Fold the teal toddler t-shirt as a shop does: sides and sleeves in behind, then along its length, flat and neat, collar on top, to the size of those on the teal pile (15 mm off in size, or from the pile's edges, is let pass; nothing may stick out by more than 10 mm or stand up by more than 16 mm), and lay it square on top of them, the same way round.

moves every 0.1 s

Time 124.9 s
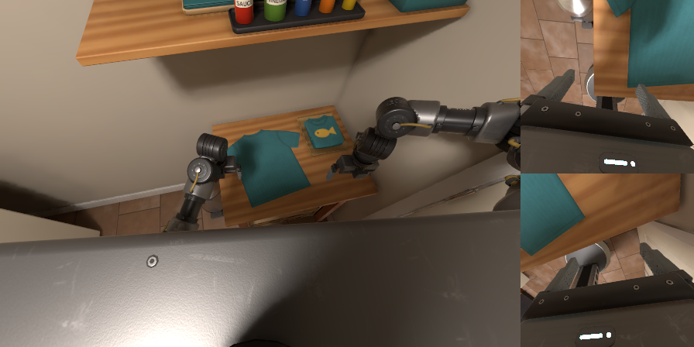C564 R576661324500600500600500506110e629569308 L463674330500600500600500506110e440638258

L500500500500500500491
L496498502501499500500
L489494506503498500477
L481490510504497501500
L475487513505496501482
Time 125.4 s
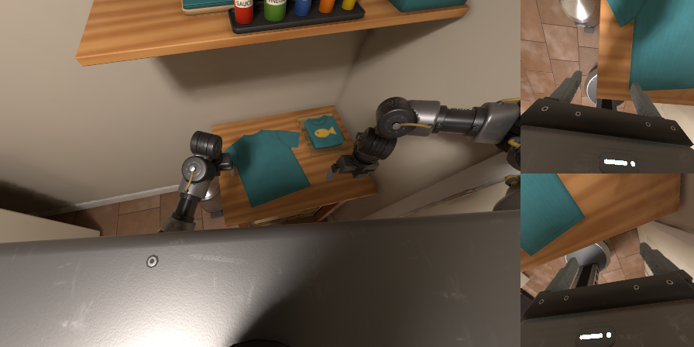C564 R576661324500600500600500506110e629569308 L457671333499600504600501510081e438638258

L471485515506496501500
L469483516507495501480
L468482517508494501500
L468482517508494501483
L468483517507495502500
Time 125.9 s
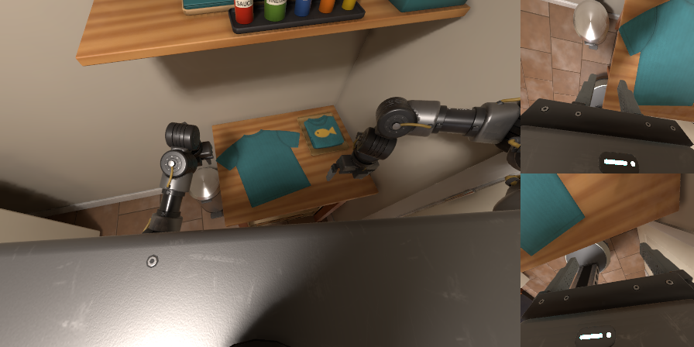C564 R576661324500600500600500506110e629569307 L441662341497598517598500519039e431637261

L470484515507496502490
L475486514506496501500
L479489511505496501500
L487493507
hold
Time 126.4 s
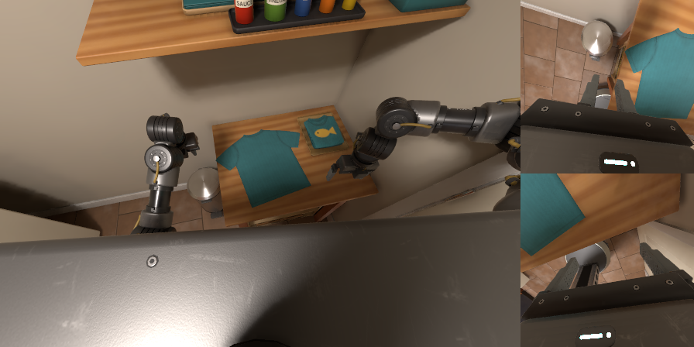C564 R576661324500600500600500506110e629569307 L430656347494597525597500525030e426636263

L499499500501500500500
hold
hold
R498500500
R492502502501497501500
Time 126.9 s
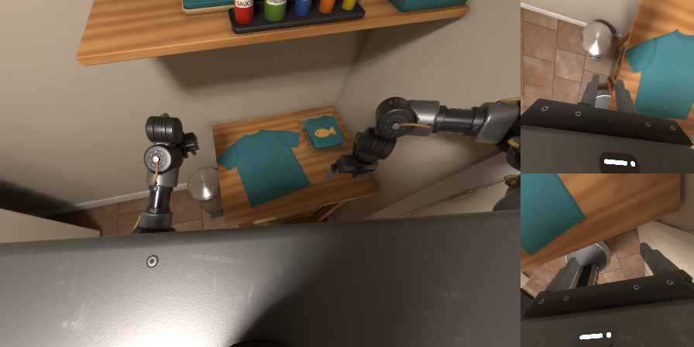C564 R575661325500600500600500507110e629569308 L430656347494596526597500525030e426636263

R481505504504494503500
R467508507506490506500e489516504
R453510508508486508500e484524505
R439511508511483510500e478530506
R427509506514483511500e474537505
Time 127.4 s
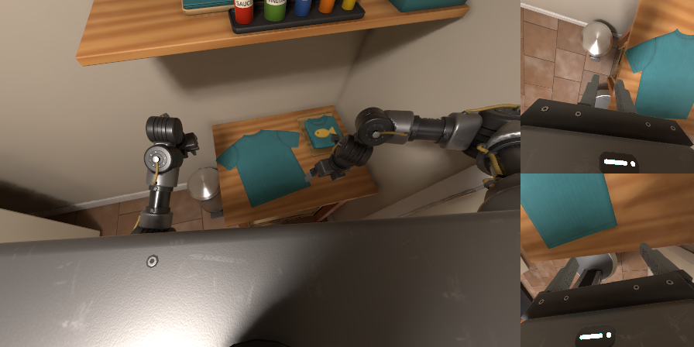C564 R552666328486598512595510530110e622578310 L430656347494597525597500525030e426636263

R417505504515483513500e470543501
R409501500517483514500e466549496 L500500500
R408494497518486514500e463552489
R408487493518491514500e459556482
R413481491517496513500e456558474
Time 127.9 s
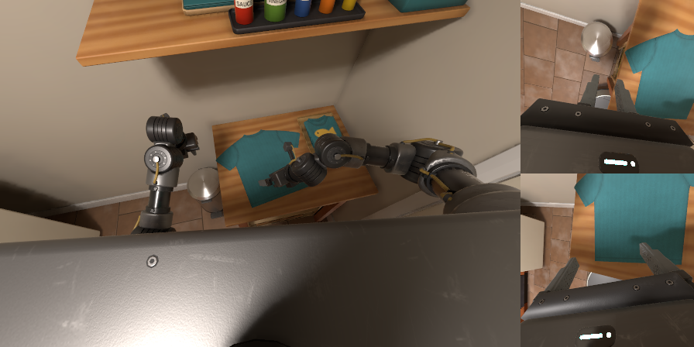C564 R506664327459585534581518556110e603603308 L430656347494597525597500525030e426636263

R424477490515500510500e454558465
R438476489512505507500e453555457
R454478488507509503500e452550450
R469483486502511499500e452544445
R483488483496512496500e454534445
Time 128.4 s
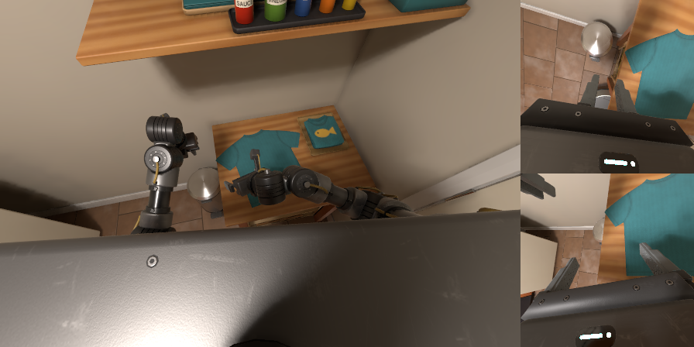C564 R480654321459577549586516548110e577630285 L430656347494597525597500525030e426636263

R493495479490512494500e456526446
R501501476486510493500e460517451
R505507471484508493500e463512452
R508509468482506493500e466507455
R508509467481504494500e470503460
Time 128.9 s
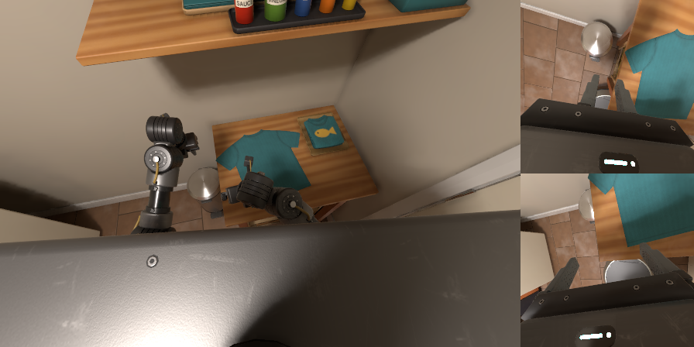C564 R482656307475592529594515530110e556640256 L430656347494597525597500525030e426636263

R507507469482503495500e475500466
R506506473485502497500e480499472
R504504478489501498500
R503502486493500499500
R501501494
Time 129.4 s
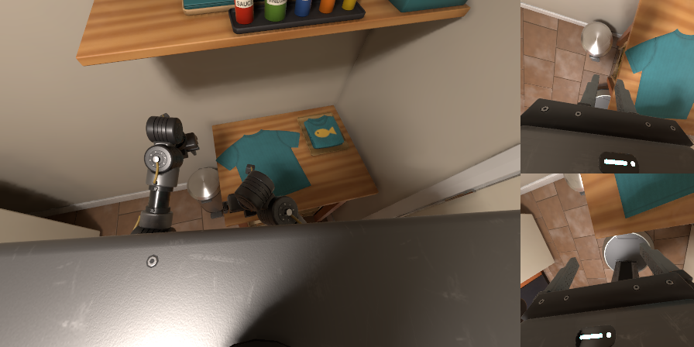C564 R484659295479597510595518525110e546640243 L430656347494597525597500525030e426636263

hold
R500500500
hold
hold
Re503501504
Re507501510
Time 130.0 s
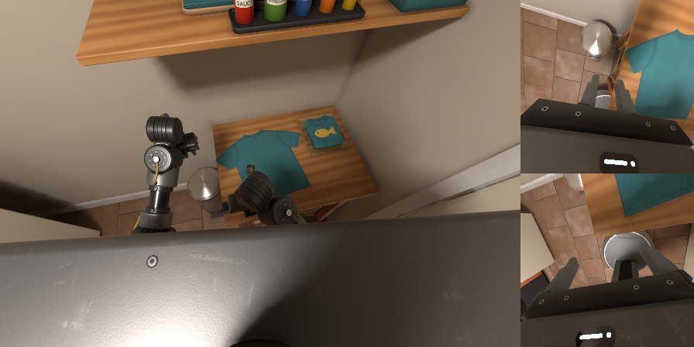C564 R484659295480597510595517525110e547640243 L430656347494597525597500525030e426636263

Re510501513
hold
hold
hold
hold
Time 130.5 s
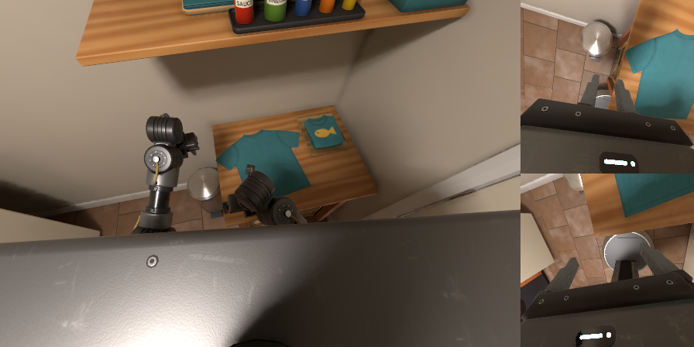C564 R484659295480597510595517525110e549640246 L430656347494597525597500525030e426636263

B500500495
B500500486
B500500475
B500500466
L502500501 B500500457
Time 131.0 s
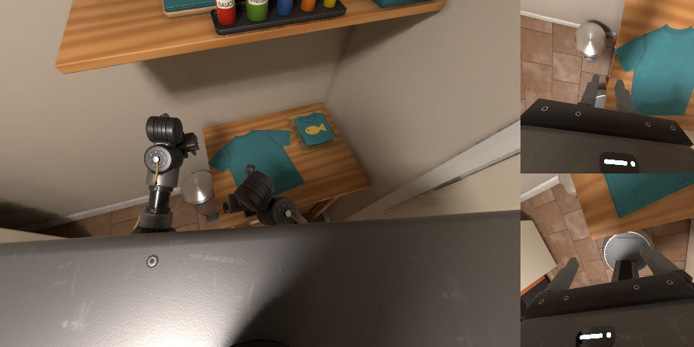C564 R484659295480597510595517525110e549640247 L430656347494597525597500525030e425636262

R501500500 B500500448
B500500441
R501500500 L501499500 B500500434
B500500429
B500500425
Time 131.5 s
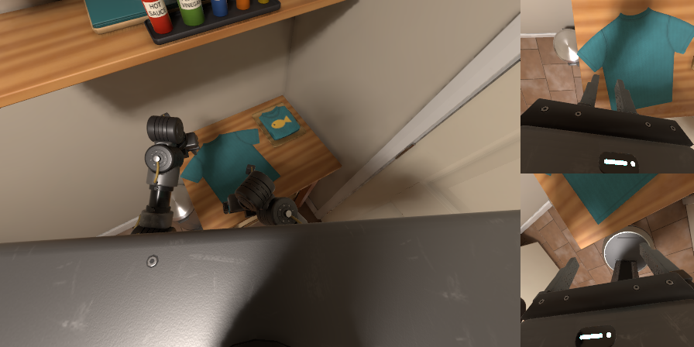C564 R484659295480597510595518525110e549640248 L431656347494597525597500525030e425636261

R501500500 B500500422
R501500500500501500500 L500500500 B500500418
B500500419
B500500418
B500500420
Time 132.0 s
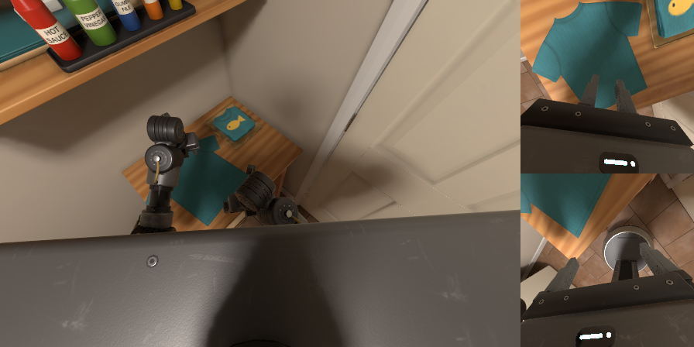C564 R484659295480597510595518524110e549640248 L431656347494597525597500525030e425636261

B500500422
B500500428
B500500434
B500500439
R499500499 B500500447
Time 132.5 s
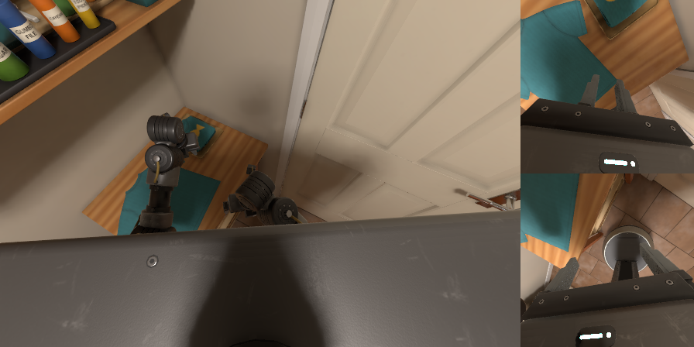C564 R484659295480597510595518524110e549640247 L431656347494597525597500525030e425636262

L499500499 B500500455
R499500500 B500500463
B500500472
B500500482
R499499500500499500500 L499500499
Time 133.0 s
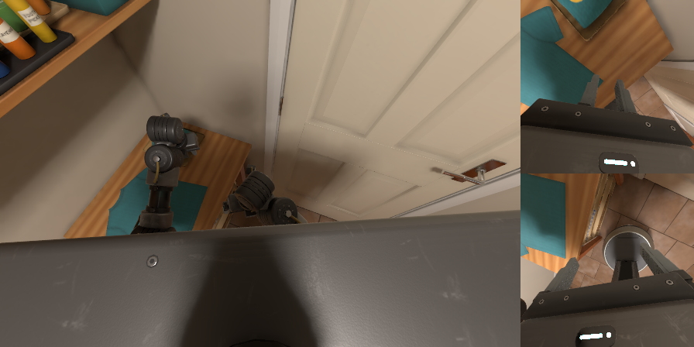C564 R484659295480597510595518524110e549640246 L431656347494597525597500525030e426636263

hold
B501500500
B503500500
B504500500
B505500500
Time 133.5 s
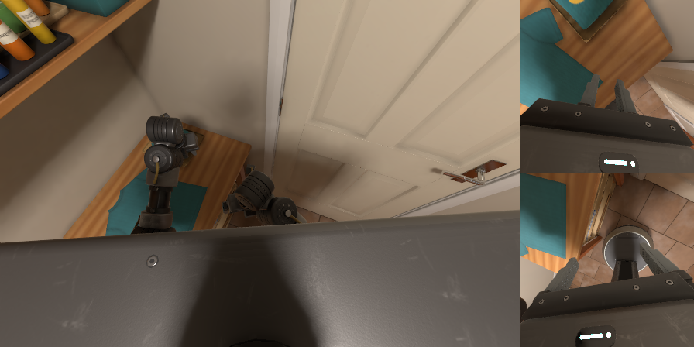C564 R484659295480597509595518525110e549640246 L430656347494596525597500525030e426636263

L500500501 B506500500
B507500500
B508500500
B509500500
B510500500
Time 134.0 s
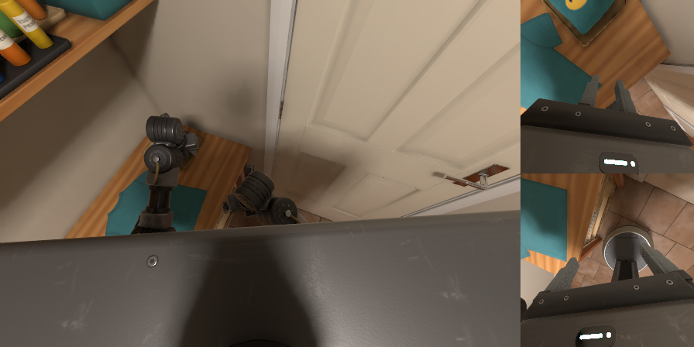C564 R484659295480597510595518525110e549640246 L430656347494596525597500525030e426636263

B510500500
B510500500
B510500500
R500500499 B511500500
B511500500
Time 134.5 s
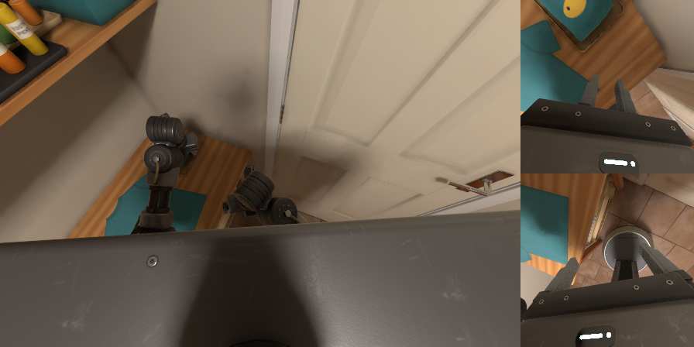C564 R484659295480597510595518525110e549640246 L430656347494596526597500525030e426636263

B511500499
B510500499
B510500500
B510500500
B509500500
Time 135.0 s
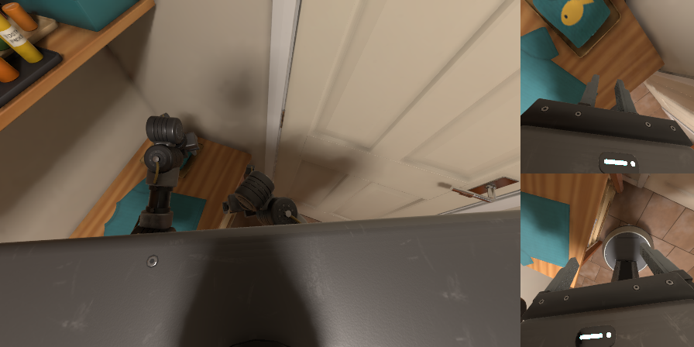C564 R484659295480597510595518525110e549640246 L430656347494596525597500525030e426636263

B508500500
B507500500
B507500500
B506500500
B505500500
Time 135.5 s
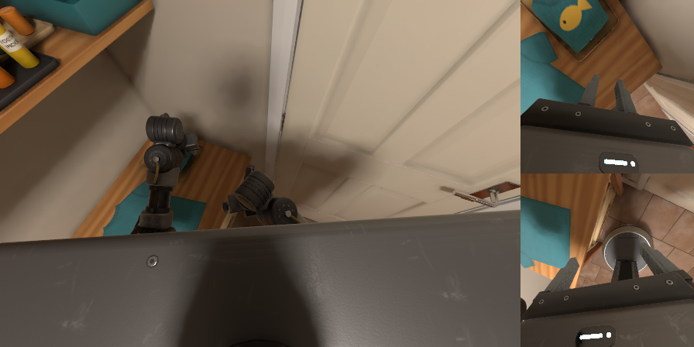C564 R484659295480597509595518525110e549640246 L430656347494597525597500525030e426636263

B504500500
hold
hold
hold
hold
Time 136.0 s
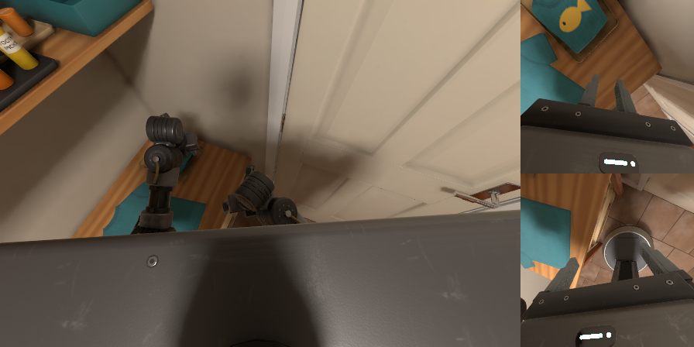C564 R484659295480597510595518525110e549640246 L430656347494596525597500525030e426636263

hold
hold
hold
hold
hold
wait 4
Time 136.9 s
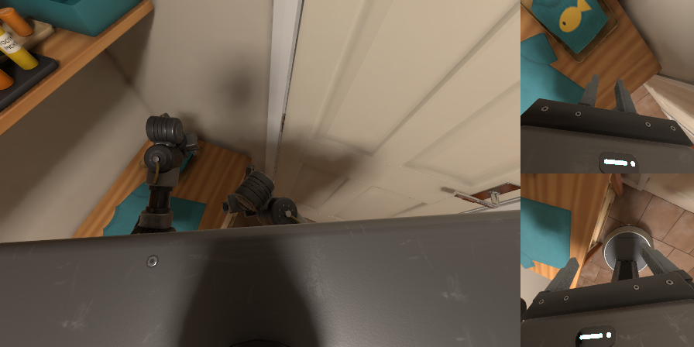C564 R484659295480597509595518525110e549640246 L430656347494597525597500525030e426636263

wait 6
B500500497
B500500494
B500500494
hold
hold
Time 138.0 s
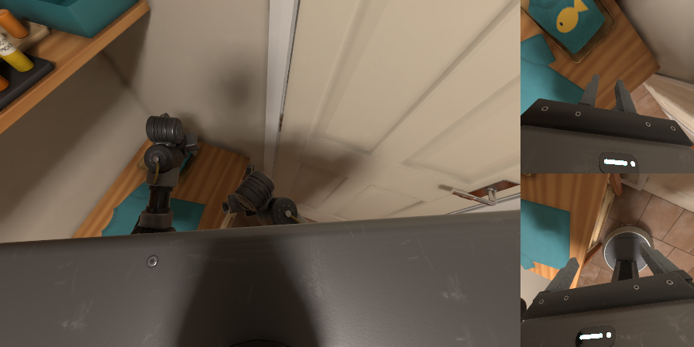C564 R484659295480597509595518525110e549640246 L430656347494597525597500525030e426636263

hold
hold
hold
hold
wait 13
B500500502
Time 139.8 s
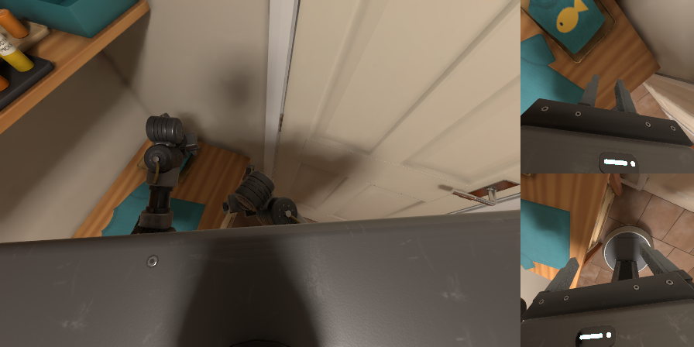C564 R484659295480597509595518525110e549640246 L430656347494597525597500525030e426636263

B500500508
B500500515
B500500522
B500500528
L499500499 B500500534
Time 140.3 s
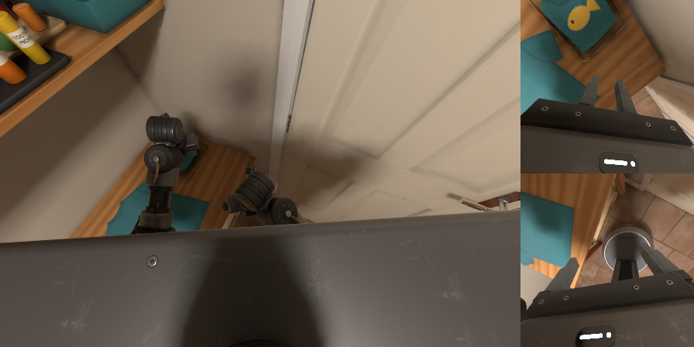C564 R484659295479597509595518525110e549640246 L430656347494597525597500525030e426636263

B500500539
B500500546
R499500500 B500500551
L499500500 B500500556
B500500560
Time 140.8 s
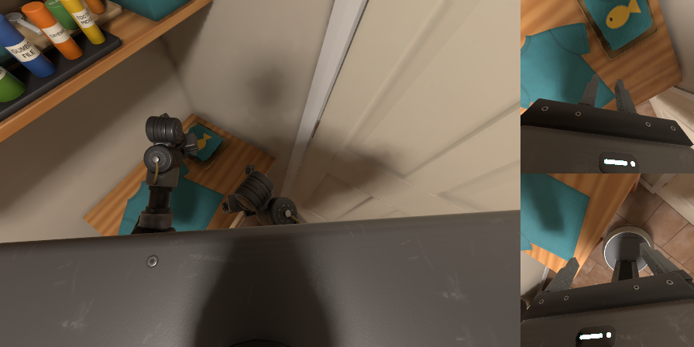C564 R484659295480597509595518525110e549640246 L430656347494597525597500525030e426636263

B500500566
B500500570
B500500574
B500500577
L499500499 B500500579
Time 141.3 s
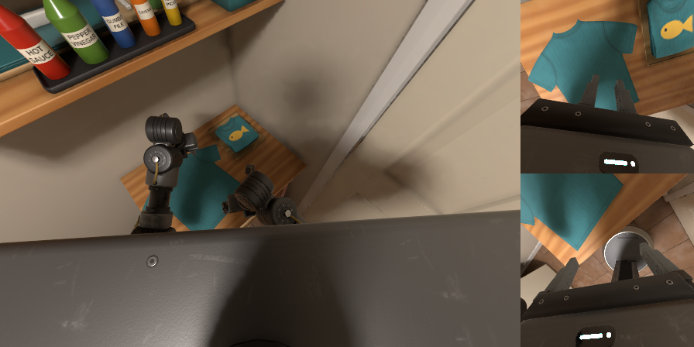C564 R484659295480597509595518525110e549640246 L430656347494597525597500525030e426636263

B500500582
B500500585
B500500585
B500500587
B500500588
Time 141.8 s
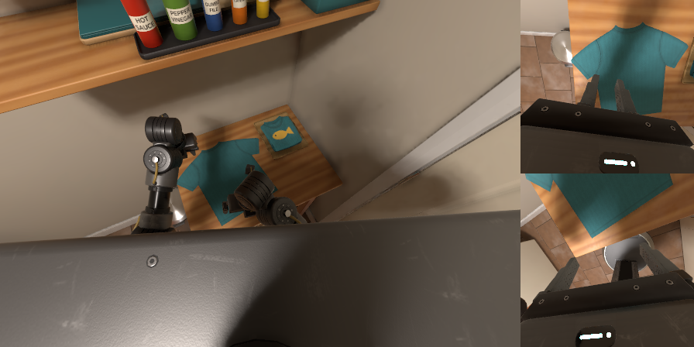C564 R484659295480597509595518525110e549640246 L430656347494597525597500525030e426637263

B500500586
R500500499 B500500587
B500500584
B500500584
B500500580
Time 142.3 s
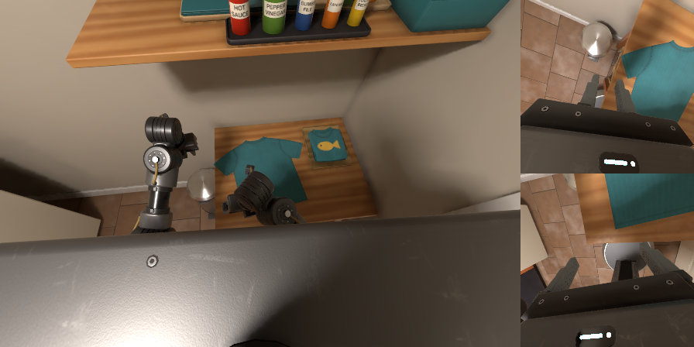C564 R483659295480597509595518525110e549640246 L430656347494597525597500525030e426637263

B500500577
B500500575
B500500571
B500500568
B500500563
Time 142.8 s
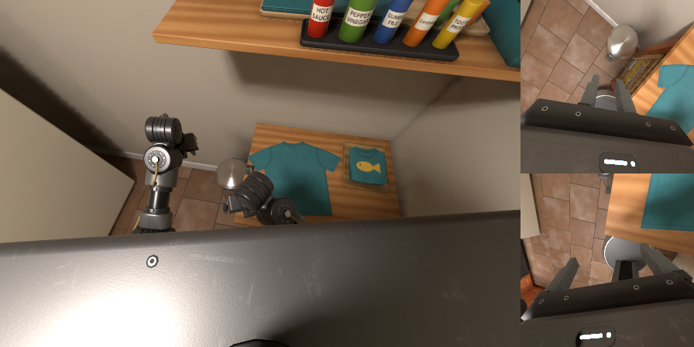C564 R484659295480597509595518525110e549640246 L430656347494597525597500525030e426637263

L501499500 B500500558
B500500553
B500500548
B500500542
R501499500 B500500537
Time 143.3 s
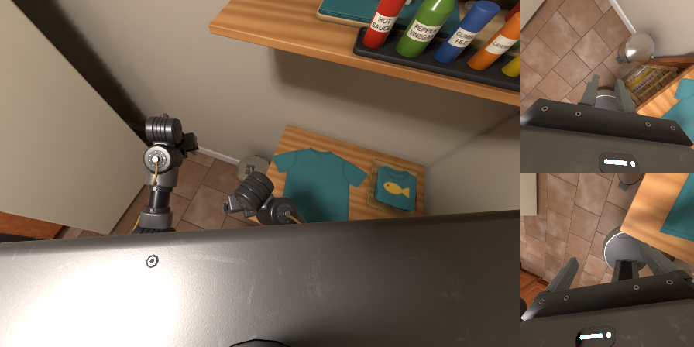C564 R484659295480597509595518525110e549640246 L430656347494597525597500525030e426637263

L501500500 B500500530
R501500500 B500500523
L501500501 B500500517
L501500501 B500500511
B499500505
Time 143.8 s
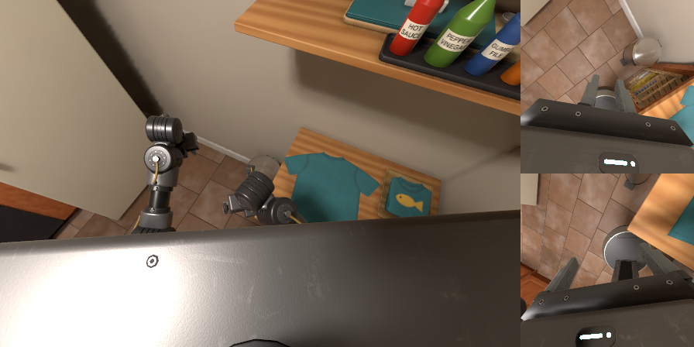C564 R484659295480597509595518525110e549640246 L430656347494597525597500525030e426636263

B492500500
B478500499
B462500499
B450500500
B443500499
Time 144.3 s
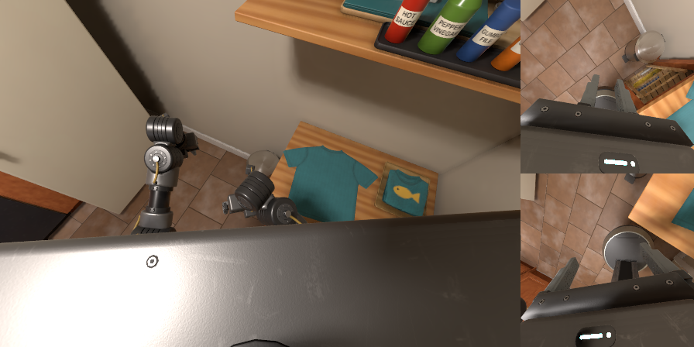C564 R484659295480597509595518525110e549640245 L430657347494597525597500525030e426636262

B442500499
B447500499
B457500500
B472500500
B487500500
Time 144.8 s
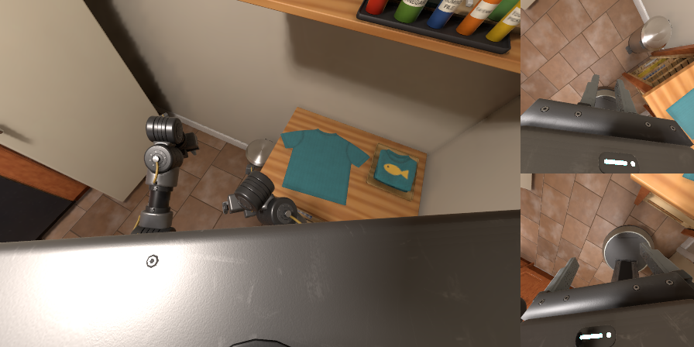C563 R484659296479597510595517525110e549640248 L430656348494596526597500525030e426637265

B497500496
B501500487
B501500476
L502499499 B500500466
R502499498 B500500457
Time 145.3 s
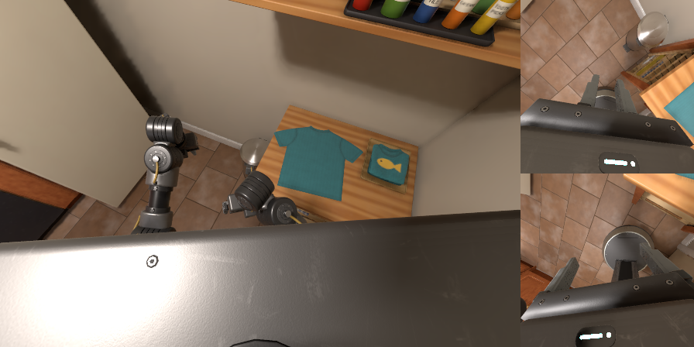C564 R484659295480597509595517525110e549640246 L431656347494597525597500525030e426636263

L502499499 B500500448
B500500441
B500500434
B500500429
L501499500 B500500424
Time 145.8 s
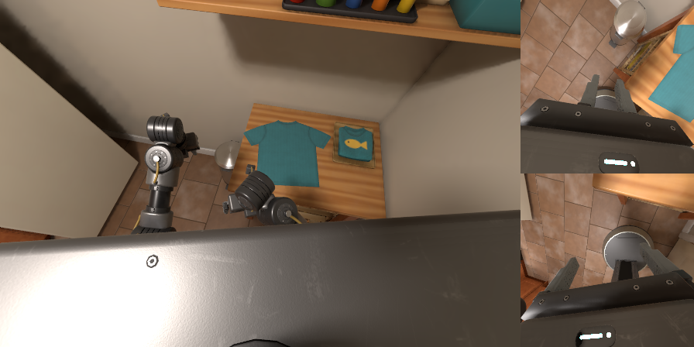C564 R484659295480597509595518525110e550640246 L431656347494597525597500525030e426636263

B500500421
B500500419
B500500418
B500500420
B500500421
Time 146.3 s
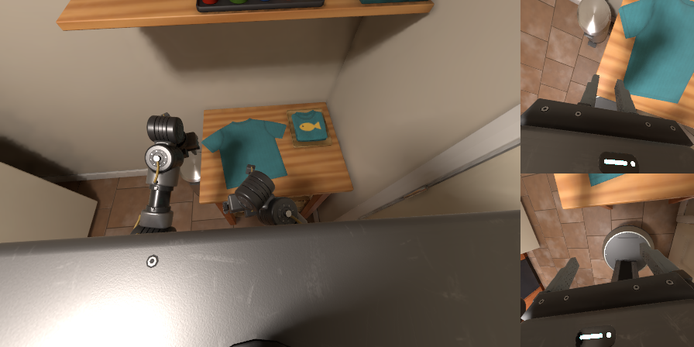C564 R484659295480597509595518525110e549640246 L431656347494597525597500525030e426636263

B500500423
B500500428
B500500435
B500500441
L499500499 B500500450
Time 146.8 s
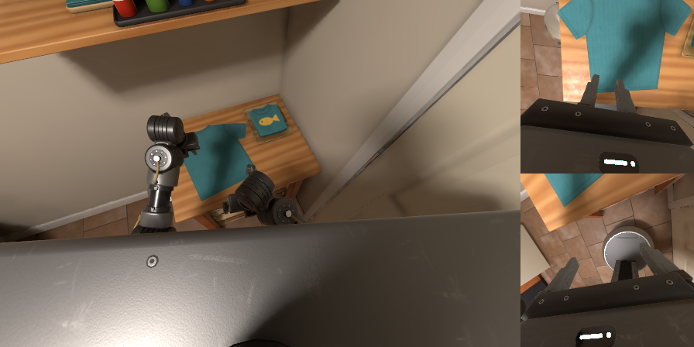C564 R484659295479597509595518525110e549640246 L431656347494597525597500525030e426636263

B500500458
B500500467
B500500477
L499500499 B500500487
R499500500 L498500499 B502500499
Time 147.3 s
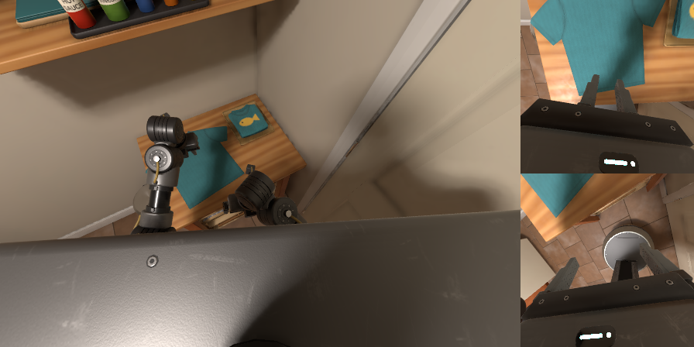C564 R484659295479597509595518525110e549640246 L431656347494597525597500525030e426636263

B507500513
R499500500 B515500528
B523501542
L499502502 B531502554
R498501502 L498502502 B536502563
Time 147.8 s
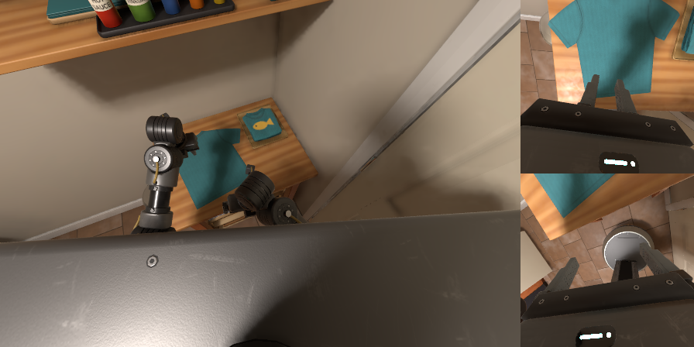C564 R484659295479597510595518525110e549640247 L430656347493596526597500525030e425637264

L498501501 B540502568
B542503573
B542503574
B540503570
B537503564
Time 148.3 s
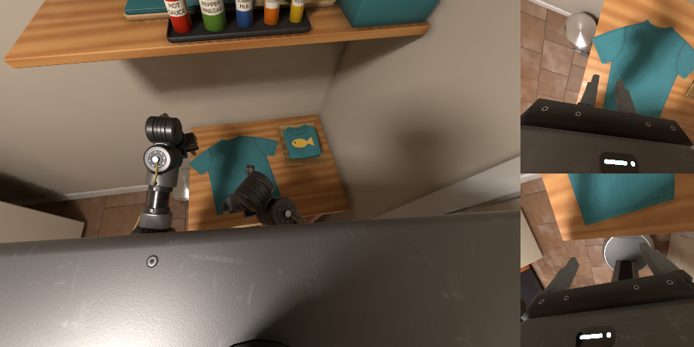C564 R484659295480597509595518525110e549640246 L430656347494597525597500525030e426636263

B532502556
B525501542
R501499498 B518501529
L502498498 B509501516
R502499498 L502499499
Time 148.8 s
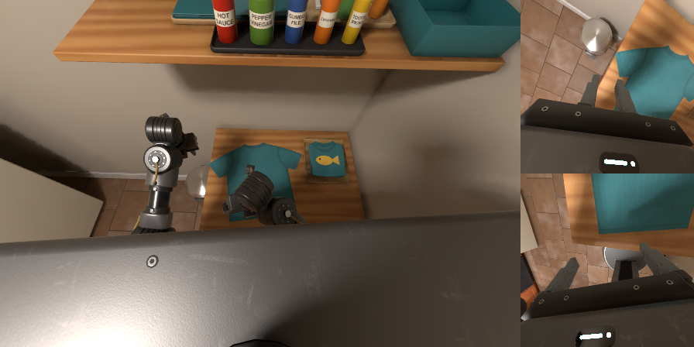C564 R484659295480597509595518525110e549640246 L430656347494597525597500525030e426636262

L502499499
hold
hold
hold
L500501501 B500500500
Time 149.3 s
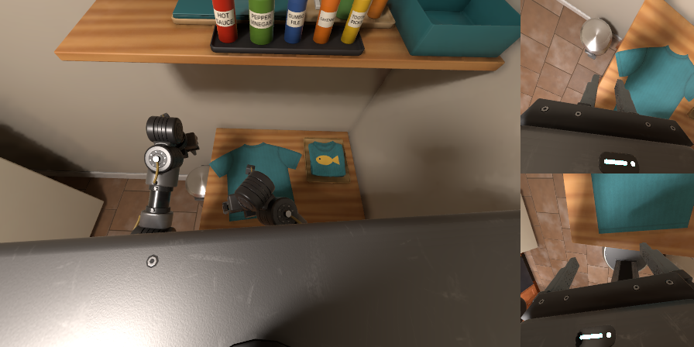C564 R484659295480597509595518525110e549640246 L430656347494597525597500525030e426636263

R500504500e500504500 L500504500e500504500
R501510499e500510500 L500510499e500511500
R501517499e500518500 L500517499e500518500
R500523500e500521500 L500522500e500522499
R499528501e502523499 L500528501e500523498
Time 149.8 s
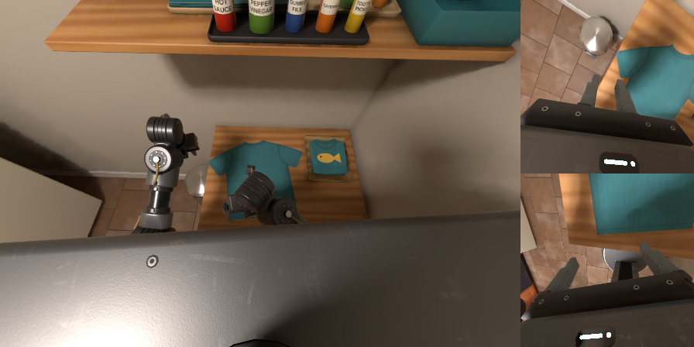C564 R484659295480597509595518525110e549640246 L430657347494597525597500525030e426637263

R500527500e502522499 L500527500e500522498
R500523499e501522499 L501524499e500522499
R500520499e500521500 L501520500e500521500
R500520500e500521500 L500520500e500521501
R500521501e500521500 L499521500e500521500
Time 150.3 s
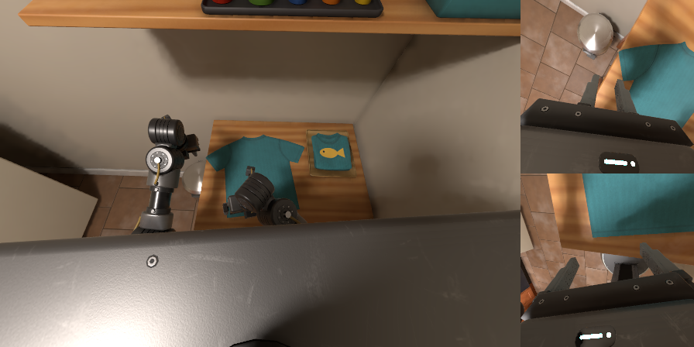C564 R484661295480597510595518525110e550640246 L431658347494596525597500525030e426637263

R500520501e499521500 L500520500e500521500
R500521500e500521500 L500520500e500521500
R500520499e500521500 L500520500e500521501
R500520500e500521500 L500520500e500521501
R500519500e499521501 L500519500e500521501
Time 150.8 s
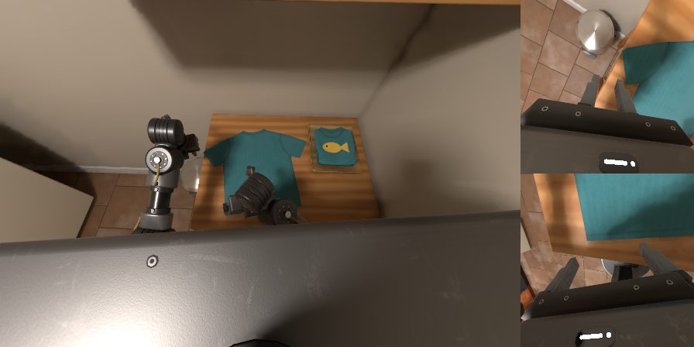C564 R484660295480597510595518525110e550640246 L430658347494597525597500525030e426637263

R500516500e498521501 L500516500e500521502
R500510500e498516501 L500510500e500515502
hold
hold
hold
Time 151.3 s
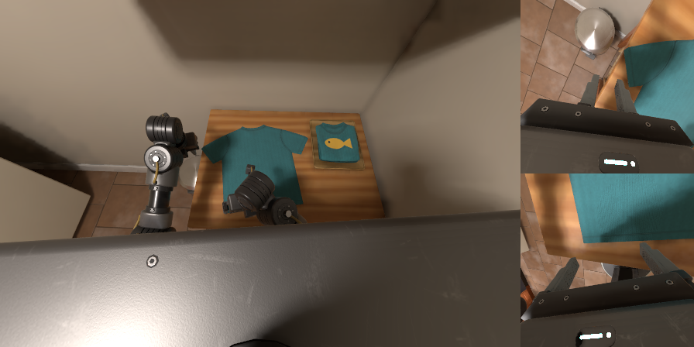C564 R484658295479597510595518525110e549640246 L430656347494596526597500525030e426636263

hold
hold
R497504501500501499482 L504503505499501500500
R494508502501501498464 L509505511
R492512503502502498500 L512507516498502500500
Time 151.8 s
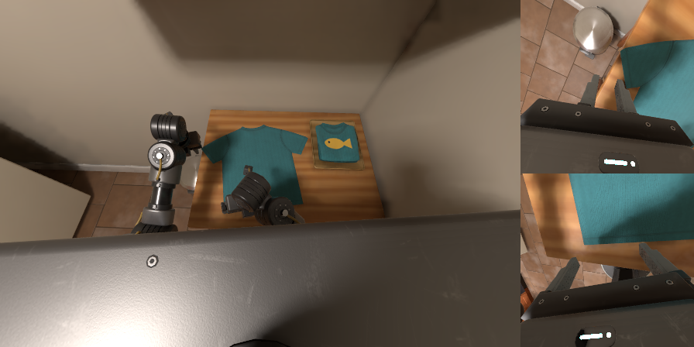C564 R482661296481598511596516524100e549640248 L433658350494597524597500524030e427636265

R491514503502502497460 L513509518498502499500
R488514503502503497463 L514511519497503499500
R487513503502503497460 L514512518497503500500
R487513504502503496473 L513513516498503500500
R487513504502503496476 L511514514498503499500
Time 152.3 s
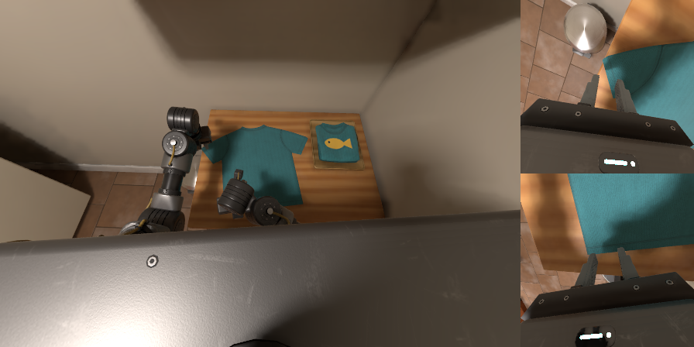C564 R476668297489598515598508519031e549639257 L440664359496598520598501519030e431633274

R487511503502503496500 L508514512497503499500
R488509503502503497500 L507514509497503499500
R489508503502503497500 L505513506498503499500
R490507503502503497500 L504513503498502499500
R492504502502502498500 L502511501498502500500
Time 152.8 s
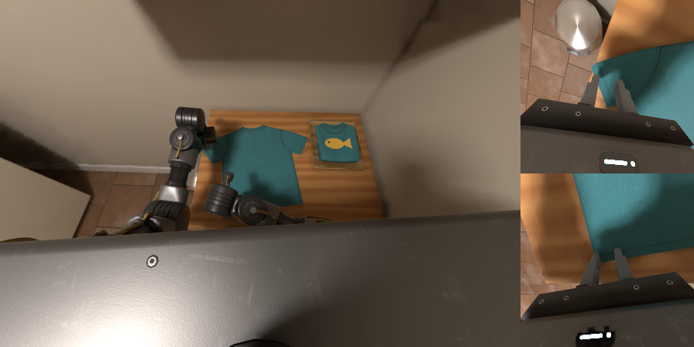C564 R470673299496598520599501514026e545637265 L443671363498599515599500514030e435630278

R494502501502502498500 L501509501
R497502500 L500505501499501500500
hold
hold
hold
hold
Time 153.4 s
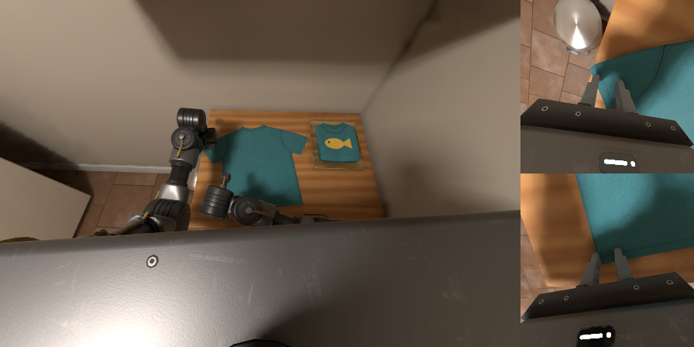C564 R469673299498598521599500513026e543636267 L443673363498599514599500513030e435630279

R500501501 L500502500
R500503501 L500503500
R500503501 L500503500
R500503500 L500503500
R500503500 L500503500
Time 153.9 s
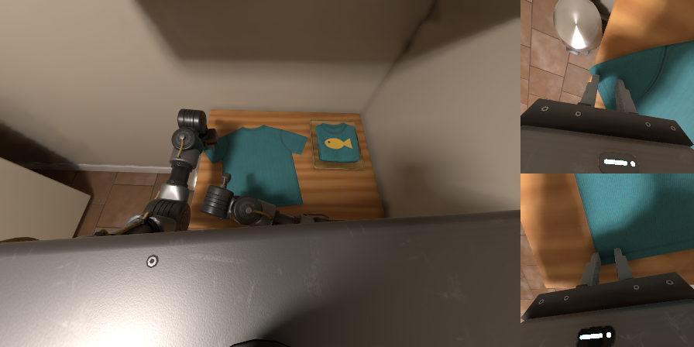C564 R469675300498598521599500513026e543636267 L443674363498599513599500513030e435630279

R500503501 L500503500
R500503501 L500503501
hold
hold
L500501500
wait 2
L500501500
R500502500 L500502500
hold
R500503501 L500503500
hold
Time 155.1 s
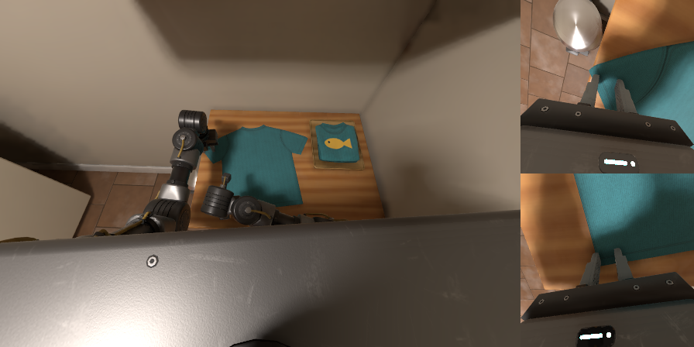C564 R469675300498598521599500513026e543636268 L443676364498599514599500513030e435630279

hold
R501502501499500500495 L501503501500500500495
R502503501 L502503501
R503503501500500500490 L503503501500500500490
L503503500
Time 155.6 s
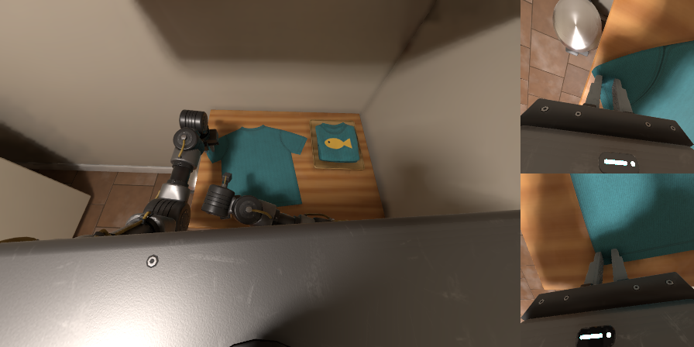C564 R469675300498598521599500513016e544636267 L443675364498599514599500513020e435630280

R503503500500500500496 L503504500500500500494
R504503500 L503504500
R504503501500500500497 L504503500500500499496
R504503501 L504503500
R503503501500500500497 L504504501499500500497
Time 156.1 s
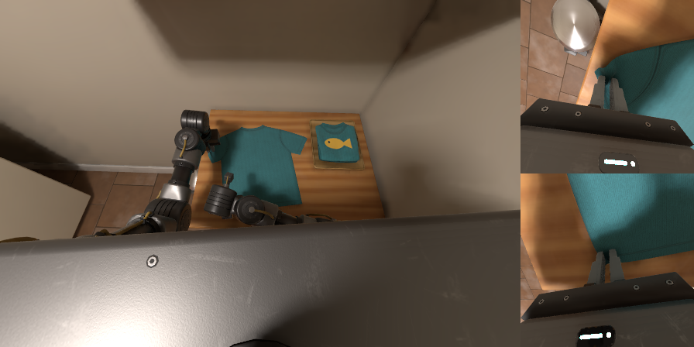C564 R471675301497598521599500513005e545636267 L445675364498599514599500513006e436630280

R503503500 L503503501
L502503500500500500495
hold
L501504500
hold
hold
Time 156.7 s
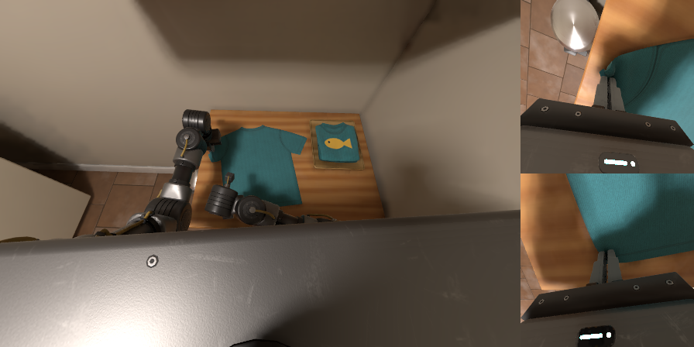C564 R471675301497598521599500513005e546637267 L446675364498599514599500513003e436630280

R501504501 L500503500
hold
R501503500
L500504500
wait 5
L500503499
hold
L500504500
hold
hold
hold
R501504500
hold
R501503500 L500503500
hold
L500504500
hold
hold
hold
R501504500 L500503500
hold
R501503500 L500504500
hold
hold
hold
hold
L500503500
R501504500
L500504500
R501503500
hold
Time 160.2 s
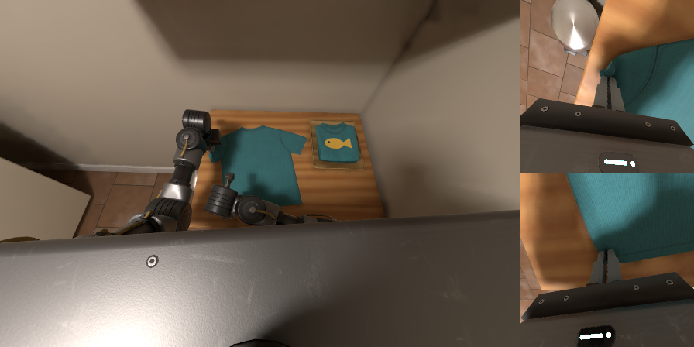C564 R471675301497598521599500513005e546637267 L446675364498599514599500513003e436630280

hold
hold
L500503500
R501504500
L500504500
R501503500
hold
hold
hold
R501504500 L500503500
hold
R501503500 L500504500
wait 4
R502502500499500500500 L501498500
R503500500499500501500 L503492500501500501500
R503497500499500502500 L504486500502500502500
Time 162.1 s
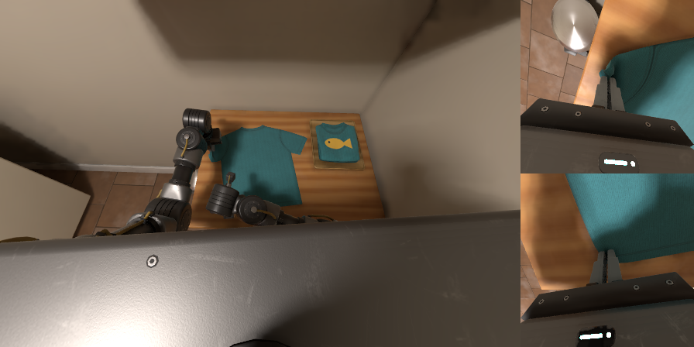C564 R472675300496598520599501513005e546637266 L446673364497599515599501513003e436630279

R503495500500500503500 L505482500503500503500
R503494500500500503500 L507481501503500503500
R503493500500500503500 L510481501503500503500
R504493501499500503500 L513480502503501504500
R505493501499500504500 L515480502504501504500
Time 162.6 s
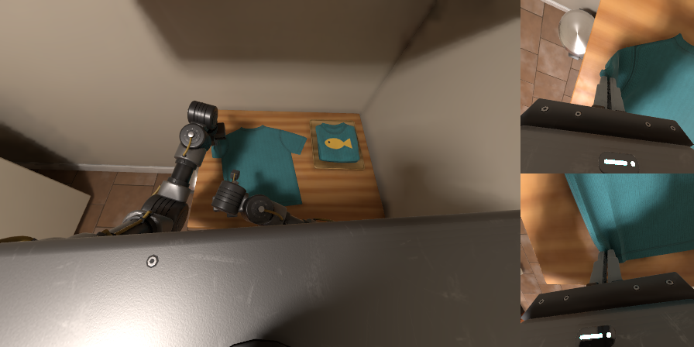C564 R473672301490598519599507513004e548638263 L451663364491597521599507512003e433629281

R506494500499500504500 L519481503504500504500
R507494500500500504500 L523483503504500504500
R508495501500500505500 L527485504504500504500
R510495502500500505495 L529487504504501504500
R511496501499500504500 L531490504505501504500
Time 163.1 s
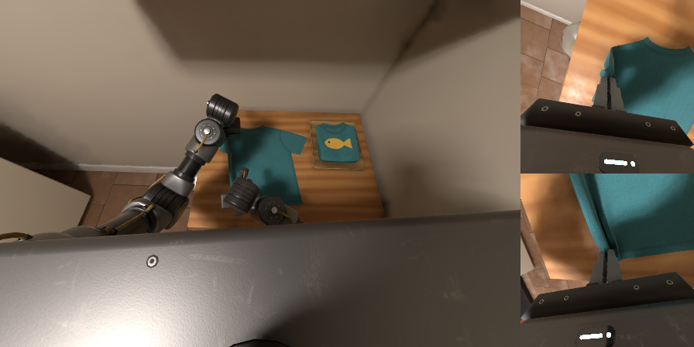C564 R478669301482597518598516513004e552639257 L464655366484595528598513513003e433625287

R510497501499500504500 L532494504504501504500
R510499501499500505500 L533498504503501504500
R510500501500500504500 L531501504501500503500
R507500501 L520501502500500502500
R502500501500500501500
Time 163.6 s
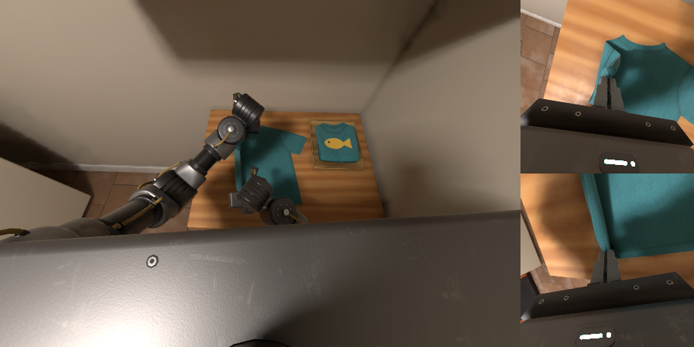C564 R482668302476596517597522513003e554641249 L478654368478592532597519513003e439620294

hold
hold
hold
hold
hold
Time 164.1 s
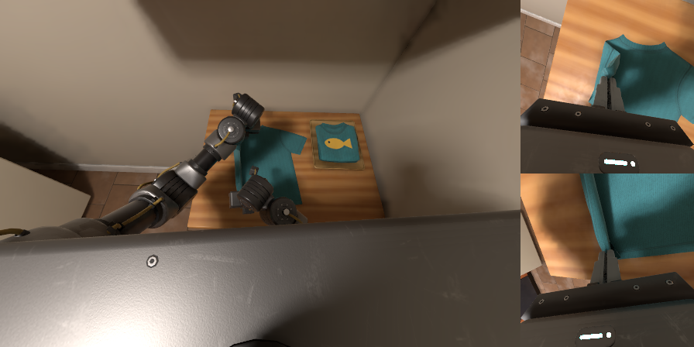C564 R482668302476596517597522513003e554641248 L478654368479592532598518512003e439620293

hold
hold
hold
hold
hold
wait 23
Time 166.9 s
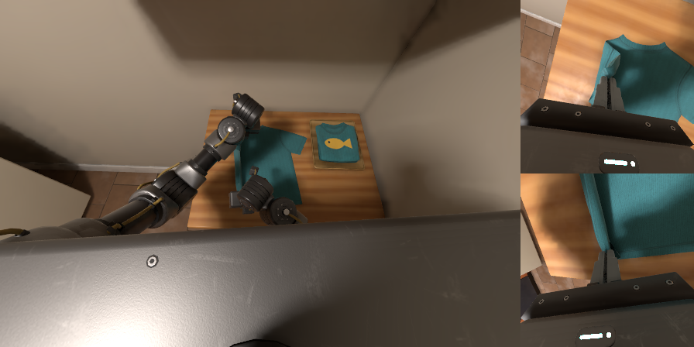C564 R482668302476596517597522513003e554641248 L478654368479592532598518513003e440620294

Re504500504
Re507500510
Re509500513
Re508500514
Re507499514
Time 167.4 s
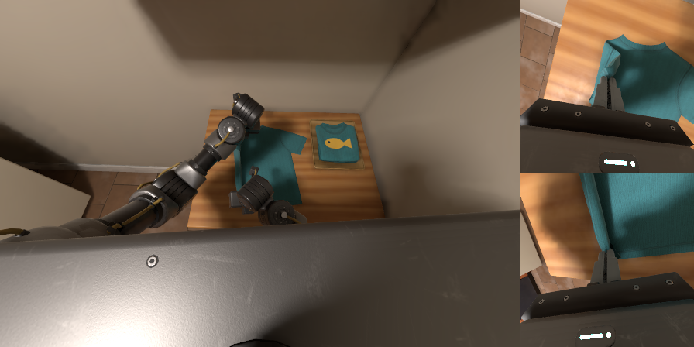C564 R482668302476595517597522513003e557640253 L478654368479592532598518513003e439620293

R501500500e506499511 L503500501
R504499499500500502500e506500499 L514503502500500502500
R507499499500500504500 L525506503499500504500
R509501500500501505500 L528509503499500504500
R509503501500501505500 L525512503500500503500
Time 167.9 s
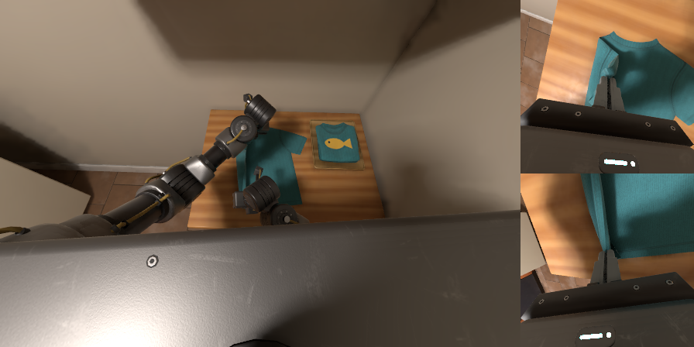C564 R484668302472594517596527512003e559641250 L486657369475592530597522513003e446617297

R506504501500500504500 L521515502500501503500
R504504501500500504500 L517517502500501503500
R504505501500500503500 L514518502500500503500
R504505500500500503500 L511517501500500503500
R503505500500500503500 L508517500
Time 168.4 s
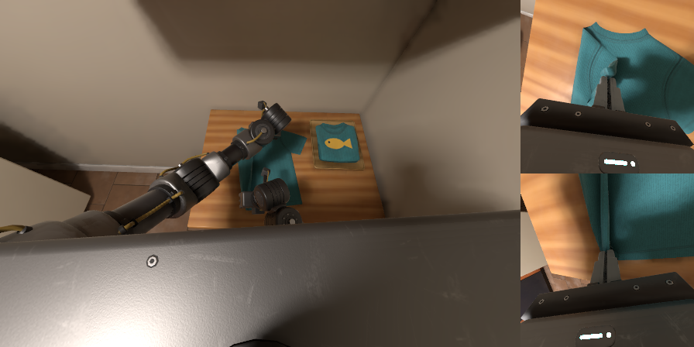C564 R487671302465592517594533512002e554641237 L494666370469590530595528512003e456612299

R502504500500500503500 L506516500500500502500e509494503
R501504500500500502500 L503514500499500502500
R501504500500500502500 L502511501
L501507500
R500501500
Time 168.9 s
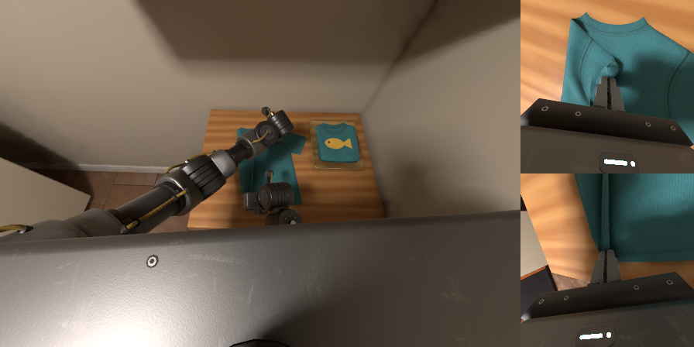C564 R488672302461591516592538512002e546638228 L496672370467590530595530512003e460610299

hold
L499500500500500501500
hold
hold
hold
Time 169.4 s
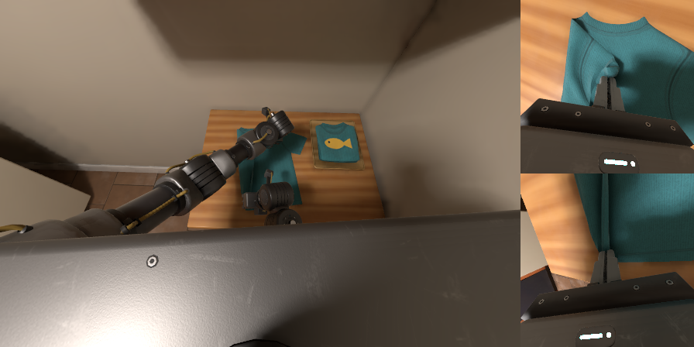C564 R488672302461591517592537512002e547639228 L496672370467590530594531512003e460610300

L500500500
R498500500 L499500500
R495499499 L496499500
R493499499 L493498499
R492500499 L492498499
R493500499499500500511 L495499499500500500513
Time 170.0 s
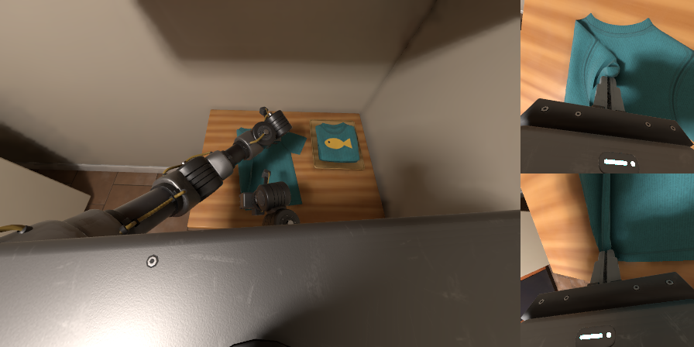C564 R485672302461591517592537512002e548639230 L494672370467590530594531512003e458611299

R497499499 L499499500
R502498500500500500526 L502498501500500500531
R504498500 L504497501
R504498500 L504498500
hold
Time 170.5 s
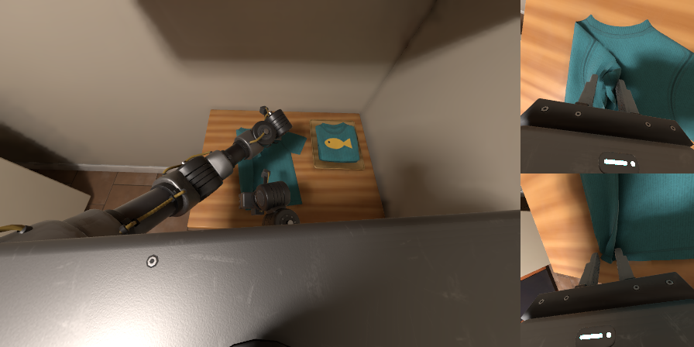C564 R486671302461591516592537512028e548639231 L495671370467590530594531512034e458611299

hold
hold
hold
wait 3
Le498498503
hold
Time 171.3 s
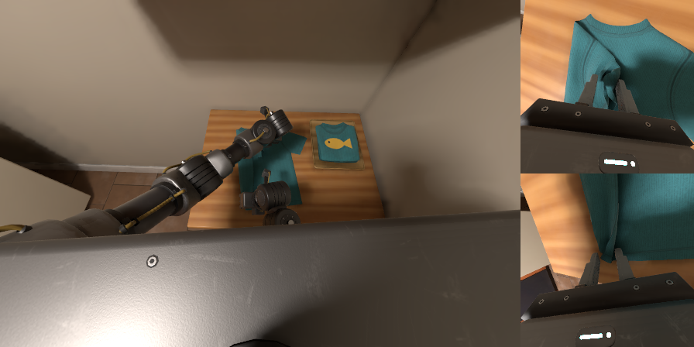C564 R486671302461591516592537512028e548639231 L495671370467589530594531512034e458611300

Le498494507
L500500500e499492508
Le500491508
R499499500500500499500 L500500500500500499500e500493506
R497500500501500494500 L500501501500500493500e492501501
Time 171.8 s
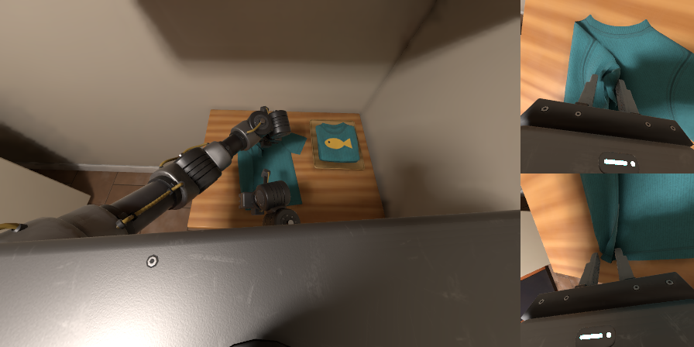C564 R485671302463591516593536511028e549639232 L495671370468590530595530512034e458607303

R498501499502499488500 L499502502500499488500
R502503500502499484500 L501504502500499486500
R504503500501500483500 L507504502500499485500
R506502500501500483500 L511503502499500485500
R508501500502500483500 L515501501499500486500
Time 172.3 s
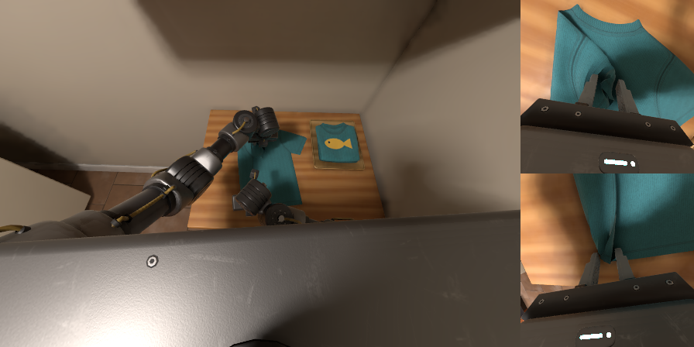C564 R487673302490597520599508513028e563639265 L498673371492595529599505513034e452613300

R511501501502500485500 L518500502499500488500e502500500
R514500502501500488500 L521500502500500489500e505498502
R516501502500500492500 L521500503500500492500
R516501502500500494500 L521500502500500495500
R517500502 L521499502
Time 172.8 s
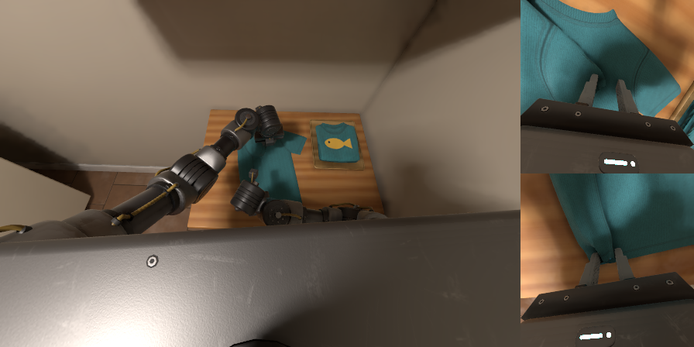C564 R494673303507597522599490513028e564635276 L509673372506596529599490513034e455611300

R519499502 L519497502
R519495502 L516494502
R519490502 L512489502500500499500
R518482502 L506482501
R516478502 L501479500e499498502
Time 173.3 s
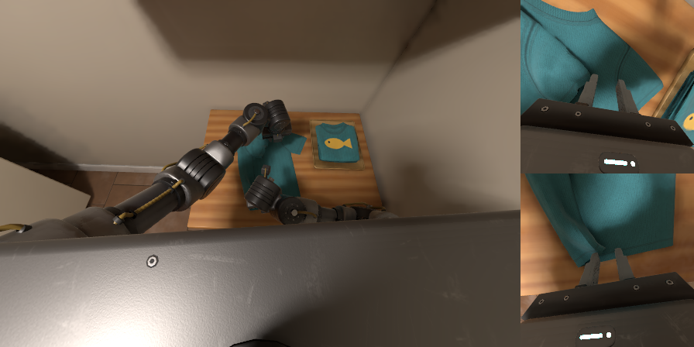C564 R504667304507597522599490513028e572635276 L515667373507596529599489513034e460607302

R509485502 L499486500
R504495501
hold
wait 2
L499500499 B500500499
L498500500 B500500496
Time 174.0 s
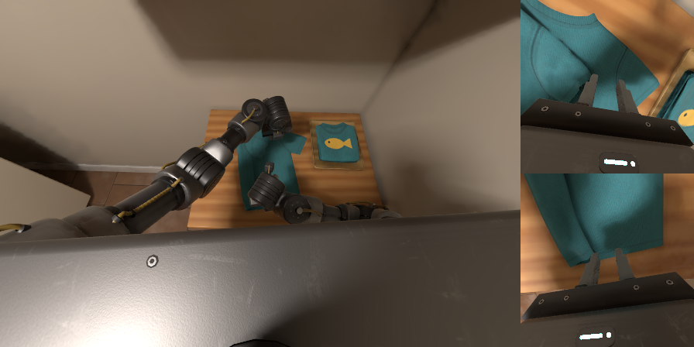C564 R506665304507597522599490513028e574634277 L515664373507596529599489513034e460607303

R502500500500501500500 L497500500 B500500494
R503500500 L497500500500499500500 B500500491
R504500499500501500500 L494500500 B500500489
R503499499500501500500 L492499501500498500500 B500500487
R502499499500501500500 L489500501500498500500 B500500486
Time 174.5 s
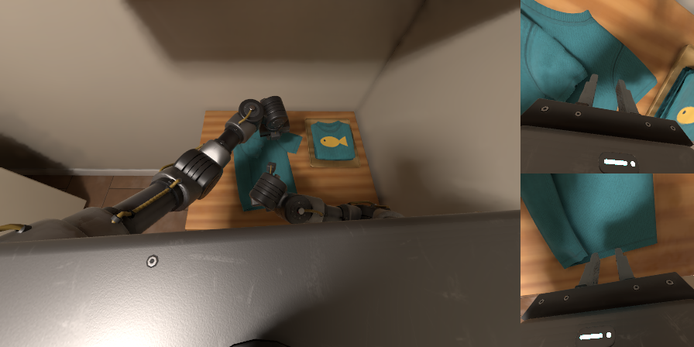C564 R507665304507597522599490511028e575634277 L512664373506596529598489515034e458608302

R502500500500501500500e501502495 L486500501500497500500 B500500484
R503500500500501500500e501503492 L484500501500497500500 B500500482
R503500500500501500500e501502493 L483500501500497500500 B500500481
Re501502495 L481500500500496501500 B500500479
R502500500500501500500 L479500500500496501500 B500500478
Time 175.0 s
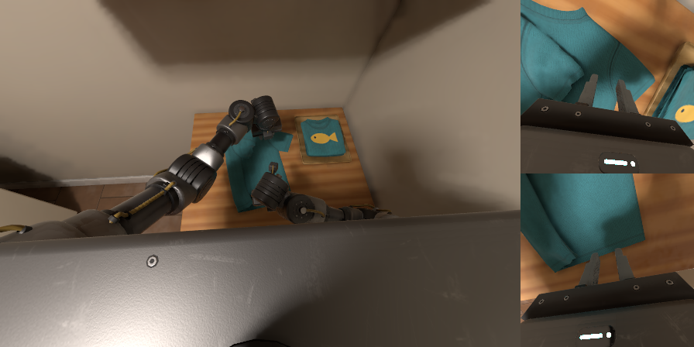C564 R509665304508597522599490510028e575635274 L503665374504596529597489520034e454612300

R502500499e500502495 L478500500500496500500 B500500477
Re500501495 L476500500500496500500 B500500477
L475500500500495500500 B500500476
R500500500 L475500499500495500500 B500500476
R501500500e500501497 L474501498500495500500 B500500476
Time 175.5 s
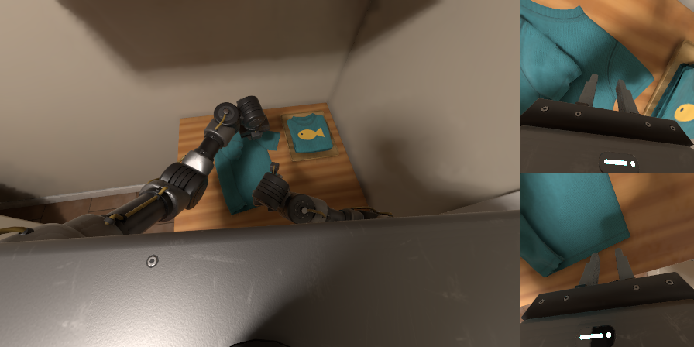C564 R509665304508597521599490509028e575636272 L491665374502596529595489528034e447616297

Re500501497 L474500498500495500500 B500500476
L473500498500495500500 B500500476
L474499498500495500500 B500500477
R499500500 L475500496500495500500 B500500478
L475500496500495501500 B500500479
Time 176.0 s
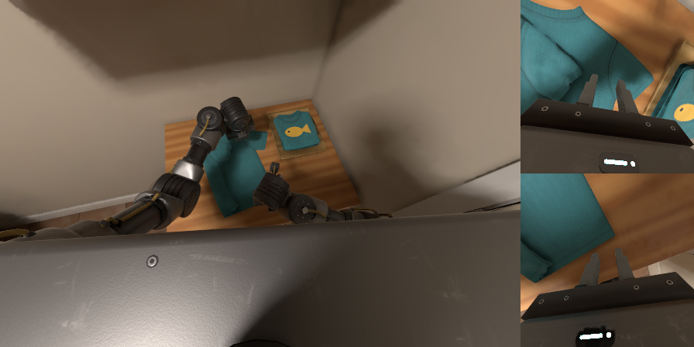C564 R509665304508597521599490509028e575636271 L478664372500596530593489536034e442621292

R498500500e500499505 L475501496500495501500 B500500480
Re500498507 L477500496500496500500 B500500482
R498500501 L479500496500496500500 B500500484
R498500500500499500500e500498505 L480500496500496500500 B500500485
R498500500e500498506 L482500496500496500500 B500500487
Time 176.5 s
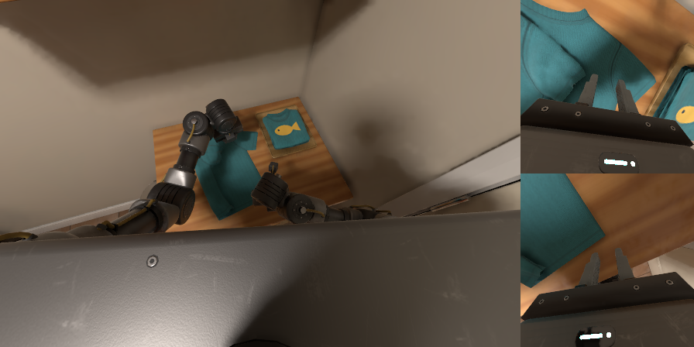C564 R508665304508597521599490510028e575635274 L466664370497595530589489543034e438625288

R498500500e500498506 L484500496500497500500 B500500489
R497500500500499500500e499498506 L486500496500498500500 B500500491
R497500500e498498505 L488500497500498500500 B500500494
R497500500500499500500e498499504 L490500497500498500500 B500500496
R497499501500499500500 L492500498
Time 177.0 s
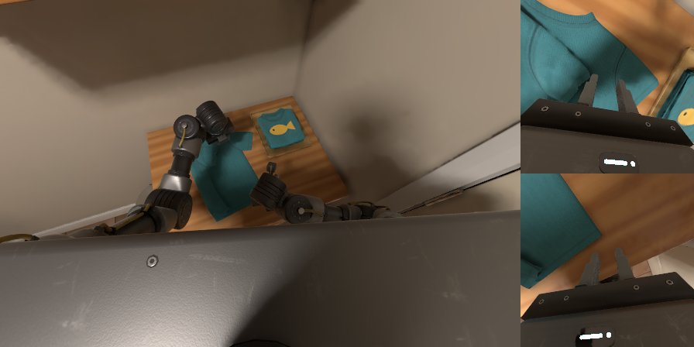C564 R507665304507597522599490511028e575634277 L459665369496595529587489547034e436627285

R497499500500499500500 L494500498500499501500
R497500500500499500500 L496500499
L498500499500499500500
hold
hold
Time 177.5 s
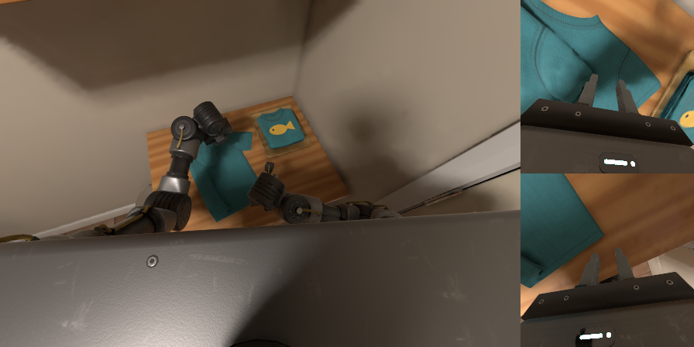C564 R506665304507597522599490513028e574634277 L457665368495595529587489549034e436627284

hold
R498500503500498500496 L509499504499500500494
R496501507500496501500 L518499508498500500500
R495502510499495502500 L526499512497500500500
R495503511499494502500 L529499513497501501500
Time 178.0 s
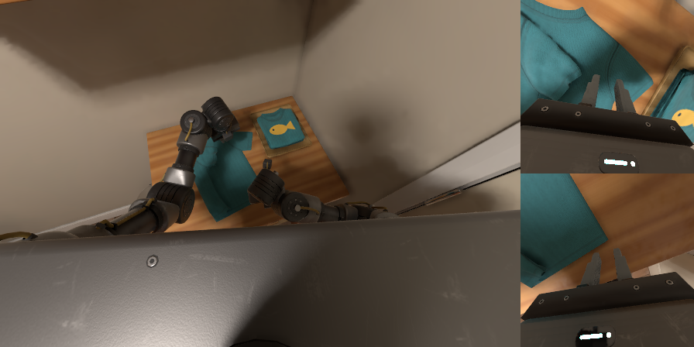C564 R504665307504598521598492518024e573635276 L465664372495596526587491549028e438624289

R493504511500492502500 L531500514497501501500
R493505510500491502500 L529502513496501500500
R494506510499491502500 L528505512496501500500
R495507509499491503500 L525507511496501500500
R495508507500491503500 L520509508496500500500
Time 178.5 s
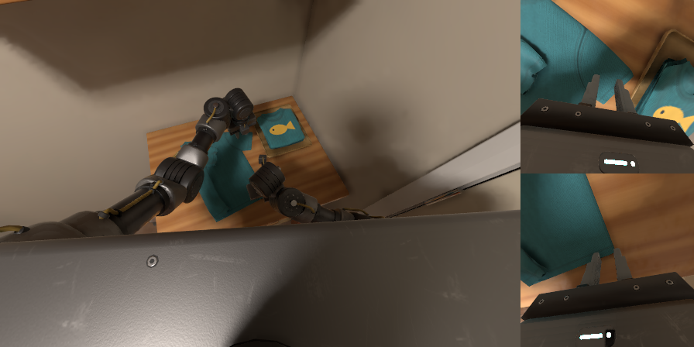C564 R501669312497598520594496534024e569637270 L479667378494598519588496548028e446613300

R495508505500491502500 L515510506496500501500
R497509504500492502500 L511511504496501501500
R498509502500493502500 L507511503497501500500
R499508501500494502500 L504510501497501500500
R499506500500495501500 L502508500498500500500
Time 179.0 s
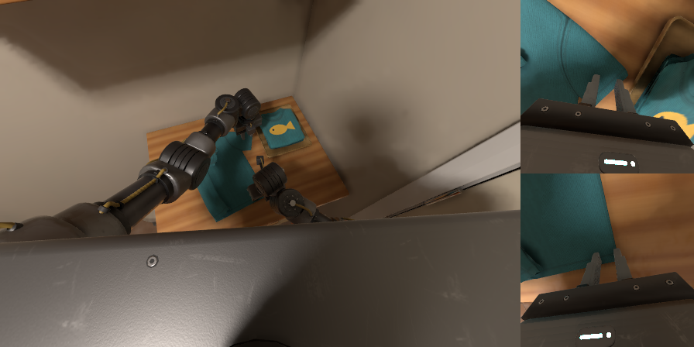C564 R500673314491598518589500546024e566639263 L483672380493599513588500547028e451605307

L501505500
R500501500500499500500 L500502500
hold
R500500500
hold
R500501500 L500501500
R500502500 L500502500
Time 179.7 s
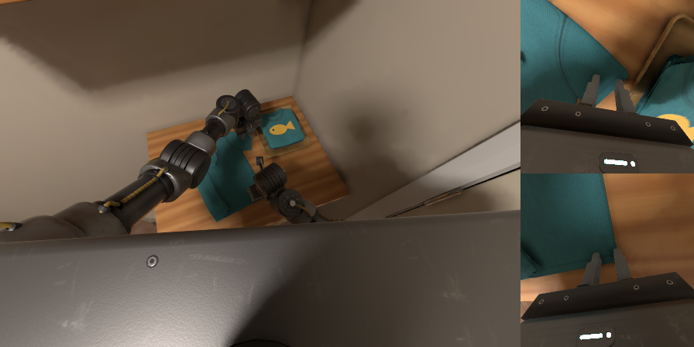C564 R500674314490598518588500548024e565639261 L483674380493599513588500548028e452604307

R500502501 L500503500
R500502501 L500503500
R499503500 L500503500
R499503500 L500503500
R500503500 L500503500
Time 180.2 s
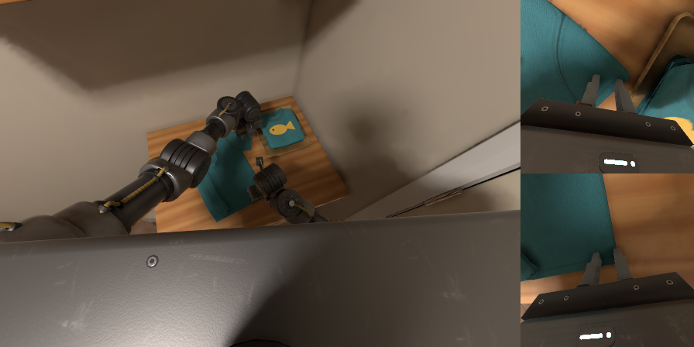C564 R500675314490598518588500548024e565639260 L483675380493599513588500548028e452604308

R500502500 L499503501
R500503500
R500503501500500500495 L499503500500500500495
R499503500
R498503500500500500490 L498504499499500500491
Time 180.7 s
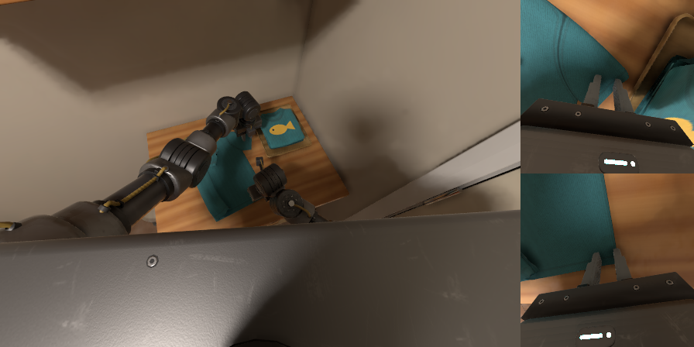C564 R499675315490598518588500548020e565640260 L483675380494599513588499548023e452604308

L497504498
R499502500500500500497 L497504498500500500496
R498503499 L497504498
R498503499500500499497 L496504498499500501496
R498502499 L496504498499500501500
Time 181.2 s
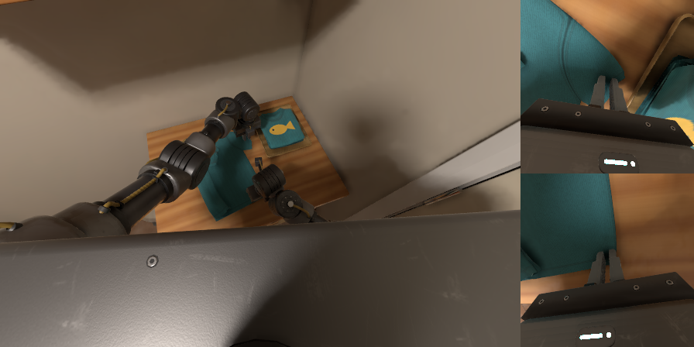C564 R498675314490598519588500548009e564640261 L483675380494599513588499547010e451605308

R498503499499500500497 L496504498499500500497
R498503499 L496504498
R498503499 L495504498500500501495
R498502499 L495503498500500501500
R498503499 L496504498
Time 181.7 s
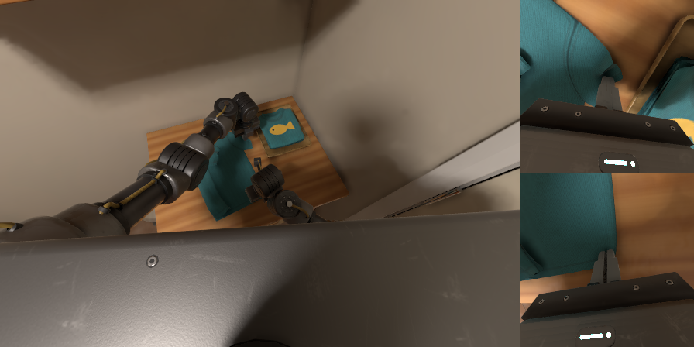C564 R497675314490598518588500548002e564640261 L481675379494599513588500547000e450606307

hold
hold
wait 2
L500500500500500500500
L499499500
L498498499499500500500
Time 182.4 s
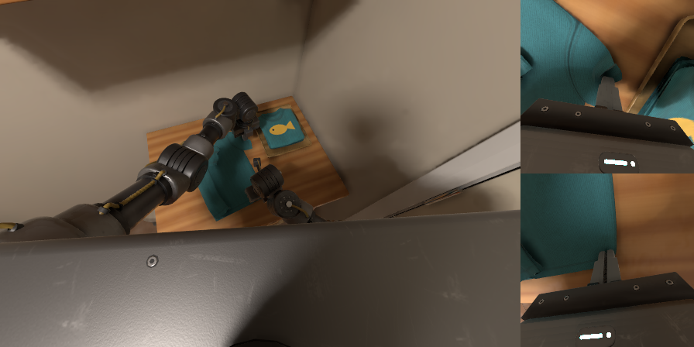C564 R497675313490598518588500548003e564640261 L481675379494599513588499547000e449607306

L499496499
L501494500
L501495501
hold
hold
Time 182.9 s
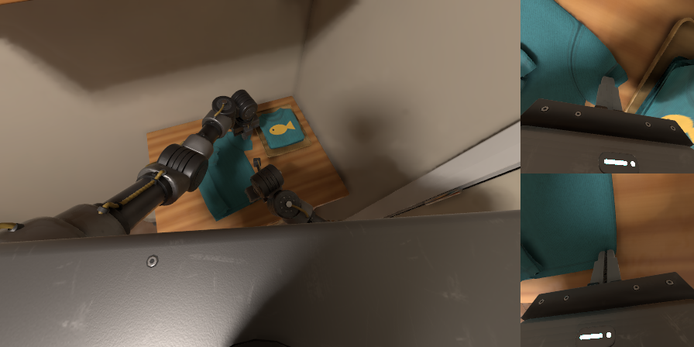C564 R497675313490598518588500548003e564640261 L481673379494599512588500547000e450607306

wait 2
L500499500500500500518
L500499500500500500533
L501500500499500499500
L502501500497500499500
L502502501
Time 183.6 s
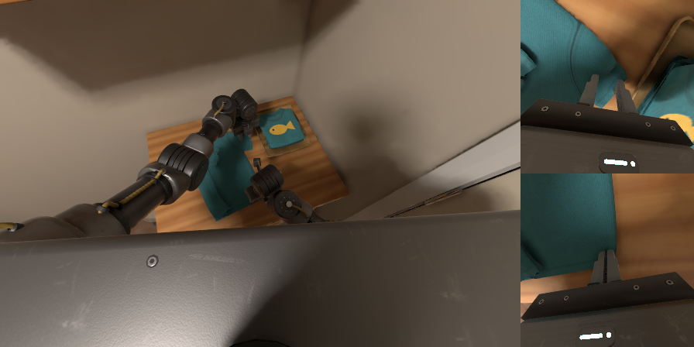C564 R497675313490598518588500548003e564640261 L481673379494599510588500547033e450606307

L502504501
hold
hold
hold
hold
L500501500
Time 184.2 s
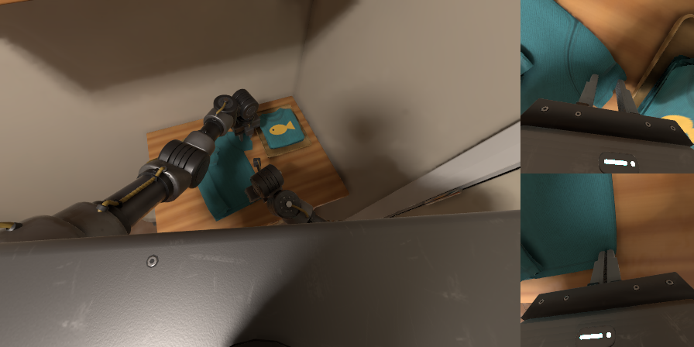C564 R497675313490598518588500548003e564640261 L482674379494599510588500547033e451604308

L500502500
L500503500
L500503501
L499504501
L499504501
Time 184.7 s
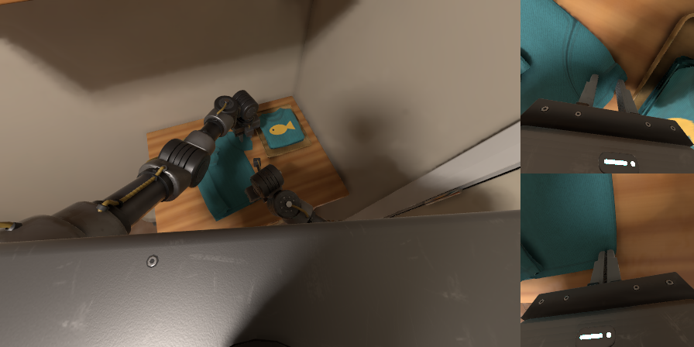C564 R497675313490598518588500548003e564640261 L482675379494599510588500547033e451604308

L500504500
L500504500
hold
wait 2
L499503500500499500497
hold
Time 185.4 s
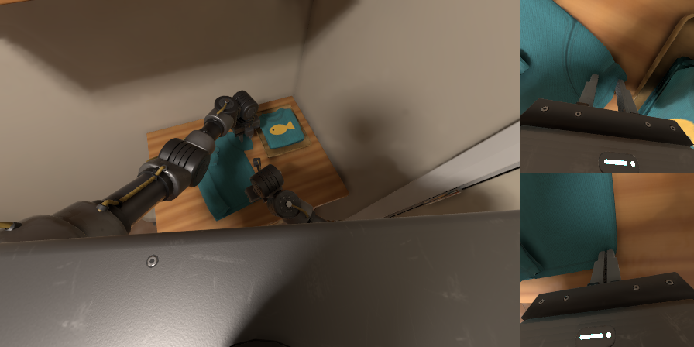C564 R497675314490598518588500548003e564640261 L482675380495599510588500548033e451604308

L499503499500500500492
L498504499
L497504498499500500500
L497504498499500500497
L497504498499500500494
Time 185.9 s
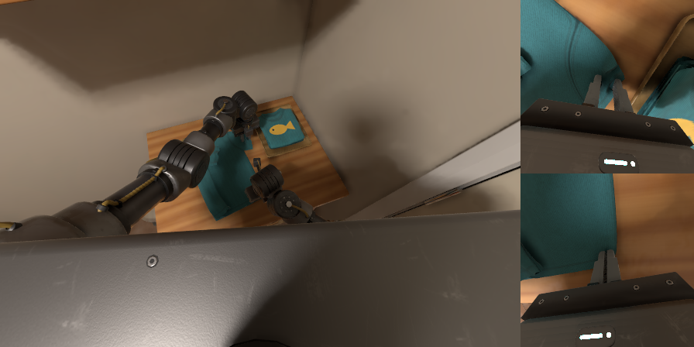C564 R497675314490598518588500548003e564640261 L481675379495599510588500547020e451604308

L497504498
L497504498500500500497
L496504498
L496504499500500501497
L497504499
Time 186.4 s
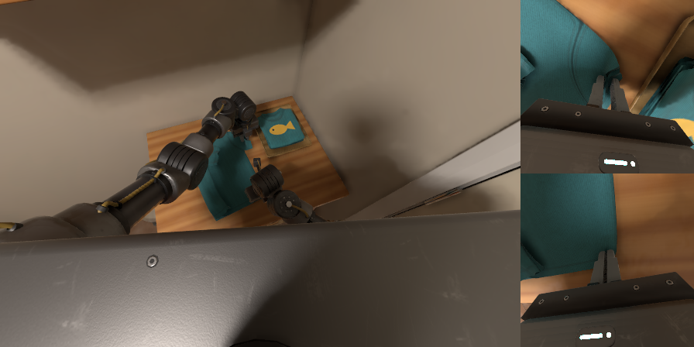C564 R497675314490598518588500548003e564640261 L480675379495599510588500547014e450606307

L497504498499499500496
hold
L497504498
L497504498500500501497
L496504498500500501496
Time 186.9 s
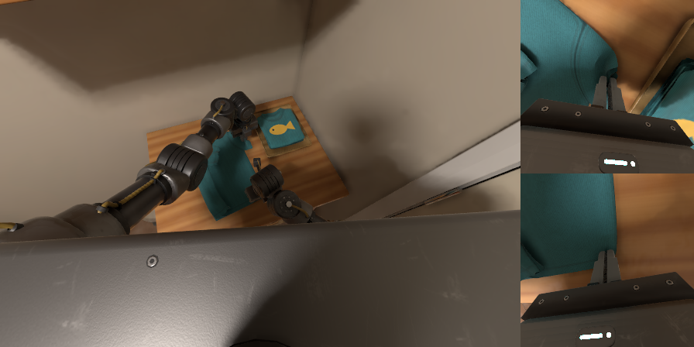C564 R497675314490598518588500548003e564640261 L480675378495599510588499548005e449607307

hold
L497504498499500500500
L497504498
L497504498
hold
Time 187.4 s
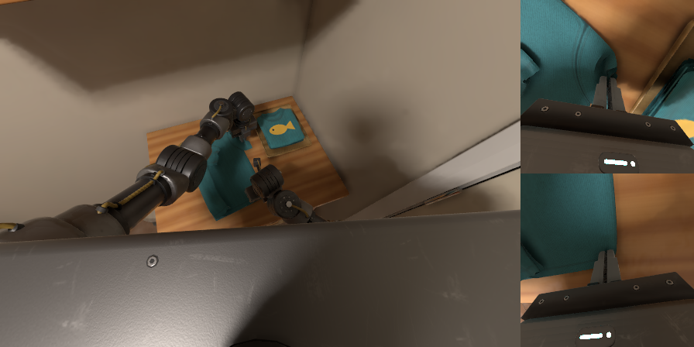C564 R497675314490598518588500548003e564640261 L479675378495599510588499548005e449607306

L498504499
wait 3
Le497494506
Le495487512
Le495482515
Le497479516
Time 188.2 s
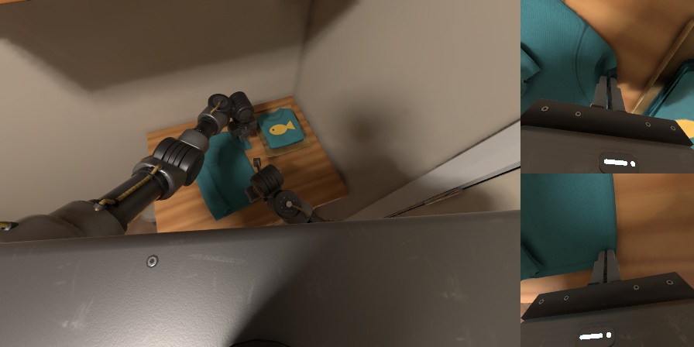C564 R497675314490598518588500548003e564640261 L479675378495599510588500548005e447603310

Le499477516
Le502477515
Le506475514
Le509477511
Le513478509
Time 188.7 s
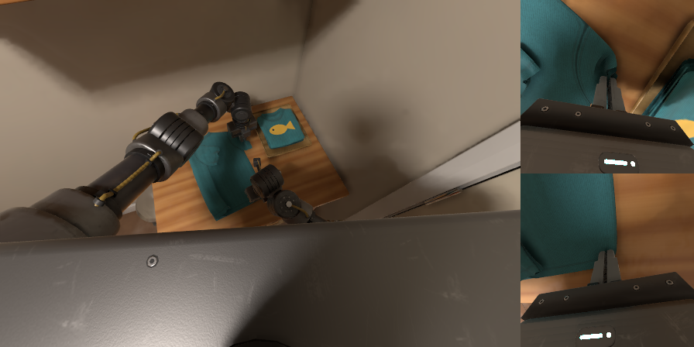C564 R497675314490598518588500548003e564640261 L479676378495599510588500548005e449591317

Le516479507
Le521480505
R500502500 L498502500500500500500e520484502
R500501500501501499500 L498497501501500499500e504493502
R499500500502501499500 L497494500e484501503
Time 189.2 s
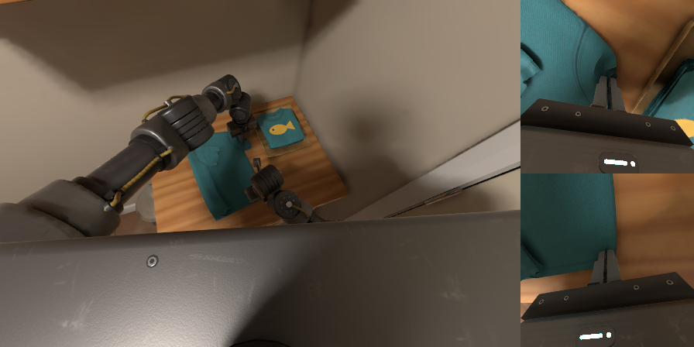C564 R497675313490598519588500547002e564639262 L479675378496599511588499548005e456582320

R499499500502500499500 L496491498501500498500e470506504
R498497499502500499495 L496488496502500497500e463507504
R498496498503500499500 L495486495503500497500e461507502
R498495499503500499500 L494486495503500496500e462507500
R497496499503500499500 L492486495503500496500
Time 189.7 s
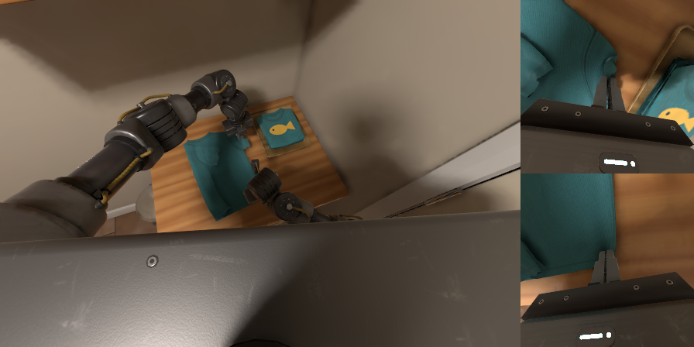C564 R496674313492597523588496547001e567638266 L477669376501599515588492547005e438586321

R496496498 L488486494503500496500
R495496497503500499500 L486487493504500495500
R494495496503500499500 L484487492504500495500
R494496497503500499500 L482489490504500495500
R493497496503499499500 L481490489504500495500
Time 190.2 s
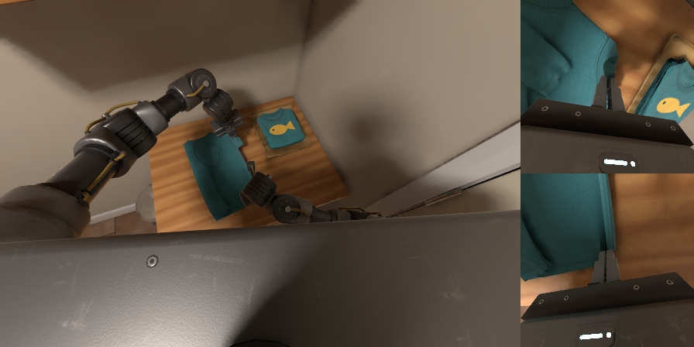C564 R494671311494596528588492547001e569636273 L469662372508597522587482547005e418590317

R493498496503499499500 L479493488504500495500
R492498496503500499500 L478495488504499495500
R492499496502500499500 L478498488504499495500
R493499497502500498500 L479500489503500495500
L487501493
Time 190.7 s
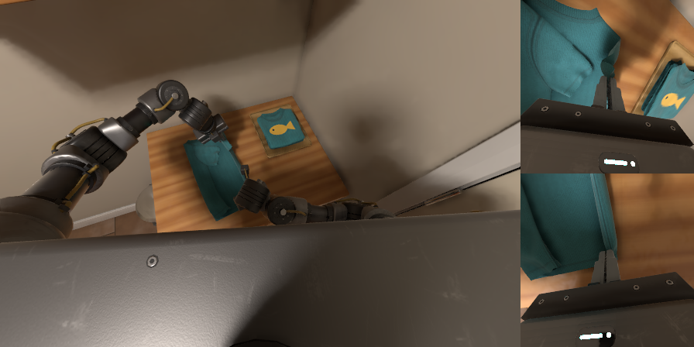C564 R490671309496594533588487547001e567634279 L458660366517594529584471546004e399596308

R499499499
hold
hold
hold
hold
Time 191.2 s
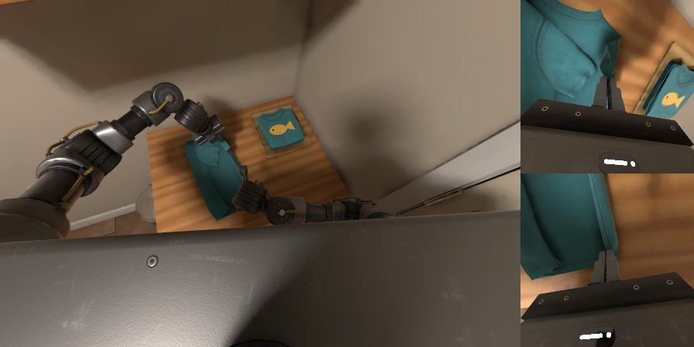C564 R490670309496594533588487547001e566634280 L457660366518594529584470545004e397596307

hold
R499501499
hold
R500500500
hold
hold
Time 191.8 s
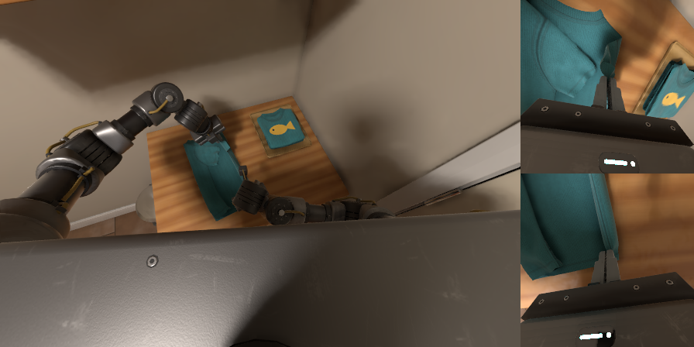C564 R490671309496594533588487547001e566634280 L457660366518594529584470545004e398596307

R498499498 L493500496502500497500
R495498497500499499500 L485501492503500495500
R493498496501499498500 L481505490504500494500
R492500496 L483507491503500494500
R494502497501500498500 L486510493503500495500e477506479
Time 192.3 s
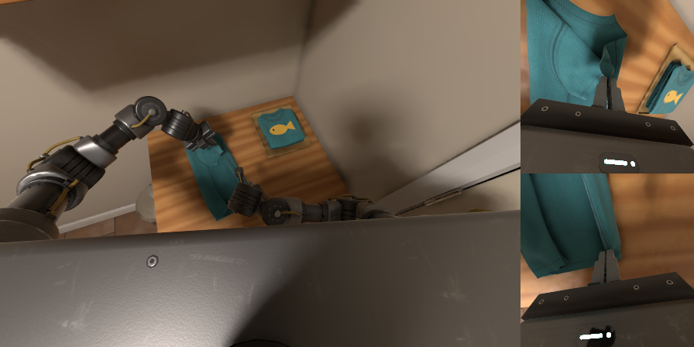C564 R487670308498594534587485547001e564633282 L450662362525591533581461544004e388599299

R495502497501500498500 L488510494503500495500
R496502498501500498500 L491511495503500495500
R496502498501500498500 L493511495502500495500
R497502498 L494511497502500496500
R498502499501500499500 L496510498502500496500
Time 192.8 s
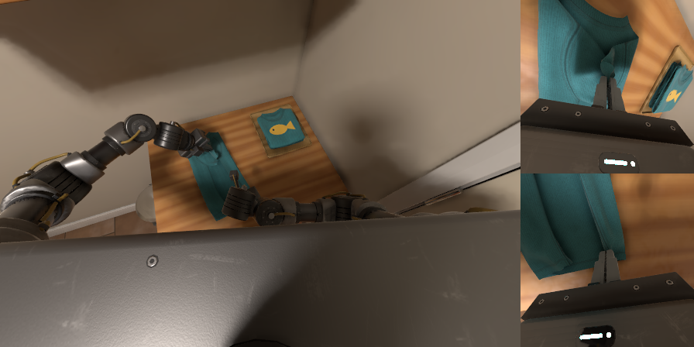C564 R485671306501593536586481547001e561632284 L446667360533587537578453542004e380602290

R499502499501500499500 L498509499502500497500
R499501499 L499507500502500497500
R499501499500500499500
L499501500
hold
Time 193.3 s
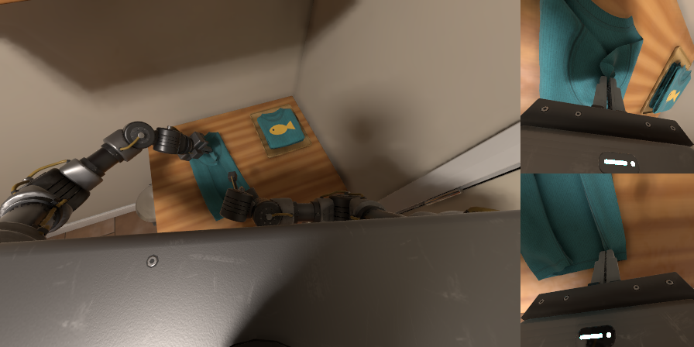C564 R484672306503593536586479547001e559632284 L445670360535585539576450541004e379604286

hold
hold
hold
R497500499 L500500499
R495500497
R492500495500500501500 L499500499500500501500
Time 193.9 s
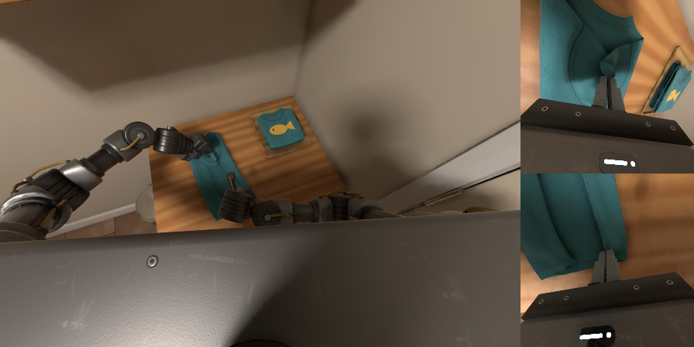C564 R483672305502593536586480547001e558632284 L445670359535585539576450541004e378604286

R491500494499500502500 L498500499
R492500494 L498500499499500501500
R493501495499500502500 L498500499499500501500
R494501496499500502500 L499500499499500502500
R496501497498500503511 L499500499498500503514
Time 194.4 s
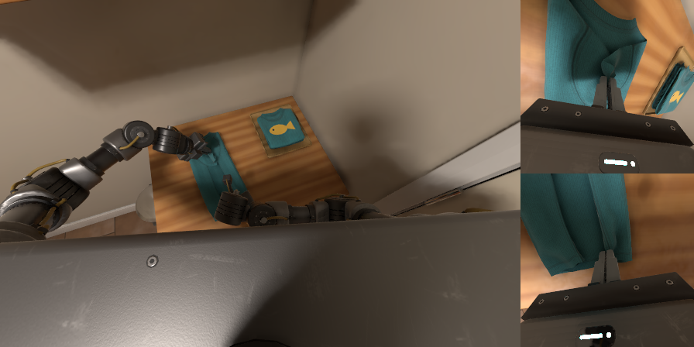C564 R479672303499594534587484547001e556632282 L444670359533587538577452542004e379604287

R498500498497500505500 L499498499497500505500
R500499500496500507513 L499497499496500507528
R501499500496500509500 L499496499496500508500
R502499500496500509500 L499496499496500508500
R501500500497500506500 L499498499
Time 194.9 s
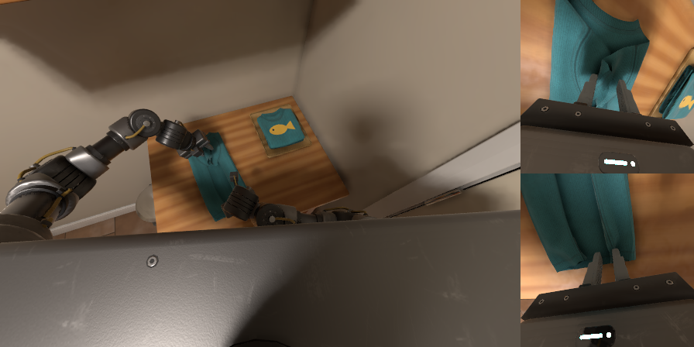C564 R479672303486595527588499548020e560636273 L443668358522592532582465544036e382601293

R500499500 L499499500499500502500
hold
R500500501
hold
R501500501499500501500 L501500500499500501500
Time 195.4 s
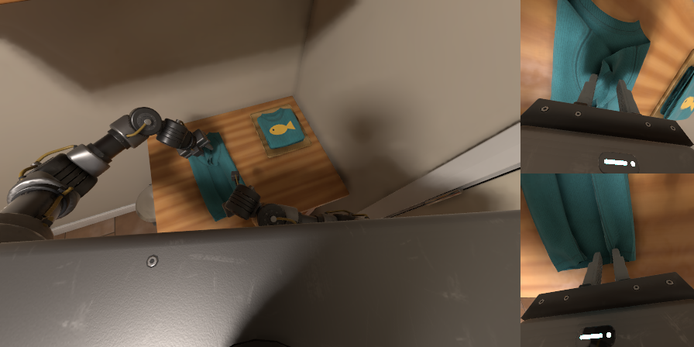C564 R479672303485595527588500548020e560637271 L443668358521593531583466545036e383601294

R501499501497500503500 L502502503496500506500
R502499502496501504500 L503504505494500510500
R503500502495501505500 L504505505493500513500
R504501502495500506500 L502506503493501513500
R502502500495500506500 L499505502493501513500
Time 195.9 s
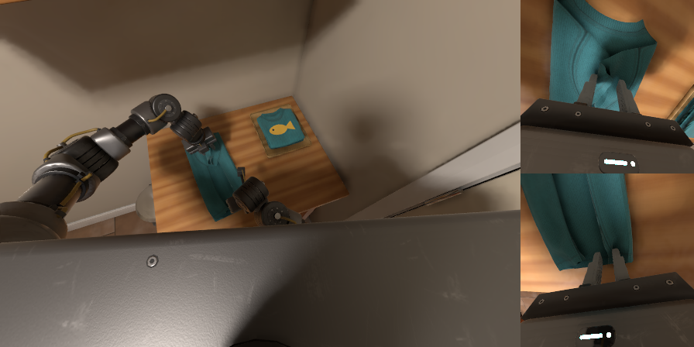C564 R480672304477595519588512547020e557640258 L444671360504598521587487547036e395598304

R500502499495500504500 L495503498494500513500e525486522
R497502498495500503500 L490501495494500512500e518482520
R495501497496499503500 L486499493494500511500e512482516
R493501496498499503500 L483499492495500509500e505483512
R492500496499500502500 L482499490497500507500e498484508
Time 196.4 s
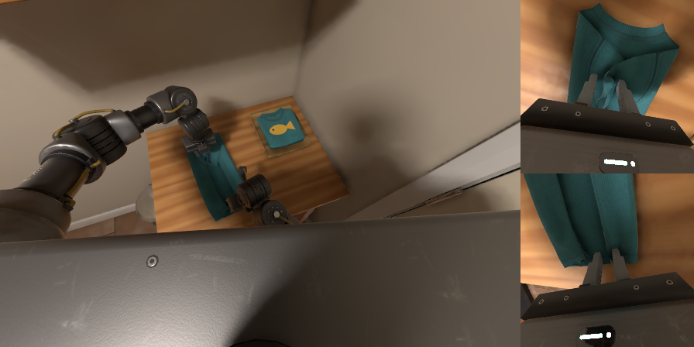C564 R478673302471595512586520546020e550640247 L437671357485598511588508547036e403590313

R491500496 L481500489498500505500e492488503
R492500496 L481500490498500503500e488490500
R493499496 L481500491e484490498
R494497496 L482499490e481488497
R495491497501500499500 L484494492501500498500e478486496
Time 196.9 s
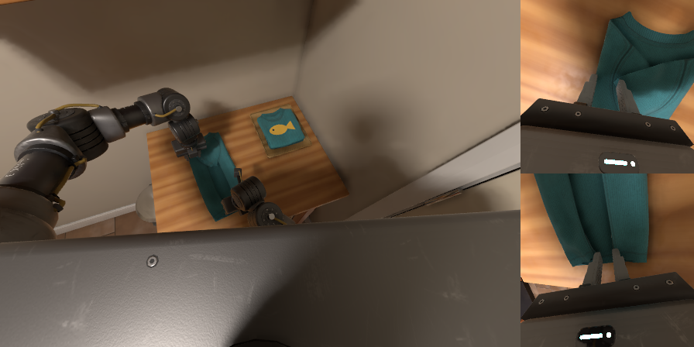C564 R474672300471595512586520546020e549640248 L428671352481598510588512546036e396584313

R498485500502500497500 L486488495502499496500e473481495
R502478506503500494500 L489480499504500492500e469478492
R504477509503500493500 L493476501504500491500
R504485507502500495500 L496483502503500494500
R502495502501500498500 L499494500
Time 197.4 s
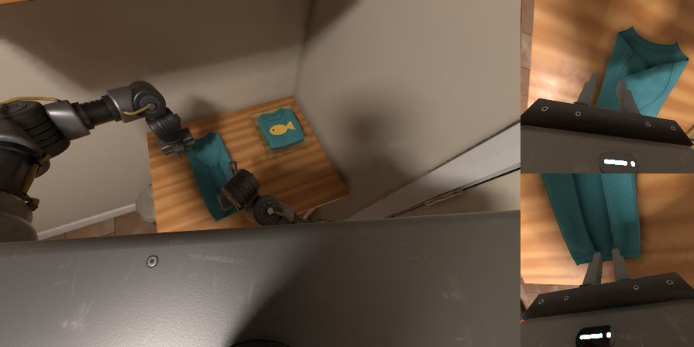C564 R475663303480597516588510547020e552638263 L423663352492598515588500547036e383575309

hold
hold
hold
hold
L501500501
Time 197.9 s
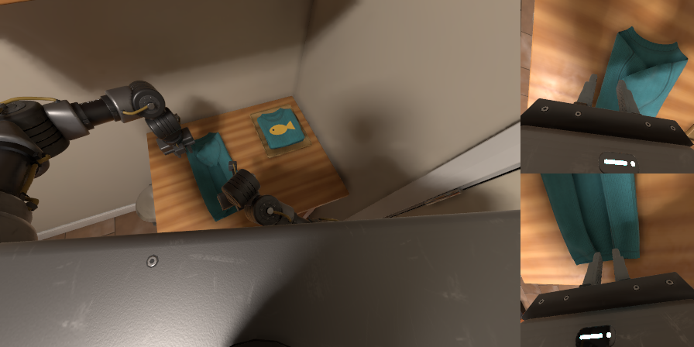C564 R475663303480596517588510547020e552638263 L423662352492598515588500547036e382575309

L502500501 B500500502
R502500500 L503500501 B500500505
R502500501500501500500 L503500502500501500500 B500500508
R502500501 L504500502 B500500510
R503500501500501500500 L506500503500501500500 B500500512
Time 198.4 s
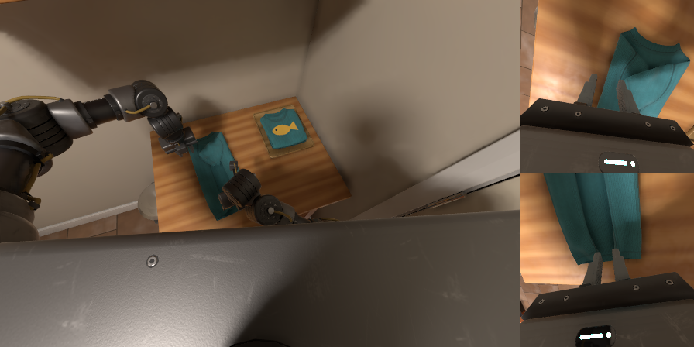C564 R476663303480596517588510546020e552638263 L425663352492599515589500546036e384575311

R506500501500502500500 L508500505500502500500 B500500514
R507500502500503500500 L511500506500503500500 B500500516
R508500502500503500500 L513499507500503500500 B500500518
R509500502500503500500 L514499507500503500500 B500500519
R510500502500503500500 L516500508500503500500 B500500520
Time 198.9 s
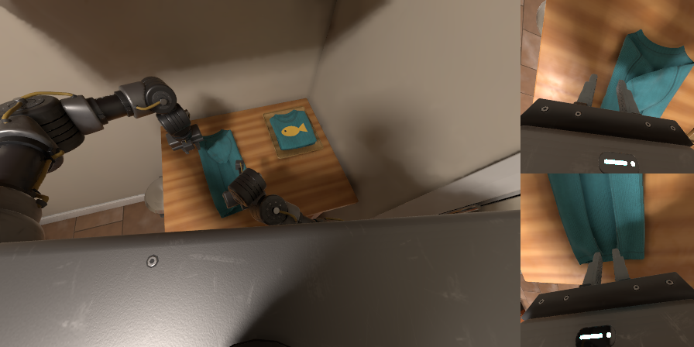C564 R480663304481596518590510542020e555638263 L431662356492599515591500542036e389576314

R511500502500504500500 L518500508500504500500 B500500521
R512500502500504500500 L520500509500504500500 B500500523
R513500502500504500500 L521500509500504500500 B500500524
R513500502500504500500 L521500509500504500500 B500500524
R514500502500505500500 L523500509500505500500 B500500524
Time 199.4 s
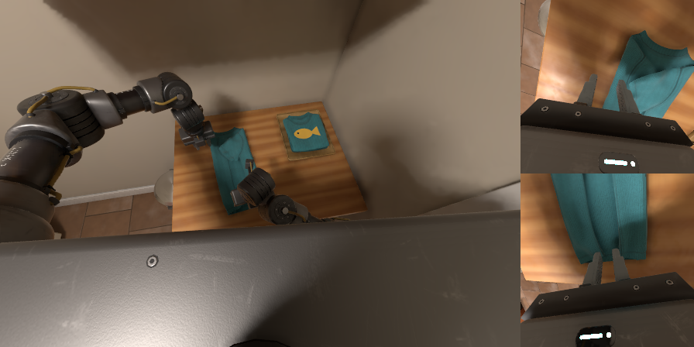C564 R487663305482596519593511535020e561639263 L442663361494599516594501535036e399576318

R514500502500505500500 L524500509500505500500 B500500524
R515500502500505500500 L524500509500505500500e522497509 B500500523
R515500502500505500500 L524499509500505500500e521496508 B500500523
R514499501500505500500 L523499508501505500500e520497507 B500500523
R513500501500505500500 L523500507500505500500 B500500522
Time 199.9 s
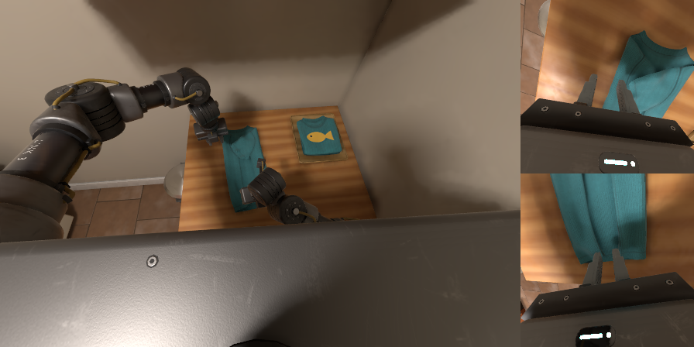C564 R494663306484596521596511526020e567639263 L454662365495599516597501526036e410575323

R513500501500504500500 L523500506500504500500 B500500520
R513500500500504500500e512498503 L522500506500504500500 B500500518
R513500500500504500500 L521500506500504500500 B500500517
R511500500500504500500 L520500505500504500500 B500500516
R510500500500504500500 L518500504500504500500 B500500514
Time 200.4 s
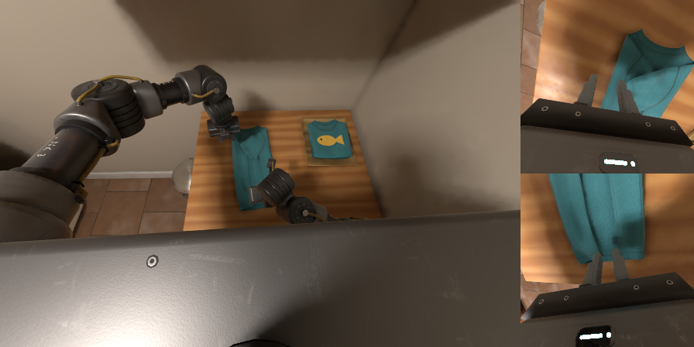C564 R500663306485596522598511519020e573638264 L465663368496599516598501519036e421575325

R509500500500503500500 L516500503500503500500 B500500512
R509500500500503500500 L514499503501503500500 B500500509
R507500499 L513499502 B500500506
R506500499500502500500 L511500502500502500500 B500500504
R504500500 L508500501
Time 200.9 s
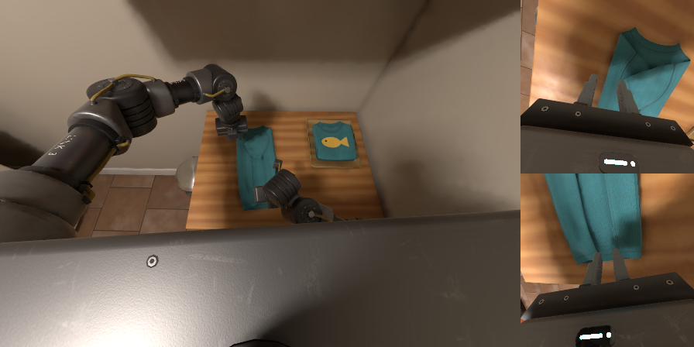C564 R504663306486596523598511514020e576638264 L472663370497599517599501515036e427575325

R504500500500501499500 L506500501500501500500
R503500500500501499500 L504500501
R502500500500501500500 L503500501500501500500
L502500500
hold
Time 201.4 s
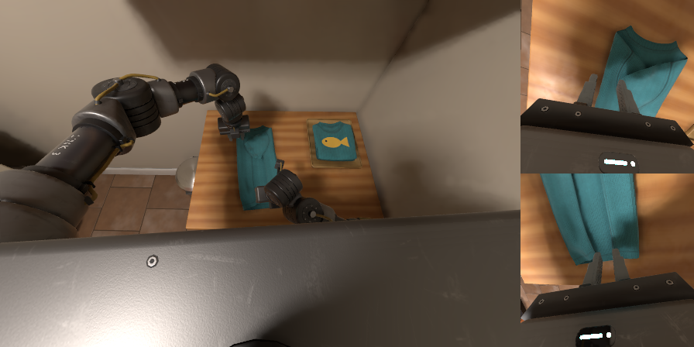C564 R505663306487596523599511513020e577638264 L474663370497599517599501513036e429575325

hold
hold
R504501501503494500518 L500499490500505500503
R508502502505489500500 L501499479501511500500
R509503502507486499500 L502499472501514499500
R508503502507485499500 L502499470500515499500
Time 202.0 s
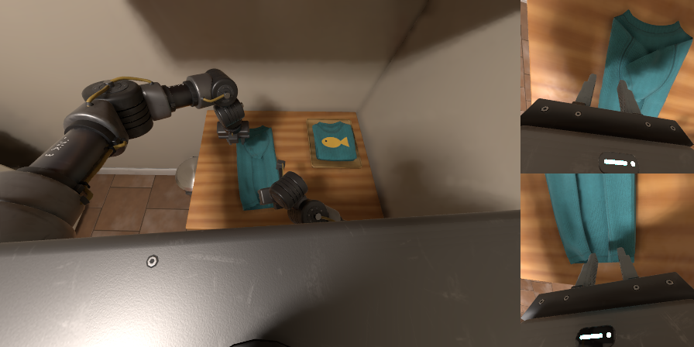C564 R508664307484595527596509526038e581637261 L474662363500598518600500501039e423576324

R508503503507484499500 L502499469500515499500
R508503503506484499500 L502499468501516500500
R508502502506484498500 L503499467501517499500
R506502501505484498500 L504500466500518499500e486501497
R505503501505484497500 L505500465500518499500
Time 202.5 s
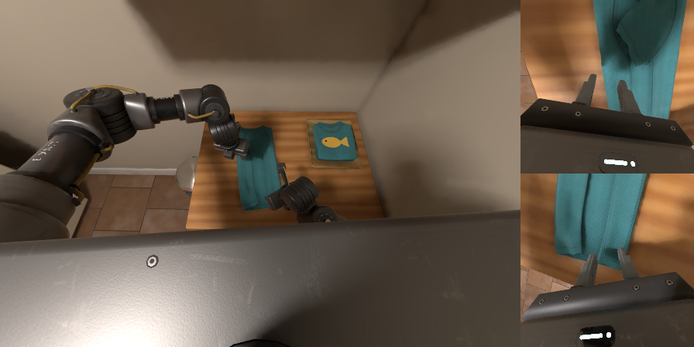C564 R512665308478592531584502554038e584638251 L476662346507598518596499471039e414578322

R504503501504483497500 L505500465500518499500
R505503502504482497500 L505501465500519499500
R504503501503483497500 L505502466501519500500
R503503500503483496500 L506502466501519500500
R503503500502483495500 L507502468501519499500
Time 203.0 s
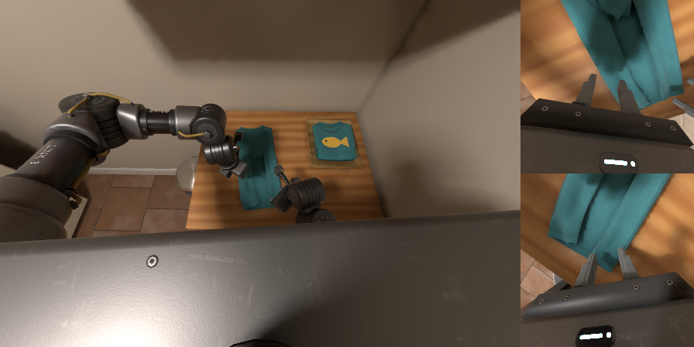C564 R514667309473592529564494577038e575640238 L479662328513598517581499441039e411580321

R503503500501482496500 L507504470500519499500
R502502500501482496500 L507505472500519499500e499504498
R501503499500483496500 L507504475501519499500
R501503500499483496500 L506504477501519499500
R501503499498483496500 L507506480500518499500
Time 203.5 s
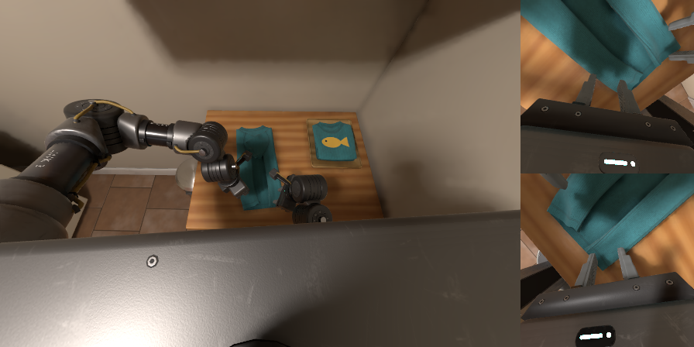C564 R515668308472594520536491593038e564641233 L482664314520597512556499417039e410584319

R501502499498483497500 L506506482500517499500
R500502499498484497500 L506507485501517499500
R500503499497484497500e493501511 L506507488501517500500
R500503499496485497500 L506507491501516500500
R501503499496485498500 L506507493501515499500
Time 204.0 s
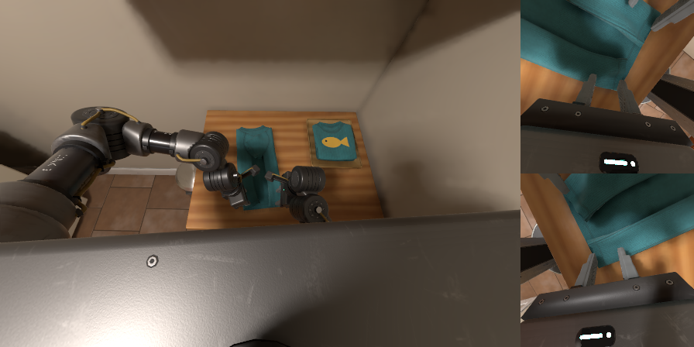C564 R515670308473596507507494600038e559641238 L486668307524597507528500404039e411587318

R501503498496486498500 L505508495500514499500
R500503498495487498500 L504507497500512499500
R500501499497492499500 L503504498500508500500
R500500500499497500500 L501502500
hold
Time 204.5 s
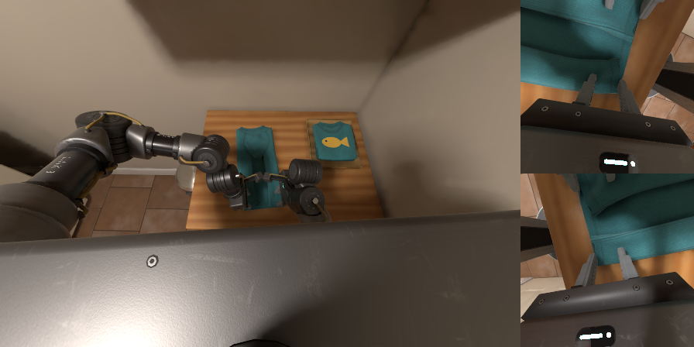C564 R515671307474597497489500599038e556641241 L487671305525597502510500401039e411589316

hold
hold
R500503500 L500502501
R501506501 L499505502
R501508502 L499507502
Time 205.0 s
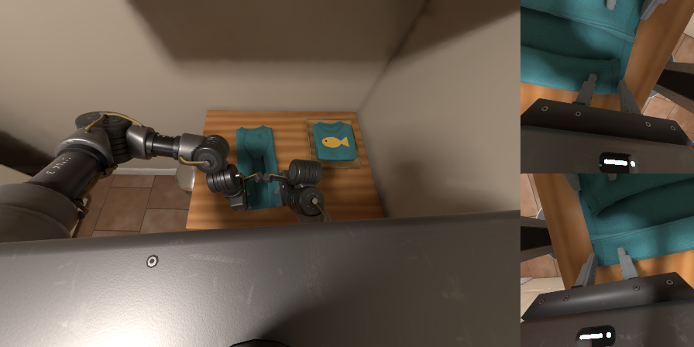C564 R515672307474597497489500599038e555641241 L487672305525597502511500401039e411589316

R501507502 L499507501501499499500
R500505500 L500505501501499499497
R499503500 L500503501
R499502500 L500502501
R499503500 L501502500
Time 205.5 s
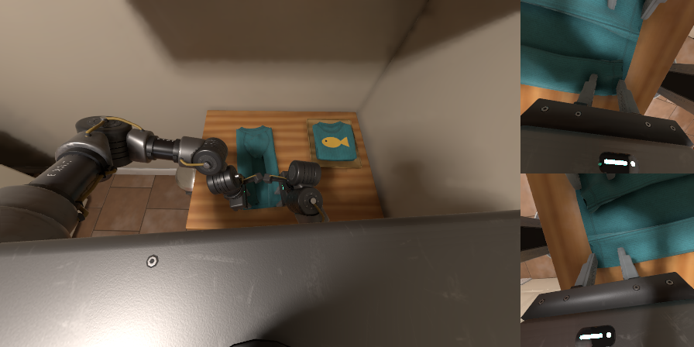C564 R515674308474597497489500599038e554641240 L487674306526596503511500401036e410591315

L501503500
L501503500
R500502500
L500502500500500500503
hold
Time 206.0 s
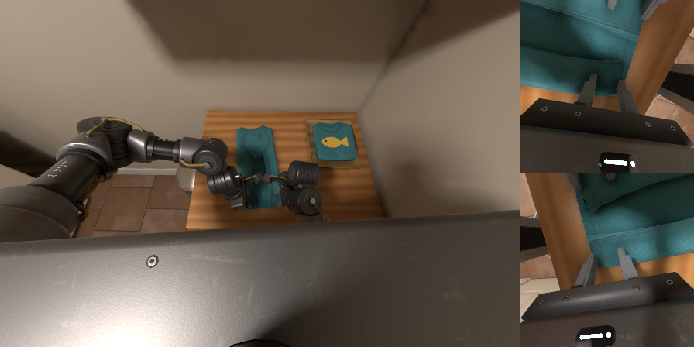C564 R515675308474597497489500599038e554641240 L487675306526596504511501401039e410592315

R499503500500500500497 L500503500500500500497
R499502501 L500503501
R500502501499500500493 L500502501
R500502502 L500502502500500500497
R500502502500500500497 L500503503500500500494
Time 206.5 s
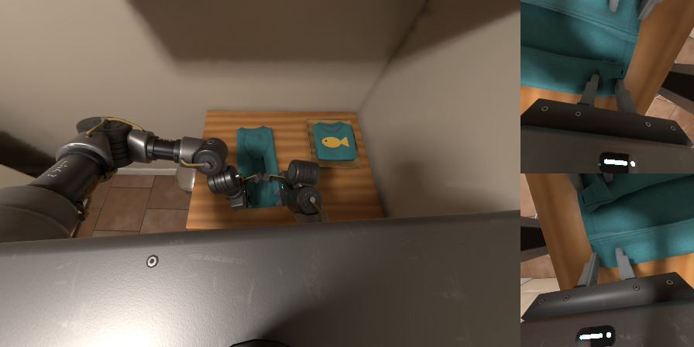C564 R515675308474597497489500599028e554641241 L487675306526596503511500401028e410592315

R500503502
R500503502500500500497 L499502502500500501497
L499502503
R500502502500500500496 L500503503500500500497
R500503502 L500503503
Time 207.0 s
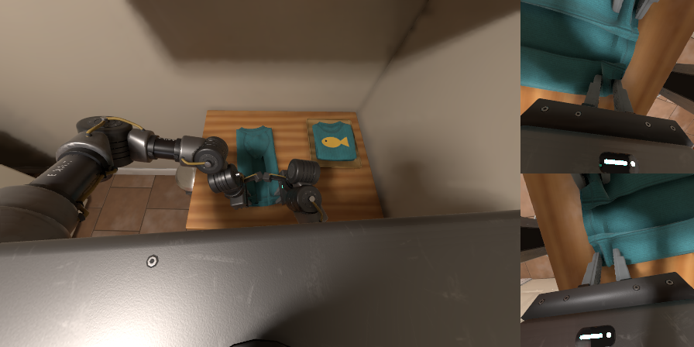C564 R515675309474597497489500599022e553641241 L487675307526596503511500401022e410591315

R500503502500500500497 L499502502500500500496
R500502502 L499503503
R500503502500500500496 L499503503500500500497
R500503502
R500502502500500499496 L499503502500500500496
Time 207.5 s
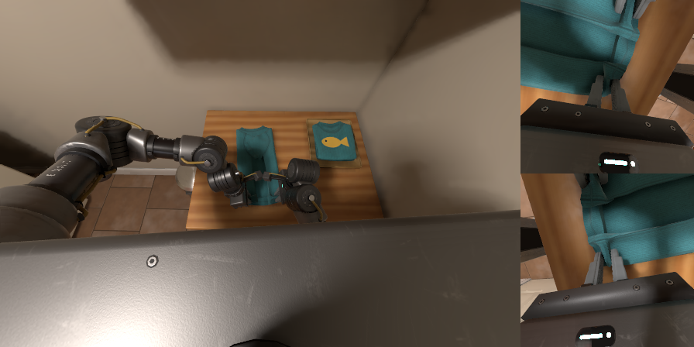C564 R514675310474597497489500599013e553641242 L487675308526596503511500401013e410591315

R500503503
R500503502500500500497 L500503503500500501496
R500502502 L499503503
R500502502500500500497 L499502503500500500497
R500503503 L499503503
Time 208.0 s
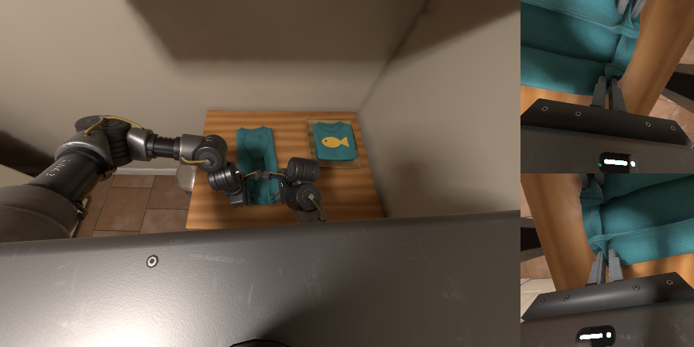C564 R514675311474597497489500599008e553641243 L487675309526596503511500401008e410591316

R500503502500500500497 L500503503
R500503502 L499502503
R500503502 L499503504
R500503503
R500502503 L500503503
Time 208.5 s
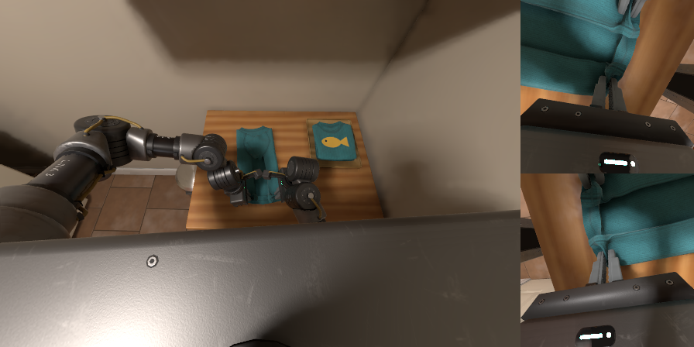C564 R514675312474597497489500599006e552641243 L487675310526596503511500401008e410591316

hold
R500503501 L499502502
R500503501
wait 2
R500496501501500500500 L500496502502500501500
R500490502502500500500 L500490502503500501500
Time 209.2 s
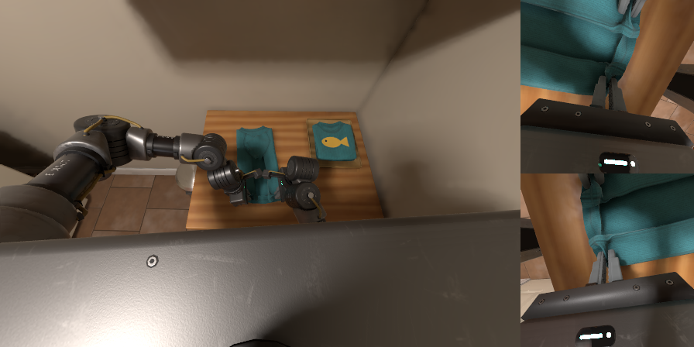C564 R514674312474597498489499599006e552641243 L487674310526597504511501401007e410590316

R500484503503500500500 L500485503504500501500
R500481504504500500500 L500482503504500501500
R499479506505500501500 L500479506505500501500
R499479509505500501500 L500479509505500500500
R499478512505500501500 L499478512505500500500
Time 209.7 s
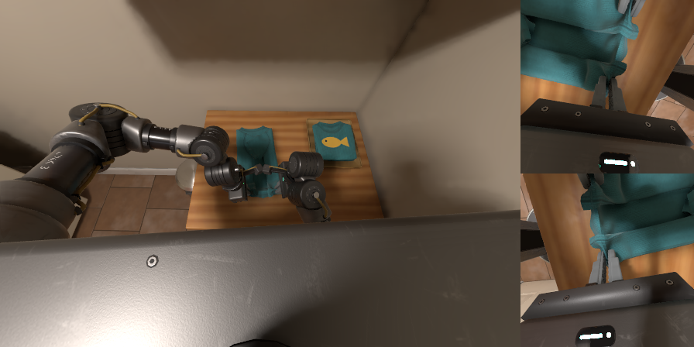C564 R514664314474596505490492599006e555641247 L487664313525596511511509401007e411584319

R498479515504499500500 L498479514504500501500
R497478519504500500500 L498478518504500501500
R497478523505500501500 L498479521504500501500
R497480526504500501500 L497480525504500501500
R497482528504500501500 L496482528504500501500e496479506
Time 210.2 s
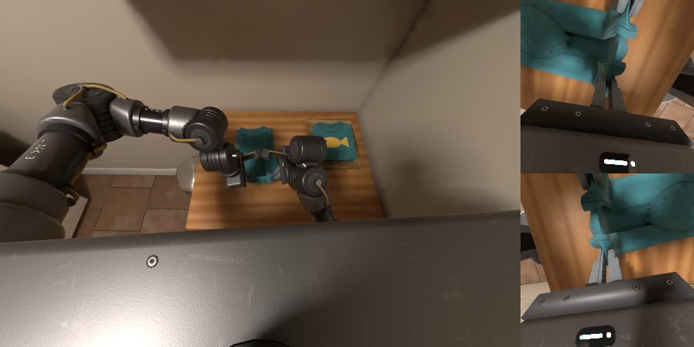C564 R513653325473595512489484598006e554640257 L485653322523595518511516402007e411575323

R497484532503500500500 L496484531504500500500
R496487534503500500500 L497487533503500500500
R496491536 L496490535502500500500
R496494537 L496493536
R496497537 L496497536
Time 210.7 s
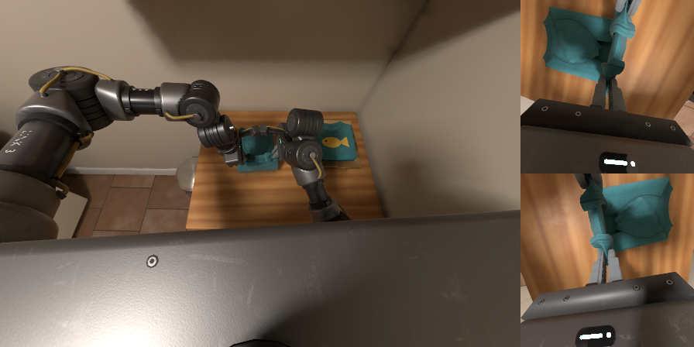C564 R511647343472595516489481598006e547635272 L483647340523595523511521403007e408568324

R496499535 L496499534
R498500523 L497500522
L499500508
R500499500
R500499499
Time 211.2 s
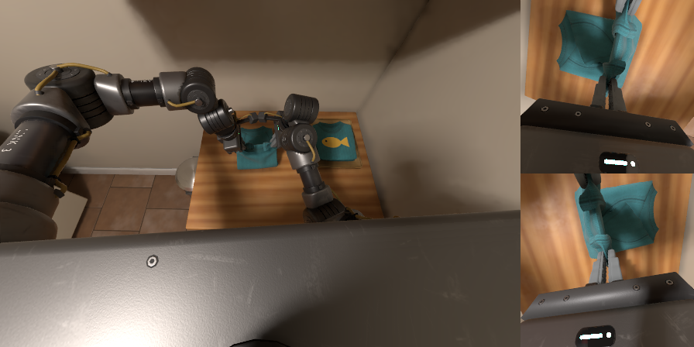C564 R510647352472595516489481598006e543632279 L482647349523595523511521403007e408567324

hold
L500501500
R500501501
L500501499
hold
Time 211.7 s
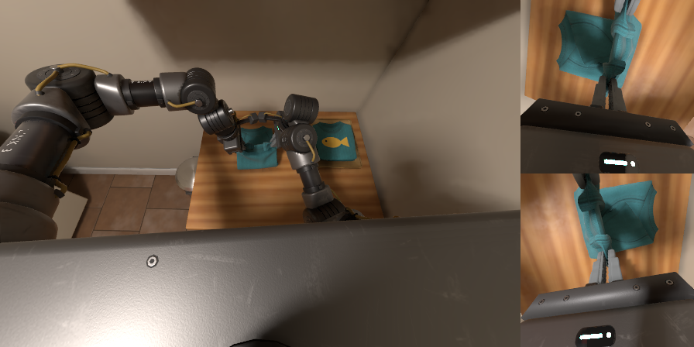C564 R510647353472595516489480597006e543632279 L482647349523595523511521403007e408567324

hold
hold
hold
R499501513500500498500 L499502514499500500500
R497503526499500496500 L498504527497500499500
R496507532498500495500 L497508533496500499500e509497503
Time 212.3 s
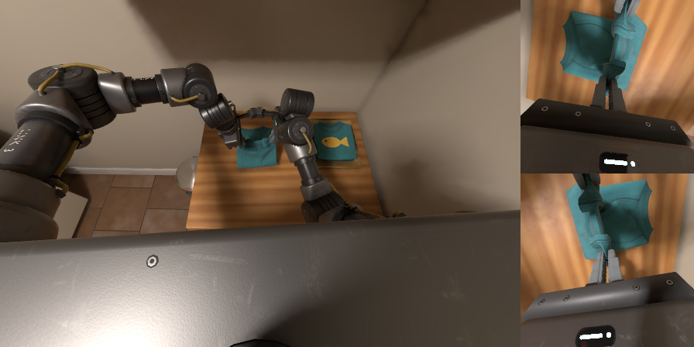C564 R509648360476596515489482598006e542630284 L482648356524595520511518402007e409567324

R497512532497500495500 L496512531496500500500
R498514527497500495500 L497514527497500500500
R498515523497500495500 L498516522496500499500
R498517519496501495500 L497517519496500499500
R498518517496501495500 L498517516496500500500
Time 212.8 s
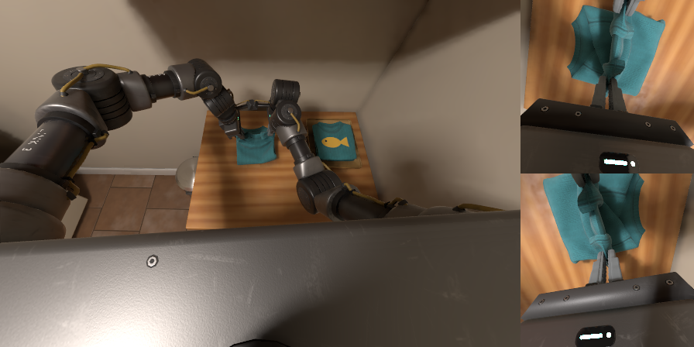C564 R508656372485599508488490599006e538621296 L480657369525596513511510401007e416569325

R499518514496501497500 L498518513496500500500
R499517511496501499500 L499518510496500499500
R499517507496500499500 L500517507496500499500
R499516504497500499500 L500515504496500500500
R500514503497501500500 L500514502496500500500
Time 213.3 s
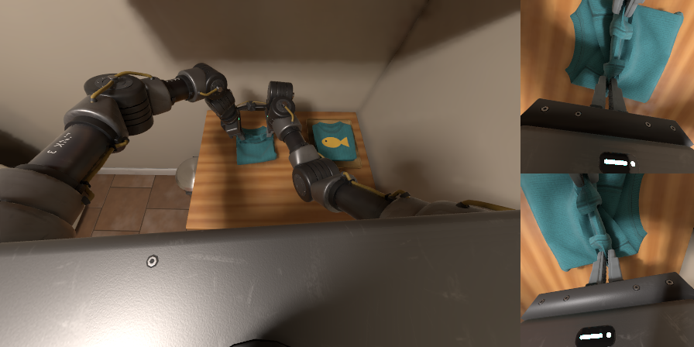C564 R507666377488599501488497599006e535615302 L480666373526597505511502401007e427573325

R501512502497501500500 L500512501497500500500
R500507501 L500507501
hold
L499500500
hold
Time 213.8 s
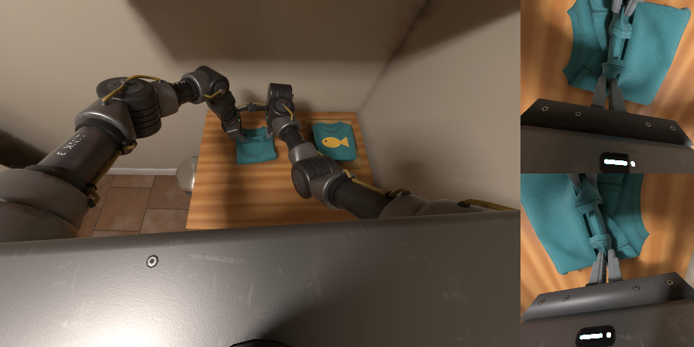C564 R507668377488599499489499599006e534614303 L480668373526597503511500401007e431575325

hold
hold
L500499500
L500499500499500500500
L500499500
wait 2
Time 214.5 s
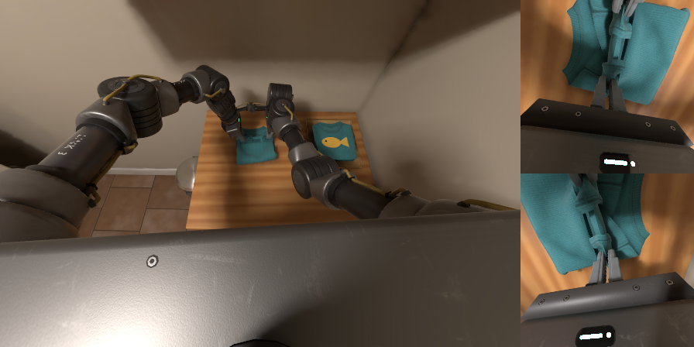C564 R507668377488599499489500599006e534614303 L480668373526597502511499401007e431575325

hold
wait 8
R500500499499500500514 L500500499500500500513
R500500498
R500500497500500500538 L500500498500500500537
R501500496 L500499498
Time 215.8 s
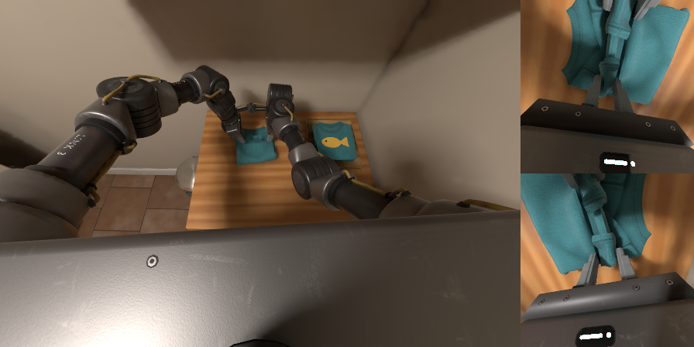C564 R507668376488599498489500599041e534614303 L480668373526597502511499401030e431575325

R501500496 L500499497
hold
hold
hold
hold
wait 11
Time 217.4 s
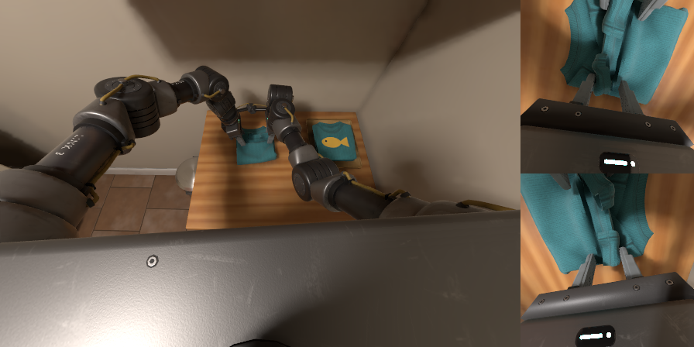C564 R507668375488599499489500599044e535615302 L480668372526597502511499401044e430575325

Re503503499
hold
hold
Re505501501
hold
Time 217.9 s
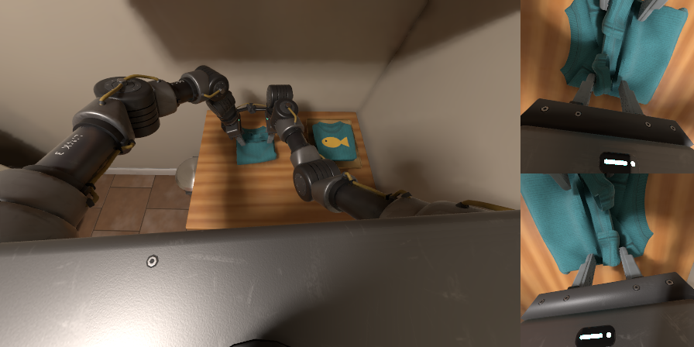C564 R507668375488599498489500599044e536616302 L480668372526597502511499401044e430575325

Re505499503
hold
Re505496507
Re505494510
Re506493510 L500500500
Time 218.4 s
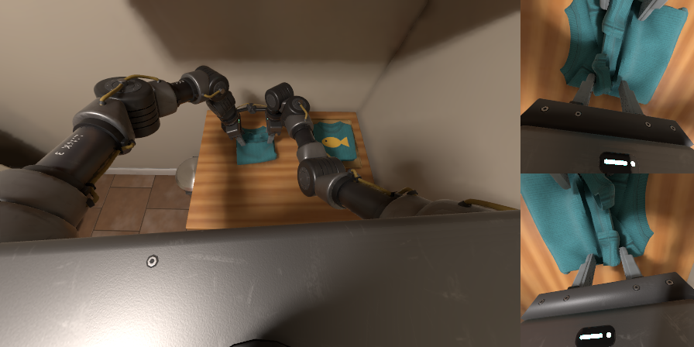C564 R507668375488599499489500599044e539614304 L480668372526597502511499401044e430575325

R499499501501500501500 L500501501502500500500
R499500502503500501500e504500501 L500502502504500500500
R499501503505500500500e505503499 L499503503505500500500
R499503505505500500500 L500503505505500500500
R499503508505500501500 L499503508506500501500
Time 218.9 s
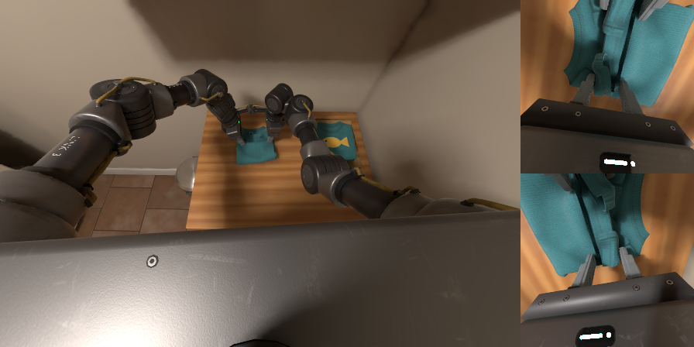C564 R507669377488599505489494599044e541614305 L480669374526596508511506401044e427576325

R499502511506500501500 L499502512507500501500
R499500515507500501500 L498501515506500501500
R499500517506500501500 L498500517505500501500
R498500518505500501500 L499500518505500500500
R498500519505500500500 L498500519505500500500
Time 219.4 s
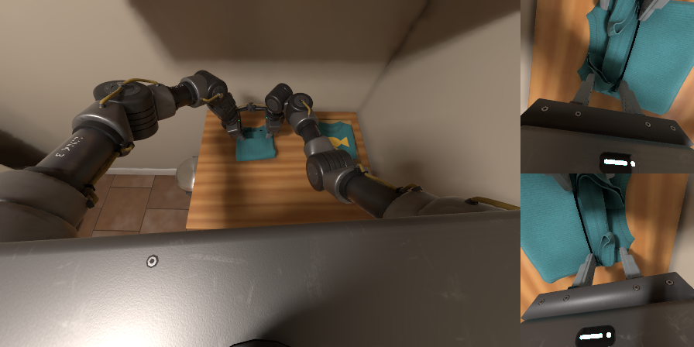C564 R506669385486598515489484598044e544613308 L479669382524595518511516402044e429577325

R498500518504500500500 L498501518504500501500
R498500518503500500500 L498500518504500501500
R498500517 L498500517
R498500517 L498500516
R498498515 L499499515
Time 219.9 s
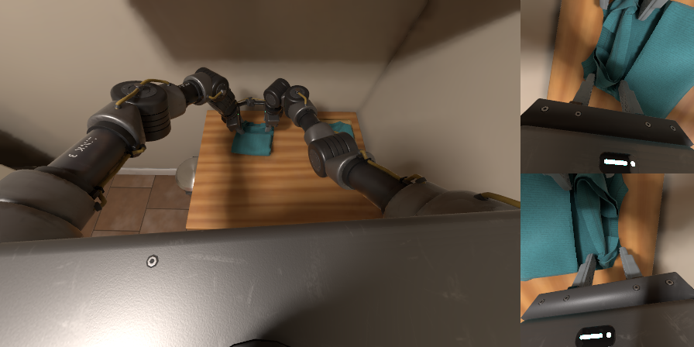C564 R505669394486597519489480597044e544604316 L478670391524594523510521403044e437577324

R498496513 L499497513
R499491509 L499491510
R499485506 L499485507
R500480501499500500500 L499480502499500500500
R500477498497500500500 L500478497497500499500
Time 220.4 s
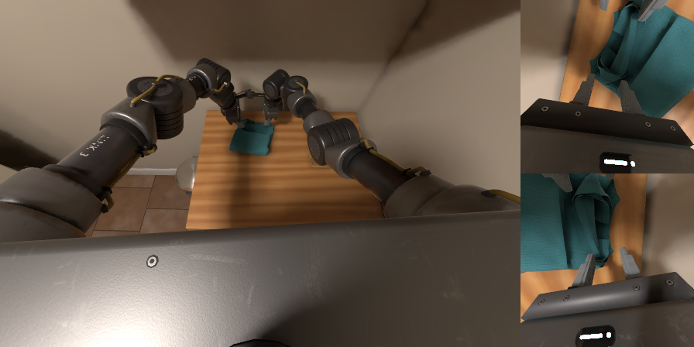C564 R504664398486597518489480597044e543598320 L477664395524595522510520403044e444574325

R501484497 L500483497497500499500
R501493499 L500493498498500500500
hold
L501500500
hold
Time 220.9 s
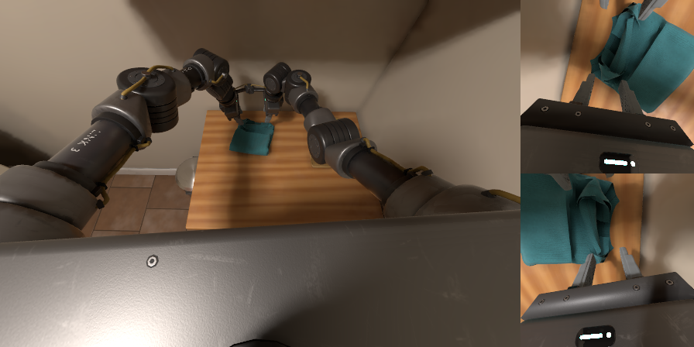C564 R505660397486598516489482598044e543598320 L477660394524595520511517402044e442571326

hold
hold
R499499499
hold
R499499499
hold
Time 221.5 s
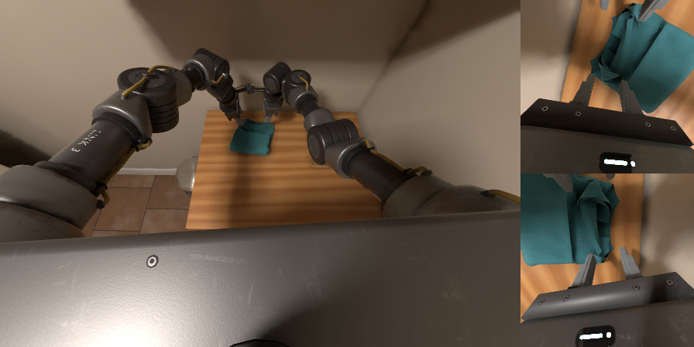C564 R504659397486598516489482598044e543598320 L478660394524595520511518402044e443571326

hold
hold
R500499497499505501503 L490498495499500501503
R499498494499511501506 L481496490499500501505
R497498492499514501500 L474494487499500502500
R495499491499515501508 L475494484499501502503e458491501
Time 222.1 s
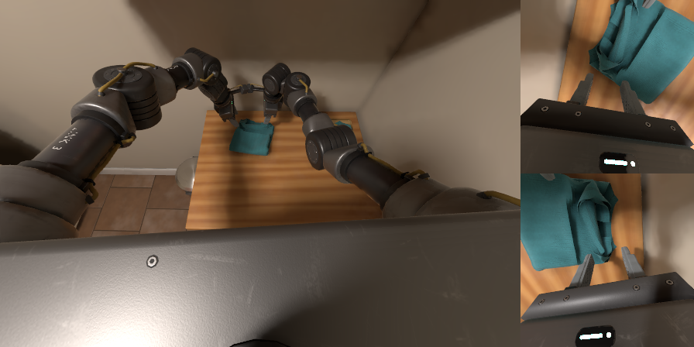C564 R504659395487598517502483599050e542602317 L471659391522596519510517402049e430570326

R496499491499515502500 L476494483498501502500
R498499491500516502503 L477495482498501502503
R497499490500517502500 L478496480498500502500
R495499489499517501504 L478496478498500502503
R493499489499517501500 L478496476498501502500
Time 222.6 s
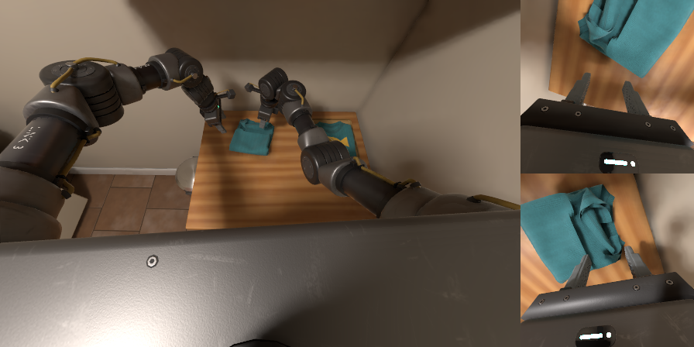C564 R502658390489598519531485594061e540609310 L459656381519597516509514401058e412566325

R493500489499518502505 L479497475498501502504
R494500489499519502500 L482498474498501502500
R494501488499519502504 L484498473497501503503
R493501489499519502500 L486498473497500503500
R493502489499520502504 L486498472498500503504
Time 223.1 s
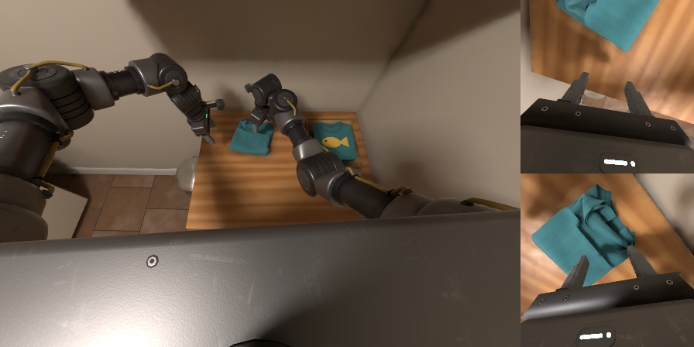C564 R498658384492598521561488578070e538614305 L450655368514598512507511401065e398565321

R493502489499520502500 L489500471498501502500
R492503489499519502504 L490500471497501502503e485496494
R492503490499519502500 L493501471497501503500
R493503490499519502505 L494501472498501503504
R494504491499519502500 L497502472498501503500
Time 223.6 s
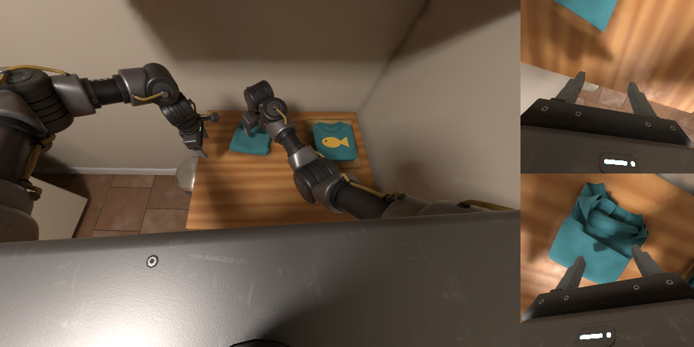C564 R495660379496598521585492552083e536616301 L445655352510599508505508400076e390564317

R493504491499519502504 L498501473498500502503
R493504492499519502500 L499502474497500502500
R494505493499518502503 L501503475497500503503
R496505494499518501500 L503503476498501503500
R496505495499517501504 L505503477498501502503
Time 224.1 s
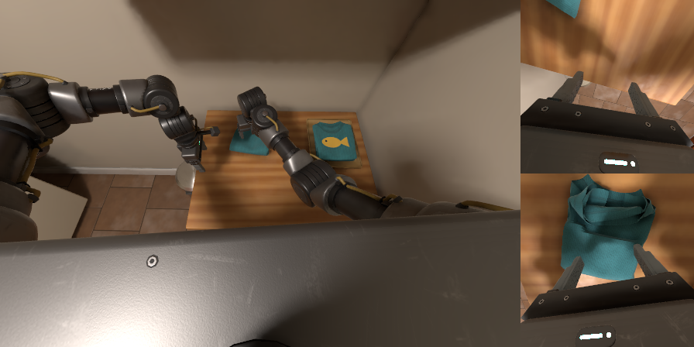C564 R491662375500598520598496520090e534617300 L445656339505600505504504400082e389566316

R497505496499517502500 L505503479498501502500e506496504
R497506496499515502500 L506503482498501502500e510491507
R499504497500509501500 L504502489e507493505
R500501499500503500500
R500500500500501500503e504501502 L501500499
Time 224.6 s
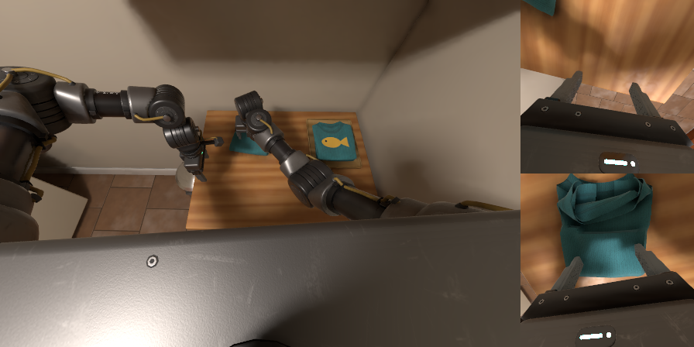C564 R490665373502598518600498500094e532616299 L447658332503600502503502400085e391564318

R499502500500505501500 L503501495499500501503
R500505499499510501503 L506502489499500502505
R500506498499513501500 L508503486499500502500
R500505498499513501500 L507503487499500502500e511500505
R499504498500509501500 L505502492e509496505
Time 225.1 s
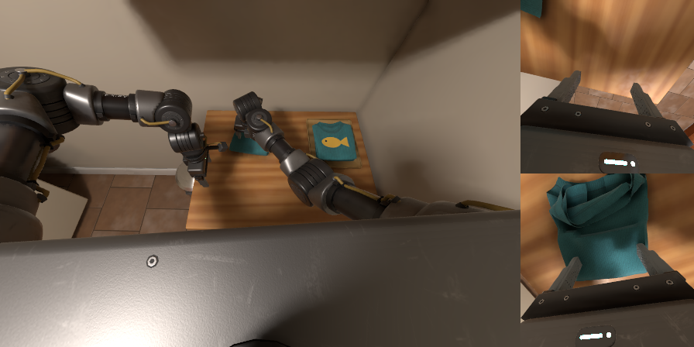C564 R490667373504599517599499483100e532616300 L450659327500600501503501400090e395565319

R499501500500504501500 L502501497
R500500500
hold
hold
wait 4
R500501500
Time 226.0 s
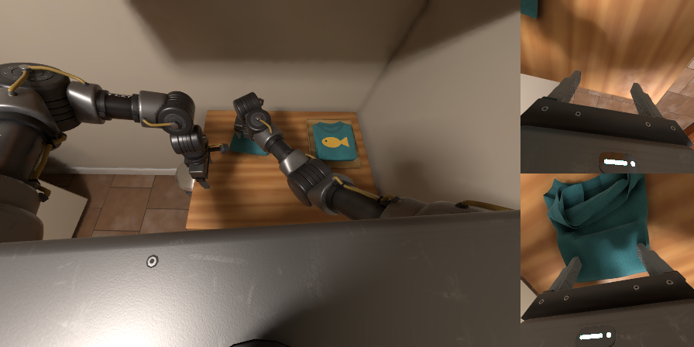C564 R490667373503599517598500479100e532616300 L450659326500600501503501400090e396564320

R499504500
R499508500
R498510500
R498511500e502499502
R498510501
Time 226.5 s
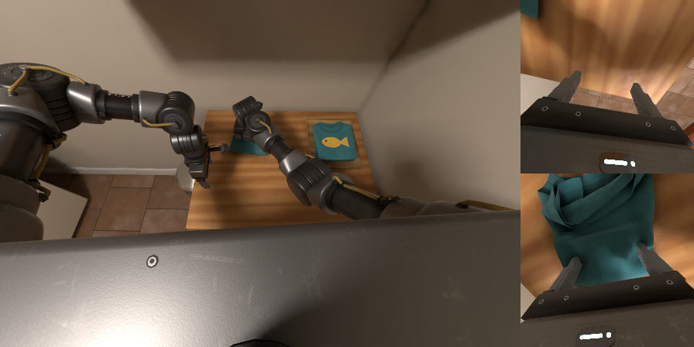C564 R489672373504599517598500479100e532615300 L450659326500600501503501400090e396564320

R500509501
R500506500500500500500
hold
R500501500
hold
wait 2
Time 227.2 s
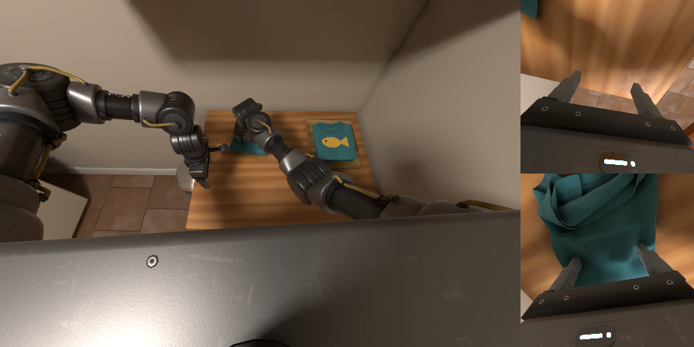C564 R489673373504599517598500479100e532615301 L450659326500600501503501400090e396564320

hold
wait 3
R501501499500499500500
R502502496501496500500
R503502493501492500500
R504502491500490500500
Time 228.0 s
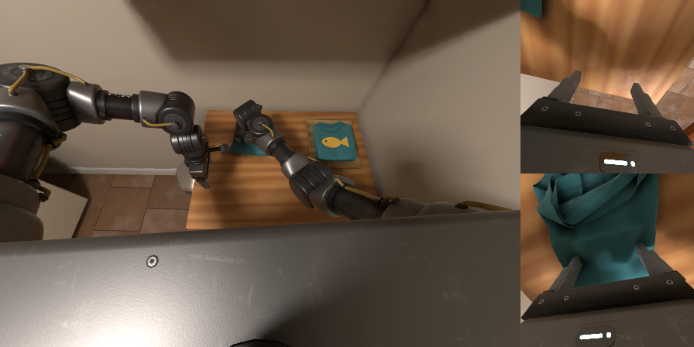C564 R489673371503598518599500487100e533617299 L450659326500600501503501400090e396564320

R504502491499489500500
R504503489499488500500
R505503489500488500500
R505504488500487500500
R506504487500486500500
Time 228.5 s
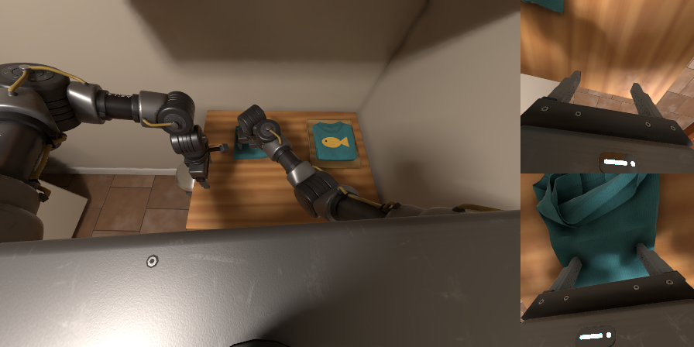C564 R491674366498598518600500509100e537622294 L450659326500600501503501400090e396564320

R506504486499486500500
R506504486499486500500
R506504486499485500500
R506505486499485500500
R505504490499489500500
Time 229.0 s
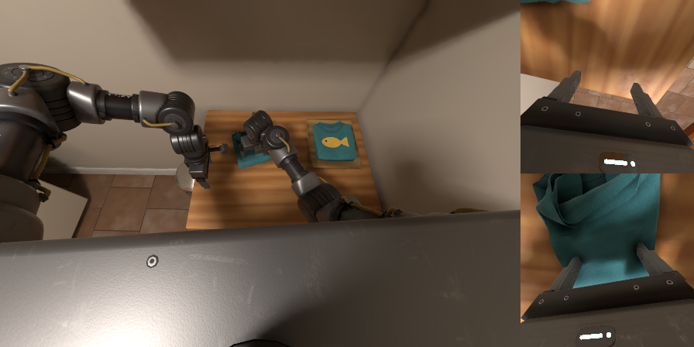C564 R493674360494598517594500534100e540627288 L450659326500600501503501400090e396564320

R504504493499494500500
R503505495499496499500
R502504496499497499500e502501500
R502504496499497500500
R503504495499497500500e502500500
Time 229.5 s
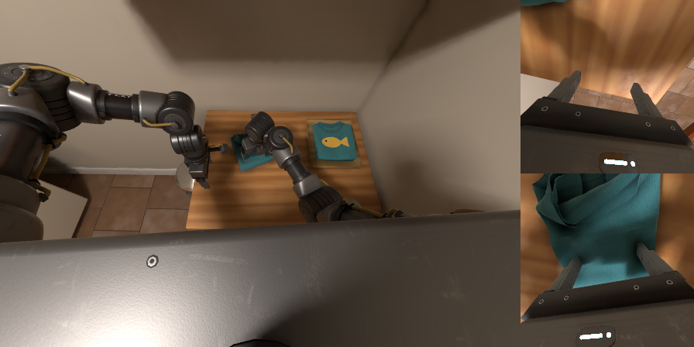C564 R494674358493598517592500540100e540628286 L450659326500600501503501400090e396564320

R503504495499497500500
hold
hold
hold
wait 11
Re502497507
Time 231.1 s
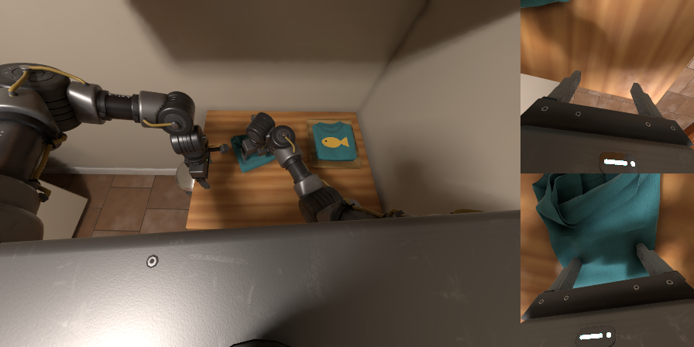C564 R494674358492598516591500542100e541628286 L450659326500600501503501400090e396564320

Re502495512
Re502494513
Re503493513
R501504499e504492515
Re505491517
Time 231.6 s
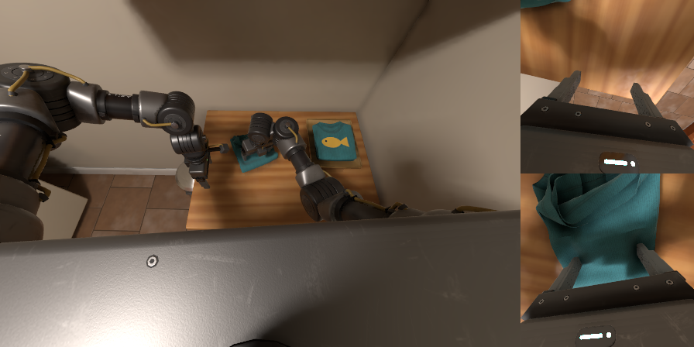C564 R494674358493598517591500542100e541624293 L450659326500600501503501400090e396564320

Re507490518
Re509488520
Re510487521
Re512486522
Re513486521
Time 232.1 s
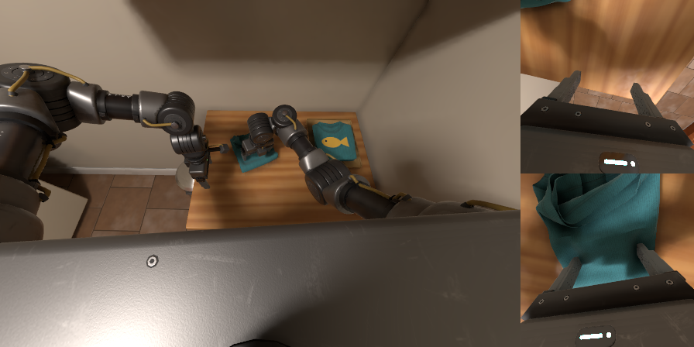C564 R494674358493598517591500542100e545618303 L450659326500600501503501400090e396564320

Re514485521
Re514484520
Re513483520
Re512482519
Re511481518
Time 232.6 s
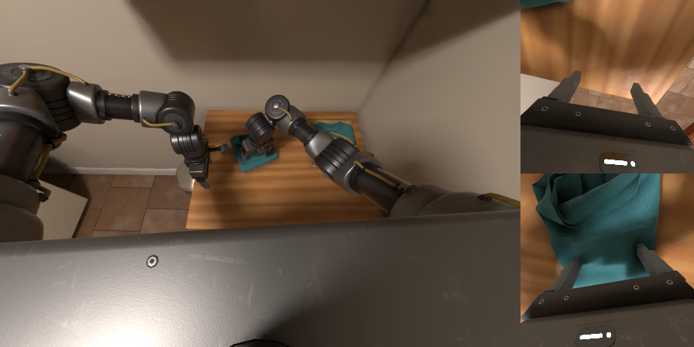C564 R494674358493598517591500542100e551609313 L450659326500600501503501400090e396564320

Re510480518
Re509479518
Re507479517
Re505478516
Re503477515
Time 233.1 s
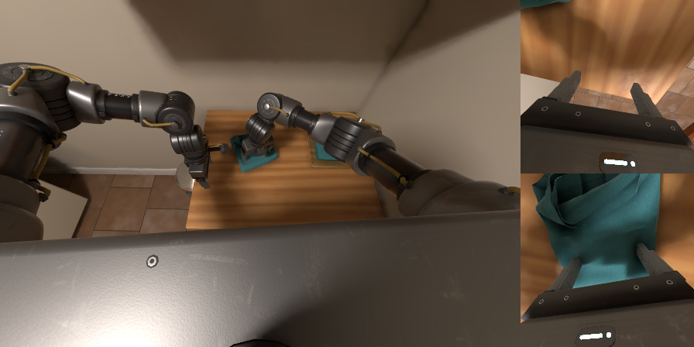C564 R494674358493598517591500542100e555598323 L450659326500600501503501400090e396564320

R501504499500499500500e502478513
R502503498500495500500e504486508
R502503496500492501500e508495503
R502503495501490501500
R503503494501489501500
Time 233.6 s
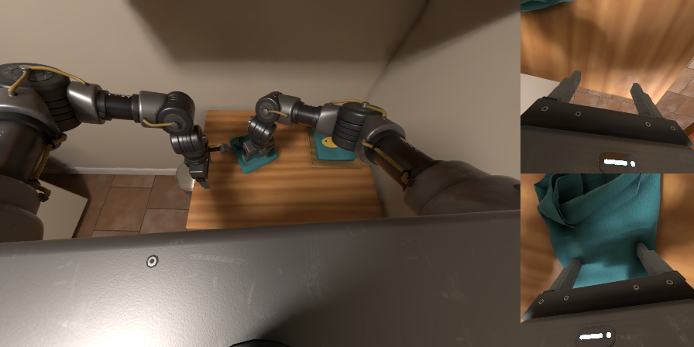C564 R495674357490598517587500550100e558591326 L450659326500600501503501400090e396564320

R503503493502488501500
R503503492502487502500
R504503491501487502500
R505503490501486501500
R505503489500486501500
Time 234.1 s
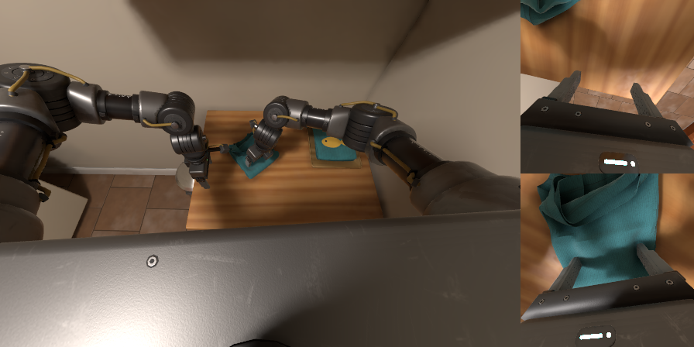C564 R496674353484597518574500568100e565592326 L450659326500600501503501400090e396564320

R504503487500486500500
R505503487500486500500
R505503486499485500500
R505503486499485500500
R506503485499485500500
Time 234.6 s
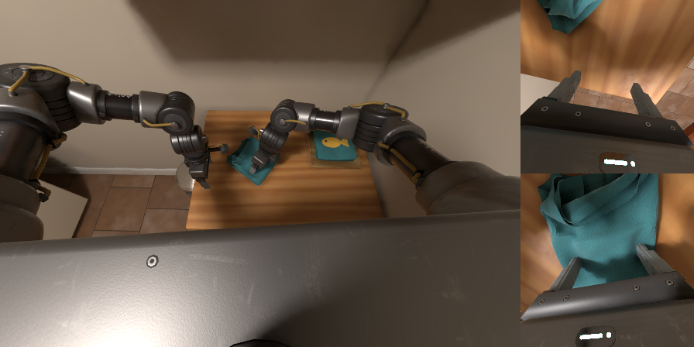C564 R498674347480597513555500584100e571592326 L450659326500600501503501400090e396564320

R506503484499485499500
R506503484499486499500
R505503484499486499500
R506503484499485499500
R506503484499486499500
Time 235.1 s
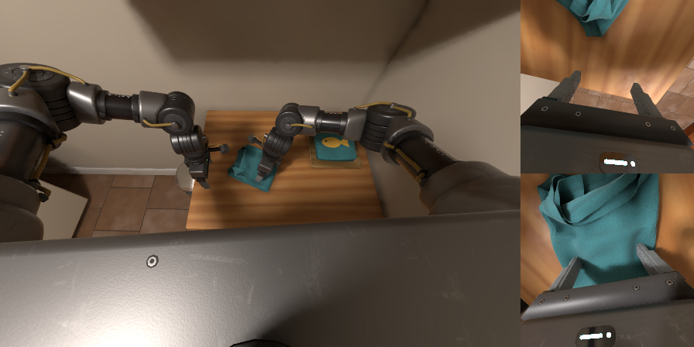C564 R501674340478597508532500595100e574591326 L450659326500600501503501400090e396564320

R506502483499486499500e505497501
R506502483499487499500e505497501
R506503484499487499500e505498500
R506503485499488499500
R506502485499488499500
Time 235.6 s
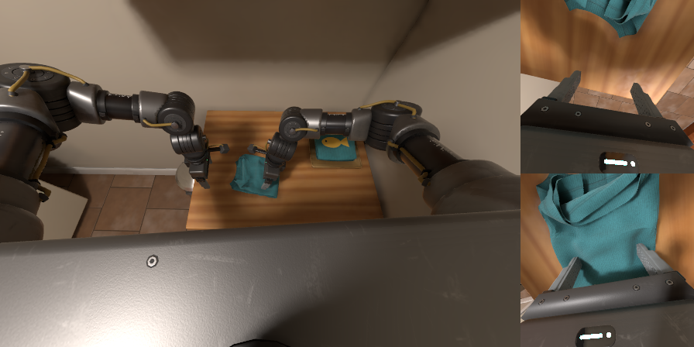C564 R503674332479598502510500600100e577590326 L450659326500600501503501400090e396564320

R505502486499489499500
R505502488499491499500
R503502492500494500500
hold
hold
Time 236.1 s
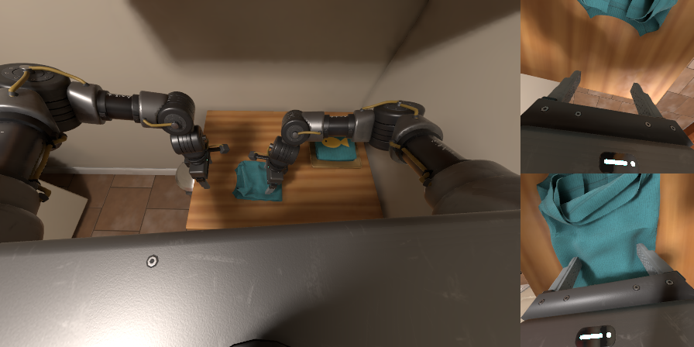C564 R505674328479598500497500600100e578590326 L450659326500600501503501400090e396564320

hold
hold
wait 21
L507501500499500500496
L513502501
L519504501500501501500
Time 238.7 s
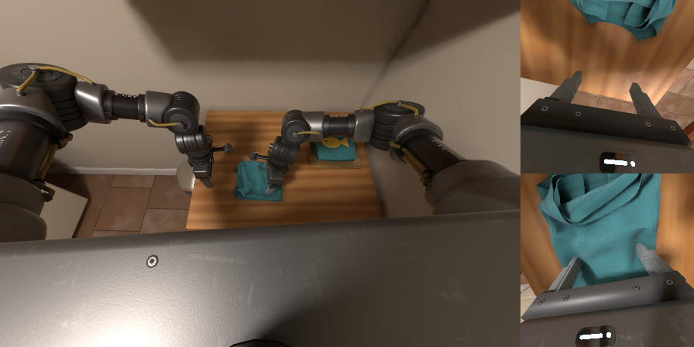C564 R505674328479598500497500600100e578590326 L454660326500600500503500400086e399565321

L521506501
L522507501500500501500
L521508502500500501500
L520510502500500502500
L519512501
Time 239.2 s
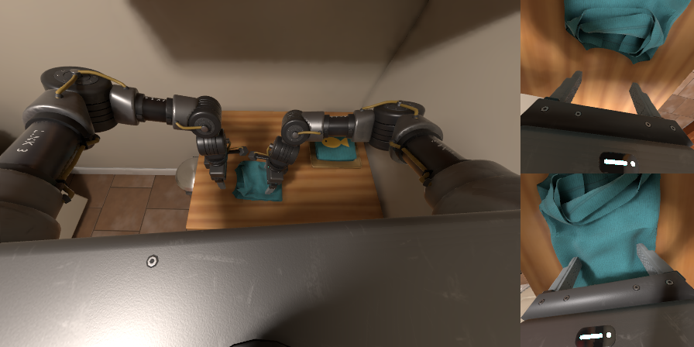C564 R505674328479598500497500600100e578590326 L465664327497600500502500400086e411569324

L517514500500500501500
L514514500500500501500
L511514500
L508513500500500501500
L505511500
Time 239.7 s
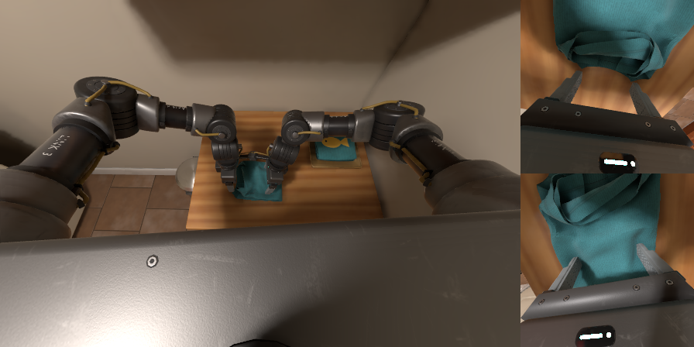C564 R505674328479598500497500600100e578590326 L471671327495600499503500400086e420575324

L504509499
L502505499
L500502500
hold
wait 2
L500501500
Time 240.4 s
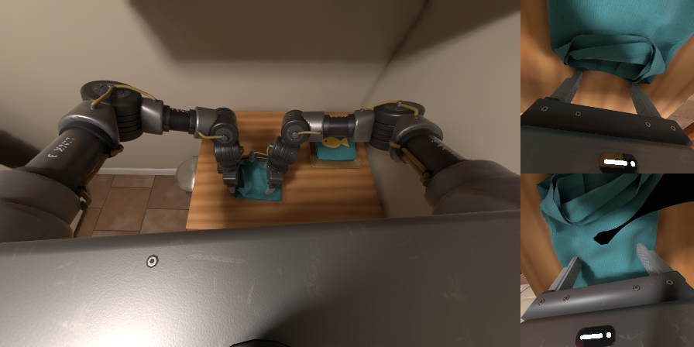C564 R505674328479598500497500600100e578590326 L471673327495600500502500400086e421576324

hold
L500502500
L500502500
L500503500
hold
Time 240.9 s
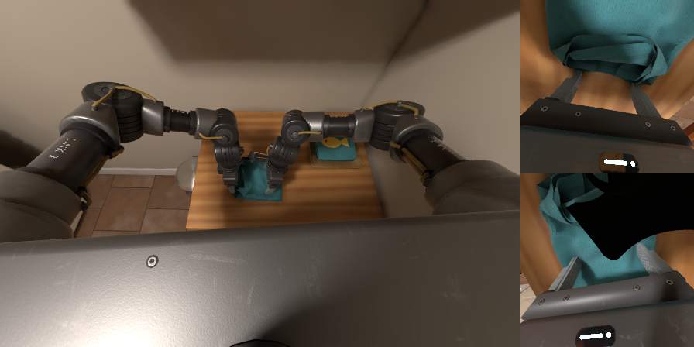C564 R505674328479598500497500600100e578590326 L471675327495600500503500400086e421577324

L500502500
L500502500
L500503499
hold
L500502500
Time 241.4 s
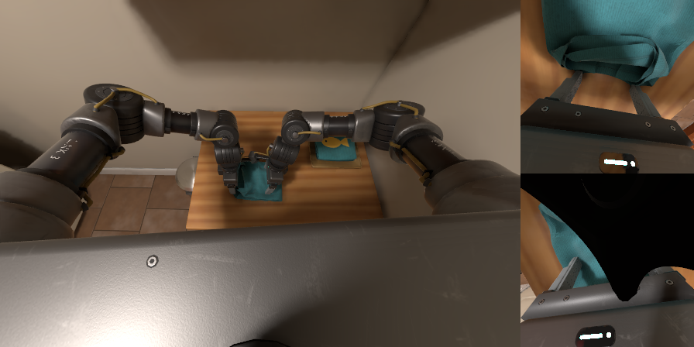C564 R505674328479598500497500600100e578590326 L471676327495600500503500400086e422578323

L500502501
hold
hold
R501501499 L499502500
R501500499
R501499499
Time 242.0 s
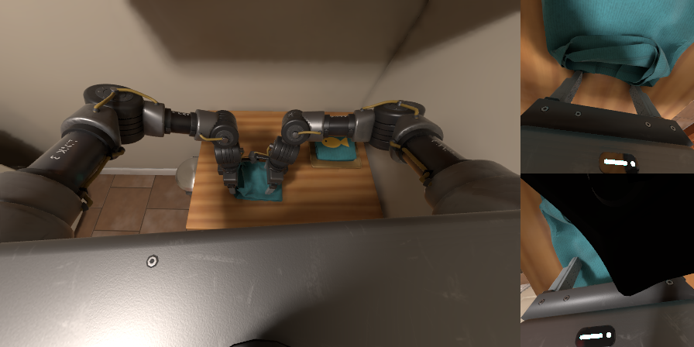C564 R505673327479598500497500600100e578590326 L471676327496600500503500400086e421578323

hold
R502500500
R504500500 L500502500500500501500
R506500500
R506500500
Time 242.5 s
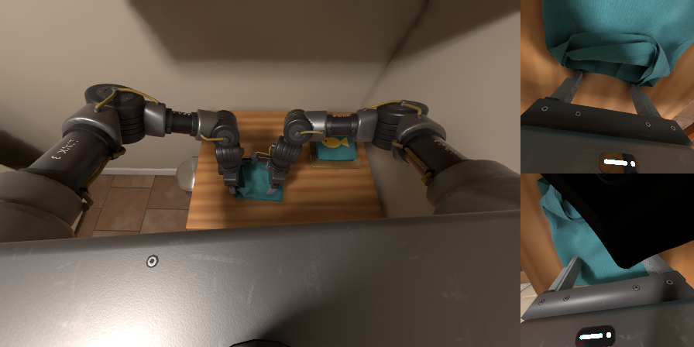C564 R507673327479598499497500600100e580589326 L472676327495600500503500400086e422578324

R506501501
R506501501
R506500501
R505500500
hold
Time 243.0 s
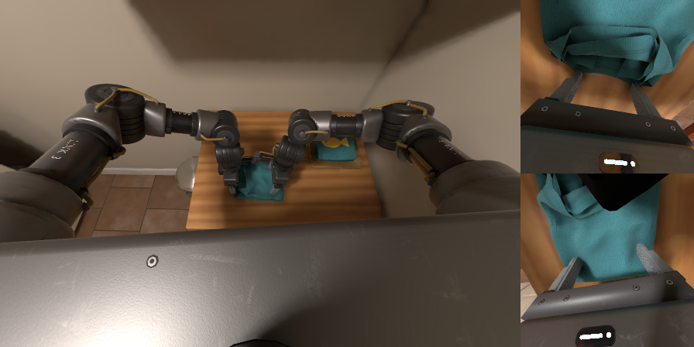C564 R509673328479598499497500600100e582589326 L471676327495600500503500400086e422578324

R501501500
hold
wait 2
R500494500499501501500
R500488500499501503508
R503486500500501505500
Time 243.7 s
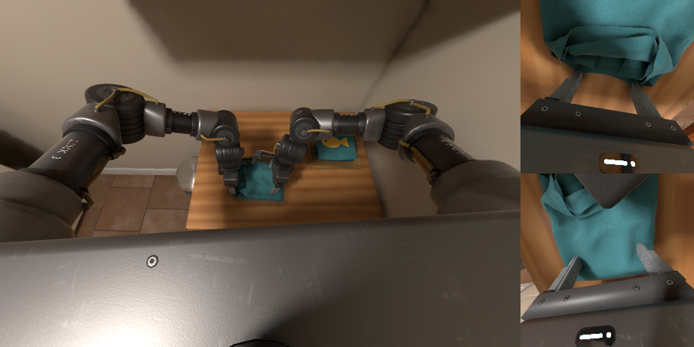C564 R510671327477597499498501600100e584588325 L472676327495600500503500400086e422578323

R508488500500500507500
R511494500500500508500
R512500501500500507500
R509507500500500504500
R505512500
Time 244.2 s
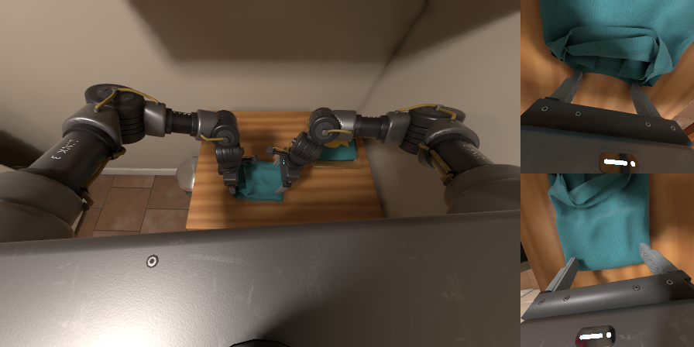C564 R514669328467594499498500600108e596589321 L471676327495600500503500400086e422578324

R501512500 L499502500
R499508500
R499505500
R500502500
hold
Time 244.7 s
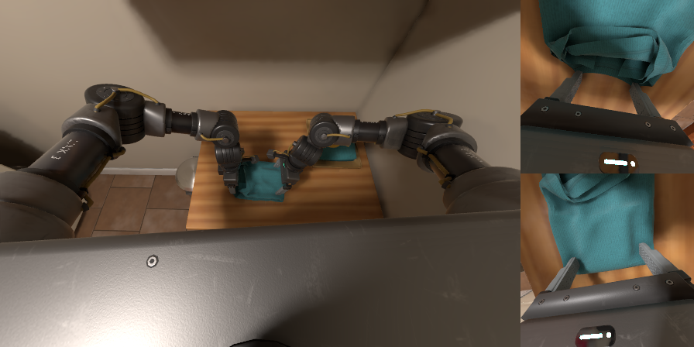C564 R515672327467594499498500600108e596591320 L471676327495600500503500400086e422578324

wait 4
R499502500
hold
hold
hold
R499502501
hold
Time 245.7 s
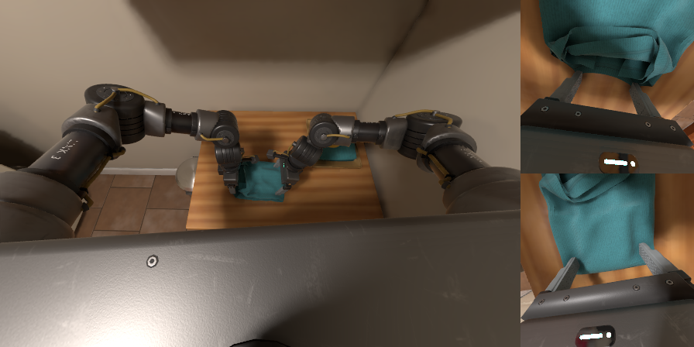C564 R514673328467594499498500600108e596591320 L471676327495600500503500400086e422578324

hold
R500501500
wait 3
R500502500
L500500500500500500497
L500496500
R499502500 L499491501500500499492
L501486501500500498500
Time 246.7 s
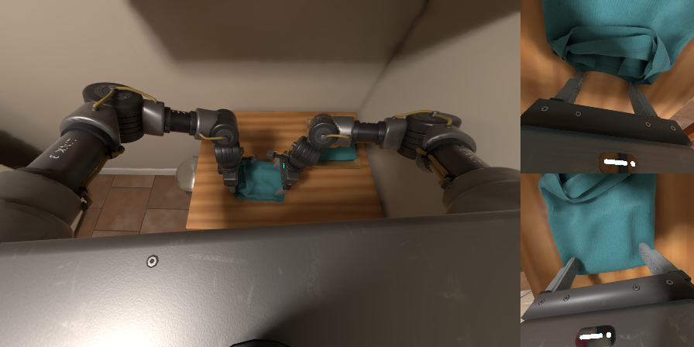C564 R514673327467594499498500600108e596591320 L471674327495600500502500400078e421577324

L504483501500500497496
R500502500 L508482502500500496500
L512482503500500496495
L517484504500500496500
R499503500 L521487504500500496494
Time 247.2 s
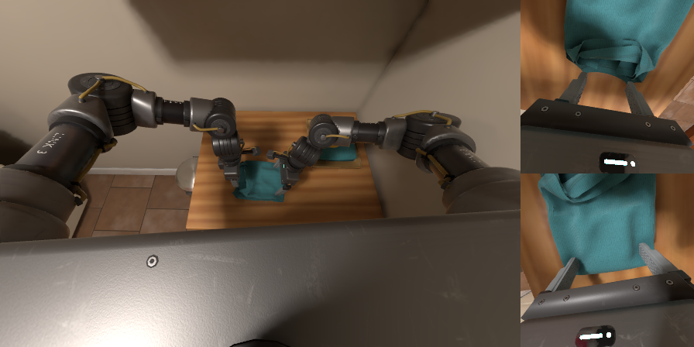C564 R514673327467594499498500600108e596592320 L476665328502600500502500400069e420572325

L525491505500500496500
R500502500 L526495504500500496495
L526499504500500496500
L526502504500500496496
R499503500 L524506503500500496500
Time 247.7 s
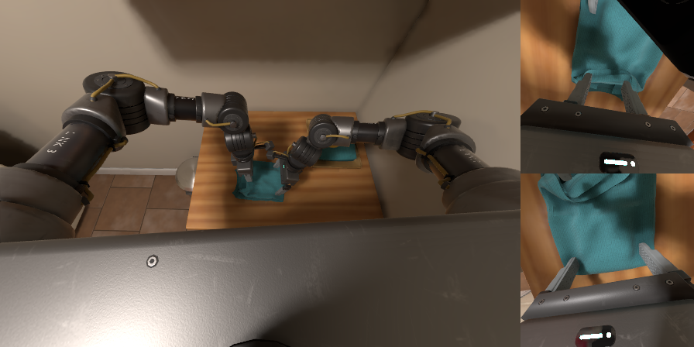C564 R514673327467594499498500600108e596592320 L490663330509600500503500400054e427573326

L521508502500500497500
L516509501500500497500e510505499
R500502500 L512509501
L506506501
L503502500500500499497
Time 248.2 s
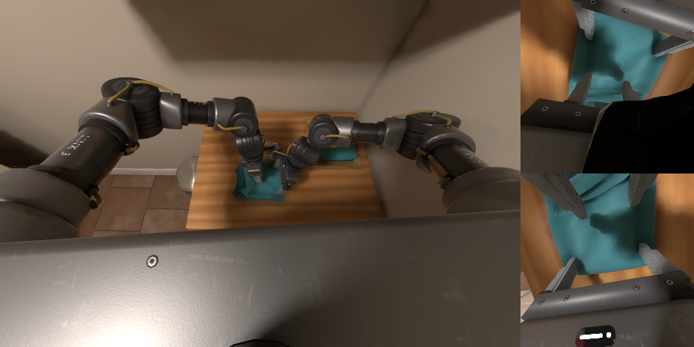C564 R514673327467594499498500600108e596592320 L497667331513599500502499400054e432575325

L500500500
hold
hold
hold
L501504499501500500511
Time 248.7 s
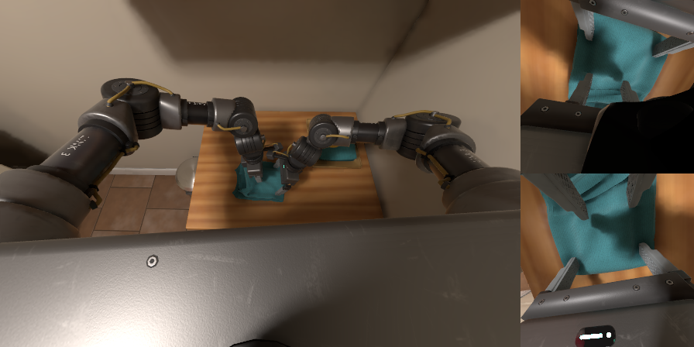C564 R514673327467594499498500600108e596592320 L497667331514599500503500400051e432576325

L502509498
L501511498
L499510499
L495508500
L491505500
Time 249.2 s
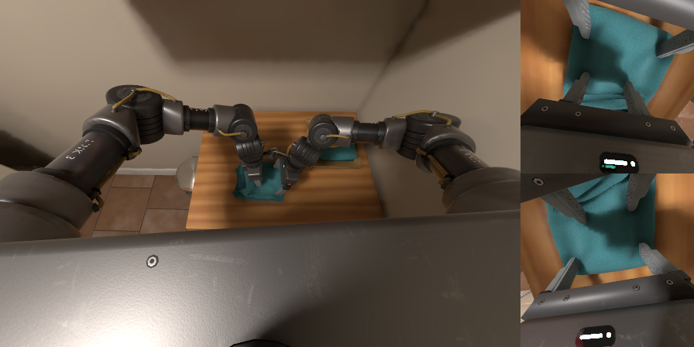C564 R514673327467594499498500600108e596592320 L497672330514599501503500400062e432579324

L488502500
L487501500
L485501500
L485501500
L484500500
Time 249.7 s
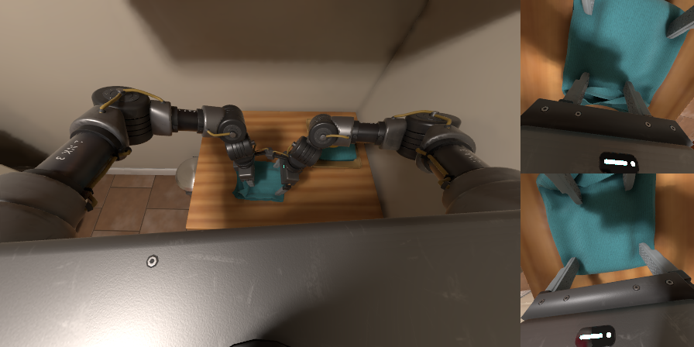C564 R514673327467594499498500600108e596592320 L489672330514599501503500400062e425579324

L484500499
L484500500
L484501500
L484501500
L485501500
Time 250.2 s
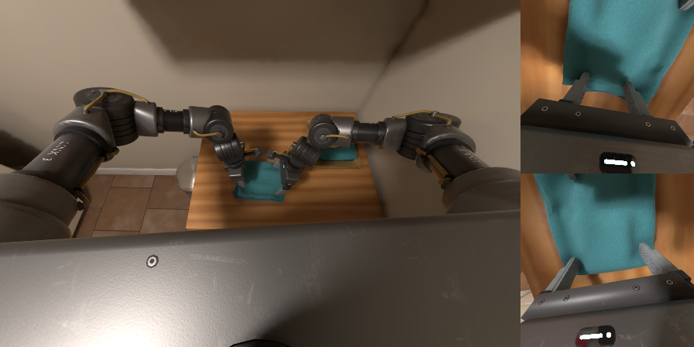C564 R514673327467594499498500600108e596592320 L481672330514599501503500400062e417579323

L485501499
L486501499e487497498
L486501500e488497498
L487500500e488497498
L488497500e489495499
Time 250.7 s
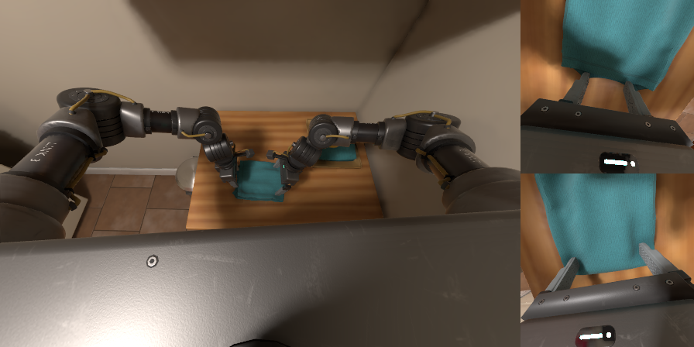C564 R514673327467594499498500600108e596592320 L474673329514599501503500400062e410578321

L490492500
L491486500
L492482500
L493478500
L494478500
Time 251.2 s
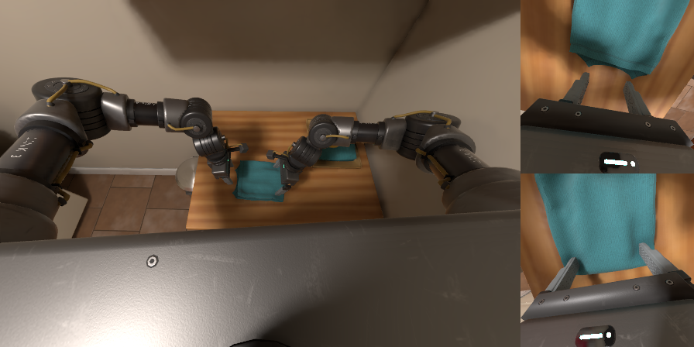C564 R514673327467594499498500600108e596592320 L470664329514599501503501400062e405572322

L497486500
hold
hold
hold
R500500500500500499497 L497499500
R500497501500501497500 L494498499
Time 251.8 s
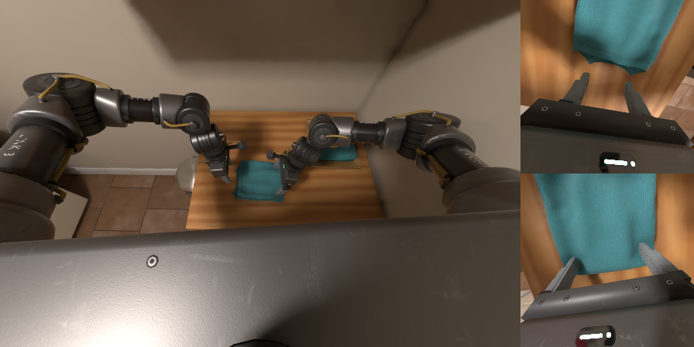C564 R514673327467594499498500600108e596591320 L469661329514599501502500400062e403570322

R499494500499501496496 L490497499
R498492500499501495497 L487497498
R497491500500501494500 L486496498
R496491500500501493497 L485495497
R495492499500501493500 L484495497
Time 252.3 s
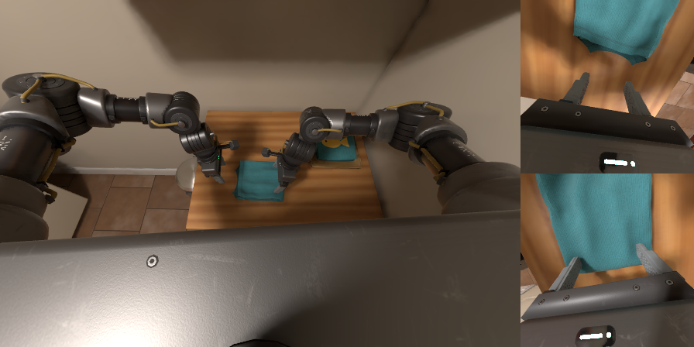C564 R513669327476597499500501600099e589588324 L462660328514599501503500400062e397568320

R493492500500501493497 L482496497
R491493500500501492500e471489512 L482496498
R489494500500501492500e467486513 L482495497
R488496500500501492500e466483513 L483495497
R487497500500501493496e466482512 L484496497
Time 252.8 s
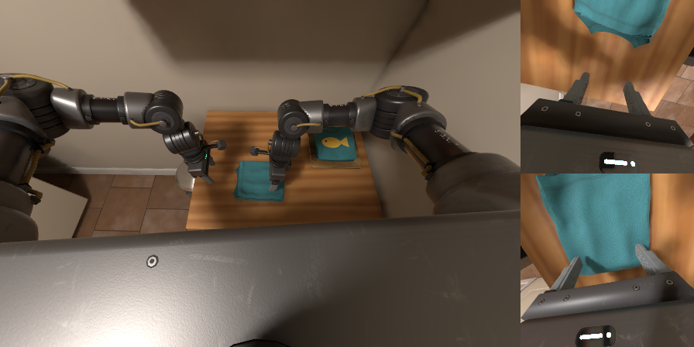C564 R509666327489599500502501600096e574582330 L453657327514599501503500400062e388566316

R487498500500501494500e467484509 L486496497
R488499499500501494500e470489505 L487496498
R489500500500500495500e473491503 L489497498
R491500500500500496500e478492502 L491498499
R495501500e487495501
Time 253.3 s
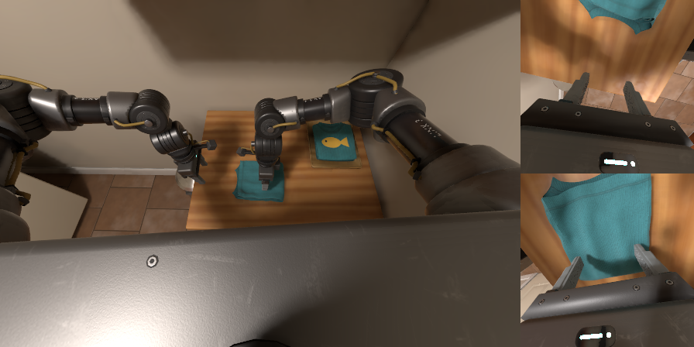C564 R502666327499600500503500600092e559576333 L447656326514599501502500400062e382564313

R498500500500500499497 L499499500
R500500500500500500497
hold
hold
hold
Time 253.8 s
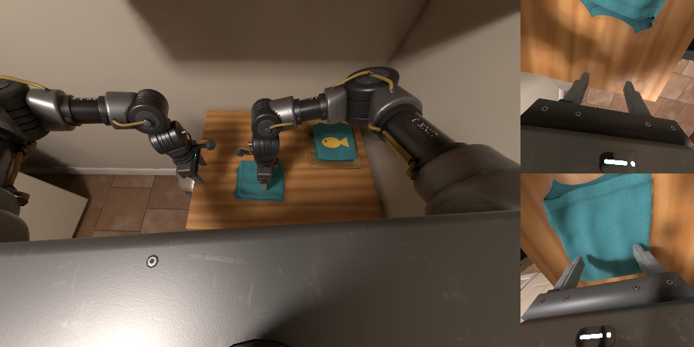C564 R502666327500600500503500600089e558575333 L446655326514599501502500400062e382564313

hold
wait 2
R501500500
hold
R501501500
hold
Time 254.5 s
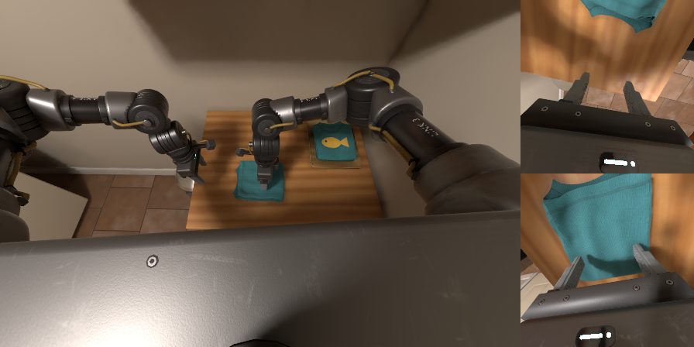C564 R502666327500600500503500600089e558575333 L446655326514599501502500400062e382564313

hold
hold
L500499500
Re500499499 L500496500e500494501
Re500497499 L500493500e500490500
Re499496498 L500490499e500489500
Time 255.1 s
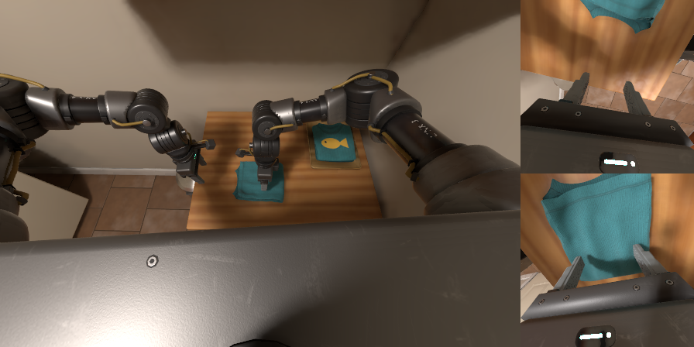C564 R502668327500600500503500600089e558577333 L446655326514599501502500400062e382564313

Re499496497 L500488499e500488500
R500501499e499495496 L500485500e500486500
Re499494496 L500484500e500484500
Re498493496 L500482500e500482500
Re498493495 L500480500e500480500
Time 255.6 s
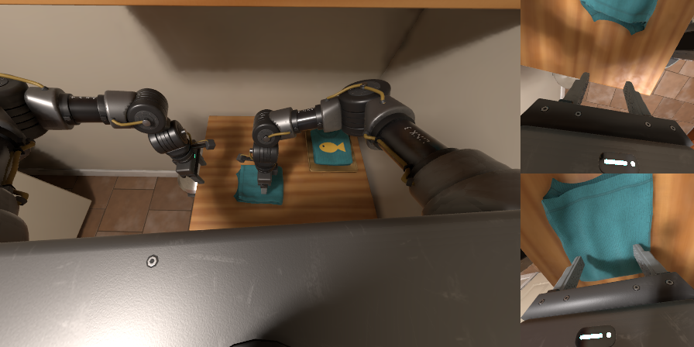C564 R502677327500600499503501600089e557582331 L446655326514599501503500400062e382564313

Re498492494 L501479500e500479500
Re498491494 L501478499e500478500
Re497491494 L500478499e500478500
Re497491494 L500478500e499478500
R500500500e497491494 L500478500e499479500
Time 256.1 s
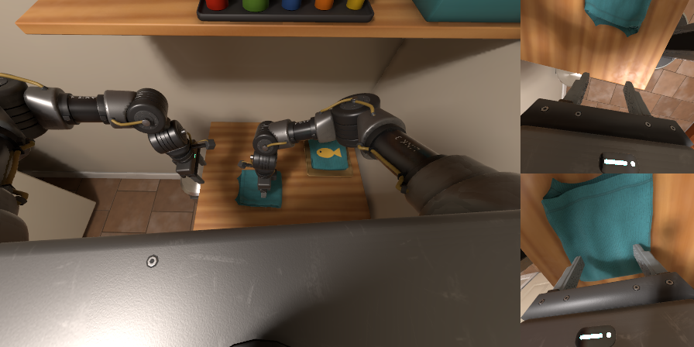C564 R502688327500600499503501600089e555589328 L446655326514599501503500400062e382564313

Re497491494 L500478500e499479500
Re497492493 L500480500e499480500
Re496491493 L500481500e500480500
Re495491493 L500484500e500482500
R500499500e496492494 L500486500e500485500
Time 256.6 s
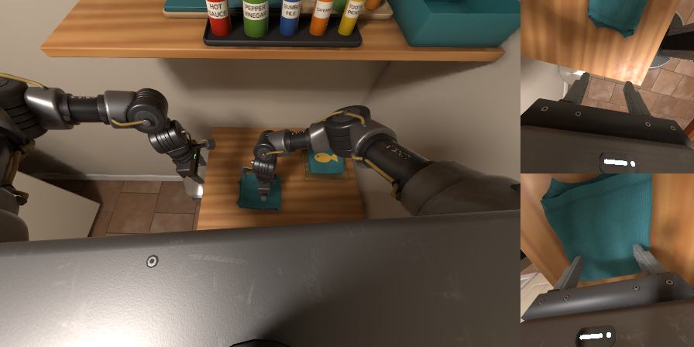C564 R502698327500600500503500600089e553595325 L446655326514599501502500400062e382564313

Re497494496 L500488500e500488500
Re498495497 L500490500e500490500
L500493500
R500499500 L500496500
hold
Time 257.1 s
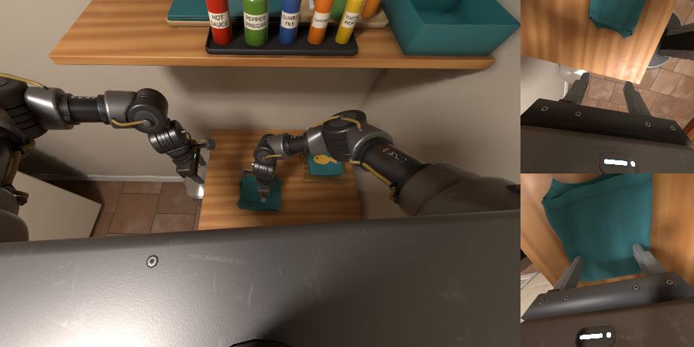C564 R502701327500600500503500600089e552596323 L446655326514599501503500400062e382563313

hold
hold
hold
Re505509493
Re511519486
Re513526482
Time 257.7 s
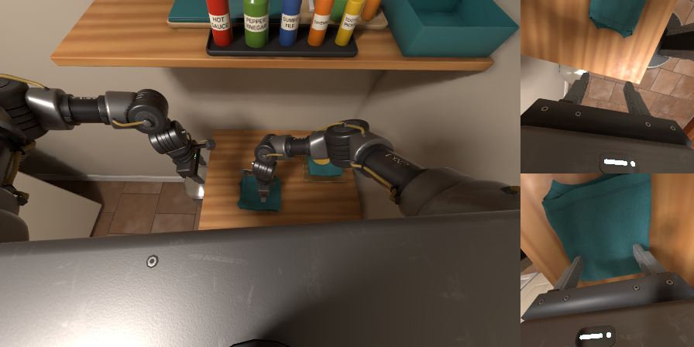C564 R502702327500600499503501600089e554600320 L446656326514599501502500400062e382563313

Re511527481 L501500499
R500500500e509526480
Re506525478
Re504524477
Re502522477
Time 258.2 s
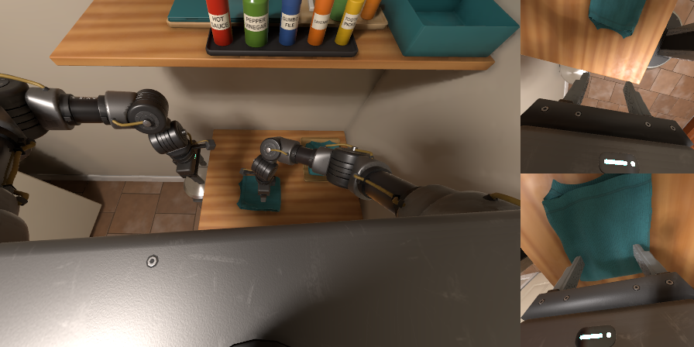C564 R502702327500600499503501600089e558614310 L446655326514599501502500400062e382563313

Re500522476
Re498521475
Re496520474
Re494519474
Re493518473
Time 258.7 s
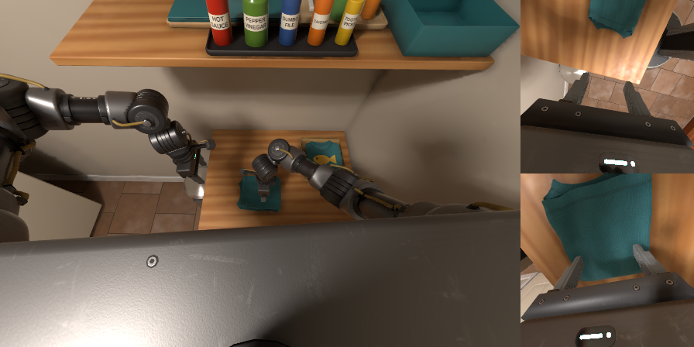C564 R502702327500600499503501600089e556624297 L446655326514599501502500400062e382563313

Re492517472
Re492515472
Re492513473
Re493512473
Re493511474
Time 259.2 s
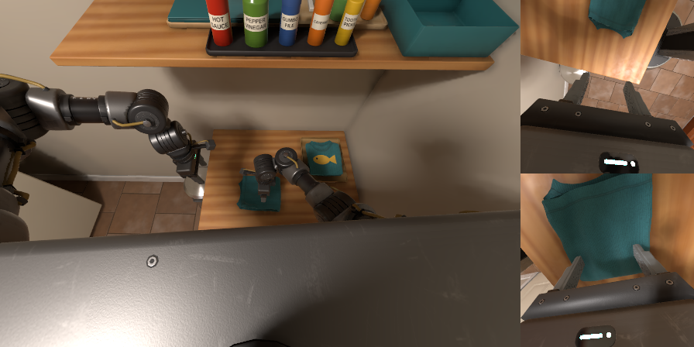C564 R502702327500600499503501600089e552632283 L446655326514599501502500400062e382563313

Re495510476
Re496509478
Re497507480
Re498506483
hold
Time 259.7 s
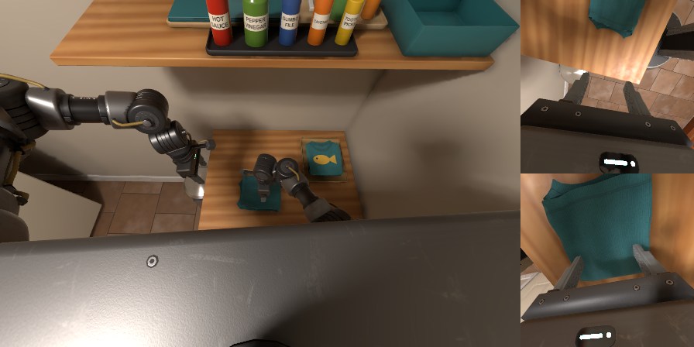C564 R502702327500600499503501600089e549636272 L446655326514599501502500400062e382563313

R500500500
hold
hold
hold
R500503500
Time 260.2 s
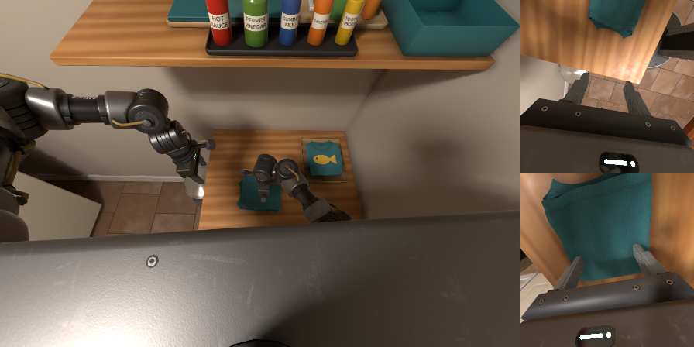C564 R502702327500600500503500600089e549636271 L446655326514599501502500400062e382563313

R500506500
R500508500
R500509500
R500511499
R500511499
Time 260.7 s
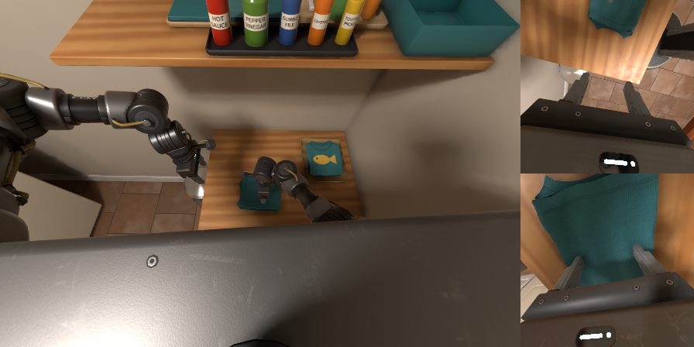C564 R502707327500600500503500600089e551635273 L446655325514599501503500400062e382563313

R500509499
R500506500
R500504500
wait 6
R501501500
hold
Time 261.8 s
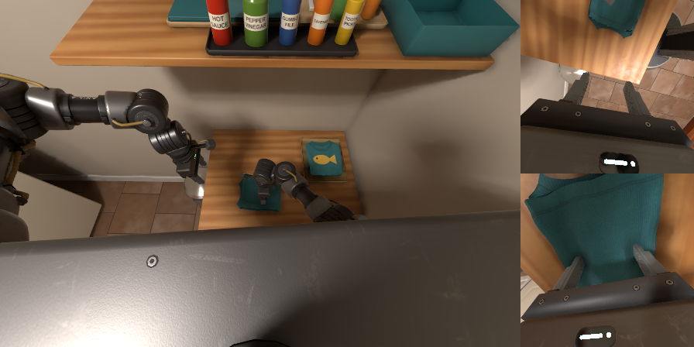C564 R502709327500600500503500600089e552635275 L446655326514599501502500400062e382563313

R502501499500501500500
R505501497500502500500
R508501496500504500500
R510501495500505500500
R512502495500505500500
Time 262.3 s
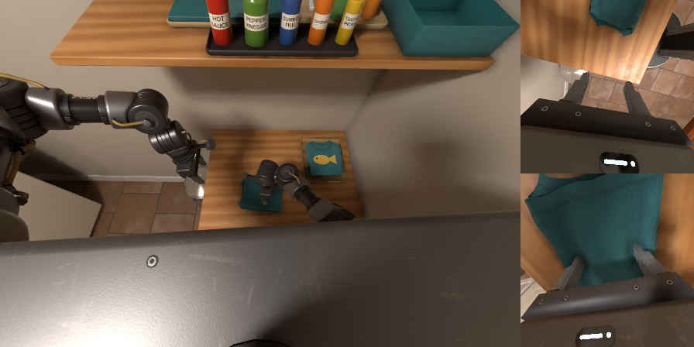C564 R505709326499600500508500600089e554636272 L446655326514599501502500400062e382563313

R512502494500506500500
R513501494500507499500
R514501494499508499500
R514501494499508500500
R515502493500509500500
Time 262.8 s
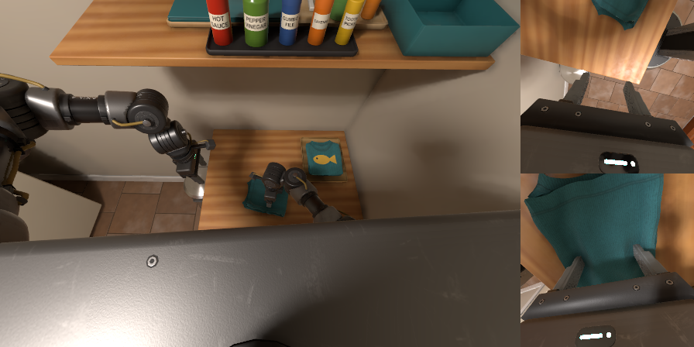C564 R511709323499600500520500598089e557638266 L446655326514599501502500400062e382563313

R517502493500510500500
R517501492500511500500
R517502492499511499500
R518502492499512499500
R519501493500513500500
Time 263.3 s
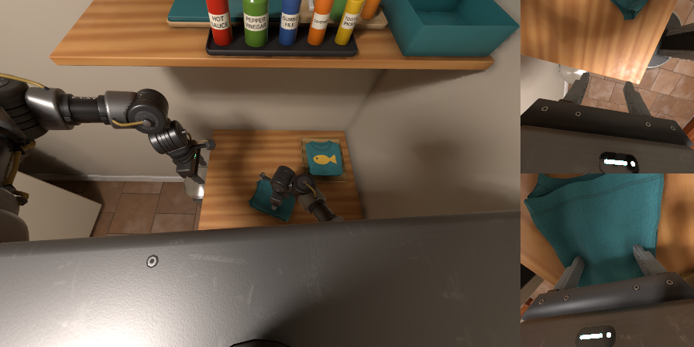C564 R519710320500600500538500592089e561640259 L446655326514599501503500400062e382563313

R519502491500513500500
R519502491500514500500
R520502491499515500500
R521502491499515499500
R520502491499515499500
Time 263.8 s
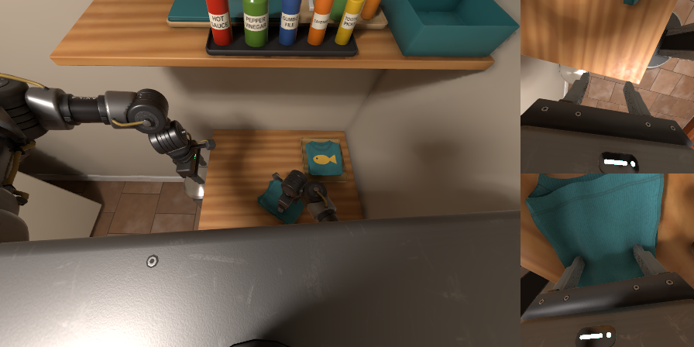C564 R529710316499600500560500580089e564641250 L446655326514599501502500400062e382563313

R520502491500516500500
R520502491500516500500
R516502492500512500500
R508502496499506500500
hold
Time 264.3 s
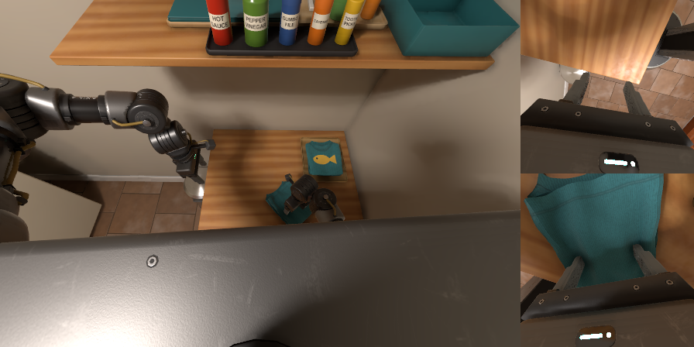C564 R536710312499600501576500566089e566641243 L446655326514599501502500400062e382563313

hold
hold
hold
hold
R501502499
R506502496500505500500
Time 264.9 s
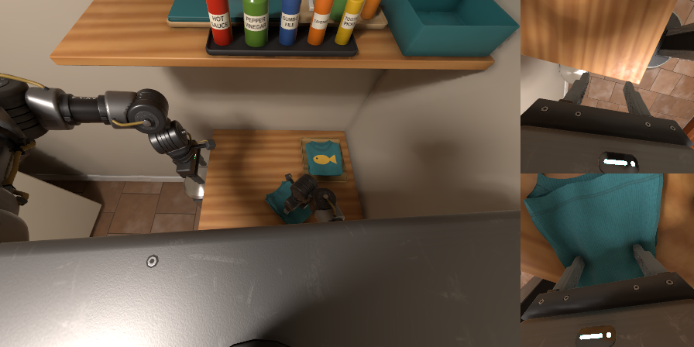C564 R536710312499600500576500565089e566641243 L446655326514599501502500400062e382563313

R513502493500511500500
R518502490499515500500
R519501490499516500500
R518502489500516500500
R517502490500515500500
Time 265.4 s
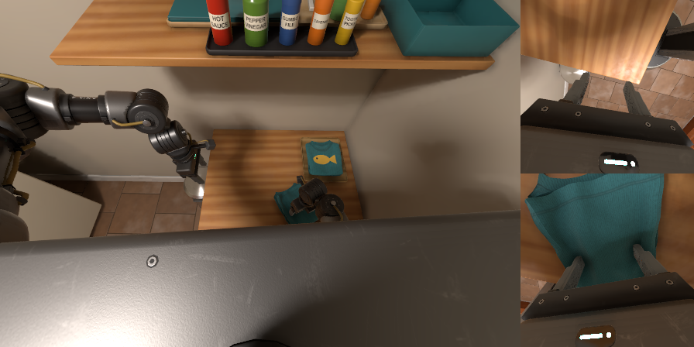C564 R544710308499600500589500546089e567641236 L446655326514599501502500400062e382563313

R516502489499515500500
R515502490499514500500
R515502489500514499500
R514502489500513500500
R514502489499512500500
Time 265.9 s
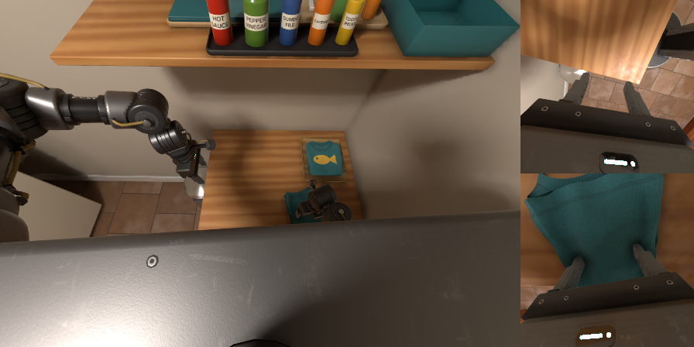C564 R552710303500600501597500523089e568640229 L446655326514599501502500400062e382563313

R512502489499512500500
R511502489500511500500
R510502489500510500500
R509502489499509500500
R508501489499508500500
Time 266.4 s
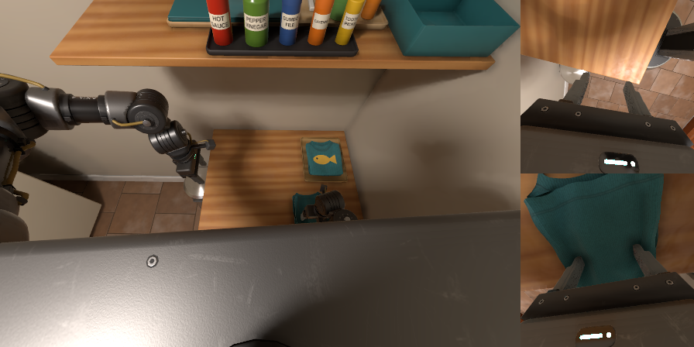C564 R557710298500600500600500505089e567639223 L446655326514599501502500400062e382563313

R506502489500506500500
R506502489500504500500
R505502489
R504502489
R503502490
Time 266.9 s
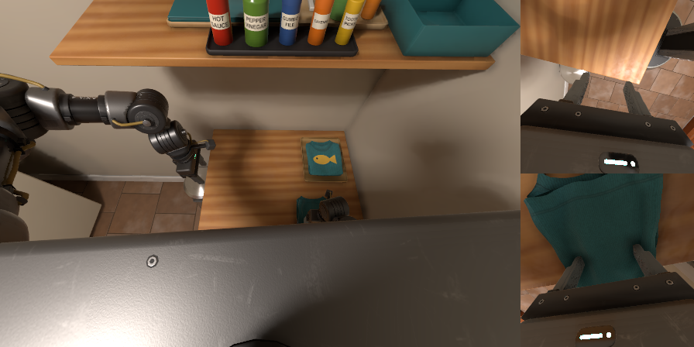C564 R560710293500600501600500499089e567637217 L446655326514599501502500400062e382563313

R503501491
R502502491
R502502491
R501501492
R501502492
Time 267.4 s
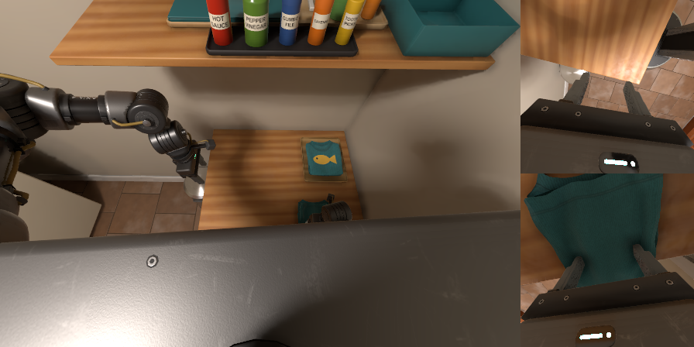C564 R560710289500600501600500499089e567636214 L446655326514599501502500400062e382563313

R500502494
hold
hold
hold
hold
R500497499
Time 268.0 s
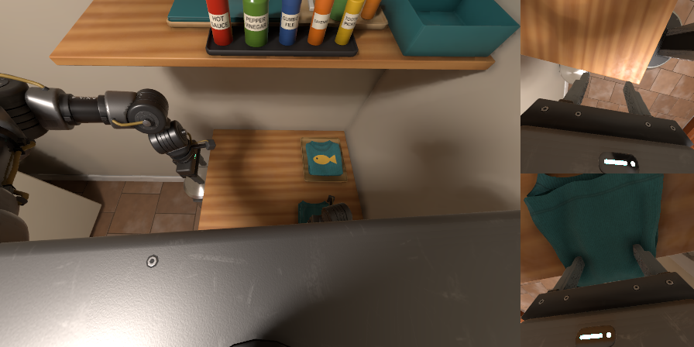C564 R561710288500600500600500499089e567636213 L446655326514599501502500400062e382563313

R500493498499501500500
R500491498500504500500
R500490498502506500497
R500490497504509501496
R500490496505510501500
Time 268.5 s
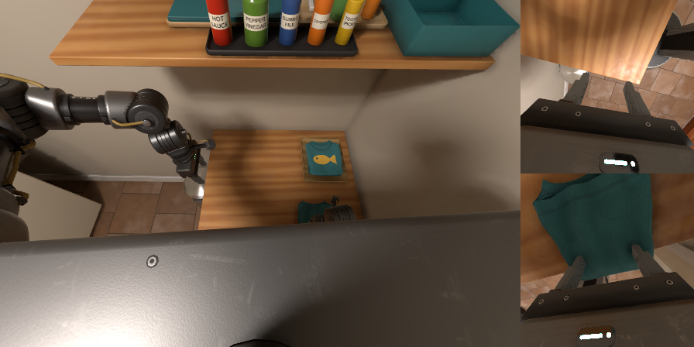C564 R561705286499600504599501488085e566635209 L446655325514599501502500400062e382563313

R499490495506512501503
R500491495506513500500
R500491494506514501500
R501492492507514502500
R500493491507515502500
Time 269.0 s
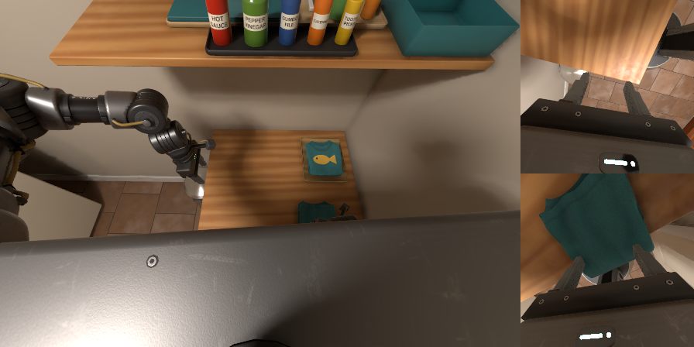C564 R560700283500599515593506465088e570631200 L446655325514599501502500400062e382563313

R500494491507516502500
R500494490508517503500
R500496489508517504500
R499497488508517504500
R499498488509517505497
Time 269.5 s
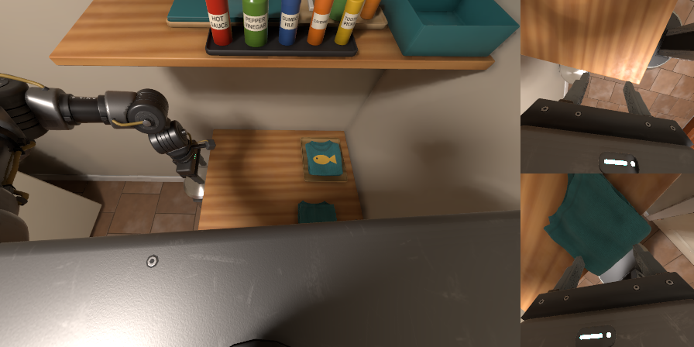C564 R560698278500596529578518440088e569624189 L446655326514599501503500400062e382563313

R500499487509517505500
R501500487509517506500
R500501487509516507500
R500502488509516507500
R499503488509516507500
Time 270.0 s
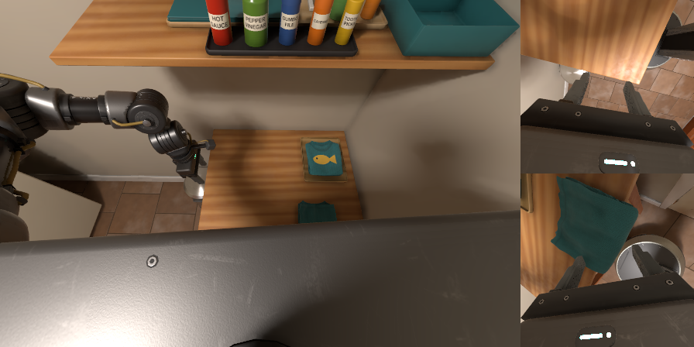C564 R560698271500590544553537424085e563615178 L446655326514599501502500400062e382563313

R500504488510516508500
R500505488510515508500
R500506489509514508497
R500507490509513508497
R500508490510512509500
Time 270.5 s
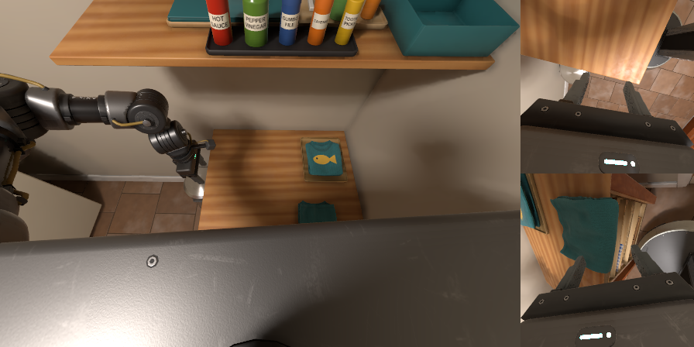C564 R560701265501581559526556422082e560609172 L446655326514599501502500400062e382563313

R500508491510511509500
R500508492509510508500
R500508493509509508500
R500508495509508507500
R500508496508507506500
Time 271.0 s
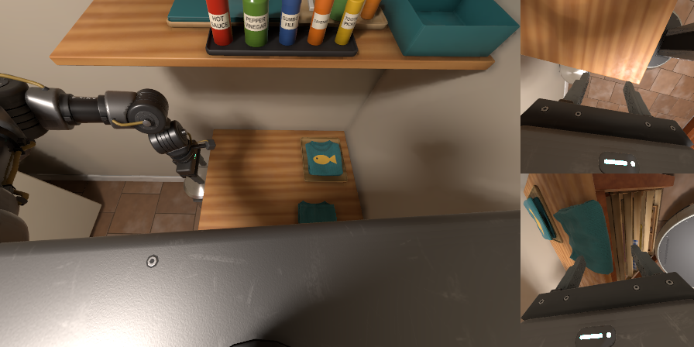C564 R560705262501570571504571430082e558608171 L446655326514599501502500400062e382563313

R499508497508505505500
R500508498508503503500
R500508499508501501500
R500507500508500500500
R501507500508500500497
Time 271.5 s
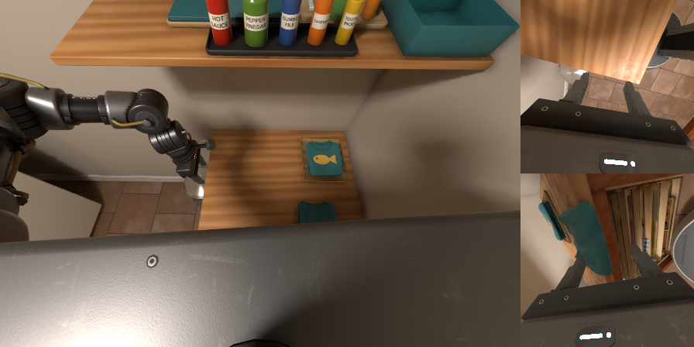C564 R560709261501559581499581441082e558611174 L446655326514599501502500400062e382563313

R501506502507500500500
R500505503507500500500
R500504503506500499500
R500504503506500499500
R500503504505500500500
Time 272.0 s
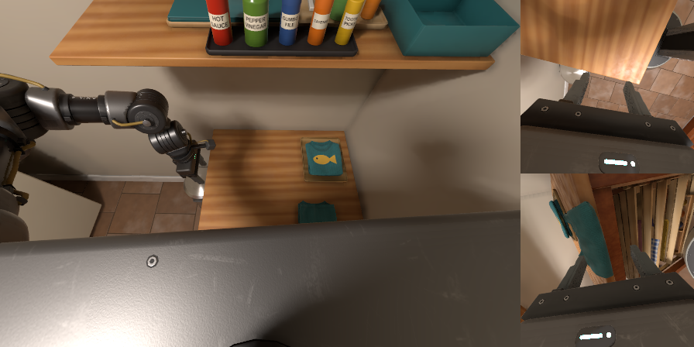C564 R560712262502549587499587451079e558615178 L446655326514599501502500400062e382563313

R500503504505500500500
R500502505505500500500
R500501504504500500500
R500500503
hold
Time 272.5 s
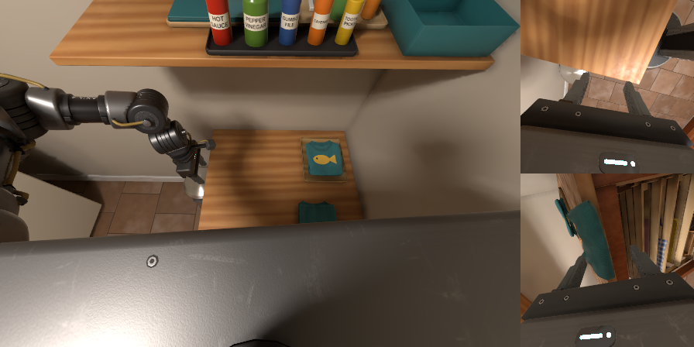C564 R560712264502543590499590457079e559618181 L446655326514599501502500400062e382563313

hold
R501500505501500500500
R502500510501499500500
R501500514501499500500
R500500515
R500500516
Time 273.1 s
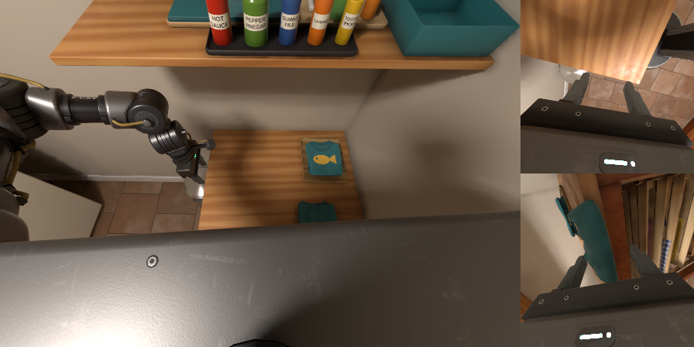C564 R560712269501542591499591458079e559620184 L446655326514599501502500400062e382563313

R501499517
R500499516
R500499516500500500497
R500498514
R500496510500500500489
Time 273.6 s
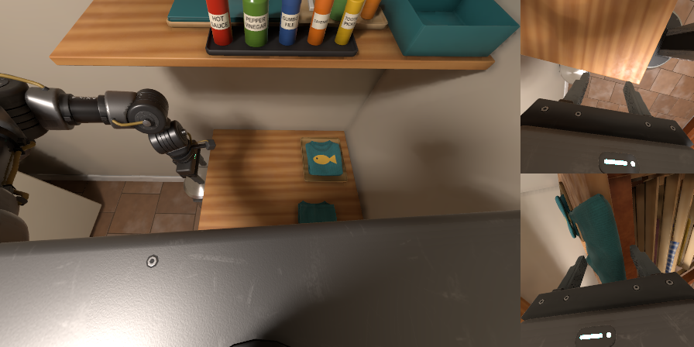C564 R561712278501542591499591458076e559623187 L446655326514599501502500400062e382563313

R500495506
R500493504500500500490
R500493501
R500494500500500500490
R500495499
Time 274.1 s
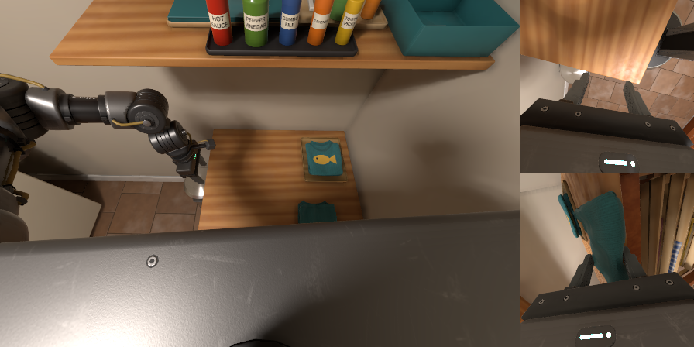C564 R561709280501542591499591458048e559622186 L446655326514599501502500400062e382563313

R500496499500500500491
R500497499
R500498499500500500491
R500500498
R500502498500500500491
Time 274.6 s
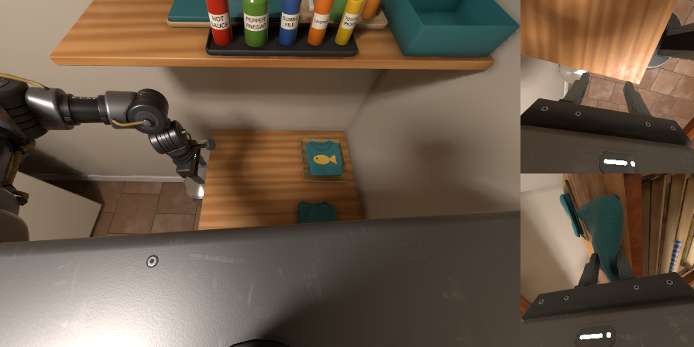C564 R561707279501542591500591458030e559621184 L446655326514599501502500400062e382563313

R500503498
R500504498500500500490
R500504498500500500490
R500504498500500500494
R500504498500500500494
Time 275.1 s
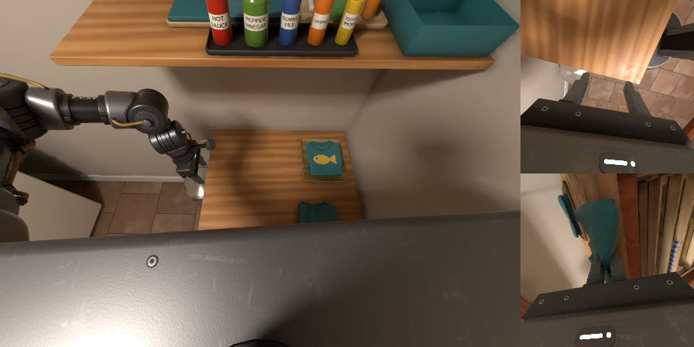C564 R561709278501542591499591458011e559621185 L446655326514599501502500400062e382563313

R500504498500500500494
hold
hold
hold
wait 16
R500497501498500500500e503497496
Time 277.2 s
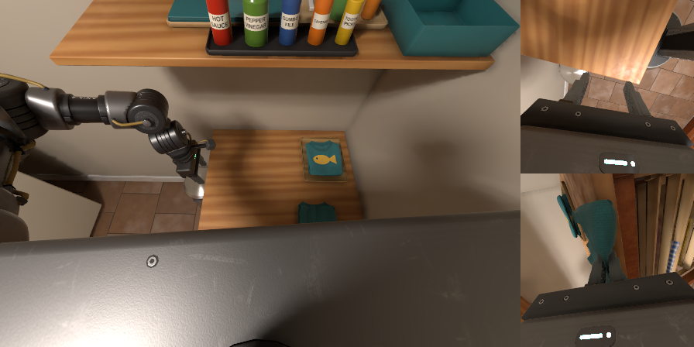C564 R561710278501542591499591458008e559622186 L446655326514599501502500400062e382563313

R500493502495500501500
R501489503493500501500
R501487503493500501500
R500486504493499501500
R500486504492499501500
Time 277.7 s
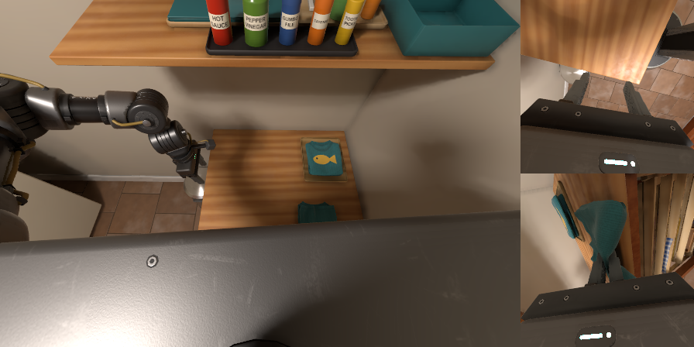C564 R561704279499553585498585447008e560618181 L446655326514599501502500400062e382563313

R501485505492499501500
R501484506492499501500
R501483507491499501500
R500482507490500501500
R500482508491500501500
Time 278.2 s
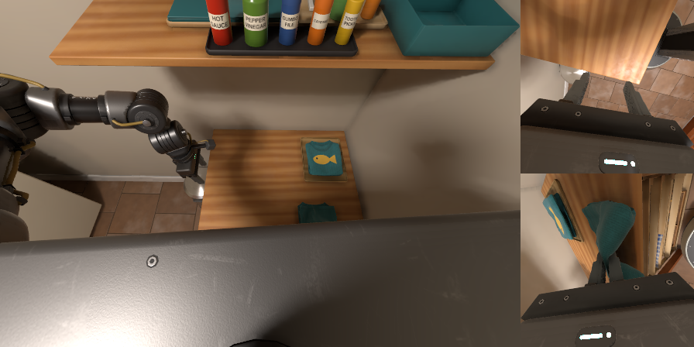C564 R561695283498566575497575434008e561615178 L446655326514599501502500400062e382563313

R501481509491500500500
R502481510491500500500
R502480511491500500500
R501480512492500499500
R501480513492500499500
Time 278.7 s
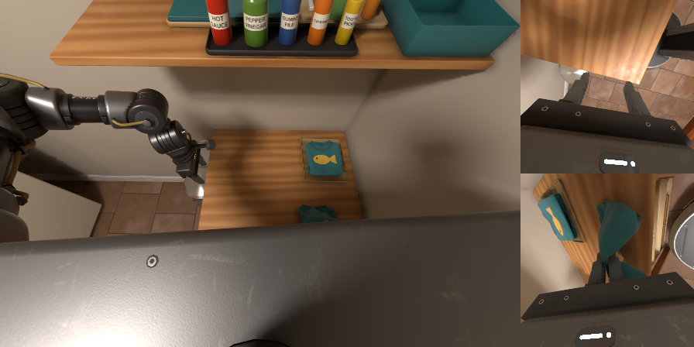C564 R561685288498577564498564423008e561616179 L446655326514599501502500400062e382563313

R501480514491500499500
R502481514491500499500
R503481515492500499500
R503481516494501499500
R502481518495501499500
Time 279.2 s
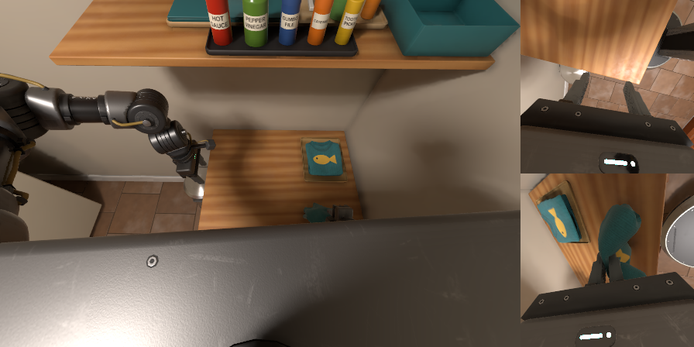C564 R563675296500585553498553415008e561624188 L446655326514599501502500400062e382563313

R502482518495500499500
R503482519495500499500
R503483520496500500500e510517531
R503485521496500500500e518516532
R504485522496500500500e517515535
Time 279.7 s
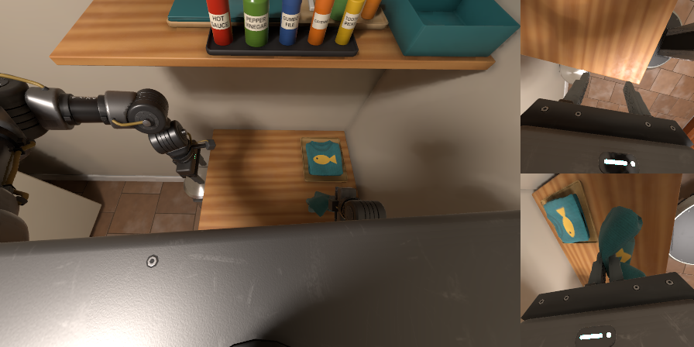C564 R564666306501589546499546411008e563632203 L446655326514599501502500400062e382563313

R503486522497500500500e509514535
R502487522498500499500e504513533
R502488522498500499500e501511533
R503488522498500500500e500509533
R503490521498500500500e500507531
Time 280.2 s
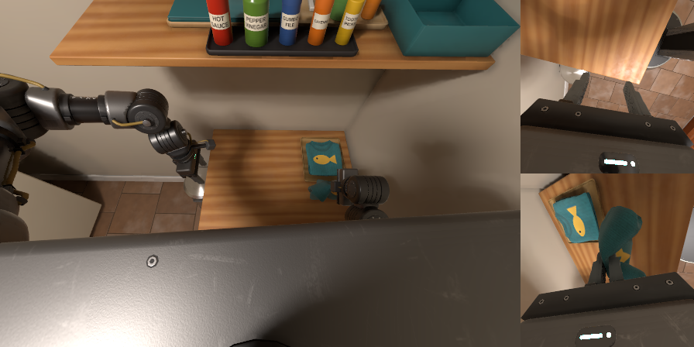C564 R565660318501590543499543410008e566638220 L446655326514599501502500400062e382563313

R503491521
R503492521498500500500
R503493520
R502494518
R502495516499500499500
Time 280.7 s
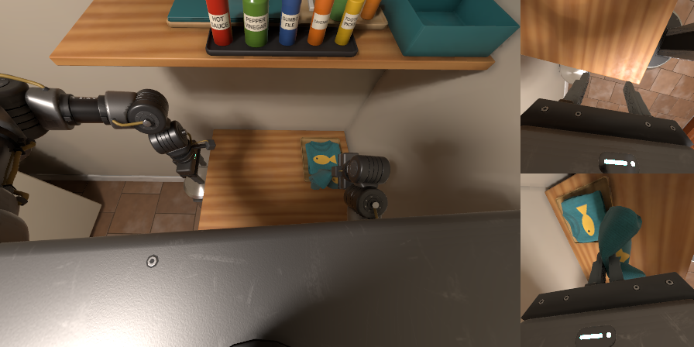C564 R567656328501591541499541409008e565641235 L446655325514599501503500400062e382563313

R502496509
hold
R500500500
hold
hold
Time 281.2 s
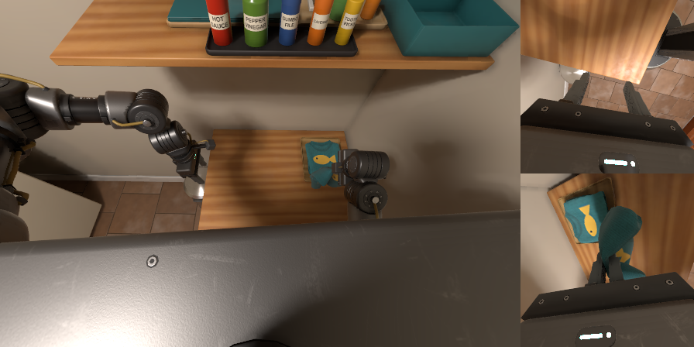C564 R567656330502591541499541409008e566641239 L446655326514599501502500400062e382563313

hold
hold
hold
hold
hold
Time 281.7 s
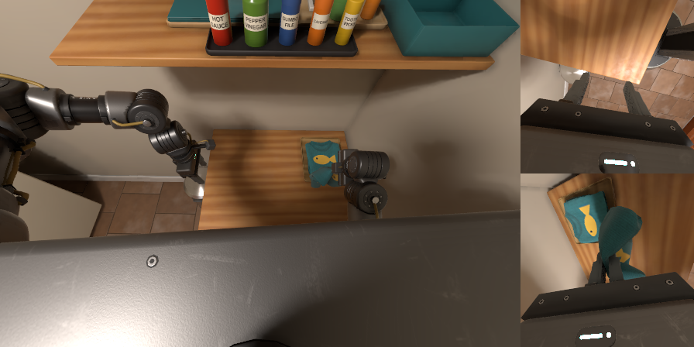C564 R567656330502591541499541409008e566641238 L446655326514599501502500400062e382563313

hold
hold
hold
hold
hold
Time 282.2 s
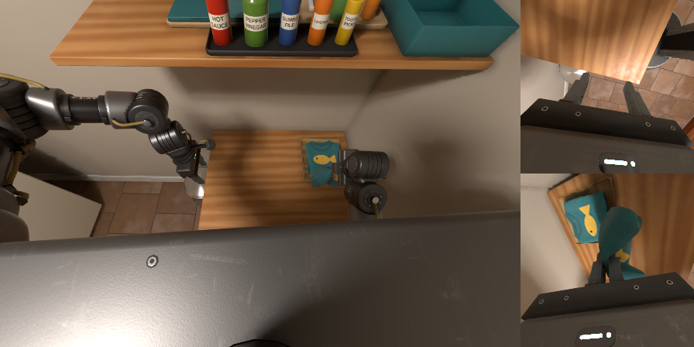C564 R567656330502591541499541409008e566641238 L446655326514599501502500400062e382563313

hold
hold
hold
hold
hold
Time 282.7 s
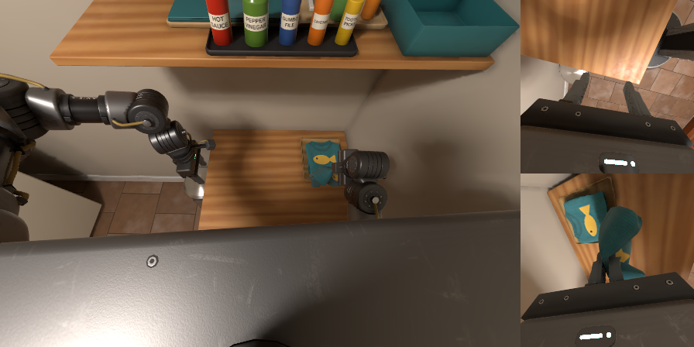C564 R567656330502591541499541409008e566641238 L446655326514599501502500400062e382563313

hold
hold
hold
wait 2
R501498503
R502496507
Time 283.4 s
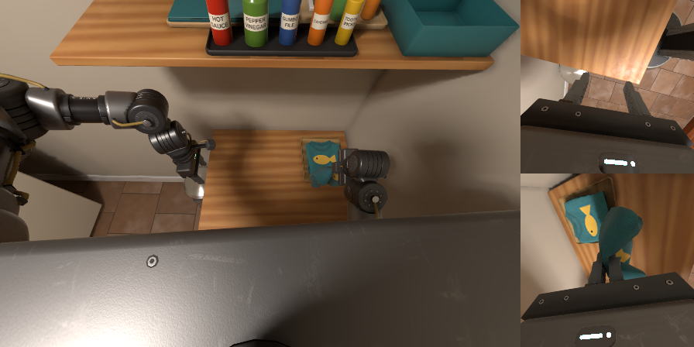C564 R567655331502591541499541409008e566641239 L446655326514599501502500400062e382563313

R502495511499500500500
R503495514
R504494517
R505495519499500499500
R505495522
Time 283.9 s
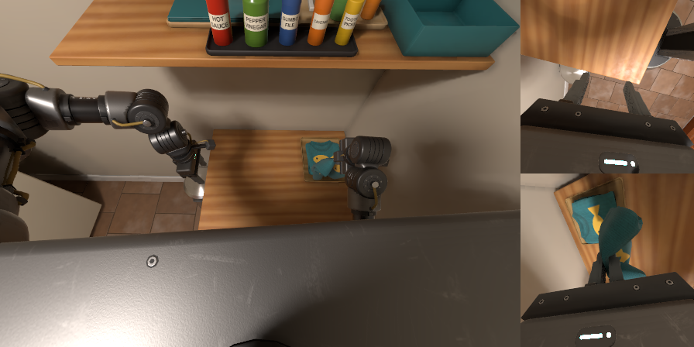C564 R569653339503592539500539408008e566641249 L446655326514599501502500400062e382563313

R506496525
R507496528499500500500
R508497530499500499500
R509497532
R509498532
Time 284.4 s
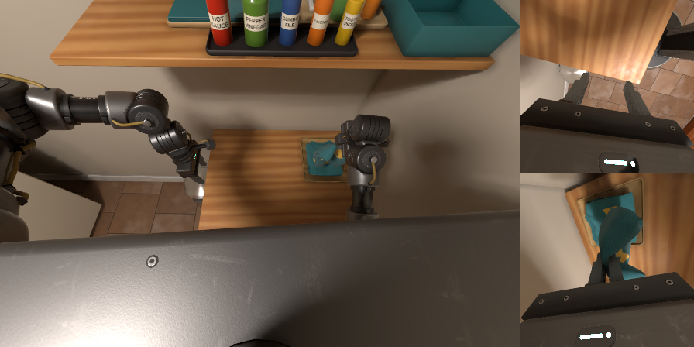C564 R573651355503592538500538408008e567639264 L446655325514599501502500400062e382563313

R509499531499500500500
R509500529
R508500526
R506499522500500499500
R504499513
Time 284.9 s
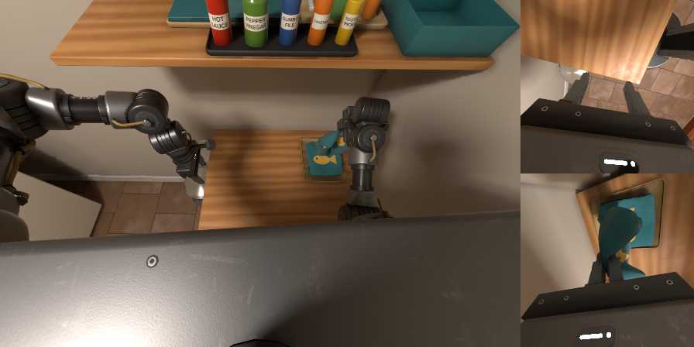C564 R577651368504593537500537407008e568634278 L446655325514599501502500400062e382563313

hold
R500500500
hold
hold
hold
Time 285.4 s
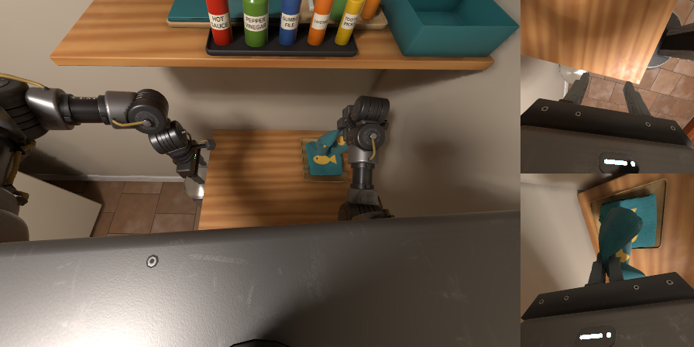C564 R577651369504593537500537407008e568634279 L446655326514599501502500400062e382563313

hold
hold
hold
hold
hold
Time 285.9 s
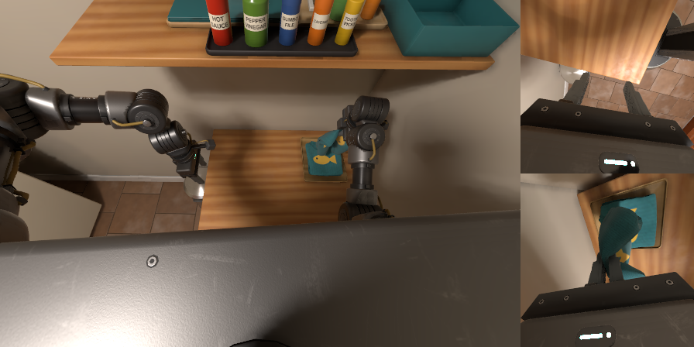C564 R577651369504593537500538407008e568634279 L446655326514599501502500400062e382563313

hold
hold
hold
hold
hold
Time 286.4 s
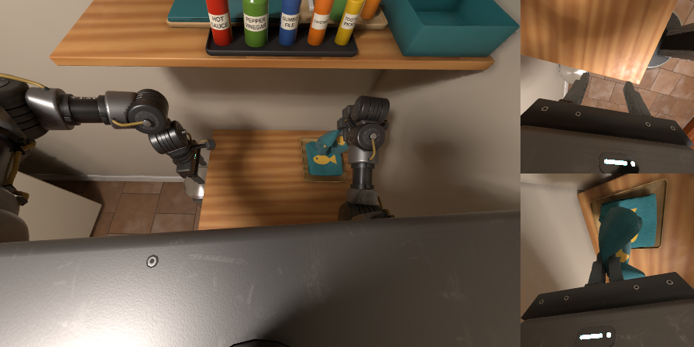C564 R577651369504593537500537407008e568634279 L446655326514599501502500400062e382563313

hold
hold
hold
hold
hold
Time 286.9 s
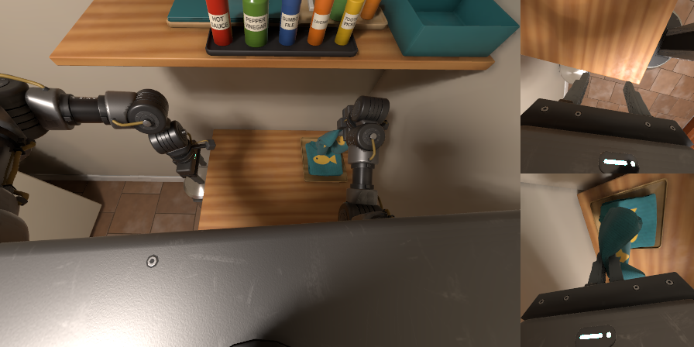C564 R577651369504593537500537407008e568634279 L446655326514599501502500400062e382563313

hold
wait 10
R500499502499494498500
R500499504498488496500
R500500506497485494500
R499500507497484494500
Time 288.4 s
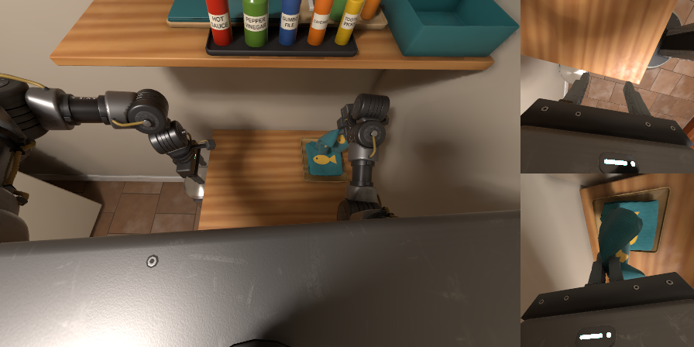C564 R577651371504593536515535408008e568633281 L446655326514599501502500400062e382563313

R500500507497484494500
R500500507498483494500
R500500507498483494500
R500500508498483494500
R500500509498483494500
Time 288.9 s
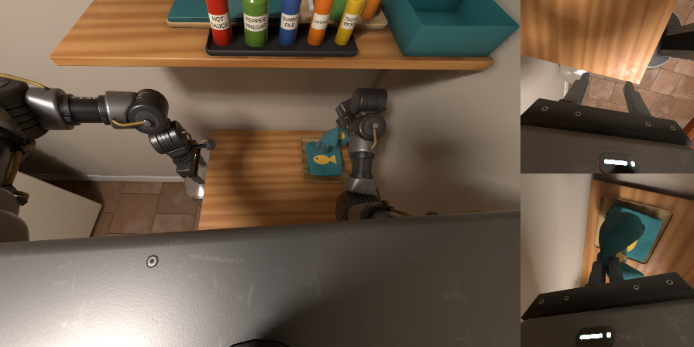C564 R577651375504594533546528415007e567631286 L446655326514599501502500400062e382563313

R500500509498483495500
R500500510498482495500
R500500510498482494500
R500500510498482494500
R501499510498482494500
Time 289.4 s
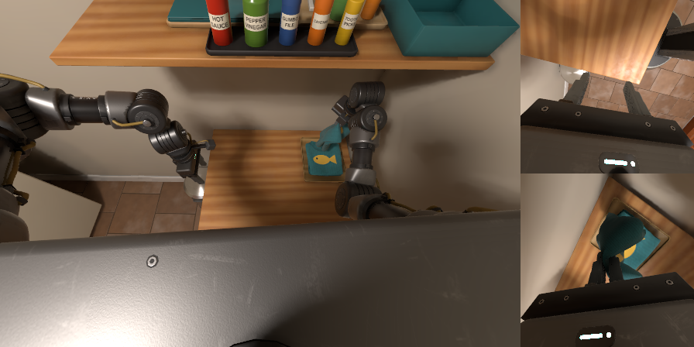C564 R577652380503595531573519434007e566628291 L446655326514599501502500400062e382563313

R501500510497481494500
R500500510498481495500
R500500510498481495500
R499500510498481495500
R500500509498481495500
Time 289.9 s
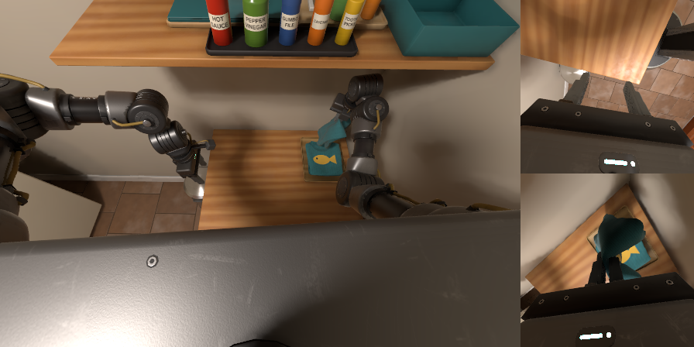C564 R577652385502596527592508462007e567624298 L446655325514599501502500400062e382563313

R500500509498481495500
R500500509498481495500
R500499510498480495500
R500500509498480495500
R501499509499480495500
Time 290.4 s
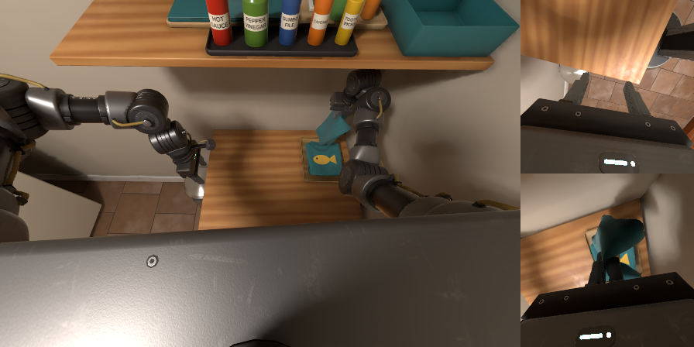C564 R577652390502597524600499496007e568619304 L446655325514599501502500400062e382563313

R500500508500481495500
R500499508500481495500
R500500507500481495500
R500500507501480495500
R500500506501480495500
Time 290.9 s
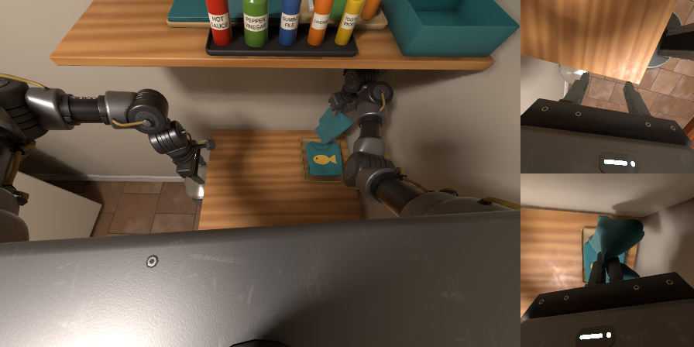C564 R577652394502597525595490531007e571615307 L446655326514599501502500400062e382563313

R500500504500481495500
R500500503500481495500
R500500502500481495500
R500500501500481495500
R500500501500481495500e507495504
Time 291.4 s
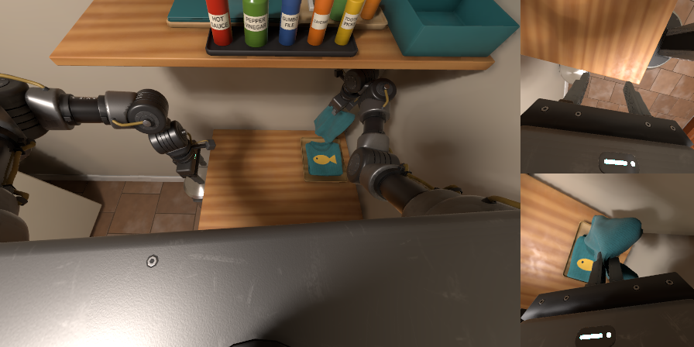C564 R577652396502597526577482561007e573613309 L446655326514599501502500400062e382563313

R500500501500482495500
R501500501500482495500
R500500501500482495500
R500500501501482495500
R499500501501482495500
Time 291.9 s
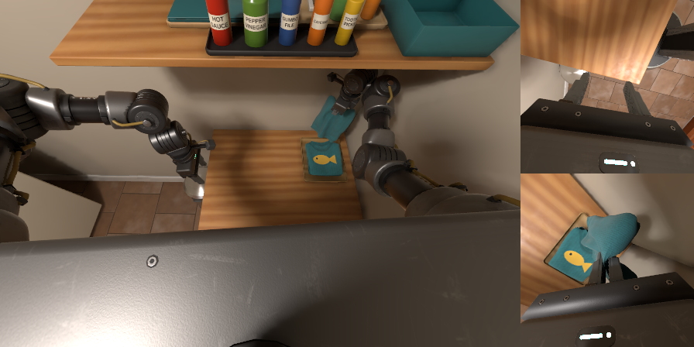C564 R577653397502596527551475582007e576611311 L446655325514599501502500400062e382563313

R500500501500482495500
R500500501500483495500
R500500501500483495500
R500500501500483495500
R500499501500483495500
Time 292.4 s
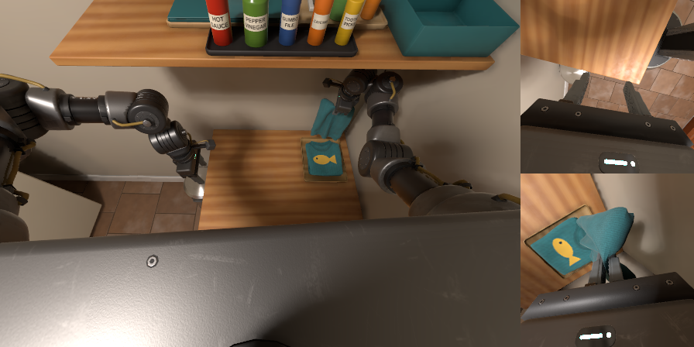C564 R577653397503596528520472594007e580609313 L446655325514599501502500400062e382563313

R500500501500484496500
R500500501500485496500
R501500500500491497500
hold
hold
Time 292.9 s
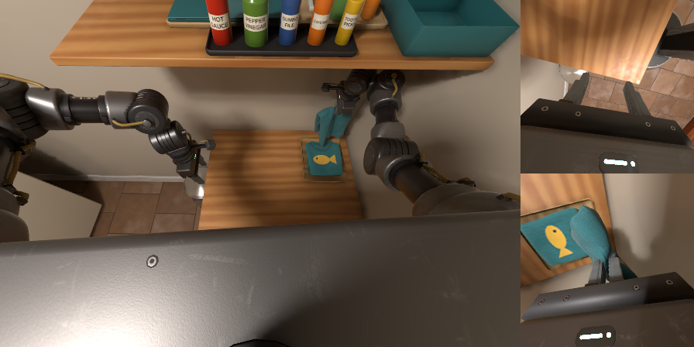C564 R577653398503596529500471596007e582607313 L446655325514599501502500400062e382563313

hold
hold
R499500500
hold
R499499499
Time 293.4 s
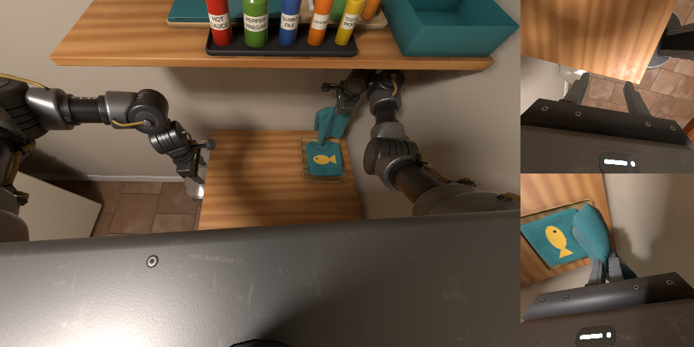C564 R577653398503596529500471596007e582607314 L446655326514599501502500400062e382563313

hold
hold
R500500500
hold
hold
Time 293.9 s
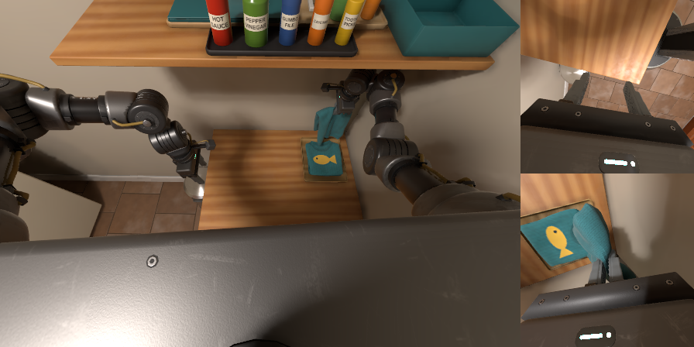C564 R577653398503596529500471596007e582607313 L446655326514599501502500400062e382563313

hold
hold
hold
hold
hold
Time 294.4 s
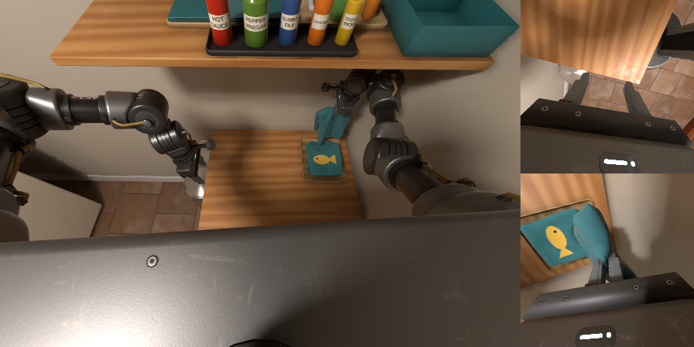C564 R577653398503596529500471596007e582607313 L446655326514599501502500400062e382563313

hold
hold
hold
hold
hold
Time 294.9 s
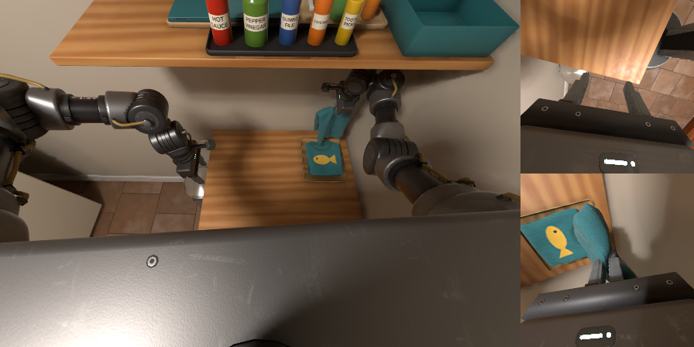C564 R577653398503596529500471596007e582607313 L446655326514599501502500400062e382563313

hold
hold
hold
hold
hold
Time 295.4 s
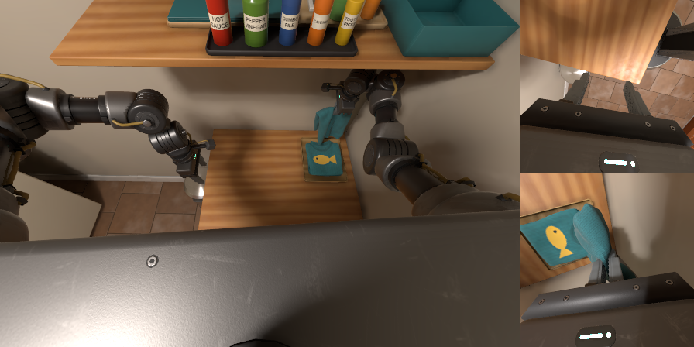C564 R577653398503596529500471596007e582607313 L446655325514599501502500400062e382563313

hold
Re496504498
Re490510494
Re486514492
Re486513491
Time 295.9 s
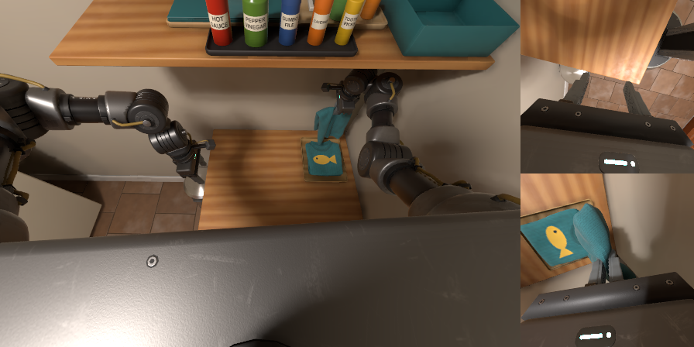C564 R577653398502596529500471596007e578610312 L446655326514599501502500400062e382563313

Re487512491
Re489511491
Re490510492
Re492508493
hold
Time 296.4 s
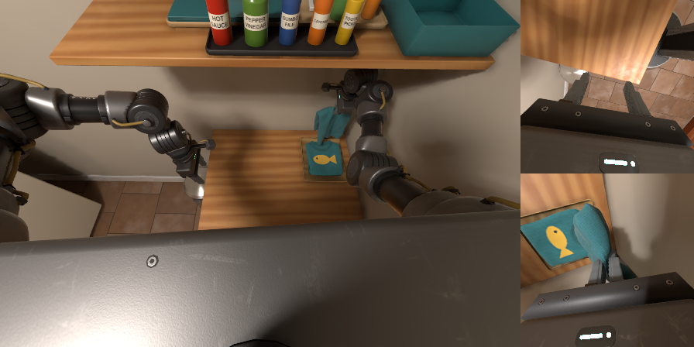C564 R577653398502596529500471596007e572615308 L446655325514599501503500400062e382563313

hold
hold
hold
hold
hold
hold
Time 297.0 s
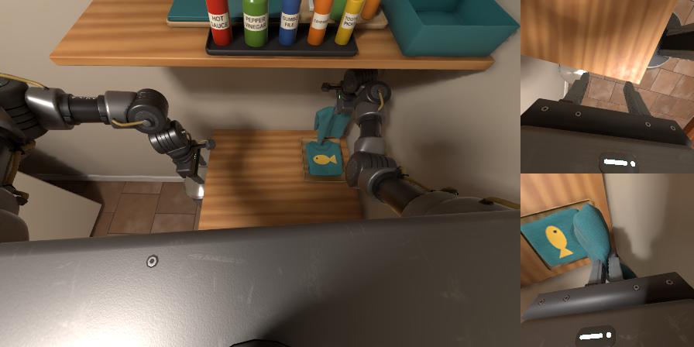C564 R577653398503596529500471596007e572615307 L446655326514599501502500400062e382563313

R497500501
R494500502501499500500
R492499502
R491499502
R491499502
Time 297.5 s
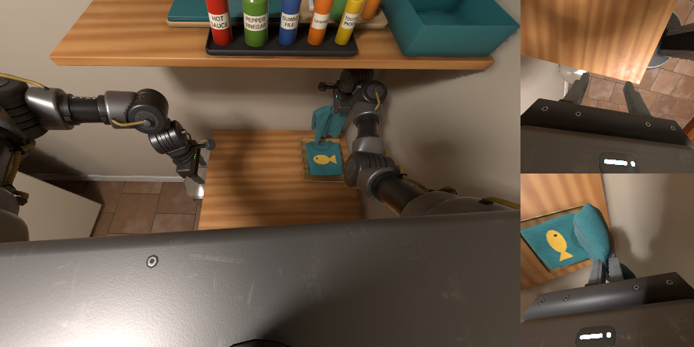C564 R573653399502595530500470595007e571615308 L446655326514599501502500400062e382563313

R491500502
R491500503501500501500e494501499
R490500503
R489500503
R490500503
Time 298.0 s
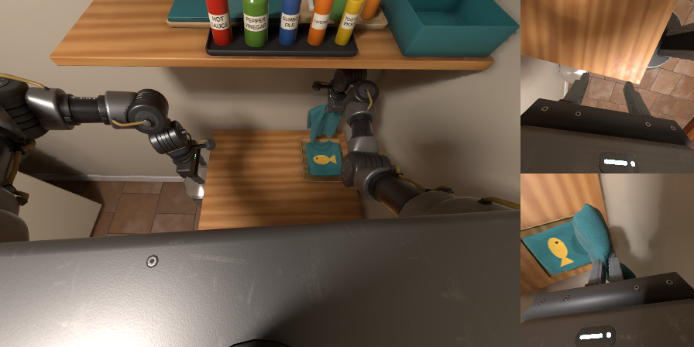C564 R568653400502595531500469595007e569615308 L446655326514599501502500400062e382563313

R490500503501500501500
R489500503
R488502504501499501500
R488503504
R488505504501500500500
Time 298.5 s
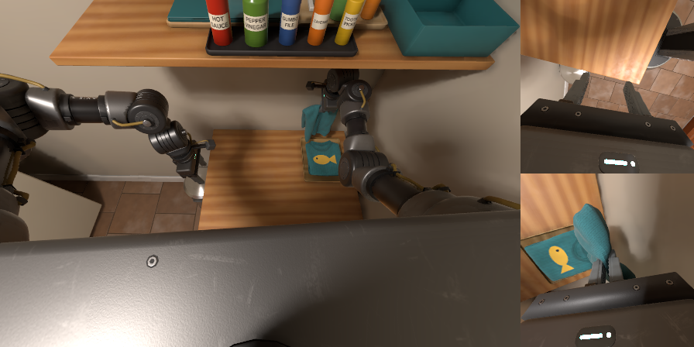C564 R562654402500595532500468595007e567614309 L446655326514599501502500400062e382563313

R489506504501500500500
R491508503501500501500
R493508502
R496511501
R497512501
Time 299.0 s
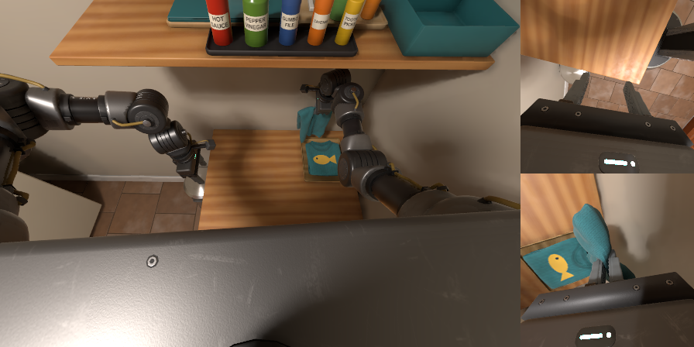C564 R559659404499594533501467594007e566614309 L446655326514599501502500400062e382563313

R498513501
R499513501
R502512500
R505510500
R508508500
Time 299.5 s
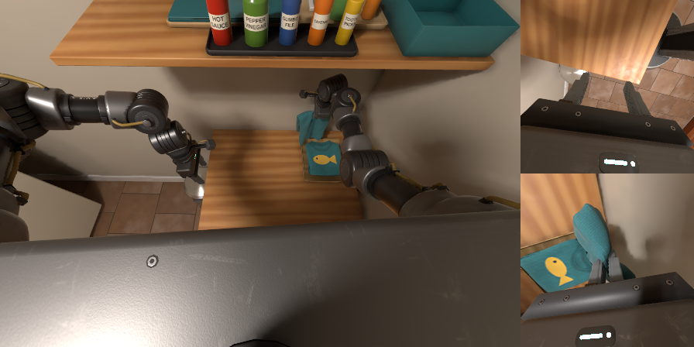C564 R560665404499594533501467594007e567614309 L446655326514599501502500400062e382563313

R511505500
R512502499500500499500
R513501499
R513500500
R513500500500500499500
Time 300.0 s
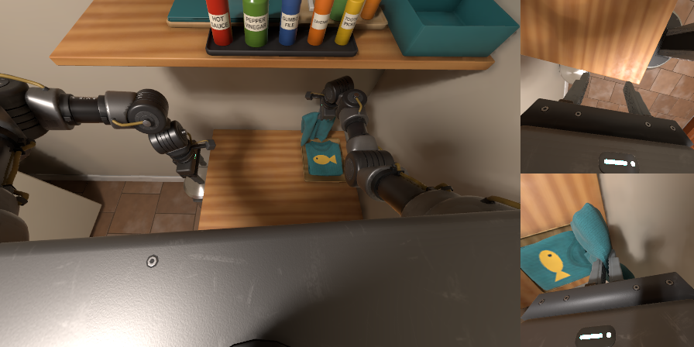C564 R566667404500595533501467595007e571614309 L446655326514599501502500400062e382563313

R512500500
R511500500500500499500
R511500499
R511500499500500499500
R510500499
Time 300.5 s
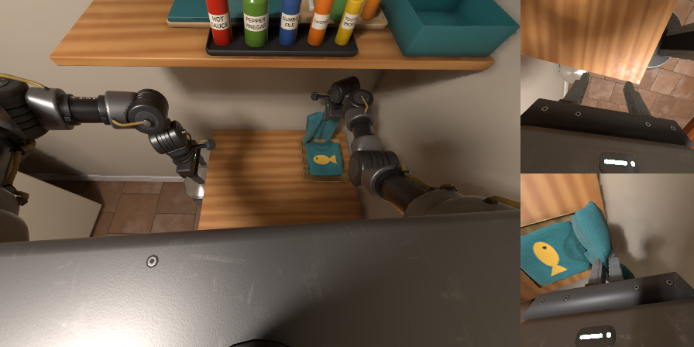C564 R572667404502595533500467595007e573614309 L446655326514599501502500400062e382563313

R509500500
R509500499500500499500
R509500499
R508500499
R507499499
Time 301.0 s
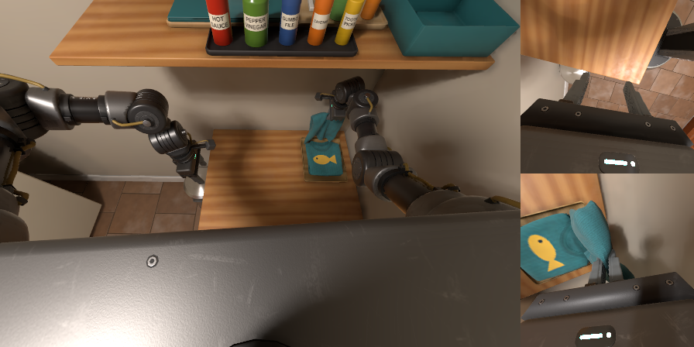C564 R576667403503595533500467595007e576613309 L446655326514599501502500400062e382563313

R505500499
hold
R500500500
hold
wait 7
R501499501501494497500
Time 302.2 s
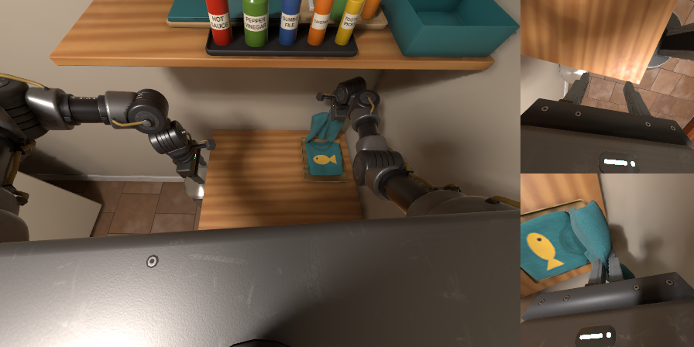C564 R577667403503595532500467595007e576613309 L446655325514599501502500400062e382563313

R503500503501488495500
R504501504501487495500
R504501504501489496500
R504502503501490496500
R504503503501492497500
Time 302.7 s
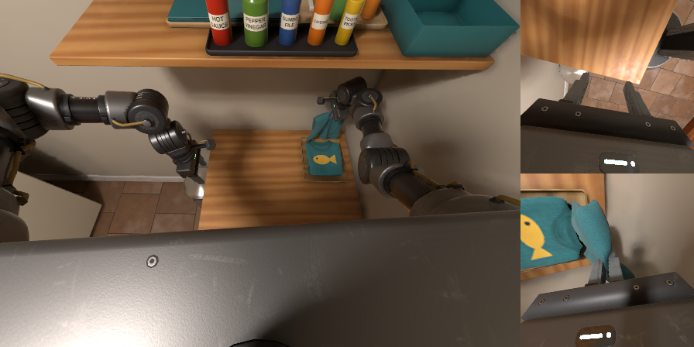C564 R579668405504594535479467592007e579611310 L446655325514599501502500400062e382563313

R504504502501494498500
R504505502501497499500
R503506503
R503505503501501500500
R502505503502502500500
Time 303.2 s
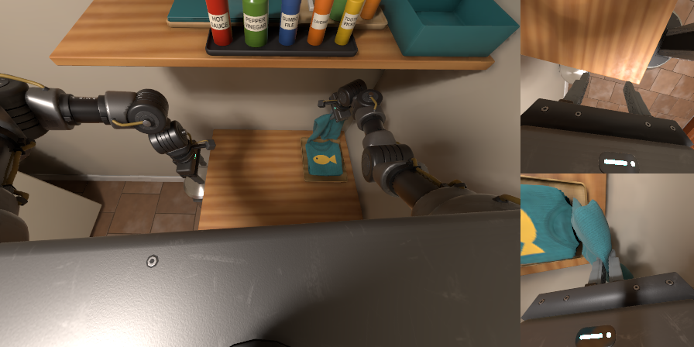C564 R580670407504593536474466590007e581610311 L446655325514599501502500400062e382563313

R502506502502502500500
R502506501501503501500
R502505501501504502500
R501505501502504502500
R501505501502504501500
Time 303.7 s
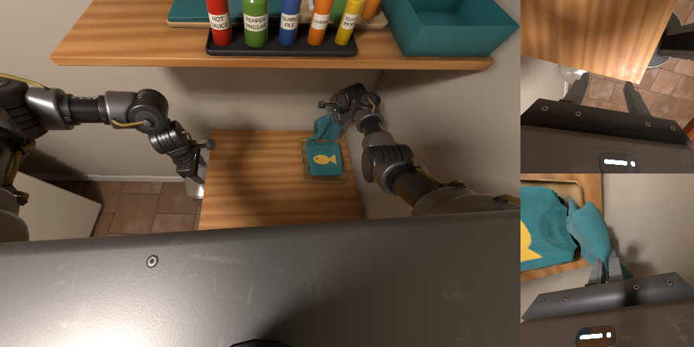C564 R582673408504592539481463591007e581610311 L446655325514599501502500400062e382563313

R501503500501503501500
hold
hold
hold
hold
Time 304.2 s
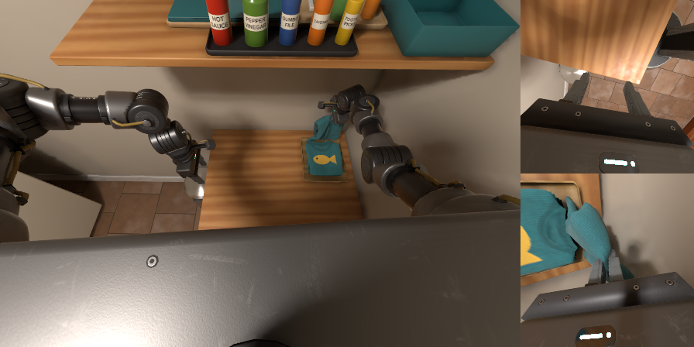C564 R582674408504592539484462591007e581611310 L446655326514599501502500400062e382563313

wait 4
R499498497500502501500
R498497493500504502500
R498497491500505502500
R499498490500504502500e496512489
R499498490500504502500
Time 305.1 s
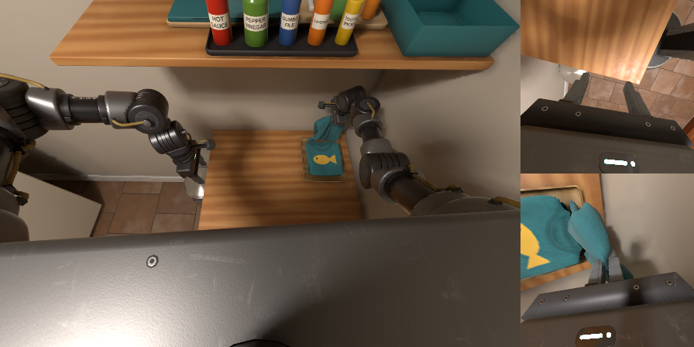C564 R581673405504592539490462592007e580614307 L446655326514599501502500400062e382563313

R498499489500504502500
R498499489500504501500
R498500487500503501500
R498499488501502501500
R498500488500502501500
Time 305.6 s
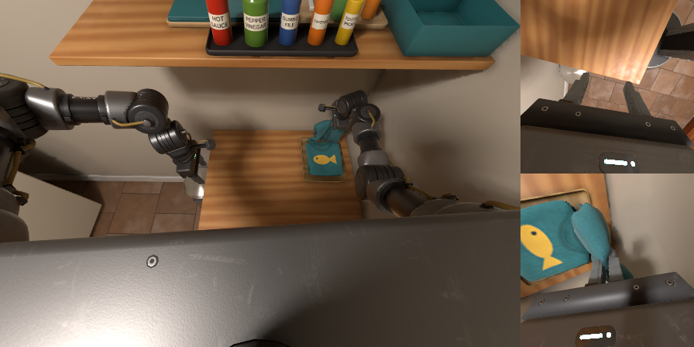C564 R580673398504592539497461592007e579620300 L446655325514599501502500400062e382563313

R498500488500502501500
R497500487
R497500487500501500500
R498499488
R498500487
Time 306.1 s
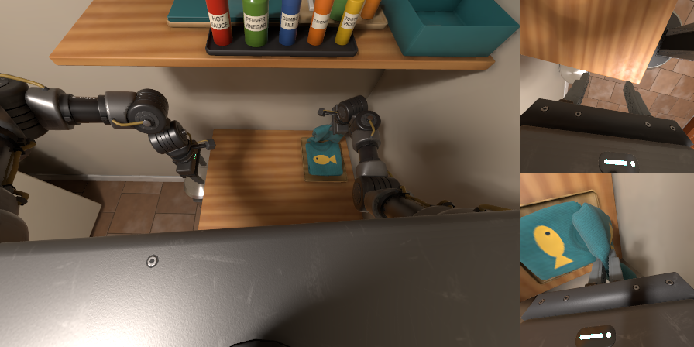C564 R579673392504592539499461592007e578625294 L446655326514599501502500400062e382563313

R498501488
R498502488501500500500
R499501489
R499501489
R499501490
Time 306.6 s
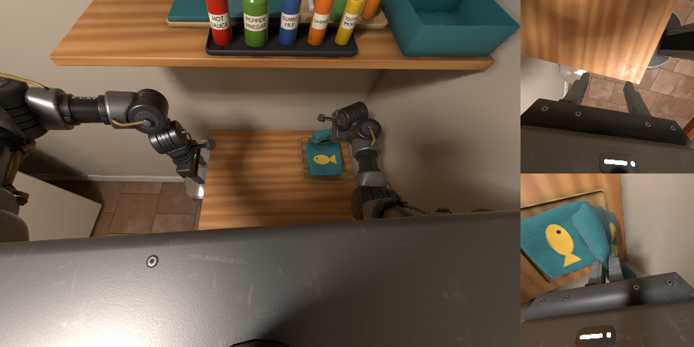C564 R578673386504592540499460592007e577629288 L446655326514599501502500400062e382563313

R498502491
R498501493501500501500
R499501495
hold
hold
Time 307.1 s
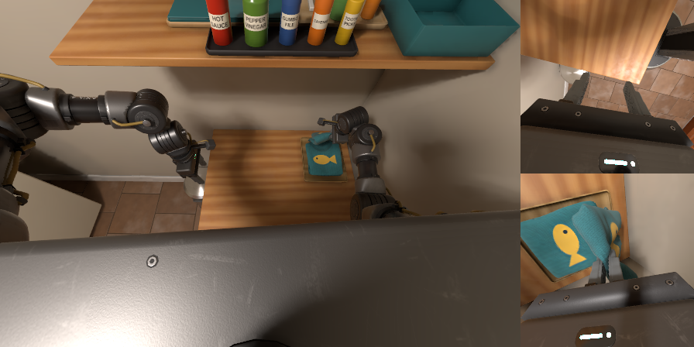C564 R578674383503591540499460591007e576631284 L446655326514599501502500400062e382563313

hold
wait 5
R500500496
R499501493501500500500
R498502491502500501500
R498502490502500501500
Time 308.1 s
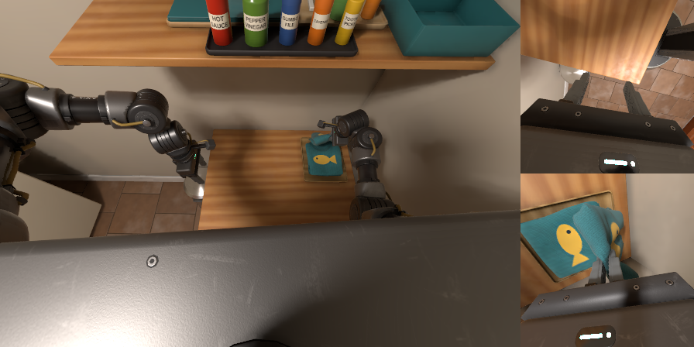C564 R577675380503591542500458591007e576632282 L446655325514599501502500400062e382563313

R498502490502500502500
R498503489503500502500
R498504489503500501500
R498504489503500501500
R498504490504499502500
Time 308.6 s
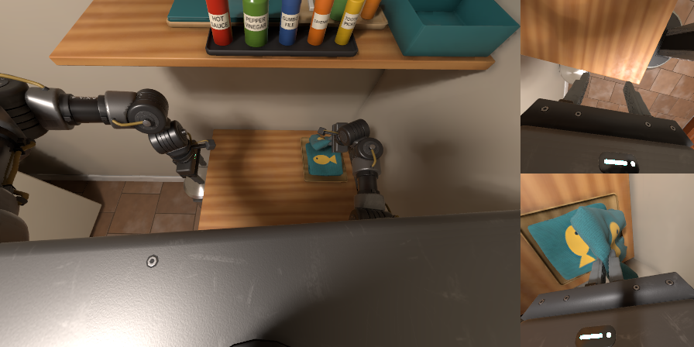C564 R576676375500589546501454589007e575635274 L446655326514599501502500400062e382563313

R498506489505499502500
R497507489506500501500
R497506490506500501500e501506479
R498507490506500501500
R498508491507500501500
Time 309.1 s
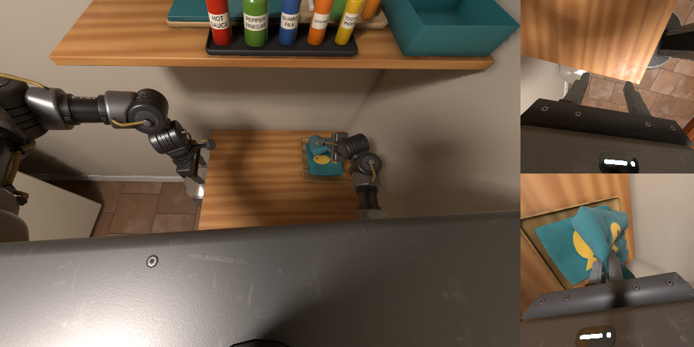C564 R575680369498583555501445583007e576638264 L446655326514599501502500400062e382563313

R498508491507500501500
R499508492508500500500
R500508492508500500500
R499509492508500500500
R500508493508500500500
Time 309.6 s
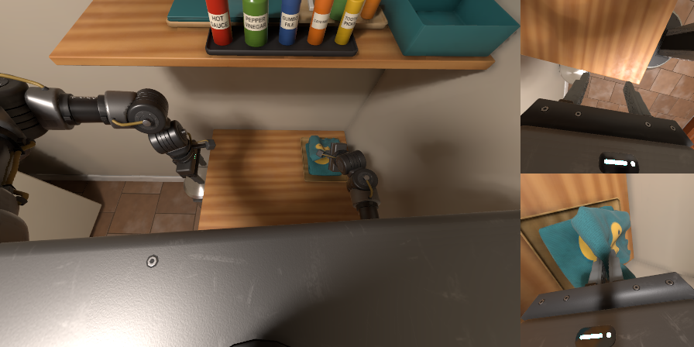C564 R574684365498575566502434575007e578639253 L446655326514599501502500400062e382563313

R500507493508500499500
R500507494508500499500
R500506495508500499500
R500504497
hold
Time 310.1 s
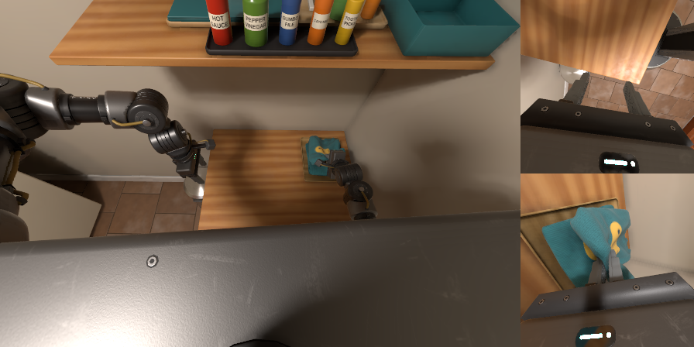C564 R574687363498567574501426567007e579640245 L446655326514599501503500400062e382563313

R500499500501501500500
hold
hold
hold
R500500500
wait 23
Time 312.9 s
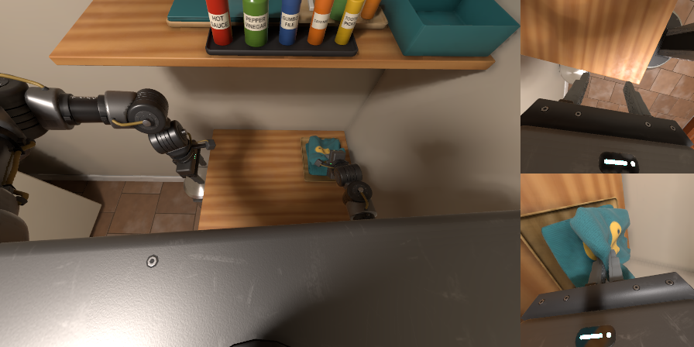C564 R574687363499567574501426567007e578640245 L446655326514599501502500400062e382563313

R500501498502499500500
R500503496504499500500
R501505495505500500500
R501506495506501499500
R501506495507501499500
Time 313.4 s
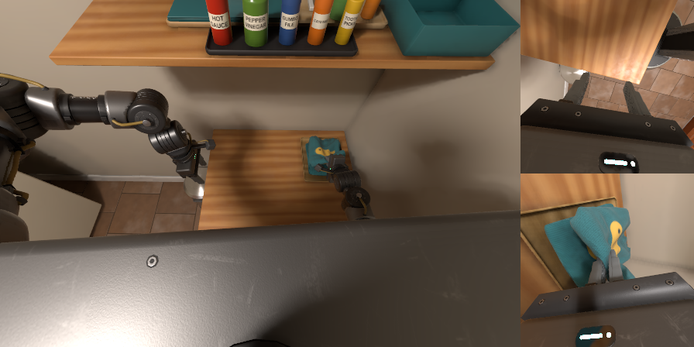C564 R575689361500561579501421561007e578640242 L446655326514599501502500400062e382563313

R501505495507500499500
R502506495507500499500
R502507495506500500500
R502506495507500500500
R503506495507500500500
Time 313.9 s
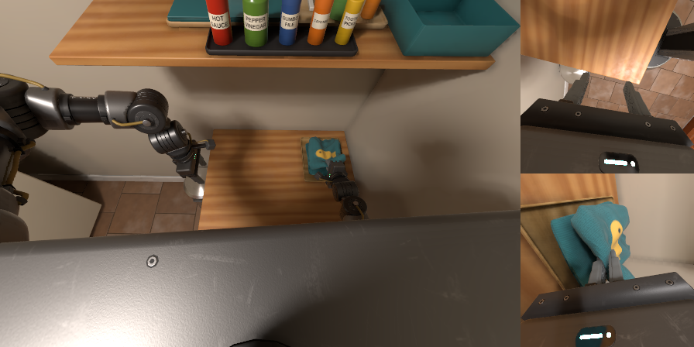C564 R576693359500551586500414551007e577640238 L446655326514599501502500400062e382563313

R503506495506500500500
R504506496506500500500
R504506496506500500500
R503506497506500500500
R503505497506500500500
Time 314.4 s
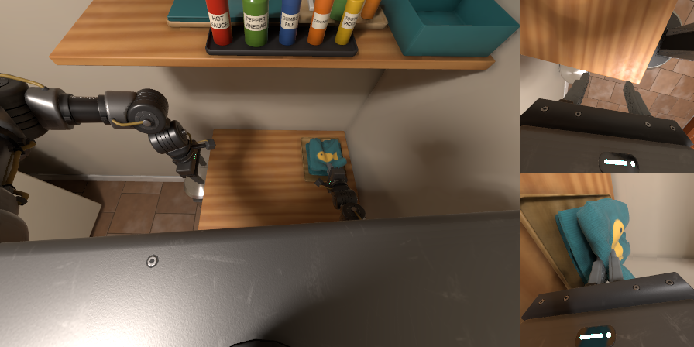C564 R577696357500541591500409541007e577640236 L446655326514599501502500400062e382563313

R503504497506500500500
hold
hold
hold
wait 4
L504503503500499498503
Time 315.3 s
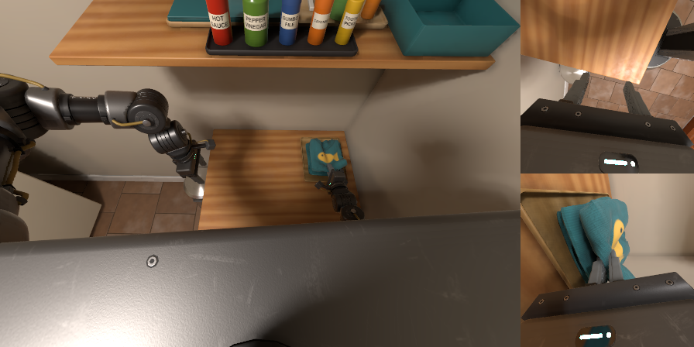C564 R578697356500538593500407538007e577640236 L447655326514599501503500400062e382563313

L508507506501498495505
L510511507501498494500
L512512508501498493508
L514513510502497493500
L515513511502497492512
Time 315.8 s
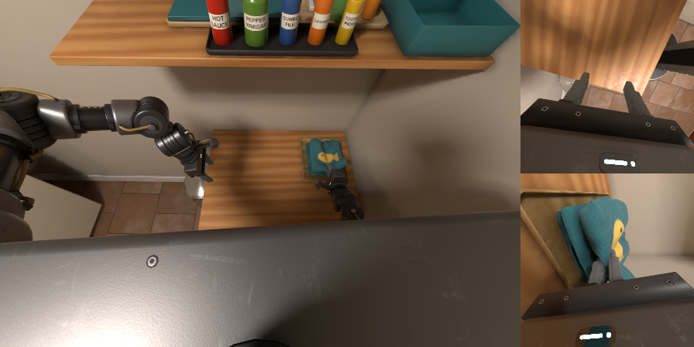C564 R578697356500538593500407538007e577640236 L453661330525597504507502400062e382569311

L516514511502497491500
L516516511502497490514
L517516512502497490500
L518517513502496490505
L519517514502496490500
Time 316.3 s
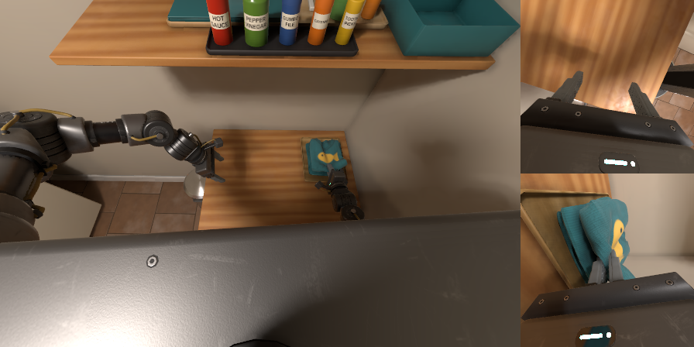C564 R578697356500538593500407538007e577640236 L462670337541591508514503401083e382579308

L519518514502496489504
L519517514502496489500
L519518513502496489504
L519517513503497489500e510519495
L519518513503496489505
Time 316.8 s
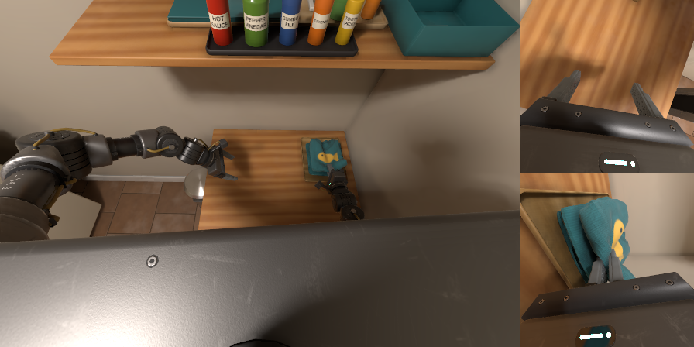C564 R578697356500538593500407538007e577640236 L472679344557581514520503402096e386590304

L519517514502496490500
L518517513502496490503
L517515513502497490500
L516516511502497491504
L516514512502497491500
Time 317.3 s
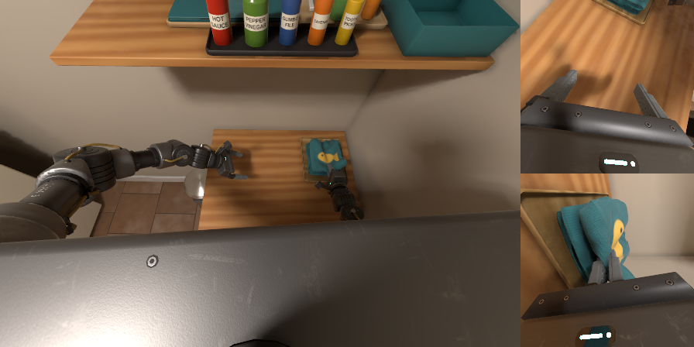C564 R578697356500538593500407538007e577640236 L481688351570569520527502404103e395601302

L515513511502496491503
L513512510502497492500
L512511509501497493500
L510510508501498494500
L509508506501498495500
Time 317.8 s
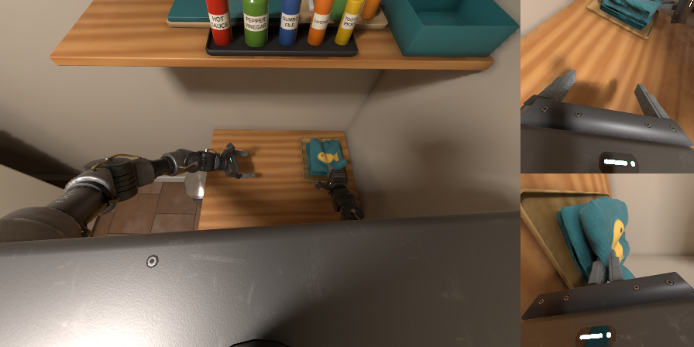C564 R578697356500538593500407538007e577640236 L487694356577559525531500405106e405610299

L506505504
hold
hold
hold
hold
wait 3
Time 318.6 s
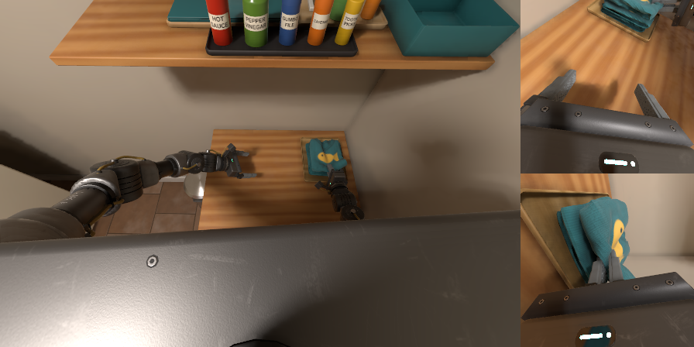C564 R578697356500538593500407538007e577640236 L488695356578557526532500405106e408611299

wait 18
R500498500500500500509
R500496500500500500521
R500494501
R500496500500500500513
R500495501
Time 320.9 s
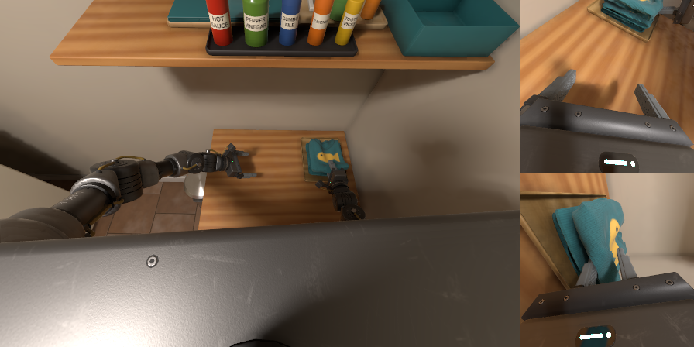C564 R578694357500537593500407537039e578640236 L488695357578557526532500405106e408611299

R500497499500500500509
R500495497
R500497493499500500504
R500497489
R500498485
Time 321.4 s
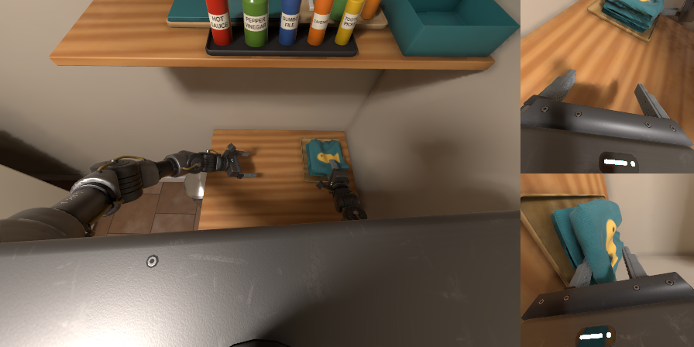C564 R578693354500538593500407538052e578639232 L488695356578557526532500405106e408611299

R500498483
R500497482
R500497481
R499496482501500500503
R499496485
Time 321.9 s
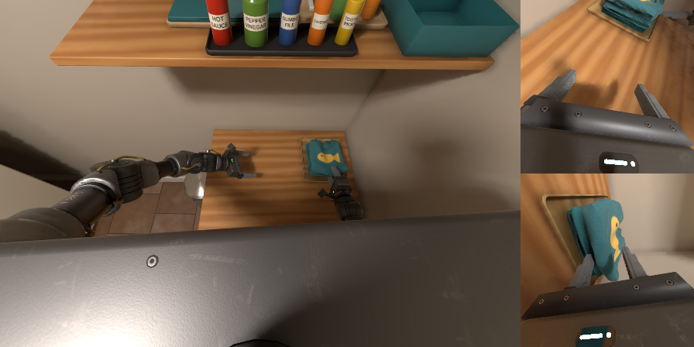C564 R578691345500538593500407538052e579638223 L488695356578557526532500405106e408611299

R500496487e496498487
R500497493e496499492
hold
hold
hold
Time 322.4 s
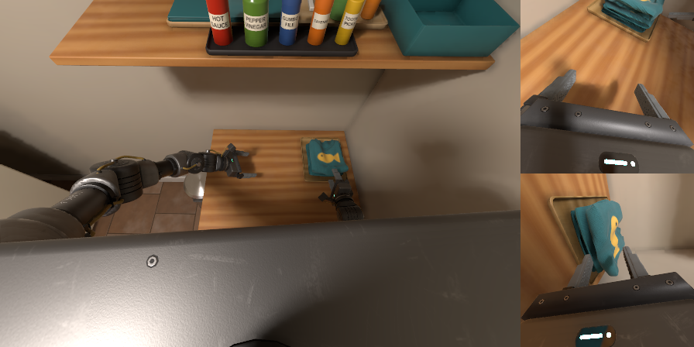C564 R578690341500537593500407537055e578637220 L488695356578557526532500405106e408611299

hold
hold
R500496497495501499503
R501492495490502498505
R501490494487502498500
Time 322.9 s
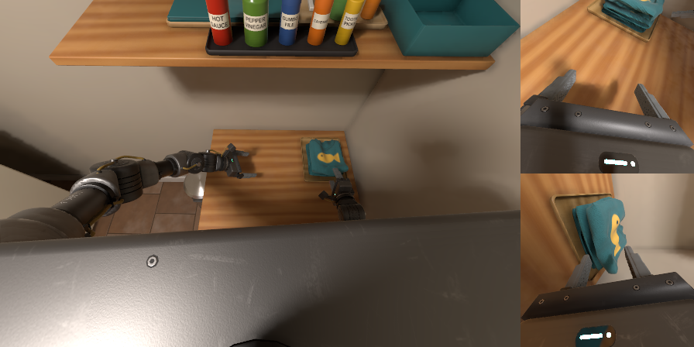C564 R578688340502545589499411545060e577637218 L488695356578557526532500405106e407611299

R501490496487502498500
R500490498486502499500
R500491500485501499505
R500492503484501498500
R501493506483502497503
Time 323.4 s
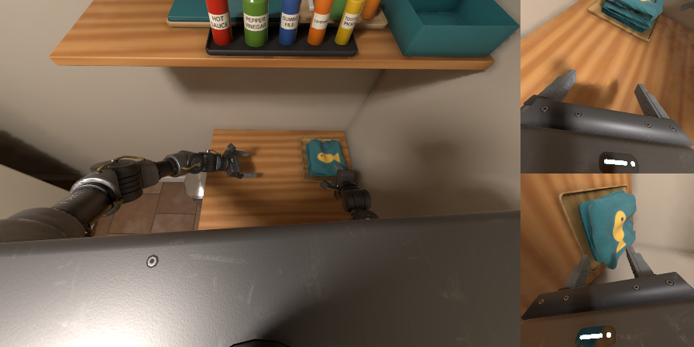C564 R578683340506567574498426568068e579637221 L488695357578557526532500405106e407611299

R500494511483502497500
R500495514482502497500
R500496517482502498500
R500498517483501500505
R501500516484500501500
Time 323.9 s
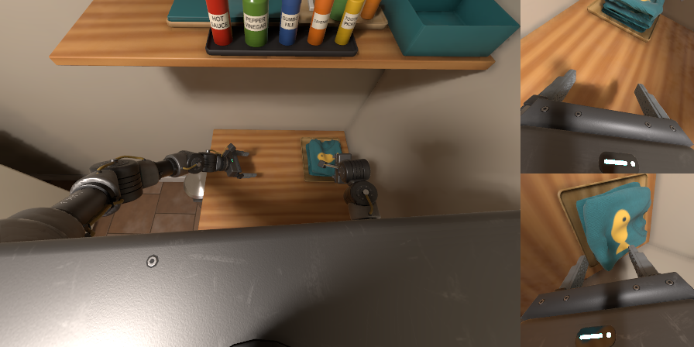C564 R578681348510586549498450587073e577640241 L488695356578557526532500405106e407611299

R500501515484500501500
R500502515485501502500
R500504515486501503505
R500506514486500503500
R500507514487500503500
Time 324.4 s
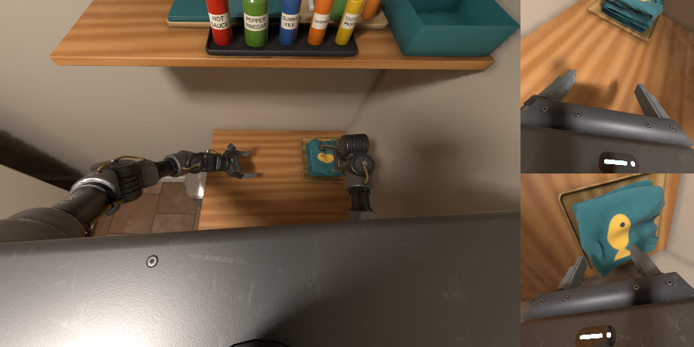C564 R578683355506597525500475597078e570639263 L488695356578557526532500405106e408611299

R500507513488500503500
R500507512488500503505
R500509510489500503500
R500510510490500503500
R500511507492500502500
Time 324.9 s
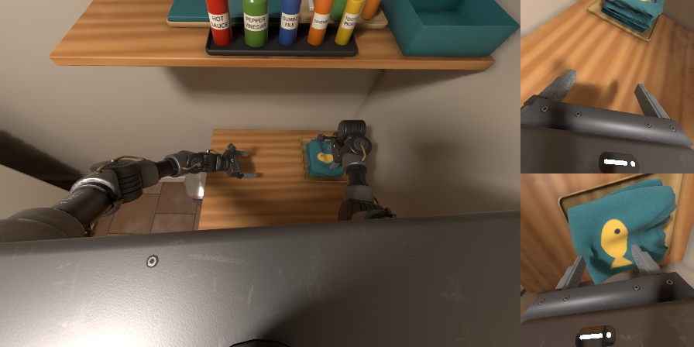C564 R578688361501600505501495600083e568634280 L488695356578557526532500405106e407611299

R500511505494500501500
R500512502
R501511500498500500500
R501510499
R500510500
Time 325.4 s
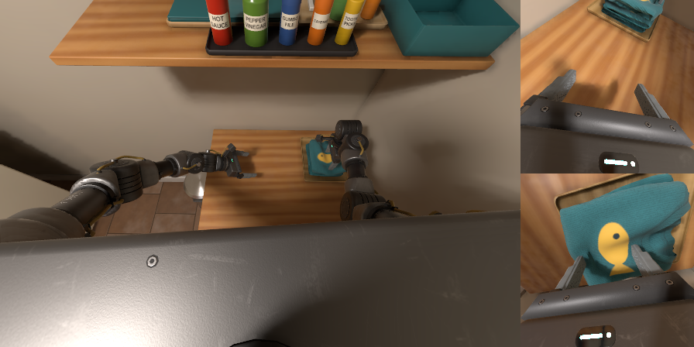C564 R578694362500600500501500600083e570631285 L488695356578557526532500405106e407611299

R500510500
R500509500
hold
hold
hold
hold
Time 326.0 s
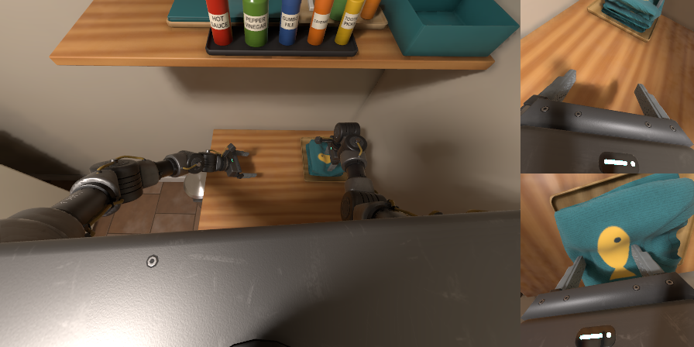C564 R578697362500600500501500600083e570631286 L488695357578557526532500405106e408611299

R500501500
R500502500
R500502500
hold
R500502500
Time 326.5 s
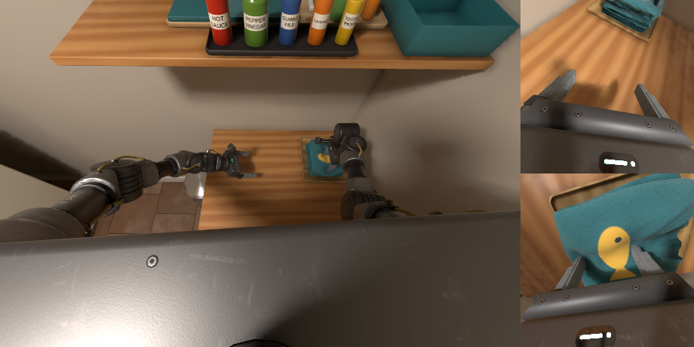C564 R578698362500600500501500600083e570631286 L488695356578557526532500405106e407611299

R500502500
R500502500
hold
R500502500500500500504
R500502501
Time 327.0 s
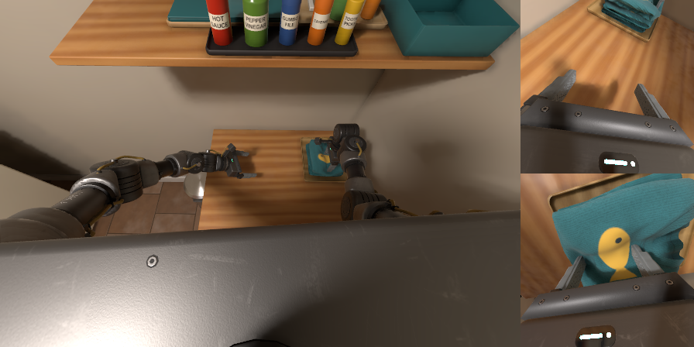C564 R578699362500600500501500600086e570631286 L488695357578557526532500405106e408611299

R500501502499500500507
R500501503
R500501503500500500504
R500501503
R500501503500500500504
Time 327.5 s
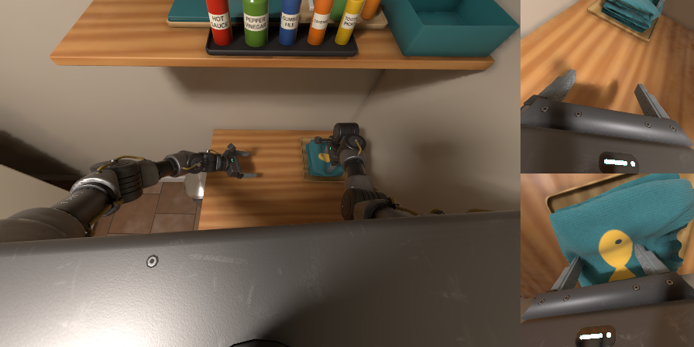C564 R578699363500600500501500600097e571630287 L488695357578557526532500405106e408611299

R500501503
R500502502
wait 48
R500501500
hold
hold
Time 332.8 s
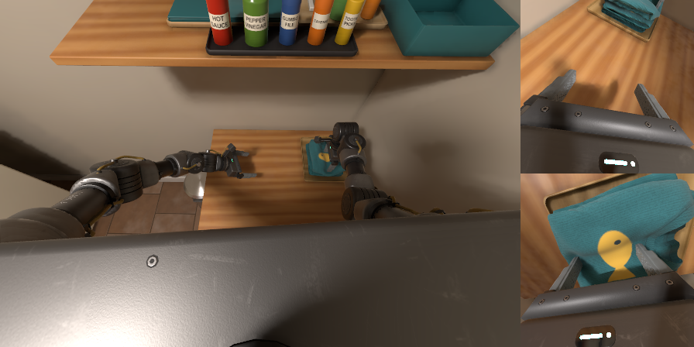C564 R579699364500600500501500600097e571629288 L488695357578557526532500405106e408611299

R500496500
R500492500500500501500
R500489501
R499488501
R499487502501502500500
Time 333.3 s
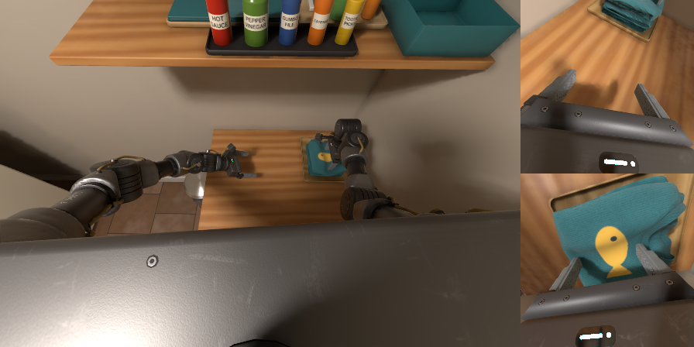C564 R578694364500600500501500600097e570630288 L488695356578557526532500405106e407611299

R499488502502504500497
R500488504503508500500
R499488505503510500500
R499489505503512501500
R499489506503514501494
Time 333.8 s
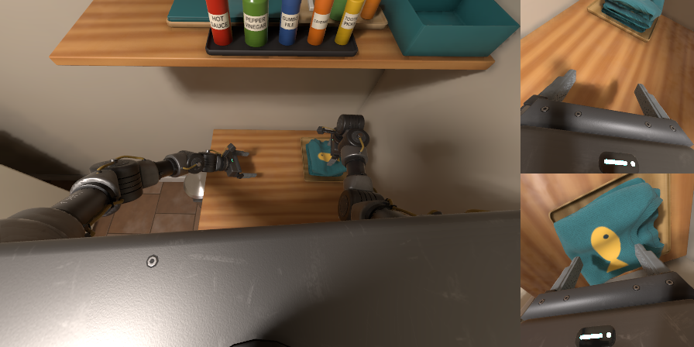C564 R578688367499600505518495598089e568630287 L488695356578557526532500405106e407611299

R499490507503515501500
R498491508503516501496
R498493508504517501500
R497493509504517502495
R497494509504518502500
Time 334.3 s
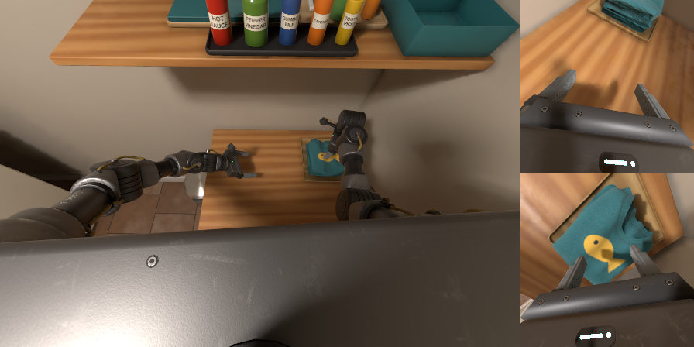C564 R577684371499599512546490588080e567630287 L488695356578557526532500405106e407611299

R498495510504519502495
R498497510504519503500
R498498510504519503496
R498499509504519503500
R498499509504519503495
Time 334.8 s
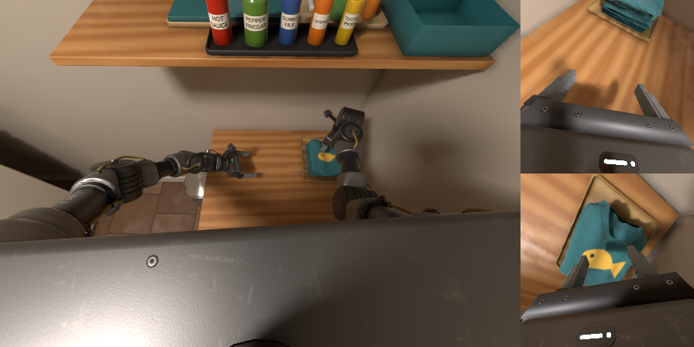C564 R576683376500598519574487566066e564629289 L488695356578557526532500405106e407611299

R498500509504519504500
R498501510504519504496
R498502509504518504500
R499502509504517504497
R499502508504517505500
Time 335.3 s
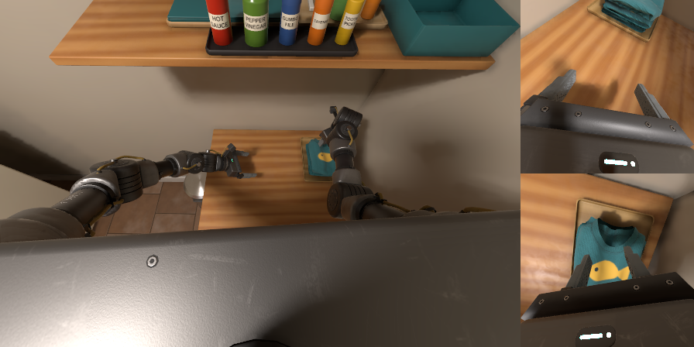C564 R575683381500596526593490537059e561628291 L488695356578557526532500405106e407611299

R499503507503517505497
R499504506503515504500
R499503506503514504500
R499503505503514504500
R500503505503512504500e489496505
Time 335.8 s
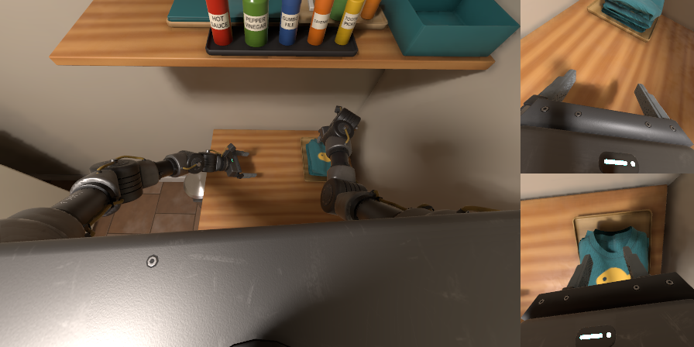C564 R575685384500595532599497510056e556627293 L488695356578557526532500405106e407611299

R499504504503511504500
R499504503502509503500
R500502502501505501500
hold
hold
hold
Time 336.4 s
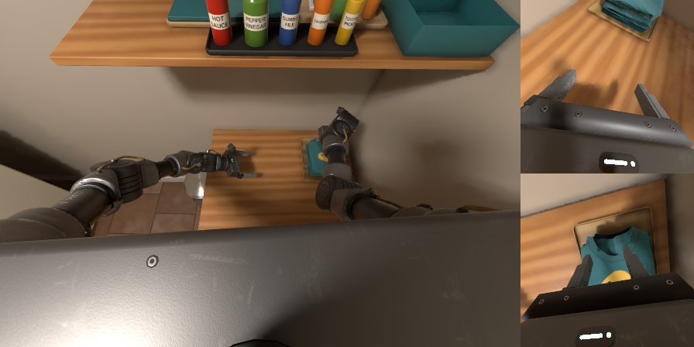C564 R574686385500594534600500500056e553626294 L488695356578557526532500405106e407611299

R502503500500500500510
R504505501500500500518
R505507502
R505509502
R504510501
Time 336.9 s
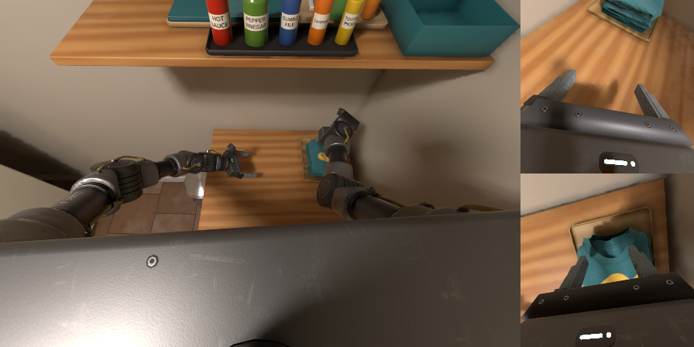C564 R576689386500594534600500500074e554625295 L488695356578557526532500405106e407611299

R502511500
R500511500
R500510501
R500509501
R501508500
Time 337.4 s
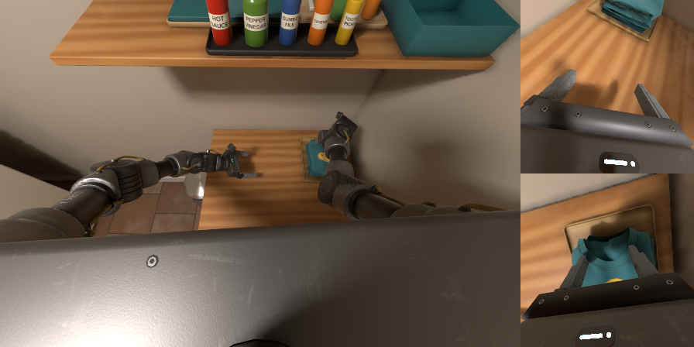C564 R577695386500594534600500500074e555624297 L488695356578557526532500405106e408611299

R501506499
hold
hold
hold
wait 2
R500501501
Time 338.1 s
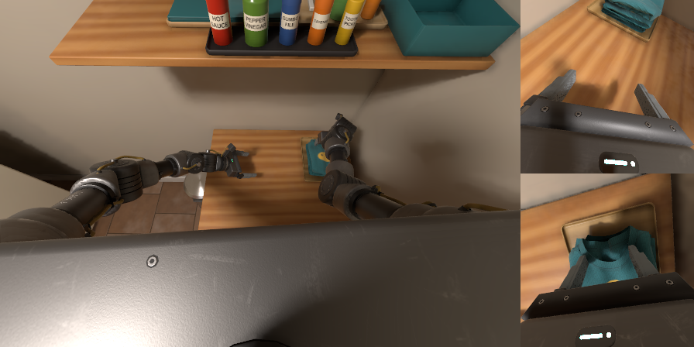C564 R577696386500594534600500500074e555624297 L488695356578557526532500405106e407611299

hold
R500501501
R500502500
R500502501500500500504
R500502501
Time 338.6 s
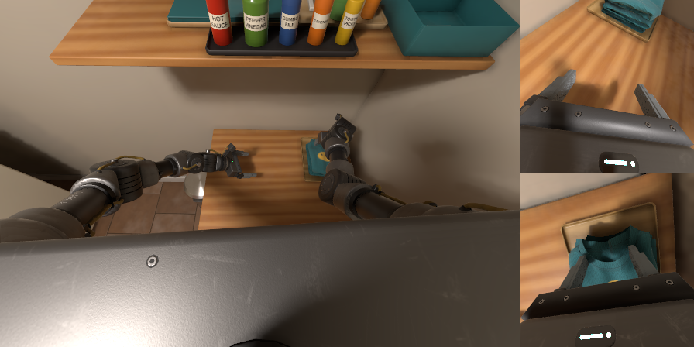C564 R577697387500594534600500500077e555624298 L488695357578557526532500405106e408611299

R499502500500500500504
R499501500
R499501500500500500504
R499501500
R499501500
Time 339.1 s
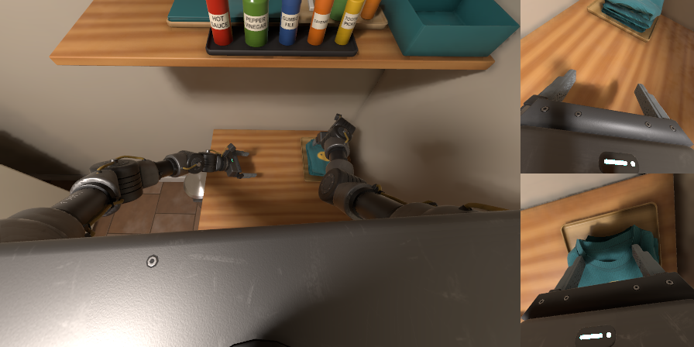C564 R576698387500594534600500500085e555623298 L488695357578557526532500405106e408611299

R498500500500500500504
R498497499500500500507
R499498499
R499501500500500500504
R499503501
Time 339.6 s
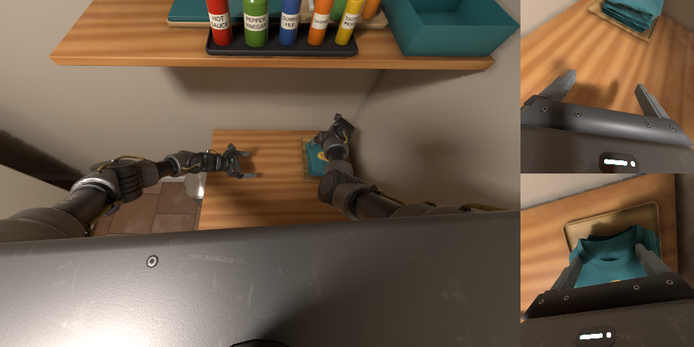C564 R576697387500594534600500500096e554624297 L488695356578557526532500405106e408611299

R499502501
R499502501
hold
hold
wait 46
R500501501
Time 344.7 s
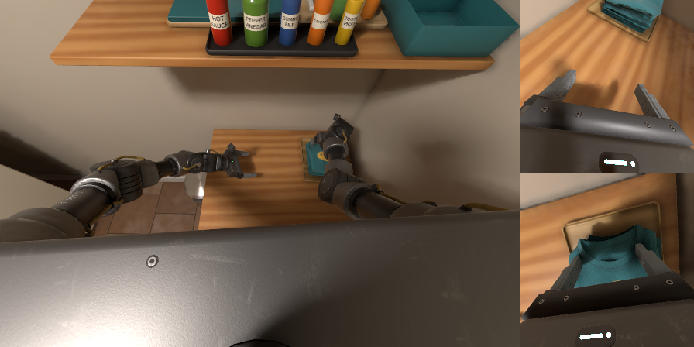C564 R575698387500594534600500500096e555623298 L488695357578557526532500405106e407611299

R500501502
R500501503
R500501503
R500500504
R500500504
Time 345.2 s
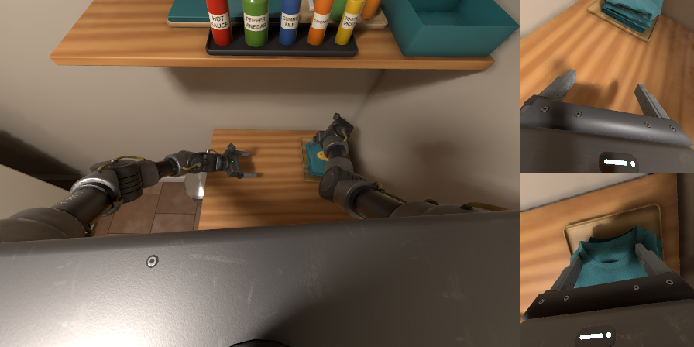C564 R575698389500594534600500500096e555622299 L488695357578557526532500405106e408611299

hold
R501501502
hold
hold
R500501500
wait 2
R500494499
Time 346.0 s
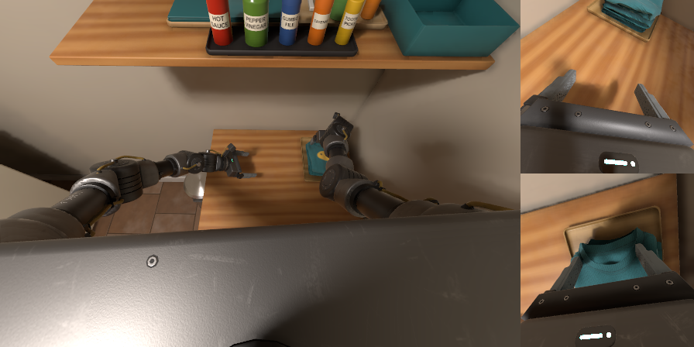C564 R575698389500594534600500500096e555622300 L488695357578557526532500405106e408611299

R500489499
R500486497
R500485495499500500500
R500485492498500500500
R501486489497500500500
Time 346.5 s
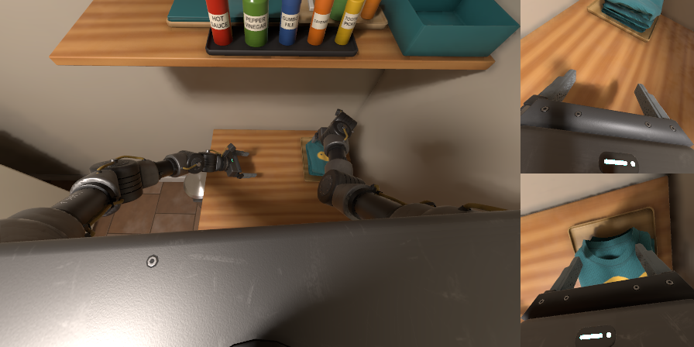C564 R575691387500594533600500500096e554624297 L488695356578557526532500405106e407611299

R502488486496500500500
R502488485495500500500
R502490482495500500500
R502492480495500500500
R501494478494500500500
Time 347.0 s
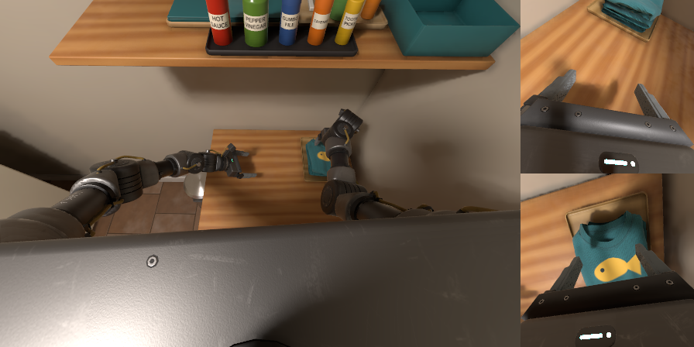C564 R576685378500597525600500500096e557628291 L488695356578557526532500405106e407611299

R501495478494500500500
R502497478494500500500
R502499479494500500500
R502500479494500500500
R501500481495500500500
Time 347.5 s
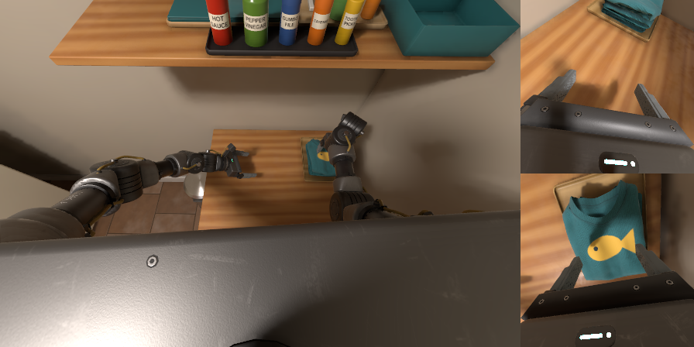C564 R577684367500599515600500500096e563631285 L488695356578557526532500405106e407611299

R502501483495500500500
R501502485496500500500
R501502487496500500500
R501502489497500500500
R500501495498500501500
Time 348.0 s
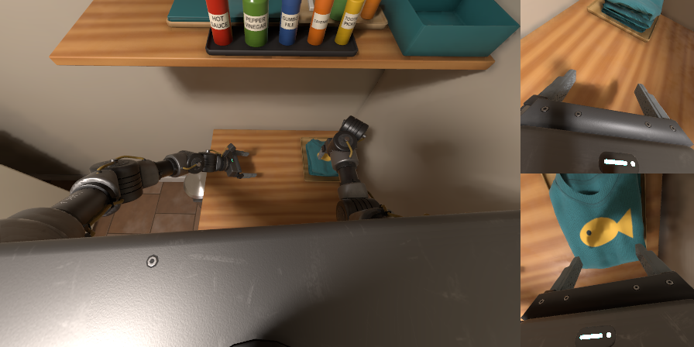C564 R578684359501600508600499499096e567633281 L488695356578557526532500405106e407611299

hold
hold
hold
R500502496498500499506
R501504492497500499500
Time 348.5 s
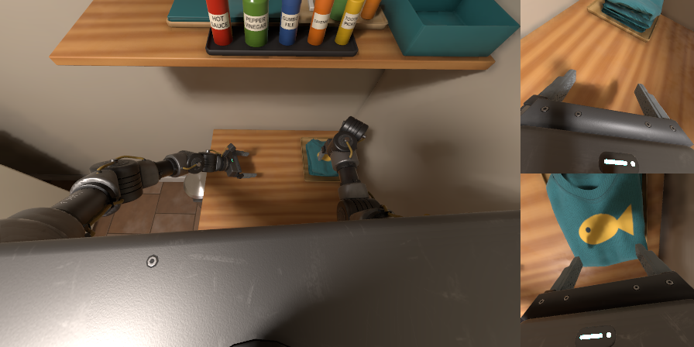C564 R577685358501600505600499499096e567633281 L488695356578557526532500405106e408611299

R502506491497500500500
R501508492497500500500
R500510493497500500500
R500512495497500500500
R500513498
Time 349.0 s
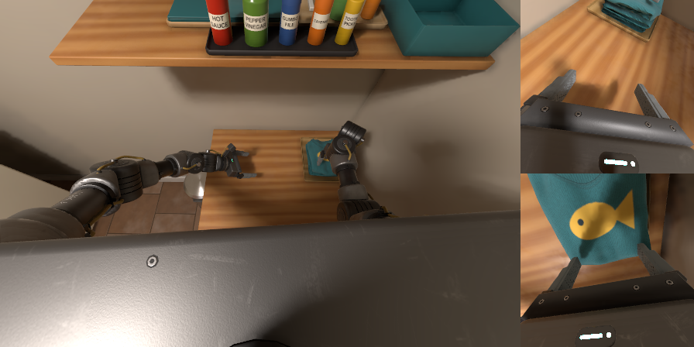C564 R578690355500600500600500499102e567633280 L488695356578557526532500405106e407611299

R500513499
R500513499
R500512500
R500510500
R500509500
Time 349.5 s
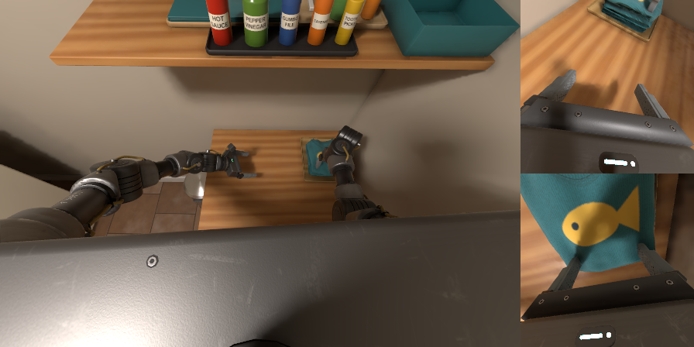C564 R578697354500600500600500499102e564633281 L488695356578557526532500405106e407611299

hold
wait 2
R500501500
hold
R500502500
hold
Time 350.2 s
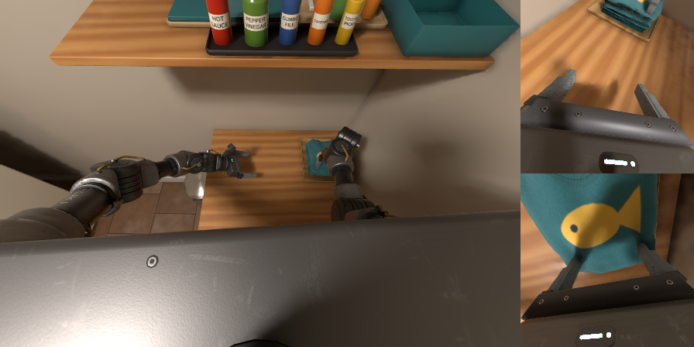C564 R578698355500600500600500499102e563633281 L488695356578557526532500405106e408611299

R500502500
R500502500
R500502500
R500502500500500500504
R499503500
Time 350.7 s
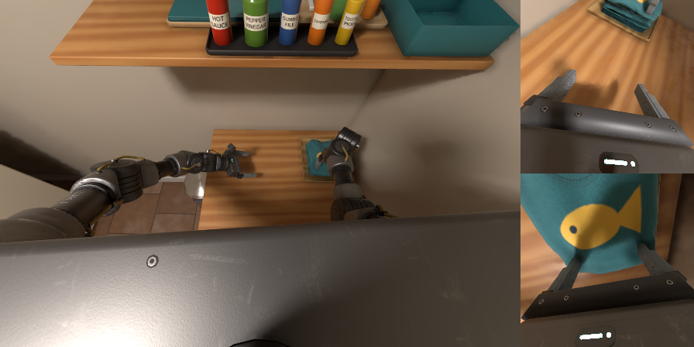C564 R578698355500600500600500499104e563633282 L488695357578557526532500405106e408611299

R499503500500500499506
R499502499
R499502499
hold
R500503500
hold
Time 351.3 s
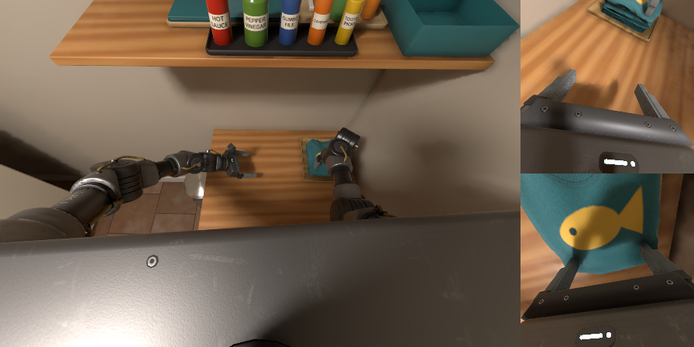C564 R577699355501600500600499499110e563633282 L488695357578557526532500405106e408611299

hold
hold
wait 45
R500495500499499501500
R500489501
R500485503
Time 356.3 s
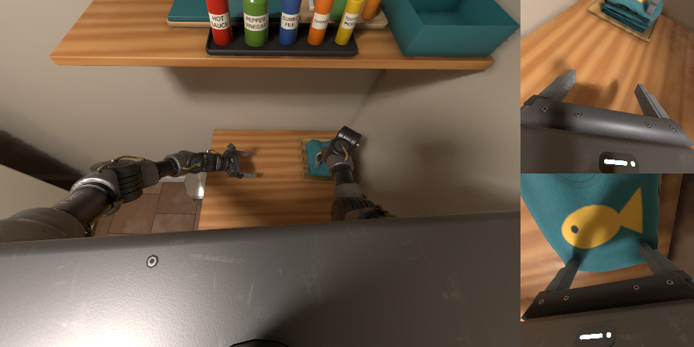C564 R577696355500600500600500500110e564633282 L488695356578557526532500405106e408611299

R499484505500500500496
R499483508501500500500
R500485509502500500492
R500489511503500500500
R500492513503500500496
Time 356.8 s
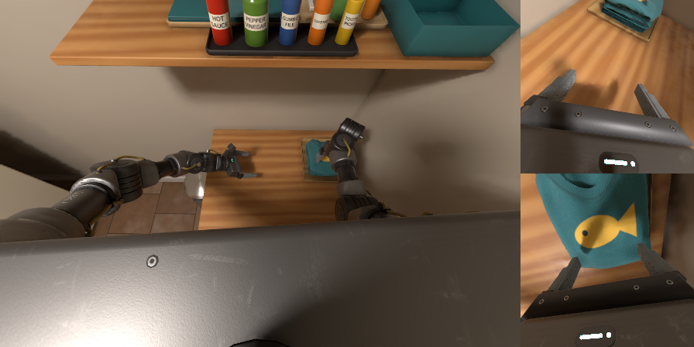C564 R577689359500600502600500500102e566632284 L488695357578557526532500405106e407611299

R500495515503500500500
R500498515504500500496
R499502515504500500500
R499505514503500500500
R499508513502500500500
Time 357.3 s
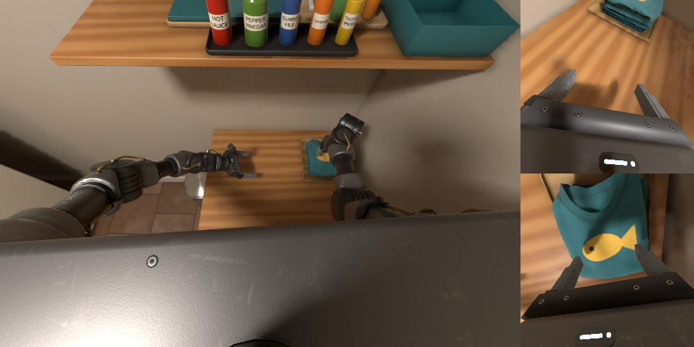C564 R577689367500600508600500500094e563630289 L488695357578557526532500405106e407611299

R500512510502500500500
R500513508
R500514506501500500497
R500514504500500500497
R500513502
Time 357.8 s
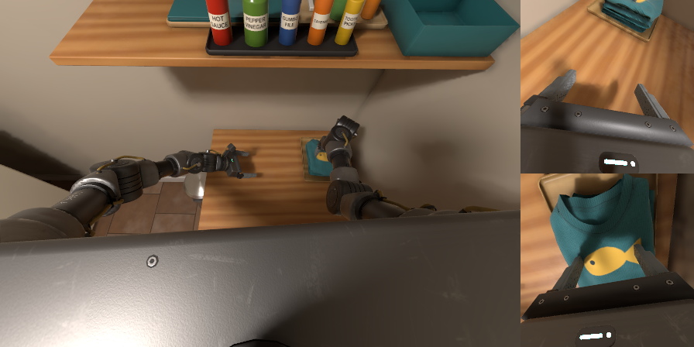C564 R577696371500600510600500500091e560627293 L488695356578557526532500405106e407611299

R500509501
R500504500
hold
hold
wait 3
R500502500
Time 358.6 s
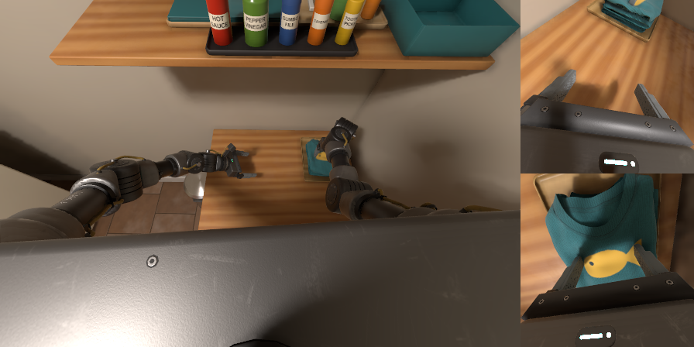C564 R577698371500600510600500500091e560626294 L488695356578557526532500405106e408611299

hold
R500502500
R500502500
R500503500
R500502500500500500505
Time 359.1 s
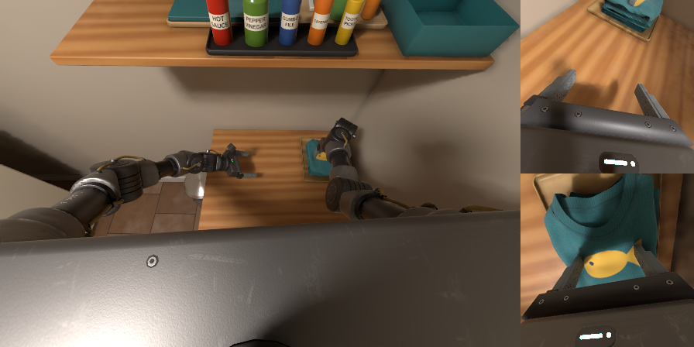C564 R577698371500600510600500500091e560626294 L488695357578557526532500405106e408611299

R500502500
R500503500
hold
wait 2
R500503500500500500504
hold
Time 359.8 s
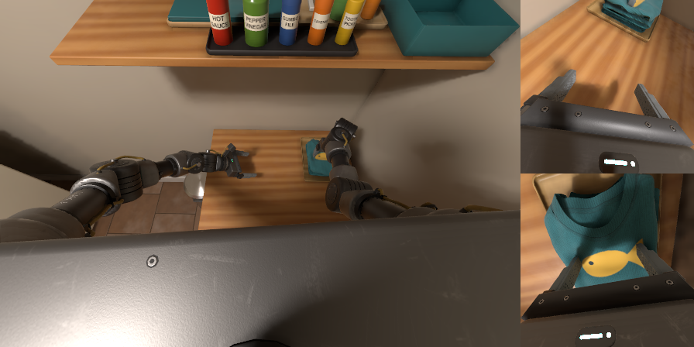C564 R577698371500600510600500500099e560626294 L488695357578557526532500405106e408611299

R500503500500500500504
hold
R499503500500500500504
hold
hold
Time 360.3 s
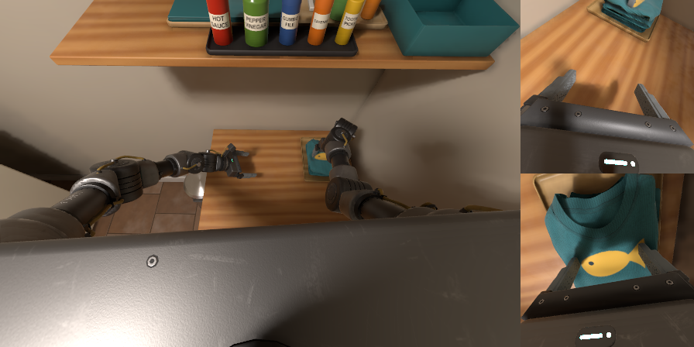C564 R577698371499600510600501500105e559626294 L488695357578557526532500405106e408611299

hold
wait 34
R500497500500500499500
R500494499501501498500
R500491498
R500489496500500498500
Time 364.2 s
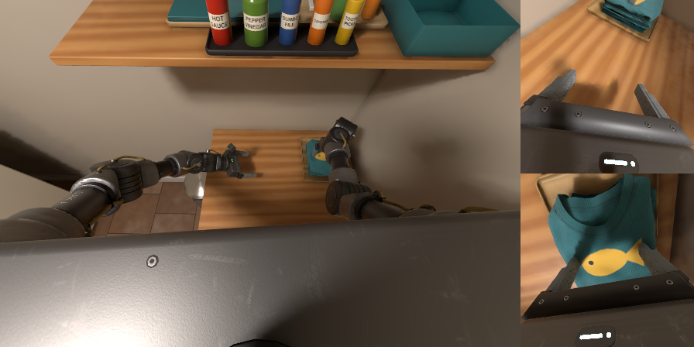C564 R577695370501599511600499499106e559627292 L488695356578557526532500405106e407611299

R501487495501500498500
R500488494502500498500
R500488492503500497500
R500488491505500496500
R500489488506500496500
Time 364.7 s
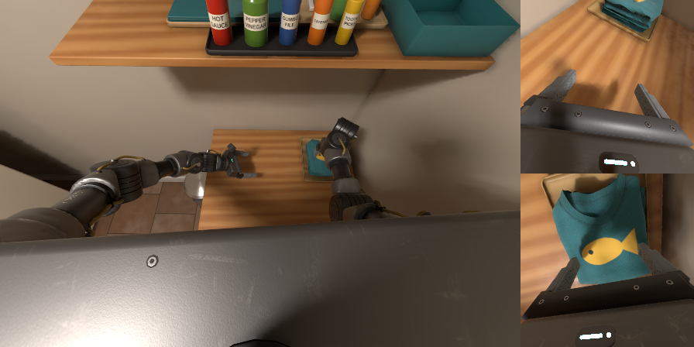C564 R577689366507598516600493499106e562631285 L488695356578557526532500405106e407611299

R500489487506500496500
R500490485507500496500
R500491483508500496500
R501493482508500496500
R501494481508500496500
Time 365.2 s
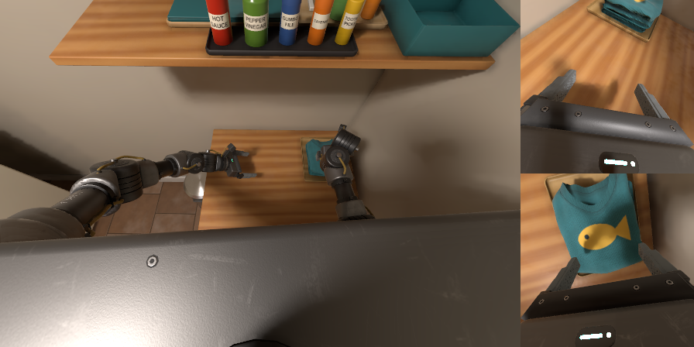C564 R577684358514595529599486498106e567637270 L488695356578557526532500405106e407611299

R500495479509500496500
R500496478510500496500
R500498478510500496500
R500499478510500497500
R500501478511499498500
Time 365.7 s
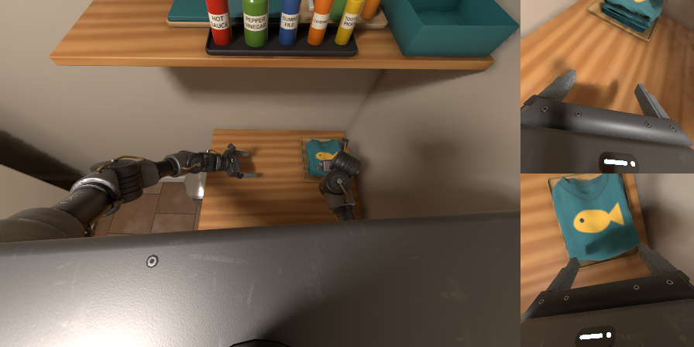C564 R577683347520587546598480495106e568641250 L488695356578557526532500405106e407611299

R500502477511499499500
R500504477512499500500e476498451
R501505478512499501500e482495453
R501507479512498502500e492493456
R500508480512497503500e502492460
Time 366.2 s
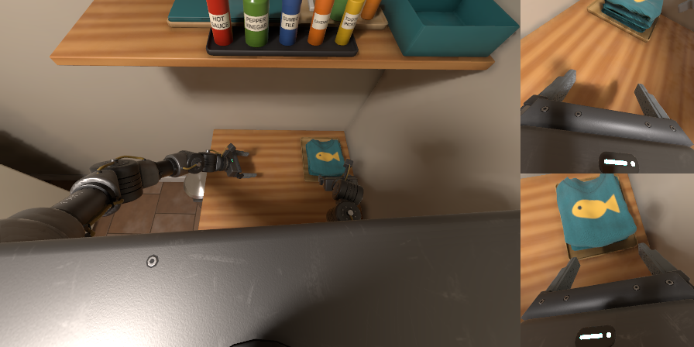C564 R577685335517576563598483493106e559640226 L489695357578557526532500405106e408611299

R500509481511497504500
R500510482510497505500
R500511484510497505500
R500511486510497505500
R499512487508497506500
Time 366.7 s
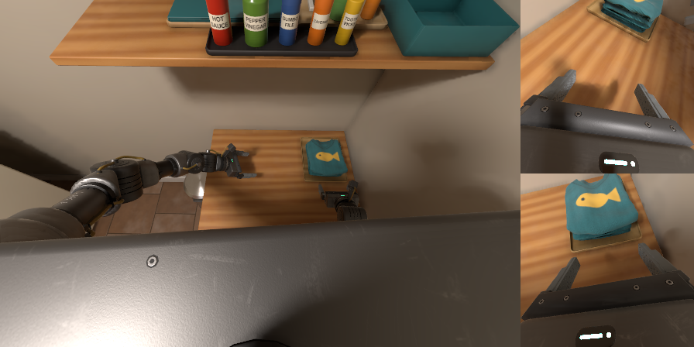C564 R577691327508564577600493496106e564635211 L488695357578557526532500405106e408611299

R500512488507497506500
R501512490507497505500
R500511492506498504500
R500507495
hold
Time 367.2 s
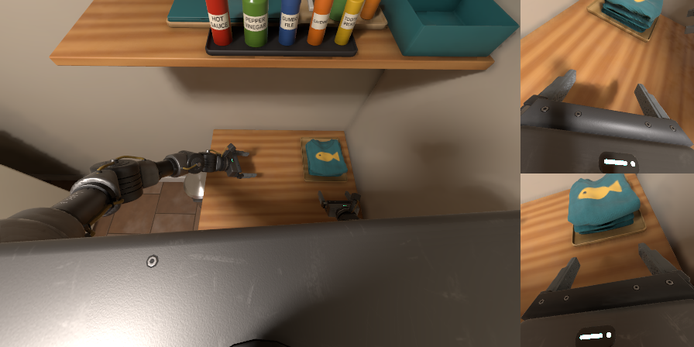C564 R577696323501557582600500499106e569634207 L488695357578557526532500405106e407611299

hold
hold
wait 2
R500500501
hold
hold
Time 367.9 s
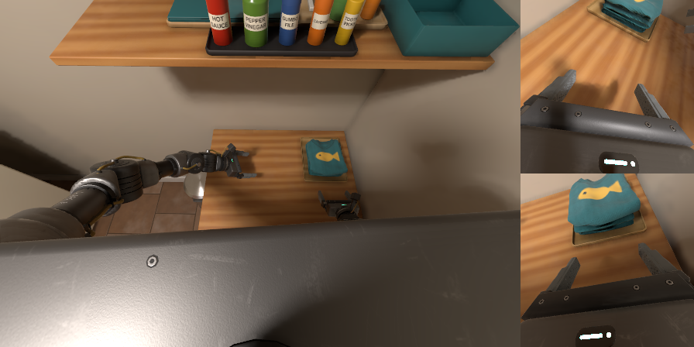C564 R577696323501557582600500499106e569634207 L488695356578557526532500405106e408611299

hold
R503500501496498496500
R506500503492497492500
R507499505490497490500
R507500506489497490500
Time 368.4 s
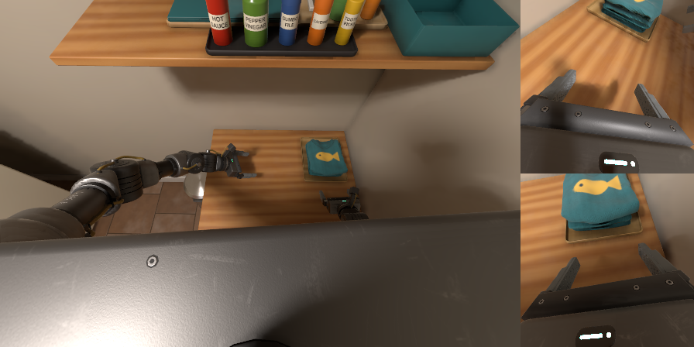C564 R579696324504566575599489504106e570634209 L488695356578557526532500405106e407611299

R508500507488497490500
R508500507488498491500
R508500507487498494500
R509501507487497497500
R510502509486497498500
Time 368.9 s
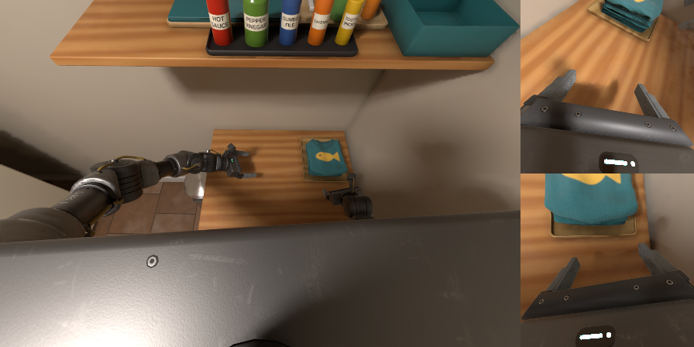C564 R584696328509580559597479513106e574637218 L489695357578557526532500405106e408611299

R510503509486497499500
R509503509486496499500
R509503509486496499500
R508503509487497500500
R507503510488498501500
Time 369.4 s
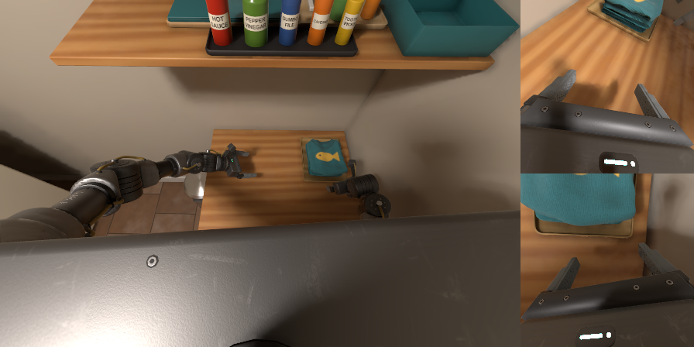C564 R588698333508592539596482523106e578640234 L488695356578557526532500405106e407611299

R505503511488498502500
R504503512488498503500
R504502512490498504500
R502502512492498503500
R501501511494499502500
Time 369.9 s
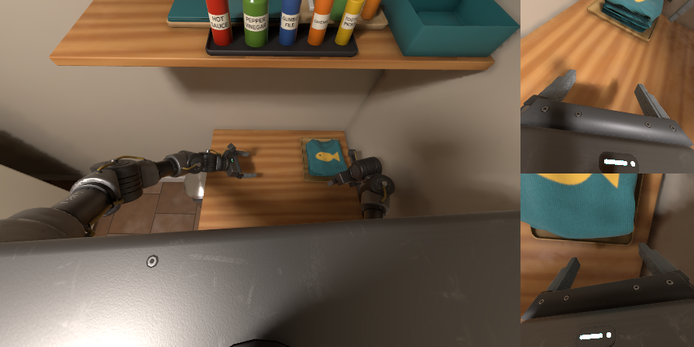C564 R590699339502598522595492529106e572640252 L488695356578557526532500405106e408611299

R501500510
R500499509498500500500
R499500509499500499500
R499500509
R499500508
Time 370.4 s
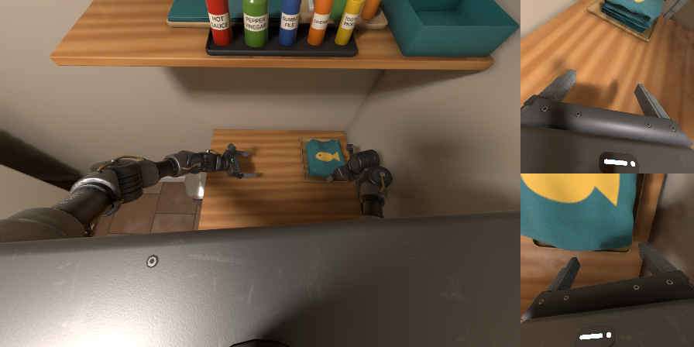C564 R590699344502598519595493529106e574639259 L488695356578557526532500405106e408611299

R499499505
hold
R500500500
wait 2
R498501501
R496501503499501500500
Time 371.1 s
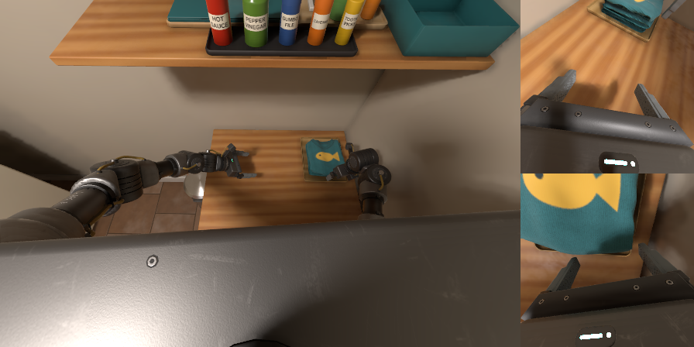C564 R589699345502598519595493529106e574639261 L488695356578557526532500405106e408611299

R496500504
R496500504
R496500504
R496499504
R496499504
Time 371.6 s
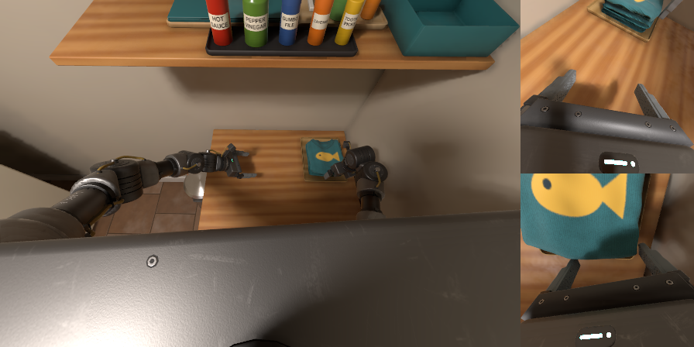C564 R587699347502598518596493528106e574638262 L488695356578557526532500405106e408611299

R495500504
R495500504
R496500504
R496500504
hold
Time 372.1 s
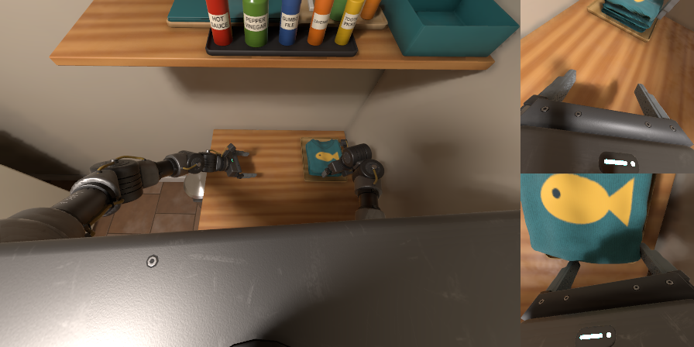C564 R585699350502598518596493528106e574638264 L488695356578557526532500405106e408611299

hold
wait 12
R502498498
R505496495500499501500
R505493494
R503492495500501500500
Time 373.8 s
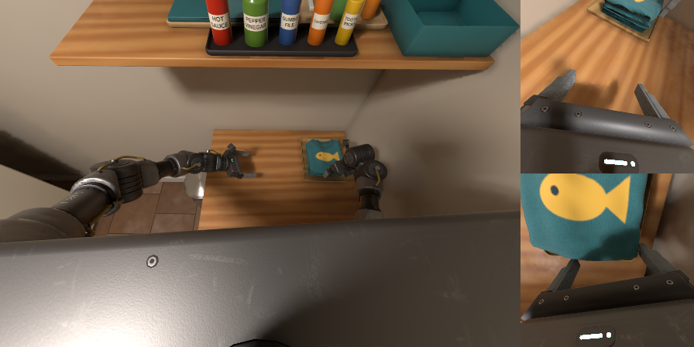C564 R586698348501598518595494529106e573638263 L488695356578557526532500405106e408611299

R500489496500503500500
R500486497499504501500
R500485499498505501500
R499485500498506501500
R496486502497507501500
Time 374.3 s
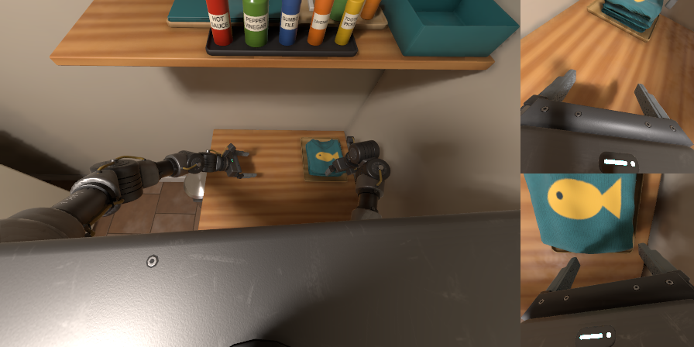C564 R587691347501599517598495522106e568639264 L488695356578557526532500405106e408611299

R493487505497507501500
R490489507497507501500
R488490508496508501500
R489492509497507502500
R490495508497506501500
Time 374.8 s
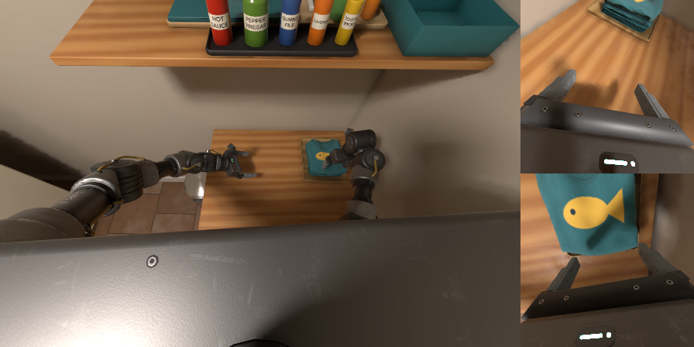C564 R582685350501599511600499509106e565637270 L488695356578557526532500405106e408611299

R492497508498506501500
R492498509498505501500
R493499509498504501500
R494499508499503501500
R496500504
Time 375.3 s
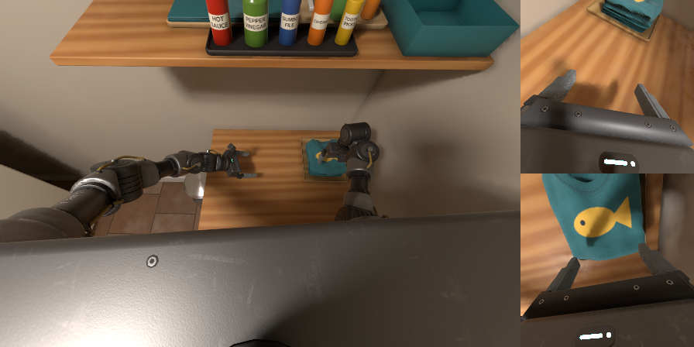C564 R578684355500600507600500500106e565635275 L488695356578557526532500405106e408611299

hold
hold
hold
hold
R500500505500500499489
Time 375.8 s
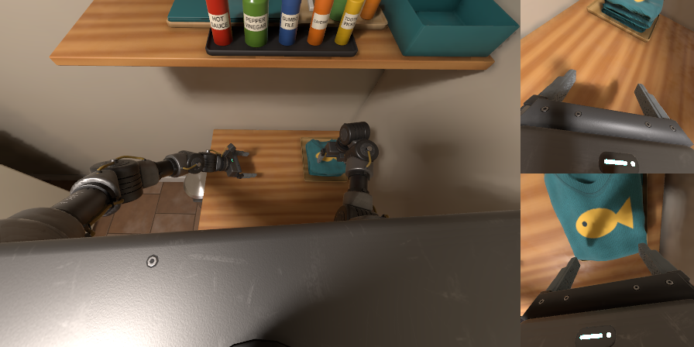C564 R577684355499600507600501500106e565635276 L488695357578557526532500405106e408611299

R500500510500501499474
R500500514
R500501515500500500460
R500502516501499500471
R500503517501500500474
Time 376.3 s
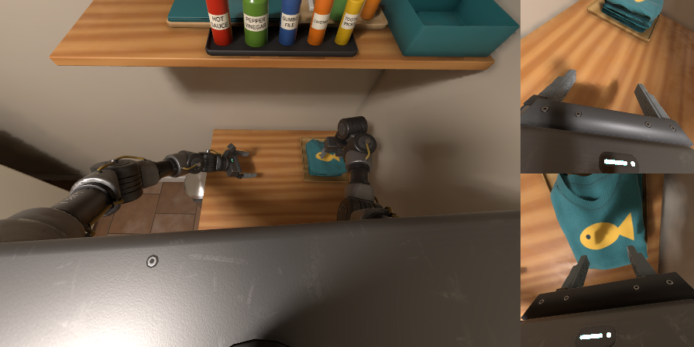C564 R577685362500600508600500500062e568633281 L488695356578557526532500405106e408611299

R500503518501500500500
R501504518502500500500
R500507518
R500510516
R500511513501500500500
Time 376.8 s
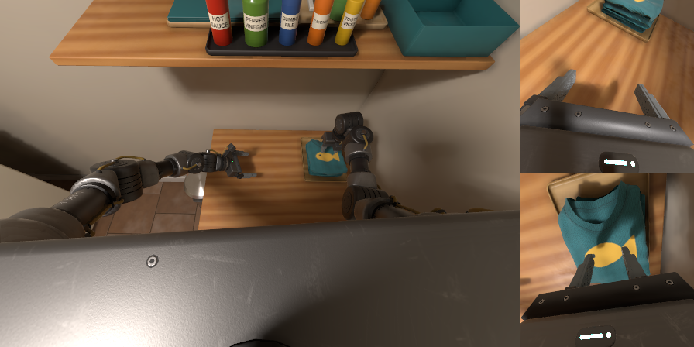C564 R577688371500600509600500500050e571629289 L488695356578557526532500405106e408611299

R500513508
R500513504
R500514502
R500514501
R500512501
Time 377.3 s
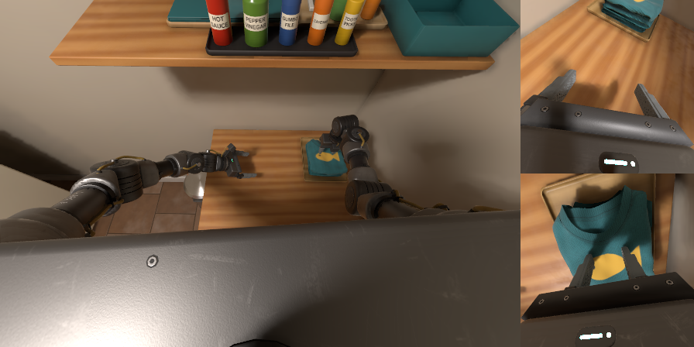C564 R577695374500600510600500500050e573627293 L488695356578557526532500405106e408611299

R500508500
R500503500
hold
hold
hold
R500501500
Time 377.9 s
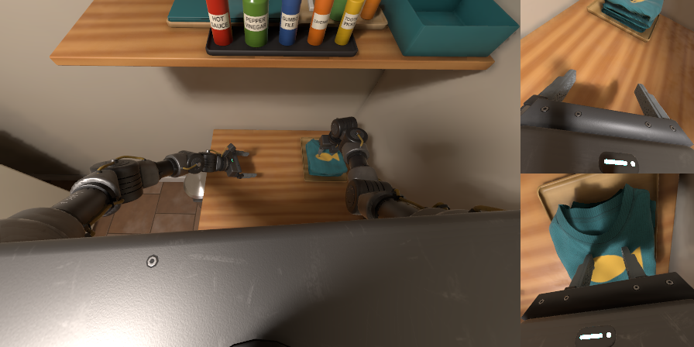C564 R577697374500599510600500500050e573626293 L488695357578557526532500405106e408611299

R500502500
R500503500
R500503500
R500503500
R500503500500500500504
R500501500
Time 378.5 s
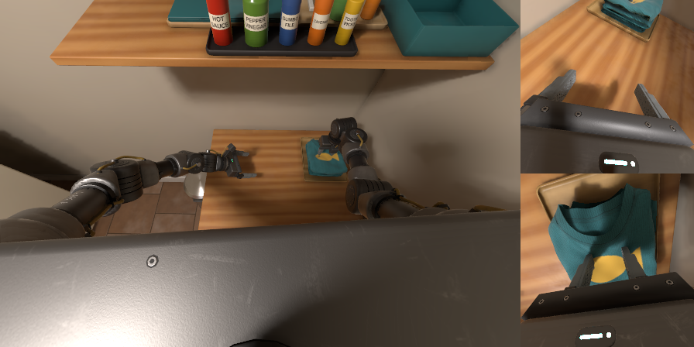C564 R577698374500599510600500500051e573626294 L488695357578557526532500405106e408611299

R499499500500500500507
R498501499
R498503500
hold
R499502500
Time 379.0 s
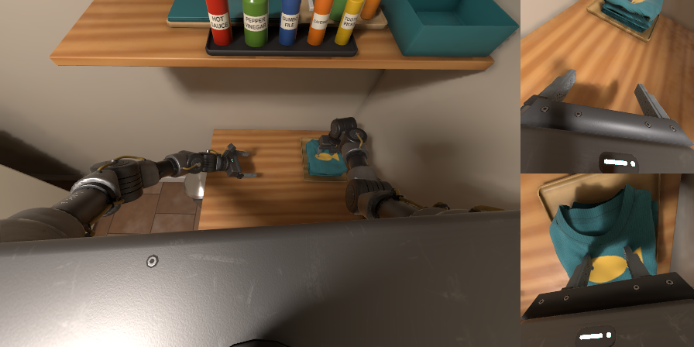C564 R577698374500599510600500500058e573626293 L488695357578557526532500405106e408611299

hold
hold
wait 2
R499495499
R499490498
R499486496
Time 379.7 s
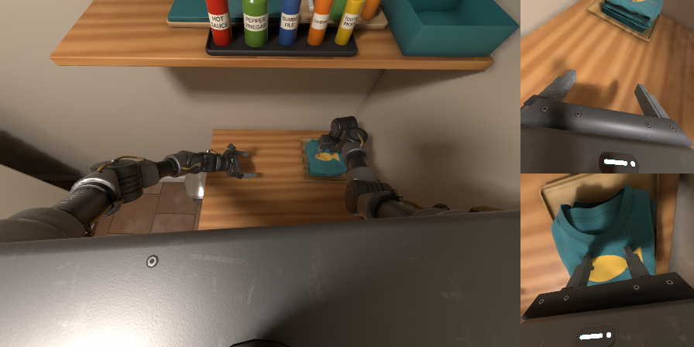C564 R577696374500599510600500500058e573627292 L488695356578557526532500405106e408611299

R499485494499500500497
R500485492
R501488490498500500496
R501492488498500500500
R500495487497500500500
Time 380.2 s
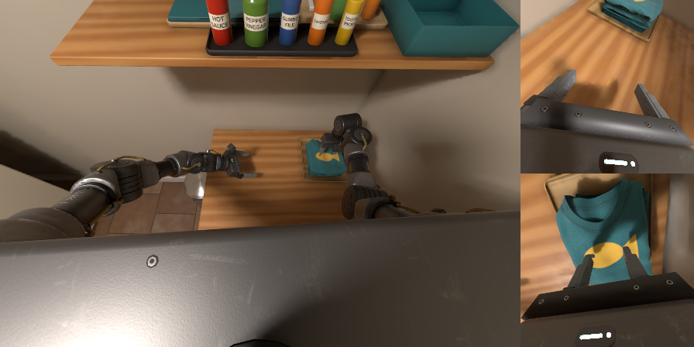C564 R577689369500600508600500500054e571629288 L488695357578557526532500405106e408611299

R500499485497500500500
R500502486497500500496
R500506487
R500510489498500500500
R500513491
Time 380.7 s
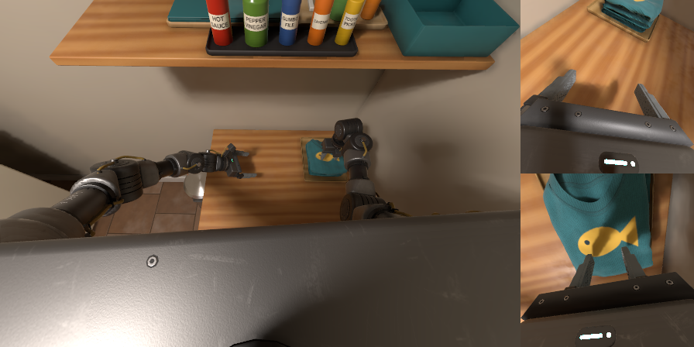C564 R577691362500600504600500500050e570632284 L488695357578557526532500405106e408611299

R501514493
R501515495
R500514497
hold
R500503500
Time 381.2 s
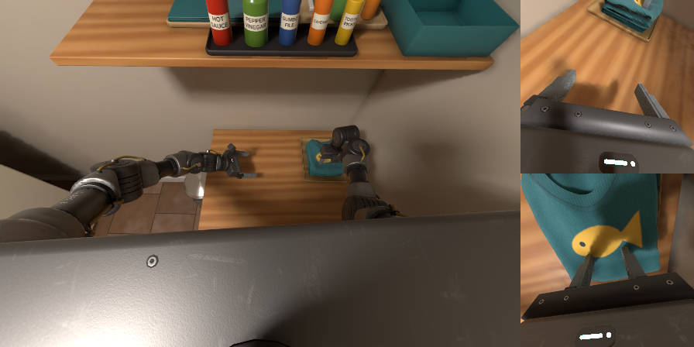C564 R577698360500600503600500500050e571632282 L488695356578557526532500405106e408611299

R500501500
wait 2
R500502499
R500503500
hold
R500502500
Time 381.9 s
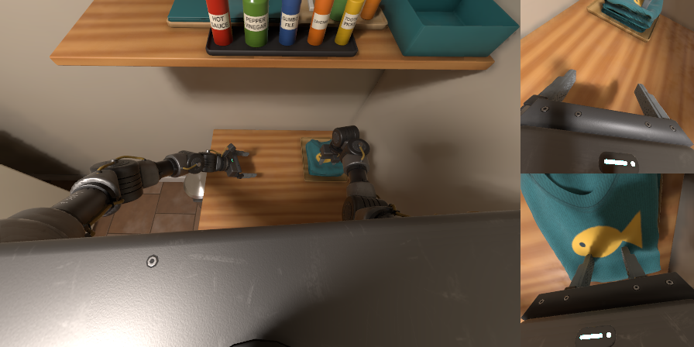C564 R577698360500600503600500500050e571632283 L488695357578557526532500405106e408611299

hold
R500503500500500500504
hold
R499503500500500500507
R498503500
hold
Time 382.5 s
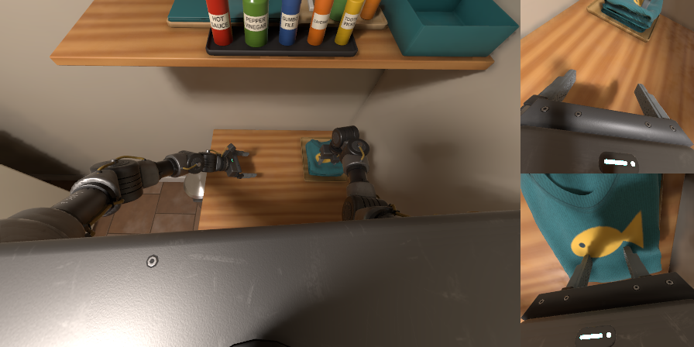C564 R577698361500600504600500500057e571632283 L488695357578557526532500405106e408611299

R498503499
hold
hold
R499503500
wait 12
R499497500
R499494499
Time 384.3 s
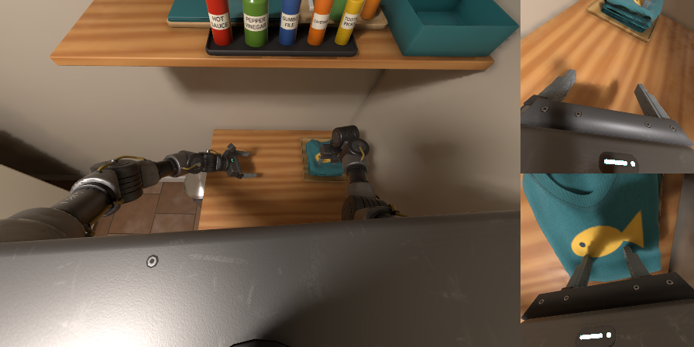C564 R576697360500600504600500500058e571632282 L488695357578557526532500405106e408611299

R499491498
R499488497500501500500
R499487496501501499500
R500487495503500499503
R500487493505500500500
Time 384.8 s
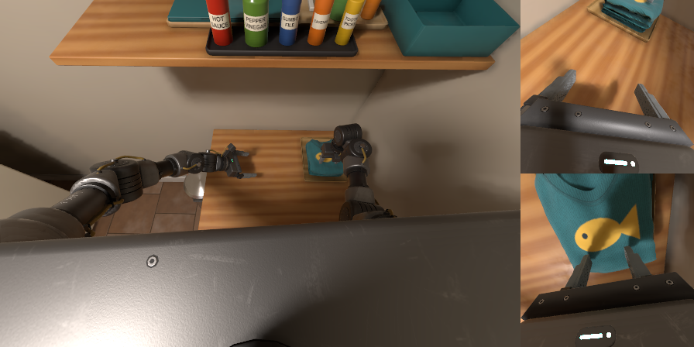C564 R576691358501600506600499499061e569634279 L488695356578557526532500405106e408611299

R500487492506500500506
R499488490507500499500
R499488489508500499505
R499490487509500499500
R499491486510500499507
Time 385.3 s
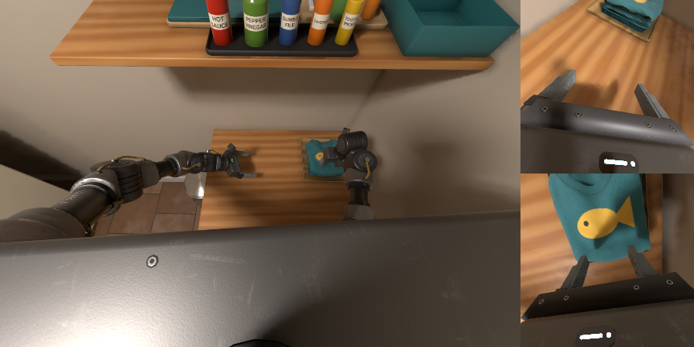C564 R576685352502598521600498499077e566638267 L488695356578557526532500405106e408611299

R498492484511500499500
R498493483511500499506
R499495481511500499500
R499496481512500499507
R499497480512500500500
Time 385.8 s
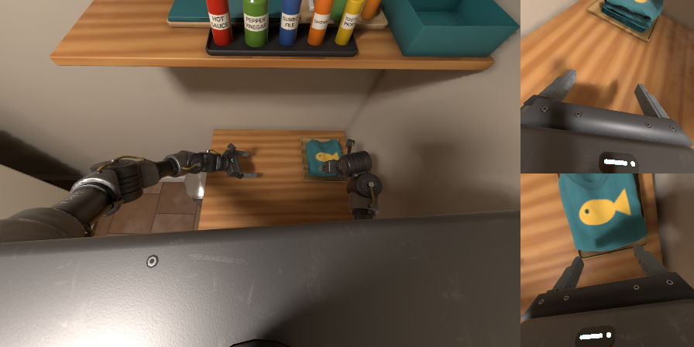C564 R575682343504591540600497498091e567641247 L488695356578557526532500405106e408611299

R498498479512499500506
R498500478512500500500
R497501478513500500506
R497503478513500500500e519490455
R498504478512499500505
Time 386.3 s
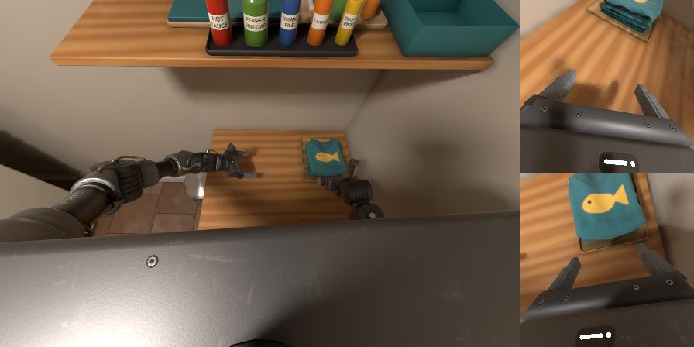C564 R574683332503580559600497498108e575638224 L488695357578557526532500405106e407611299

R498505478512499500500
R497506480512500500500
R497507481511500500500
R498508481511500500500
R498509481511499501500
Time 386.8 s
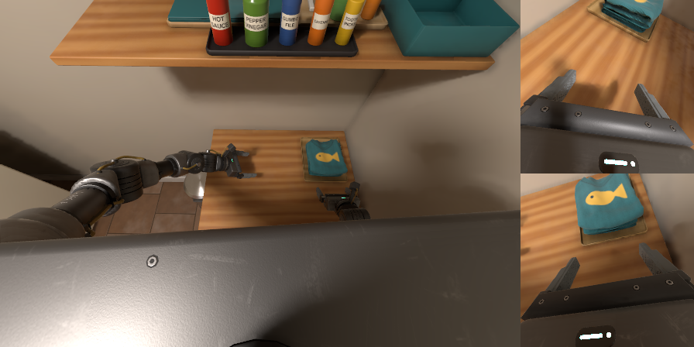C564 R573686321503567574600498498108e574633206 L488695356578557526532500405106e408611299

R498509483510499501500
R498509485509499501500
R498510486508500501500
R498510487507500501500
R499508490506500500500
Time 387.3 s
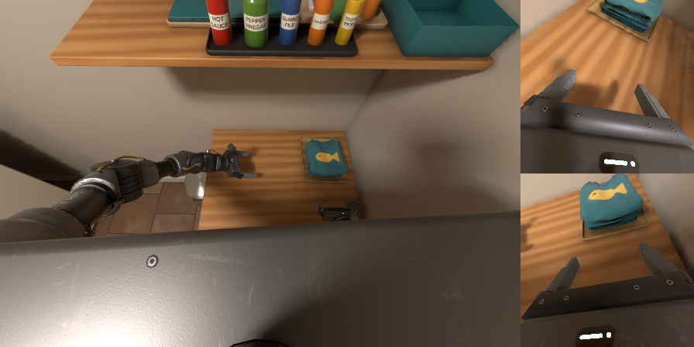C564 R572691314501555584600500499108e573629197 L488695356578557526532500405106e408611299

R499506493
R500502497501500500500
R500500500
hold
R500500502
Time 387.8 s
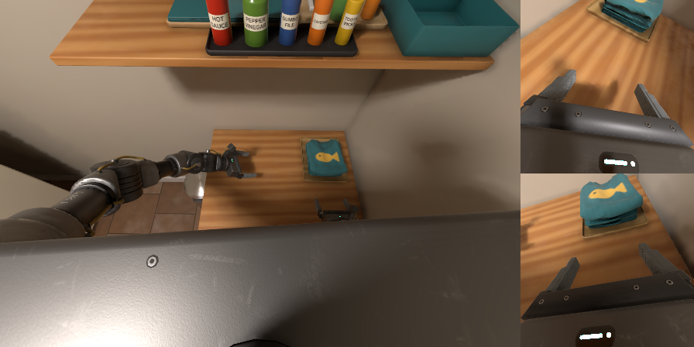C564 R571692313501553585600500499108e572628196 L488695356578557526532500405106e408611299

R501496507499500499500
R502492514497501498500
R503490519496502497500
R503490522495502496496
R503489525494502495500
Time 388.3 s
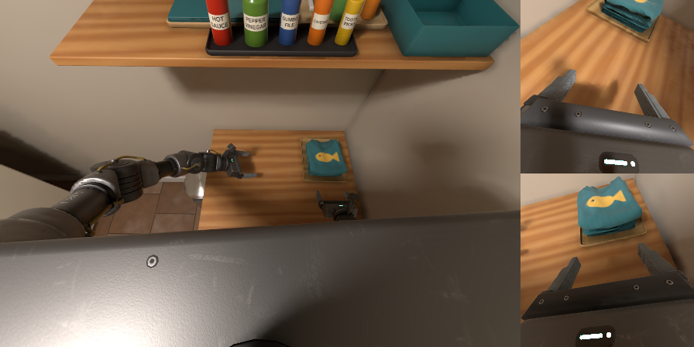C564 R573688321506558581600494497104e571631202 L488695356578557526532500405106e408611299

R503489528493503495500
R503490530492503496500
R503490532492502497496
R504491533492502497500
R504492535492502498500
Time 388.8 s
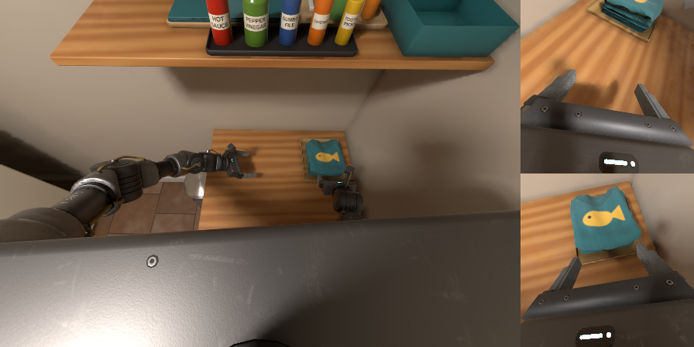C564 R574683338513568572599487494100e567638219 L488695356578557526532500405106e408611299

R504493536491501499500
R504493538491500500496
R505494537492500501500
R505496537492500501500
R504497536492500502500
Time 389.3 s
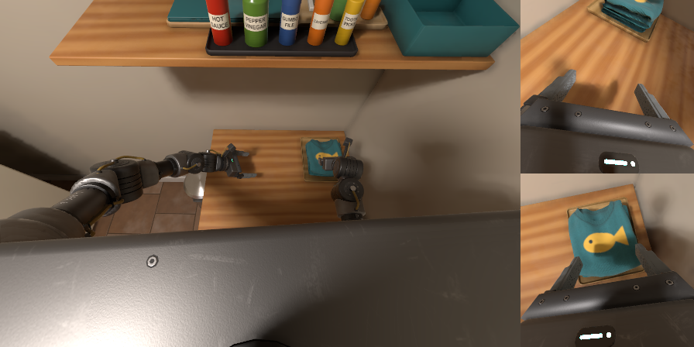C564 R577680357513579561599487496096e567641244 L488695356578557526532500405106e408611299

R504498535492500502495
R503500533492500502500
R504501531492500502500
R503502529492500502500
R503503527493500502497
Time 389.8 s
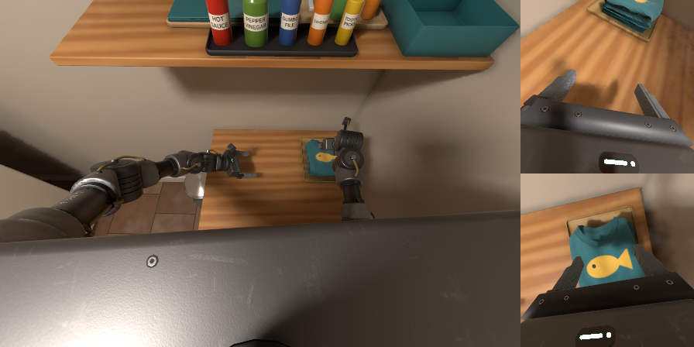C564 R578681374510587549600490497088e567638268 L488695356578557526532500405106e408611299

R503505524493500503500
R502506521493500503500
R501506518494499503500
R501507516495499503497
R501509514495500503500
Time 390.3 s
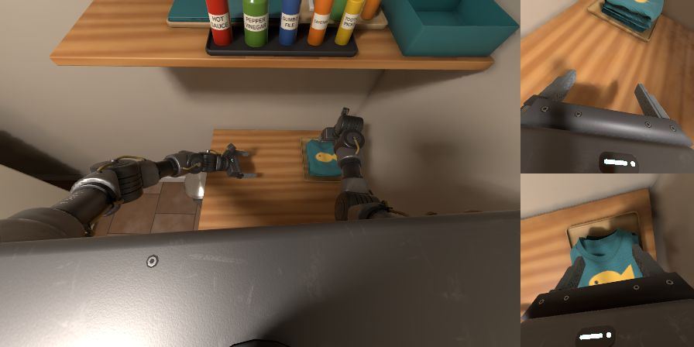C564 R579684384504592538600496499085e566631285 L488695356578557526532500405106e408611299

R501509511496500503500
R502509509497500502500
R501510507498499502500
R501511505
R501510504500500501500
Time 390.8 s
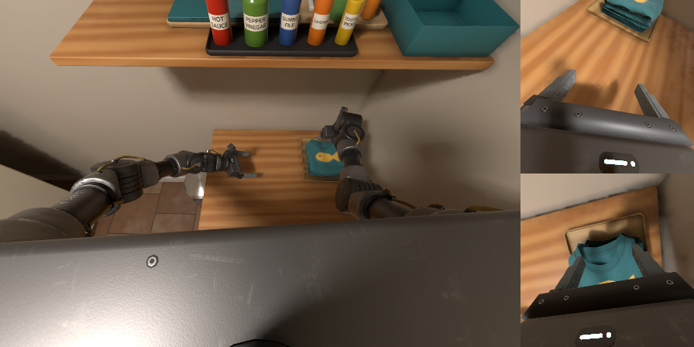C564 R580690388501594534600499500085e566627293 L488695356578557526532500405106e408611299

R500510502500500501500
R500510502
R500510501
R500509501
R500509500
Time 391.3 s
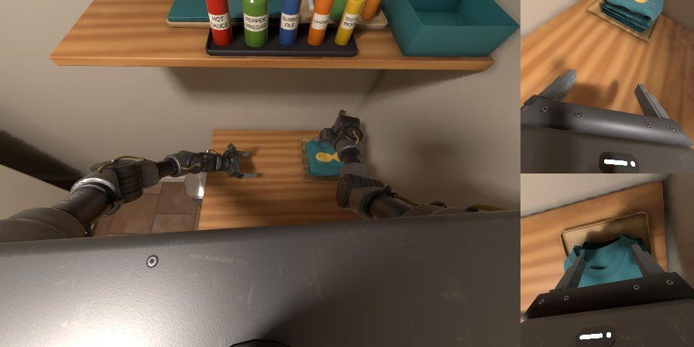C564 R580695389500594535600500500085e567625296 L488695356578557526532500405106e408611299

R500508500
hold
hold
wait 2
R500501500
R500502500
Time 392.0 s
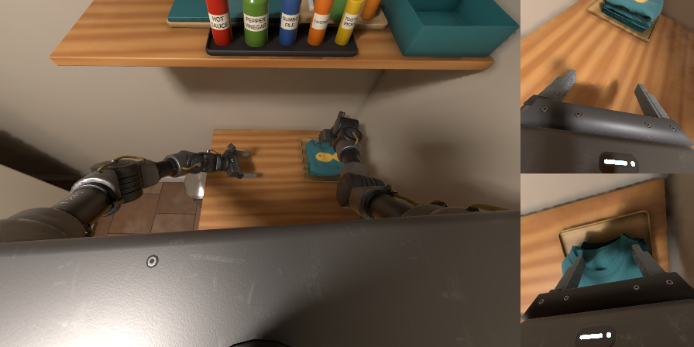C564 R580697389500594535600500500085e567625296 L488695356578557526532500405106e408611299

R500502500
R500502501
R500503501
R500503501
R500503501
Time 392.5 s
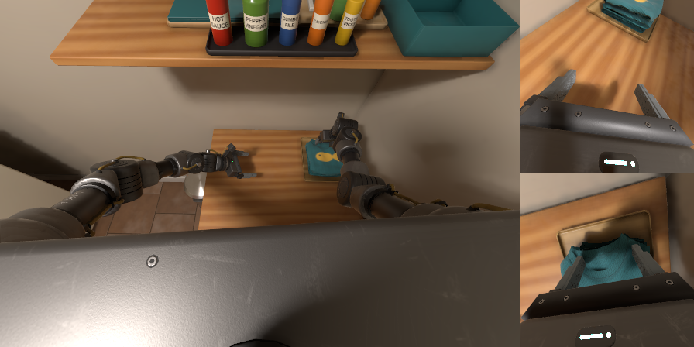C564 R580698390500594535600500500085e567624297 L488695357578557526532500405106e408611299

R500502501500500500503
R501502501
R503502501500500500503
R504502500
R505503500499500500503
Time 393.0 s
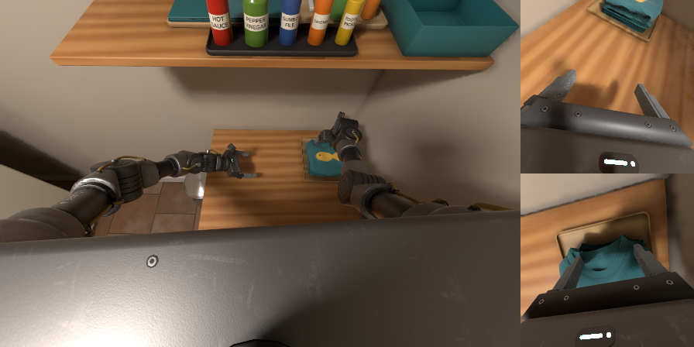C564 R581698390500594535600500500090e568624298 L488695357578557526532500405106e408611299

R505503499
R506503499
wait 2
R502503499
R502503500500500500500
hold
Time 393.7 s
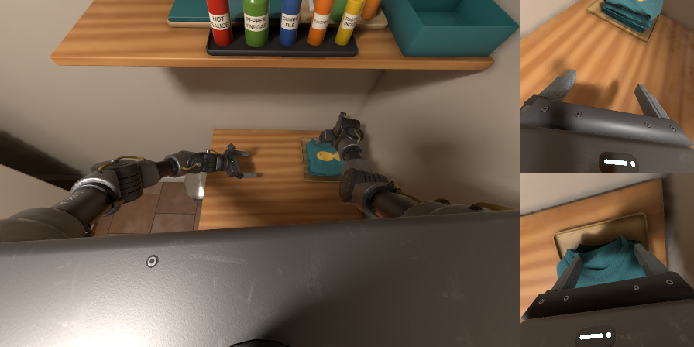C564 R582698391500594535600500500093e569623299 L489695357578557526532500405106e408611299

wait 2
R501503499500500500504
R502503499
R504504499
R505504499
R503503499
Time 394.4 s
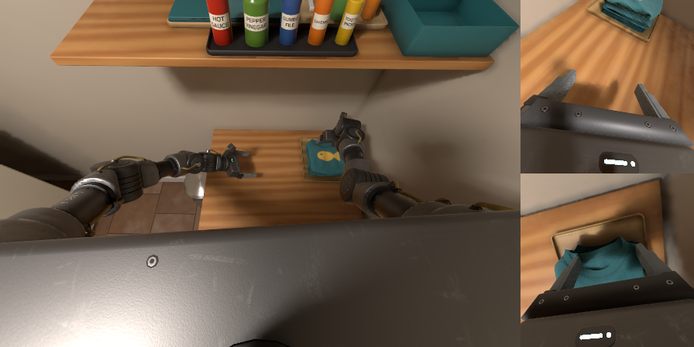C564 R583699391500594535600500500097e570623299 L489695357578557526532500405106e408611299

hold
R501504499
hold
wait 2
R501498500
R501494499498501500500
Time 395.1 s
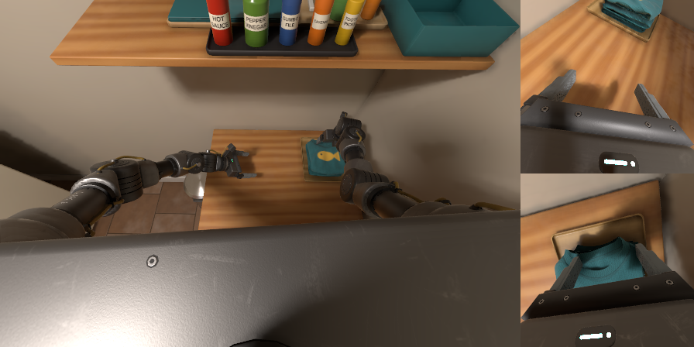C564 R584698390500594535600500500097e570623299 L488695357578557526532500405106e408611299

R500492499
R500489499
R500488498
R500487498
R500488498500500499500
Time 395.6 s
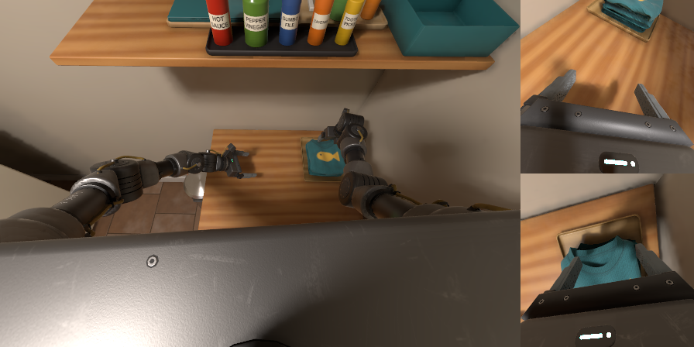C564 R583692390500594533600500499097e569624297 L488695357578557526532500405106e408611299

R500488497
R499488495501500498500
R499488493502500498503
R498488491503500497500
R498489489504501497505
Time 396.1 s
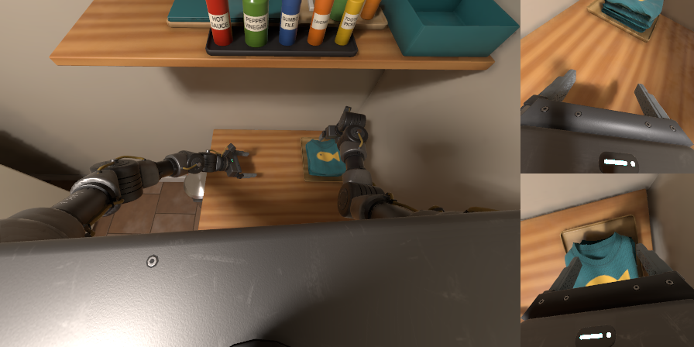C564 R583686386504593537600496499102e568628291 L488695356578557526532500405106e408611299

R498490487504501497500
R498490485505500497500
R497491481506500497500
R496492478506501497503
R496493475507500497500
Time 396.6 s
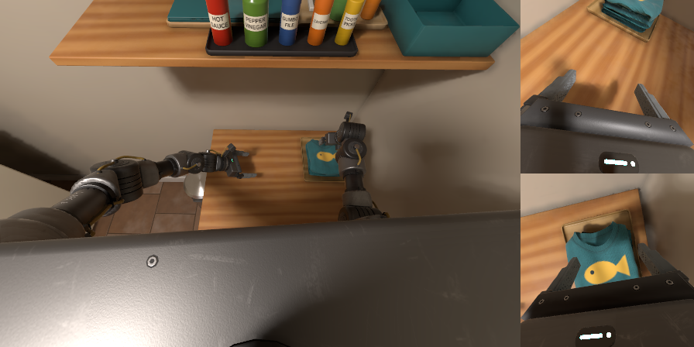C564 R581681377510589545599491497105e568635276 L488695356578557526532500405106e408611299

R496494473507500498500
R495496470508500498500
R495497468508500498503
R495499466508500498500
R495500464508500499500
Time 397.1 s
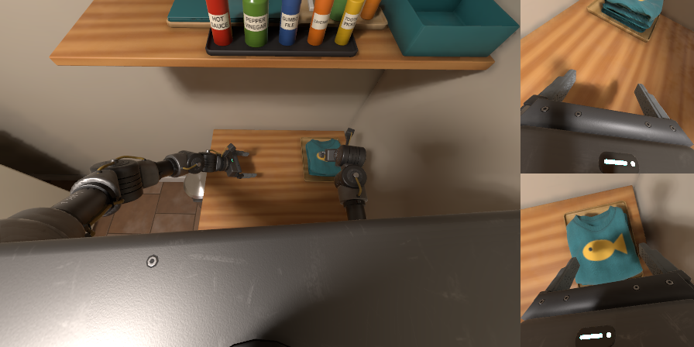C564 R579679360513581557599488495108e569640254 L488695356578557526532500405106e408611299

R495502463508500500500
R494503462509499500500
R494504462509499500500
R495506461509499501500
R495507463508499502500
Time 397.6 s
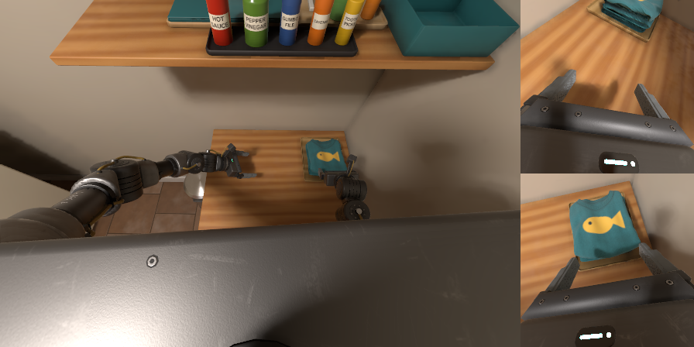C564 R576681340511571570599489495108e567640227 L488695357578557526532500405106e408611299

R494508463508498502500
R495508466508498502500
R495510467508498503500
R496511470508498504500
R496511472507498503500
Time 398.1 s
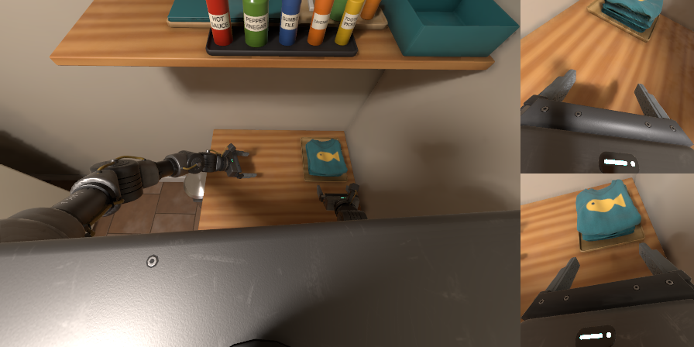C564 R574686323505561579600495497108e569633206 L488695357578557526532500405106e408611299

R497511475506499503500
R496511478506499503500
R497512481505498503500
R498510484504498502500
R499506491
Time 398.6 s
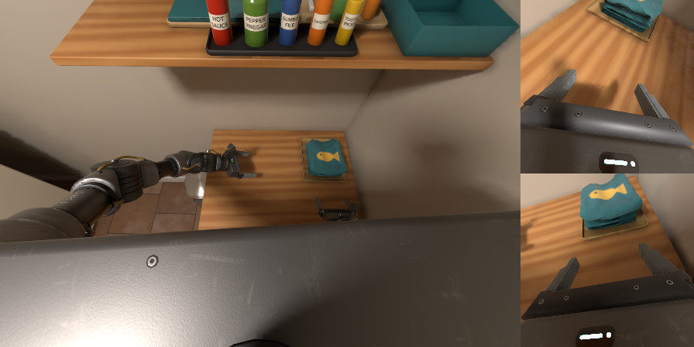C564 R572691313501554584600500499108e570629197 L488695357578557526532500405106e408611299

R500503496501500501500
hold
hold
hold
hold
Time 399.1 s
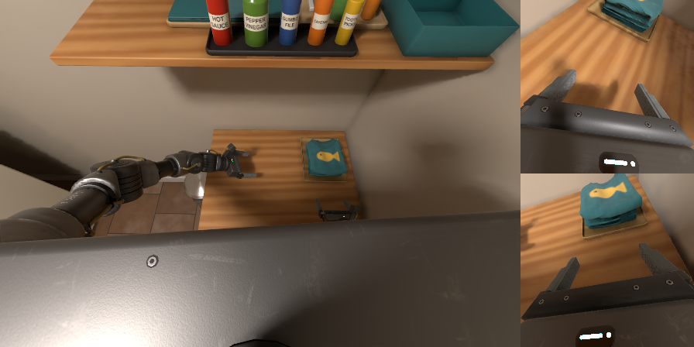C564 R572692312500553585600500499108e570628196 L488695356578557526532500405106e408611299

hold
hold
hold
hold
hold
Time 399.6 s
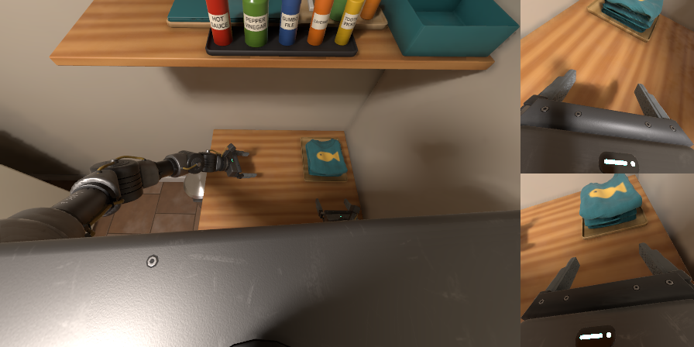C564 R572692313500553585600500499108e570628196 L488695356578557526532500405106e408611299

done
